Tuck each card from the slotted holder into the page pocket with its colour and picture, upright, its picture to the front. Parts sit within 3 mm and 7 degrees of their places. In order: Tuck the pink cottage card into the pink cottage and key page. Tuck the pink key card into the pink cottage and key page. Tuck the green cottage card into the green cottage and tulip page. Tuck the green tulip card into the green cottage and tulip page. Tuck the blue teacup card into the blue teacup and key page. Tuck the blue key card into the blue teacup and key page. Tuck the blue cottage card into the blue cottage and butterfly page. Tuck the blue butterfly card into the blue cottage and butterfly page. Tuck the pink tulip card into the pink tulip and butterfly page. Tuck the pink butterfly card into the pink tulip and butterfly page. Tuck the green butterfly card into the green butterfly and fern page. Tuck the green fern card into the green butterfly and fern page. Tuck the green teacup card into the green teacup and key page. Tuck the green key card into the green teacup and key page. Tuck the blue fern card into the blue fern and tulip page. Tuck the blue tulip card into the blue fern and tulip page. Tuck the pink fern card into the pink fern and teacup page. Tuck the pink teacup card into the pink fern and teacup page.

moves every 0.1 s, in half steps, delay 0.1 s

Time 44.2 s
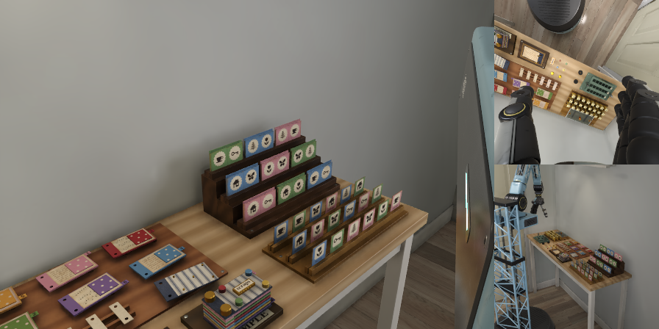C526 R424547306500600501459500409152t500408676i530590678m500590678r470590678e493386320

hold
Ri500503499r500503499
Ri500513494r500513494
Ri500520490r500520490
Ri500528482r500528482
Ri500522485r500522485
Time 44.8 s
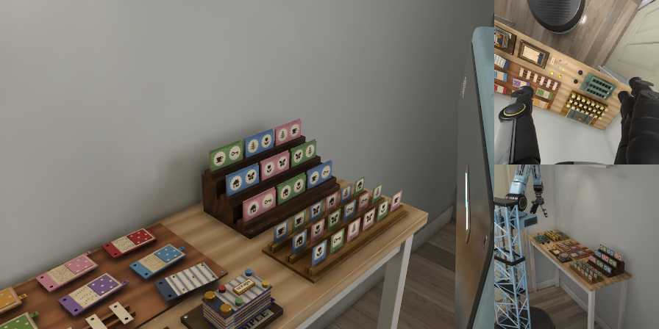C526 R424547306500600501459500409152t500408676i530605672m500590678r470605672e493386320

Ri500515489r500515489
Ri500508494r500508494
hold
hold
R509502508
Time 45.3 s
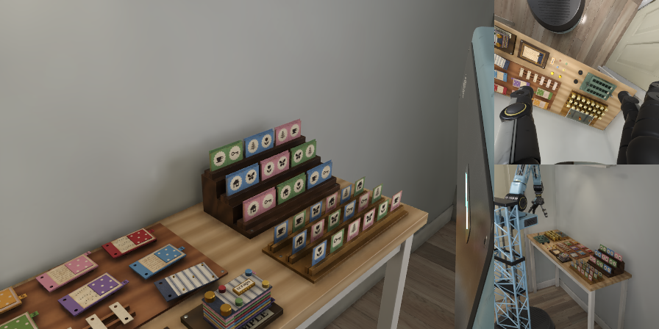C526 R424547306500600501459500409152t500407676i530624657m500590678r470624657e493386320

R522504521500502500500
R543510540500504500500
R560514556500506500500
R573516569500506500500
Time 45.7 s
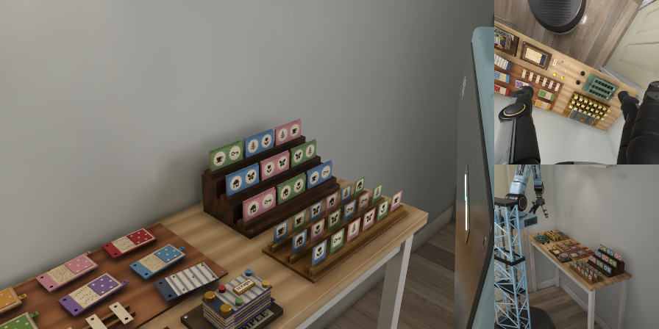C526 R428548310500600501458501409152t500407676i530624658m500590678r470624658e494385322

R580516576500508500500
R583518579500508500500
R583520579500508500500
R585520579500506500500
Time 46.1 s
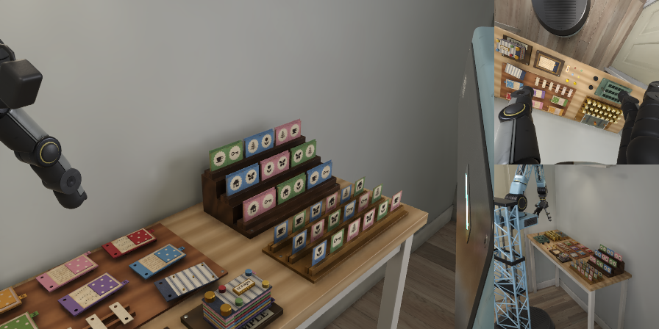C526 R444552325499600500453500411152t500407676i530624658m500590678r470624658e501382328

R585520579500508498500
R585520579500508498500
R583520579500508498500
R583520579502508500500
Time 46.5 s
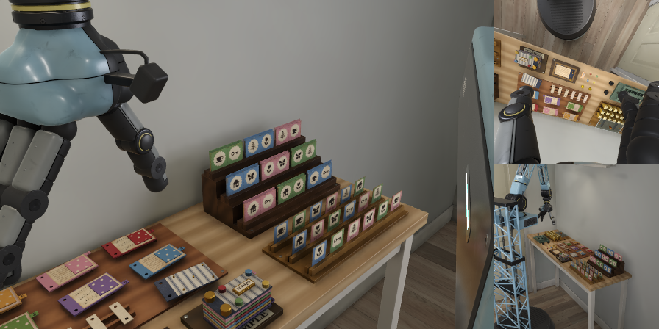C526 R461556341500600500449500414152t500407676i530623658m500590678r470623658e506381337

R583518579502508500500
R585518579500508500500
R583520579500508498500
R583520581500508498500
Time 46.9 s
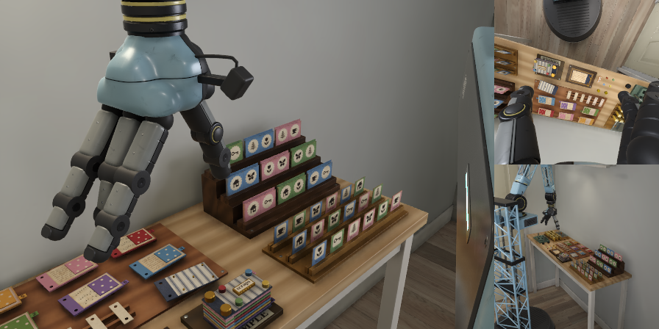C526 R477560357499600500445499417152t500407676i530623658m500590678r470623658e512381348

R583520579502508498500
R586520578502508498500
R583520579502508500500
R583518581500508500500
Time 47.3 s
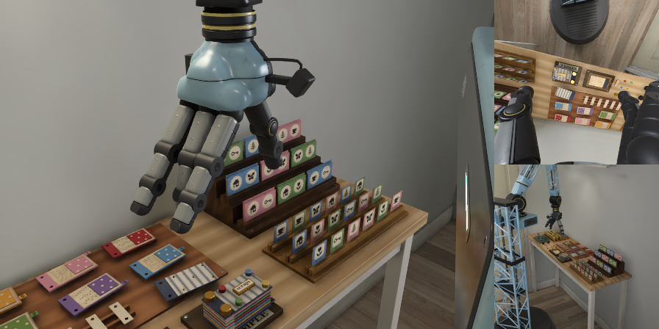C526 R495564373500600500440500420152t500407676i530623658m500590678r470623658e519383360

R583520581500508500500
R585520579500508498500
R583520579502508498500
R584518577502506498500
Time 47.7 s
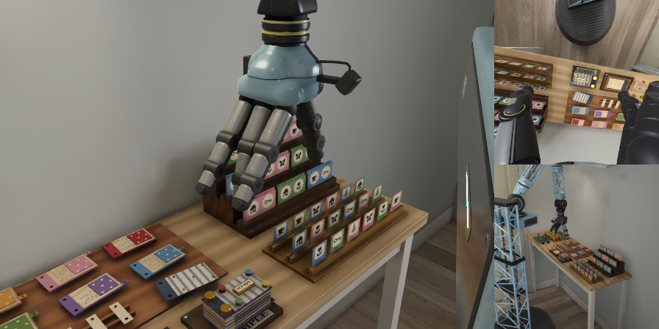C526 R514569392500600500436499424152t500407676i530623658m500590678r470623658e533387377

R583518579502506500500
R583520579500508500500
R583520579500508500500
R581520579500508498500
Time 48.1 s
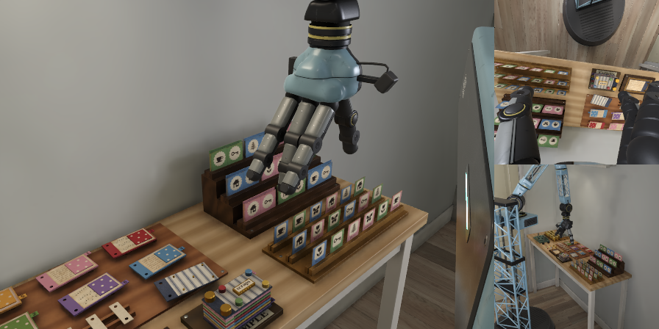C526 R528573406499600500432499426152t500407676i530623658m500590678r470623658e545390386

R583520579502508498500e567526539
R583520579502508500500e568528537
R583520581502508500500e575530534
R576518573500508500500e571530529
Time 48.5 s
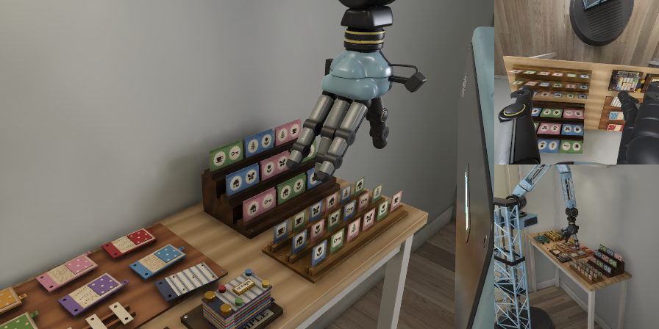C526 R545577422500600500429500430152t500407676i530623658m500590678r470623658e561396395

R566516563500506500500e561528523
R553512550e546522516
R537508537502504498500e532516511
R522504521e517508506
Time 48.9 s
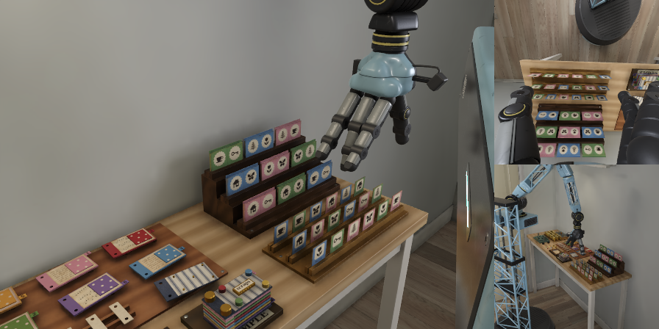C526 R559580435499600499426499433152t500407676i530623658m500590678r470623658e574402400

R510502508e503502503
Re496500501
R498500500
hold
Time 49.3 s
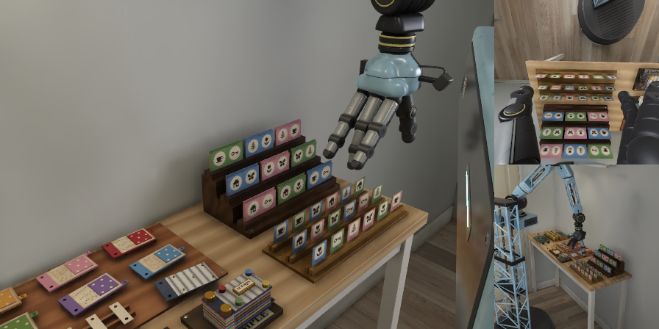C526 R562581438500600500425500434152t500407676i530623658m500590678r470623658e577403401

hold
R500500500500502500500
R500500500500516500500t500504500m500496500
R500500500500536500500t500507500m500493500
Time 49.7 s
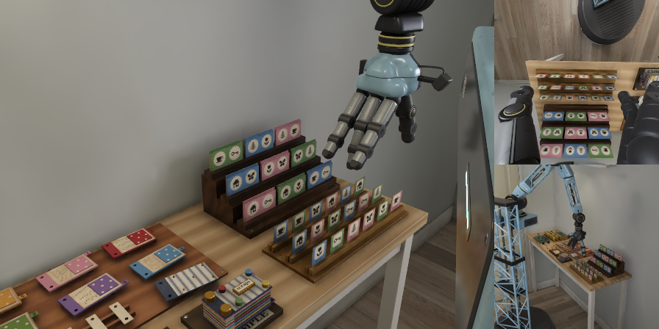C526 R562581438500600500424500435152t500407676i530623658m500590678r470623658e576403401

R500498500500556500500t500510500m500490500
R500498500500572500500t500511500m500490500
R500500500500588500500t500510499m500490499
R500500498498598500500t500508499m500490499
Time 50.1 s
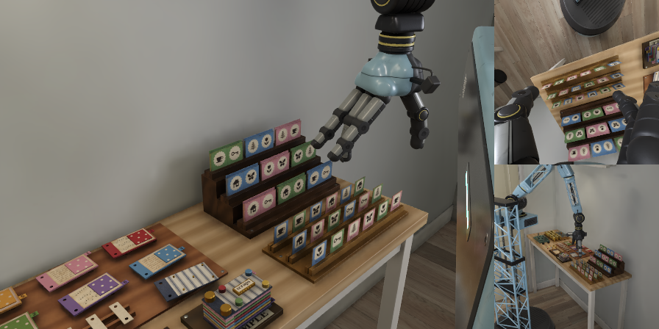C526 R562581438500600500404500472136t500419676i530623658m500578679r470623658e572402401

R500500500498604500500t500507499m500489499
R500500500500606500500t500506500m500489500
R500500500500606498500t500507500m500489500
R500500500500608498500t500507500m500489500
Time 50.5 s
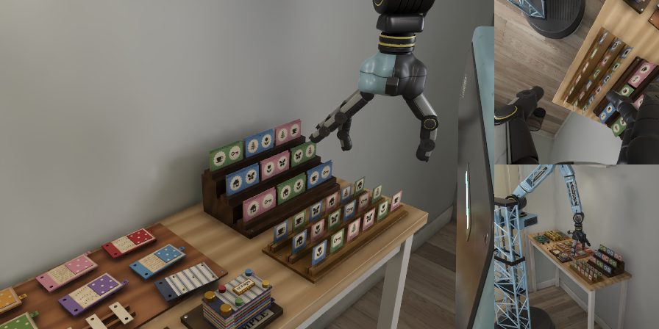C526 R562581438500600500410500544115t500427676i530623658m500565678r470623658e565402401

R500498500500608500500t500508500m500488500
R500500500500606500500t500509500m500488500
R502500500500604500500t500509500m500488500
R500500500500600500500t500509500m500488500
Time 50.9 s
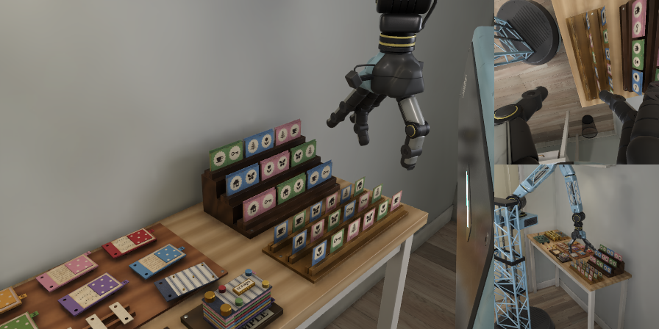C526 R562581438500600500465500594093t500435676i530623658m500551678r470623658e557402401

R500500500500594500500t500509500m500488500e449504497
R500500498500586500500t500509500m500488500
R498500500498576500500t500509500m500488500
R498500500498566498500t500510500m500488500
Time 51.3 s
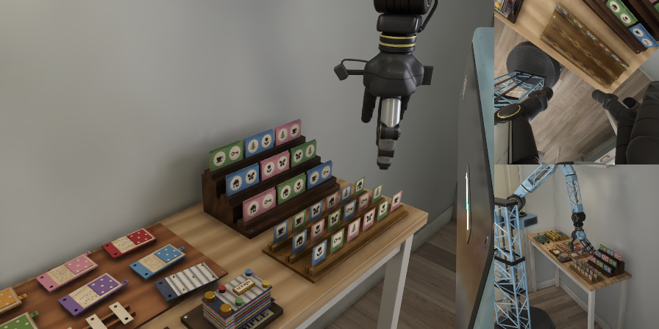C526 R562581438500600500529500596069t500445676i530623658m500538678r470623658e548403400

R499502504500554498500t500511500m500489500
R494506509502544498500t500512500m500489500
R493512515502540498500t500512500m500489500
R490516520502540498500t500512500m500496500
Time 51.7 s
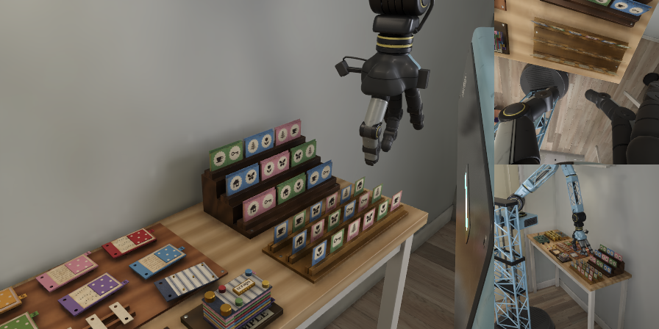C526 R561582439500600501562499578044t500457676i530623658m500524678r470623658e541405401

R487518524500542498500t500512500m500495500
R484518525500542498500t500513500
R484518527502540498500t500513500
R484518525502540498500t500509500m500499500
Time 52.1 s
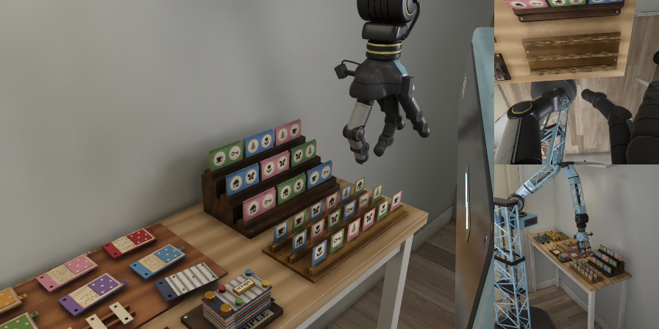C526 R559585444502600501582498557025t500470676i530623658m500519678r470623658e532410403

R486518528502540498500t500505498i500500499m500490497r500500499
R484520527500542498500t500502499i500501499m500499500r500501499
R484520527500542498500t500504500
R486520526500542498500t500506499i500502498m500495498r500502498
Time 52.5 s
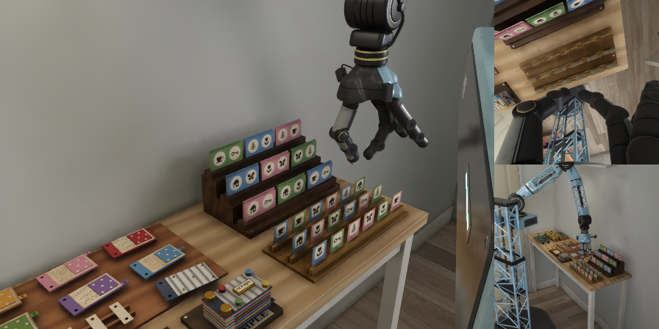C526 R556589449503600500595497530014t500477675i530621660m500514677r470621660e523416405

R486518526502540498500t500513496i500499501m500482493r500499501
R484518527502540498500t500500501i500503497m500502501r500503497
R486518528502540498500t500498501i500505496m500508503r500505496
R484520527500542498500t500496502
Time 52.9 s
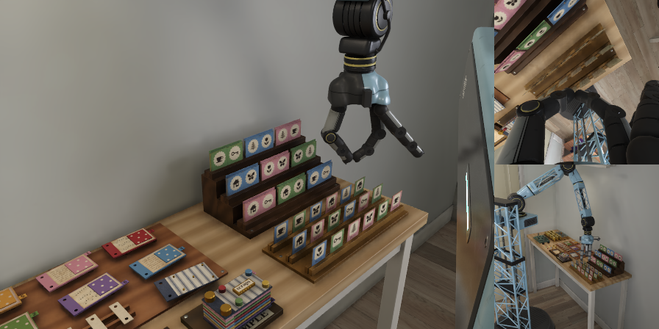C526 R553593455504600500600496502002t500483674i530621661m500508675r470621661e514424406

R486520526500542498500
R484522525500542498500i500501499r500501499
R487524524500540500500
R489526522500540498500
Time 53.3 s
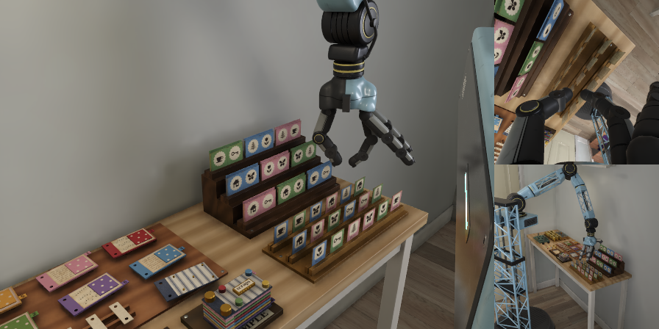C526 R550597460505600499596494473013t500481676i530625657m500517678r470625657e506433407

R490528520500538498500
R488530518500538498500
R491532514500534500500
R495532513500532500500
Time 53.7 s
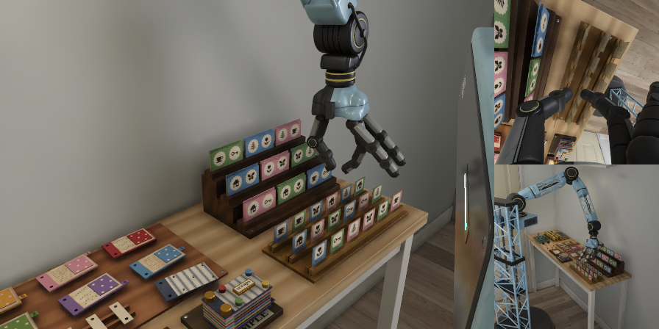C526 R548603464506600497585493448013t500481676i530625657m500517678r470625657e500443408

R496532511500528500500
R496534507500524498500
R497532505498518498500
R500526502498514498500
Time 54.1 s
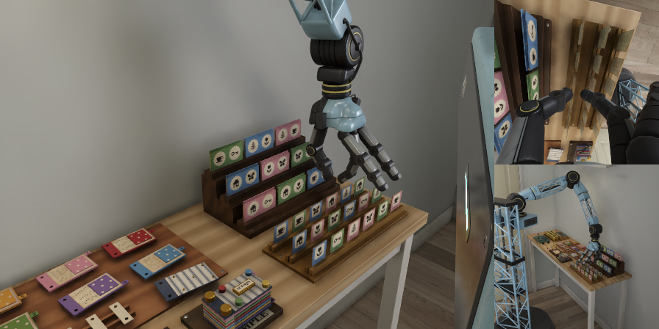C526 R547610466506600495573492433013t500481676i530625657m500517678r470625657e497451410

R500518502500510500500
R500512500500508500500
R500506500
hold
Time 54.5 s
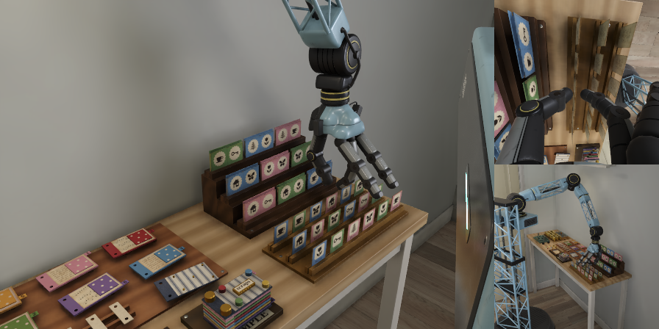C526 R547613466506600494568491428013t500481676i530625657m500517678r470625657e496456411

hold
hold
R498510498
R498522498
R497532497
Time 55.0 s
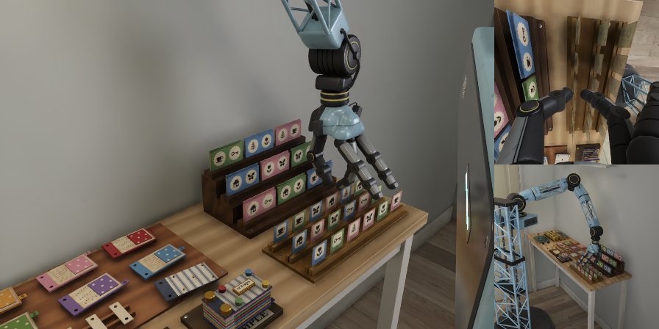C526 R546614466506600494568491428013t500481676i530625657m500517678r470625657e496456411

R496534499t500501500m500498500e498530508
R496530499t500504500m500495500e497528505
R497524497
R498512498t500504500m500495500
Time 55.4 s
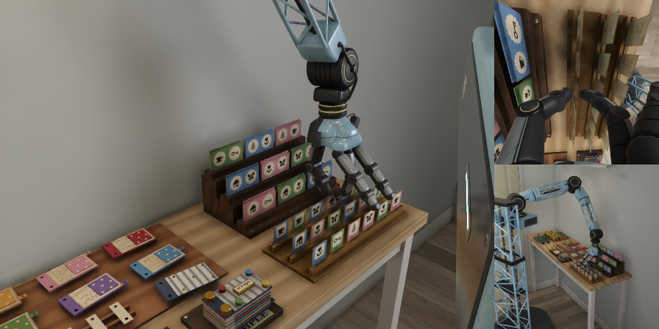C526 R546621466506600494568491428011t500481676i530625657m500516678r470625657e496462413

Rt500504500m500495500
Rt500504500m500495500
Rt500504500m500495500
Rt500504500
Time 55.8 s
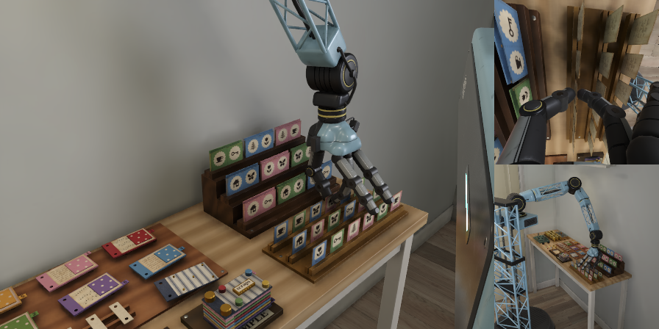C526 R546622465506600494568491428000t500486676i530625657m500510678r470625657e496463413

R500496500t500501499i500499501m500496498r500499501
R500480500t500504498i500496504m500492496r500496504
R500460500t500506497i500493506m500488494r500493506
R494432499t500507497i500492507r500492507
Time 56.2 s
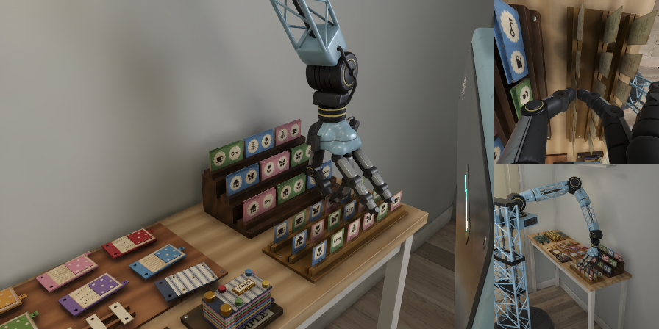C526 R546621465506600494568491428000t500487676i530624658m500508678r470624658e496462413

R485418493t500507497i500490508r500490508
R456420485i500492506r500492506
R427438470500498500500
R402464463i500495503r500495503
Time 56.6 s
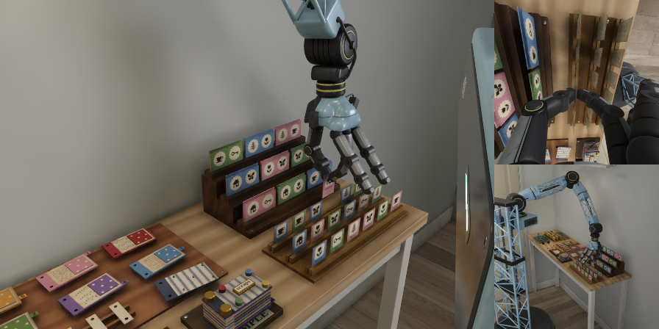C526 R542606464506600494568492428000t500488675i530613667m500508678r470613667e493450407

R392484459e436482437
R389496462500500502500e435494439
R390500468i500496502r500496502
R400506479i500494503r500494503
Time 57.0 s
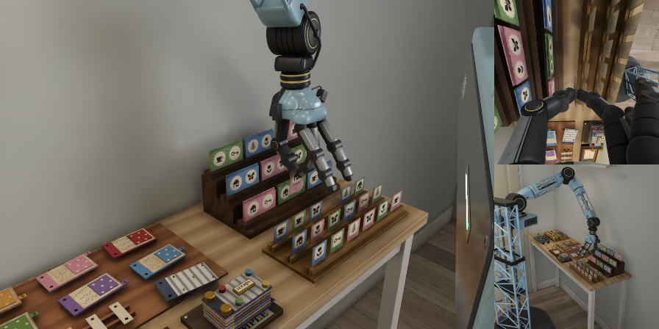C526 R521601456506600495569492428000t500488675i530608670m500508678r470608670e481445394

R414512490
R436512501i500494503r500494503
R456510505i500494503r500494503
R476504505502500502500
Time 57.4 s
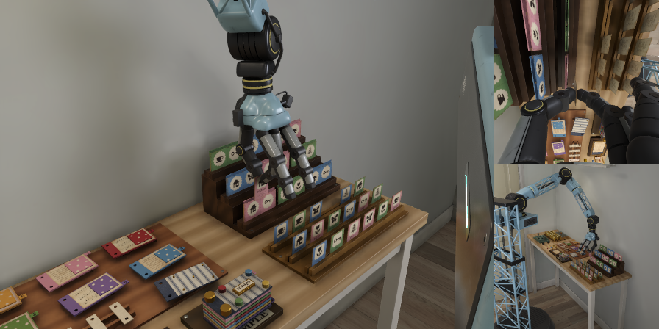C526 R504603454505600495569492428000t500488675i530602673m500508678r470602673e472447386

Ri500495502r500495502
hold
hold
R500502502
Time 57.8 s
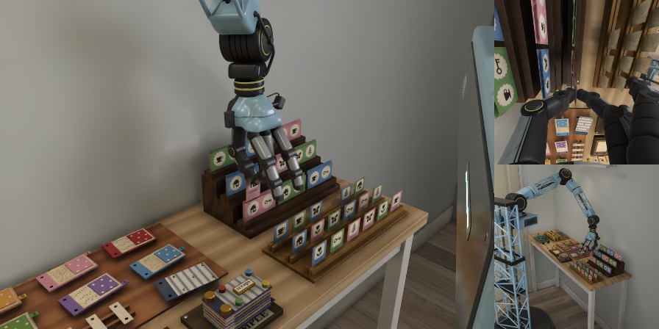C526 R501604454505600495569493428000t500488675i530595676m500508678r470595676e472448386

R499506504
R497508505
R494506507
R494502509498502502500
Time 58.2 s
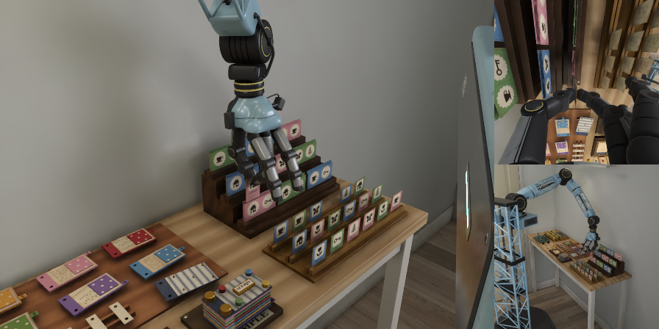C526 R500605455504600495569493428000t500488675i530595676m500508678r470595676e472449386

R500502510492500507500
R508504512489500514500
R510504510489500512500
R507502506
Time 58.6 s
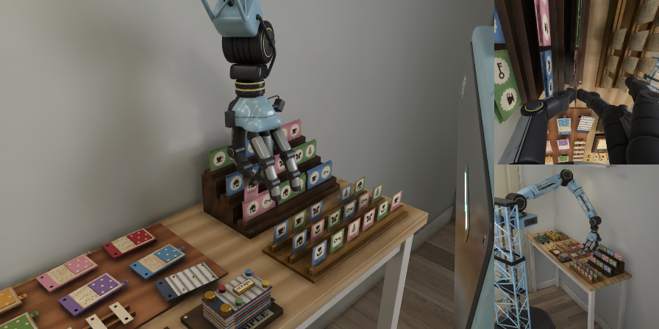C526 R500605457501600491569493428000t500488675i530595676m500508678r470595676e475450391

R500504498500500498500
R497508495507500495500
R497510493508500493500
R497510493508500491500
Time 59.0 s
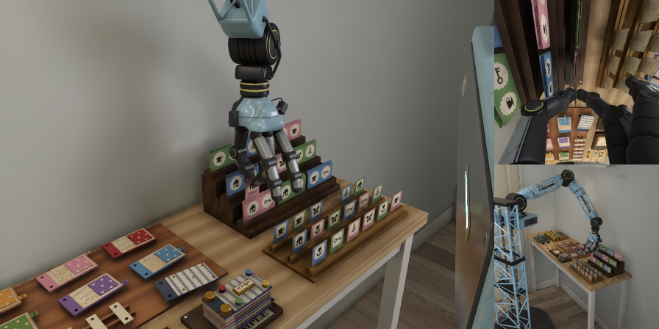C526 R501607457499599490569493428000t500488675i530595676m500508678r470595676e476450392

R495510493508500493500
R495510495507500495500
R500510498
R502512500
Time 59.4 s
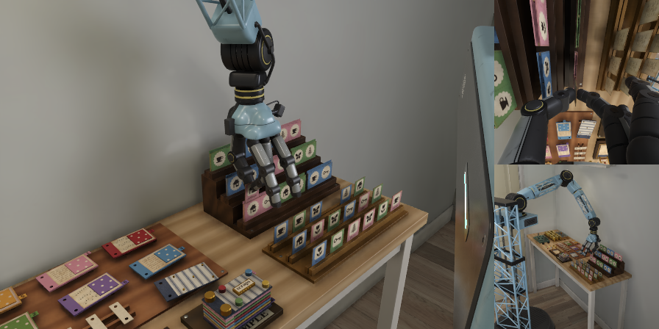C526 R500609456504600495569494428000t500488675i530595676m500508678r470595676e472451389

R500512498
R500512498502500500500
R500510498t500504499m500494498
R502506498502500502500t500501500m500499500
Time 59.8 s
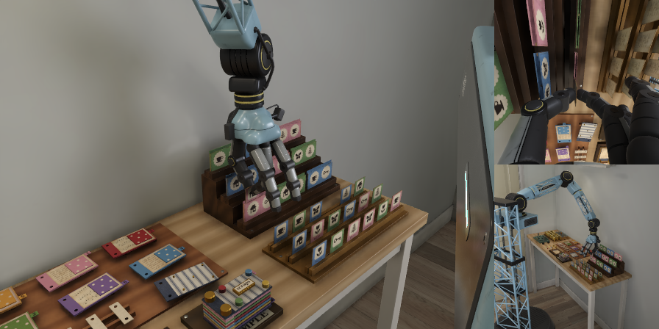C526 R500611456504600496569494428000t500488675i530595676m500508678r470595676e472453389

R500502498502500502500t500499500m500501500
hold
Rt500499499m500501499
R500500500t500498500
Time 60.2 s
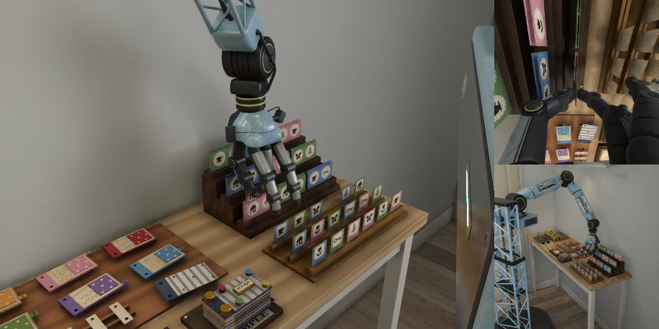C526 R500612456503600497569496428000t500487676i530595676m500509678r470595676e473452390

Rt500495500m500504500
Rt500493500i500514492m500508500r500514492
R500494500i500520489r500520489
R500478500t500497500i500520488r500520488
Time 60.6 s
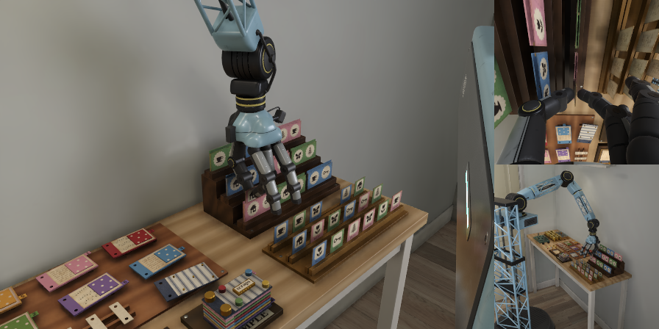C526 R500612456503600497569496428006t500483675i530597675m500513678r470597675e473452390

R506460501i500517488r500517488e499474485
R520444504i500511491r500511491e505464487
R541448507498500500500i500508493r500508493
R571472511i500505496r500505496
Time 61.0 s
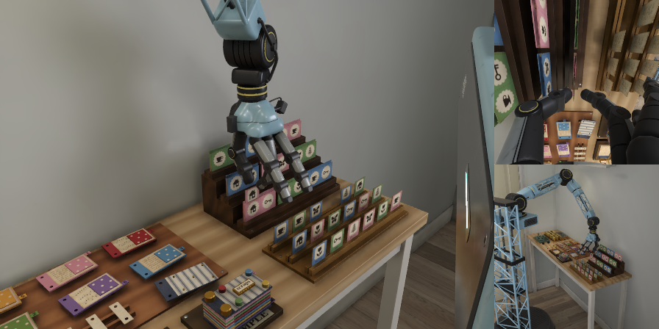C526 R502605456503600497569496428014t500480675i530620661m500518678r470620661e473448388

R593500514498500498500
R605514516498500498500
R603516516
R603516516498500498500
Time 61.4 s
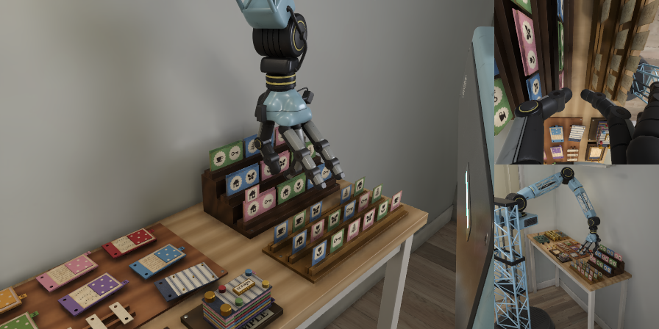C526 R518603459504600496569495428015t500480675i530625657m500518678r470625657e481445395

R603516516498500498500
R603516516498500498500e549520547
R601516515
R601518515498500498500
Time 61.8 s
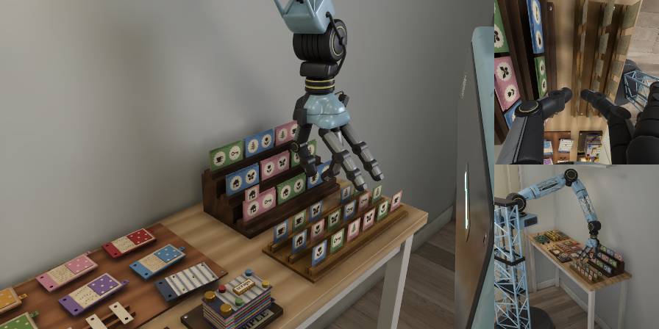C526 R539606462504600495569493428015t500480675i530625657m500518678r470625657e492448405

R595522514
R581530513
R563532509
R544530505498500498500
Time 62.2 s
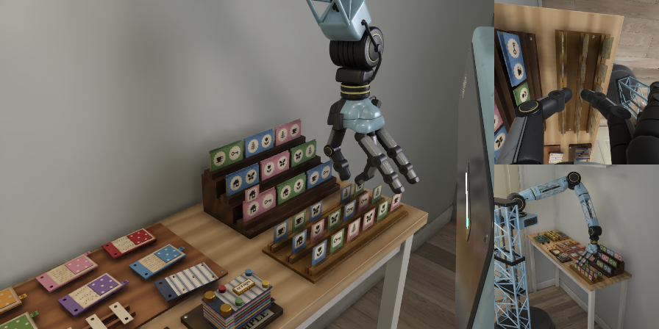C526 R558610465505600494569492428015t500480675i530625657m500518678r470625657e503453415

R526520503
R510510502
hold
hold
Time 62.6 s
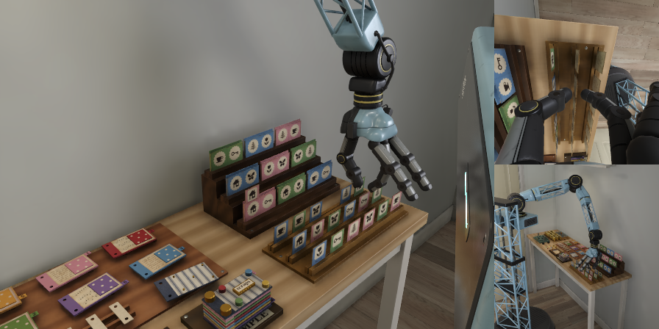C526 R565615466506600493569491428015t500480675i530625657m500518678r470625657e507457418

hold
R498516498
R500530498m500499500
R500538498t500504500m500496500
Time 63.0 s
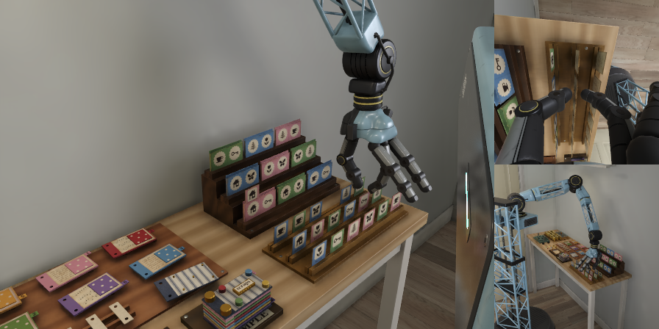C526 R564617466506600493569491428015t500480675i530625657m500518678r470625657e507458419

R500530500
R500518498m500496500
R500506500t500504500m500496500
R500500500t500504500m500496500
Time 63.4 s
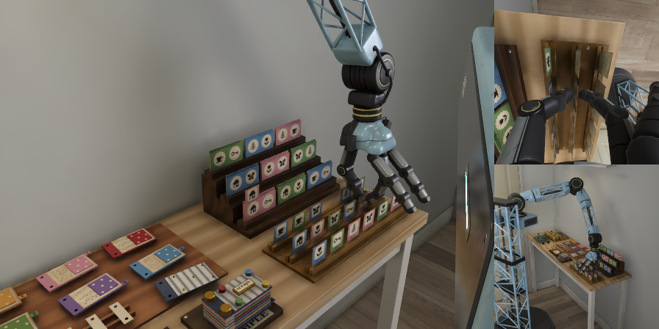C526 R565622466506600493569491428007t500483675i530625657m500514678r470625657e509463420

Rm500496500
Rt500504500m500496500
R500496500t500504500m500496500
R500480500
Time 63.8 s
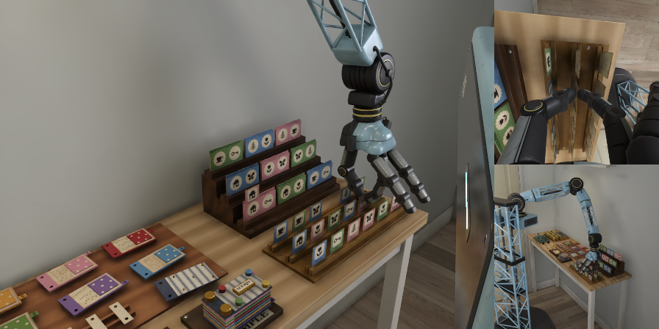C526 R565622466506600493569491428000t500487676i530625657m500510678r470625657e509463420

R498460500t500501499i500499501m500496498r500499501e488474487
R494436499t500503498i500494505m500492496r500494505e482452478
R486420497t500506497i500493506m500488494r500493506e480442471
R460420496i500492506m500490495r500492506e465442462
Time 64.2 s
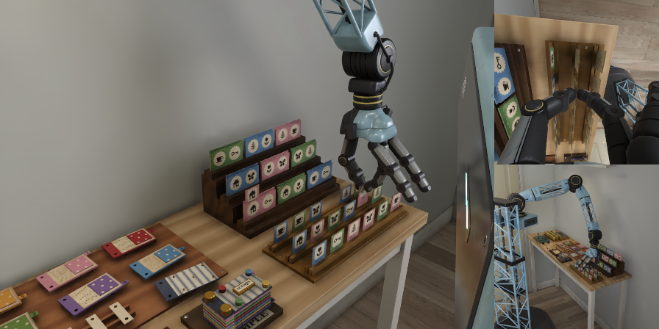C526 R564613466506600494569491428000t500487675i530622659m500508678r470622659e507457418

R428438493500500502500t500507497i500492506r500492506e447454452
R402464489i500492506m500490496r500492506
R390484489500500500500i500492505r500492505
R388494487i500492505r500492505
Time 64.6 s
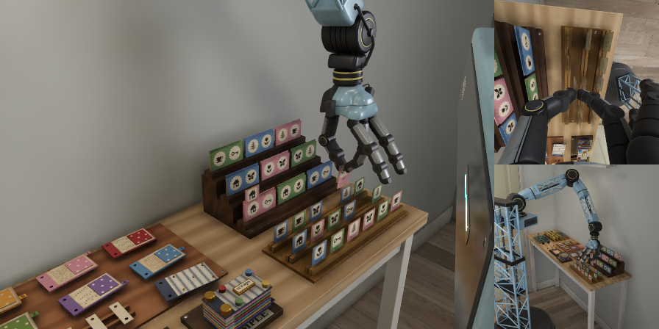C526 R546602464505600494569492428000t500488675i530611667m500508677r470611667e495447407

R388496488i500492505r500492505
R388500490502500502500i500492505r500492505
R391502495i500492505r500492505
R402506500i500492504r500492504
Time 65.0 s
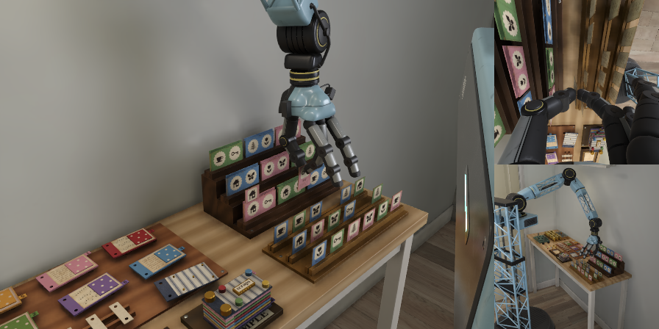C526 R526602462505600495569493428000t500488675i530603672m500508677r470603672e486446399

R415510504e457522470
R438512505e468522479
R458510505i500497501r500497501
R479506504
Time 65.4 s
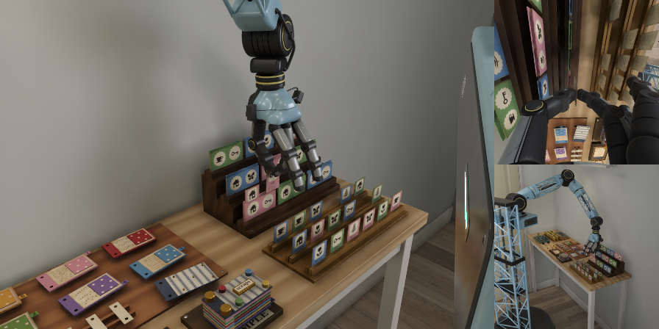C526 R511603462505600495569492428000t500488675i530597675m500508677r470597675e477450393

hold
hold
hold
hold
R500504500
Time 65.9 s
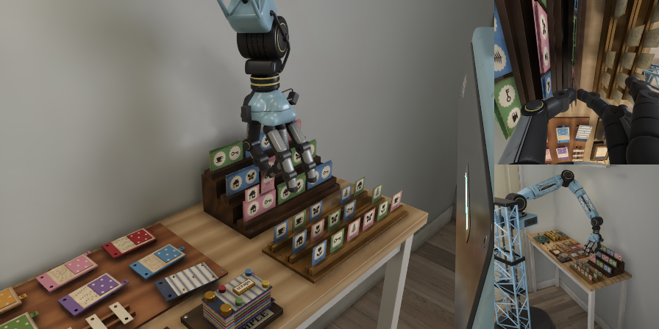C526 R509604463505600495569493428000t500488675i530595676m500508677r470595676e476451392

R500506500
R497506503
R494504507
R498502510494500507500
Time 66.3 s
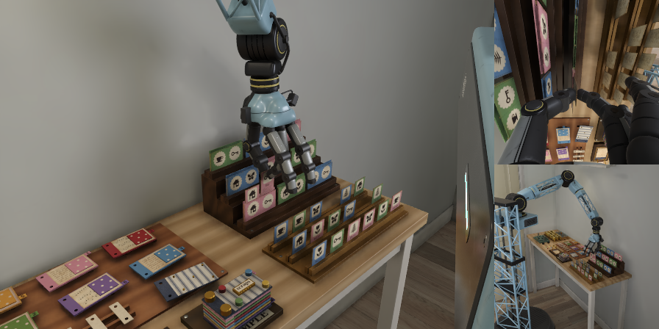C526 R509605463505600495569493428000t500488675i530595676m500508677r470595676e476452392

R504504509489500514500
R512504511489500512500
R511504506494500507500
R500504500500500500500
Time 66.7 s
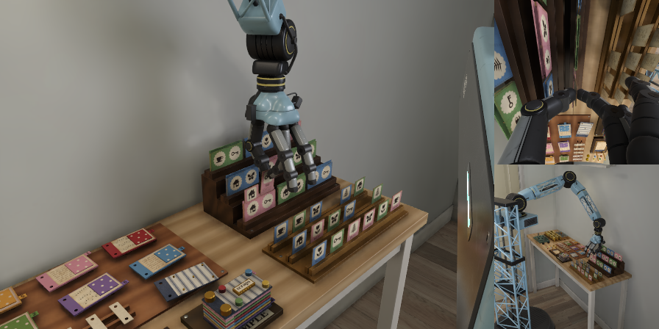C526 R510606465499599489569493428000t500488675i530595676m500508677r470595676e481452398

R497506495505500495500
R497510493508500493500
R497510493508500493500
R495510493508500493500
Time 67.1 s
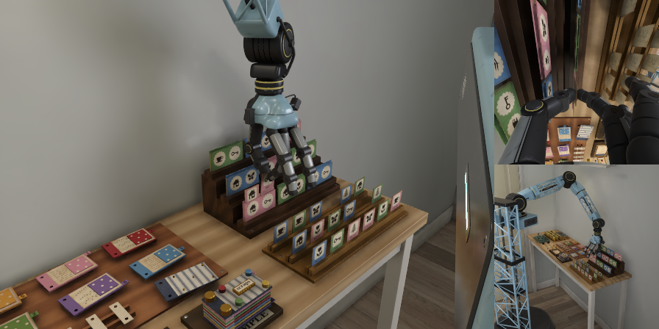C526 R509607464501600492569494428000t500488675i530595676m500508677r470595676e480453397

R497510495508500493500
R499512496
R500510498
R500512500
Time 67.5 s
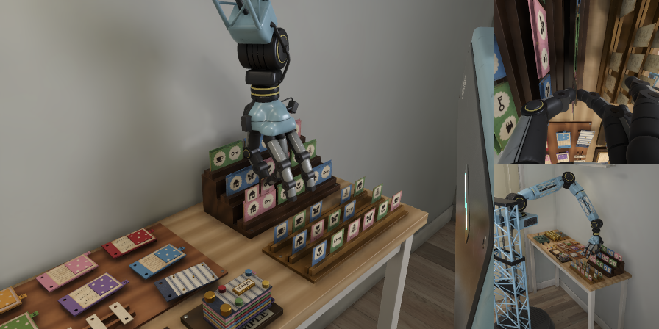C526 R509610463504600496569494428000t500488675i530595676m500508677r470595676e477454394

R500512500502500502500
R500512500t500504498m500493497
R502506498502500502500t500501500m500498500
R502502498502500502500t500499500m500501500
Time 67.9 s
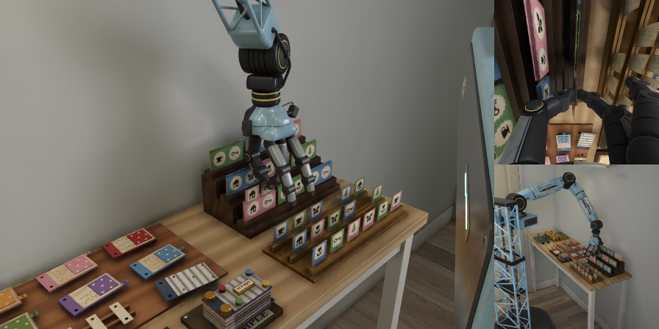C526 R509612463503600497569495428000t500488675i530595676m500508677r470595676e477455395

hold
R500500500t500499500m500501500
Rt500499500
Rt500496500m500504500
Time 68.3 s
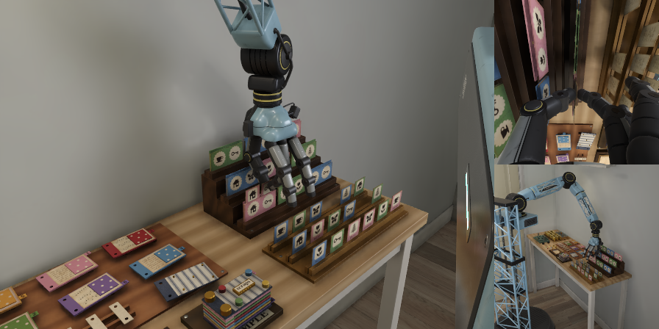C526 R509612463502600497569496428000t500487675i530595676m500510678r470595676e478455396

Rt500492500i500512494m500508500r500512494
R500494500t500493500i500517491m500507500r500517491
R500478500t500497500i500517491r500517491
R504460501i500516489r500516489
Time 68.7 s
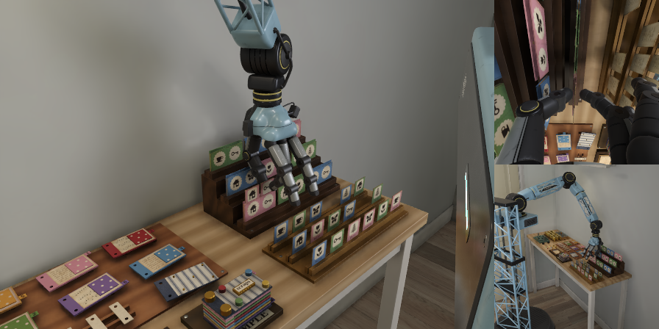C526 R509611463502600497569496428013t500480675i530607670m500516678r470607670e478454396

R523446507i500514489r500514489
R546448516498500498500i500511491r500511491
R576474528e528496524
R597502535497500497500e539520545
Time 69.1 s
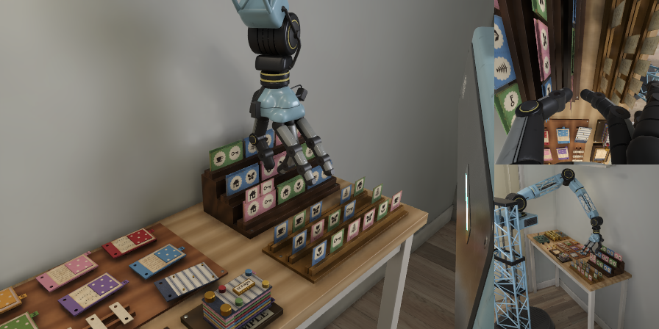C526 R515601465503600497569496427014t500480675i530622659m500517678r470622659e480448395

R606518539i500502499r500502499
R608518541
R609518537498500498500
R607518537
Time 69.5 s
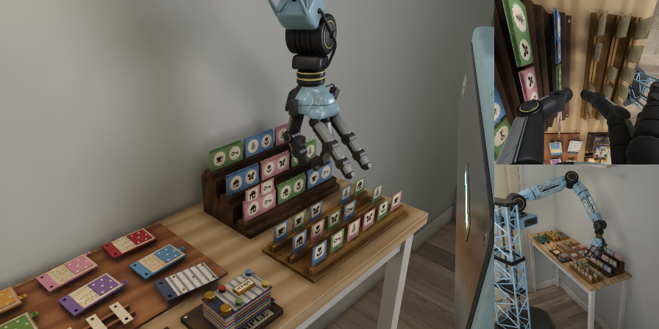C526 R536604473504600495569494428013t500481675i530625657m500517678r470625657e490452405

R604522538
R602524538500500498500
R589530531498500498500
R570534525
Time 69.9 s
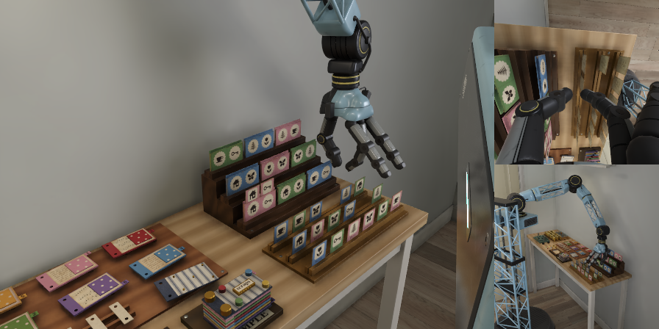C526 R557609481505600494569492428013t500481675i530625657m500517678r470625657e503459416

R547534518
R532526511
R515514505
hold
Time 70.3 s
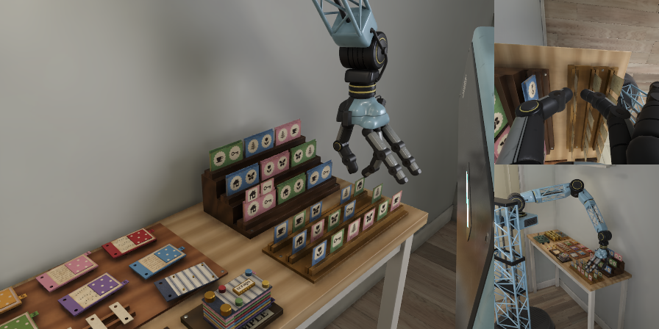C526 R566615484506600493569491428013t500481675i530625657m500517678r470625657e511466422

hold
hold
hold
R500514498e496516501
R500528498m500498500
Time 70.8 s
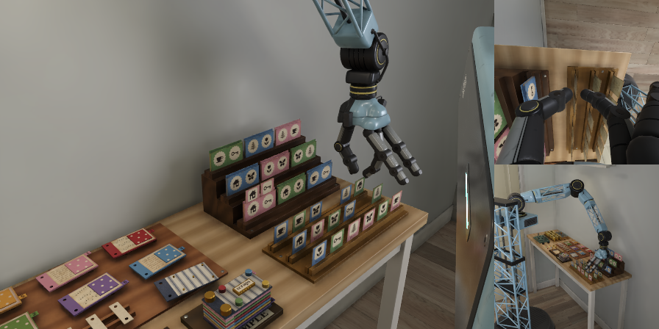C526 R566615485506600494569491428013t500481675i530625657m500517678r470625657e512466423

R500536498t500504500m500495500
R502530500
R502518498m500495500
Rt500504500m500495500
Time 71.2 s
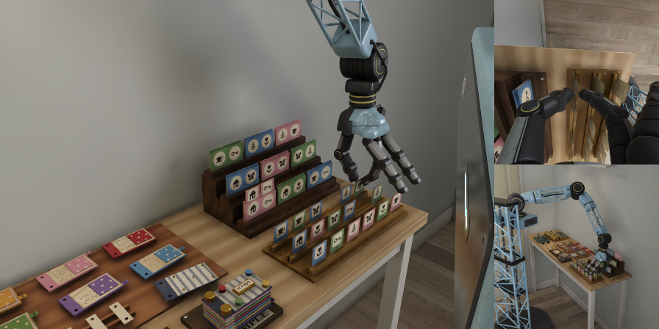C526 R567621485506600493569491428008t500483675i530625657m500514678r470625657e512471424

Rt500504500m500495500
Rm500495500
Rt500504501
R500498500t500501500m500497499
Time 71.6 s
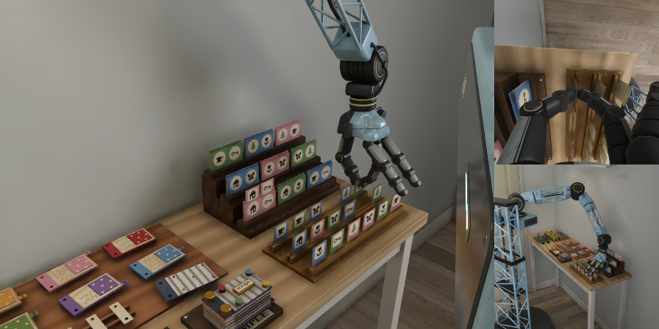C526 R567622484506600494569491428000t500486676i530625657m500509678r470625657e512472424

R500484500t500503499i500497502m500493497r500497502
R498466500t500505497i500493506m500489495r500493506
R496440499t500506496i500493506m500488494r500493506
R491424496t500508497i500492506m500487495r500492506
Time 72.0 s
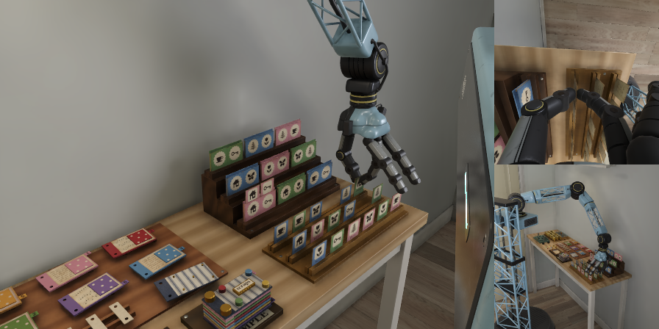C526 R567619484506600494569491428000t500487676i530622659m500508678r470622659e512469423

R473422490i500492506m500488495r500492506
R449432481i500492506r500492506
R422456471i500492505r500492505
R411478465i500492505r500492505e436474456
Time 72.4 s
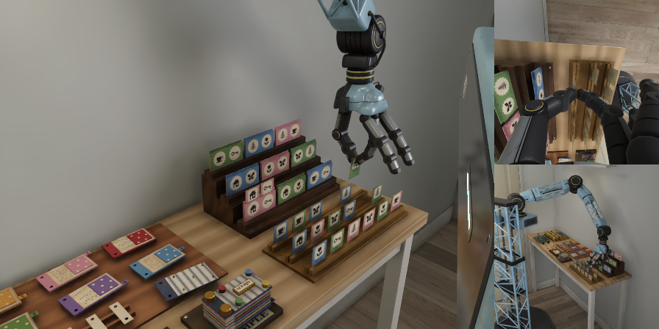C526 R561605483506600494569492428000t500488676i530613666m500507678r470613666e507457418

R406492464500500500500i500492505r500492505e436484456
R405494466i500492505r500492505e438486454
R404498469i500492504r500492504e444492457
R405504476e447498460
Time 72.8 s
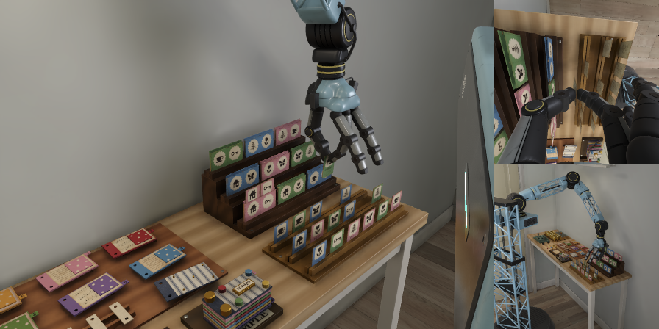C526 R543601475506600495569492428000t500488676i530603672m500507678r470603672e494452409

R413508488500500502500e456506468
R425510496i500496501r500496501
R446510503
R460510504
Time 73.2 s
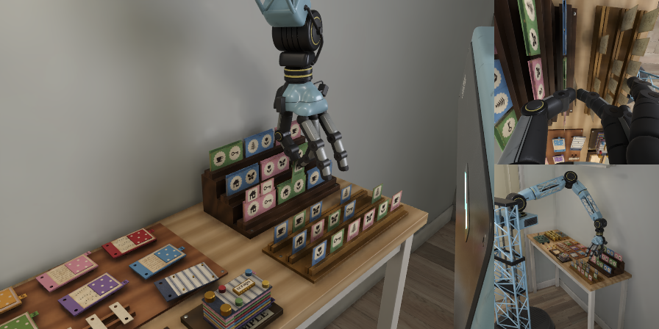C526 R526603472505600495568493427000t500488676i530597675m500507678r470597675e485453402

R481506504
hold
R500498500
hold
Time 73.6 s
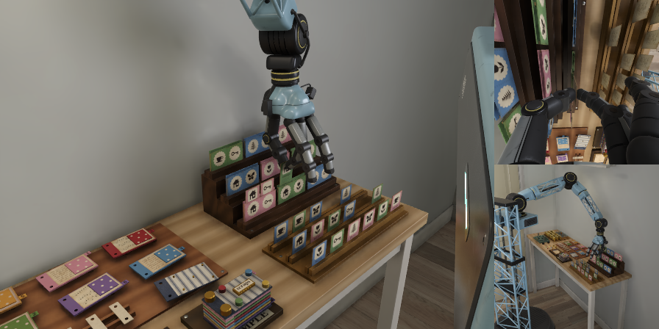C526 R520604473505600494569492428000t500488676i530594676m500507678r470594676e483455400

hold
R500502500
R500506500
R498508502
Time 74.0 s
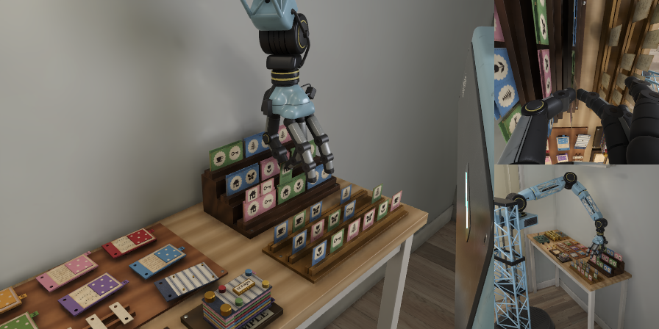C526 R520604473505600495569493428000t500488676i530594676m500507678r470594676e483455400

R495504505
R496502507497500503500
R502502509492500509500
R508504510489500514500
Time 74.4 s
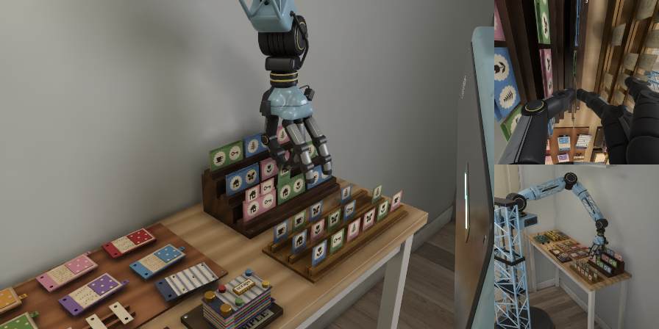C526 R519605474504600493569493428000t500488676i530594676m500507678r470594676e483456401

R510504508492500510500
R507504506
R498506498503500497500
R497508493508500493500
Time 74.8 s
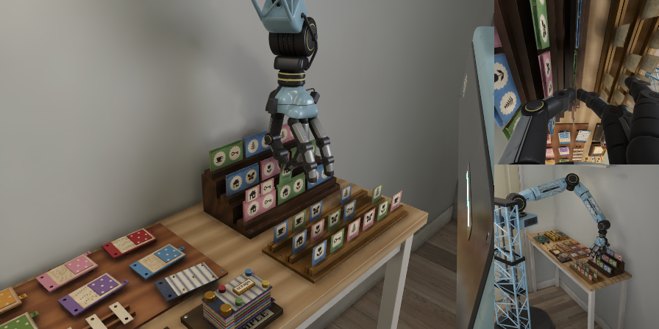C526 R521606475498599488569493428000t500488676i530594676m500507678r470594676e489457406

R495510493508500491500
R497510493508500493500
R495510493508500493500
R497510495
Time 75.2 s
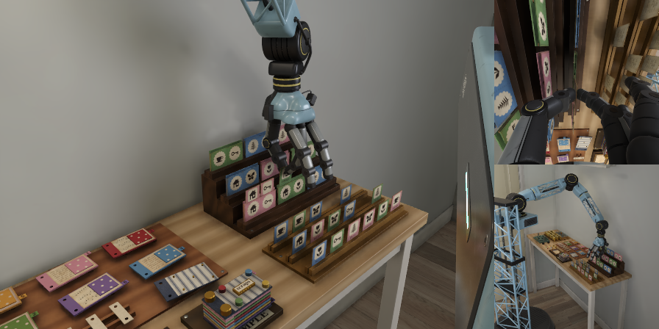C526 R520608474503600494569493428000t500488676i530594676m500507678r470594676e485457403

R498510498502500498500
R502512500502500500500
R502512500
R500512498t500507497m500490496
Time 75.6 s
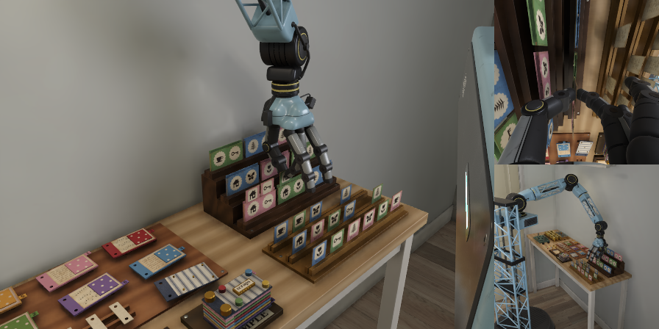C526 R520610474504600496569494428000t500488676i530594676m500507678r470594676e484458403

R500508498502500502500t500503499m500495498
Rt500499500m500500499
R502500498502500502500m500501500
R500500500502500500500t500499500
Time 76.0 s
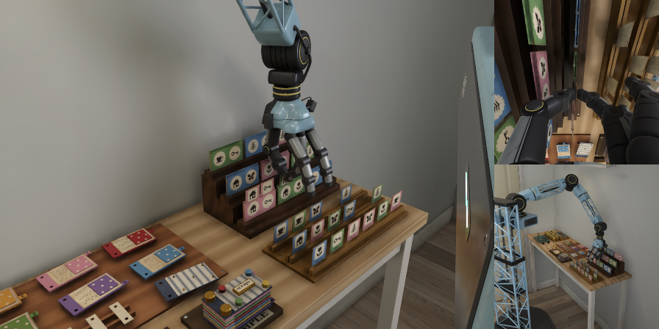C526 R520612473503600497569496428000t500487676i530594676m500509678r470594676e485458403

Rt500499500m500501500
Rt500498500i500502499m500502500r500502499
Rt500494500i500507497m500507500r500507497
Rt500492500i500515492m500508500r500515492
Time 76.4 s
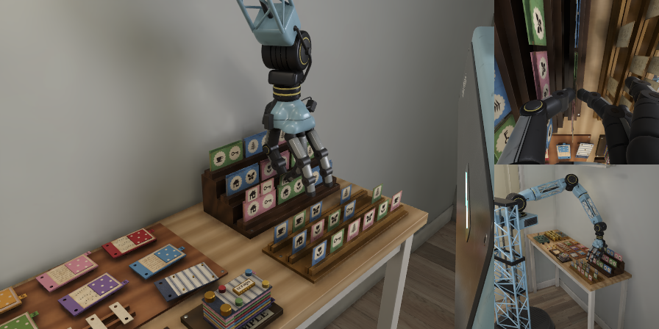C526 R520612473503600497569496427002t500485676i530595676m500510678r470595676e485458403

Rt500495500i500521488r500521488
Rt500498500i500519488r500519488
Ri500516489r500516489
Ri500510493r500510493
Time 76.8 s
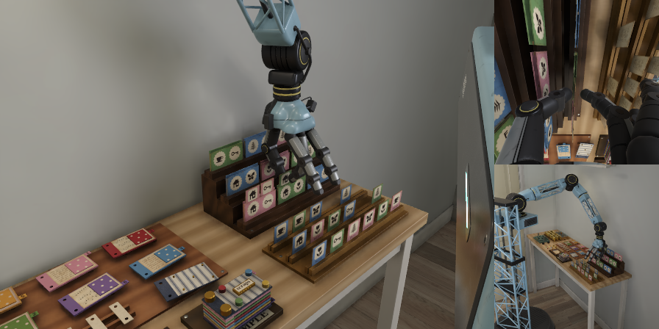C526 R520612473503600497569496427014t500480676i530616664m500517679r470616664e485458403

R500486500
R500468498i500502498r500502498
R513450495
R531444488498500500500i500502498r500502498
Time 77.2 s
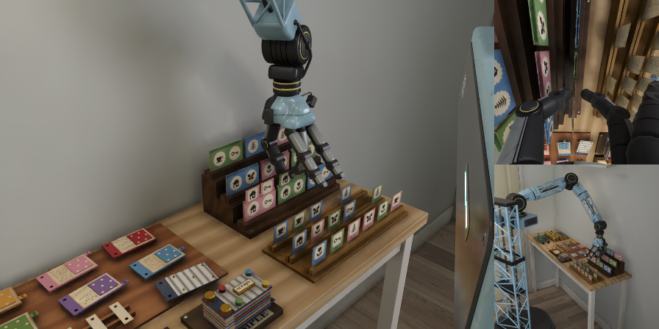C526 R520608473503600498569496427015t500480676i530623659m500518679r470623659e485456403

R559462482i500503497r500503497e518468502
R583492475497500497500e527486516
R597514467e539496529
R601518468i500504496r500504496
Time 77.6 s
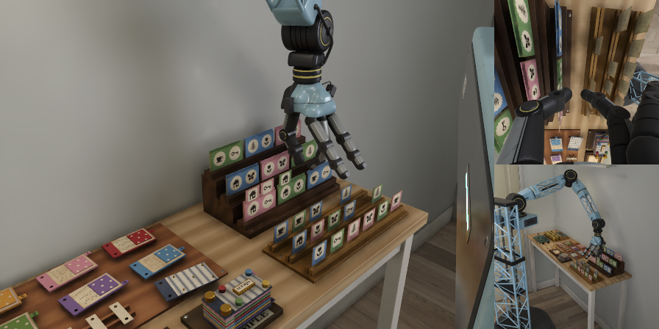C526 R533602469504600496569495428015t500480676i530622659m500518679r470622659e488449403

R601518466498500498500
R601518466497500497500
R599522466
R597524467
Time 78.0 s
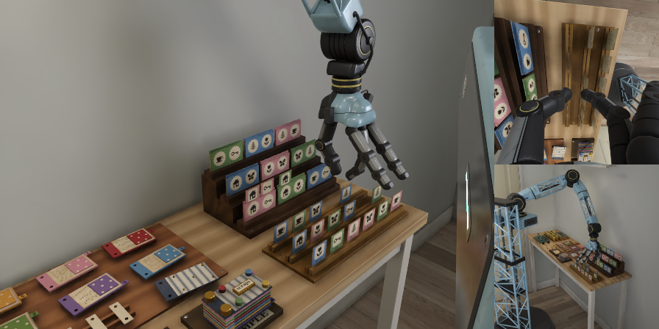C526 R553606463505600495569493428015t500480676i530622659m500518679r470622659e499448410

R586528471498500498500
R570532476
R549534482498500498500e526526522
R535528489
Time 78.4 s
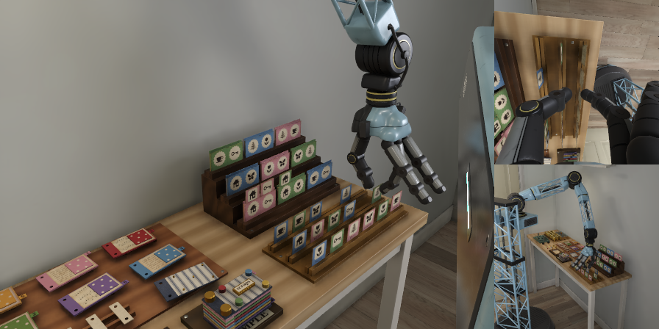C526 R570612458505600494569492428015t500480676i530622659m500518679r470622659e510450418

R520516494
hold
hold
hold
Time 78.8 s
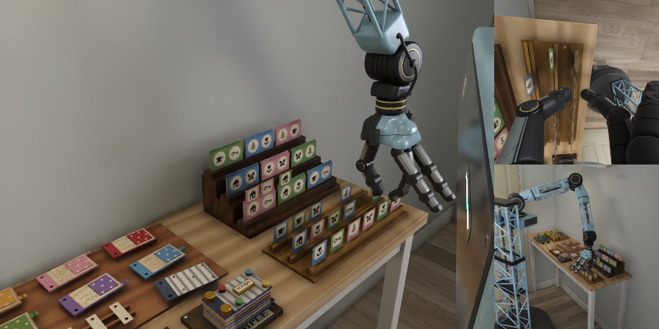C526 R573615457506600494569492428015t500480676i530622659m500518679r470622659e514453420

hold
R498514500
R498530500t500502500i500503498m500497500r500503498
R498538500t500506500m500494500
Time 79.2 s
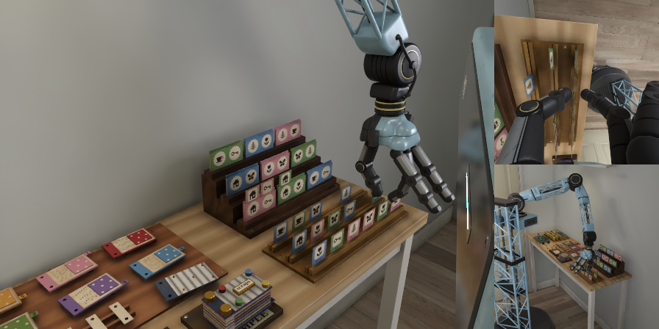C526 R573617456506600494569491428015t500480676i530622659m500518679r470622659e513454420

R500530500
R500518498t500505500m500494500
R500506500500500500500t500506500m500494500
Rt500505500m500494500
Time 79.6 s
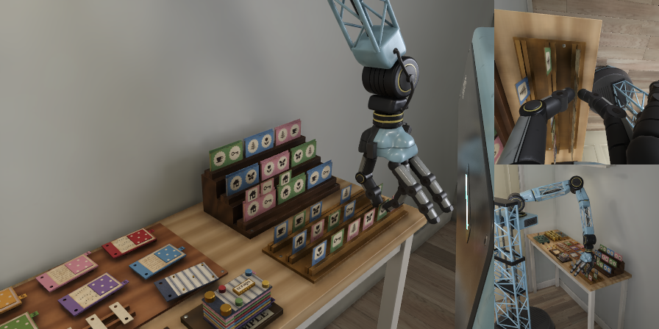C526 R573622456506600494569491428003t500485676i530624657m500511679r470624657e514459422

Rt500505500
Rt500502498i500499501m500495497r500499501
R500498498t500505497i500494505m500490495r500494505
R500484498t500507496i500493506m500487493r500493506
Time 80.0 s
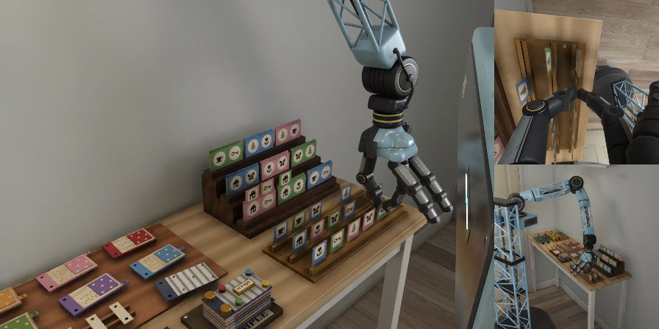C526 R573622457506600493569491428000t500488676i530624657m500509679r470624657e514459422

R500464500i500492506r500492506
R498438502i500492506r500492506
R491424504t500507497i500492506m500488495r500492506
R470422516i500492505r500492505
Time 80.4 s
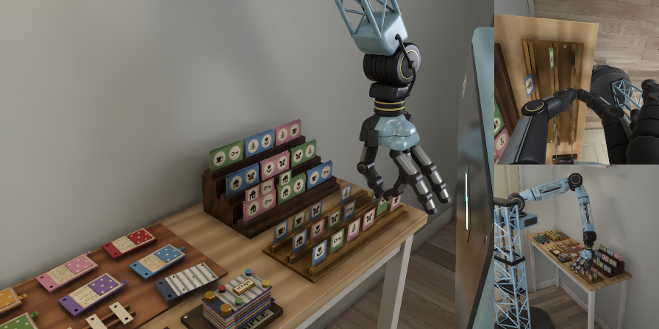C526 R573614457506600494569491428000t500488675i530615665m500508678r470615665e514454420

R445434529i500492505r500492505e449468463
R424458539500500500500i500492505r500492505e440492465
R414480547i500492505r500492505e441510471
R410494548i500492505r500492505e446520476
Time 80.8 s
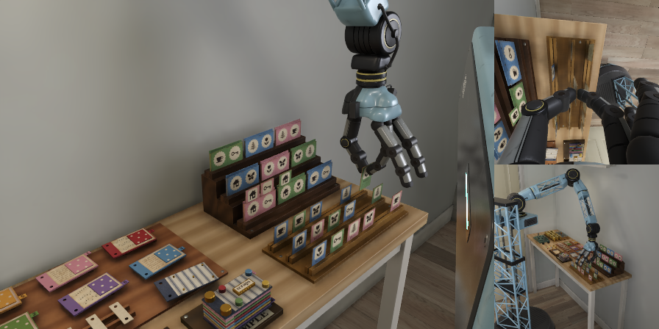C526 R561602463506600494569492428000t500488675i530605671m500508678r470605671e505446413

R409496552502500502500i500492504r500492504e450522477
R408498550e457524481
R410502548
R419506546i500497501r500497501
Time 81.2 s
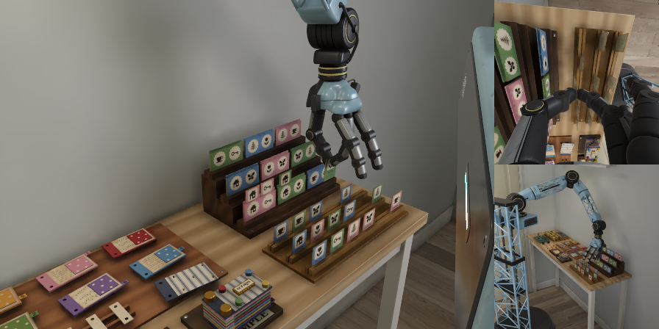C526 R543601472505600494568492428000t500488675i530597675m500508678r470597675e495451408

R434510539
R451512528
R467508522
R483506511
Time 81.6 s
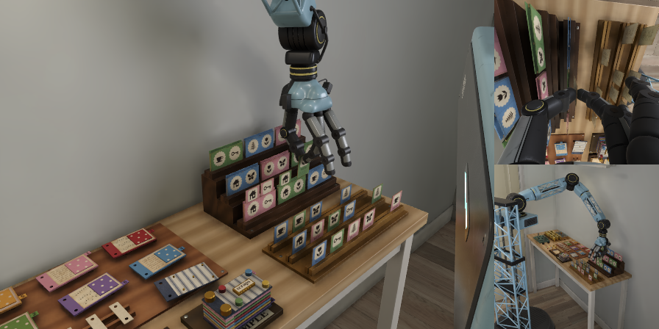C526 R530603480506600494568492427000t500488675i530595676m500508678r470595676e489456406

hold
hold
hold
hold
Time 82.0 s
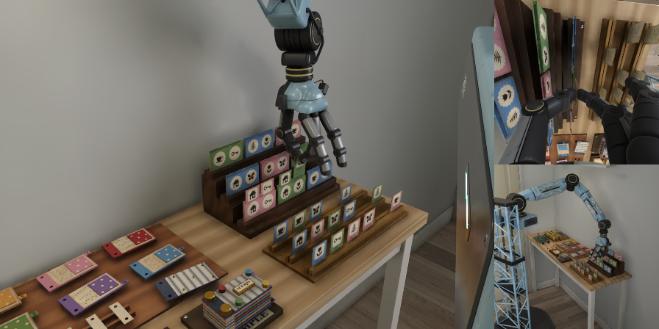C526 R529604481505600495568492428000t500488675i530595676m500508678r470595676e489457406

hold
R500504500
R500508502
R497508505
R494502507
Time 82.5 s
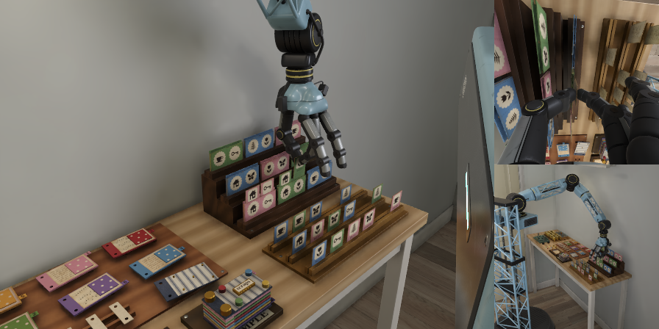C526 R529605481505600495569493428000t500488675i530595676m500508678r470595676e489458407

R498500508494500507500
R504502509489500514500
R510506510489500514500
R509506508
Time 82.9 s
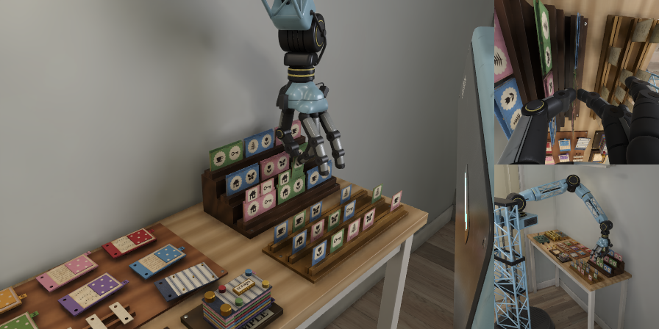C526 R529605483500599490569493428000t500488675i530595676m500508678r470595676e492459410

R502504500500500500500
R499506494505500495500
R497510493508500491500
R497512493508500491500
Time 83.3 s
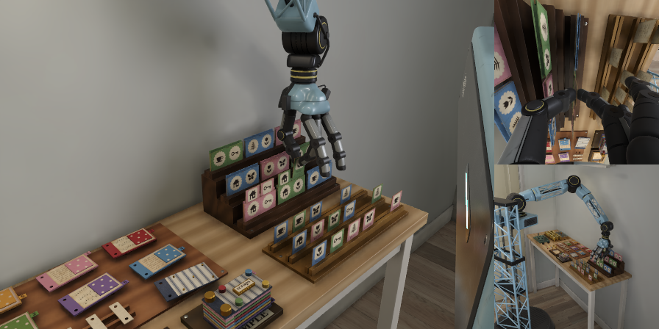C526 R529607483500600490569493428000t500488675i530595676m500508678r470595676e495460411

R495510493508500493500
R497510493507500495500
R498510498
R498512498
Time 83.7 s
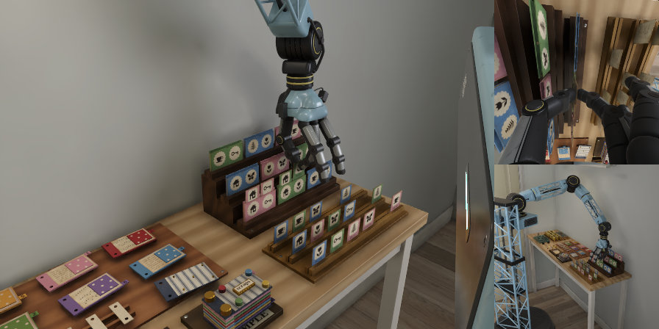C526 R529609482504600495569494428000t500488675i530595676m500508678r470595676e491460409

R500512500
R500512500502500500500e498510502
R500510498t500505498m500492497e500506502
R500506498502500502500t500501499m500498499e502500500
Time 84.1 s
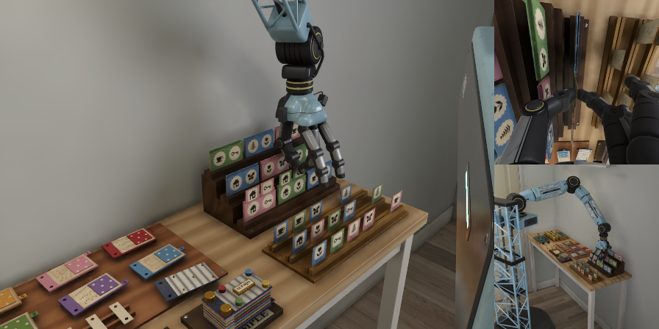C526 R529612482504600496569495428000t500488675i530595676m500508678r470595676e490462409

R502502498502500502500t500499500m500501500
hold
Rt500499500m500501500
Rt500499500
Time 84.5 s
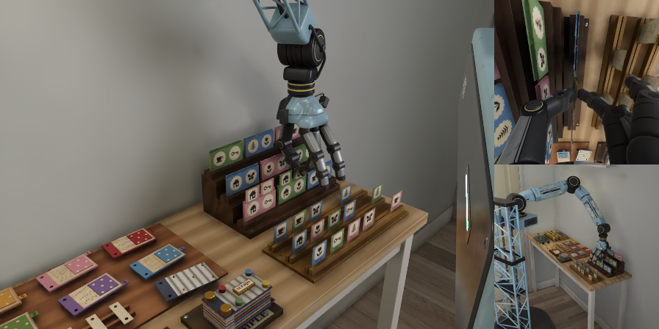C526 R529612481503600497569496428000t500487676i530595676m500510679r470595676e491462409

Rt500496500m500503500
Rt500492500i500512494m500508499r500512494
R500494500t500493500i500517491r500517491
R500478500t500496500i500517491m500505500r500517491
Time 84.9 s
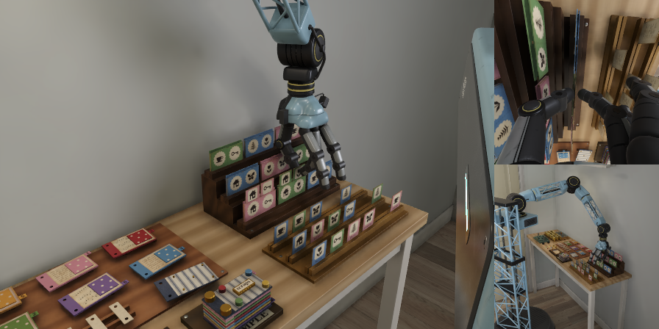C526 R529612481503600497569496428008t500482676i530600674m500514678r470600674e491462409

R497458495t500499500i500516489r500516489
R490446478i500514489r500514489
R483450454498500498500i500511491r500511491
R477478426i500507494r500507494
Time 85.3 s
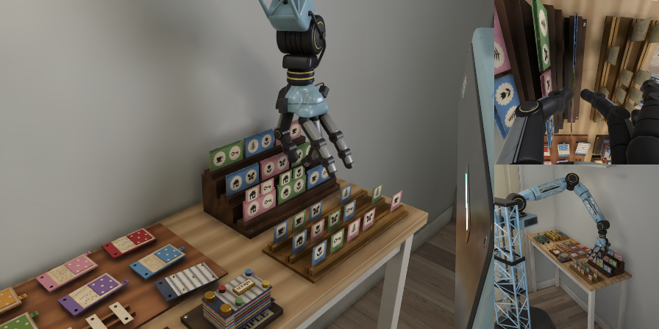C526 R528604479503600497569496428014t500480676i530619661m500517678r470619661e490456406

R469506405497500497500
R467522395i500502499r500502499e460482457
R465524394497500497500e460484457
R467526395497500497500e464488460
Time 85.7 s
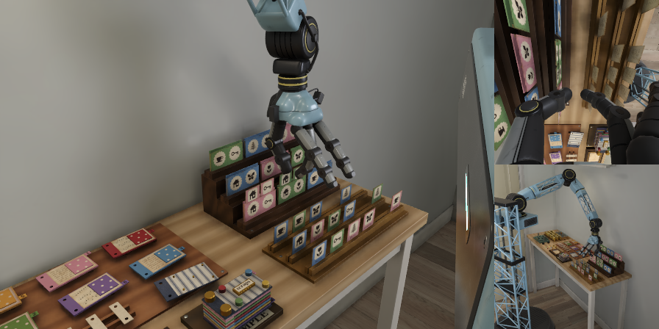C526 R522605460504600496569494428014t500480676i530625657m500517678r470625657e483448398

R468528401497500497500
R475534417
R479536434
R487534454498500498500
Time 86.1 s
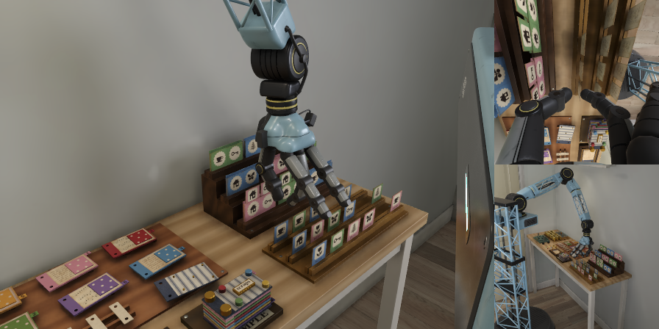C526 R516611442505600495569492428014t500480676i530625657m500517678r470625657e477446391

R490526469
R495512487498500500500
R497502495
hold
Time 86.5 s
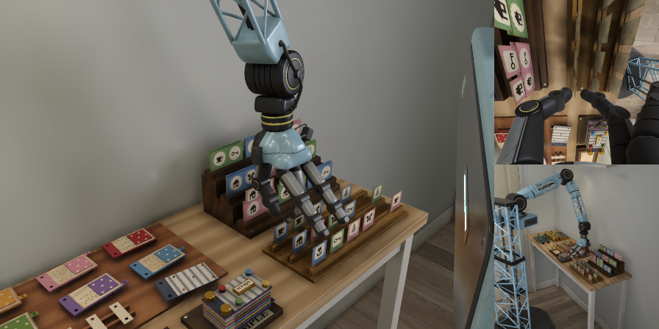C526 R514615436506600494569491428014t500480676i530625657m500517678r470625657e475448390

R500500500
hold
R500512500
R498526500m500499500
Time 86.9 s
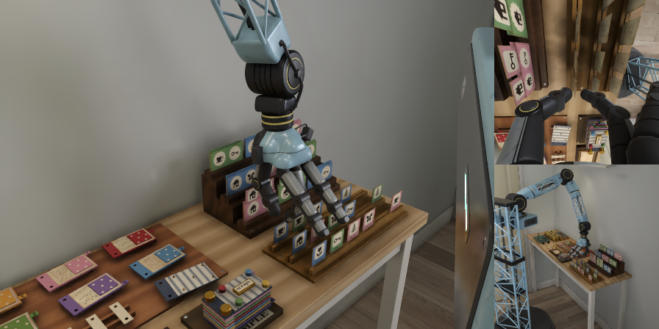C526 R514615436506600494569491428014t500480676i530625657m500517678r470625657e475448390

R498536500t500504500m500495500
R500534500t500505500
R500522500m500495500
Rt500505500m500494500
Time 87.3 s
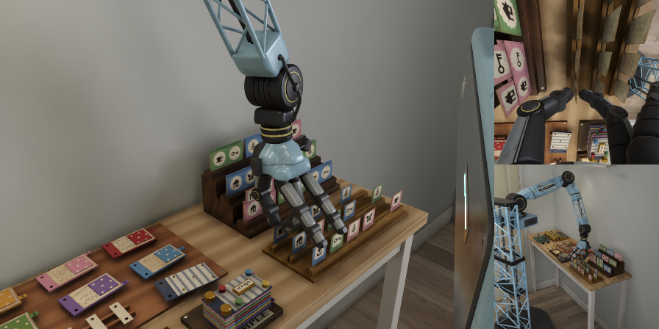C526 R514622436506600493569491428007t500483676i530625657m500513678r470625657e475453392

Rt500505500m500495500
Rt500505500m500495500
Rt500505500
Rt500501499m500496498
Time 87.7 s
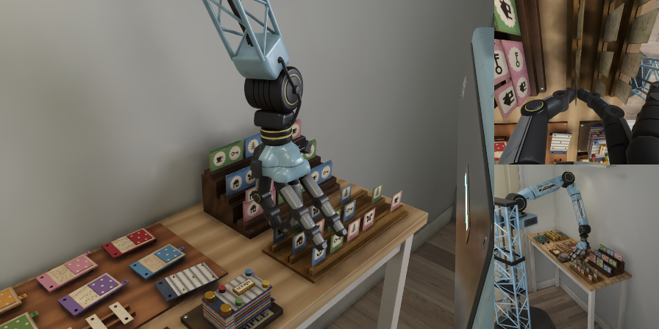C526 R514622436506600494569491428000t500487676i530625657m500509679r470625657e476454393

R500488500t500503498i500497502m500491496r500497502
R500472500t500506497i500493506m500487494r500493506
R502446502t500507497i500493506r500493506
R503426503t500508497i500492506r500492506e498448471
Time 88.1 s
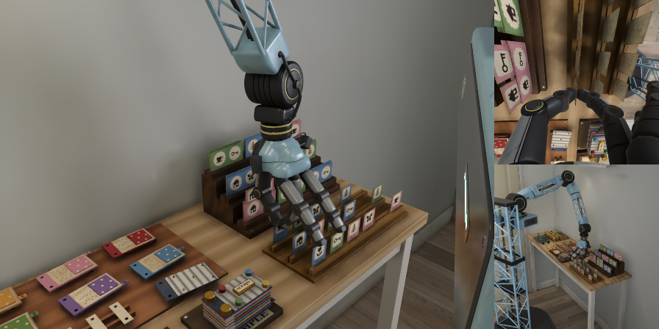C526 R514619436506600494569491428000t500487676i530621660m500507678r470621660e476451392

R514420521i500492506r500492506e505452478
R527430545i500492506r500492506e513466495
R542452570i500492505r500492505e524490520
R552476585500500502500i500492505r500492505e531512539
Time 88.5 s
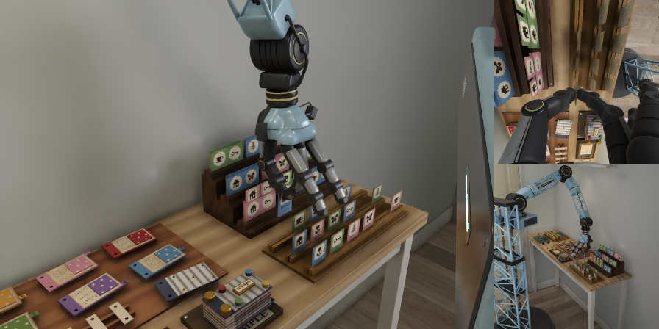C526 R518604442506600494569491428000t500488676i530612667m500508678r470612667e477442388

R555492589i500492505r500492505
R557498588i500492505r500492505
R557496590502500500500
R557496590
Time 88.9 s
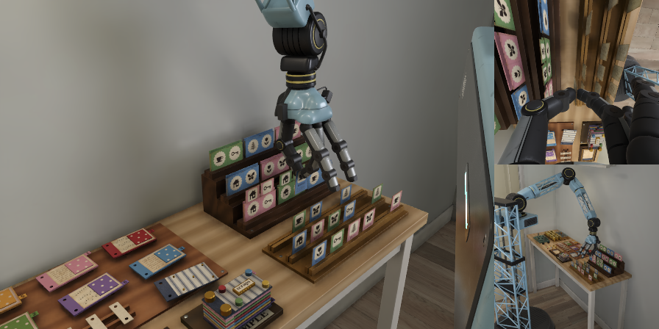C526 R528602460505600493569491428000t500488676i530602673m500508678r470602673e483446397

R550498592
R546502594
R532506589e534548542
R520510578e527546534
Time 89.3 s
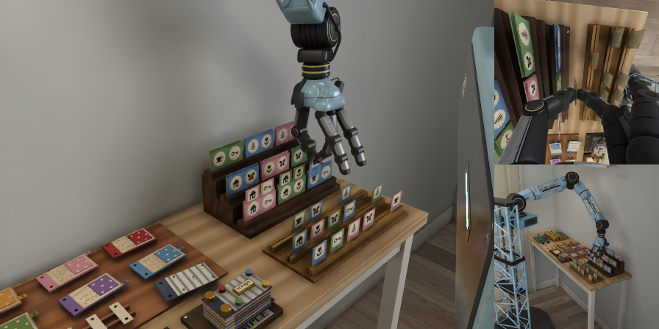C526 R538602479505600493569491428000t500488676i530600675m500508678r470600675e492453407

R509510563504500501500e519538525
R503510546
R501506525
R498502510
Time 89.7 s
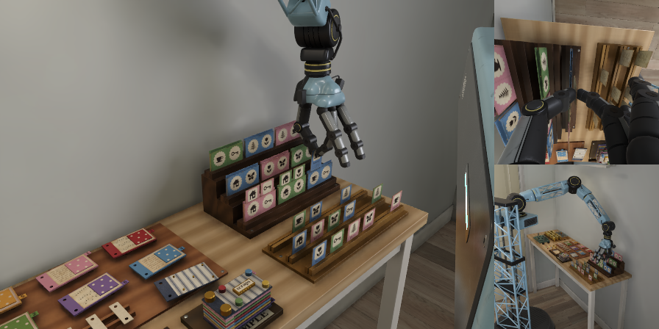C526 R540604490505600494569492428000t500488676i530600675m500507678r470600675e497461413

hold
hold
hold
R500500500
R500504502
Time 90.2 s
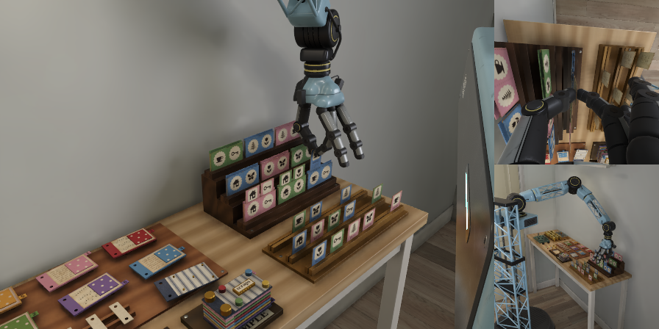C526 R540604491505600495569493428000t500488676i530600675m500507678r470600675e497462413

R498508502
R495506505
R494504507498500502500
R500502508492500509500
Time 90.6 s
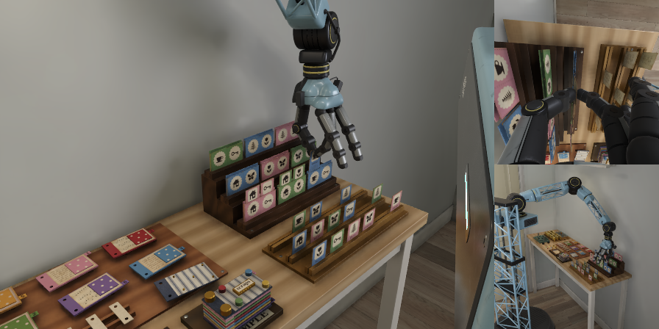C526 R539605492505600495569493428000t500488676i530600675m500507678r470600675e497463414

R506506509487500514500
R512504511489500512500
R509504506
R500502498502500498500
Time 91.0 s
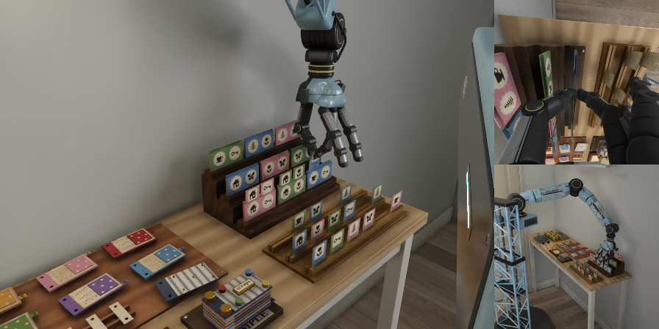C526 R541606493498599488569492428000t500488676i530600675m500508678r470600675e503466418

R497506493507500495500
R495508493508500493500
R497510493508500493500
R495510495508500493500
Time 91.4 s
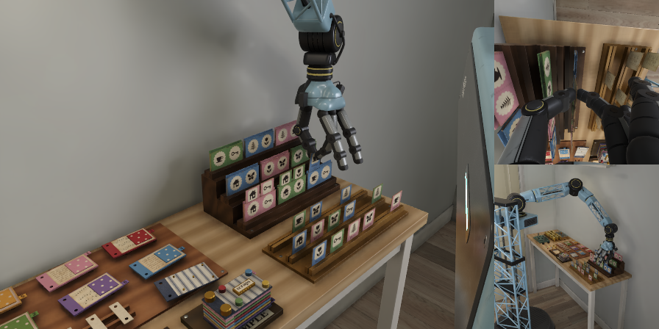C526 R540607493501600492569493428000t500488676i530600675m500507678r470600675e502465417

R497510495507500495500
R499510496
R500512498
R500512500
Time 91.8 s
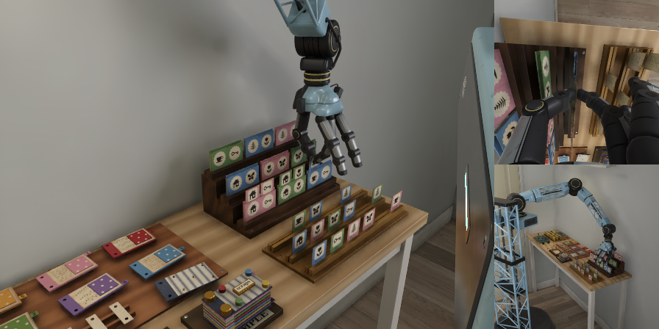C526 R540609492504600495569494428000t500488676i530600675m500507678r470600675e499465415

R500512500502500500500
R500510498t500504498m500494497
R500506498502500502500t500501500m500499500
R500502498502500502500t500499500m500501500
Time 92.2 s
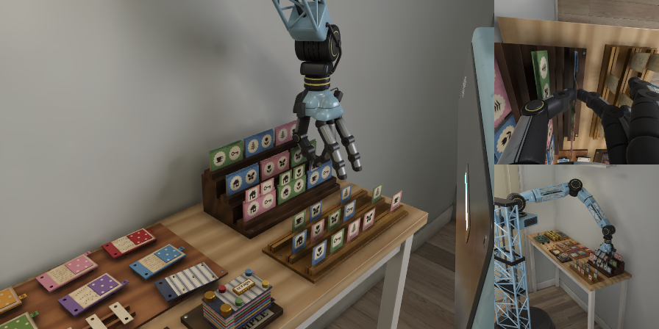C526 R540612492504600496569495428000t500488676i530600675m500508678r470600675e499467416

hold
Rt500498500m500500499
R500500500m500501500
Rt500495500m500504500
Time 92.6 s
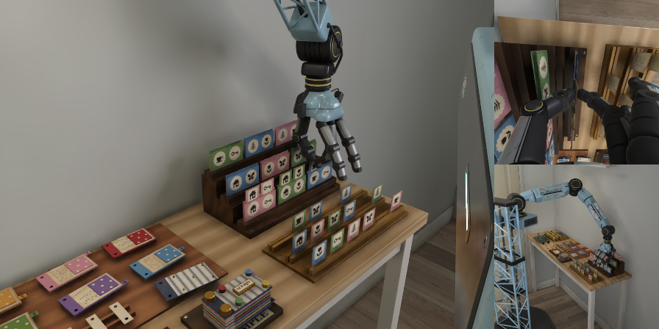C526 R540612492503600497569496428000t500486676i530600675m500509678r470600675e500466416

Rt500492500i500512493m500509500r500512493
R500490500t500494500i500515491m500507500r500515491
R500472500t500497500i500514491r500514491
R504456491i500509493r500509493
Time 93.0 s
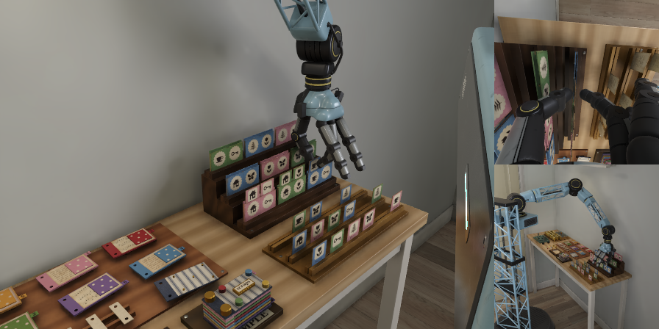C526 R540611492503600497569496428013t500480676i530611668m500517678r470611668e500466416

R513448470498500498500i500506495r500506495
R522462443i500506495r500506495
R532492417497500497500i500507494e488462481
R540520400497500497500i500505496r500506495
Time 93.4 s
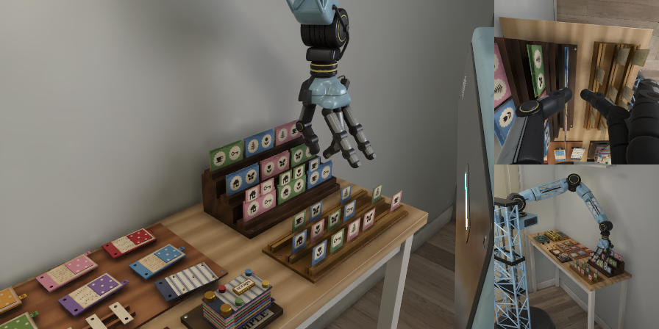C526 R543603484503600497569495428014t500480676i530615665m500517678r470615665e498457413

R541534394497500497500i500505496
R537536402497500497500i500505496r500505496
R532538415i500505496r500505496
R526538436497500497500i500505496r500505496
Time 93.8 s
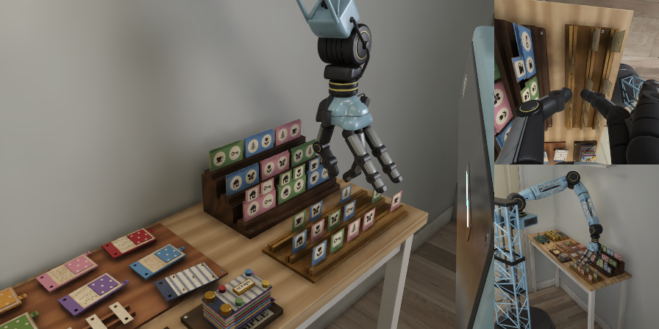C526 R551609464505600495569493428014t500480676i530618663m500517678r470618663e499451411

R517534457i500505496r500505496
R510524473i500505496r500504496
R505510487
Rr500504496
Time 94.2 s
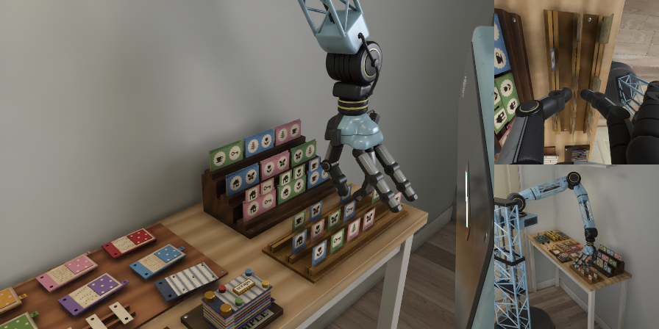C526 R554615456506600494569492428014t500480676i530624658m500517678r470621660e501452413

R500500500r500503497
Ri500502498
R500502500
R500514500r500503497
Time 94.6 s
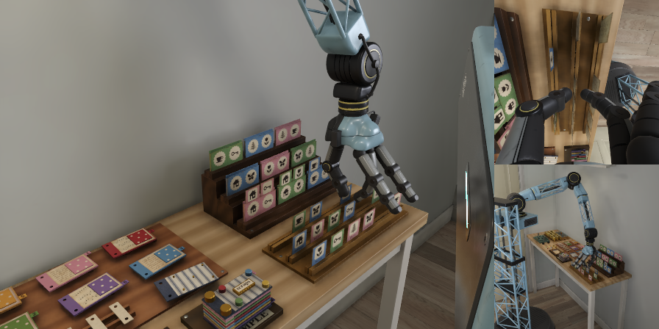C526 R554615456506600494569492428014t500480676i530623659m500517678r470620661e501453413

R500528500t500502500i500502498m500498500r500505496
R498536500t500505500m500495500
R498532500t500505500m500494500
R498518500t500505500m500494500
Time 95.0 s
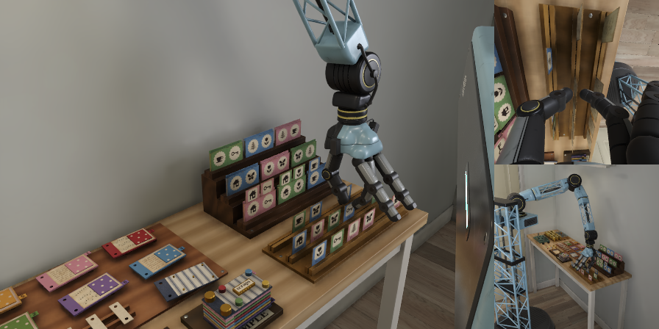C526 R554621456506600493569491428009t500482676i530622659m500515678r470622660e502456415

R500506500t500505500m500494500
Rt500505500m500495500
Rt500505500
Rt500501499m500497498
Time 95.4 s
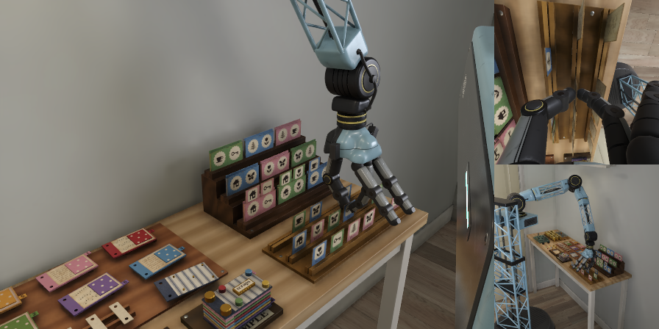C526 R554622456506600494569491428000t500487676i530622660m500509679r470623659e502458416

R500498500t500503498i500501499m500492496r500500499
R500484500t500506497i500497503m500488494r500496503
R500464500t500507497i500493506m500488495r500492506
R499438504t500507497i500491507r500492506e481462475
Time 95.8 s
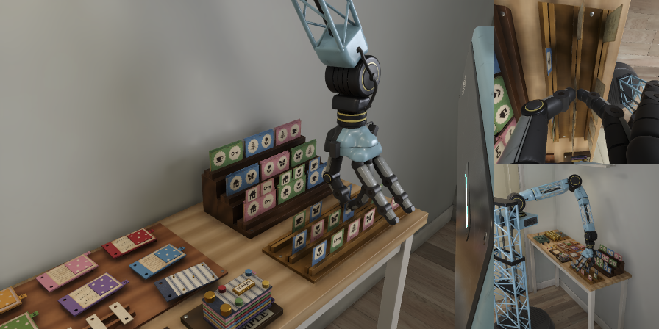C526 R554619456506600494569492428000t500488676i530619662m500508678r470615665e502455415

R500422510i500491507r500495504e482454472
R496422536i500493505r500498501
R496434567i500495503
R497458593
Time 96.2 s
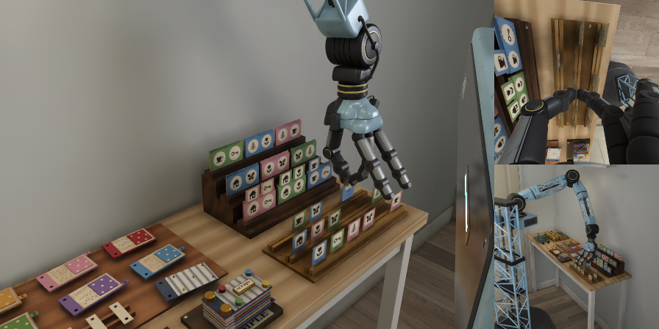C526 R553606461506600494569492428000t500488676i530610669m500508678r470607671e499448411

R494480605500500500500i500497502r500502498
R493496609i500494503
R491500611502500502500
R487506599
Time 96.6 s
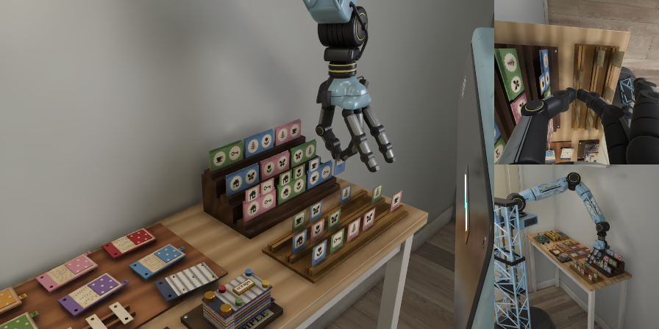C526 R552602481506600493568491428000t500488676i530605672m500508678r470602674e500454413

R485510583i500495502
R485512560i500494503e509544516
R487510542
R493506523i500495502
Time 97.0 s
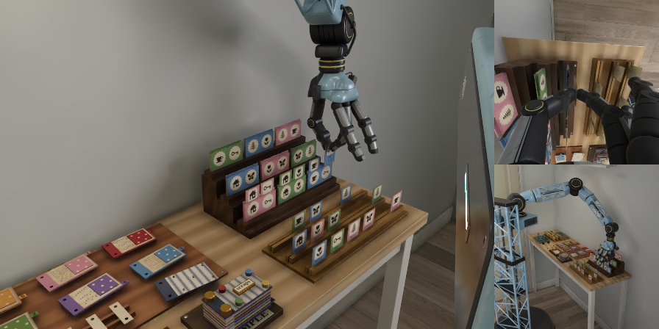C526 R549603497506600493569491428000t500488676i530598675m500508678r470602674e504464418

hold
hold
R500500498502500500500
hold
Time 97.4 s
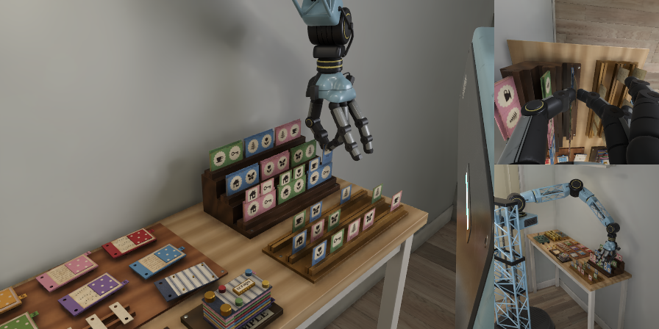C526 R549604499505600494569492428000t500488676i530594676m500508678r470602674e504466419

hold
R500500500
R500504500
R497508503
R495506505
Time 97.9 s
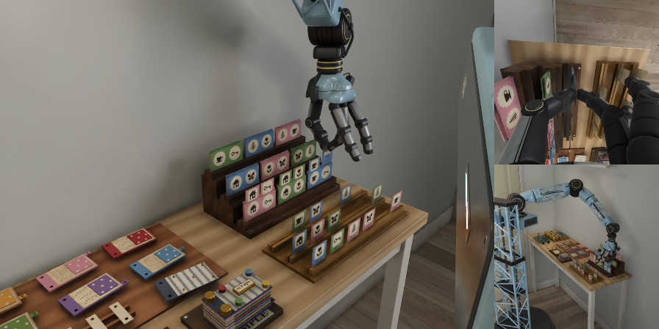C526 R549604499505600494569492428000t500488676i530594676m500508678r470602674e504466419

R494504507497500503500
R500502508492500509500
R508504510489500514500
R509504508492500510500
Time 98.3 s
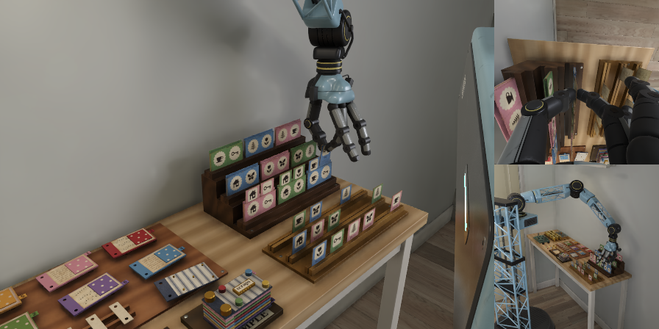C526 R548605500502600491569492428000t500488676i530594676m500508678r470602674e507468420

R507504506
R498504500502498498500
R499508494506500493500
R498510491508500493500
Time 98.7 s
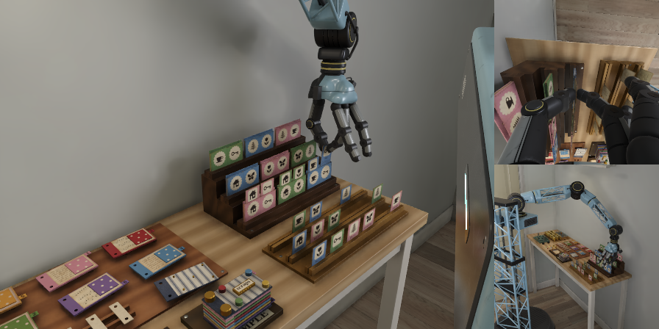C526 R549606501500599489569493428000t500488676i530594676m500508678r470602674e511470423

R495510493508500493500
R495508493508500493500
R497510495
R498510498504500499500
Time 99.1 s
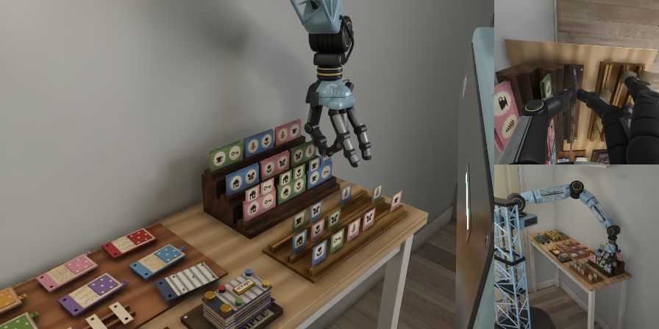C526 R548609500504600494569493428000t500488676i530594676m500508678r470602674e507470421

R500512500
R500512500
R500512498m500490496r500506497
R500508498502500500500t500503499m500495498r500503498
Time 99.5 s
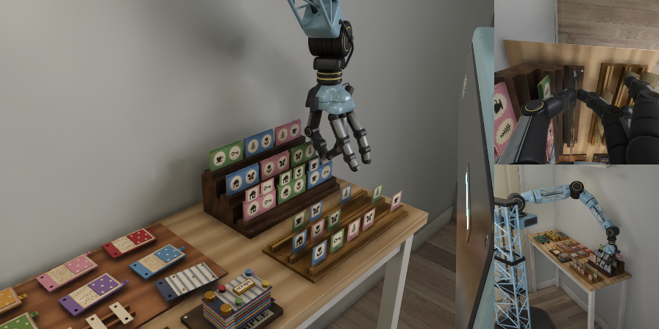C526 R548611500504600496569494428000t500488676i530594676m500508678r470602674e506470421

R502504498503500503500t500499500m500499500r500499500
Rm500501500r500496502
Rt500499500r500495503
Rt500499500m500501500r500497502
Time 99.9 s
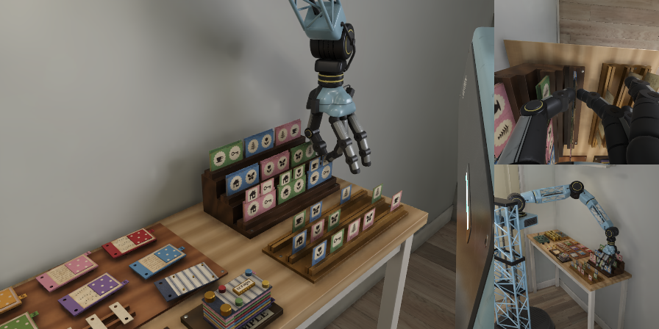C526 R549612500503600497569496428000t500486676i530594676m500509678r470602674e507470421

Rt500498500i500504498m500502500r500500501
Rt500494500i500509496m500507500r500506496
Rt500493500i500519490m500508500r500513491
R500490500t500495500i500520488r500517488
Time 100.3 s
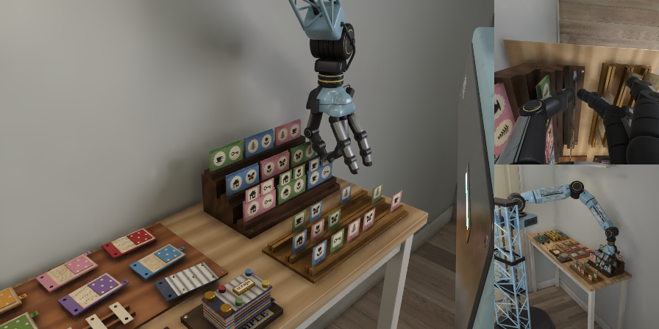C526 R548612500503600497569496428006t500483676i530600674m500513678r470602674e507470421

R500472500t500498500i500517488
R496452489i500513490r500512491
R491440474498500500500i500509493
R480454449498500498500r500505496e462450467
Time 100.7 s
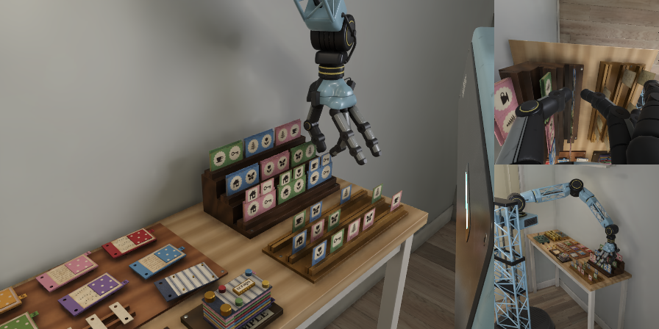C526 R548606498503600497569496428014t500480676i530620660m500518678r470617664e506466420

R471482424i500502498r500509492e453456461
R463506404498500498500e449462459
R464512398r500505496e455464460
R464512398496500499500i500501499r500505496
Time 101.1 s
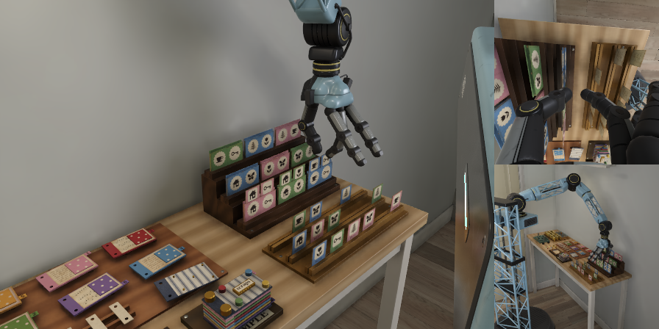C526 R542602483504600497569495428015t500480676i530624658m500518678r470621660e498456413

R464512400
R464512400497500497500r500501499
R464512400r500501499
R462514400
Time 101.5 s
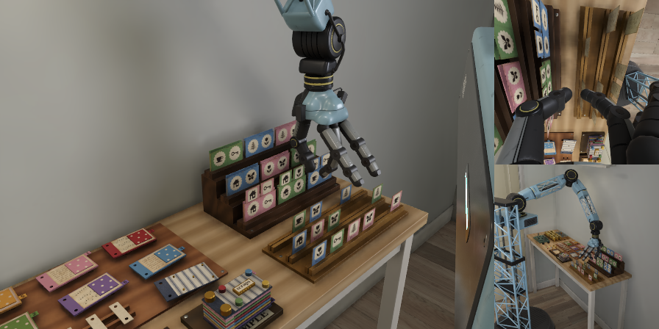C526 R535605463504600496569494428015t500480676i530624657m500518678r470623658e491448405

R464512400496500499500
R466514401e467482462
R464518402497500497500e469486465
R468524411e477492475
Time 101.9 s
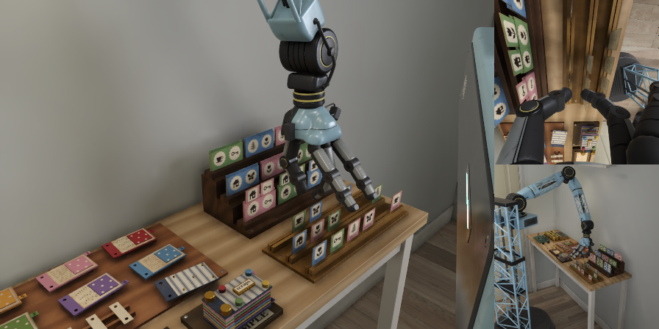C526 R528608443505600495569493428015t500480676i530624657m500518678r470623658e486443397

R473530425e484500486
R483532445
R487528463498500500500
R492518478
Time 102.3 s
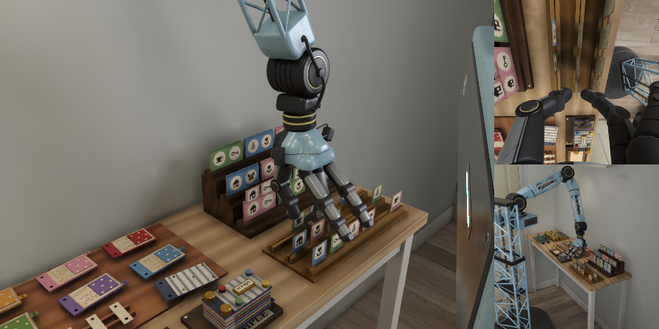C526 R523614429506600494569492428015t500480676i530624657m500518678r470623658e482442394

R496508489
hold
hold
R500516500
R500530500t500502500m500497500
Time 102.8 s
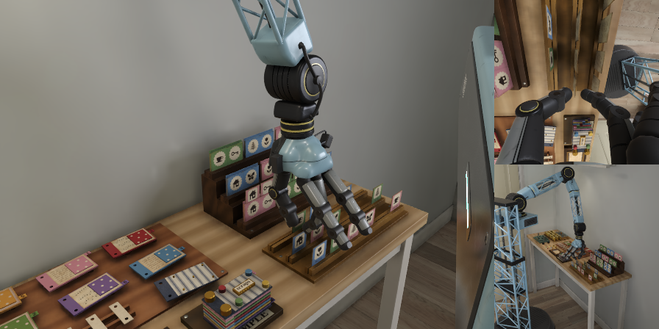C526 R522615427506600493569491428015t500480676i530624657m500518678r470623658e481443394

R500538500t500505500m500494500
R500530502t500505500
R498518500t500505500m500494500
Rt500505500m500494500
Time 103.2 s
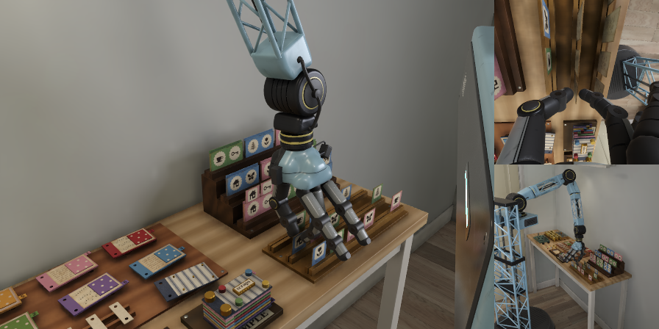C526 R522622427506600493569491428007t500483676i530624657m500513679r470623658e482448397

R500500500t500505500m500495500
Rt500505500
Rt500502499m500496498r500501499
R500498500t500504498i500497503m500491496r500499500
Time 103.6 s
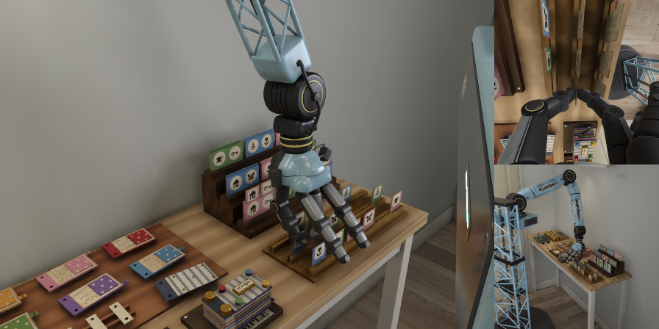C526 R522623427506600493569491428000t500487676i530624657m500509679r470623658e482449397

R500482500t500506497i500493506m500487494r500495504
R500462500t500507497r500492506
R500436500t500508496i500492506m500487494r500493506
R496420501t500508497i500492506r500495504e491440457
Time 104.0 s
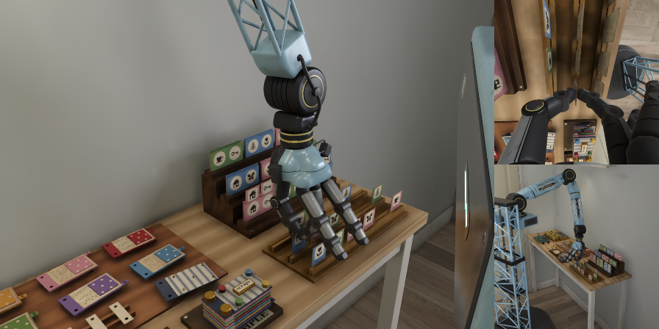C526 R522619427506600494569491428000t500488676i530619662m500508678r470615665e482446396

R484410517i500492506r500498502e483440445
R470414535500500502500t500507497i500492505e477454444
R453432557i500492505r500498501
R441454573500500500500i500492505r500497502
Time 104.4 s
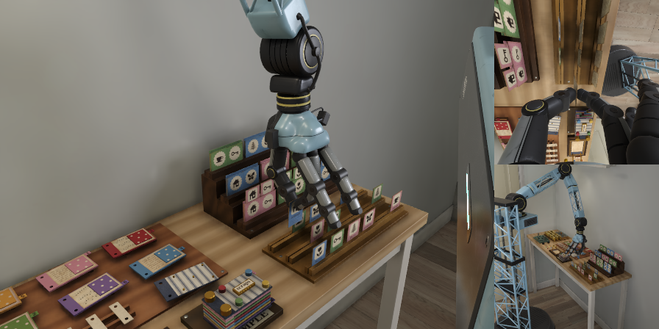C526 R519602430505600494569492428000t500488676i530610668m500508678r470609670e480434386

R432468582i500492505r500496503
R429474583i500492504r500496503
R431478584502500500500r500499501
R434484582502500502500i500496502r500502499
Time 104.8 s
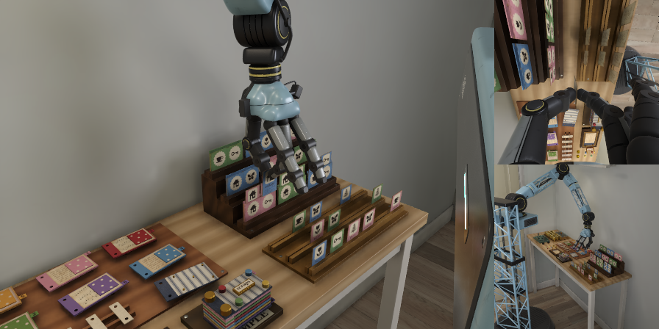C526 R507594445506600493569491428000t500488676i530601674m500508678r470606672e474437381

R440494573i500496502
R448502563502500502500
R461506547
R473506533e492526507
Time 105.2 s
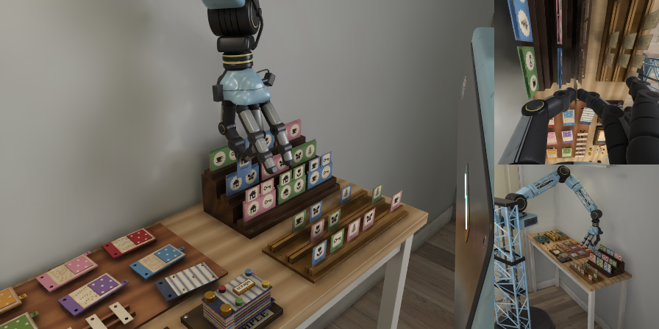C526 R495592460506600494569492428000t500488676i530596676m500508678r470607671e471444382

R486506516
hold
R500500500
hold
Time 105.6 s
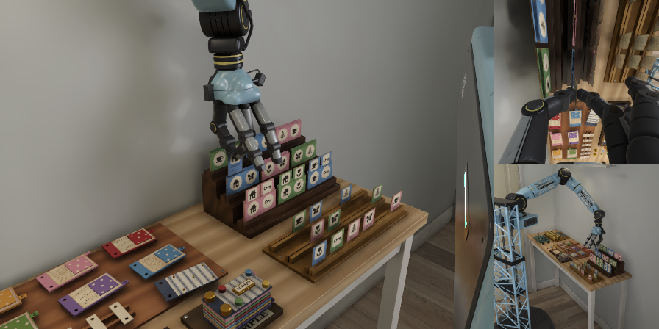C526 R491593464505600494569492428000t500488676i530595676m500508678r470608670e470448383

hold
R500502500
R500504502
R499506506
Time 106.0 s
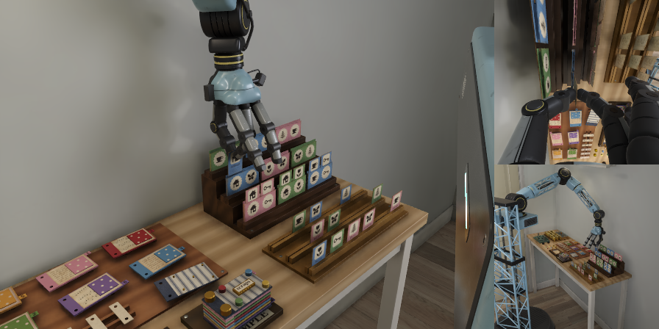C526 R491593464505600494569493428000t500488676i530595676m500508678r470608670e470447383

R494504507
R496504507498500502500
R502504509492500509500
R508504510489500514500
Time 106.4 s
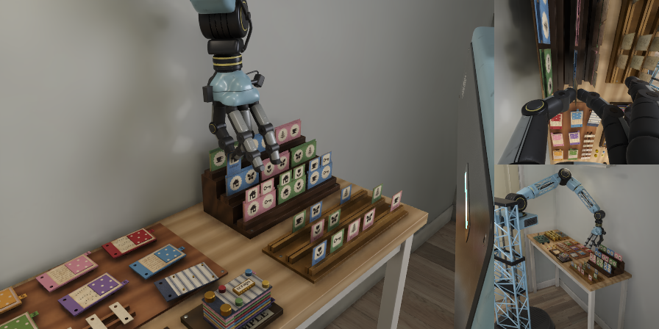C526 R490594466505600494569493428000t500488676i530595676m500508678r470608670e470449384

R510502510492500510500
R505502503
R501506496502500498500
R497510493506500493500
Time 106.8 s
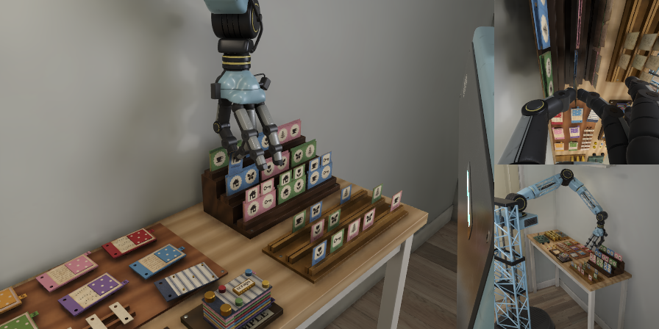C526 R492595467499599488569493428000t500488676i530595677m500508678r470608670e475449391

R497510493508500491500
R495510493508500493500
R495510495508500493500
R499510496505500497500
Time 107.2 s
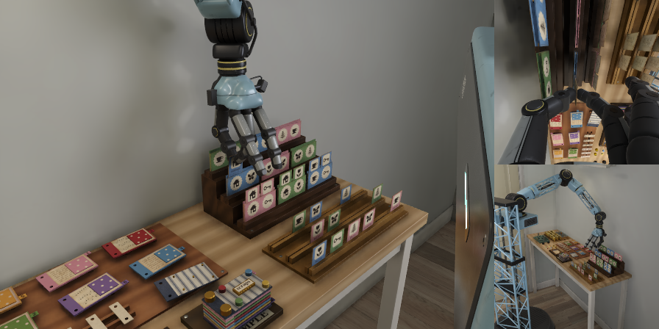C526 R491597466503600493569493428000t500488676i530595677m500508678r470608670e472450387

R498512498504500499500
R500512498
R500512500
R500510500m500489495
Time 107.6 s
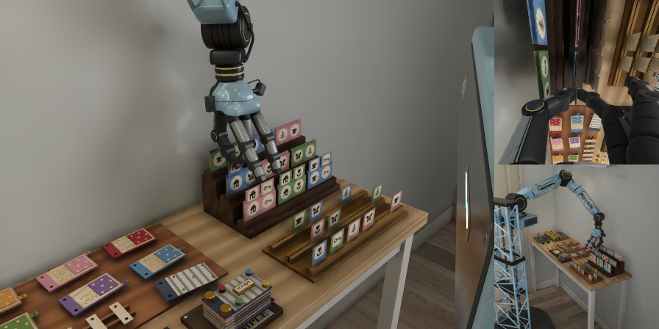C526 R491600465504600496569494428000t500488676i530595677m500508678r470608670e470451386

R500508500502500502500t500503499m500495498
R502504498t500499500m500500501
R502500498502500502500m500501500
Rt500499500
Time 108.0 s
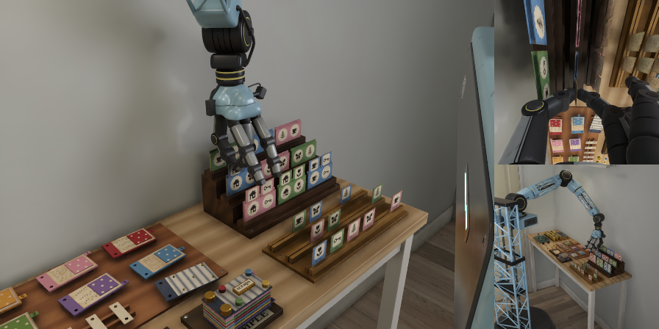C526 R491601466503600497569495428000t500488676i530595677m500509679r470608670e471451387

Rt500499500m500501499
R500500500t500498499m500502499
Rt500494499i500505497m500507499r500503498
Rt500493500i500517491m500508500r500509493
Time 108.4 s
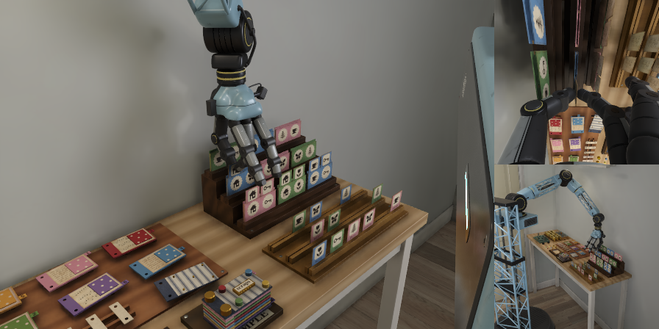C526 R491601465503600497569496428001t500486676i530595677m500510678r470608670e471451387

R500488500t500495500i500519489r500508494
R500470500i500519488m500503500
R513456497i500513490r500512490
R535456491498500498500i500511491r500512490
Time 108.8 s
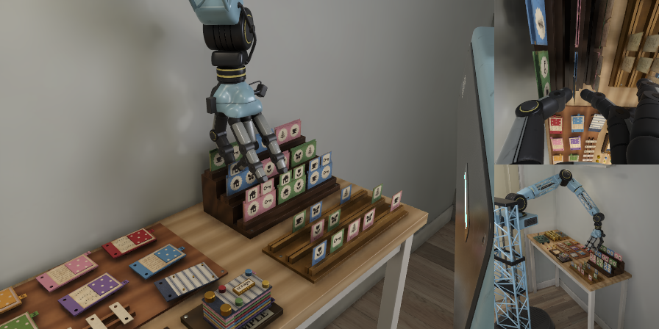C526 R491599466503600497569496428014t500480676i530613667m500517678r470612667e471449386

R563480485i500507494
R584514481498500498500r500508493
R597544476497500497500i500502498r500505496e529512539
R601552476r500505496e531522545
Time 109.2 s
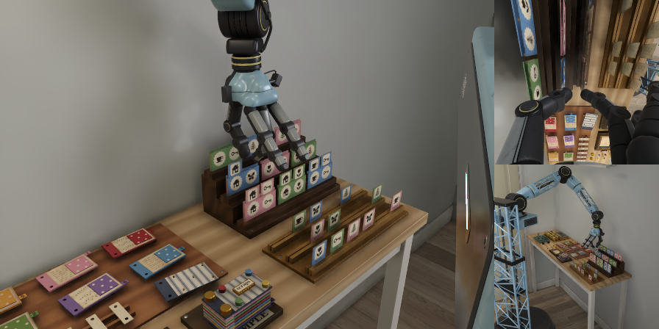C526 R501595463504600496569495428014t500480675i530623658m500517678r470621660e475444387

R599552476497500497500i500501499r500502498
R599552476
R590552478
R576550481498500498500r500502498
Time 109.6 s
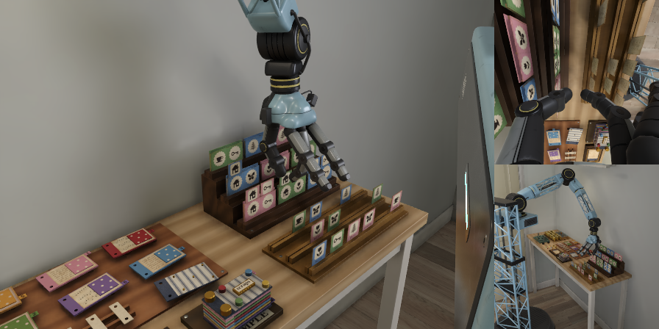C526 R524607458505600494569492428014t500480675i530625657m500517678r470623659e485449400

R556542485
R537534489
R521520496
hold
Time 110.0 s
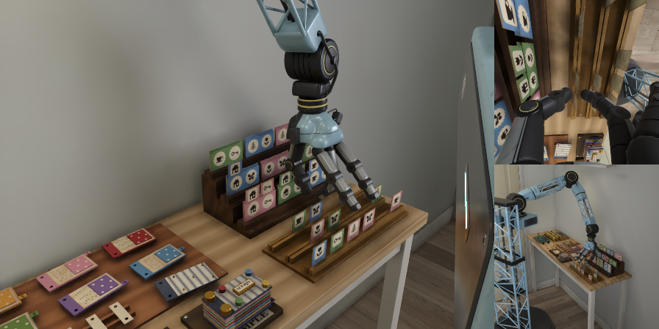C526 R534614455506600493569491428014t500480675i530625657m500517678r470623659e489452405

hold
hold
R500500498
R500504498
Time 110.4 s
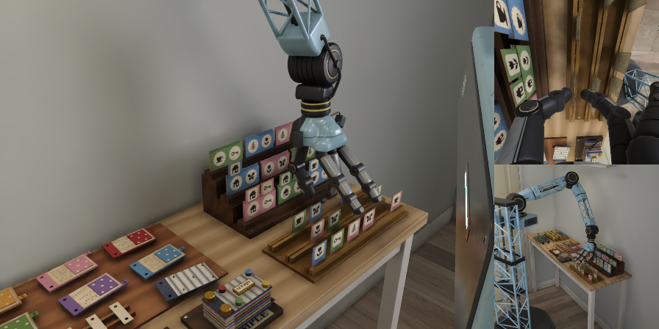C526 R535615455506600494569491428014t500480675i530625657m500517678r470623659e490453405

R500516500
R500530502t500501500m500499500r500502498
R500534500t500504500m500496500
R498530500
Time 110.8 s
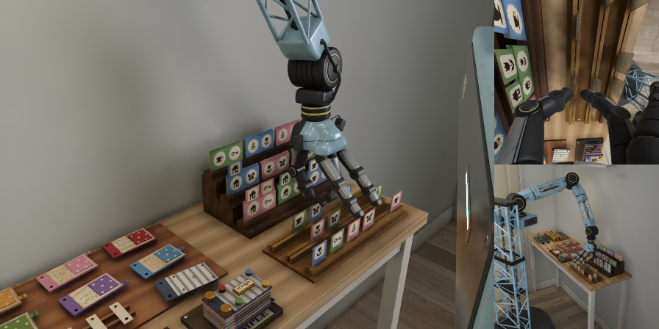C526 R535618455506600494569491428014t500480675i530625657m500517678r470623659e490455407

R498516500500502500500t500504500m500496500
R500506500t500504500m500496500
R500498502500500500500t500504500m500496500
Rt500504500m500496500
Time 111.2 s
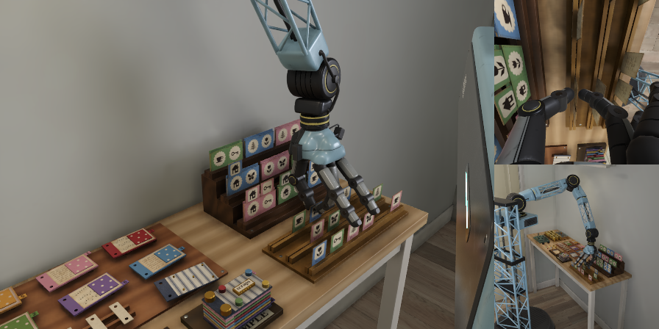C526 R535623455506600493568491428005t500484675i530625657m500513678r470622660e490459408

Rt500504500m500495500
R500496500t500504500
R500480500t500501500m500498499
R500458500t500503499i500497503m500494497r500501499
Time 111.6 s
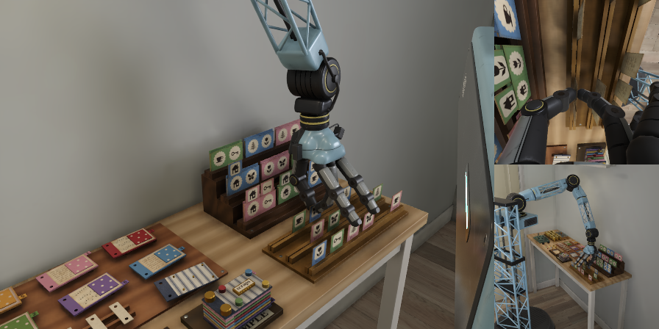C526 R535622455506600493569491428000t500488676i530625657m500510679r470622660e490458408

R498432500t500505497i500493506m500490495r500497503
R494416501t500506497i500493506m500489495r500493506e487442466
R476408509t500507497i500492506m500488495r500491507e477442456
R455412519500500500500i500492506r500491506e468452450
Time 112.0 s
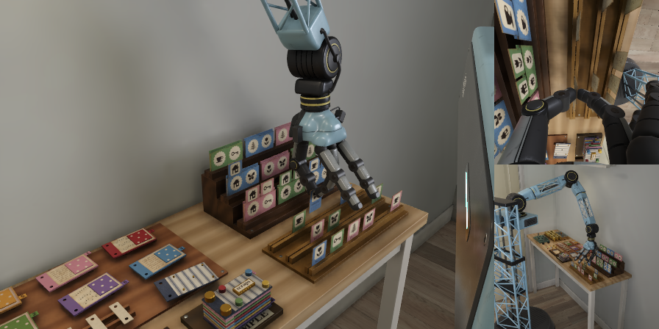C526 R534610456506600494569491428000t500488675i530619661m500509678r470619662e489449403

R430428532i500492506r500493505e463472453
R412450541500500500500i500492505r500494504e458494458
R402466547i500492505r500492505e458510465
R402476547i500492505r500494503e463518472
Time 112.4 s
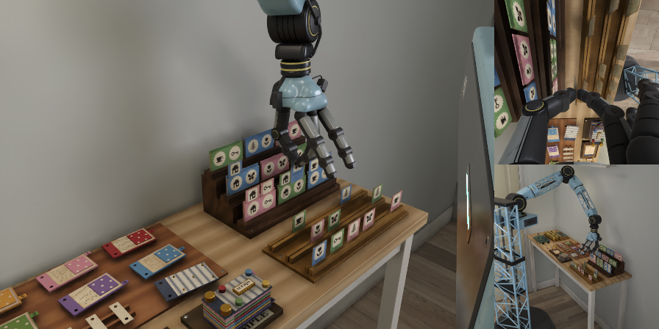C526 R522595461506600494569492428000t500488675i530611668m500508678r470610669e482442394

R413488543502500502500i500492505r500496502e471524484
R429498538i500492505r500496502
R449506530i500494503r500495503
R464508523
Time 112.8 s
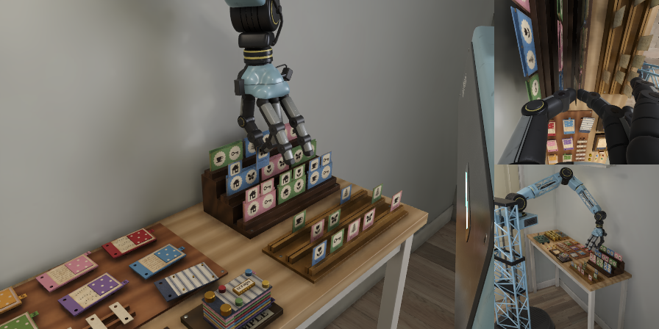C526 R505592470506600494568492427000t500488675i530601674m500508678r470603673e476447390

R483506511
Ri500498501r500499500
R500498500
Rt500507497i500497501
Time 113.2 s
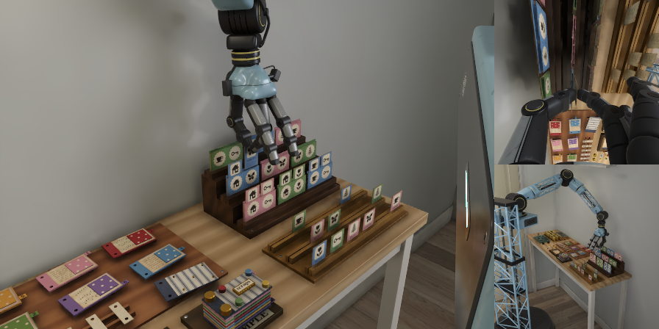C526 R500593473506600494568492428000t500488675i530597675m500508678r470598675e475450390

Rr500498501
R500504500
R498508502
R495508505
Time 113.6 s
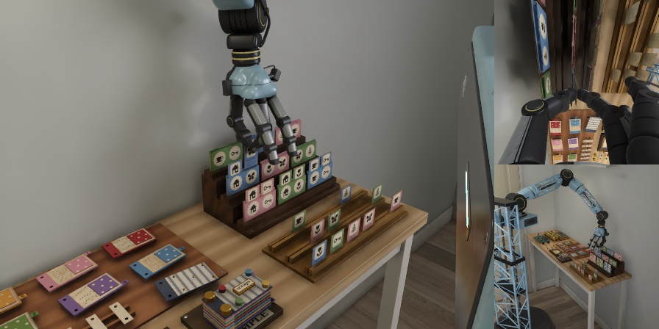C526 R500593473505600495568492428000t500488675i530594676m500508678r470597676e475450390

R492504507
R496502507497500503500
R504502509492500510500
R510504510489500514500
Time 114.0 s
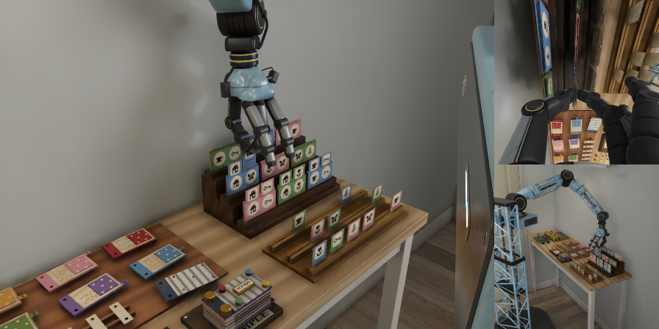C526 R498594474505600494569492428000t500488675i530594676m500508678r470596676e475451391

R510504508492500510500
R503504503
R498504498503500497500
R497508493506500493500
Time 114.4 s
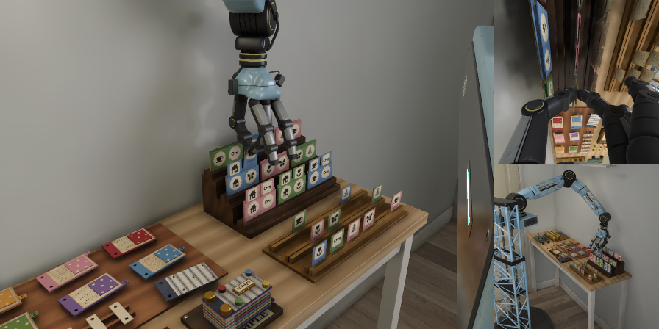C526 R500595475498599488569493428000t500488675i530594676m500508678r470596676e481451397

R497510493508500491500
R497510493508500493500
R497510493508500493500
R497512495
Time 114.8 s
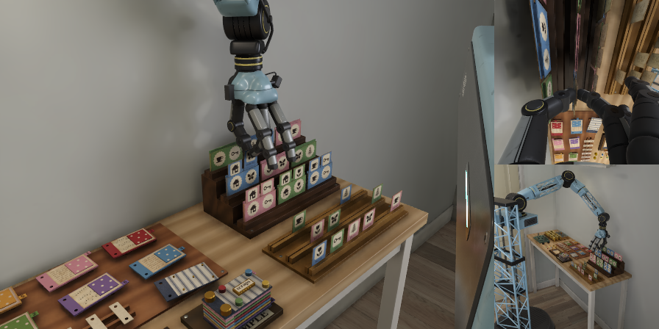C526 R499597474503600493569493428000t500488675i530594676m500508678r470596676e477452394

R498512498504500499500
R500512500
R502512500
R500512498t500506497m500491496r500499500
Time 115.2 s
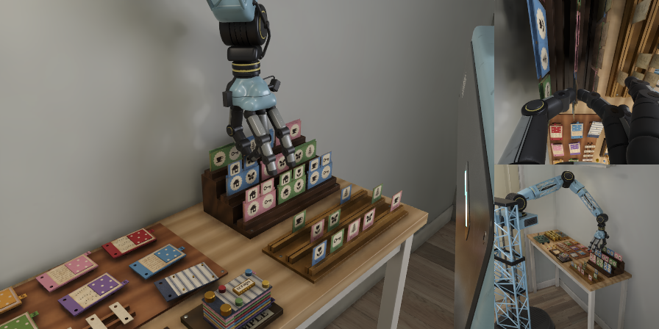C526 R499599474504600496569494427000t500488675i530594676m500508678r470596676e475453393

R500508498502500502500t500503499m500496499
Rt500499500m500501500r500501500
Rr500501500
Rt500499500
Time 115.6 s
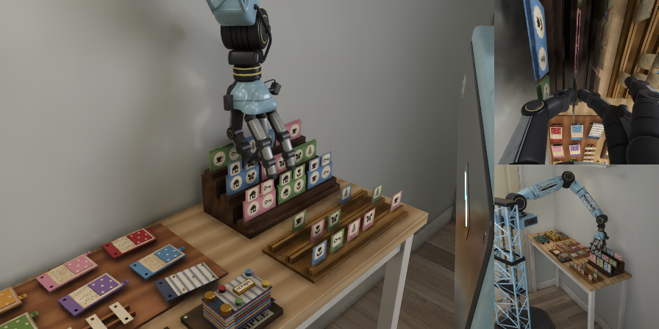C526 R499601473503600497569495427000t500488675i530594676m500509678r470595676e476453393

Rt500499500m500501500
Rt500497500m500502500
Rt500493500i500507497m500507500r500506497
Ri500518490m500507500r500515491
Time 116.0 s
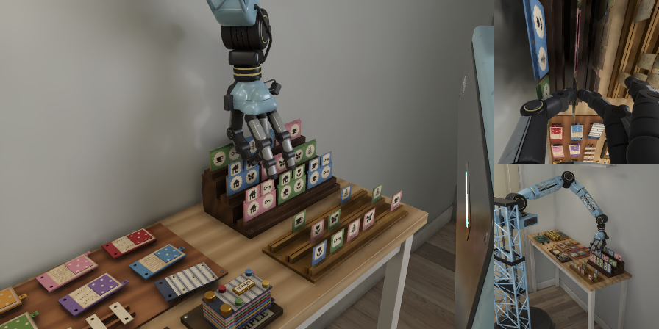C526 R499601473503600497569495427001t500486676i530594676m500511678r470596676e476453393

Rt500496500i500523486r500517490
R500486500t500498500i500518488r500516490
R502470498i500514490r500514489
R508454490i500509493r500510491
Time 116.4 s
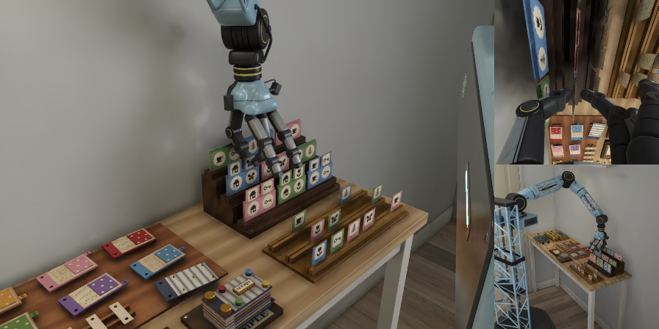C526 R499601473503600497569495427013t500481676i530615665m500517678r470613667e476453393

R521450476i500506495r500508493
R535474458498500500500
R551512441e504482493
R559540433497500497500i500501499e504496501
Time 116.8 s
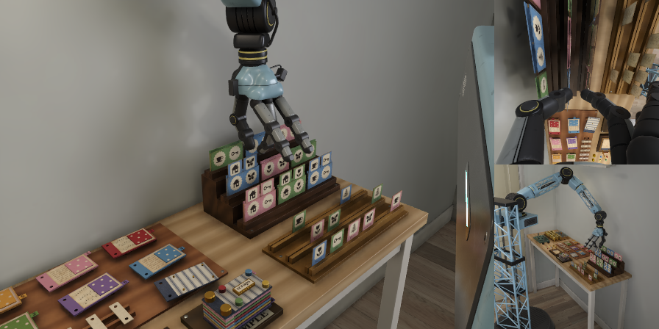C526 R503592469503600497569496427014t500480676i530624658m500518678r470624657e477444390

R562542431
R562540429498500498500
R564542430498500498500
R562544431497500497500
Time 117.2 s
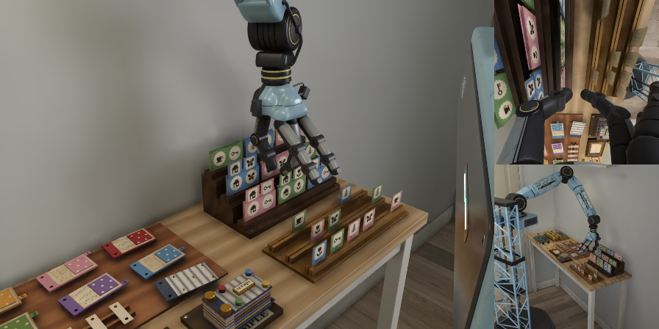C526 R515600456504600495569494428014t500480676i530624657m500518678r470624657e480443392

R559546433
R554544440
R545542450498500498500
R532536464
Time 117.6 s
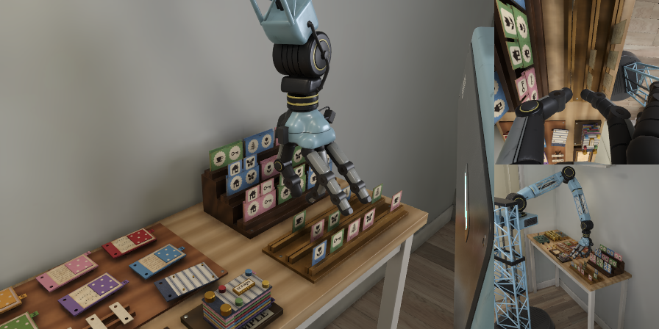C526 R527610442505600494569493428014t500480676i530625657m500518678r470624657e486443398

R520530474
R511516486
hold
hold
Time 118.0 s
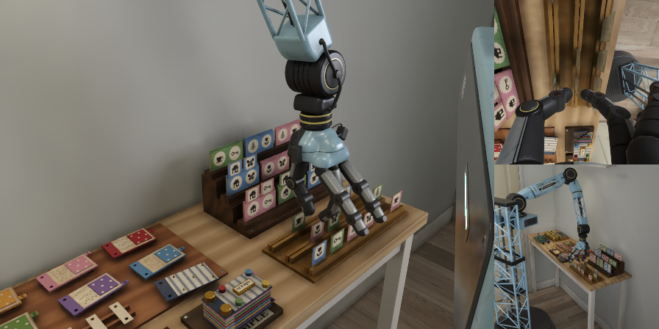C526 R532616437505600494569492428014t500480676i530625657m500518678r470624657e489445402

hold
R502514500
R502528500t500501500m500498500e494530509
R502536498498500500500t500504500m500495500e496534511
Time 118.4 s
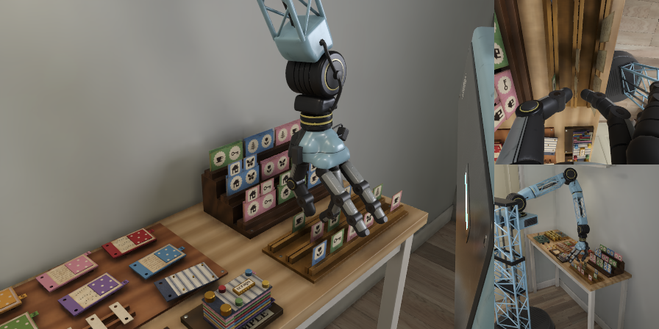C526 R532616437506600494569492428014t500480676i530625657m500518678r470624657e489446402

R500530498
R500518498t500504500m500495500
Rt500504500m500495500
Rt500504500m500495500
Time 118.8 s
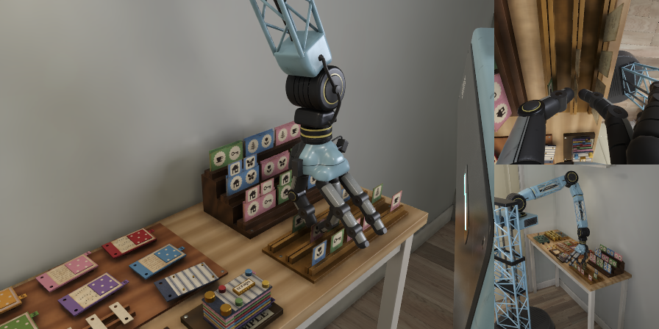C526 R533622437506600493569491428006t500484676i530625657m500513678r470624657e489451404

Rt500504500m500495500
Rt500504500
R502496500t500501500m500497499
R500482500t500503498i500497503m500493496r500497503
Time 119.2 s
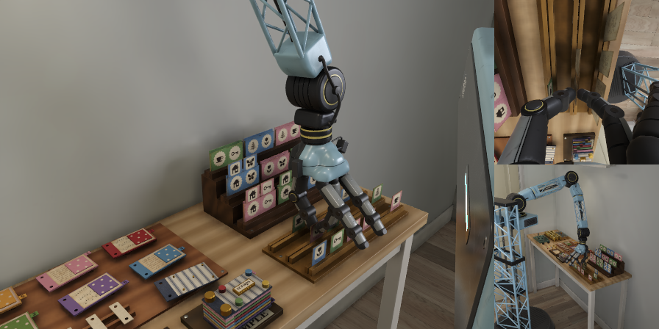C526 R533622436506600493569491428000t500487676i530625657m500509679r470624657e489451404

R500462500t500506497i500493506m500489494r500493506
R498436502t500507497i500493506m500488495r500493506
R497416505t500507497i500492506r500492506
R489408524i500492506r500492506
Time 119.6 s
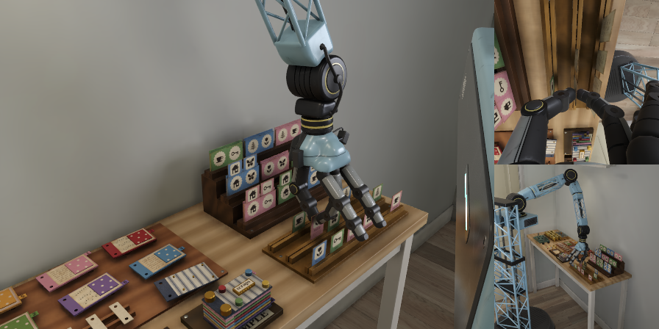C526 R533616437506600493569491428000t500488675i530619662m500508677r470619662e489445402

R478412544500500500500i500492506r500492506
R466434573i500492505r500492505e472488468
R458456591500500500500i500492505r500492505e473514484
R454472601i500492505r500492505e476532497
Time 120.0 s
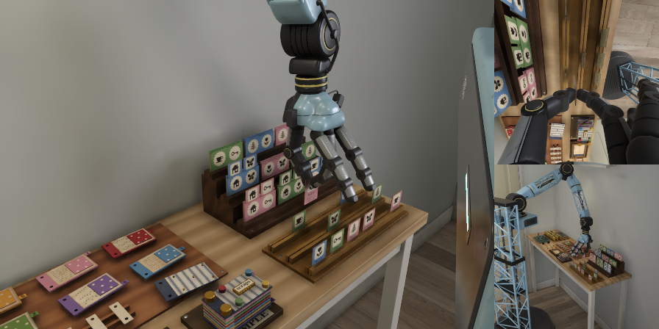C526 R529598445506600494569492428000t500488675i530611668m500507678r470610668e485436393

R454476603502500500500i500492505r500492505e485532505
R454480601i500492504r500493504e491536512
R455482599e496538518
R457492589502500502500e500540520
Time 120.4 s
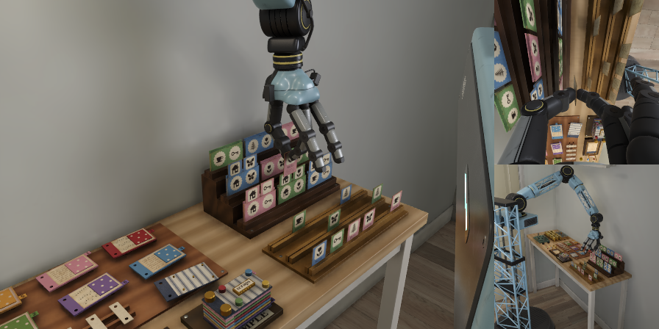C526 R520593465506600494568491428000t500488675i530601674m500507678r470601674e482443394

R463502576i500496502r500498501
R472508555
R480508539
R490504520
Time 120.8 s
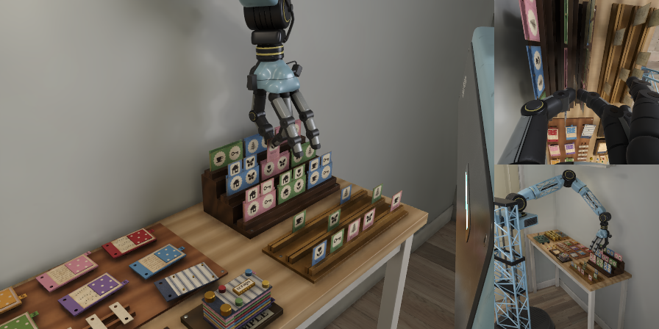C526 R512592480506600494568491428000t500488675i530596676m500507678r470598675e482451398

R496502507
hold
R500500500
hold
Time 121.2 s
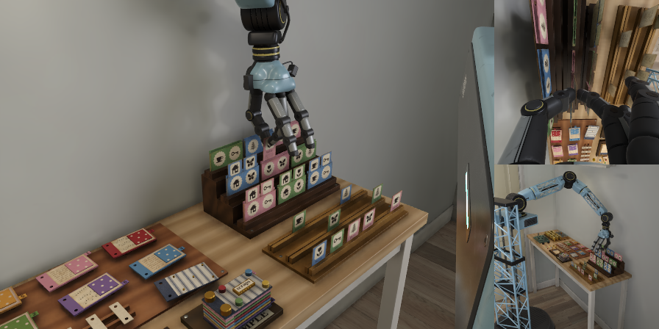C526 R511593483505600494568492427000t500488675i530595677m500507678r470598675e482453399

R500502500
R500506500
R498508502
R495506505
R494502509497498503500
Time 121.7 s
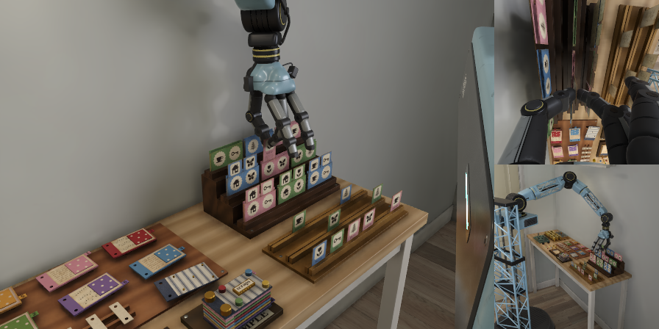C526 R511594483505600494568492427000t500488675i530595677m500507678r470598675e482454399

R502502511492498509500
R508502510489500514500
R510504508492500510500
R507504504
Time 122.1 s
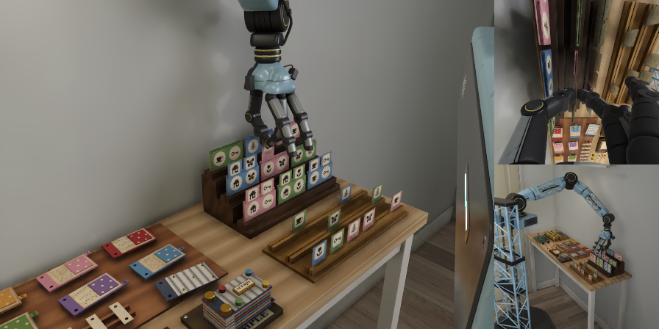C526 R510595485501599490569492428000t500488675i530595677m500507678r470598675e486455404

R499506496503500497500
R495508493506500493500
R495510493508500491500
R497510493508500493500
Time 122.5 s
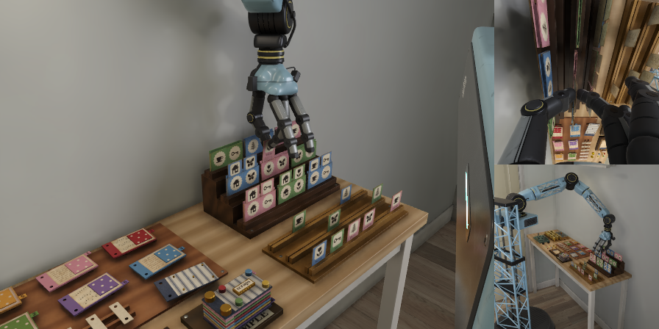C526 R511596485501600490569492428000t500488675i530595677m500507678r470598675e486455404

R497510493508500493500
R499510496507500497500
R500512498
R502512498
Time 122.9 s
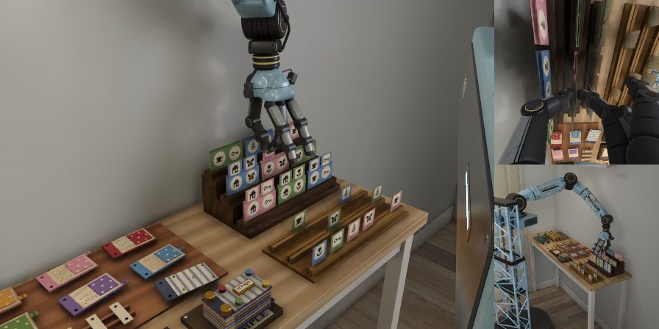C526 R510598484504600495569493428000t500488675i530595677m500507678r470598675e483456401

R500512500
R498512500m500491496r500499500
R500508498502500500500t500503499m500496498
R502504498503500503500t500499500m500500501r500501500
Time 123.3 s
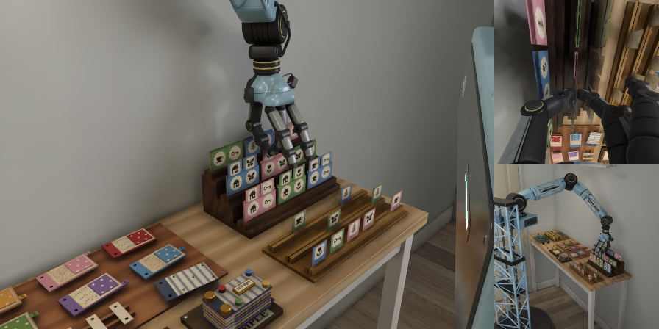C526 R510601484504600496569494428000t500488675i530595677m500507678r470598676e483457402

Rm500501500r500501500
Rt500499500
Rt500499500m500501499
Rt500498500m500502500
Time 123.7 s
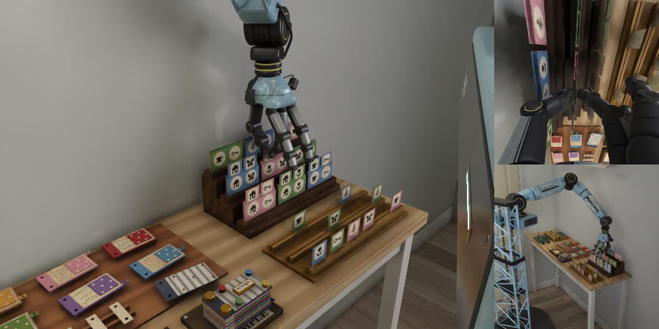C526 R511601484503600497569496428000t500486676i530595677m500509678r470598675e484456402

Rt500493500i500506497m500507500r500505497
Rt500493500i500517491m500508500r500514492
R500490500t500495500i500519489r500519487
R500472500t500499500i500516490r500518487
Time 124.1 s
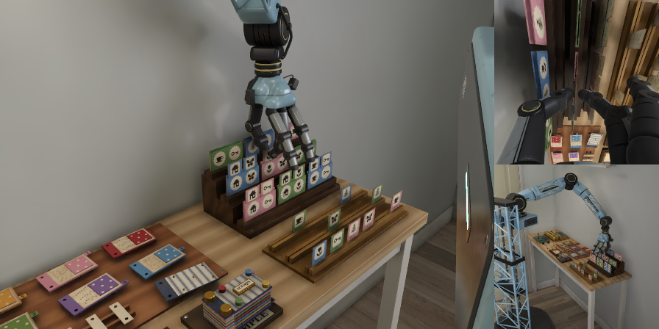C526 R511601484503600497569496428009t500482676i530600674m500514678r470603673e484456402

R509454494i500513490m500501500r500511491
R522446482498500500500i500511491e499460484
R544466466i500509493r500508494
R563500452498502498500r500507494
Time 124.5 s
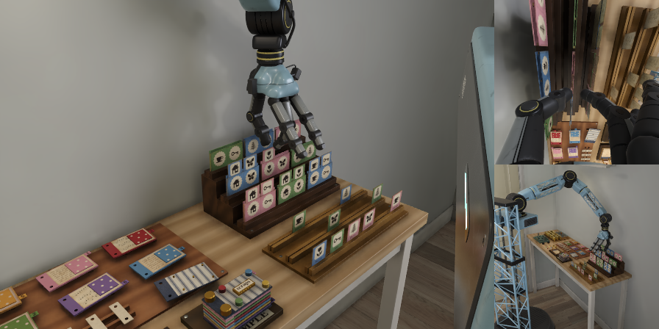C526 R514592482503600497569496428014t500480676i530621660m500517678r470618663e484448399

R580526443r500505496
R584534440497500497500r500504497
R582532442
R580534441
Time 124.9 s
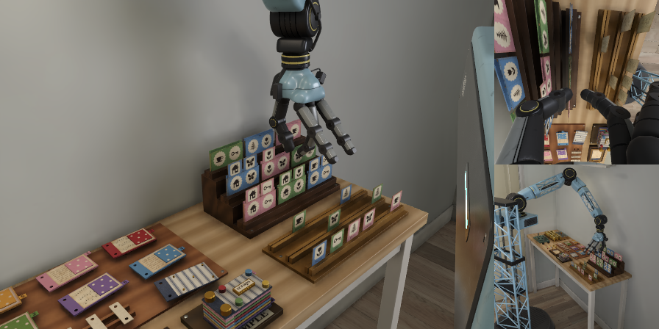C526 R527596472504600496569494427014t500480676i530624657m500517678r470624658e488446401

R582534442498500498500
R582534440e535502526
R580534441498500498500
R580536441497500497500
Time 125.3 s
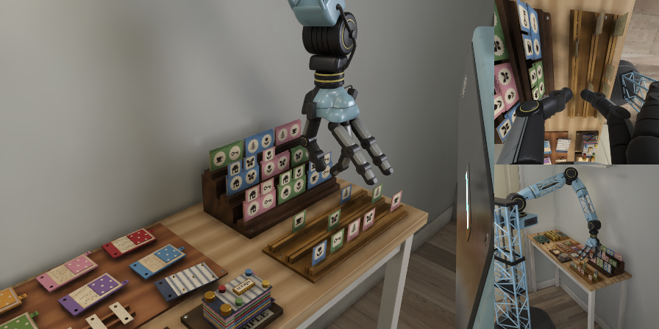C526 R545604459505600495569493428014t500480676i530624657m500517678r470625657e498444408

R572538448
R561540456
R546538467
R532530476
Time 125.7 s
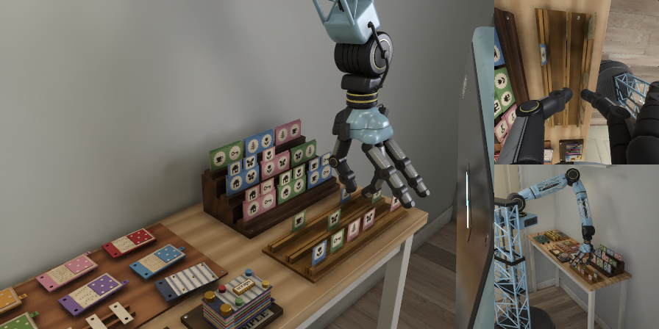C526 R558611450505600494569492428014t500480676i530624657m500517678r470625657e505446413

R517518485
hold
hold
R500500502
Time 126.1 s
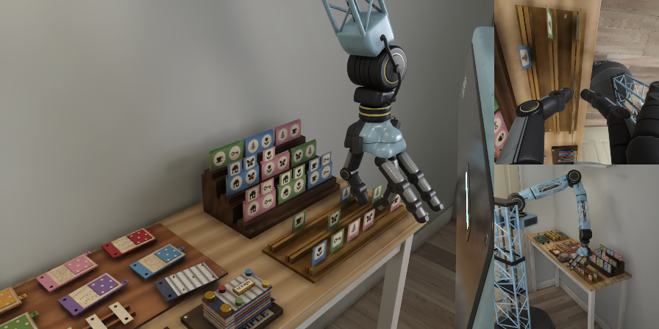C526 R562615447505600494569492428014t500480676i530624657m500517678r470625657e510447416

hold
R500504500
R500516500
R500530500t500502500m500498500
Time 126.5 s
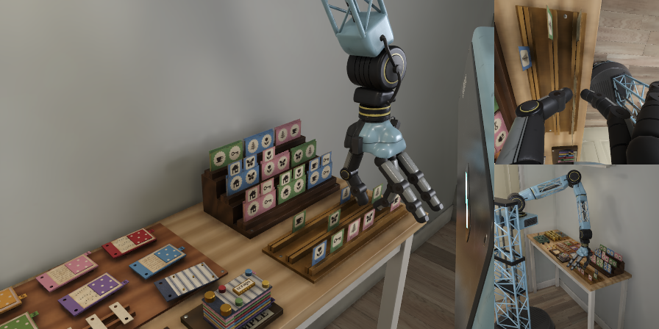C526 R562616447506600494569492428014t500480676i530624657m500517678r470625657e510448416

R500536500t500505500m500495500
R498530498
R498516498t500505500m500495500
Rt500505500m500495500
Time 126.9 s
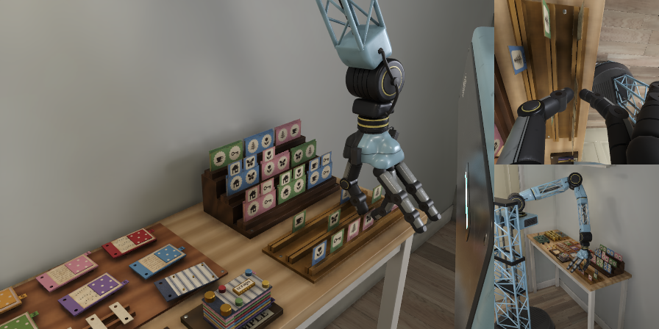C526 R562622447506600493569491428007t500484676i530624657m500514678r470625657e511453418

Rt500505500m500495500
Rt500505500m500495500
Rt500501500m500497499
R500496500t500503498i500498501m500493496r500496503
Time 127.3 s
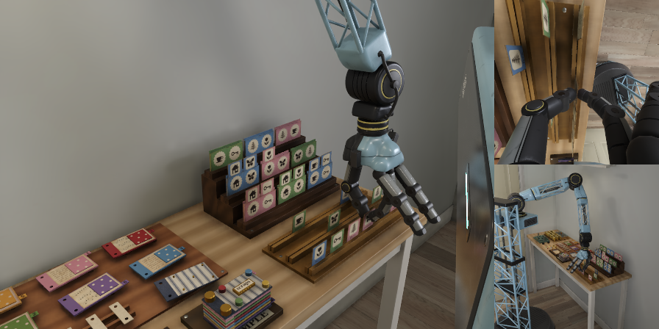C526 R562623447505600494569492428000t500488676i530624657m500510679r470625657e511453419

R500480500t500506497i500494505m500489494r500493506
R500460502t500507496i500493506m500489494r500493506
R500434502t500507497i500492506m500489495r500492506
R495416503i500492506r500492506e471446463
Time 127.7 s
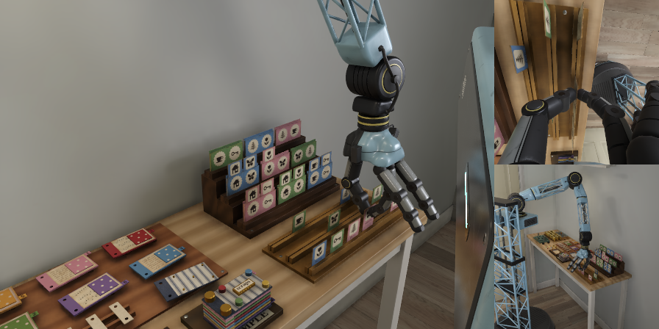C526 R562619447506600494569492428000t500489675i530620661m500509677r470619662e511450417

R480408518i500492506r500492506e459448454
R462416537i500492505r500492505
R443440557i500492505m500489496r500492505
R432462571i500492505r500492505
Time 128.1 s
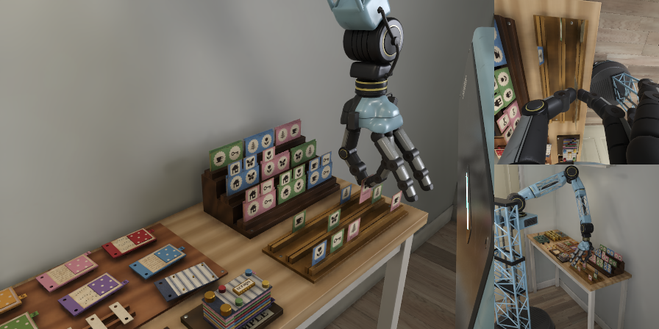C526 R559602450505600494569492428000t500489675i530611668m500509677r470610668e504439409

R424476578500500500500i500492505r500492505
R423480582i500492504r500492504
R424480580
R426482578
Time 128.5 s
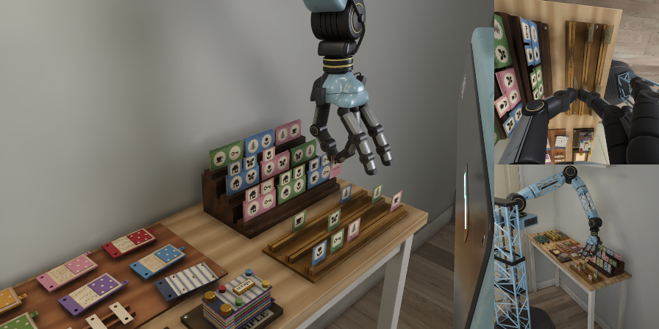C526 R543595467506600494569491428000t500489675i530599675m500508678r470599675e493444404

R422484579502500502500i500497501r500496501e474534497
R425488576
R432496569
R445504558
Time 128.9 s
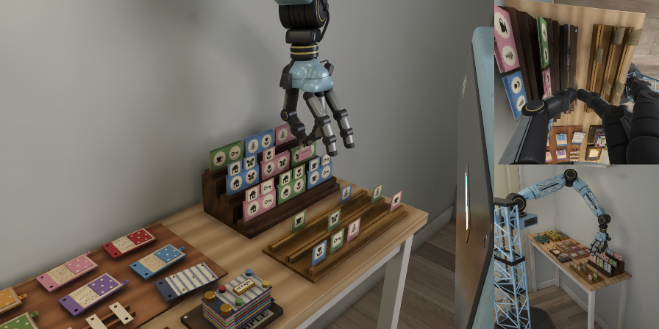C526 R529592481506600494568491428000t500489675i530596676m500508678r470595676e489449404

R460508545
R473508529
R487506514
R495502503
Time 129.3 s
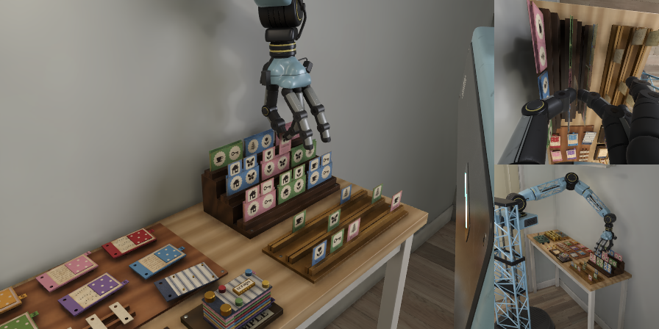C526 R520593490506600494568491428000t500489675i530596676m500508678r470594676e488456405

R500500500
hold
hold
R500502500
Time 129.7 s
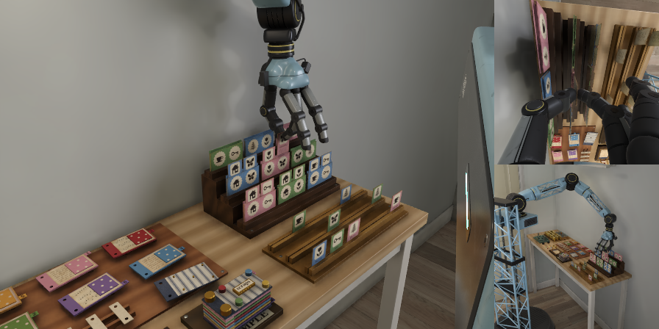C526 R519593491505600494569492428000t500489675i530596676m500508678r470594676e488456405

R498506502
R495508503
R492504507
R496502509497500503500
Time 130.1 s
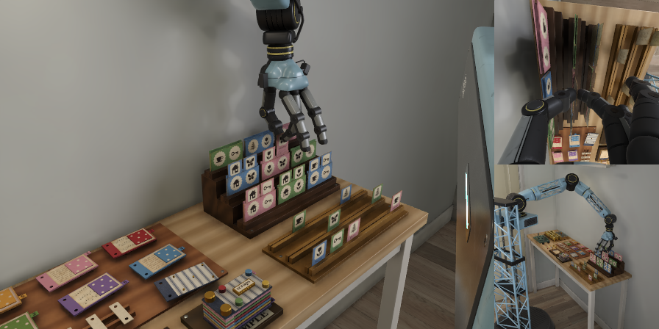C526 R519594492505600494569492428000t500489675i530596676m500508678r470594676e488457406

R502502509492500510500
R510504508489500514500
R510504508492500510500
R505504505497500503500
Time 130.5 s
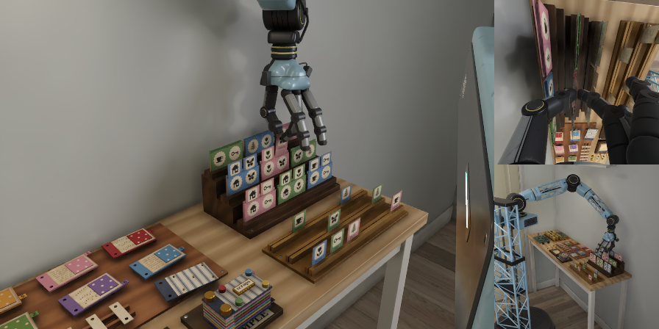C526 R520595493499599489569492428000t500489675i530596676m500508678r470594676e493458410

R499506496503500497500
R497508493508500493500
R497510493508500493500
R495510493508500493500
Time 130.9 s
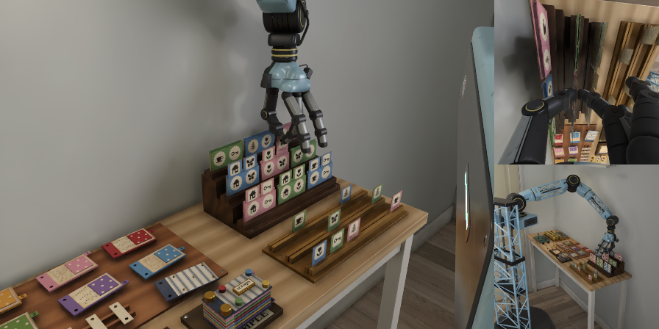C526 R519596493501600491569493428000t500489675i530596676m500508678r470594676e493459410

R497510493508500493500
R497510495
R498510498
R502512500502500500500
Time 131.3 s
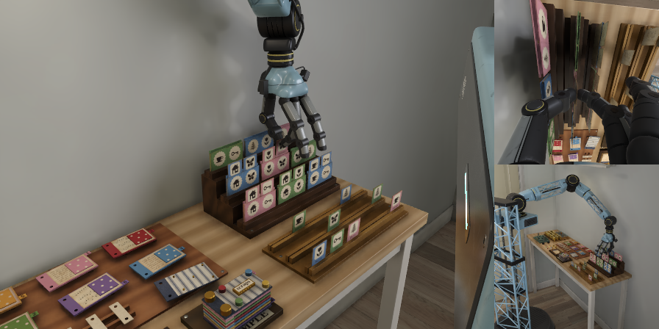C526 R519598492504600495569493428000t500489675i530596676m500508678r470594676e489459407

R502512500
R502512498m500491496
R500508498502500502500t500502499m500496498
R500504498t500499500m500501500
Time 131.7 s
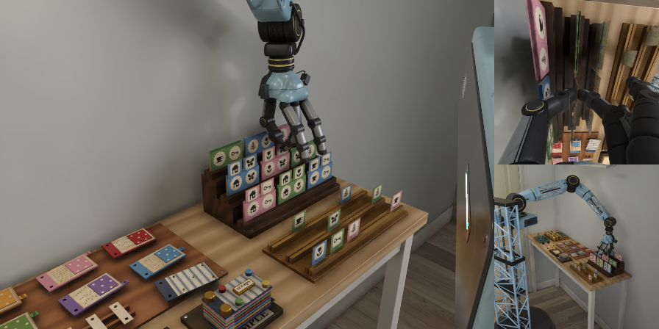C526 R519601492504600496569494428000t500489675i530596676m500508678r470594676e489460408

hold
R500500498502500500500t500499500
Rt500499500m500501500
Rt500497500i500502499m500503500r500502499
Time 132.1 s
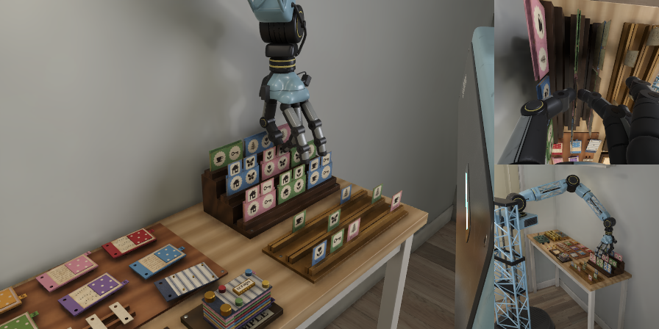C526 R519601492503600497569496428000t500487676i530596676m500510678r470594676e490460408

Rt500493500i500508496m500507500r500509496
Ri500518490m500507500r500519490
R498486500i500520488m500505500r500518490
R500468498t500498500i500518488r500516490e492486490
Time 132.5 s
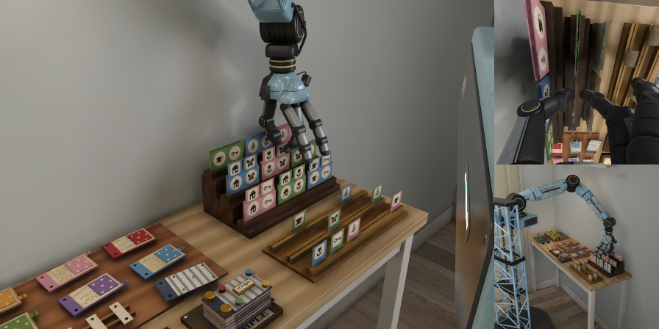C526 R519601492503600497569496428011t500482676i530607670m500516678r470606670e490459408

R507452487498500500500i500513490r500513490e491470484
R514450470r500511492
R527476449498500498500i500505496
R538512428498500498500r500504497
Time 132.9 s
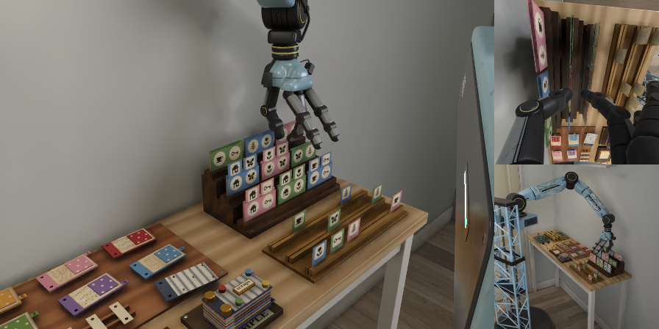C526 R521592488503600497569495428014t500480676i530622659m500517678r470622659e489453405

R545538415
R547540414497500497500
R547540414
R545542413497500497500
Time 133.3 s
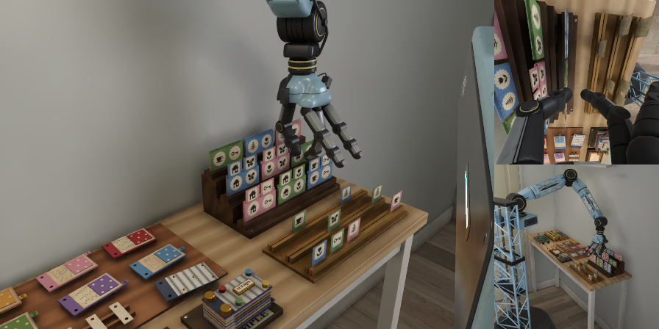C526 R530599472504600495569494428014t500480676i530624657m500517678r470625657e489448403

R543544415
R544544417
R540544427497500497500
R534542438e511514515
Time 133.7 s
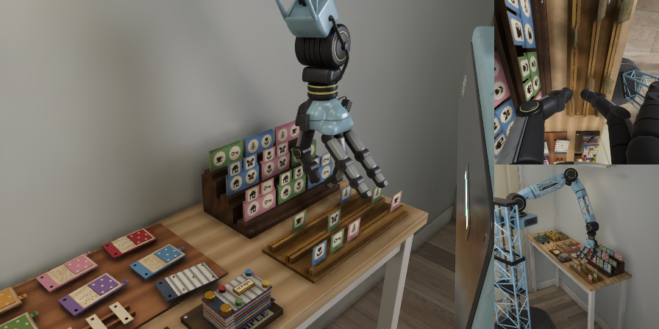C526 R539608455505600495569493428014t500480676i530624657m500518678r470625657e492446405

R522536456e508518512
R515528468
R510516484
hold
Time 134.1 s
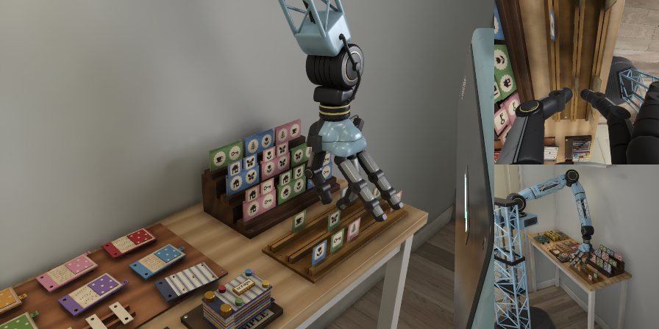C526 R543615447506600493569491428014t500480676i530624657m500518678r470625657e495448407

hold
hold
hold
R500516500
R498530500t500501500m500498500
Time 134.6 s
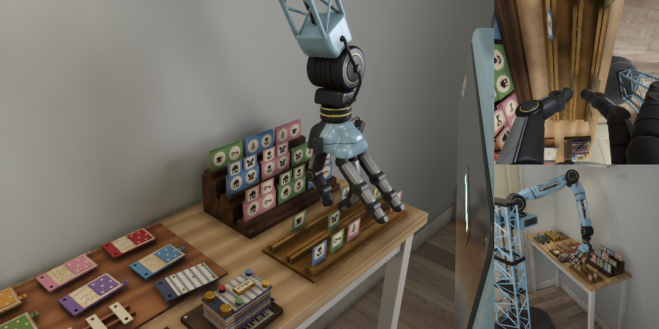C526 R543615446506600493569491428014t500480676i530624657m500518678r470625657e495448408

R500538498t500505500m500495500
R500530500
R500518500m500495500
Rt500505500m500495500
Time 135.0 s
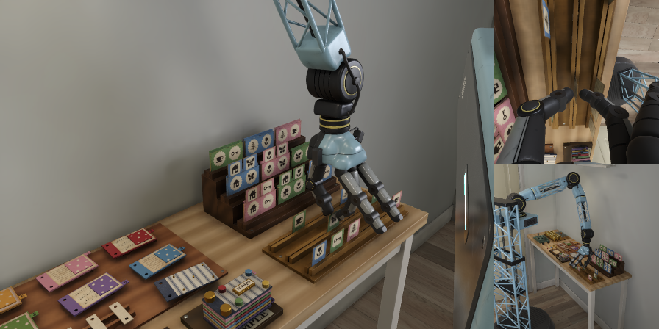C526 R543622446506600493569491428008t500483676i530624657m500514678r470625657e496453410

Rt500505500m500495500
Rm500495500
Rt500502500m500499500
R500496500t500502499m500495498
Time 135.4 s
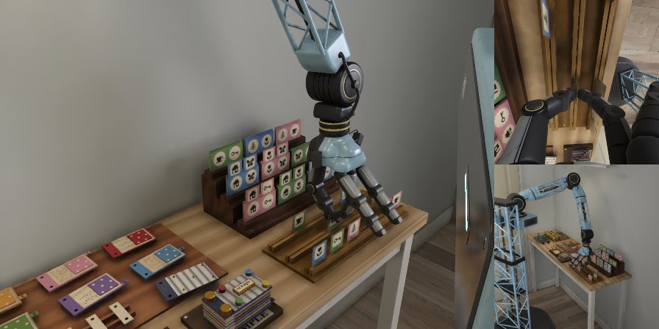C526 R543623446506600493569491428000t500488676i530624657m500510679r470625657e496454411

R500482500t500505497i500496503m500491495r500496503
R500464500t500507497i500492507m500488494r500491507
R500440500i500492507
R497422503t500507497i500492506m500489495r500492506
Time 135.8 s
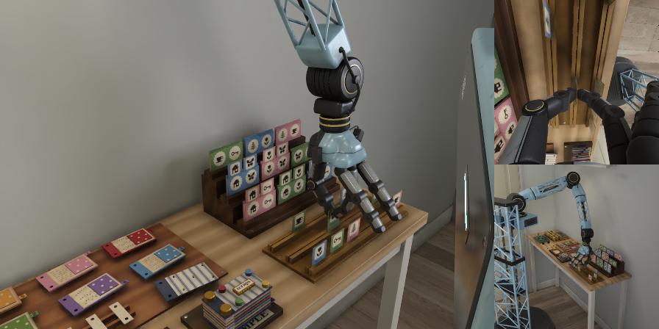C526 R543619446506600493569491428000t500488675i530621660m500508678r470620661e496451409

R496412518i500492506r500492506
R492416537i500492505r500492505
R486434567500500500500i500492505r500492505
R482454586i500492505r500492505e483512494
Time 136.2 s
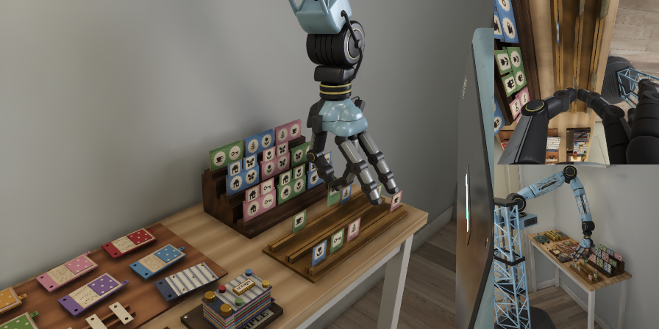C526 R543603450506600494569491428000t500489675i530611668m500508678r470611668e494440403

R479470598i500492505r500492505e487530505
R479478600i500493504r500492505e495534513
R479480600502500502500i500496502r500493504e502536519
R479480600e508536522
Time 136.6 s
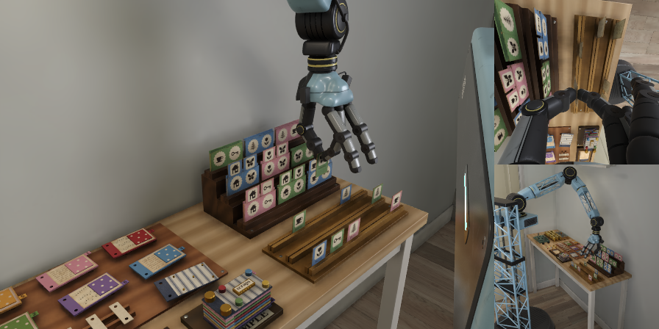C526 R539595468506600493569491428000t500489675i530602673m500508678r470602673e492444403

R479484600i500498501
R477490599
R479496590
R482504576
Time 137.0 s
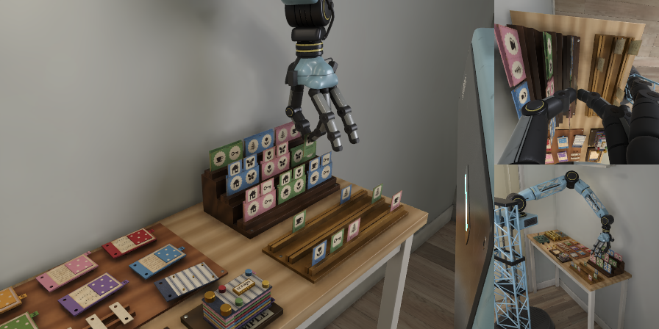C526 R534592488506600493569491428000t500489675i530599675m500508678r470597676e493452408

R486508556
R488508538
R494504519
hold
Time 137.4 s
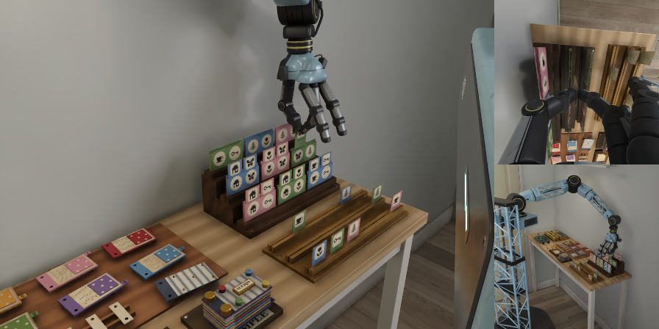C526 R531593500506600493569491428000t500489675i530599675m500508678r470597676e497460413

hold
R500500500502500500500
hold
hold
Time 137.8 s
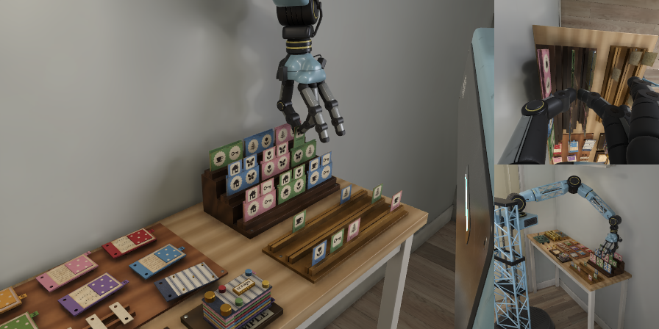C526 R531593501506600494569492428000t500489675i530599675m500508678r470597676e497461413

R498502500
R498506500
R496506501
R495504505
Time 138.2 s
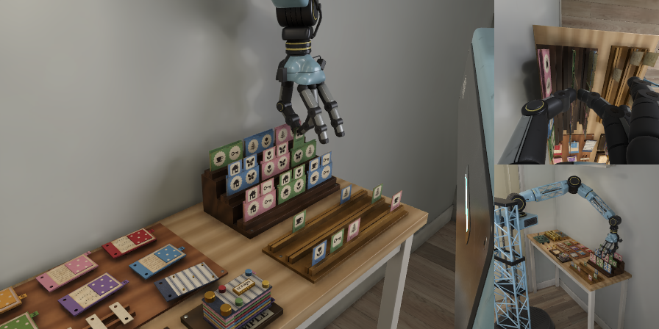C526 R530594501505600494569492428000t500489675i530599675m500508678r470597676e497461413

R496502509497500503500
R502504511492500510500
R508504510489500514500
R511504506492500510500
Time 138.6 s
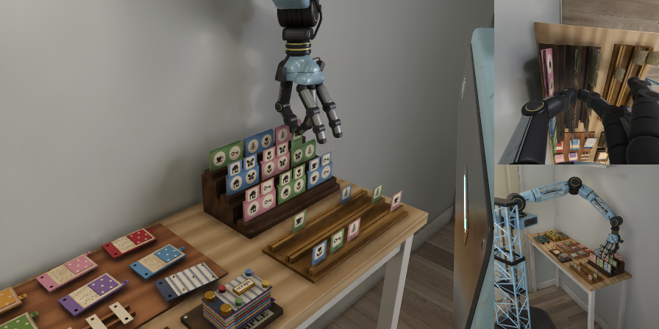C526 R530595503502600491569492428000t500489675i530599675m500508678r470597676e499463415

R505504503
R498504498503500497500
R499508494506500493500
R497510493508500491500
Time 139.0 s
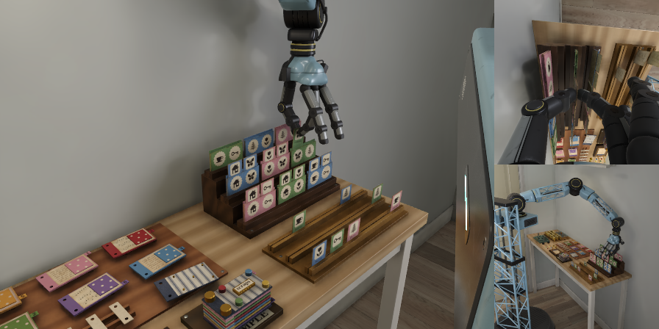C526 R531596503500599489569492428000t500489675i530599675m500508678r470597676e503464418

R495510493508500493500
R495510493508500493500
R497510495
R498512498504500499500
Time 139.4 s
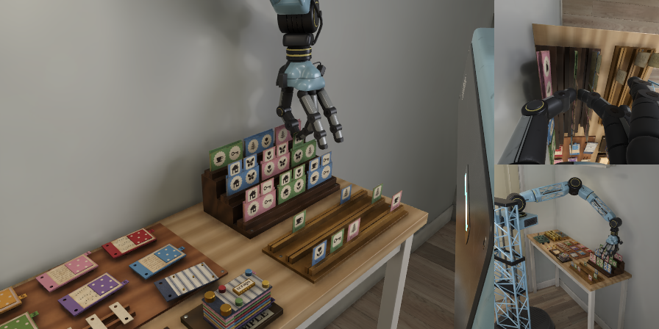C526 R530598502504600494569493428000t500489675i530599675m500508678r470597676e499464415

R502512500
R502512498
R500512498i500499500m500490496
R500508498502500502500t500503499m500496498
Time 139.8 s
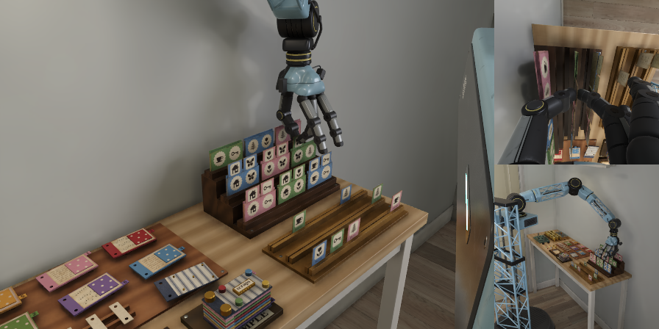C526 R530600502504600496569494428000t500489675i530599675m500508678r470597676e498465415

Rt500499500i500501500m500501500
R502498500i500501500
R500500500502500500500t500499500
Rt500499500m500500499
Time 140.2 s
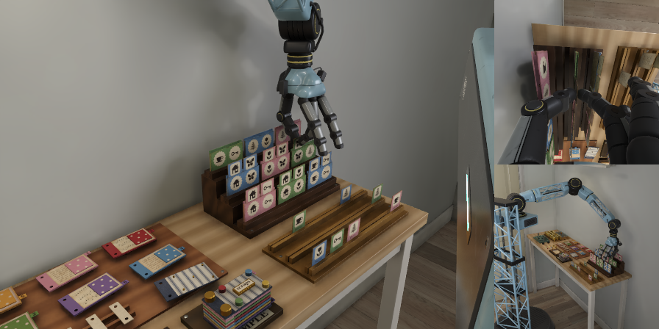C526 R530601502503600497569495428000t500487676i530599675m500510678r470597676e498464415

Rt500498500m500502500
Rt500493500i500504497m500507500r500505497
R500500498t500493500i500514492m500507500r500515491
R500490498t500495500i500520487r500520487
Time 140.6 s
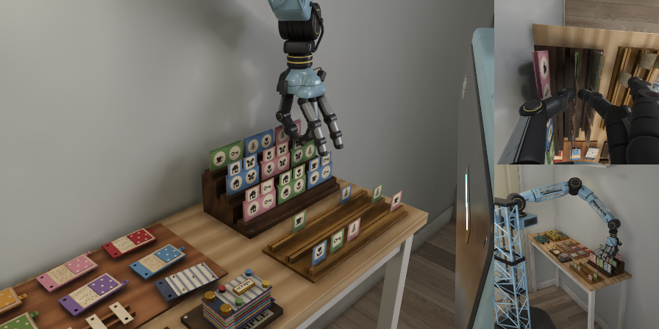C526 R530601502503600497569496428006t500484676i530600674m500514678r470599675e498464415

R500472498i500519487
R509456494498500500500i500511491r500514490
R524448485i500509493r500509493e498464489
R547468473i500505496r500507495
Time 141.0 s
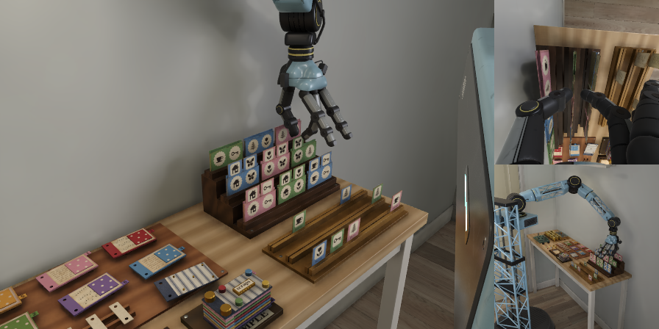C526 R531595501503600497569495428014t500481676i530619662m500517678r470620661e498461414

R568504459498500498500i500504496
R582534452
R585542448497500497500
R583542448i500501499r500501499
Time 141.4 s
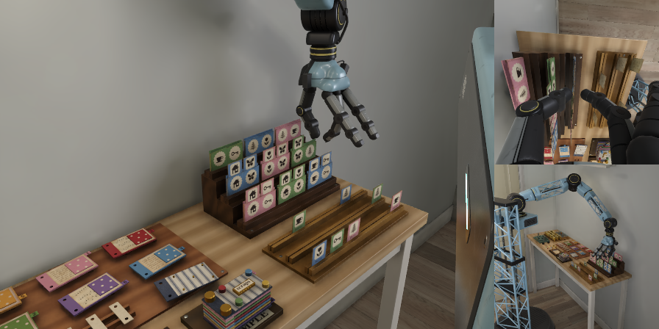C526 R545597493504600496569494428014t500481676i530624658m500517678r470623658e501456414

R583540448
R582542450498502498500
R582544450497502497500r500502498e532516521
R573544454497500497500e530522521
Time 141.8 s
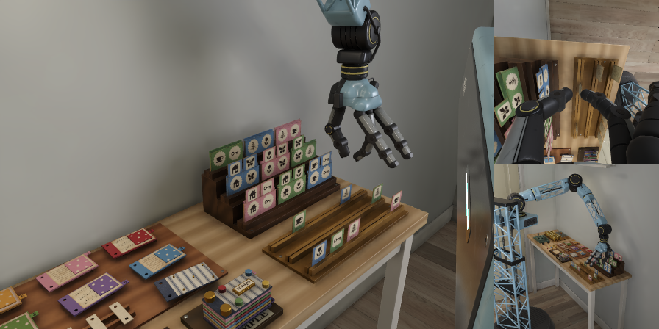C526 R562605483505600495569493428014t500481676i530624657m500518678r470623659e508456418

R561544462
R547538473
R533530480
R519518488
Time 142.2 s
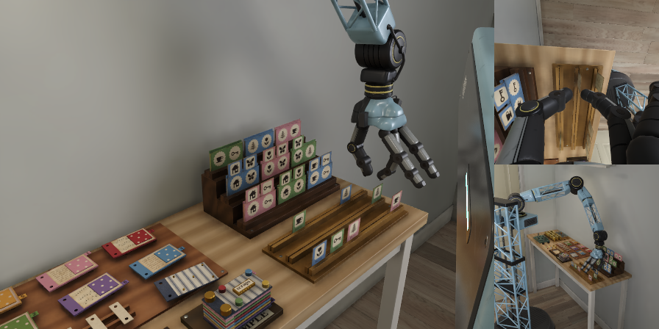C526 R573614476506600493569491428014t500481676i530624657m500518678r470623659e515460423

Rr500503497
R500502498
hold
hold
R498514500
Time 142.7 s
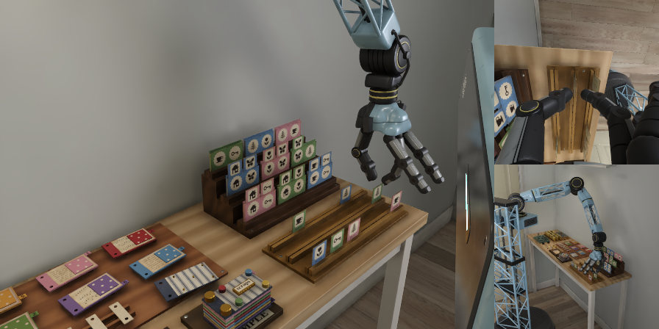C526 R575615475506600493569491428014t500481676i530624657m500518678r470622659e517461424

R498530500t500501500m500499500r500502498
R500538500498500500500t500504500m500496500
R500530500
R500518498t500504500m500496500
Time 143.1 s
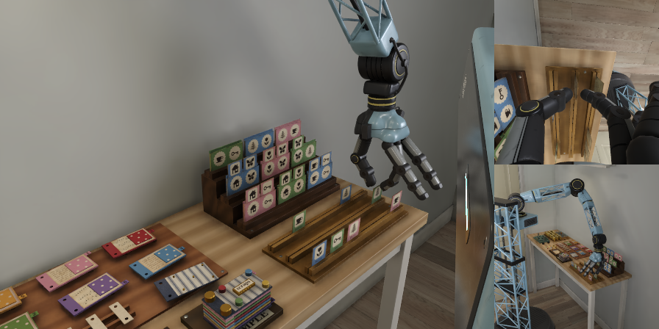C526 R575620475506600493569491428012t500481676i530624657m500517678r470622660e517465425

Rt500504500m500496500
Rt500504500m500496500
Rt500504500m500496500
Rt500504500m500496500
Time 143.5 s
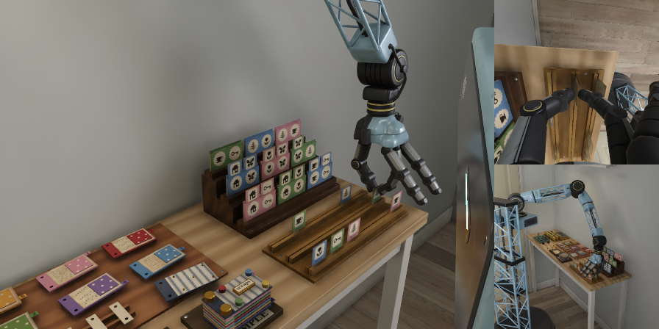C526 R575623475506600493569490428003t500486676i530624657m500512678r470621660e518467425

R500496500t500500501m500499500
R500482500t500502499i500499501m500496498r500502498
R500462500t500505498i500494505m500491496r500499501
R500436500t500507496i500493506m500489495r500494505
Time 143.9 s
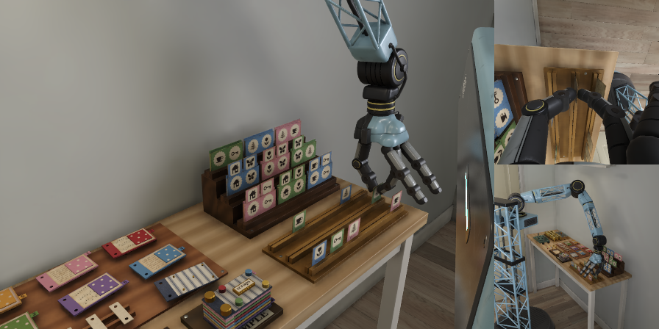C526 R575621475506600493569490428000t500487676i530624657m500510678r470621660e518466425

R498418502i500492506r500492506
R482408517t500507497i500492506m500490496r500491507e473446474
R465412531500500500500i500492506r500493505e465458472
R444434550i500492505r500493504e462480476
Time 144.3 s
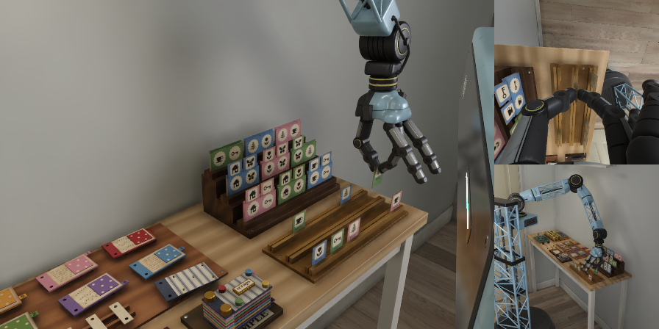C526 R574606476506600493569491428000t500489675i530616664m500509677r470614666e515455421

R433454565500500500500i500492505r500496502e464504484
R425470572i500492505r500495503
R423474576i500492505r500493504
R421480575502500502500i500492505
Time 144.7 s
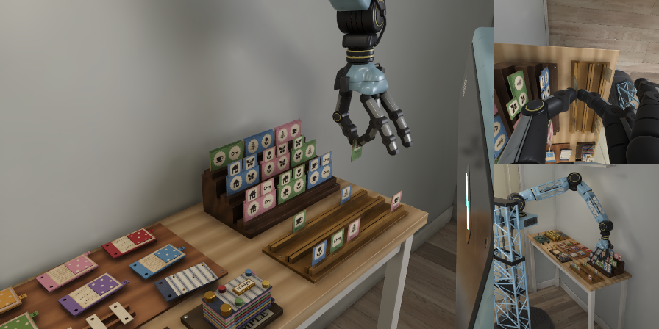C526 R562595488506600493568491428000t500489675i530606670m500509677r470607670e508454417

R423482574i500492504
R433492565r500496502
R441500557
R456508542i500497501r500497501
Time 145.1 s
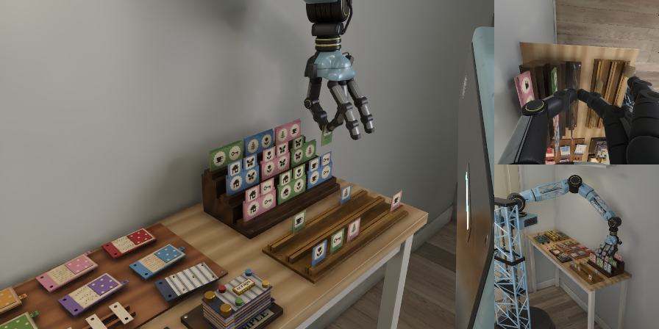C526 R545592504506600493568491427000t500489675i530597675m500509677r470600674e504461418

R469508530
R485506515r500498501
Rr500497501
hold
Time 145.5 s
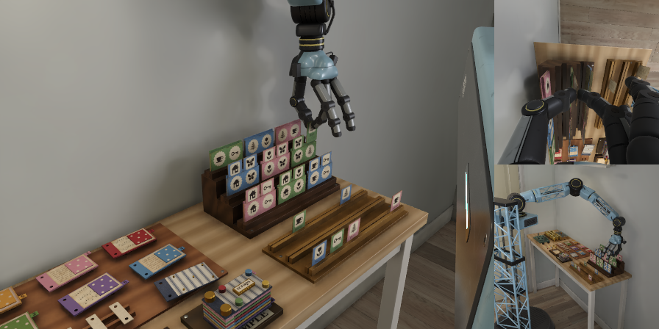C526 R539593509506600493568491427000t500489675i530594676m500509677r470597675e505465419

R502498498502498500500
hold
R500500500
R498502500
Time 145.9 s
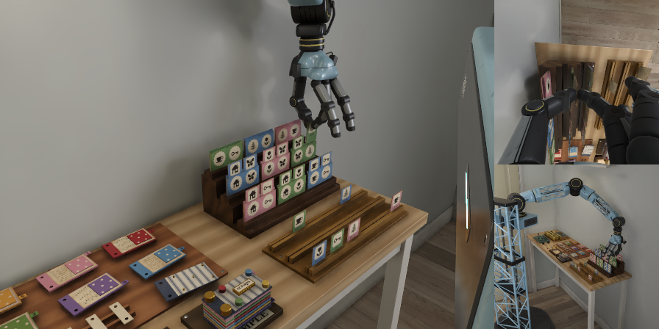C526 R539593509506600494569492428000t500489675i530594676m500509677r470594676e505464419

R498506502
R495508503
R494506507
R496502509497502503500
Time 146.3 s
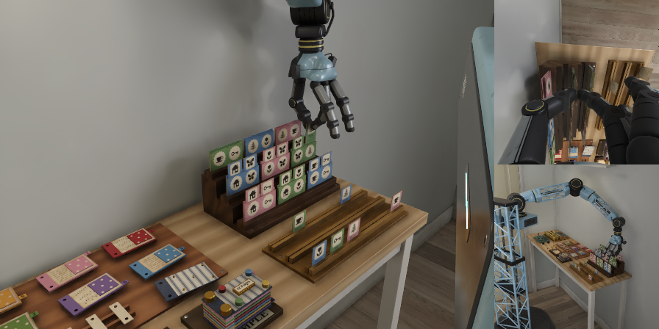C526 R539594510506600494569492428000t500489675i530594676m500509677r470594676e505466419

R502502509492500510500
R509504508489500514500e544520526
R510504508492500510500
R505504505
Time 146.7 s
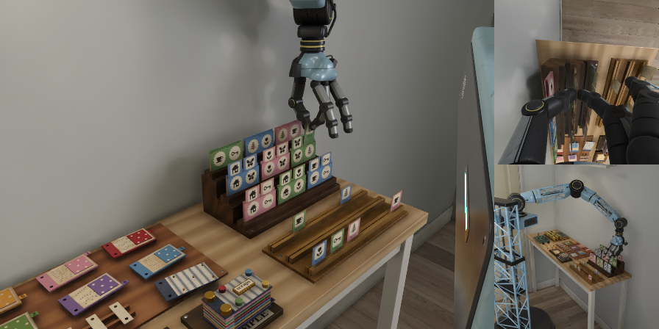C526 R539595511501599490569492428000t500489675i530594676m500509677r470594676e510468422

R498504500502500498500
R497508493508500493500
R495510493510500492500
R495510493508500493500
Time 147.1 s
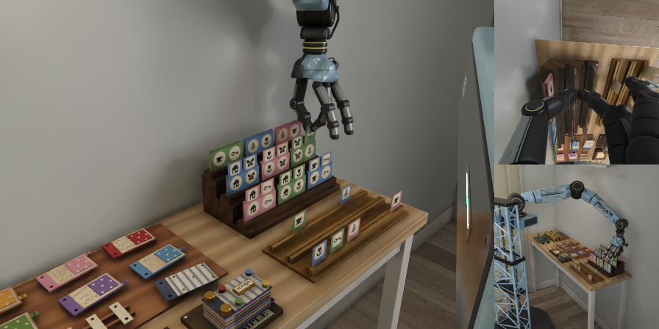C526 R539596511500599490569492428000t500489675i530594676m500509677r470594676e510469422

R495508493508500493500
R501510494
R498510498
R500512498502500500500
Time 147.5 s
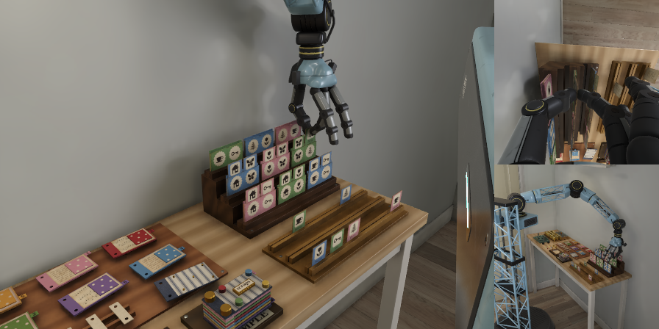C526 R539598510504600495569493428000t500489675i530594676m500509677r470594676e505468420

R500514500
R500512500m500491496
R500508498t500503499m500496499
R502504498502500502500t500499500m500501500
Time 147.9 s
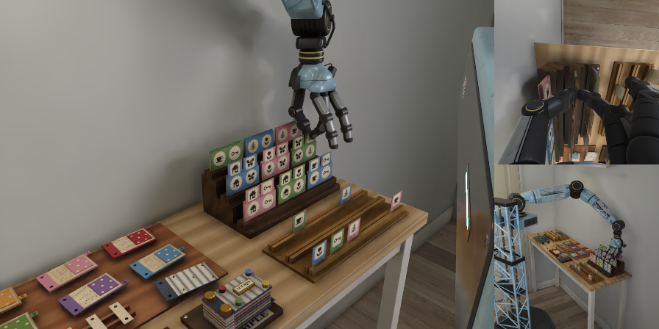C526 R539601510504600496569494428000t500489675i530594676m500509677r470594676e505470420

hold
Rt500499500
Rt500499500m500501500
Rt500498500m500502500
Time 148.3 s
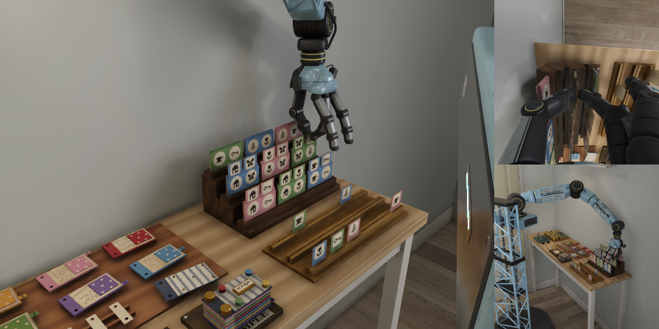C526 R539601510503600497569495428000t500487675i530594676m500510678r470594676e506469420

Rt500493500i500506497m500506500r500506497
Ri500518491m500506500r500516491
Rt500495500i500520489r500517491
Ri500519488r500516490
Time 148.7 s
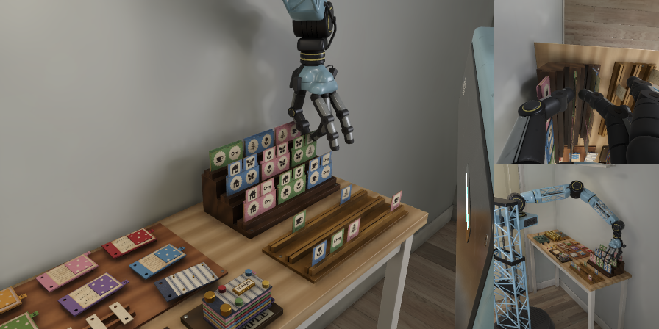C526 R539601510503600497569495428009t500483676i530600674m500515678r470599674e506469420

R500494500i500512491r500514490
R500480500i500510492r500513490
R499462496i500507494r500509493
R494450478r500506495
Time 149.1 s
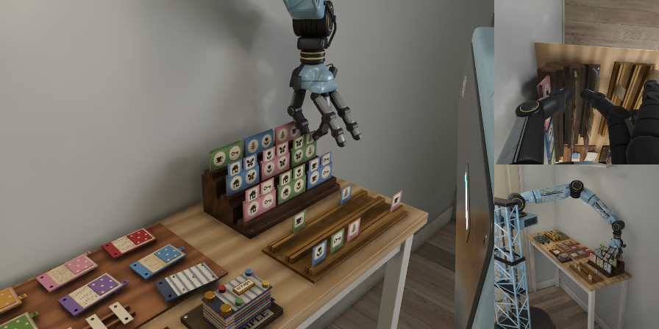C526 R539600510503600497569495428013t500481676i530620661m500517678r470619662e506468420

R489454455
R482480429498500498500
R478512410e451466461
R476534399497500497500e449478461
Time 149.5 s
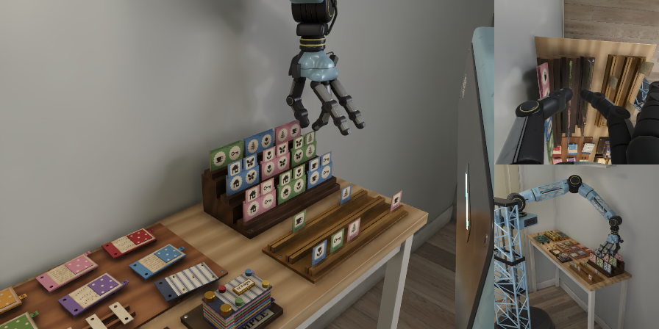C526 R537592502503600497569496428013t500481676i530624657m500517678r470624657e501458415

R476536399
R477534397
R476532399497500497500
R477534397
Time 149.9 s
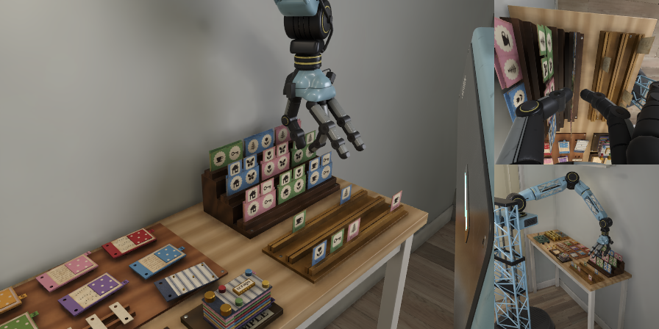C526 R532599482504600496569495428013t500481676i530624657m500517678r470625657e493452407

R475534398
R476534399
R480538404497500497500e471496473
R481540418e474506480
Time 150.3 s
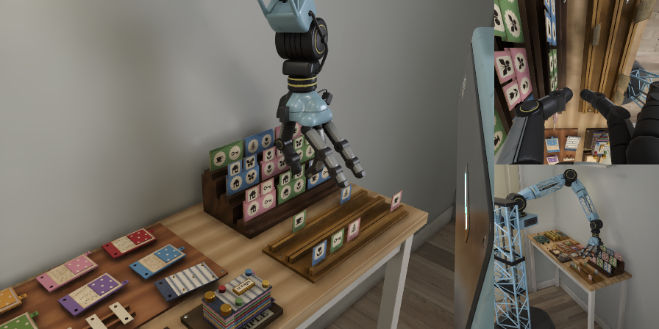C526 R528606462505600495569493428013t500481676i530624657m500517678r470625657e487448401

R483540435e478512487
R490534453e492510498
R494526468
R497514485
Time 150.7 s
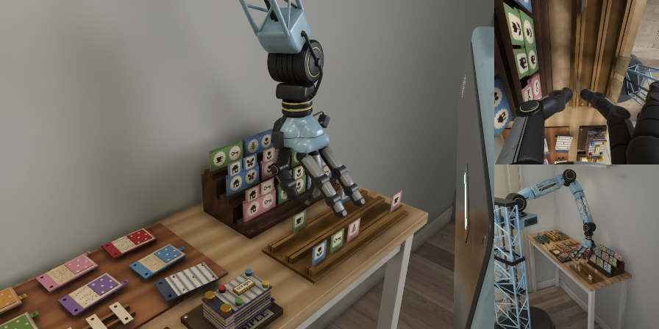C526 R524614448506600494569492428013t500481676i530624657m500517678r470625657e483449398

hold
hold
hold
R500514500
R500530500t500501500m500499500
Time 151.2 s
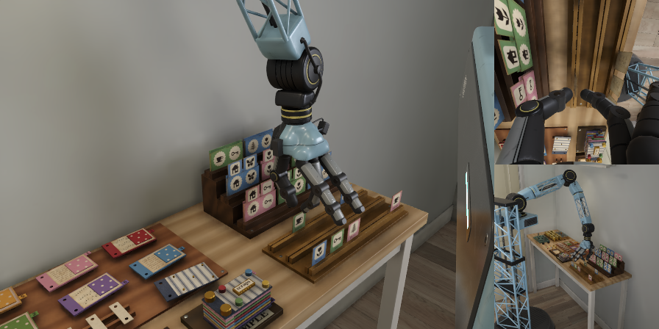C526 R524616446506600494569491428013t500481676i530624657m500517678r470625657e483449399

R502536500t500504500m500496500
R502530502
R502518498t500504500m500496500
Rt500504500m500495500
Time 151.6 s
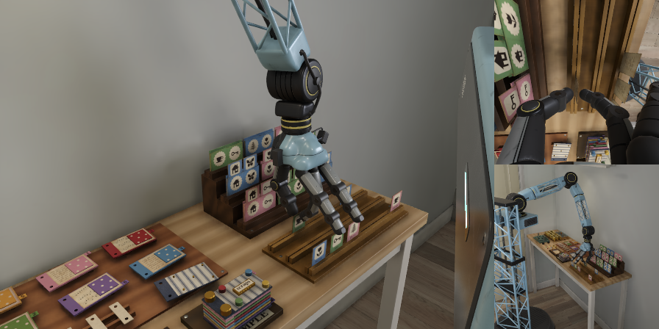C526 R524622446506600493569491428008t500483676i530624657m500514678r470625657e484454401

R498498500500500500500t500504500
Rt500504500m500495500
Rt500504500m500496500
R500498500t500499500m500499500
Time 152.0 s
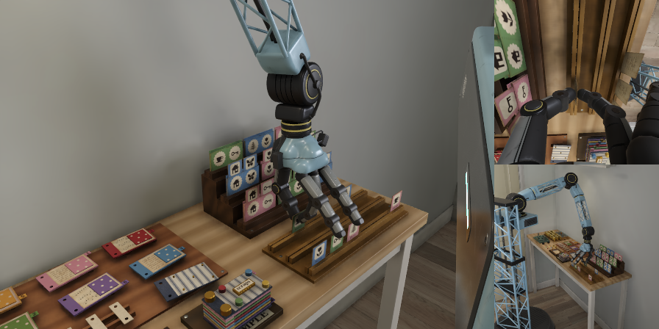C526 R524622446506600493569491428000t500487676i530624657m500510678r470625657e484455401

R500484500t500502499i500498501m500495498r500498502
R500464500t500505497i500495504m500491495r500494505
R500440500t500508497i500493506m500489495r500493506
R500424500t500507497i500492506r500492506
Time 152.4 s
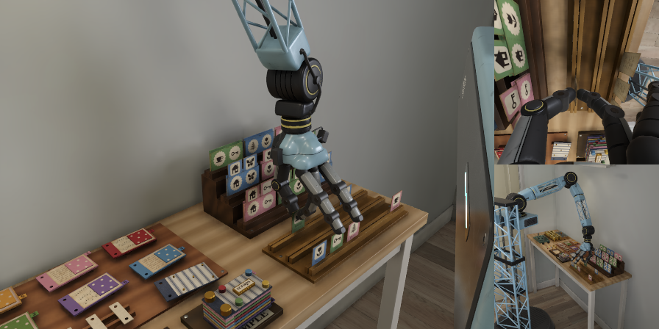C526 R524619446506600494569491428000t500487676i530622659m500508678r470623658e484452400

R495410505503500503500t500507497i500492506r500492506
R484406509503500505500i500492506r500492506e499428459
R466412524505500505500i500492505r500492505
R446428533503500503500i500492505r500492505
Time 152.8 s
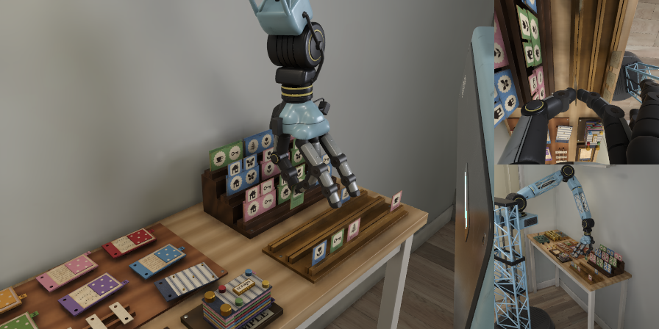C526 R523602447504600496569494428000t500488675i530613666m500508677r470613666e484438394

R429444546505500503500i500492505r500492505
R424456549505500505500i500492505r500492505
R421460553505500505500i500492505r500492505
R421460553505500505500i500493503r500491504
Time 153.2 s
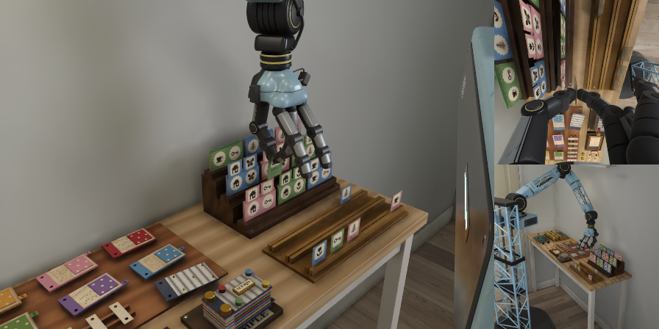C526 R510590455501600499569498427000t500488675i530604672m500508677r470604672e481432386

R419464552505500505500
R419472552505500505500e479512485
R428484548505500505500i500497501r500498501e479522492
R438496542e486524499
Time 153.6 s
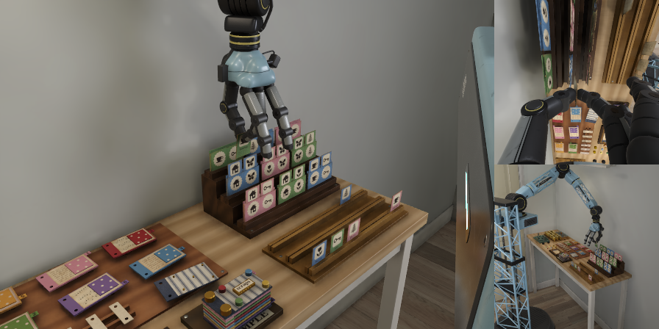C526 R494582465498600502569503427000t500488675i530597675m500508677r470595676e477433382

R453504531503500503500e493520505
R468506524503500503500e495514505
R485504513e497508503
hold
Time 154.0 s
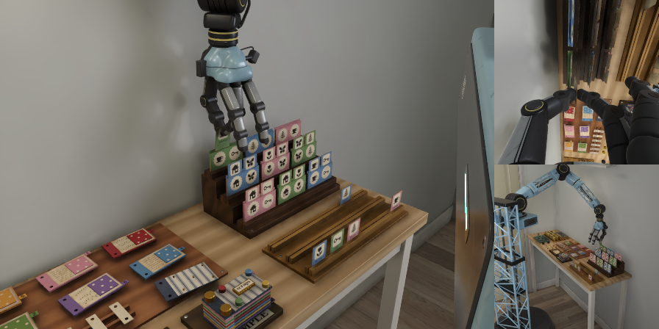C526 R484582472497600504569505427000t500488675i530594676m500508677r470594676e474438382

R500500500
hold
hold
R498502502
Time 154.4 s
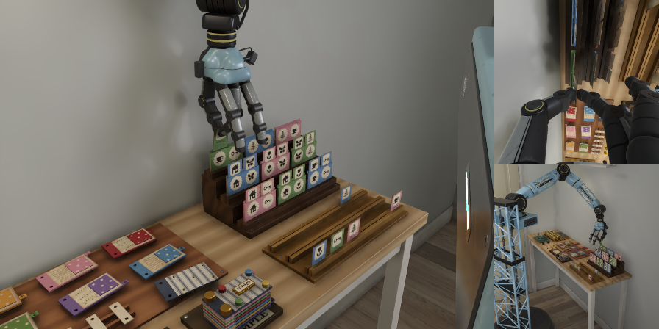C526 R483583473496600504569506427000t500488675i530594676m500508677r470594676e474438382

R497504503
R494506507
R492504509
R492502509500498502500
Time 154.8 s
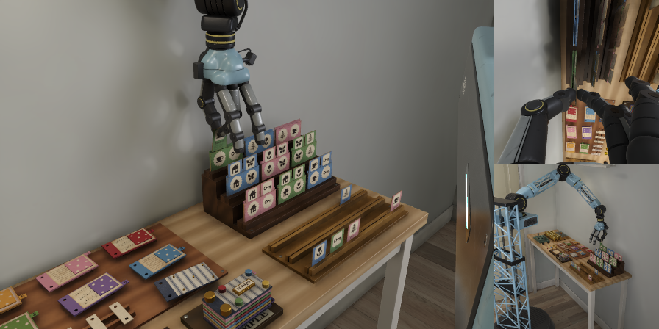C526 R482584474496600504569506427000t500488675i530594676m500508677r470594676e474439383

R500502508494498507500
R509504508489498514500
R512504511489498512500
R509504508
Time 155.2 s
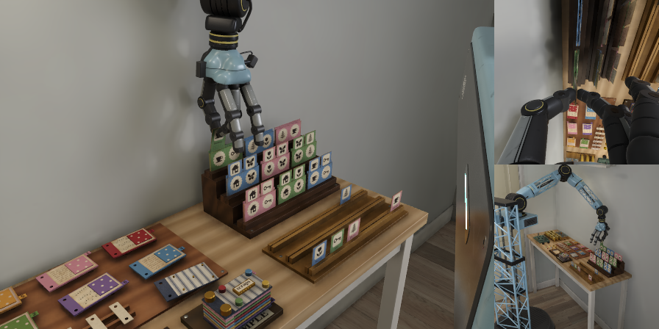C526 R483584475491600500569506428000t500488675i530594676m500508677r470594676e477440387

R500504500500500500500
R497506495505502495500
R495510495508502491500
R495510497508502491500
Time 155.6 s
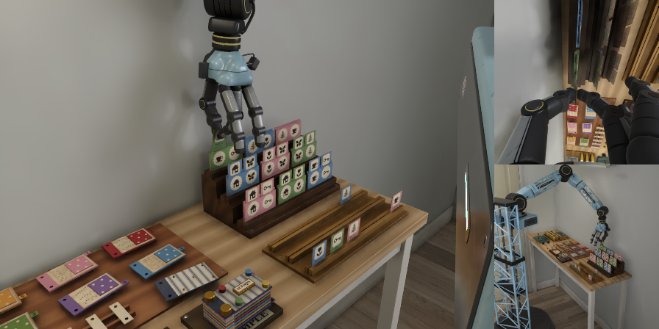C526 R483585476491600500569506428000t500488675i530594676m500508677r470594676e478441389

R493510494508502493500
R495510497
R497512497504500499500
R500512502
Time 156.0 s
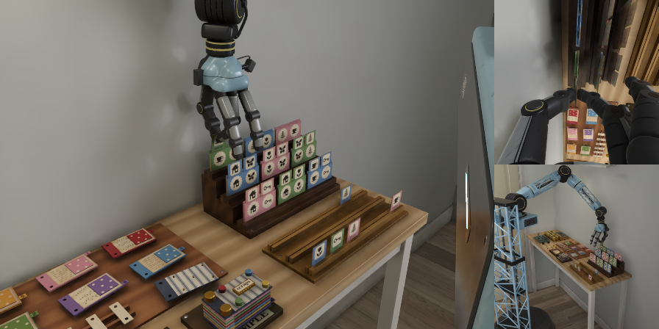C526 R482588475495600505569507428000t500488675i530594676m500508677r470594676e474442385

R500512500502500500500
R500512500
R500510498503500503500t500503499m500495498
Rt500499500m500499500
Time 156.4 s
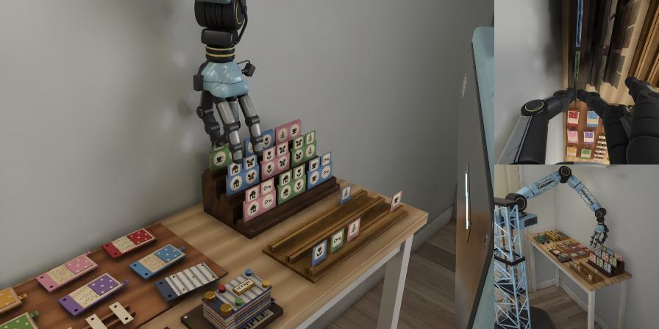C526 R481590475495600506569508428000t500488675i530594676m500508677r470594676e474443386

R502500498503500503500m500501500
Rt500499500
Rt500499500m500501500
Rm500501500
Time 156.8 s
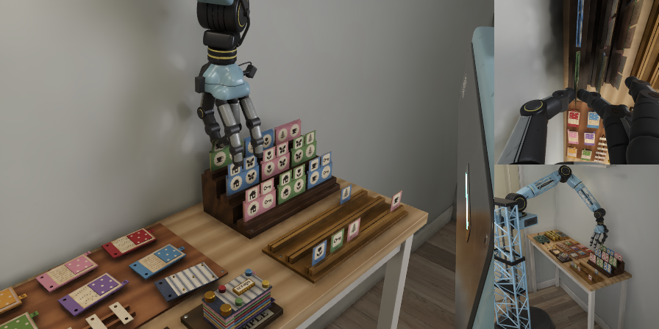C526 R482590475493599508569510428000t500487676i530594676m500510678r470594676e475442386

Rt500495500i500502499m500506500r500502499
Rt500494500i500514493m500507500r500515492
R500494500i500520489r500517491
R500476500t500497500r500517490
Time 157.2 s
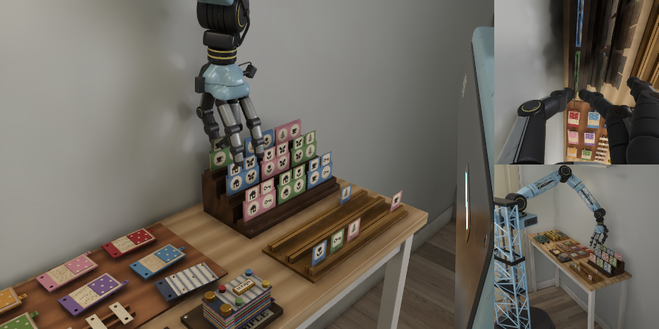C526 R482591475493599508569510428009t500482676i530601673m500515678r470601673e475442386

R505460495498500500500i500516489m500502500r500515490
R520450484497500497500i500512491r500513490
R540464468495500495500i500510492r500511492
R561498452495500495500e506478491
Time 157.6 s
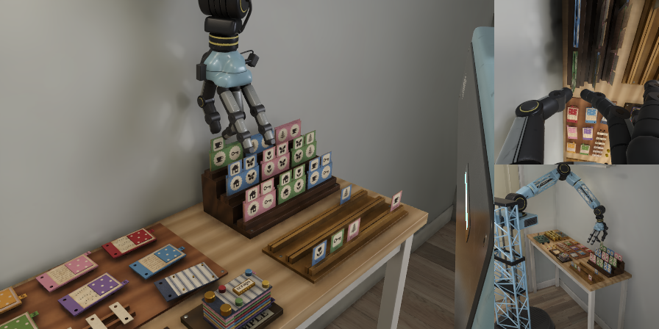C526 R484583473494600507569509428014t500480676i530621660m500517678r470620661e476437384

R574530440495500495500
R581544437495500495500r500501499
R581544435495500495500
R581544435493500494500
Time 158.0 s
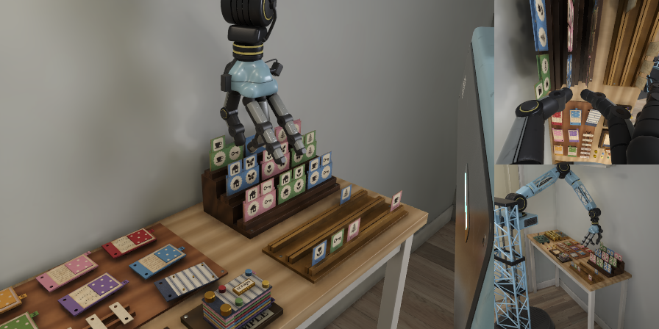C526 R499588461497600503569504428014t500480676i530624657m500518678r470624657e478433384

R579544435493500494500
R579544437493500494500
R579544435495500495500e524508530
R581544435495500495500e526510532
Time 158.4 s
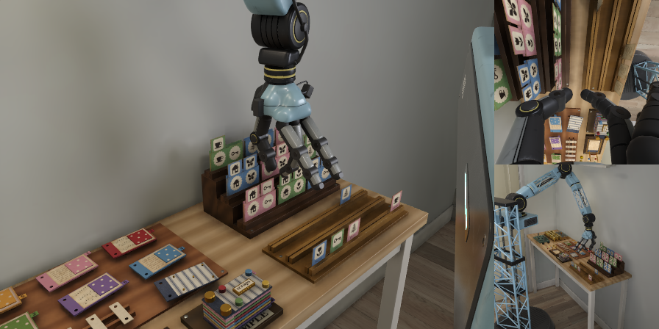C526 R515597449500600499569499428014t500480676i530624657m500518678r470625657e483433389

R579544435495500495500e531514537
R579546437493500494500e534516540
R574546440e536522542
R564546448495502497500e532526542
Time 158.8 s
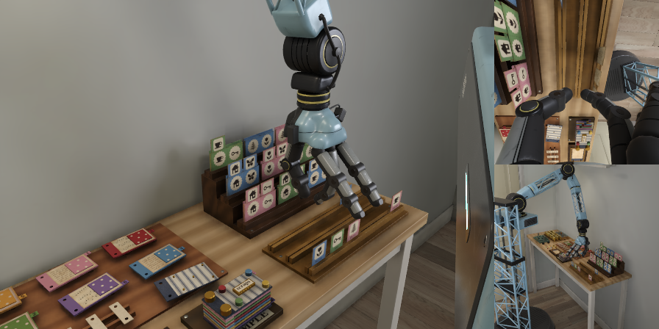C526 R533608434504600496569494428014t500480676i530624657m500518678r470625657e492436399

R550542459495502495500e527526536
R534536473e520524529
R522524482e514520519
R510512490
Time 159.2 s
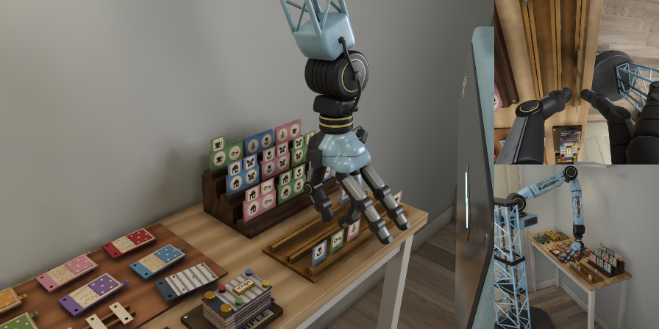C526 R541615428506600494568491428014t500480676i530624657m500518678r470625657e496440405

R503502497
hold
hold
R500516500
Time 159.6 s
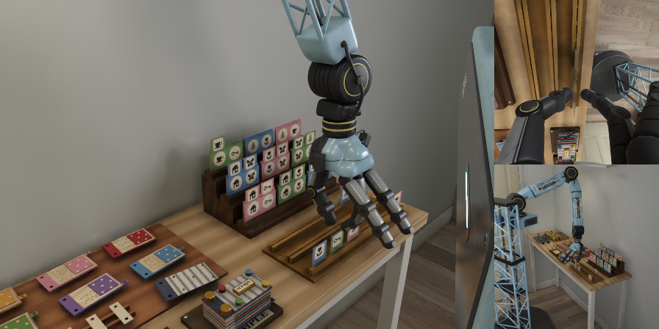C526 R541616428506600494568491428014t500480676i530624657m500518678r470625657e497441406

R500530500t500501500m500499500
R500536500t500504500m500495500
R498530500
R498518500t500504500m500495500
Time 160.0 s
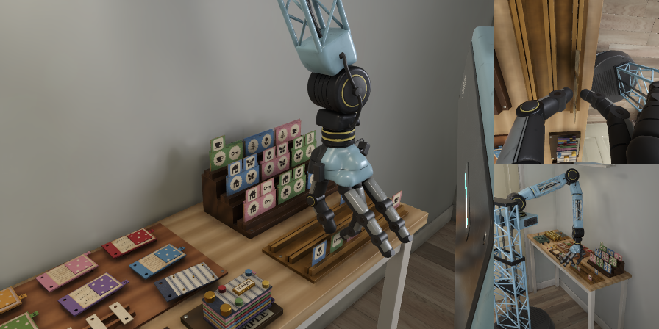C526 R541622428506600493568491428008t500483676i530624657m500514678r470625657e498446409

Rt500504500m500495500
Rt500504500m500495500
Rt500504500m500495500
Rt500504500m500496500
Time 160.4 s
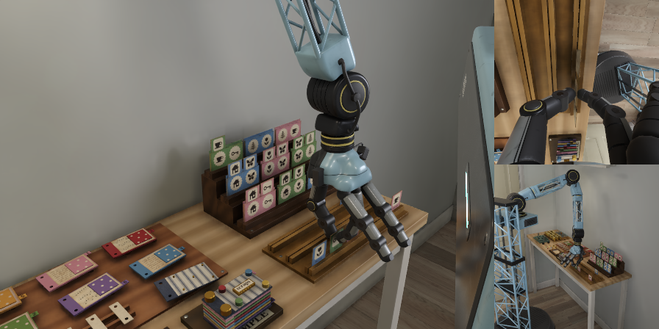C526 R541623428506600494568491428000t500486676i530624657m500510678r470625657e498447409

R500496500t500501500m500498499
R500482500t500503499i500498502m500494497r500497502
R500460500t500505497i500493506m500489495r500493506
R500432498t500507497m500488495r500493506
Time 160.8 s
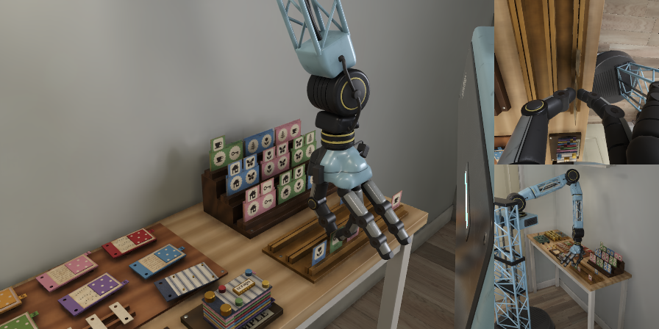C526 R541620428506600494568492428000t500487676i530624658m500509678r470623658e498446409

R498412502502500502500t500507497i500492506m500488495r500492506e489428455
R487402512i500492506r500492506
R474402525503500503500i500492506r500492506
R453420549503498503500i500492505r500492505
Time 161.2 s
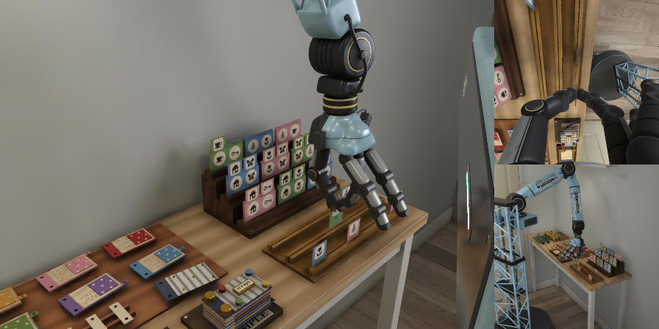C526 R540603429504600495568493427000t500488676i530614666m500508678r470614666e496433400

R438442569503498505500i500492505r500492505
R428462581503500505500i500492505r500492505
R423468584505500503500i500492505r500492505
R423470584505500503500i500493504r500492505e462516478
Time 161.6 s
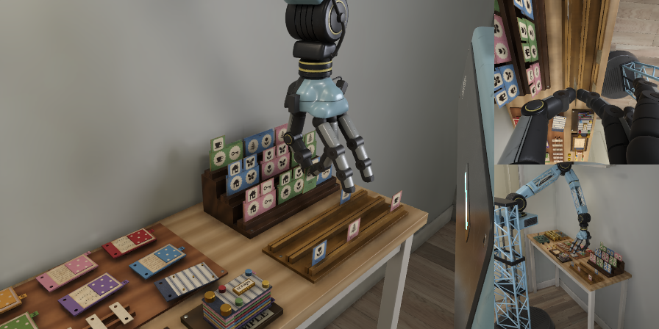C526 R527591443502600497569497427000t500488676i530605672m500508678r470605672e490426391

R423470584505500505500e467518483
R425472584505500505500
R425472584505500505500
R423472584505500505500i500498501r500500499
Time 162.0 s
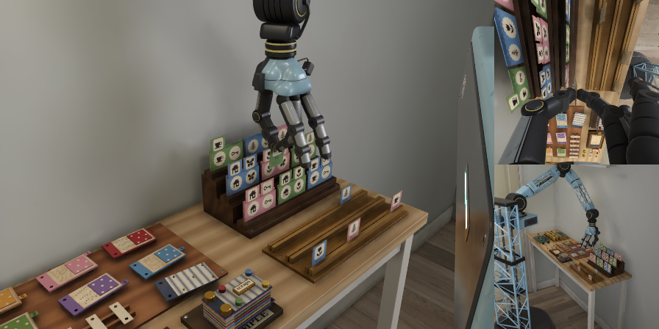C526 R512585459499600500569501428000t500488676i530599675m500508678r470598676e483430387

R423476582505500505500
R431488575505500503500
R444498564505500503500r500497501
R457506546
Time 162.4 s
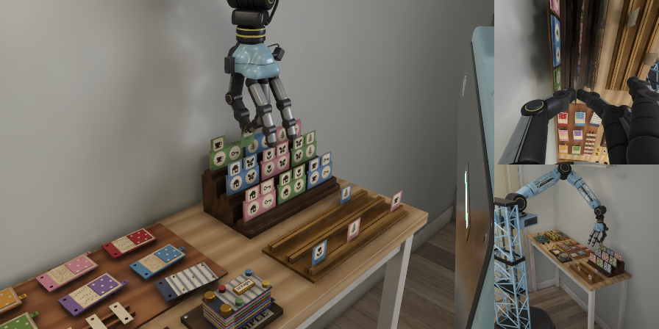C526 R496581477497600503569504427000t500488676i530598676m500508678r470597675e479437388

R469508532
R484506517502500502500
R494502507
hold
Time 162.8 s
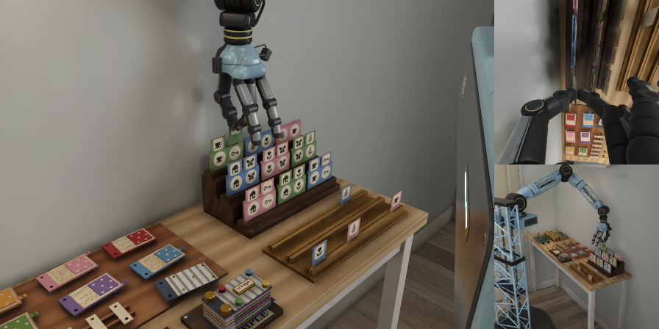C526 R492583481496600504569506427000t500488676i530598676m500508678r470595676e479440390

hold
hold
R500502502
R497504503
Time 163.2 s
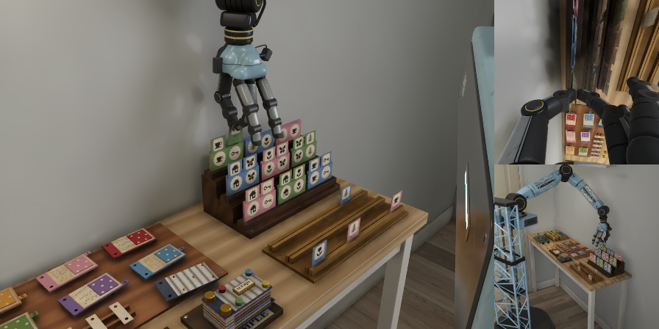C526 R492583481496600504569506427000t500488676i530598676m500508678r470595676e479440390

R495508505
R492506507
R494504509500498502500
R500502510494498507500
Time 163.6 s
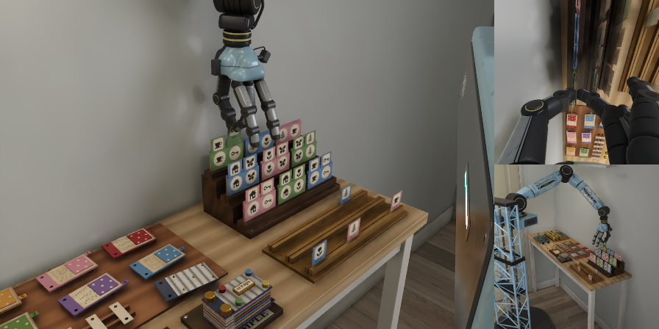C526 R490584482496600504569506427000t500488676i530598676m500508678r470595676e479441390

R508504510489498514500
R510504508489498512500
R509502506
R500504498502500498500
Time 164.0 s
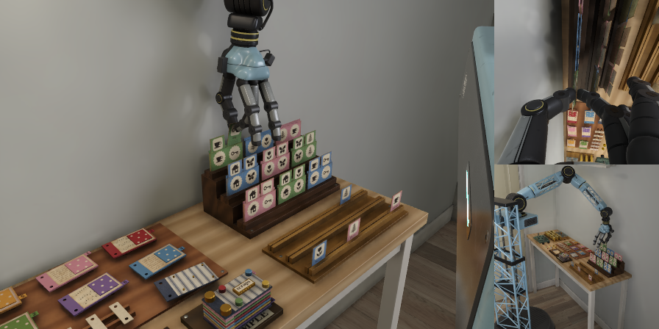C526 R492585484489599498569506428000t500488676i530598676m500508678r470595676e484442396

R495508495505502495500
R493510494508502493500e472508478
R495510497508502491500
R493508496508500491500
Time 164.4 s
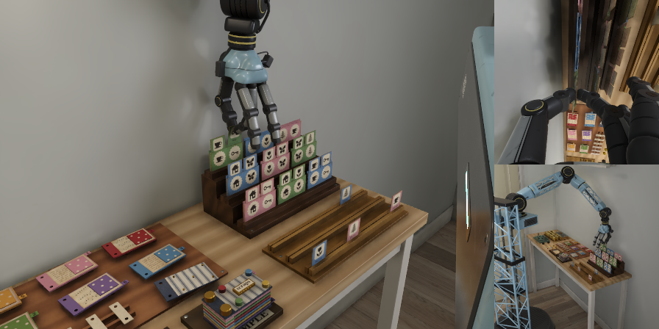C526 R491586483492600502569507428000t500488676i530598676m500508678r470595676e482443395

R495510497505500495500
R498512498
R502514500502500500500
R500512500502500502500
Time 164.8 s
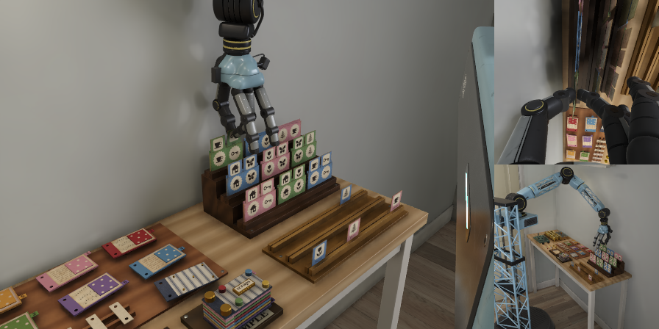C526 R490588483495600505569507428000t500488676i530598676m500508678r470595676e479445392

R500512500502500502500m500490496
R500508498503500503500t500504498m500495498
R502506498503500503500t500499500m500499500
Rm500501500
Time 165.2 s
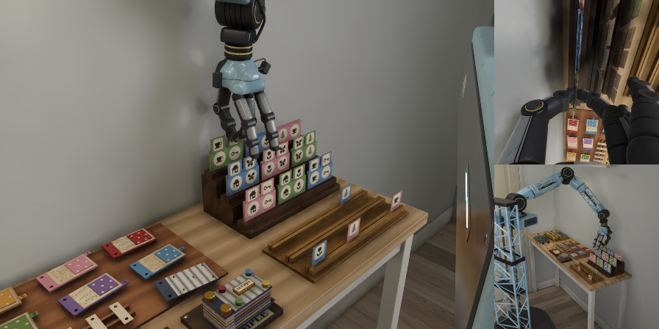C526 R490591483494600507569509428000t500488675i530598676m500508678r470595676e479445393

Rt500499500
Rt500499500m500501500
Rt500498500m500502500
Rt500494500i500503498m500506500r500504498
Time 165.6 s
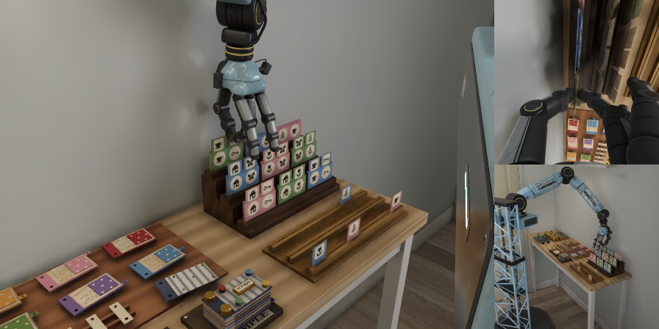C526 R490591483493599507569510428000t500486676i530598676m500510678r470595676e480444393

Rt500493500i500515491m500508500r500515492
R500486500t500495500i500516490r500520489
R500468500t500498500i500516490r500520488
R515454497498500498500i500515489r500516488
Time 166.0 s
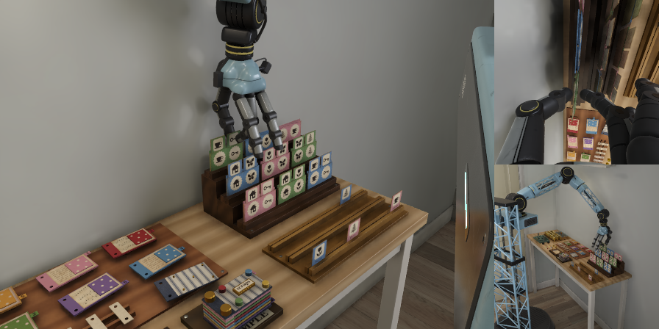C526 R490589483493599507569510428013t500480676i530611668m500517678r470610668e480444393

R536454493497500497500i500511491r500511491
R563484491495500495500i500507494
R586520492493500494500i500503497r500504497
R599548488493500494500i500505496
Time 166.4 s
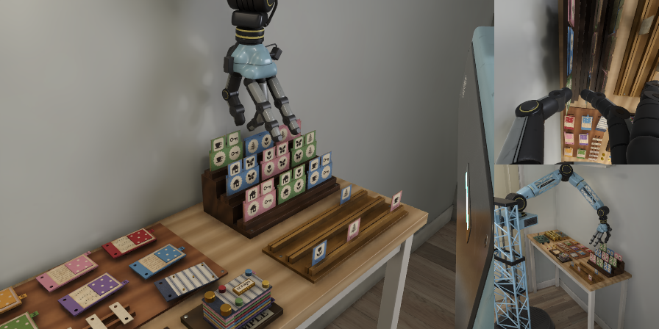C526 R499583482496600505569507428014t500480676i530621661m500518678r470623658e482438392

R603554487493500494500
R601552485495500495500e530530541
R601552485495500495500i500501499
R599550486495500495500
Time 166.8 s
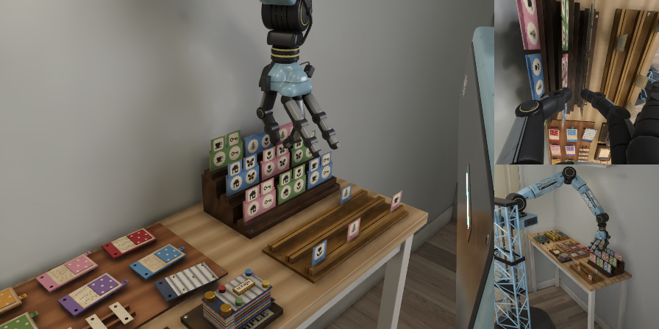C526 R520594479499600501569501428014t500480676i530625657m500518678r470625657e489443400

R601550487493500494500
R601552487493500494500
R599554486495500495500
R586554488495502495500
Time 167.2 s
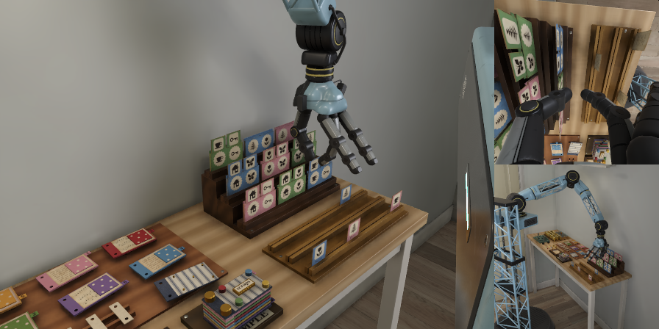C526 R540604477502600496569496428014t500480676i530625657m500518678r470625657e497450409

R573550491497502495500
R553542493497500495500
R538532494
R521518496498500498500
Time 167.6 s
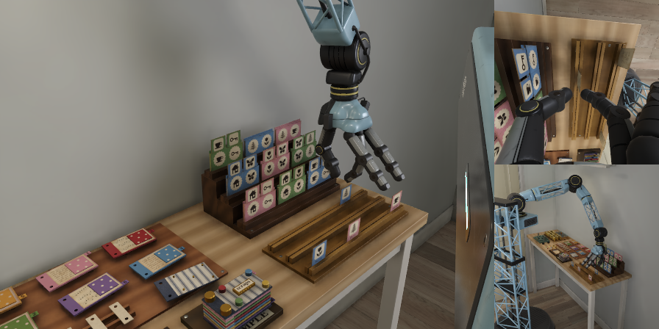C526 R554614475505600493569492428014t500480676i530625657m500518678r470625657e504458417

hold
hold
hold
R500500500
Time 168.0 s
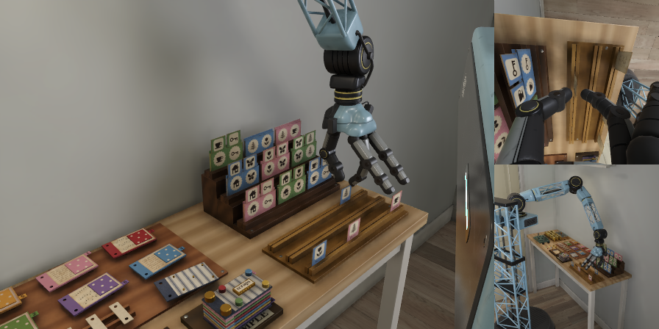C526 R556616475506600493569491428014t500480676i530625657m500518678r470625657e505460418

R500504500
R500518500e497518503
R500530500t500502500m500497500e497528505
R502534498t500505500m500495500
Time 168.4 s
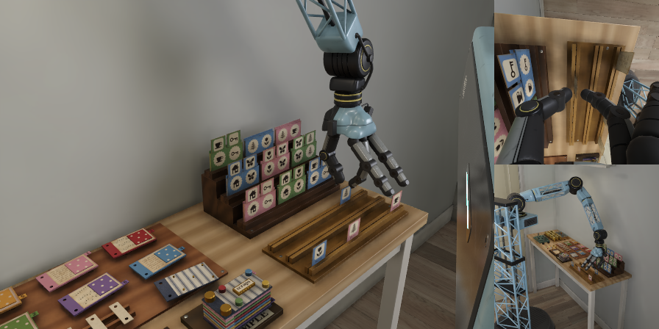C526 R556618475506600493568491428014t500480676i530625657m500518678r470625657e505461418

R502528500m500495500
R502516498t500505500m500494500
Rt500505500m500494500
Rt500505500m500494500
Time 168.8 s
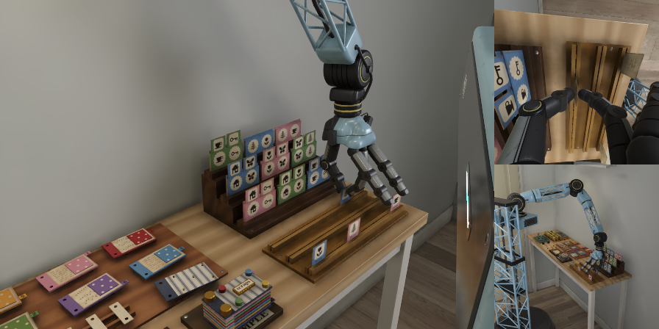C526 R556623475506600493569491428004t500485676i530625657m500512678r470625657e505466419

Rt500505500
Rt500501500m500497499
R498494500t500503498i500497502m500493496r500499501
R498478500t500506497i500493506m500488494r500495505
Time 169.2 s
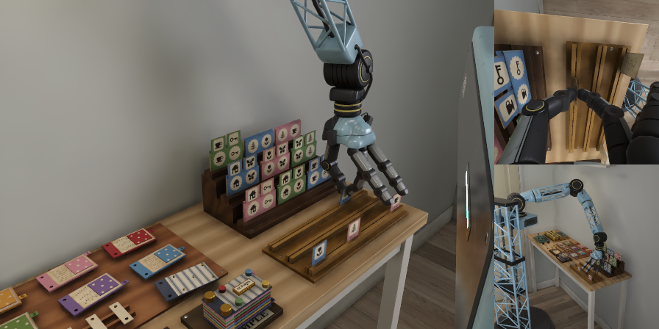C526 R556622475506600493569491428000t500487676i530625657m500509679r470625657e505466419

R500456500t500507496i500493506m500488494r500491508
R500432500t500508497i500492506r500491507
R498414500502500500500i500492506r500492506
R487402505503500503500t500507497i500492506r500492506
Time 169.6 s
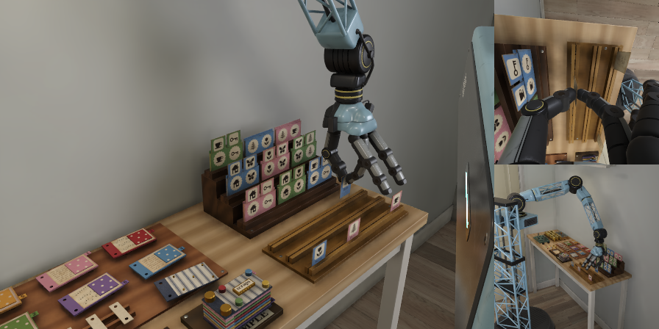C526 R556612475506600494569491428000t500488675i530616664m500508678r470616665e505460418

R470402508505500505500i500492505r500492505
R443418517503500505500i500492505r500492505
R419436524503500505500i500492505e461464461
R406452527503500503500i500492505r500493504e455480462
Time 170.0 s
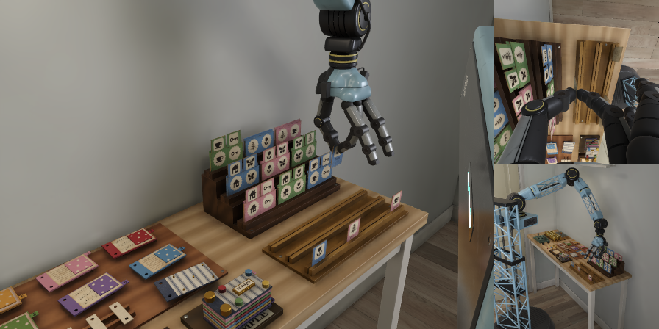C526 R548594477503600497569496427000t500488675i530607670m500508678r470606671e502445411

R402458530505500505500i500492505r500493504e458484465
R402462530505500505500
R400464530505500505500
R399468532505498505500
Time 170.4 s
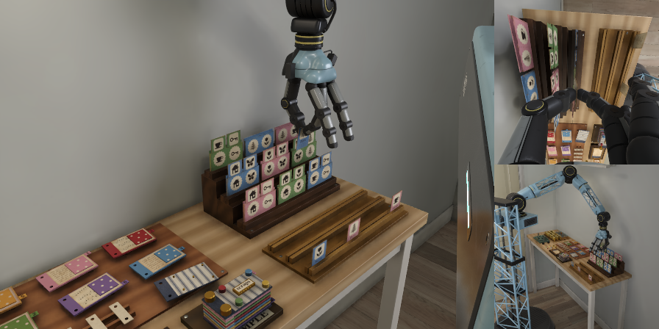C526 R528586483500600500569500427000t500488675i530599675m500508678r470600674e494441404

R404474531505500505500
R414486529505500505500i500501499r500498500
R427498525
R445506519503500503500
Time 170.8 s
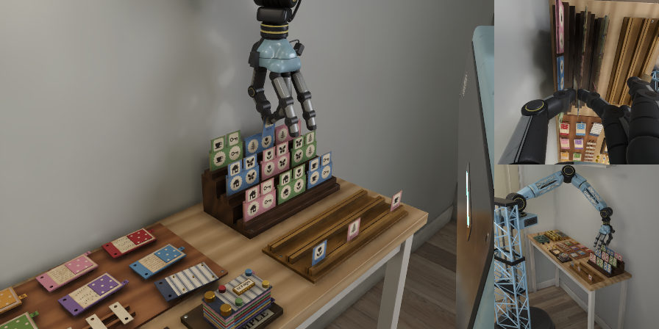C526 R509581489497600503569504427000t500488675i530598675m500508678r470598675e488441399

R465508513i500498500r500497501
R484504507
Ri500497501
hold
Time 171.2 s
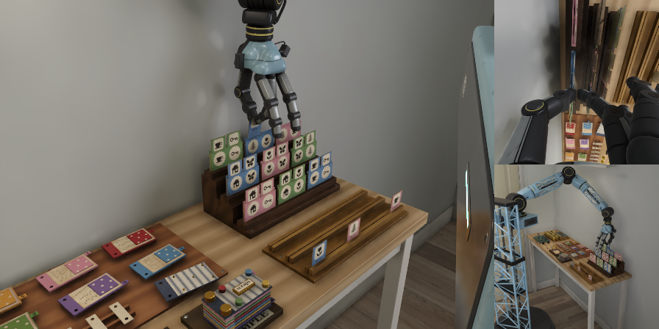C526 R503583491496600504569506427000t500488675i530596675m500508678r470595676e486444398

hold
R500500500
R498504502
R495508505
R492506507
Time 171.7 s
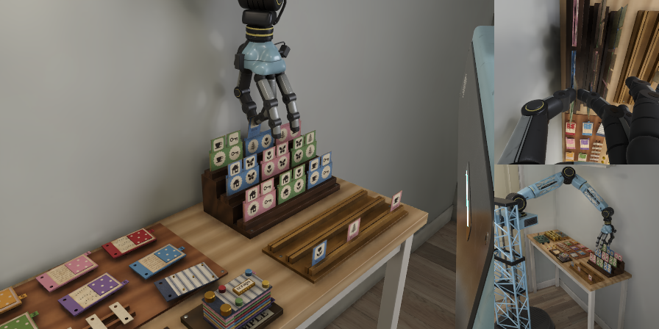C526 R503583492496600505569506428000t500488675i530595676m500508678r470595676e486444398

R492504509
R498502508496498507500
R507504508489496512500
R512502511489498514500
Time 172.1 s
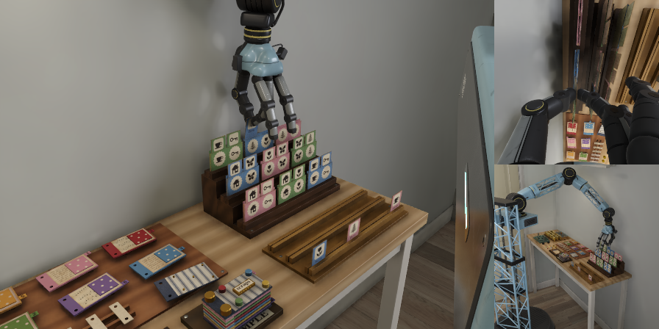C526 R501584493494600503569506428000t500488675i530595676m500508678r470595676e486445400

R509504508
R502504500500500502500e500508502
R497506495505500495500e480508488
R495508495508502493500
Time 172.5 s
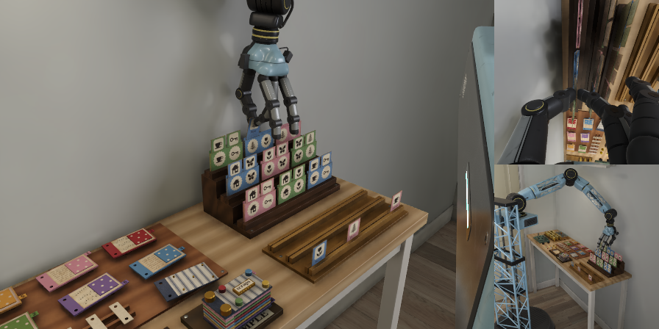C526 R503585494490599499569506428000t500488675i530595676m500508678r470595676e491447404

R493510496508502491500
R495510497506502493500
R495510497506502493500
R498510500505500497500
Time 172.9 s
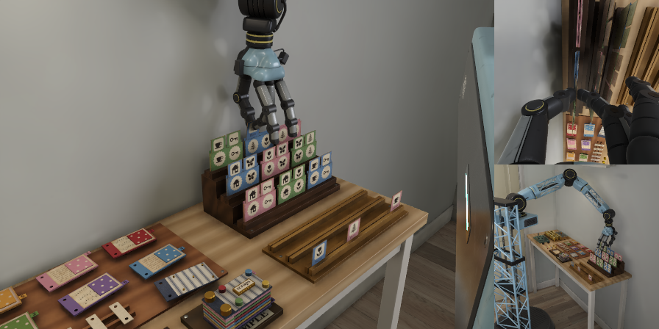C526 R502587493494600504569507428000t500488675i530595676m500508678r470595676e487448401

R498512500
R502512500502500502500
R500514500
R500510498502500502500t500504498m500493497
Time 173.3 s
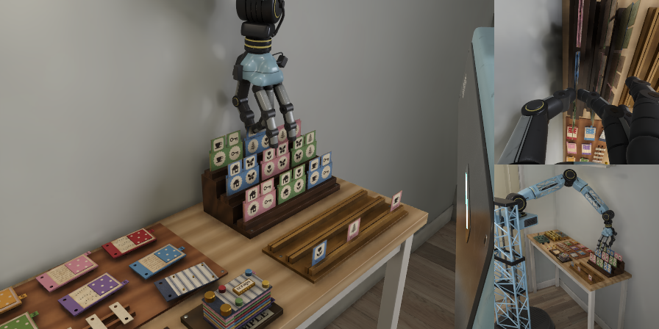C526 R502589494495600506569508428000t500488675i530595676m500508678r470595676e486449400

R500506498503500503500t500501500m500499500
Rt500499500m500501500
hold
R500500498502500500500t500499500m500501500
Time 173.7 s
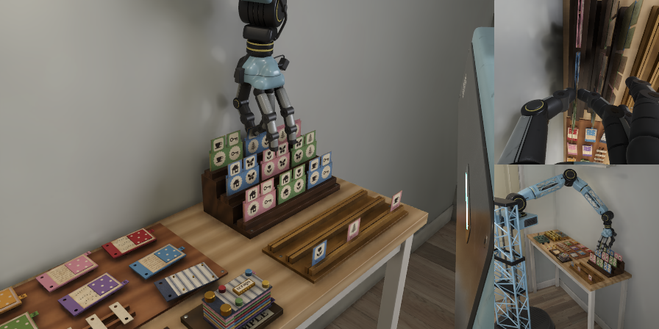C526 R502591493493600507569510428000t500487676i530595676m500509678r470595676e487448401

Rt500499500
Rt500496500m500504500
Rt500492500i500513493m500508500r500513493
R498492502t500493500i500517491r500520489
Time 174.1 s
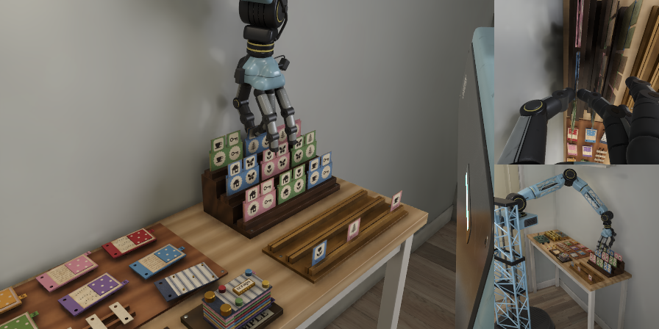C526 R502591493493599508569511428003t500485676i530595676m500511678r470595676e487448401

R498474502498500500500t500497500i500517490m500505500r500518490
R502458492i500516489r500515490
R510452471497500497500i500513490r500512491
R520466445495500497500i500510492r500510492
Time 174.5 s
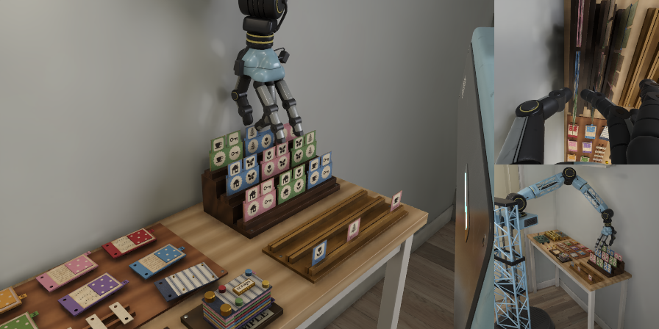C526 R502585492493600507569510428014t500480676i530616664m500517678r470616664e487445400

R531500421495500495500i500506495
R538530406495500495500
R538544398495500495500
R538544398493500494500r500501499e493488486
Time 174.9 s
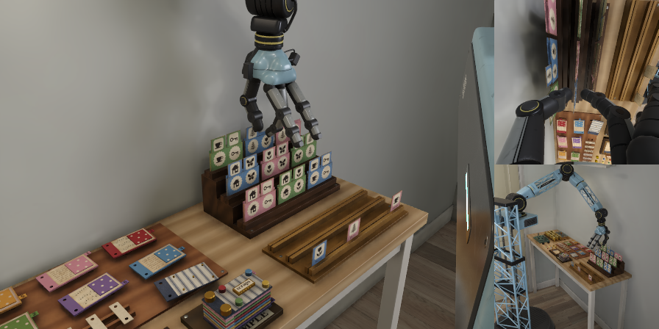C526 R508586476496600504569506428014t500480676i530624657m500518678r470624658e486437394

R538544398493500494500e490494488
R538544400493500494500
R538544400493500494500
R540544398493500494500
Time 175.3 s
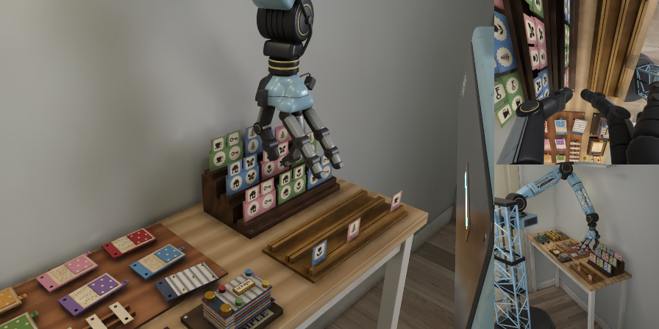C526 R516595456499600501569501428014t500480676i530624657m500518678r470625657e485435392

R540544398495500495500
R538544398495500495500
R538544400493500494500
R536546406493500494500
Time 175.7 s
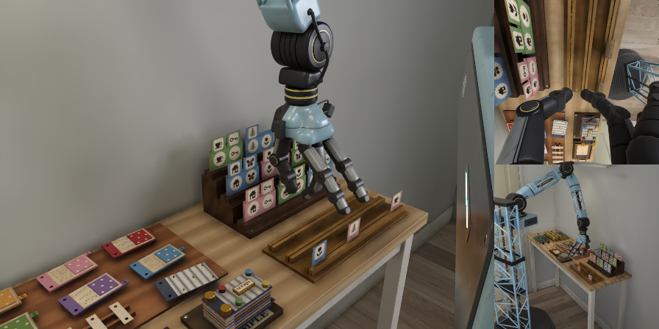C526 R524604436502600498569497428014t500480676i530624657m500518678r470625657e488433394

R532546419495500495500
R526542436495500497500e511524523
R518536455e504526519
R510526471e499522512
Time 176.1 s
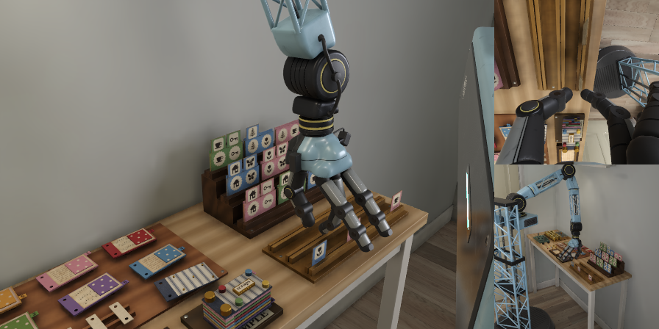C526 R530613420505600494569492428014t500480676i530624657m500518678r470625657e491436398

R505512487498500498500e501510506
Re502502502
hold
hold
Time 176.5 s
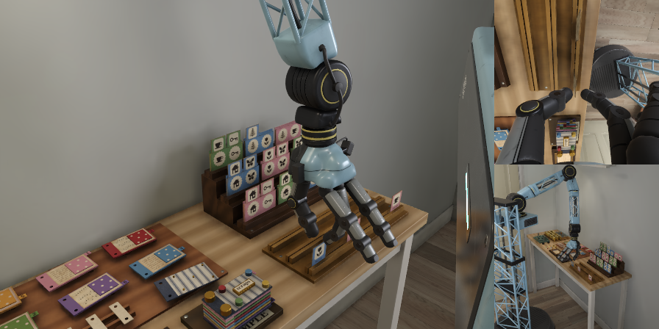C526 R531616418506600493569491428014t500480676i530624657m500518678r470625657e491439400

R500516500
R500530500t500502500m500498500
R500538500t500505500m500495500
R498530502502500502500t500505500m500495500
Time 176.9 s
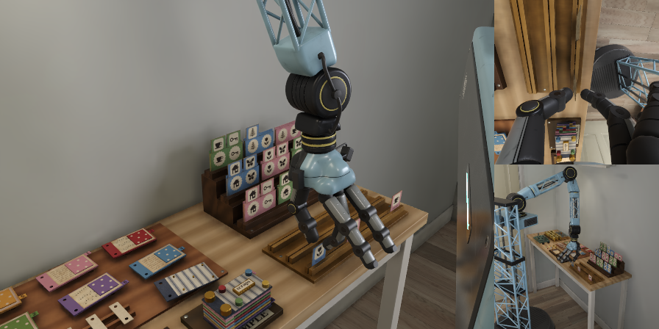C526 R531620418506600493569491428012t500481676i530624657m500517678r470625657e491441402

R498518500t500505500m500495500
Rt500505500m500494500
Rt500505500m500494500
Rt500505500m500495500
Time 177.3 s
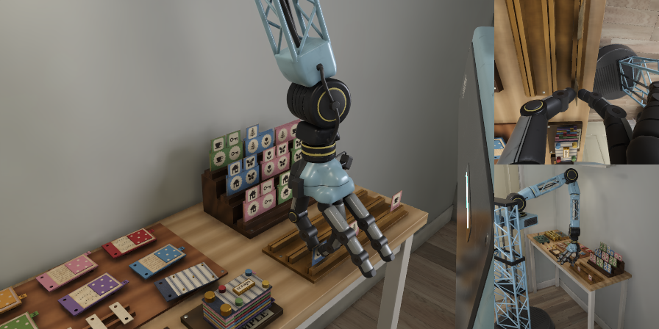C526 R530623418505600494569492428001t500487676i530624657m500511678r470625657e492445404

Rt500503499i500499501m500495498r500499501
R500496500t500505497i500494505m500491495r500494505e493500494
R500482500t500507496i500493506m500488493r500493506
R500460500i500492506m500489494r500492506
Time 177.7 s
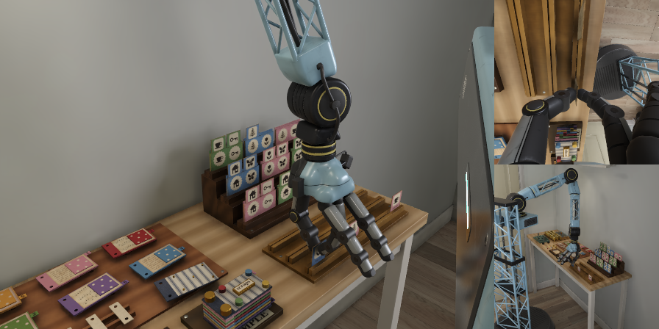C526 R531622418505600494569492428000t500488676i530621660m500509678r470622659e492445404

R498434500t500508497i500492506m500488495r500492506
R500414500i500492506r500492506
R495402513502500502500i500492505r500492505e496420444
R491402533503500503500t500507497i500492505r500492505
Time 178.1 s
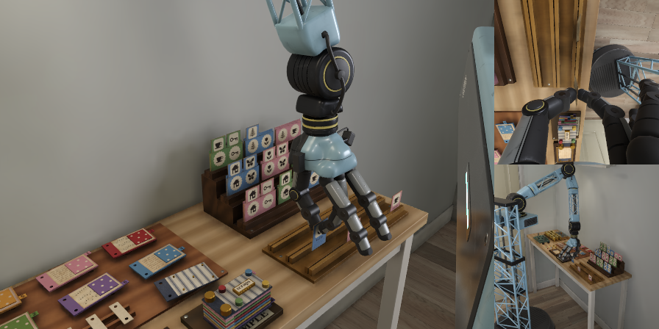C526 R530606419504600495569493428000t500489675i530611668m500509678r470611667e493429395

R484422564503500503500i500492505r500492505
R479446592503500503500i500492505r500492505
R475466607503500503500i500492505r500492505
R472472611503500503500i500493503r500491504
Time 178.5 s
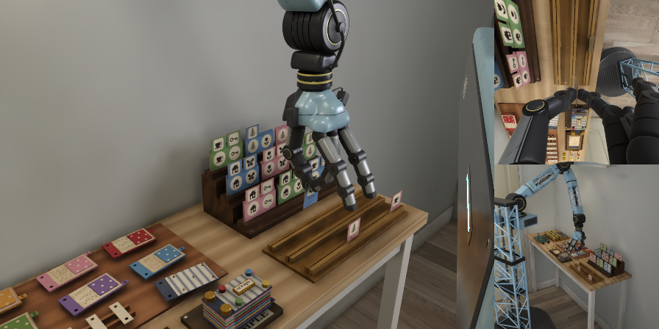C526 R527594432502600497569496428000t500489675i530603673m500509678r470603672e491424389

R473474609503500503500
R473474609505500505500
R474474611i500497501r500498501e495526515
R477474610505500503500e496528518
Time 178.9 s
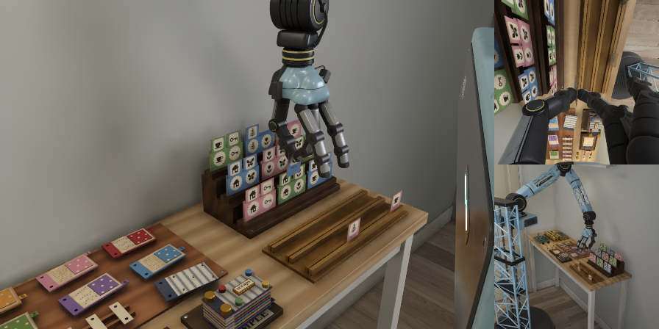C526 R521588454500600499569499428000t500489675i530597675m500509678r470595676e488428390

R473474609505500503500e500530520
R473474609505500505500e509528526
R476478612505500505500e512532531
R479484610505500505500e513538535
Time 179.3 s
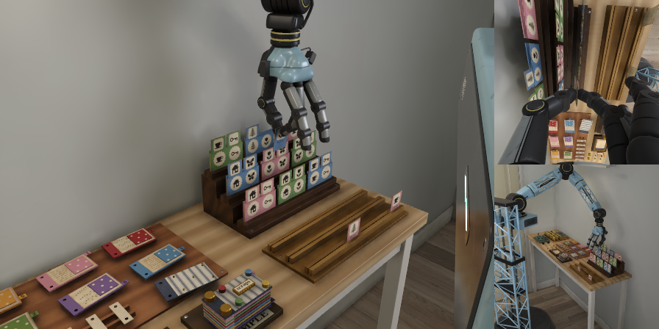C526 R516583476498600501569502427000t500489675i530595676m500509678r470595676e488434394

R479494598505500503500
R485502583505500503500
R489506563
R495506544503500503500
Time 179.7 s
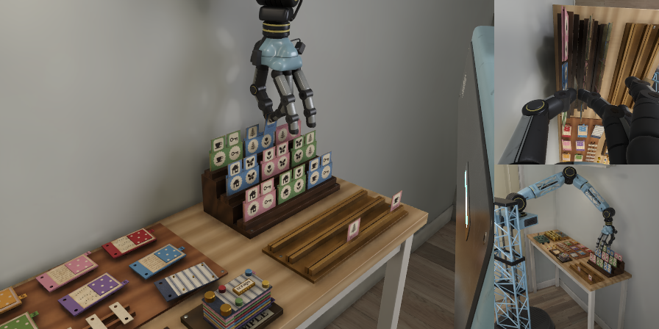C526 R512582495497600503569504427000t500489675i530594676m500509678r470594676e490443401

R497506522
hold
hold
hold
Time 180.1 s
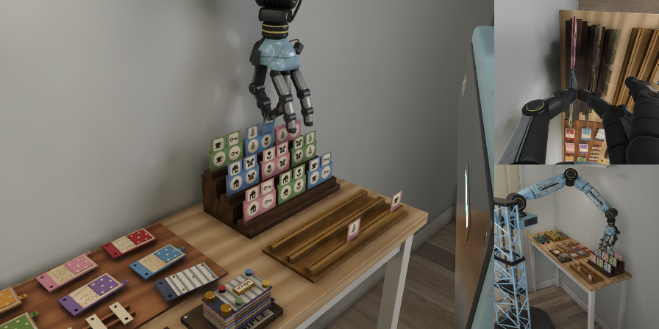C526 R512583499496600504569506428000t500489675i530594676m500509678r470594676e492446404

R498502502
R495504505
R495506505
R492504507
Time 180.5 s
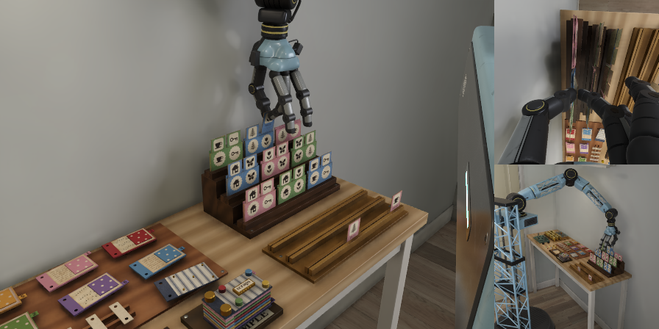C526 R511583500496600505569506428000t500489675i530594676m500509678r470594676e492447405

R492504507500500502500
R498504508494498507500
R506506509489496512500
R510504510489498512500
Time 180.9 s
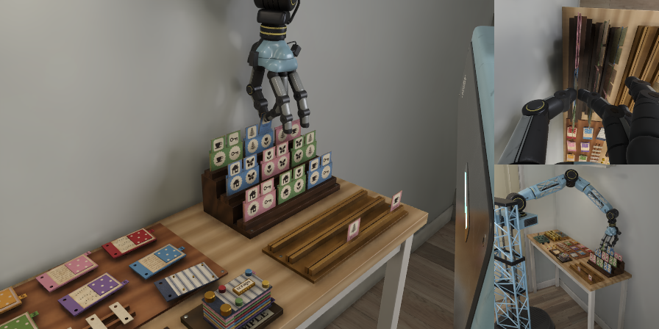C526 R510584501493600502569506428000t500489675i530594676m500509678r470594676e493448406

R511502506
R502502500500500500500
R497506495505500495500
R493510494508502493500
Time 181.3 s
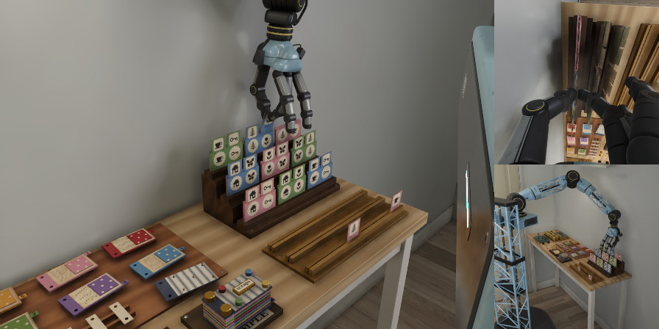C526 R512585502490600499569506428000t500489675i530594676m500509678r470594676e498450410

R493510494508502493500
R493508496508502493500
R495510497506500493500
R498512500505500497500
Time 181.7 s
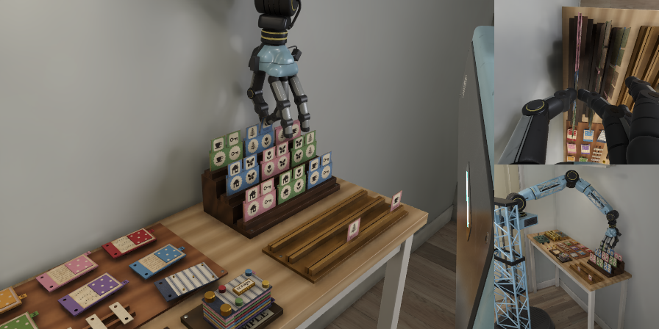C526 R510587501494600504569507428000t500489675i530594676m500509678r470594676e494450407

R500512500
R502512500502500502500
R500512500502500502500
R500510500t500504498m500493497
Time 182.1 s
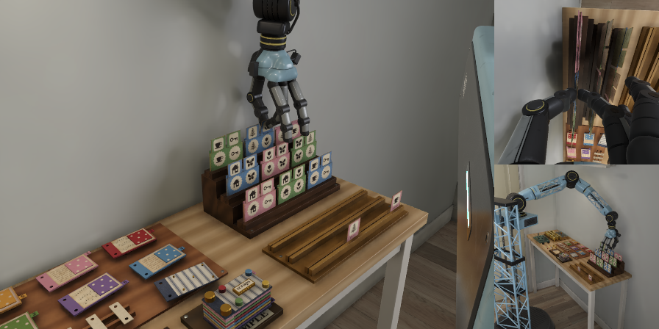C526 R510589501495600506569508428000t500489675i530594676m500509678r470594676e493451407

R500506498503500503500t500501500m500499500
R500502498503500503500t500499500m500501500
hold
Rt500499500m500501500
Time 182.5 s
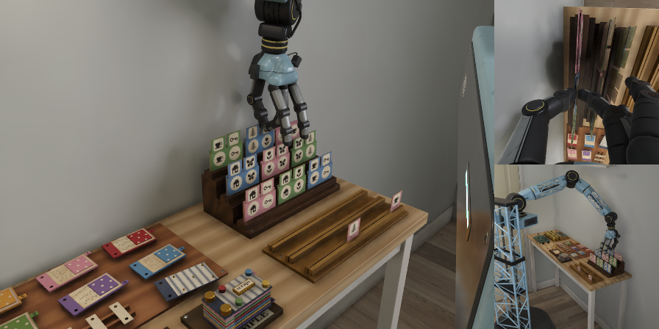C526 R510591501493599508569510428000t500488676i530594676m500510678r470594676e494450407

Rt500499500
Rt500495500m500504500
Rt500491499i500514493m500508499r500514493
R502492500t500493500i500517491m500506500r500520489
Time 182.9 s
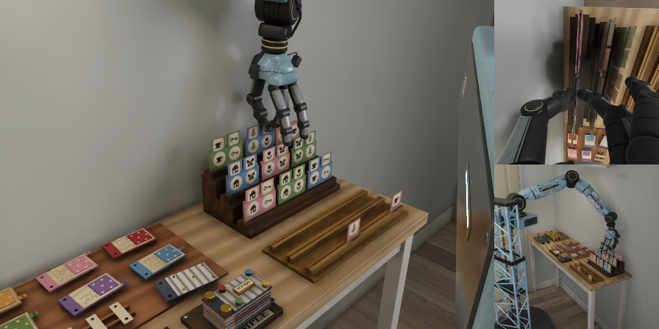C526 R510591501493599508569510428004t500486676i530595676m500512678r470595676e494450407

R500474500t500496500i500521488m500504500r500522486
R506458491498500498500i500518488r500516489
R516450475497500497500i500513490r500512491
R528468453495500497500i500508493r500508494
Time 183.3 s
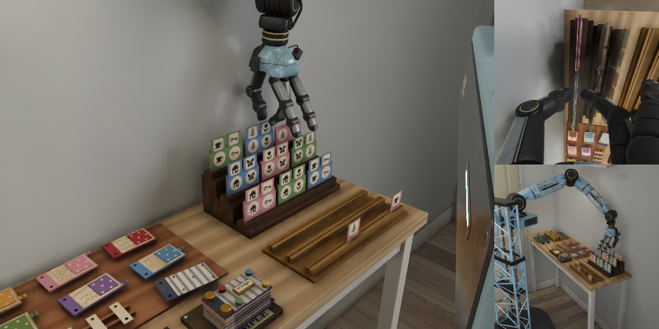C526 R511585500494600507569509428014t500480676i530618662m500517678r470619662e493447406

R541500433495500497500e494472480
R552532417495500495500
R556546412495500495500
R556544412493500494500i500501499
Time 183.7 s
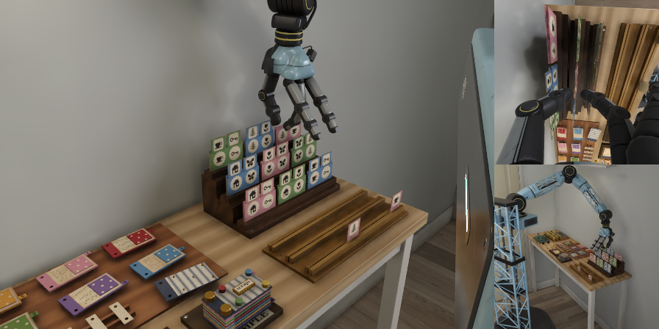C526 R521587484496600504569505428014t500480676i530624657m500517678r470624657e493440402

R557544414493500494500
R555544416493500494500
R555544414495500495500
R556544412495500495500
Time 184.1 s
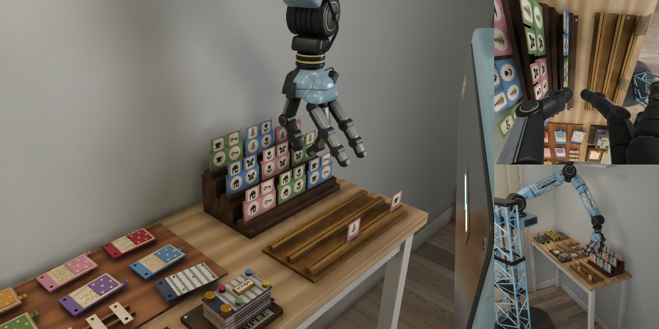C526 R531595469499600500569501428014t500480676i530625657m500517678r470624657e495438403

R556544412493500494500
R555544414493500494500
R553546415493500494500e517512518
R552546419495500495500e520516523
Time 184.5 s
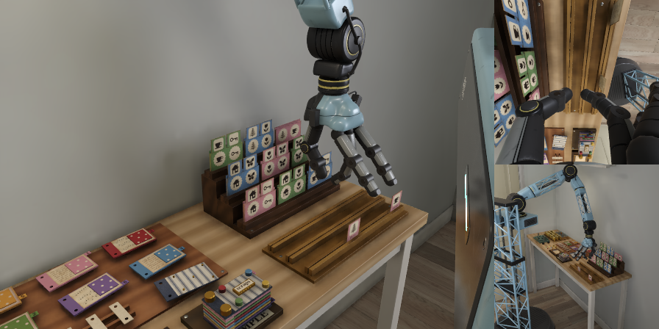C526 R542604452502600497569496428014t500480676i530625657m500517678r470624657e499438405

R543546431495500495500e518520522
R534542448
R524534464497500497500
R515522479
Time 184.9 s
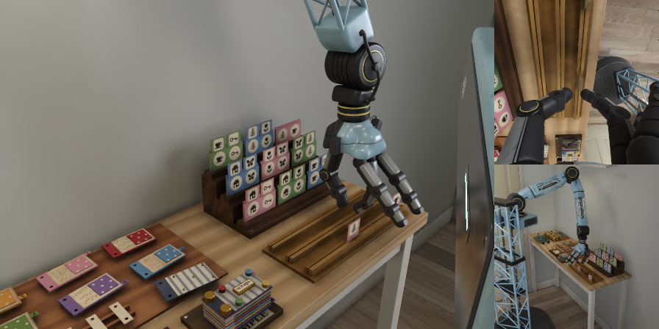C526 R550614439505600495569493428014t500480676i530625657m500517678r470624657e504441410

R506510489
hold
hold
R500500500
R500502500
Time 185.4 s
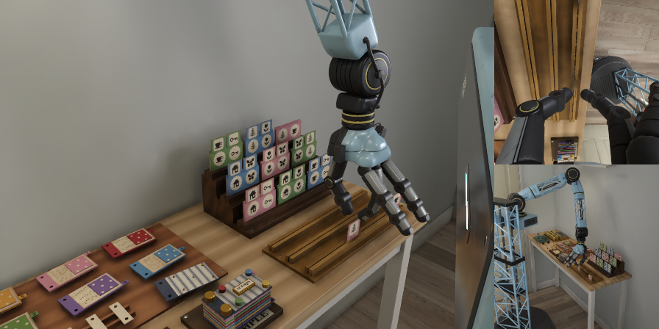C526 R552615437505600494569492428014t500480676i530625657m500517678r470624657e506443412

R500514500
R500528500t500501500m500499500
R498536500t500504500m500495500
R498532500
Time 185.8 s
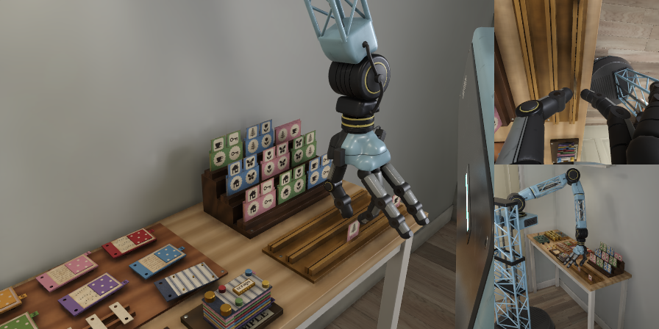C526 R552618437505600494569492428014t500480676i530625657m500517678r470624657e506445413

R498520500t500504500m500495500
Rt500504500m500495500
Rt500504500m500495500
Rt500504500m500495500
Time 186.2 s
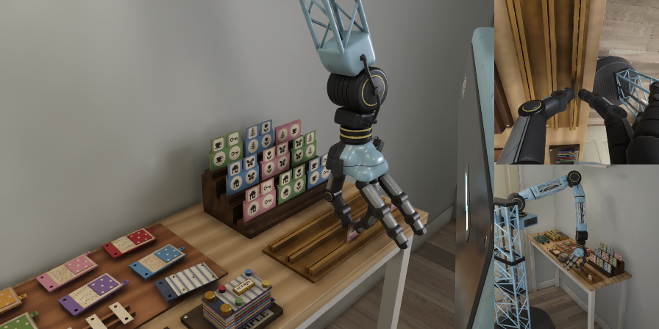C526 R552623437505600494569492428004t500485676i530625657m500512678r470624657e507449415

Rt500504500m500496500
R500496500t500501500m500498499
R500482500t500503499i500497503m500494497r500499501
R500464500t500505497i500493506m500489494r500495505
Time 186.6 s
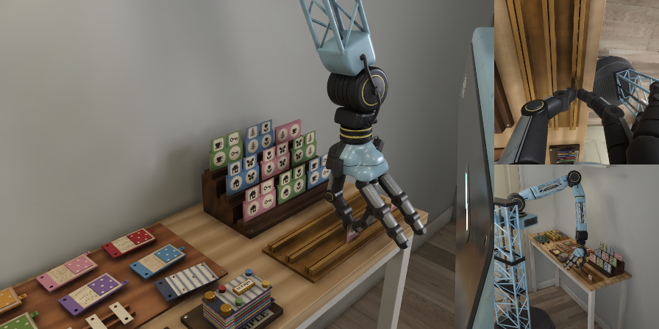C526 R552623437505600494569492428000t500487676i530625657m500509679r470624657e507448415

R500440500t500507496i500493506m500488494r500491508
R500420500t500507497i500492506m500488495r500491507
R496406509502500502500i500492506r500492506
R491404525503500503500i500492506r500492506
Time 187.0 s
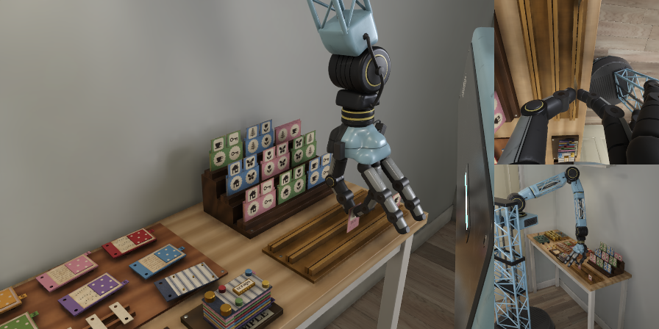C526 R552612437505600494569492428000t500488675i530618663m500508677r470617664e506439410

R479418549503500503500i500492505r500492505
R470438575503500503500i500492505r500492505e465486470
R462460592503500503500i500492505
R461470598503500505500i500492505r500493504
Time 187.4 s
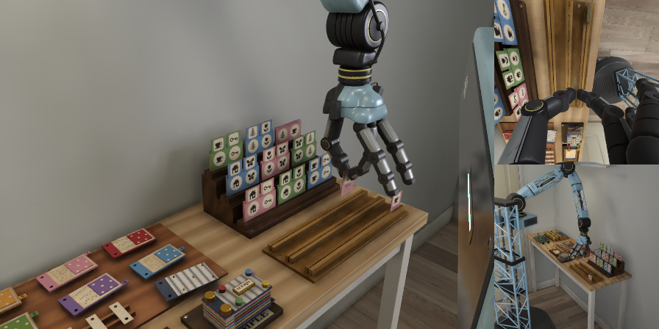C526 R548595446503600497569495428000t500488675i530608669m500507678r470607670e502429402

R461474598503500505500i500492505
R460474600503500503500
R458474600505500503500i500496502r500496502
R458474600505500503500
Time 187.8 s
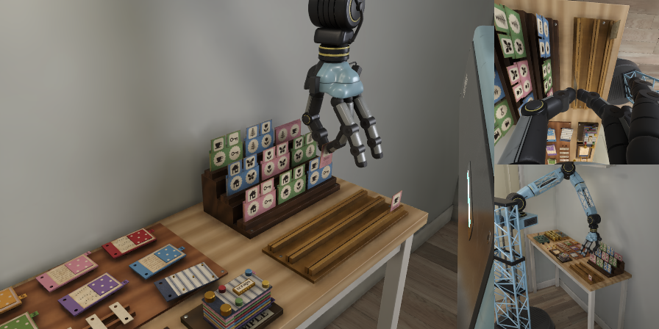C526 R540589466501600498569498427000t500488675i530599675m500507678r470601674e498433402

R463474598505500505500
R461474598505500505500
R463476598505500505500i500499500r500498501
R461482598505500503500
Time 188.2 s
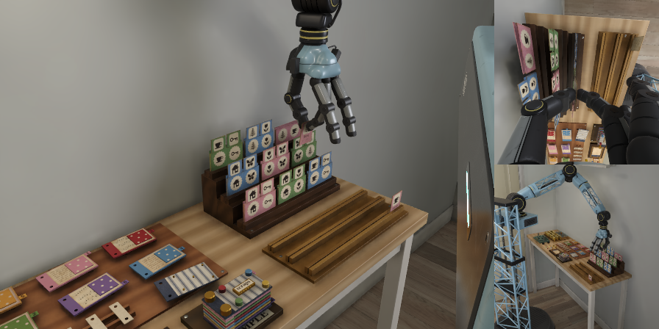C526 R532584486499600501569501427000t500488675i530597676m500507678r470599675e497439405

R466492591505500503500e507544524
R471502578505500503500i500498500e509544524
R481506559e511536523
R487506542503500503500e509526516
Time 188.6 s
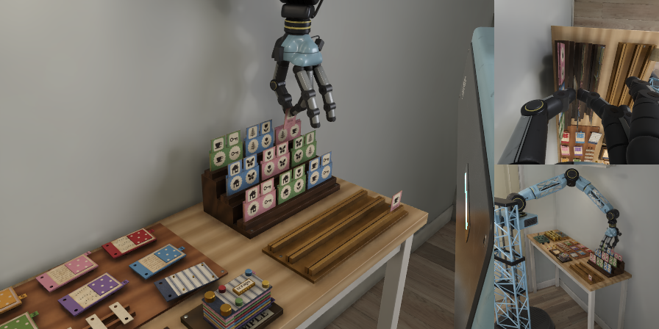C526 R525582504497600503569504427000t500488675i530595676m500507678r470597676e499448410

R493506521503500503500
hold
hold
hold
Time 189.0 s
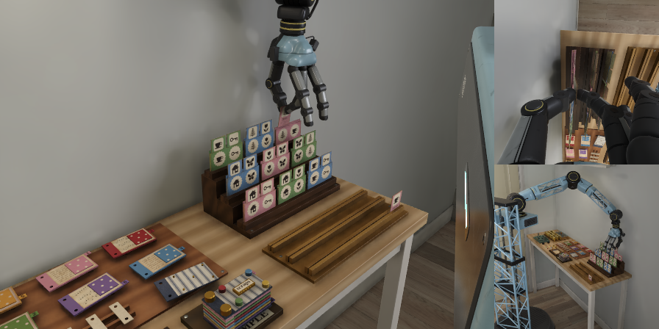C526 R523583510496600504569506428000t500488675i530594676m500507678r470597676e500451412

R500500500
R498502502
R497504503
R495506503
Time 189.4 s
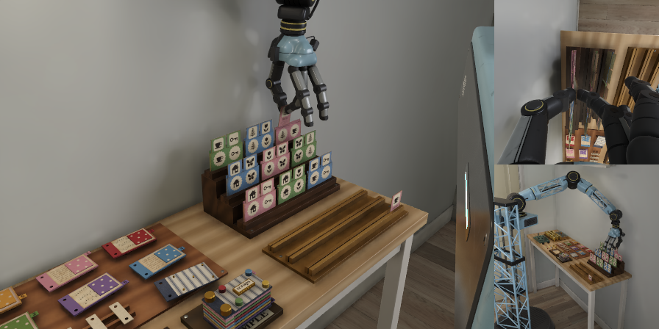C526 R523583510496600505569506428000t500488675i530594676m500507678r470597676e500451412

R494506507
R492504507500500502500
R498504508494498507500
R506504509489496514500
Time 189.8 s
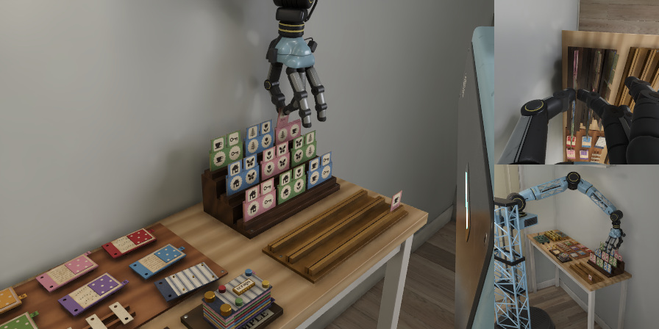C526 R522584511496600505569506428000t500488675i530594676m500507678r470597676e500453413

R510504508489498512500
R510502508
R500502500500500500500
R495506495505500495500
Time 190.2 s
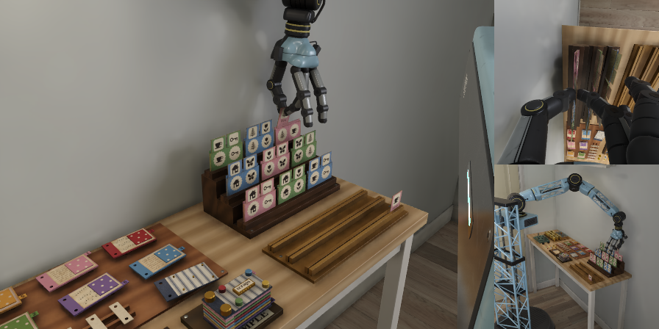C526 R523585512489599499569507428000t500488675i530594676m500507678r470597676e507455417

R495510495508502491500
R495510497508502491500
R493510496506502493500
R495510497505500495500
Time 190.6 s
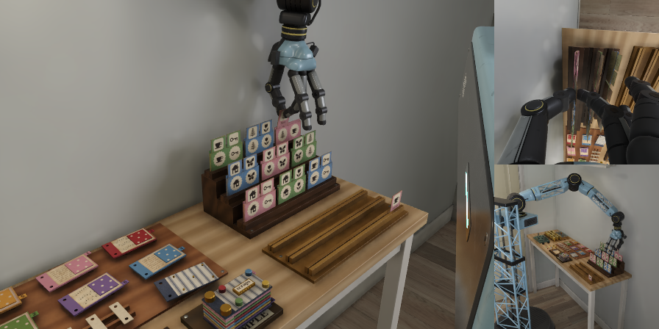C526 R522586512493600503569507428000t500488675i530594676m500507678r470597676e503455415

R498512500
R500512500502500500500
R500512498
R500512498503500503500
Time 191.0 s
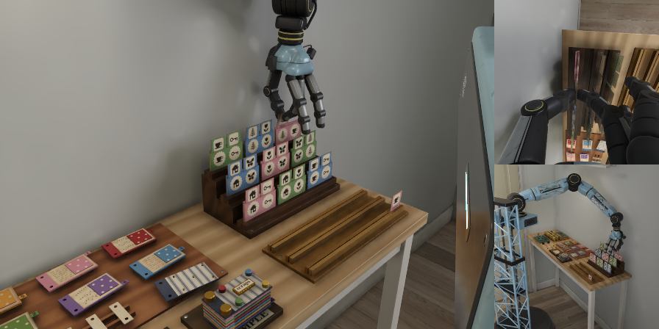C526 R521589512495600505569507428000t500488675i530594676m500507678r470597676e501456414

R500510498t500504499m500495498
R502506498503500503500t500500499m500499500
Rt500499500m500501500
hold
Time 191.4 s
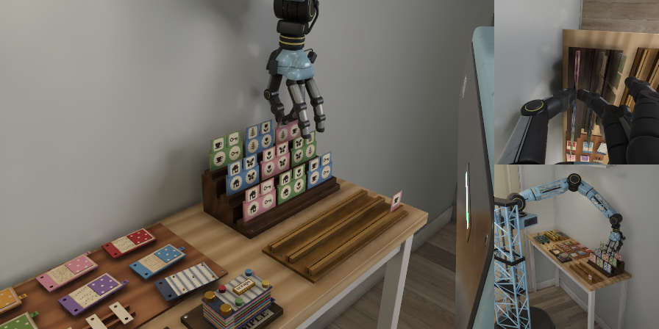C526 R521591511494600507569509428000t500487676i530594676m500508678r470597676e502456415

Rt500499500m500501500
Rt500498500i500502499m500502500r500502499
Rt500494500i500506498m500506500r500505497
Rt500493500i500518491m500508500r500516491
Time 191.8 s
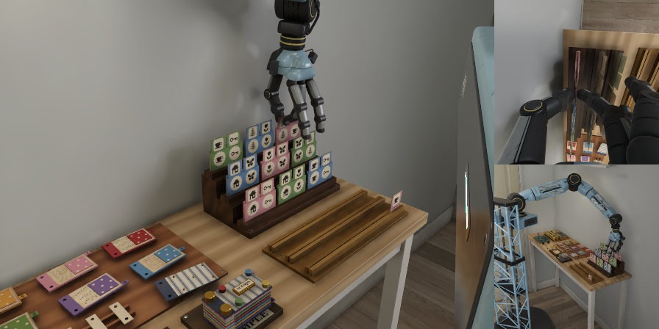C526 R522591511493600507569510428001t500486676i530594676m500510678r470597676e502455415

R500490500t500495500i500518490r500520488
R498474500t500498500i500516490r500519487
R508458493498500498500i500515489r500512490
R522450482497500497500r500508493
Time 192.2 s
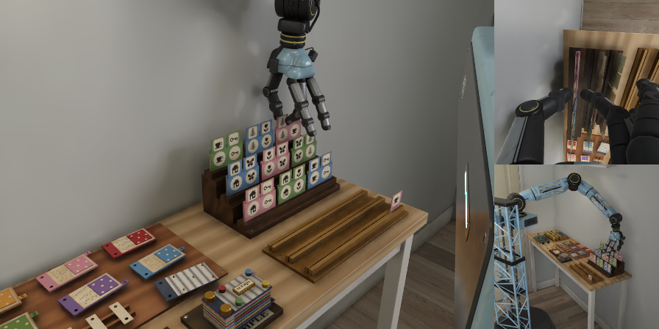C526 R522589511493600507569510428014t500480676i530612667m500517678r470616665e502454414

R544466466495500497500i500508493
R565502453495500497500e507480495
R580534441495500495500r500505496
R583546438495500495500r500505496
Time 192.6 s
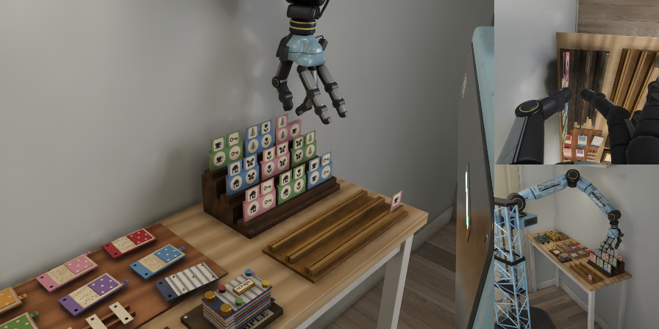C526 R529583506495600505569507428014t500480676i530623658m500518678r470621661e503447412

R582542440495500495500
R585542438495502495500i500501500r500501499
R583544438493500494500r500501499
R581544437493500494500
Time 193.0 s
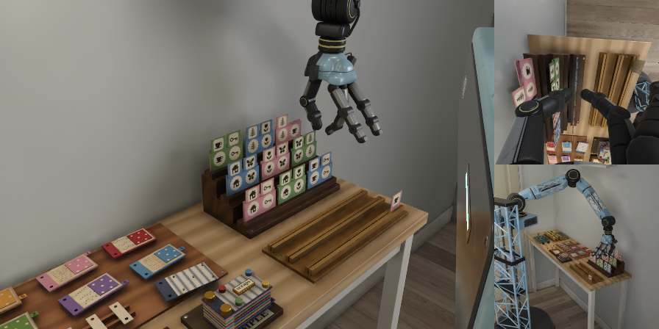C526 R546592493498600502569503428014t500480676i530625657m500518678r470624658e507447414

R580544439495500495500
R582542440495502495500e527514518
R583544438495500495500e528520520
R583546438493500494500e532520521
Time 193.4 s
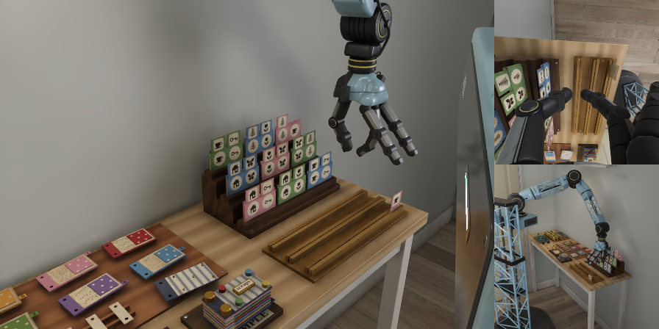C526 R563601481501600498569498427014t500480676i530625657m500518678r470623658e513448418

R576548442495500495500e536520522
R565546453495500495500
R549542463
R532534474497500497500
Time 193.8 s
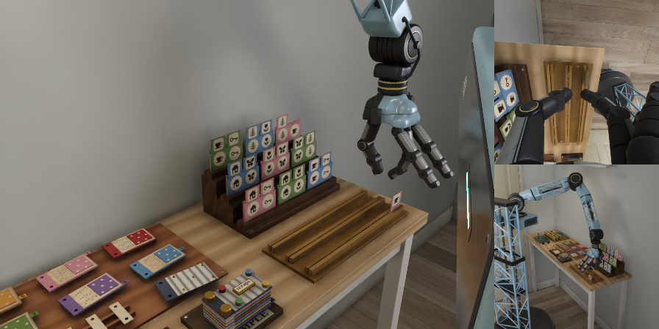C526 R578610470504600495569493428014t500480676i530625657m500518678r470623658e521453423

R522522484
R510510492
hold
hold
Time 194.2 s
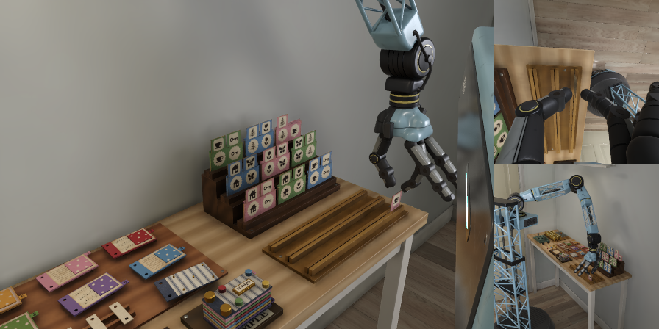C526 R584615466505600493569491428014t500480676i530625657m500518678r470623658e524456425

hold
R500514500
R500530500t500501500m500498500r500501499
R500538500t500505500m500494500
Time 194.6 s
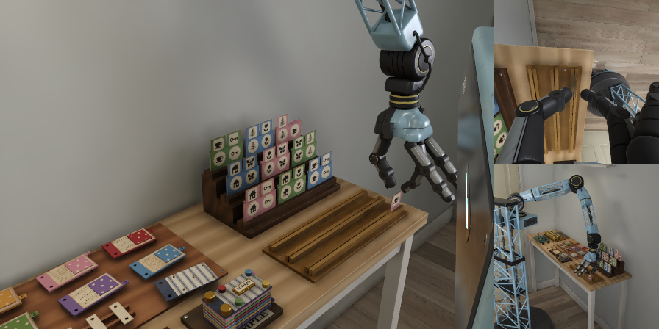C526 R583616466506600493569491428014t500480676i530625657m500518678r470623658e524456425

R500530500
R500518498t500505500m500494500r500502498
Rt500505500m500494500
Rt500505500m500494500
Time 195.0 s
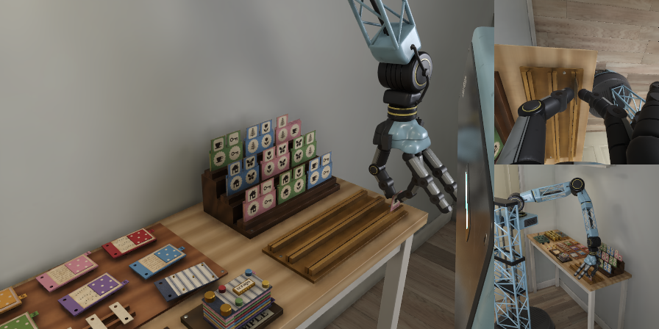C526 R583622466506600493569491428005t500484676i530625657m500512678r470622659e525461427

Rt500505500
Rt500501500m500498499
R500496500t500503498i500498501m500493496r500501499
R500480500t500505497i500495505m500489494r500497502
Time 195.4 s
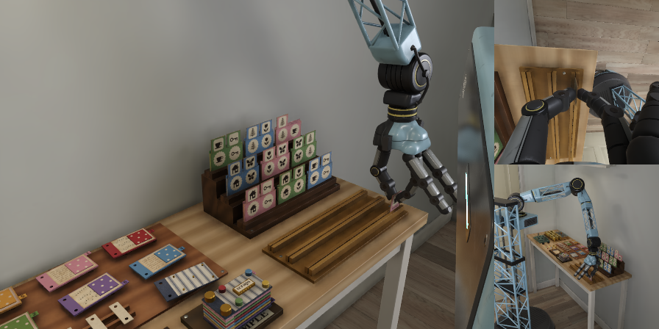C526 R583623466506600493569491428000t500487676i530625657m500509679r470622659e525461427

R500458500t500507497i500493506m500487494r500493506
R498432500i500492506m500489495r500492506
R496412501502500500500t500507497i500492506m500489495r500494505
R487400512503500503500i500492506r500495504e478430469
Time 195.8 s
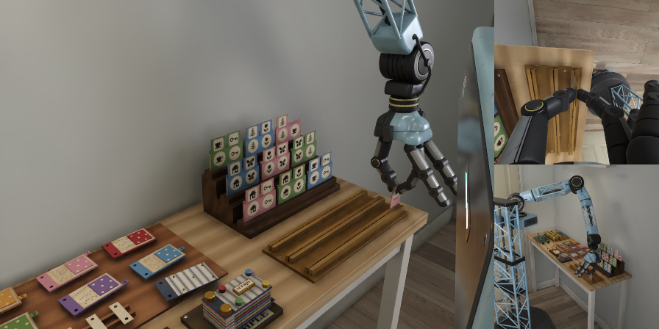C526 R583615466506600493569491428000t500488675i530618662m500507678r470615666e524455425

R474400525i500492505r500494504e473436466
R453420547503500503500i500492505r500496503e467460471
R433444567503500505500i500492505r500498501e464482478
R424462578503500505500i500492505
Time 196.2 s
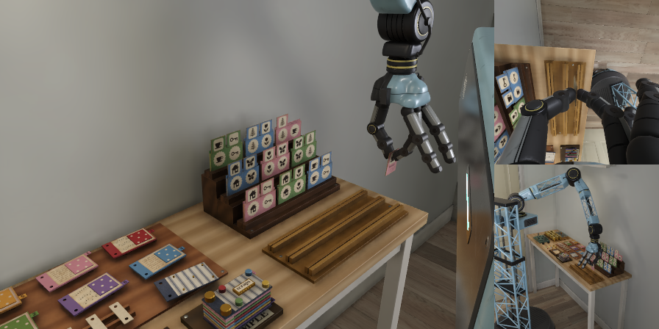C526 R578596471504600496569495428000t500488675i530608669m500508678r470606672e519442418

R419468581503500505500i500492505
R420470579505500505500
R422470579
R422470579505500503500
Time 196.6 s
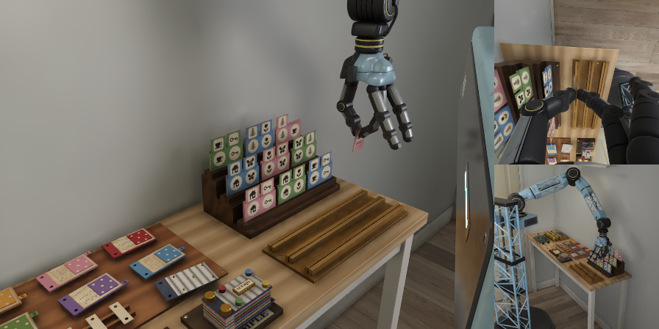C526 R563589487501600498569498427000t500488675i530600675m500508678r470603673e513443416

R419472581505498505500
R420474579507500506500
R422476578505500505500e483530503
R428486571505500505500
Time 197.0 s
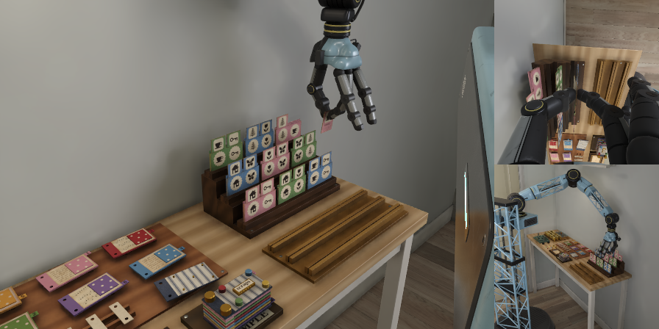C526 R547583503499600501569502427000t500488675i530599675m500508678r470603673e509447415

R438498560
R456506546505500503500
R471508533
R482506517
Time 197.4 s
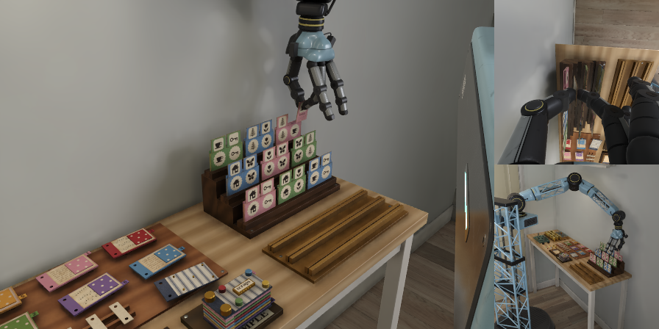C526 R534582515497600503569505428000t500488675i530598675m500508678r470603674e507454417

hold
hold
hold
hold
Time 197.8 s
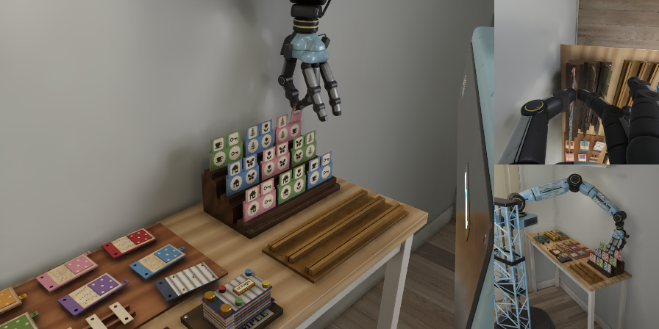C526 R531583517496600505569506428000t500488675i530598675m500508678r470603674e507456417

R500502500
R498506502
R495506505
R492504507
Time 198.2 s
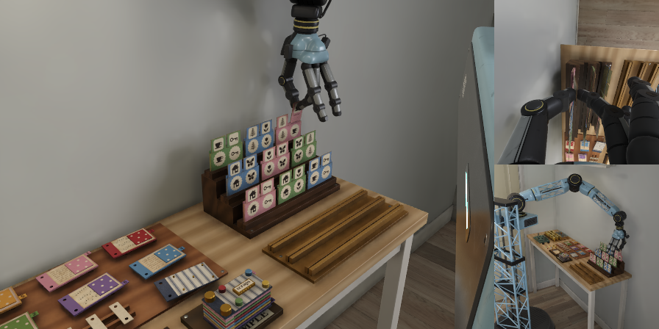C526 R531583518496600505569506428000t500488675i530598675m500508678r470603674e507456418

R494502509497500503500
R500502510492498509500
R508504510489498514500
R512504509491498512500
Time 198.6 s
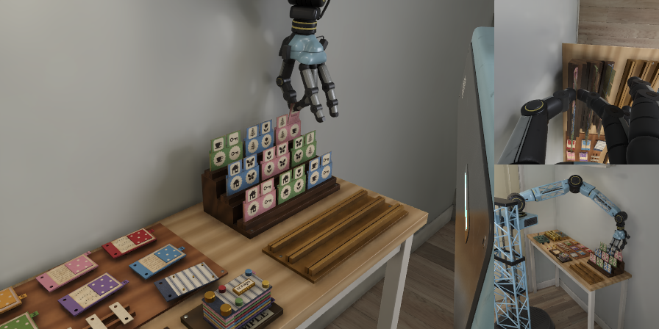C526 R530584519494600502569506428000t500488675i530598675m500508678r470603674e509459419

R507504504
R500504500502500498500
R495508495506502493500
R493510494508502491500
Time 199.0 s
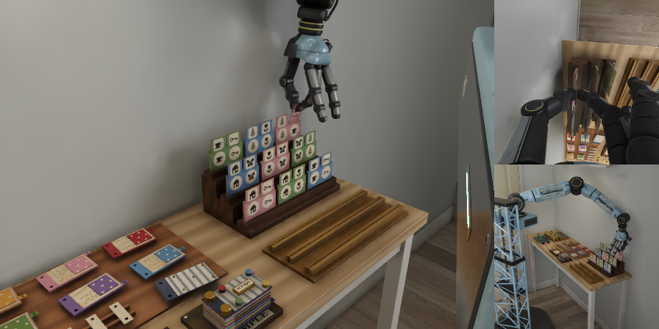C526 R532585520489599499569506428000t500488675i530598675m500508678r470603674e514461422

R493510494508502491500
R495508497508500493500
R497510497505500495500
R498512500
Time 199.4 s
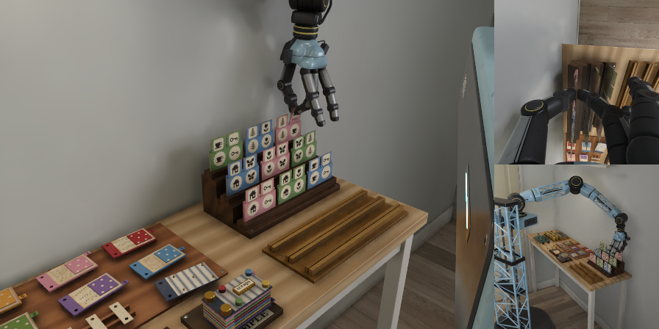C526 R530587519495600504569507428000t500488675i530598675m500508678r470603674e509460420

R500514500502500500500
R500512500
R500510498502500502500m500491496
R500508498503500503500t500503499m500496499r500502499
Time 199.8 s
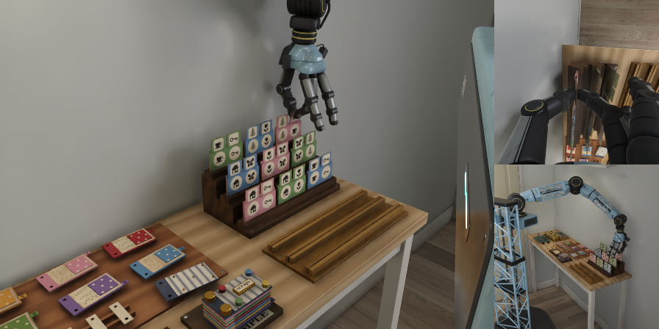C526 R530589520495600506569508428000t500488675i530598675m500508678r470603674e508461420

Rt500499500m500501500r500501500
R502500498503502503500
Rt500499500
R500500500500500500500t500499500m500500499r500499501
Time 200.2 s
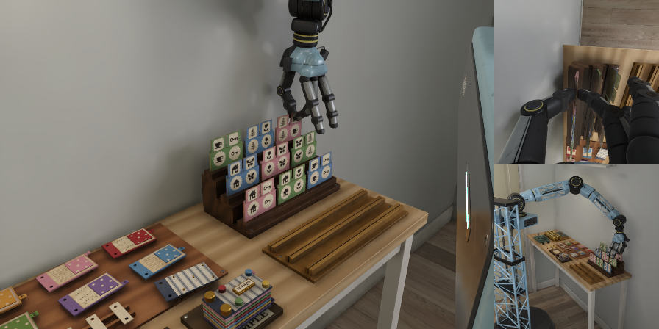C526 R530591519493599507568510428000t500487676i530598675m500509678r470603673e509460420

Rt500498500i500503498m500502500r500502499
Rt500494500i500507496m500508500r500506496
Rt500493500i500515491m500509500r500511492
R500486498t500495500i500516490m500506500r500512491
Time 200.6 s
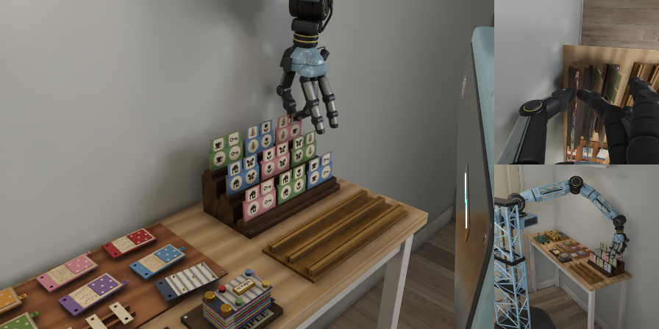C526 R530591519493599507568510428004t500485676i530601674m500511678r470605672e509460420

R500470498t500498500i500515490r500510493
R503446495i500511491r500515488
R511430486i500508493r500513490e494450480
R532436466r500509493e497438477
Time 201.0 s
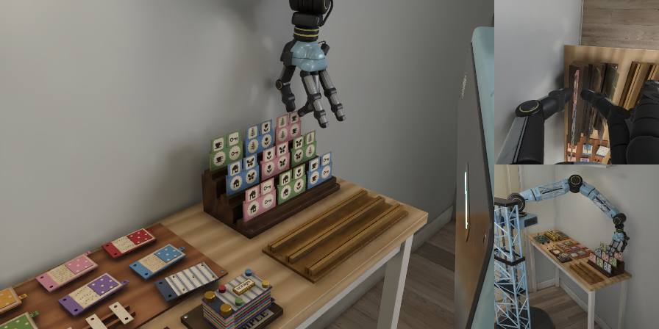C526 R530585519493599508568510428014t500480676i530619662m500517678r470614666e509456418

R553456444t500499500m500501500r500507494e503434476
R566478428t500496500m500505500e514434481
R570488423t500492500i500505496m500508500e516440481
R570490421t500491500m500510500e520444484
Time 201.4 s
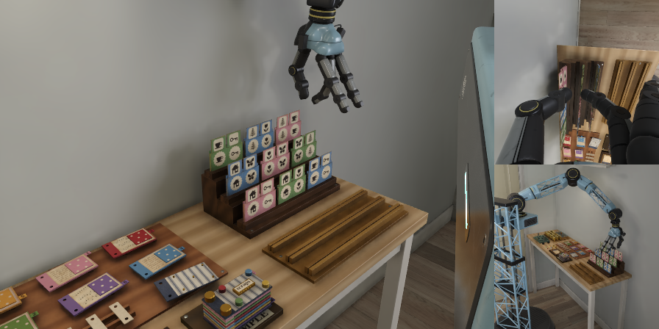C526 R540576509493599508568511428016t500479676i530620661m500518678r470623658e509443414

R570490421i500505496e522448484
R566490428e523454487
R558494437t500498500
R545494452
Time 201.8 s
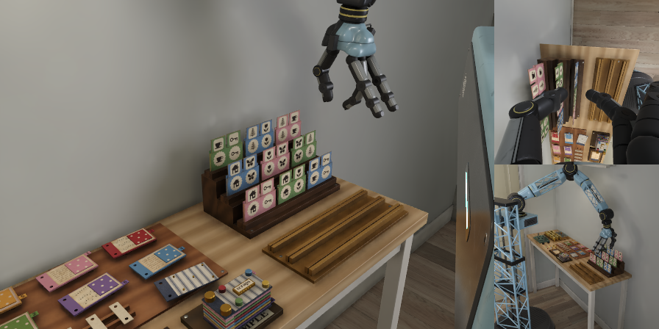C526 R554574494493599508568511428033t500471676i530624658m500528678r470625657e514432411

R530496463i500502498
R517496479
R508500491
hold
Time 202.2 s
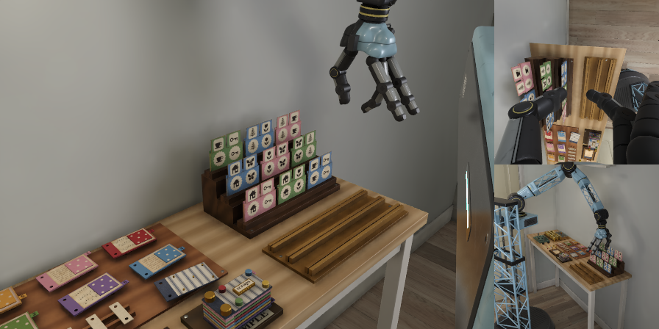C526 R561573486493599508568511428035t500470676i530623659m500528678r470625657e518427409

hold
hold
hold
hold
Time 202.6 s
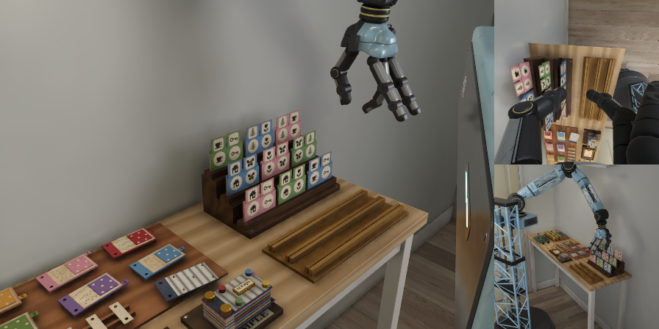C526 R561573486493599507568510428035t500470676i530623659m500528678r470625657e518427410

hold
hold
hold
hold
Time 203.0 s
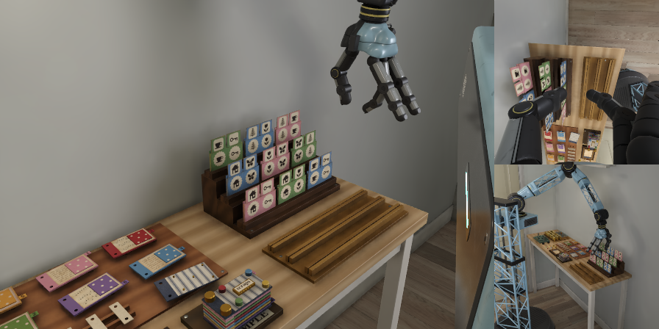C526 R561573486493599507568510428035t500470676i530623659m500528678r470625657e518427410

hold
hold
hold
hold
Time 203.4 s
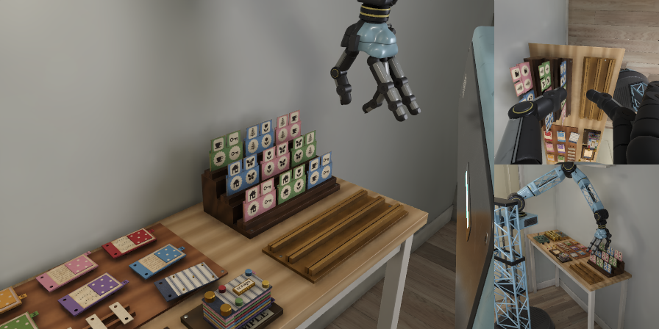C526 R561573486493599507568510428035t500470676i530623659m500528678r470625657e518427410

done
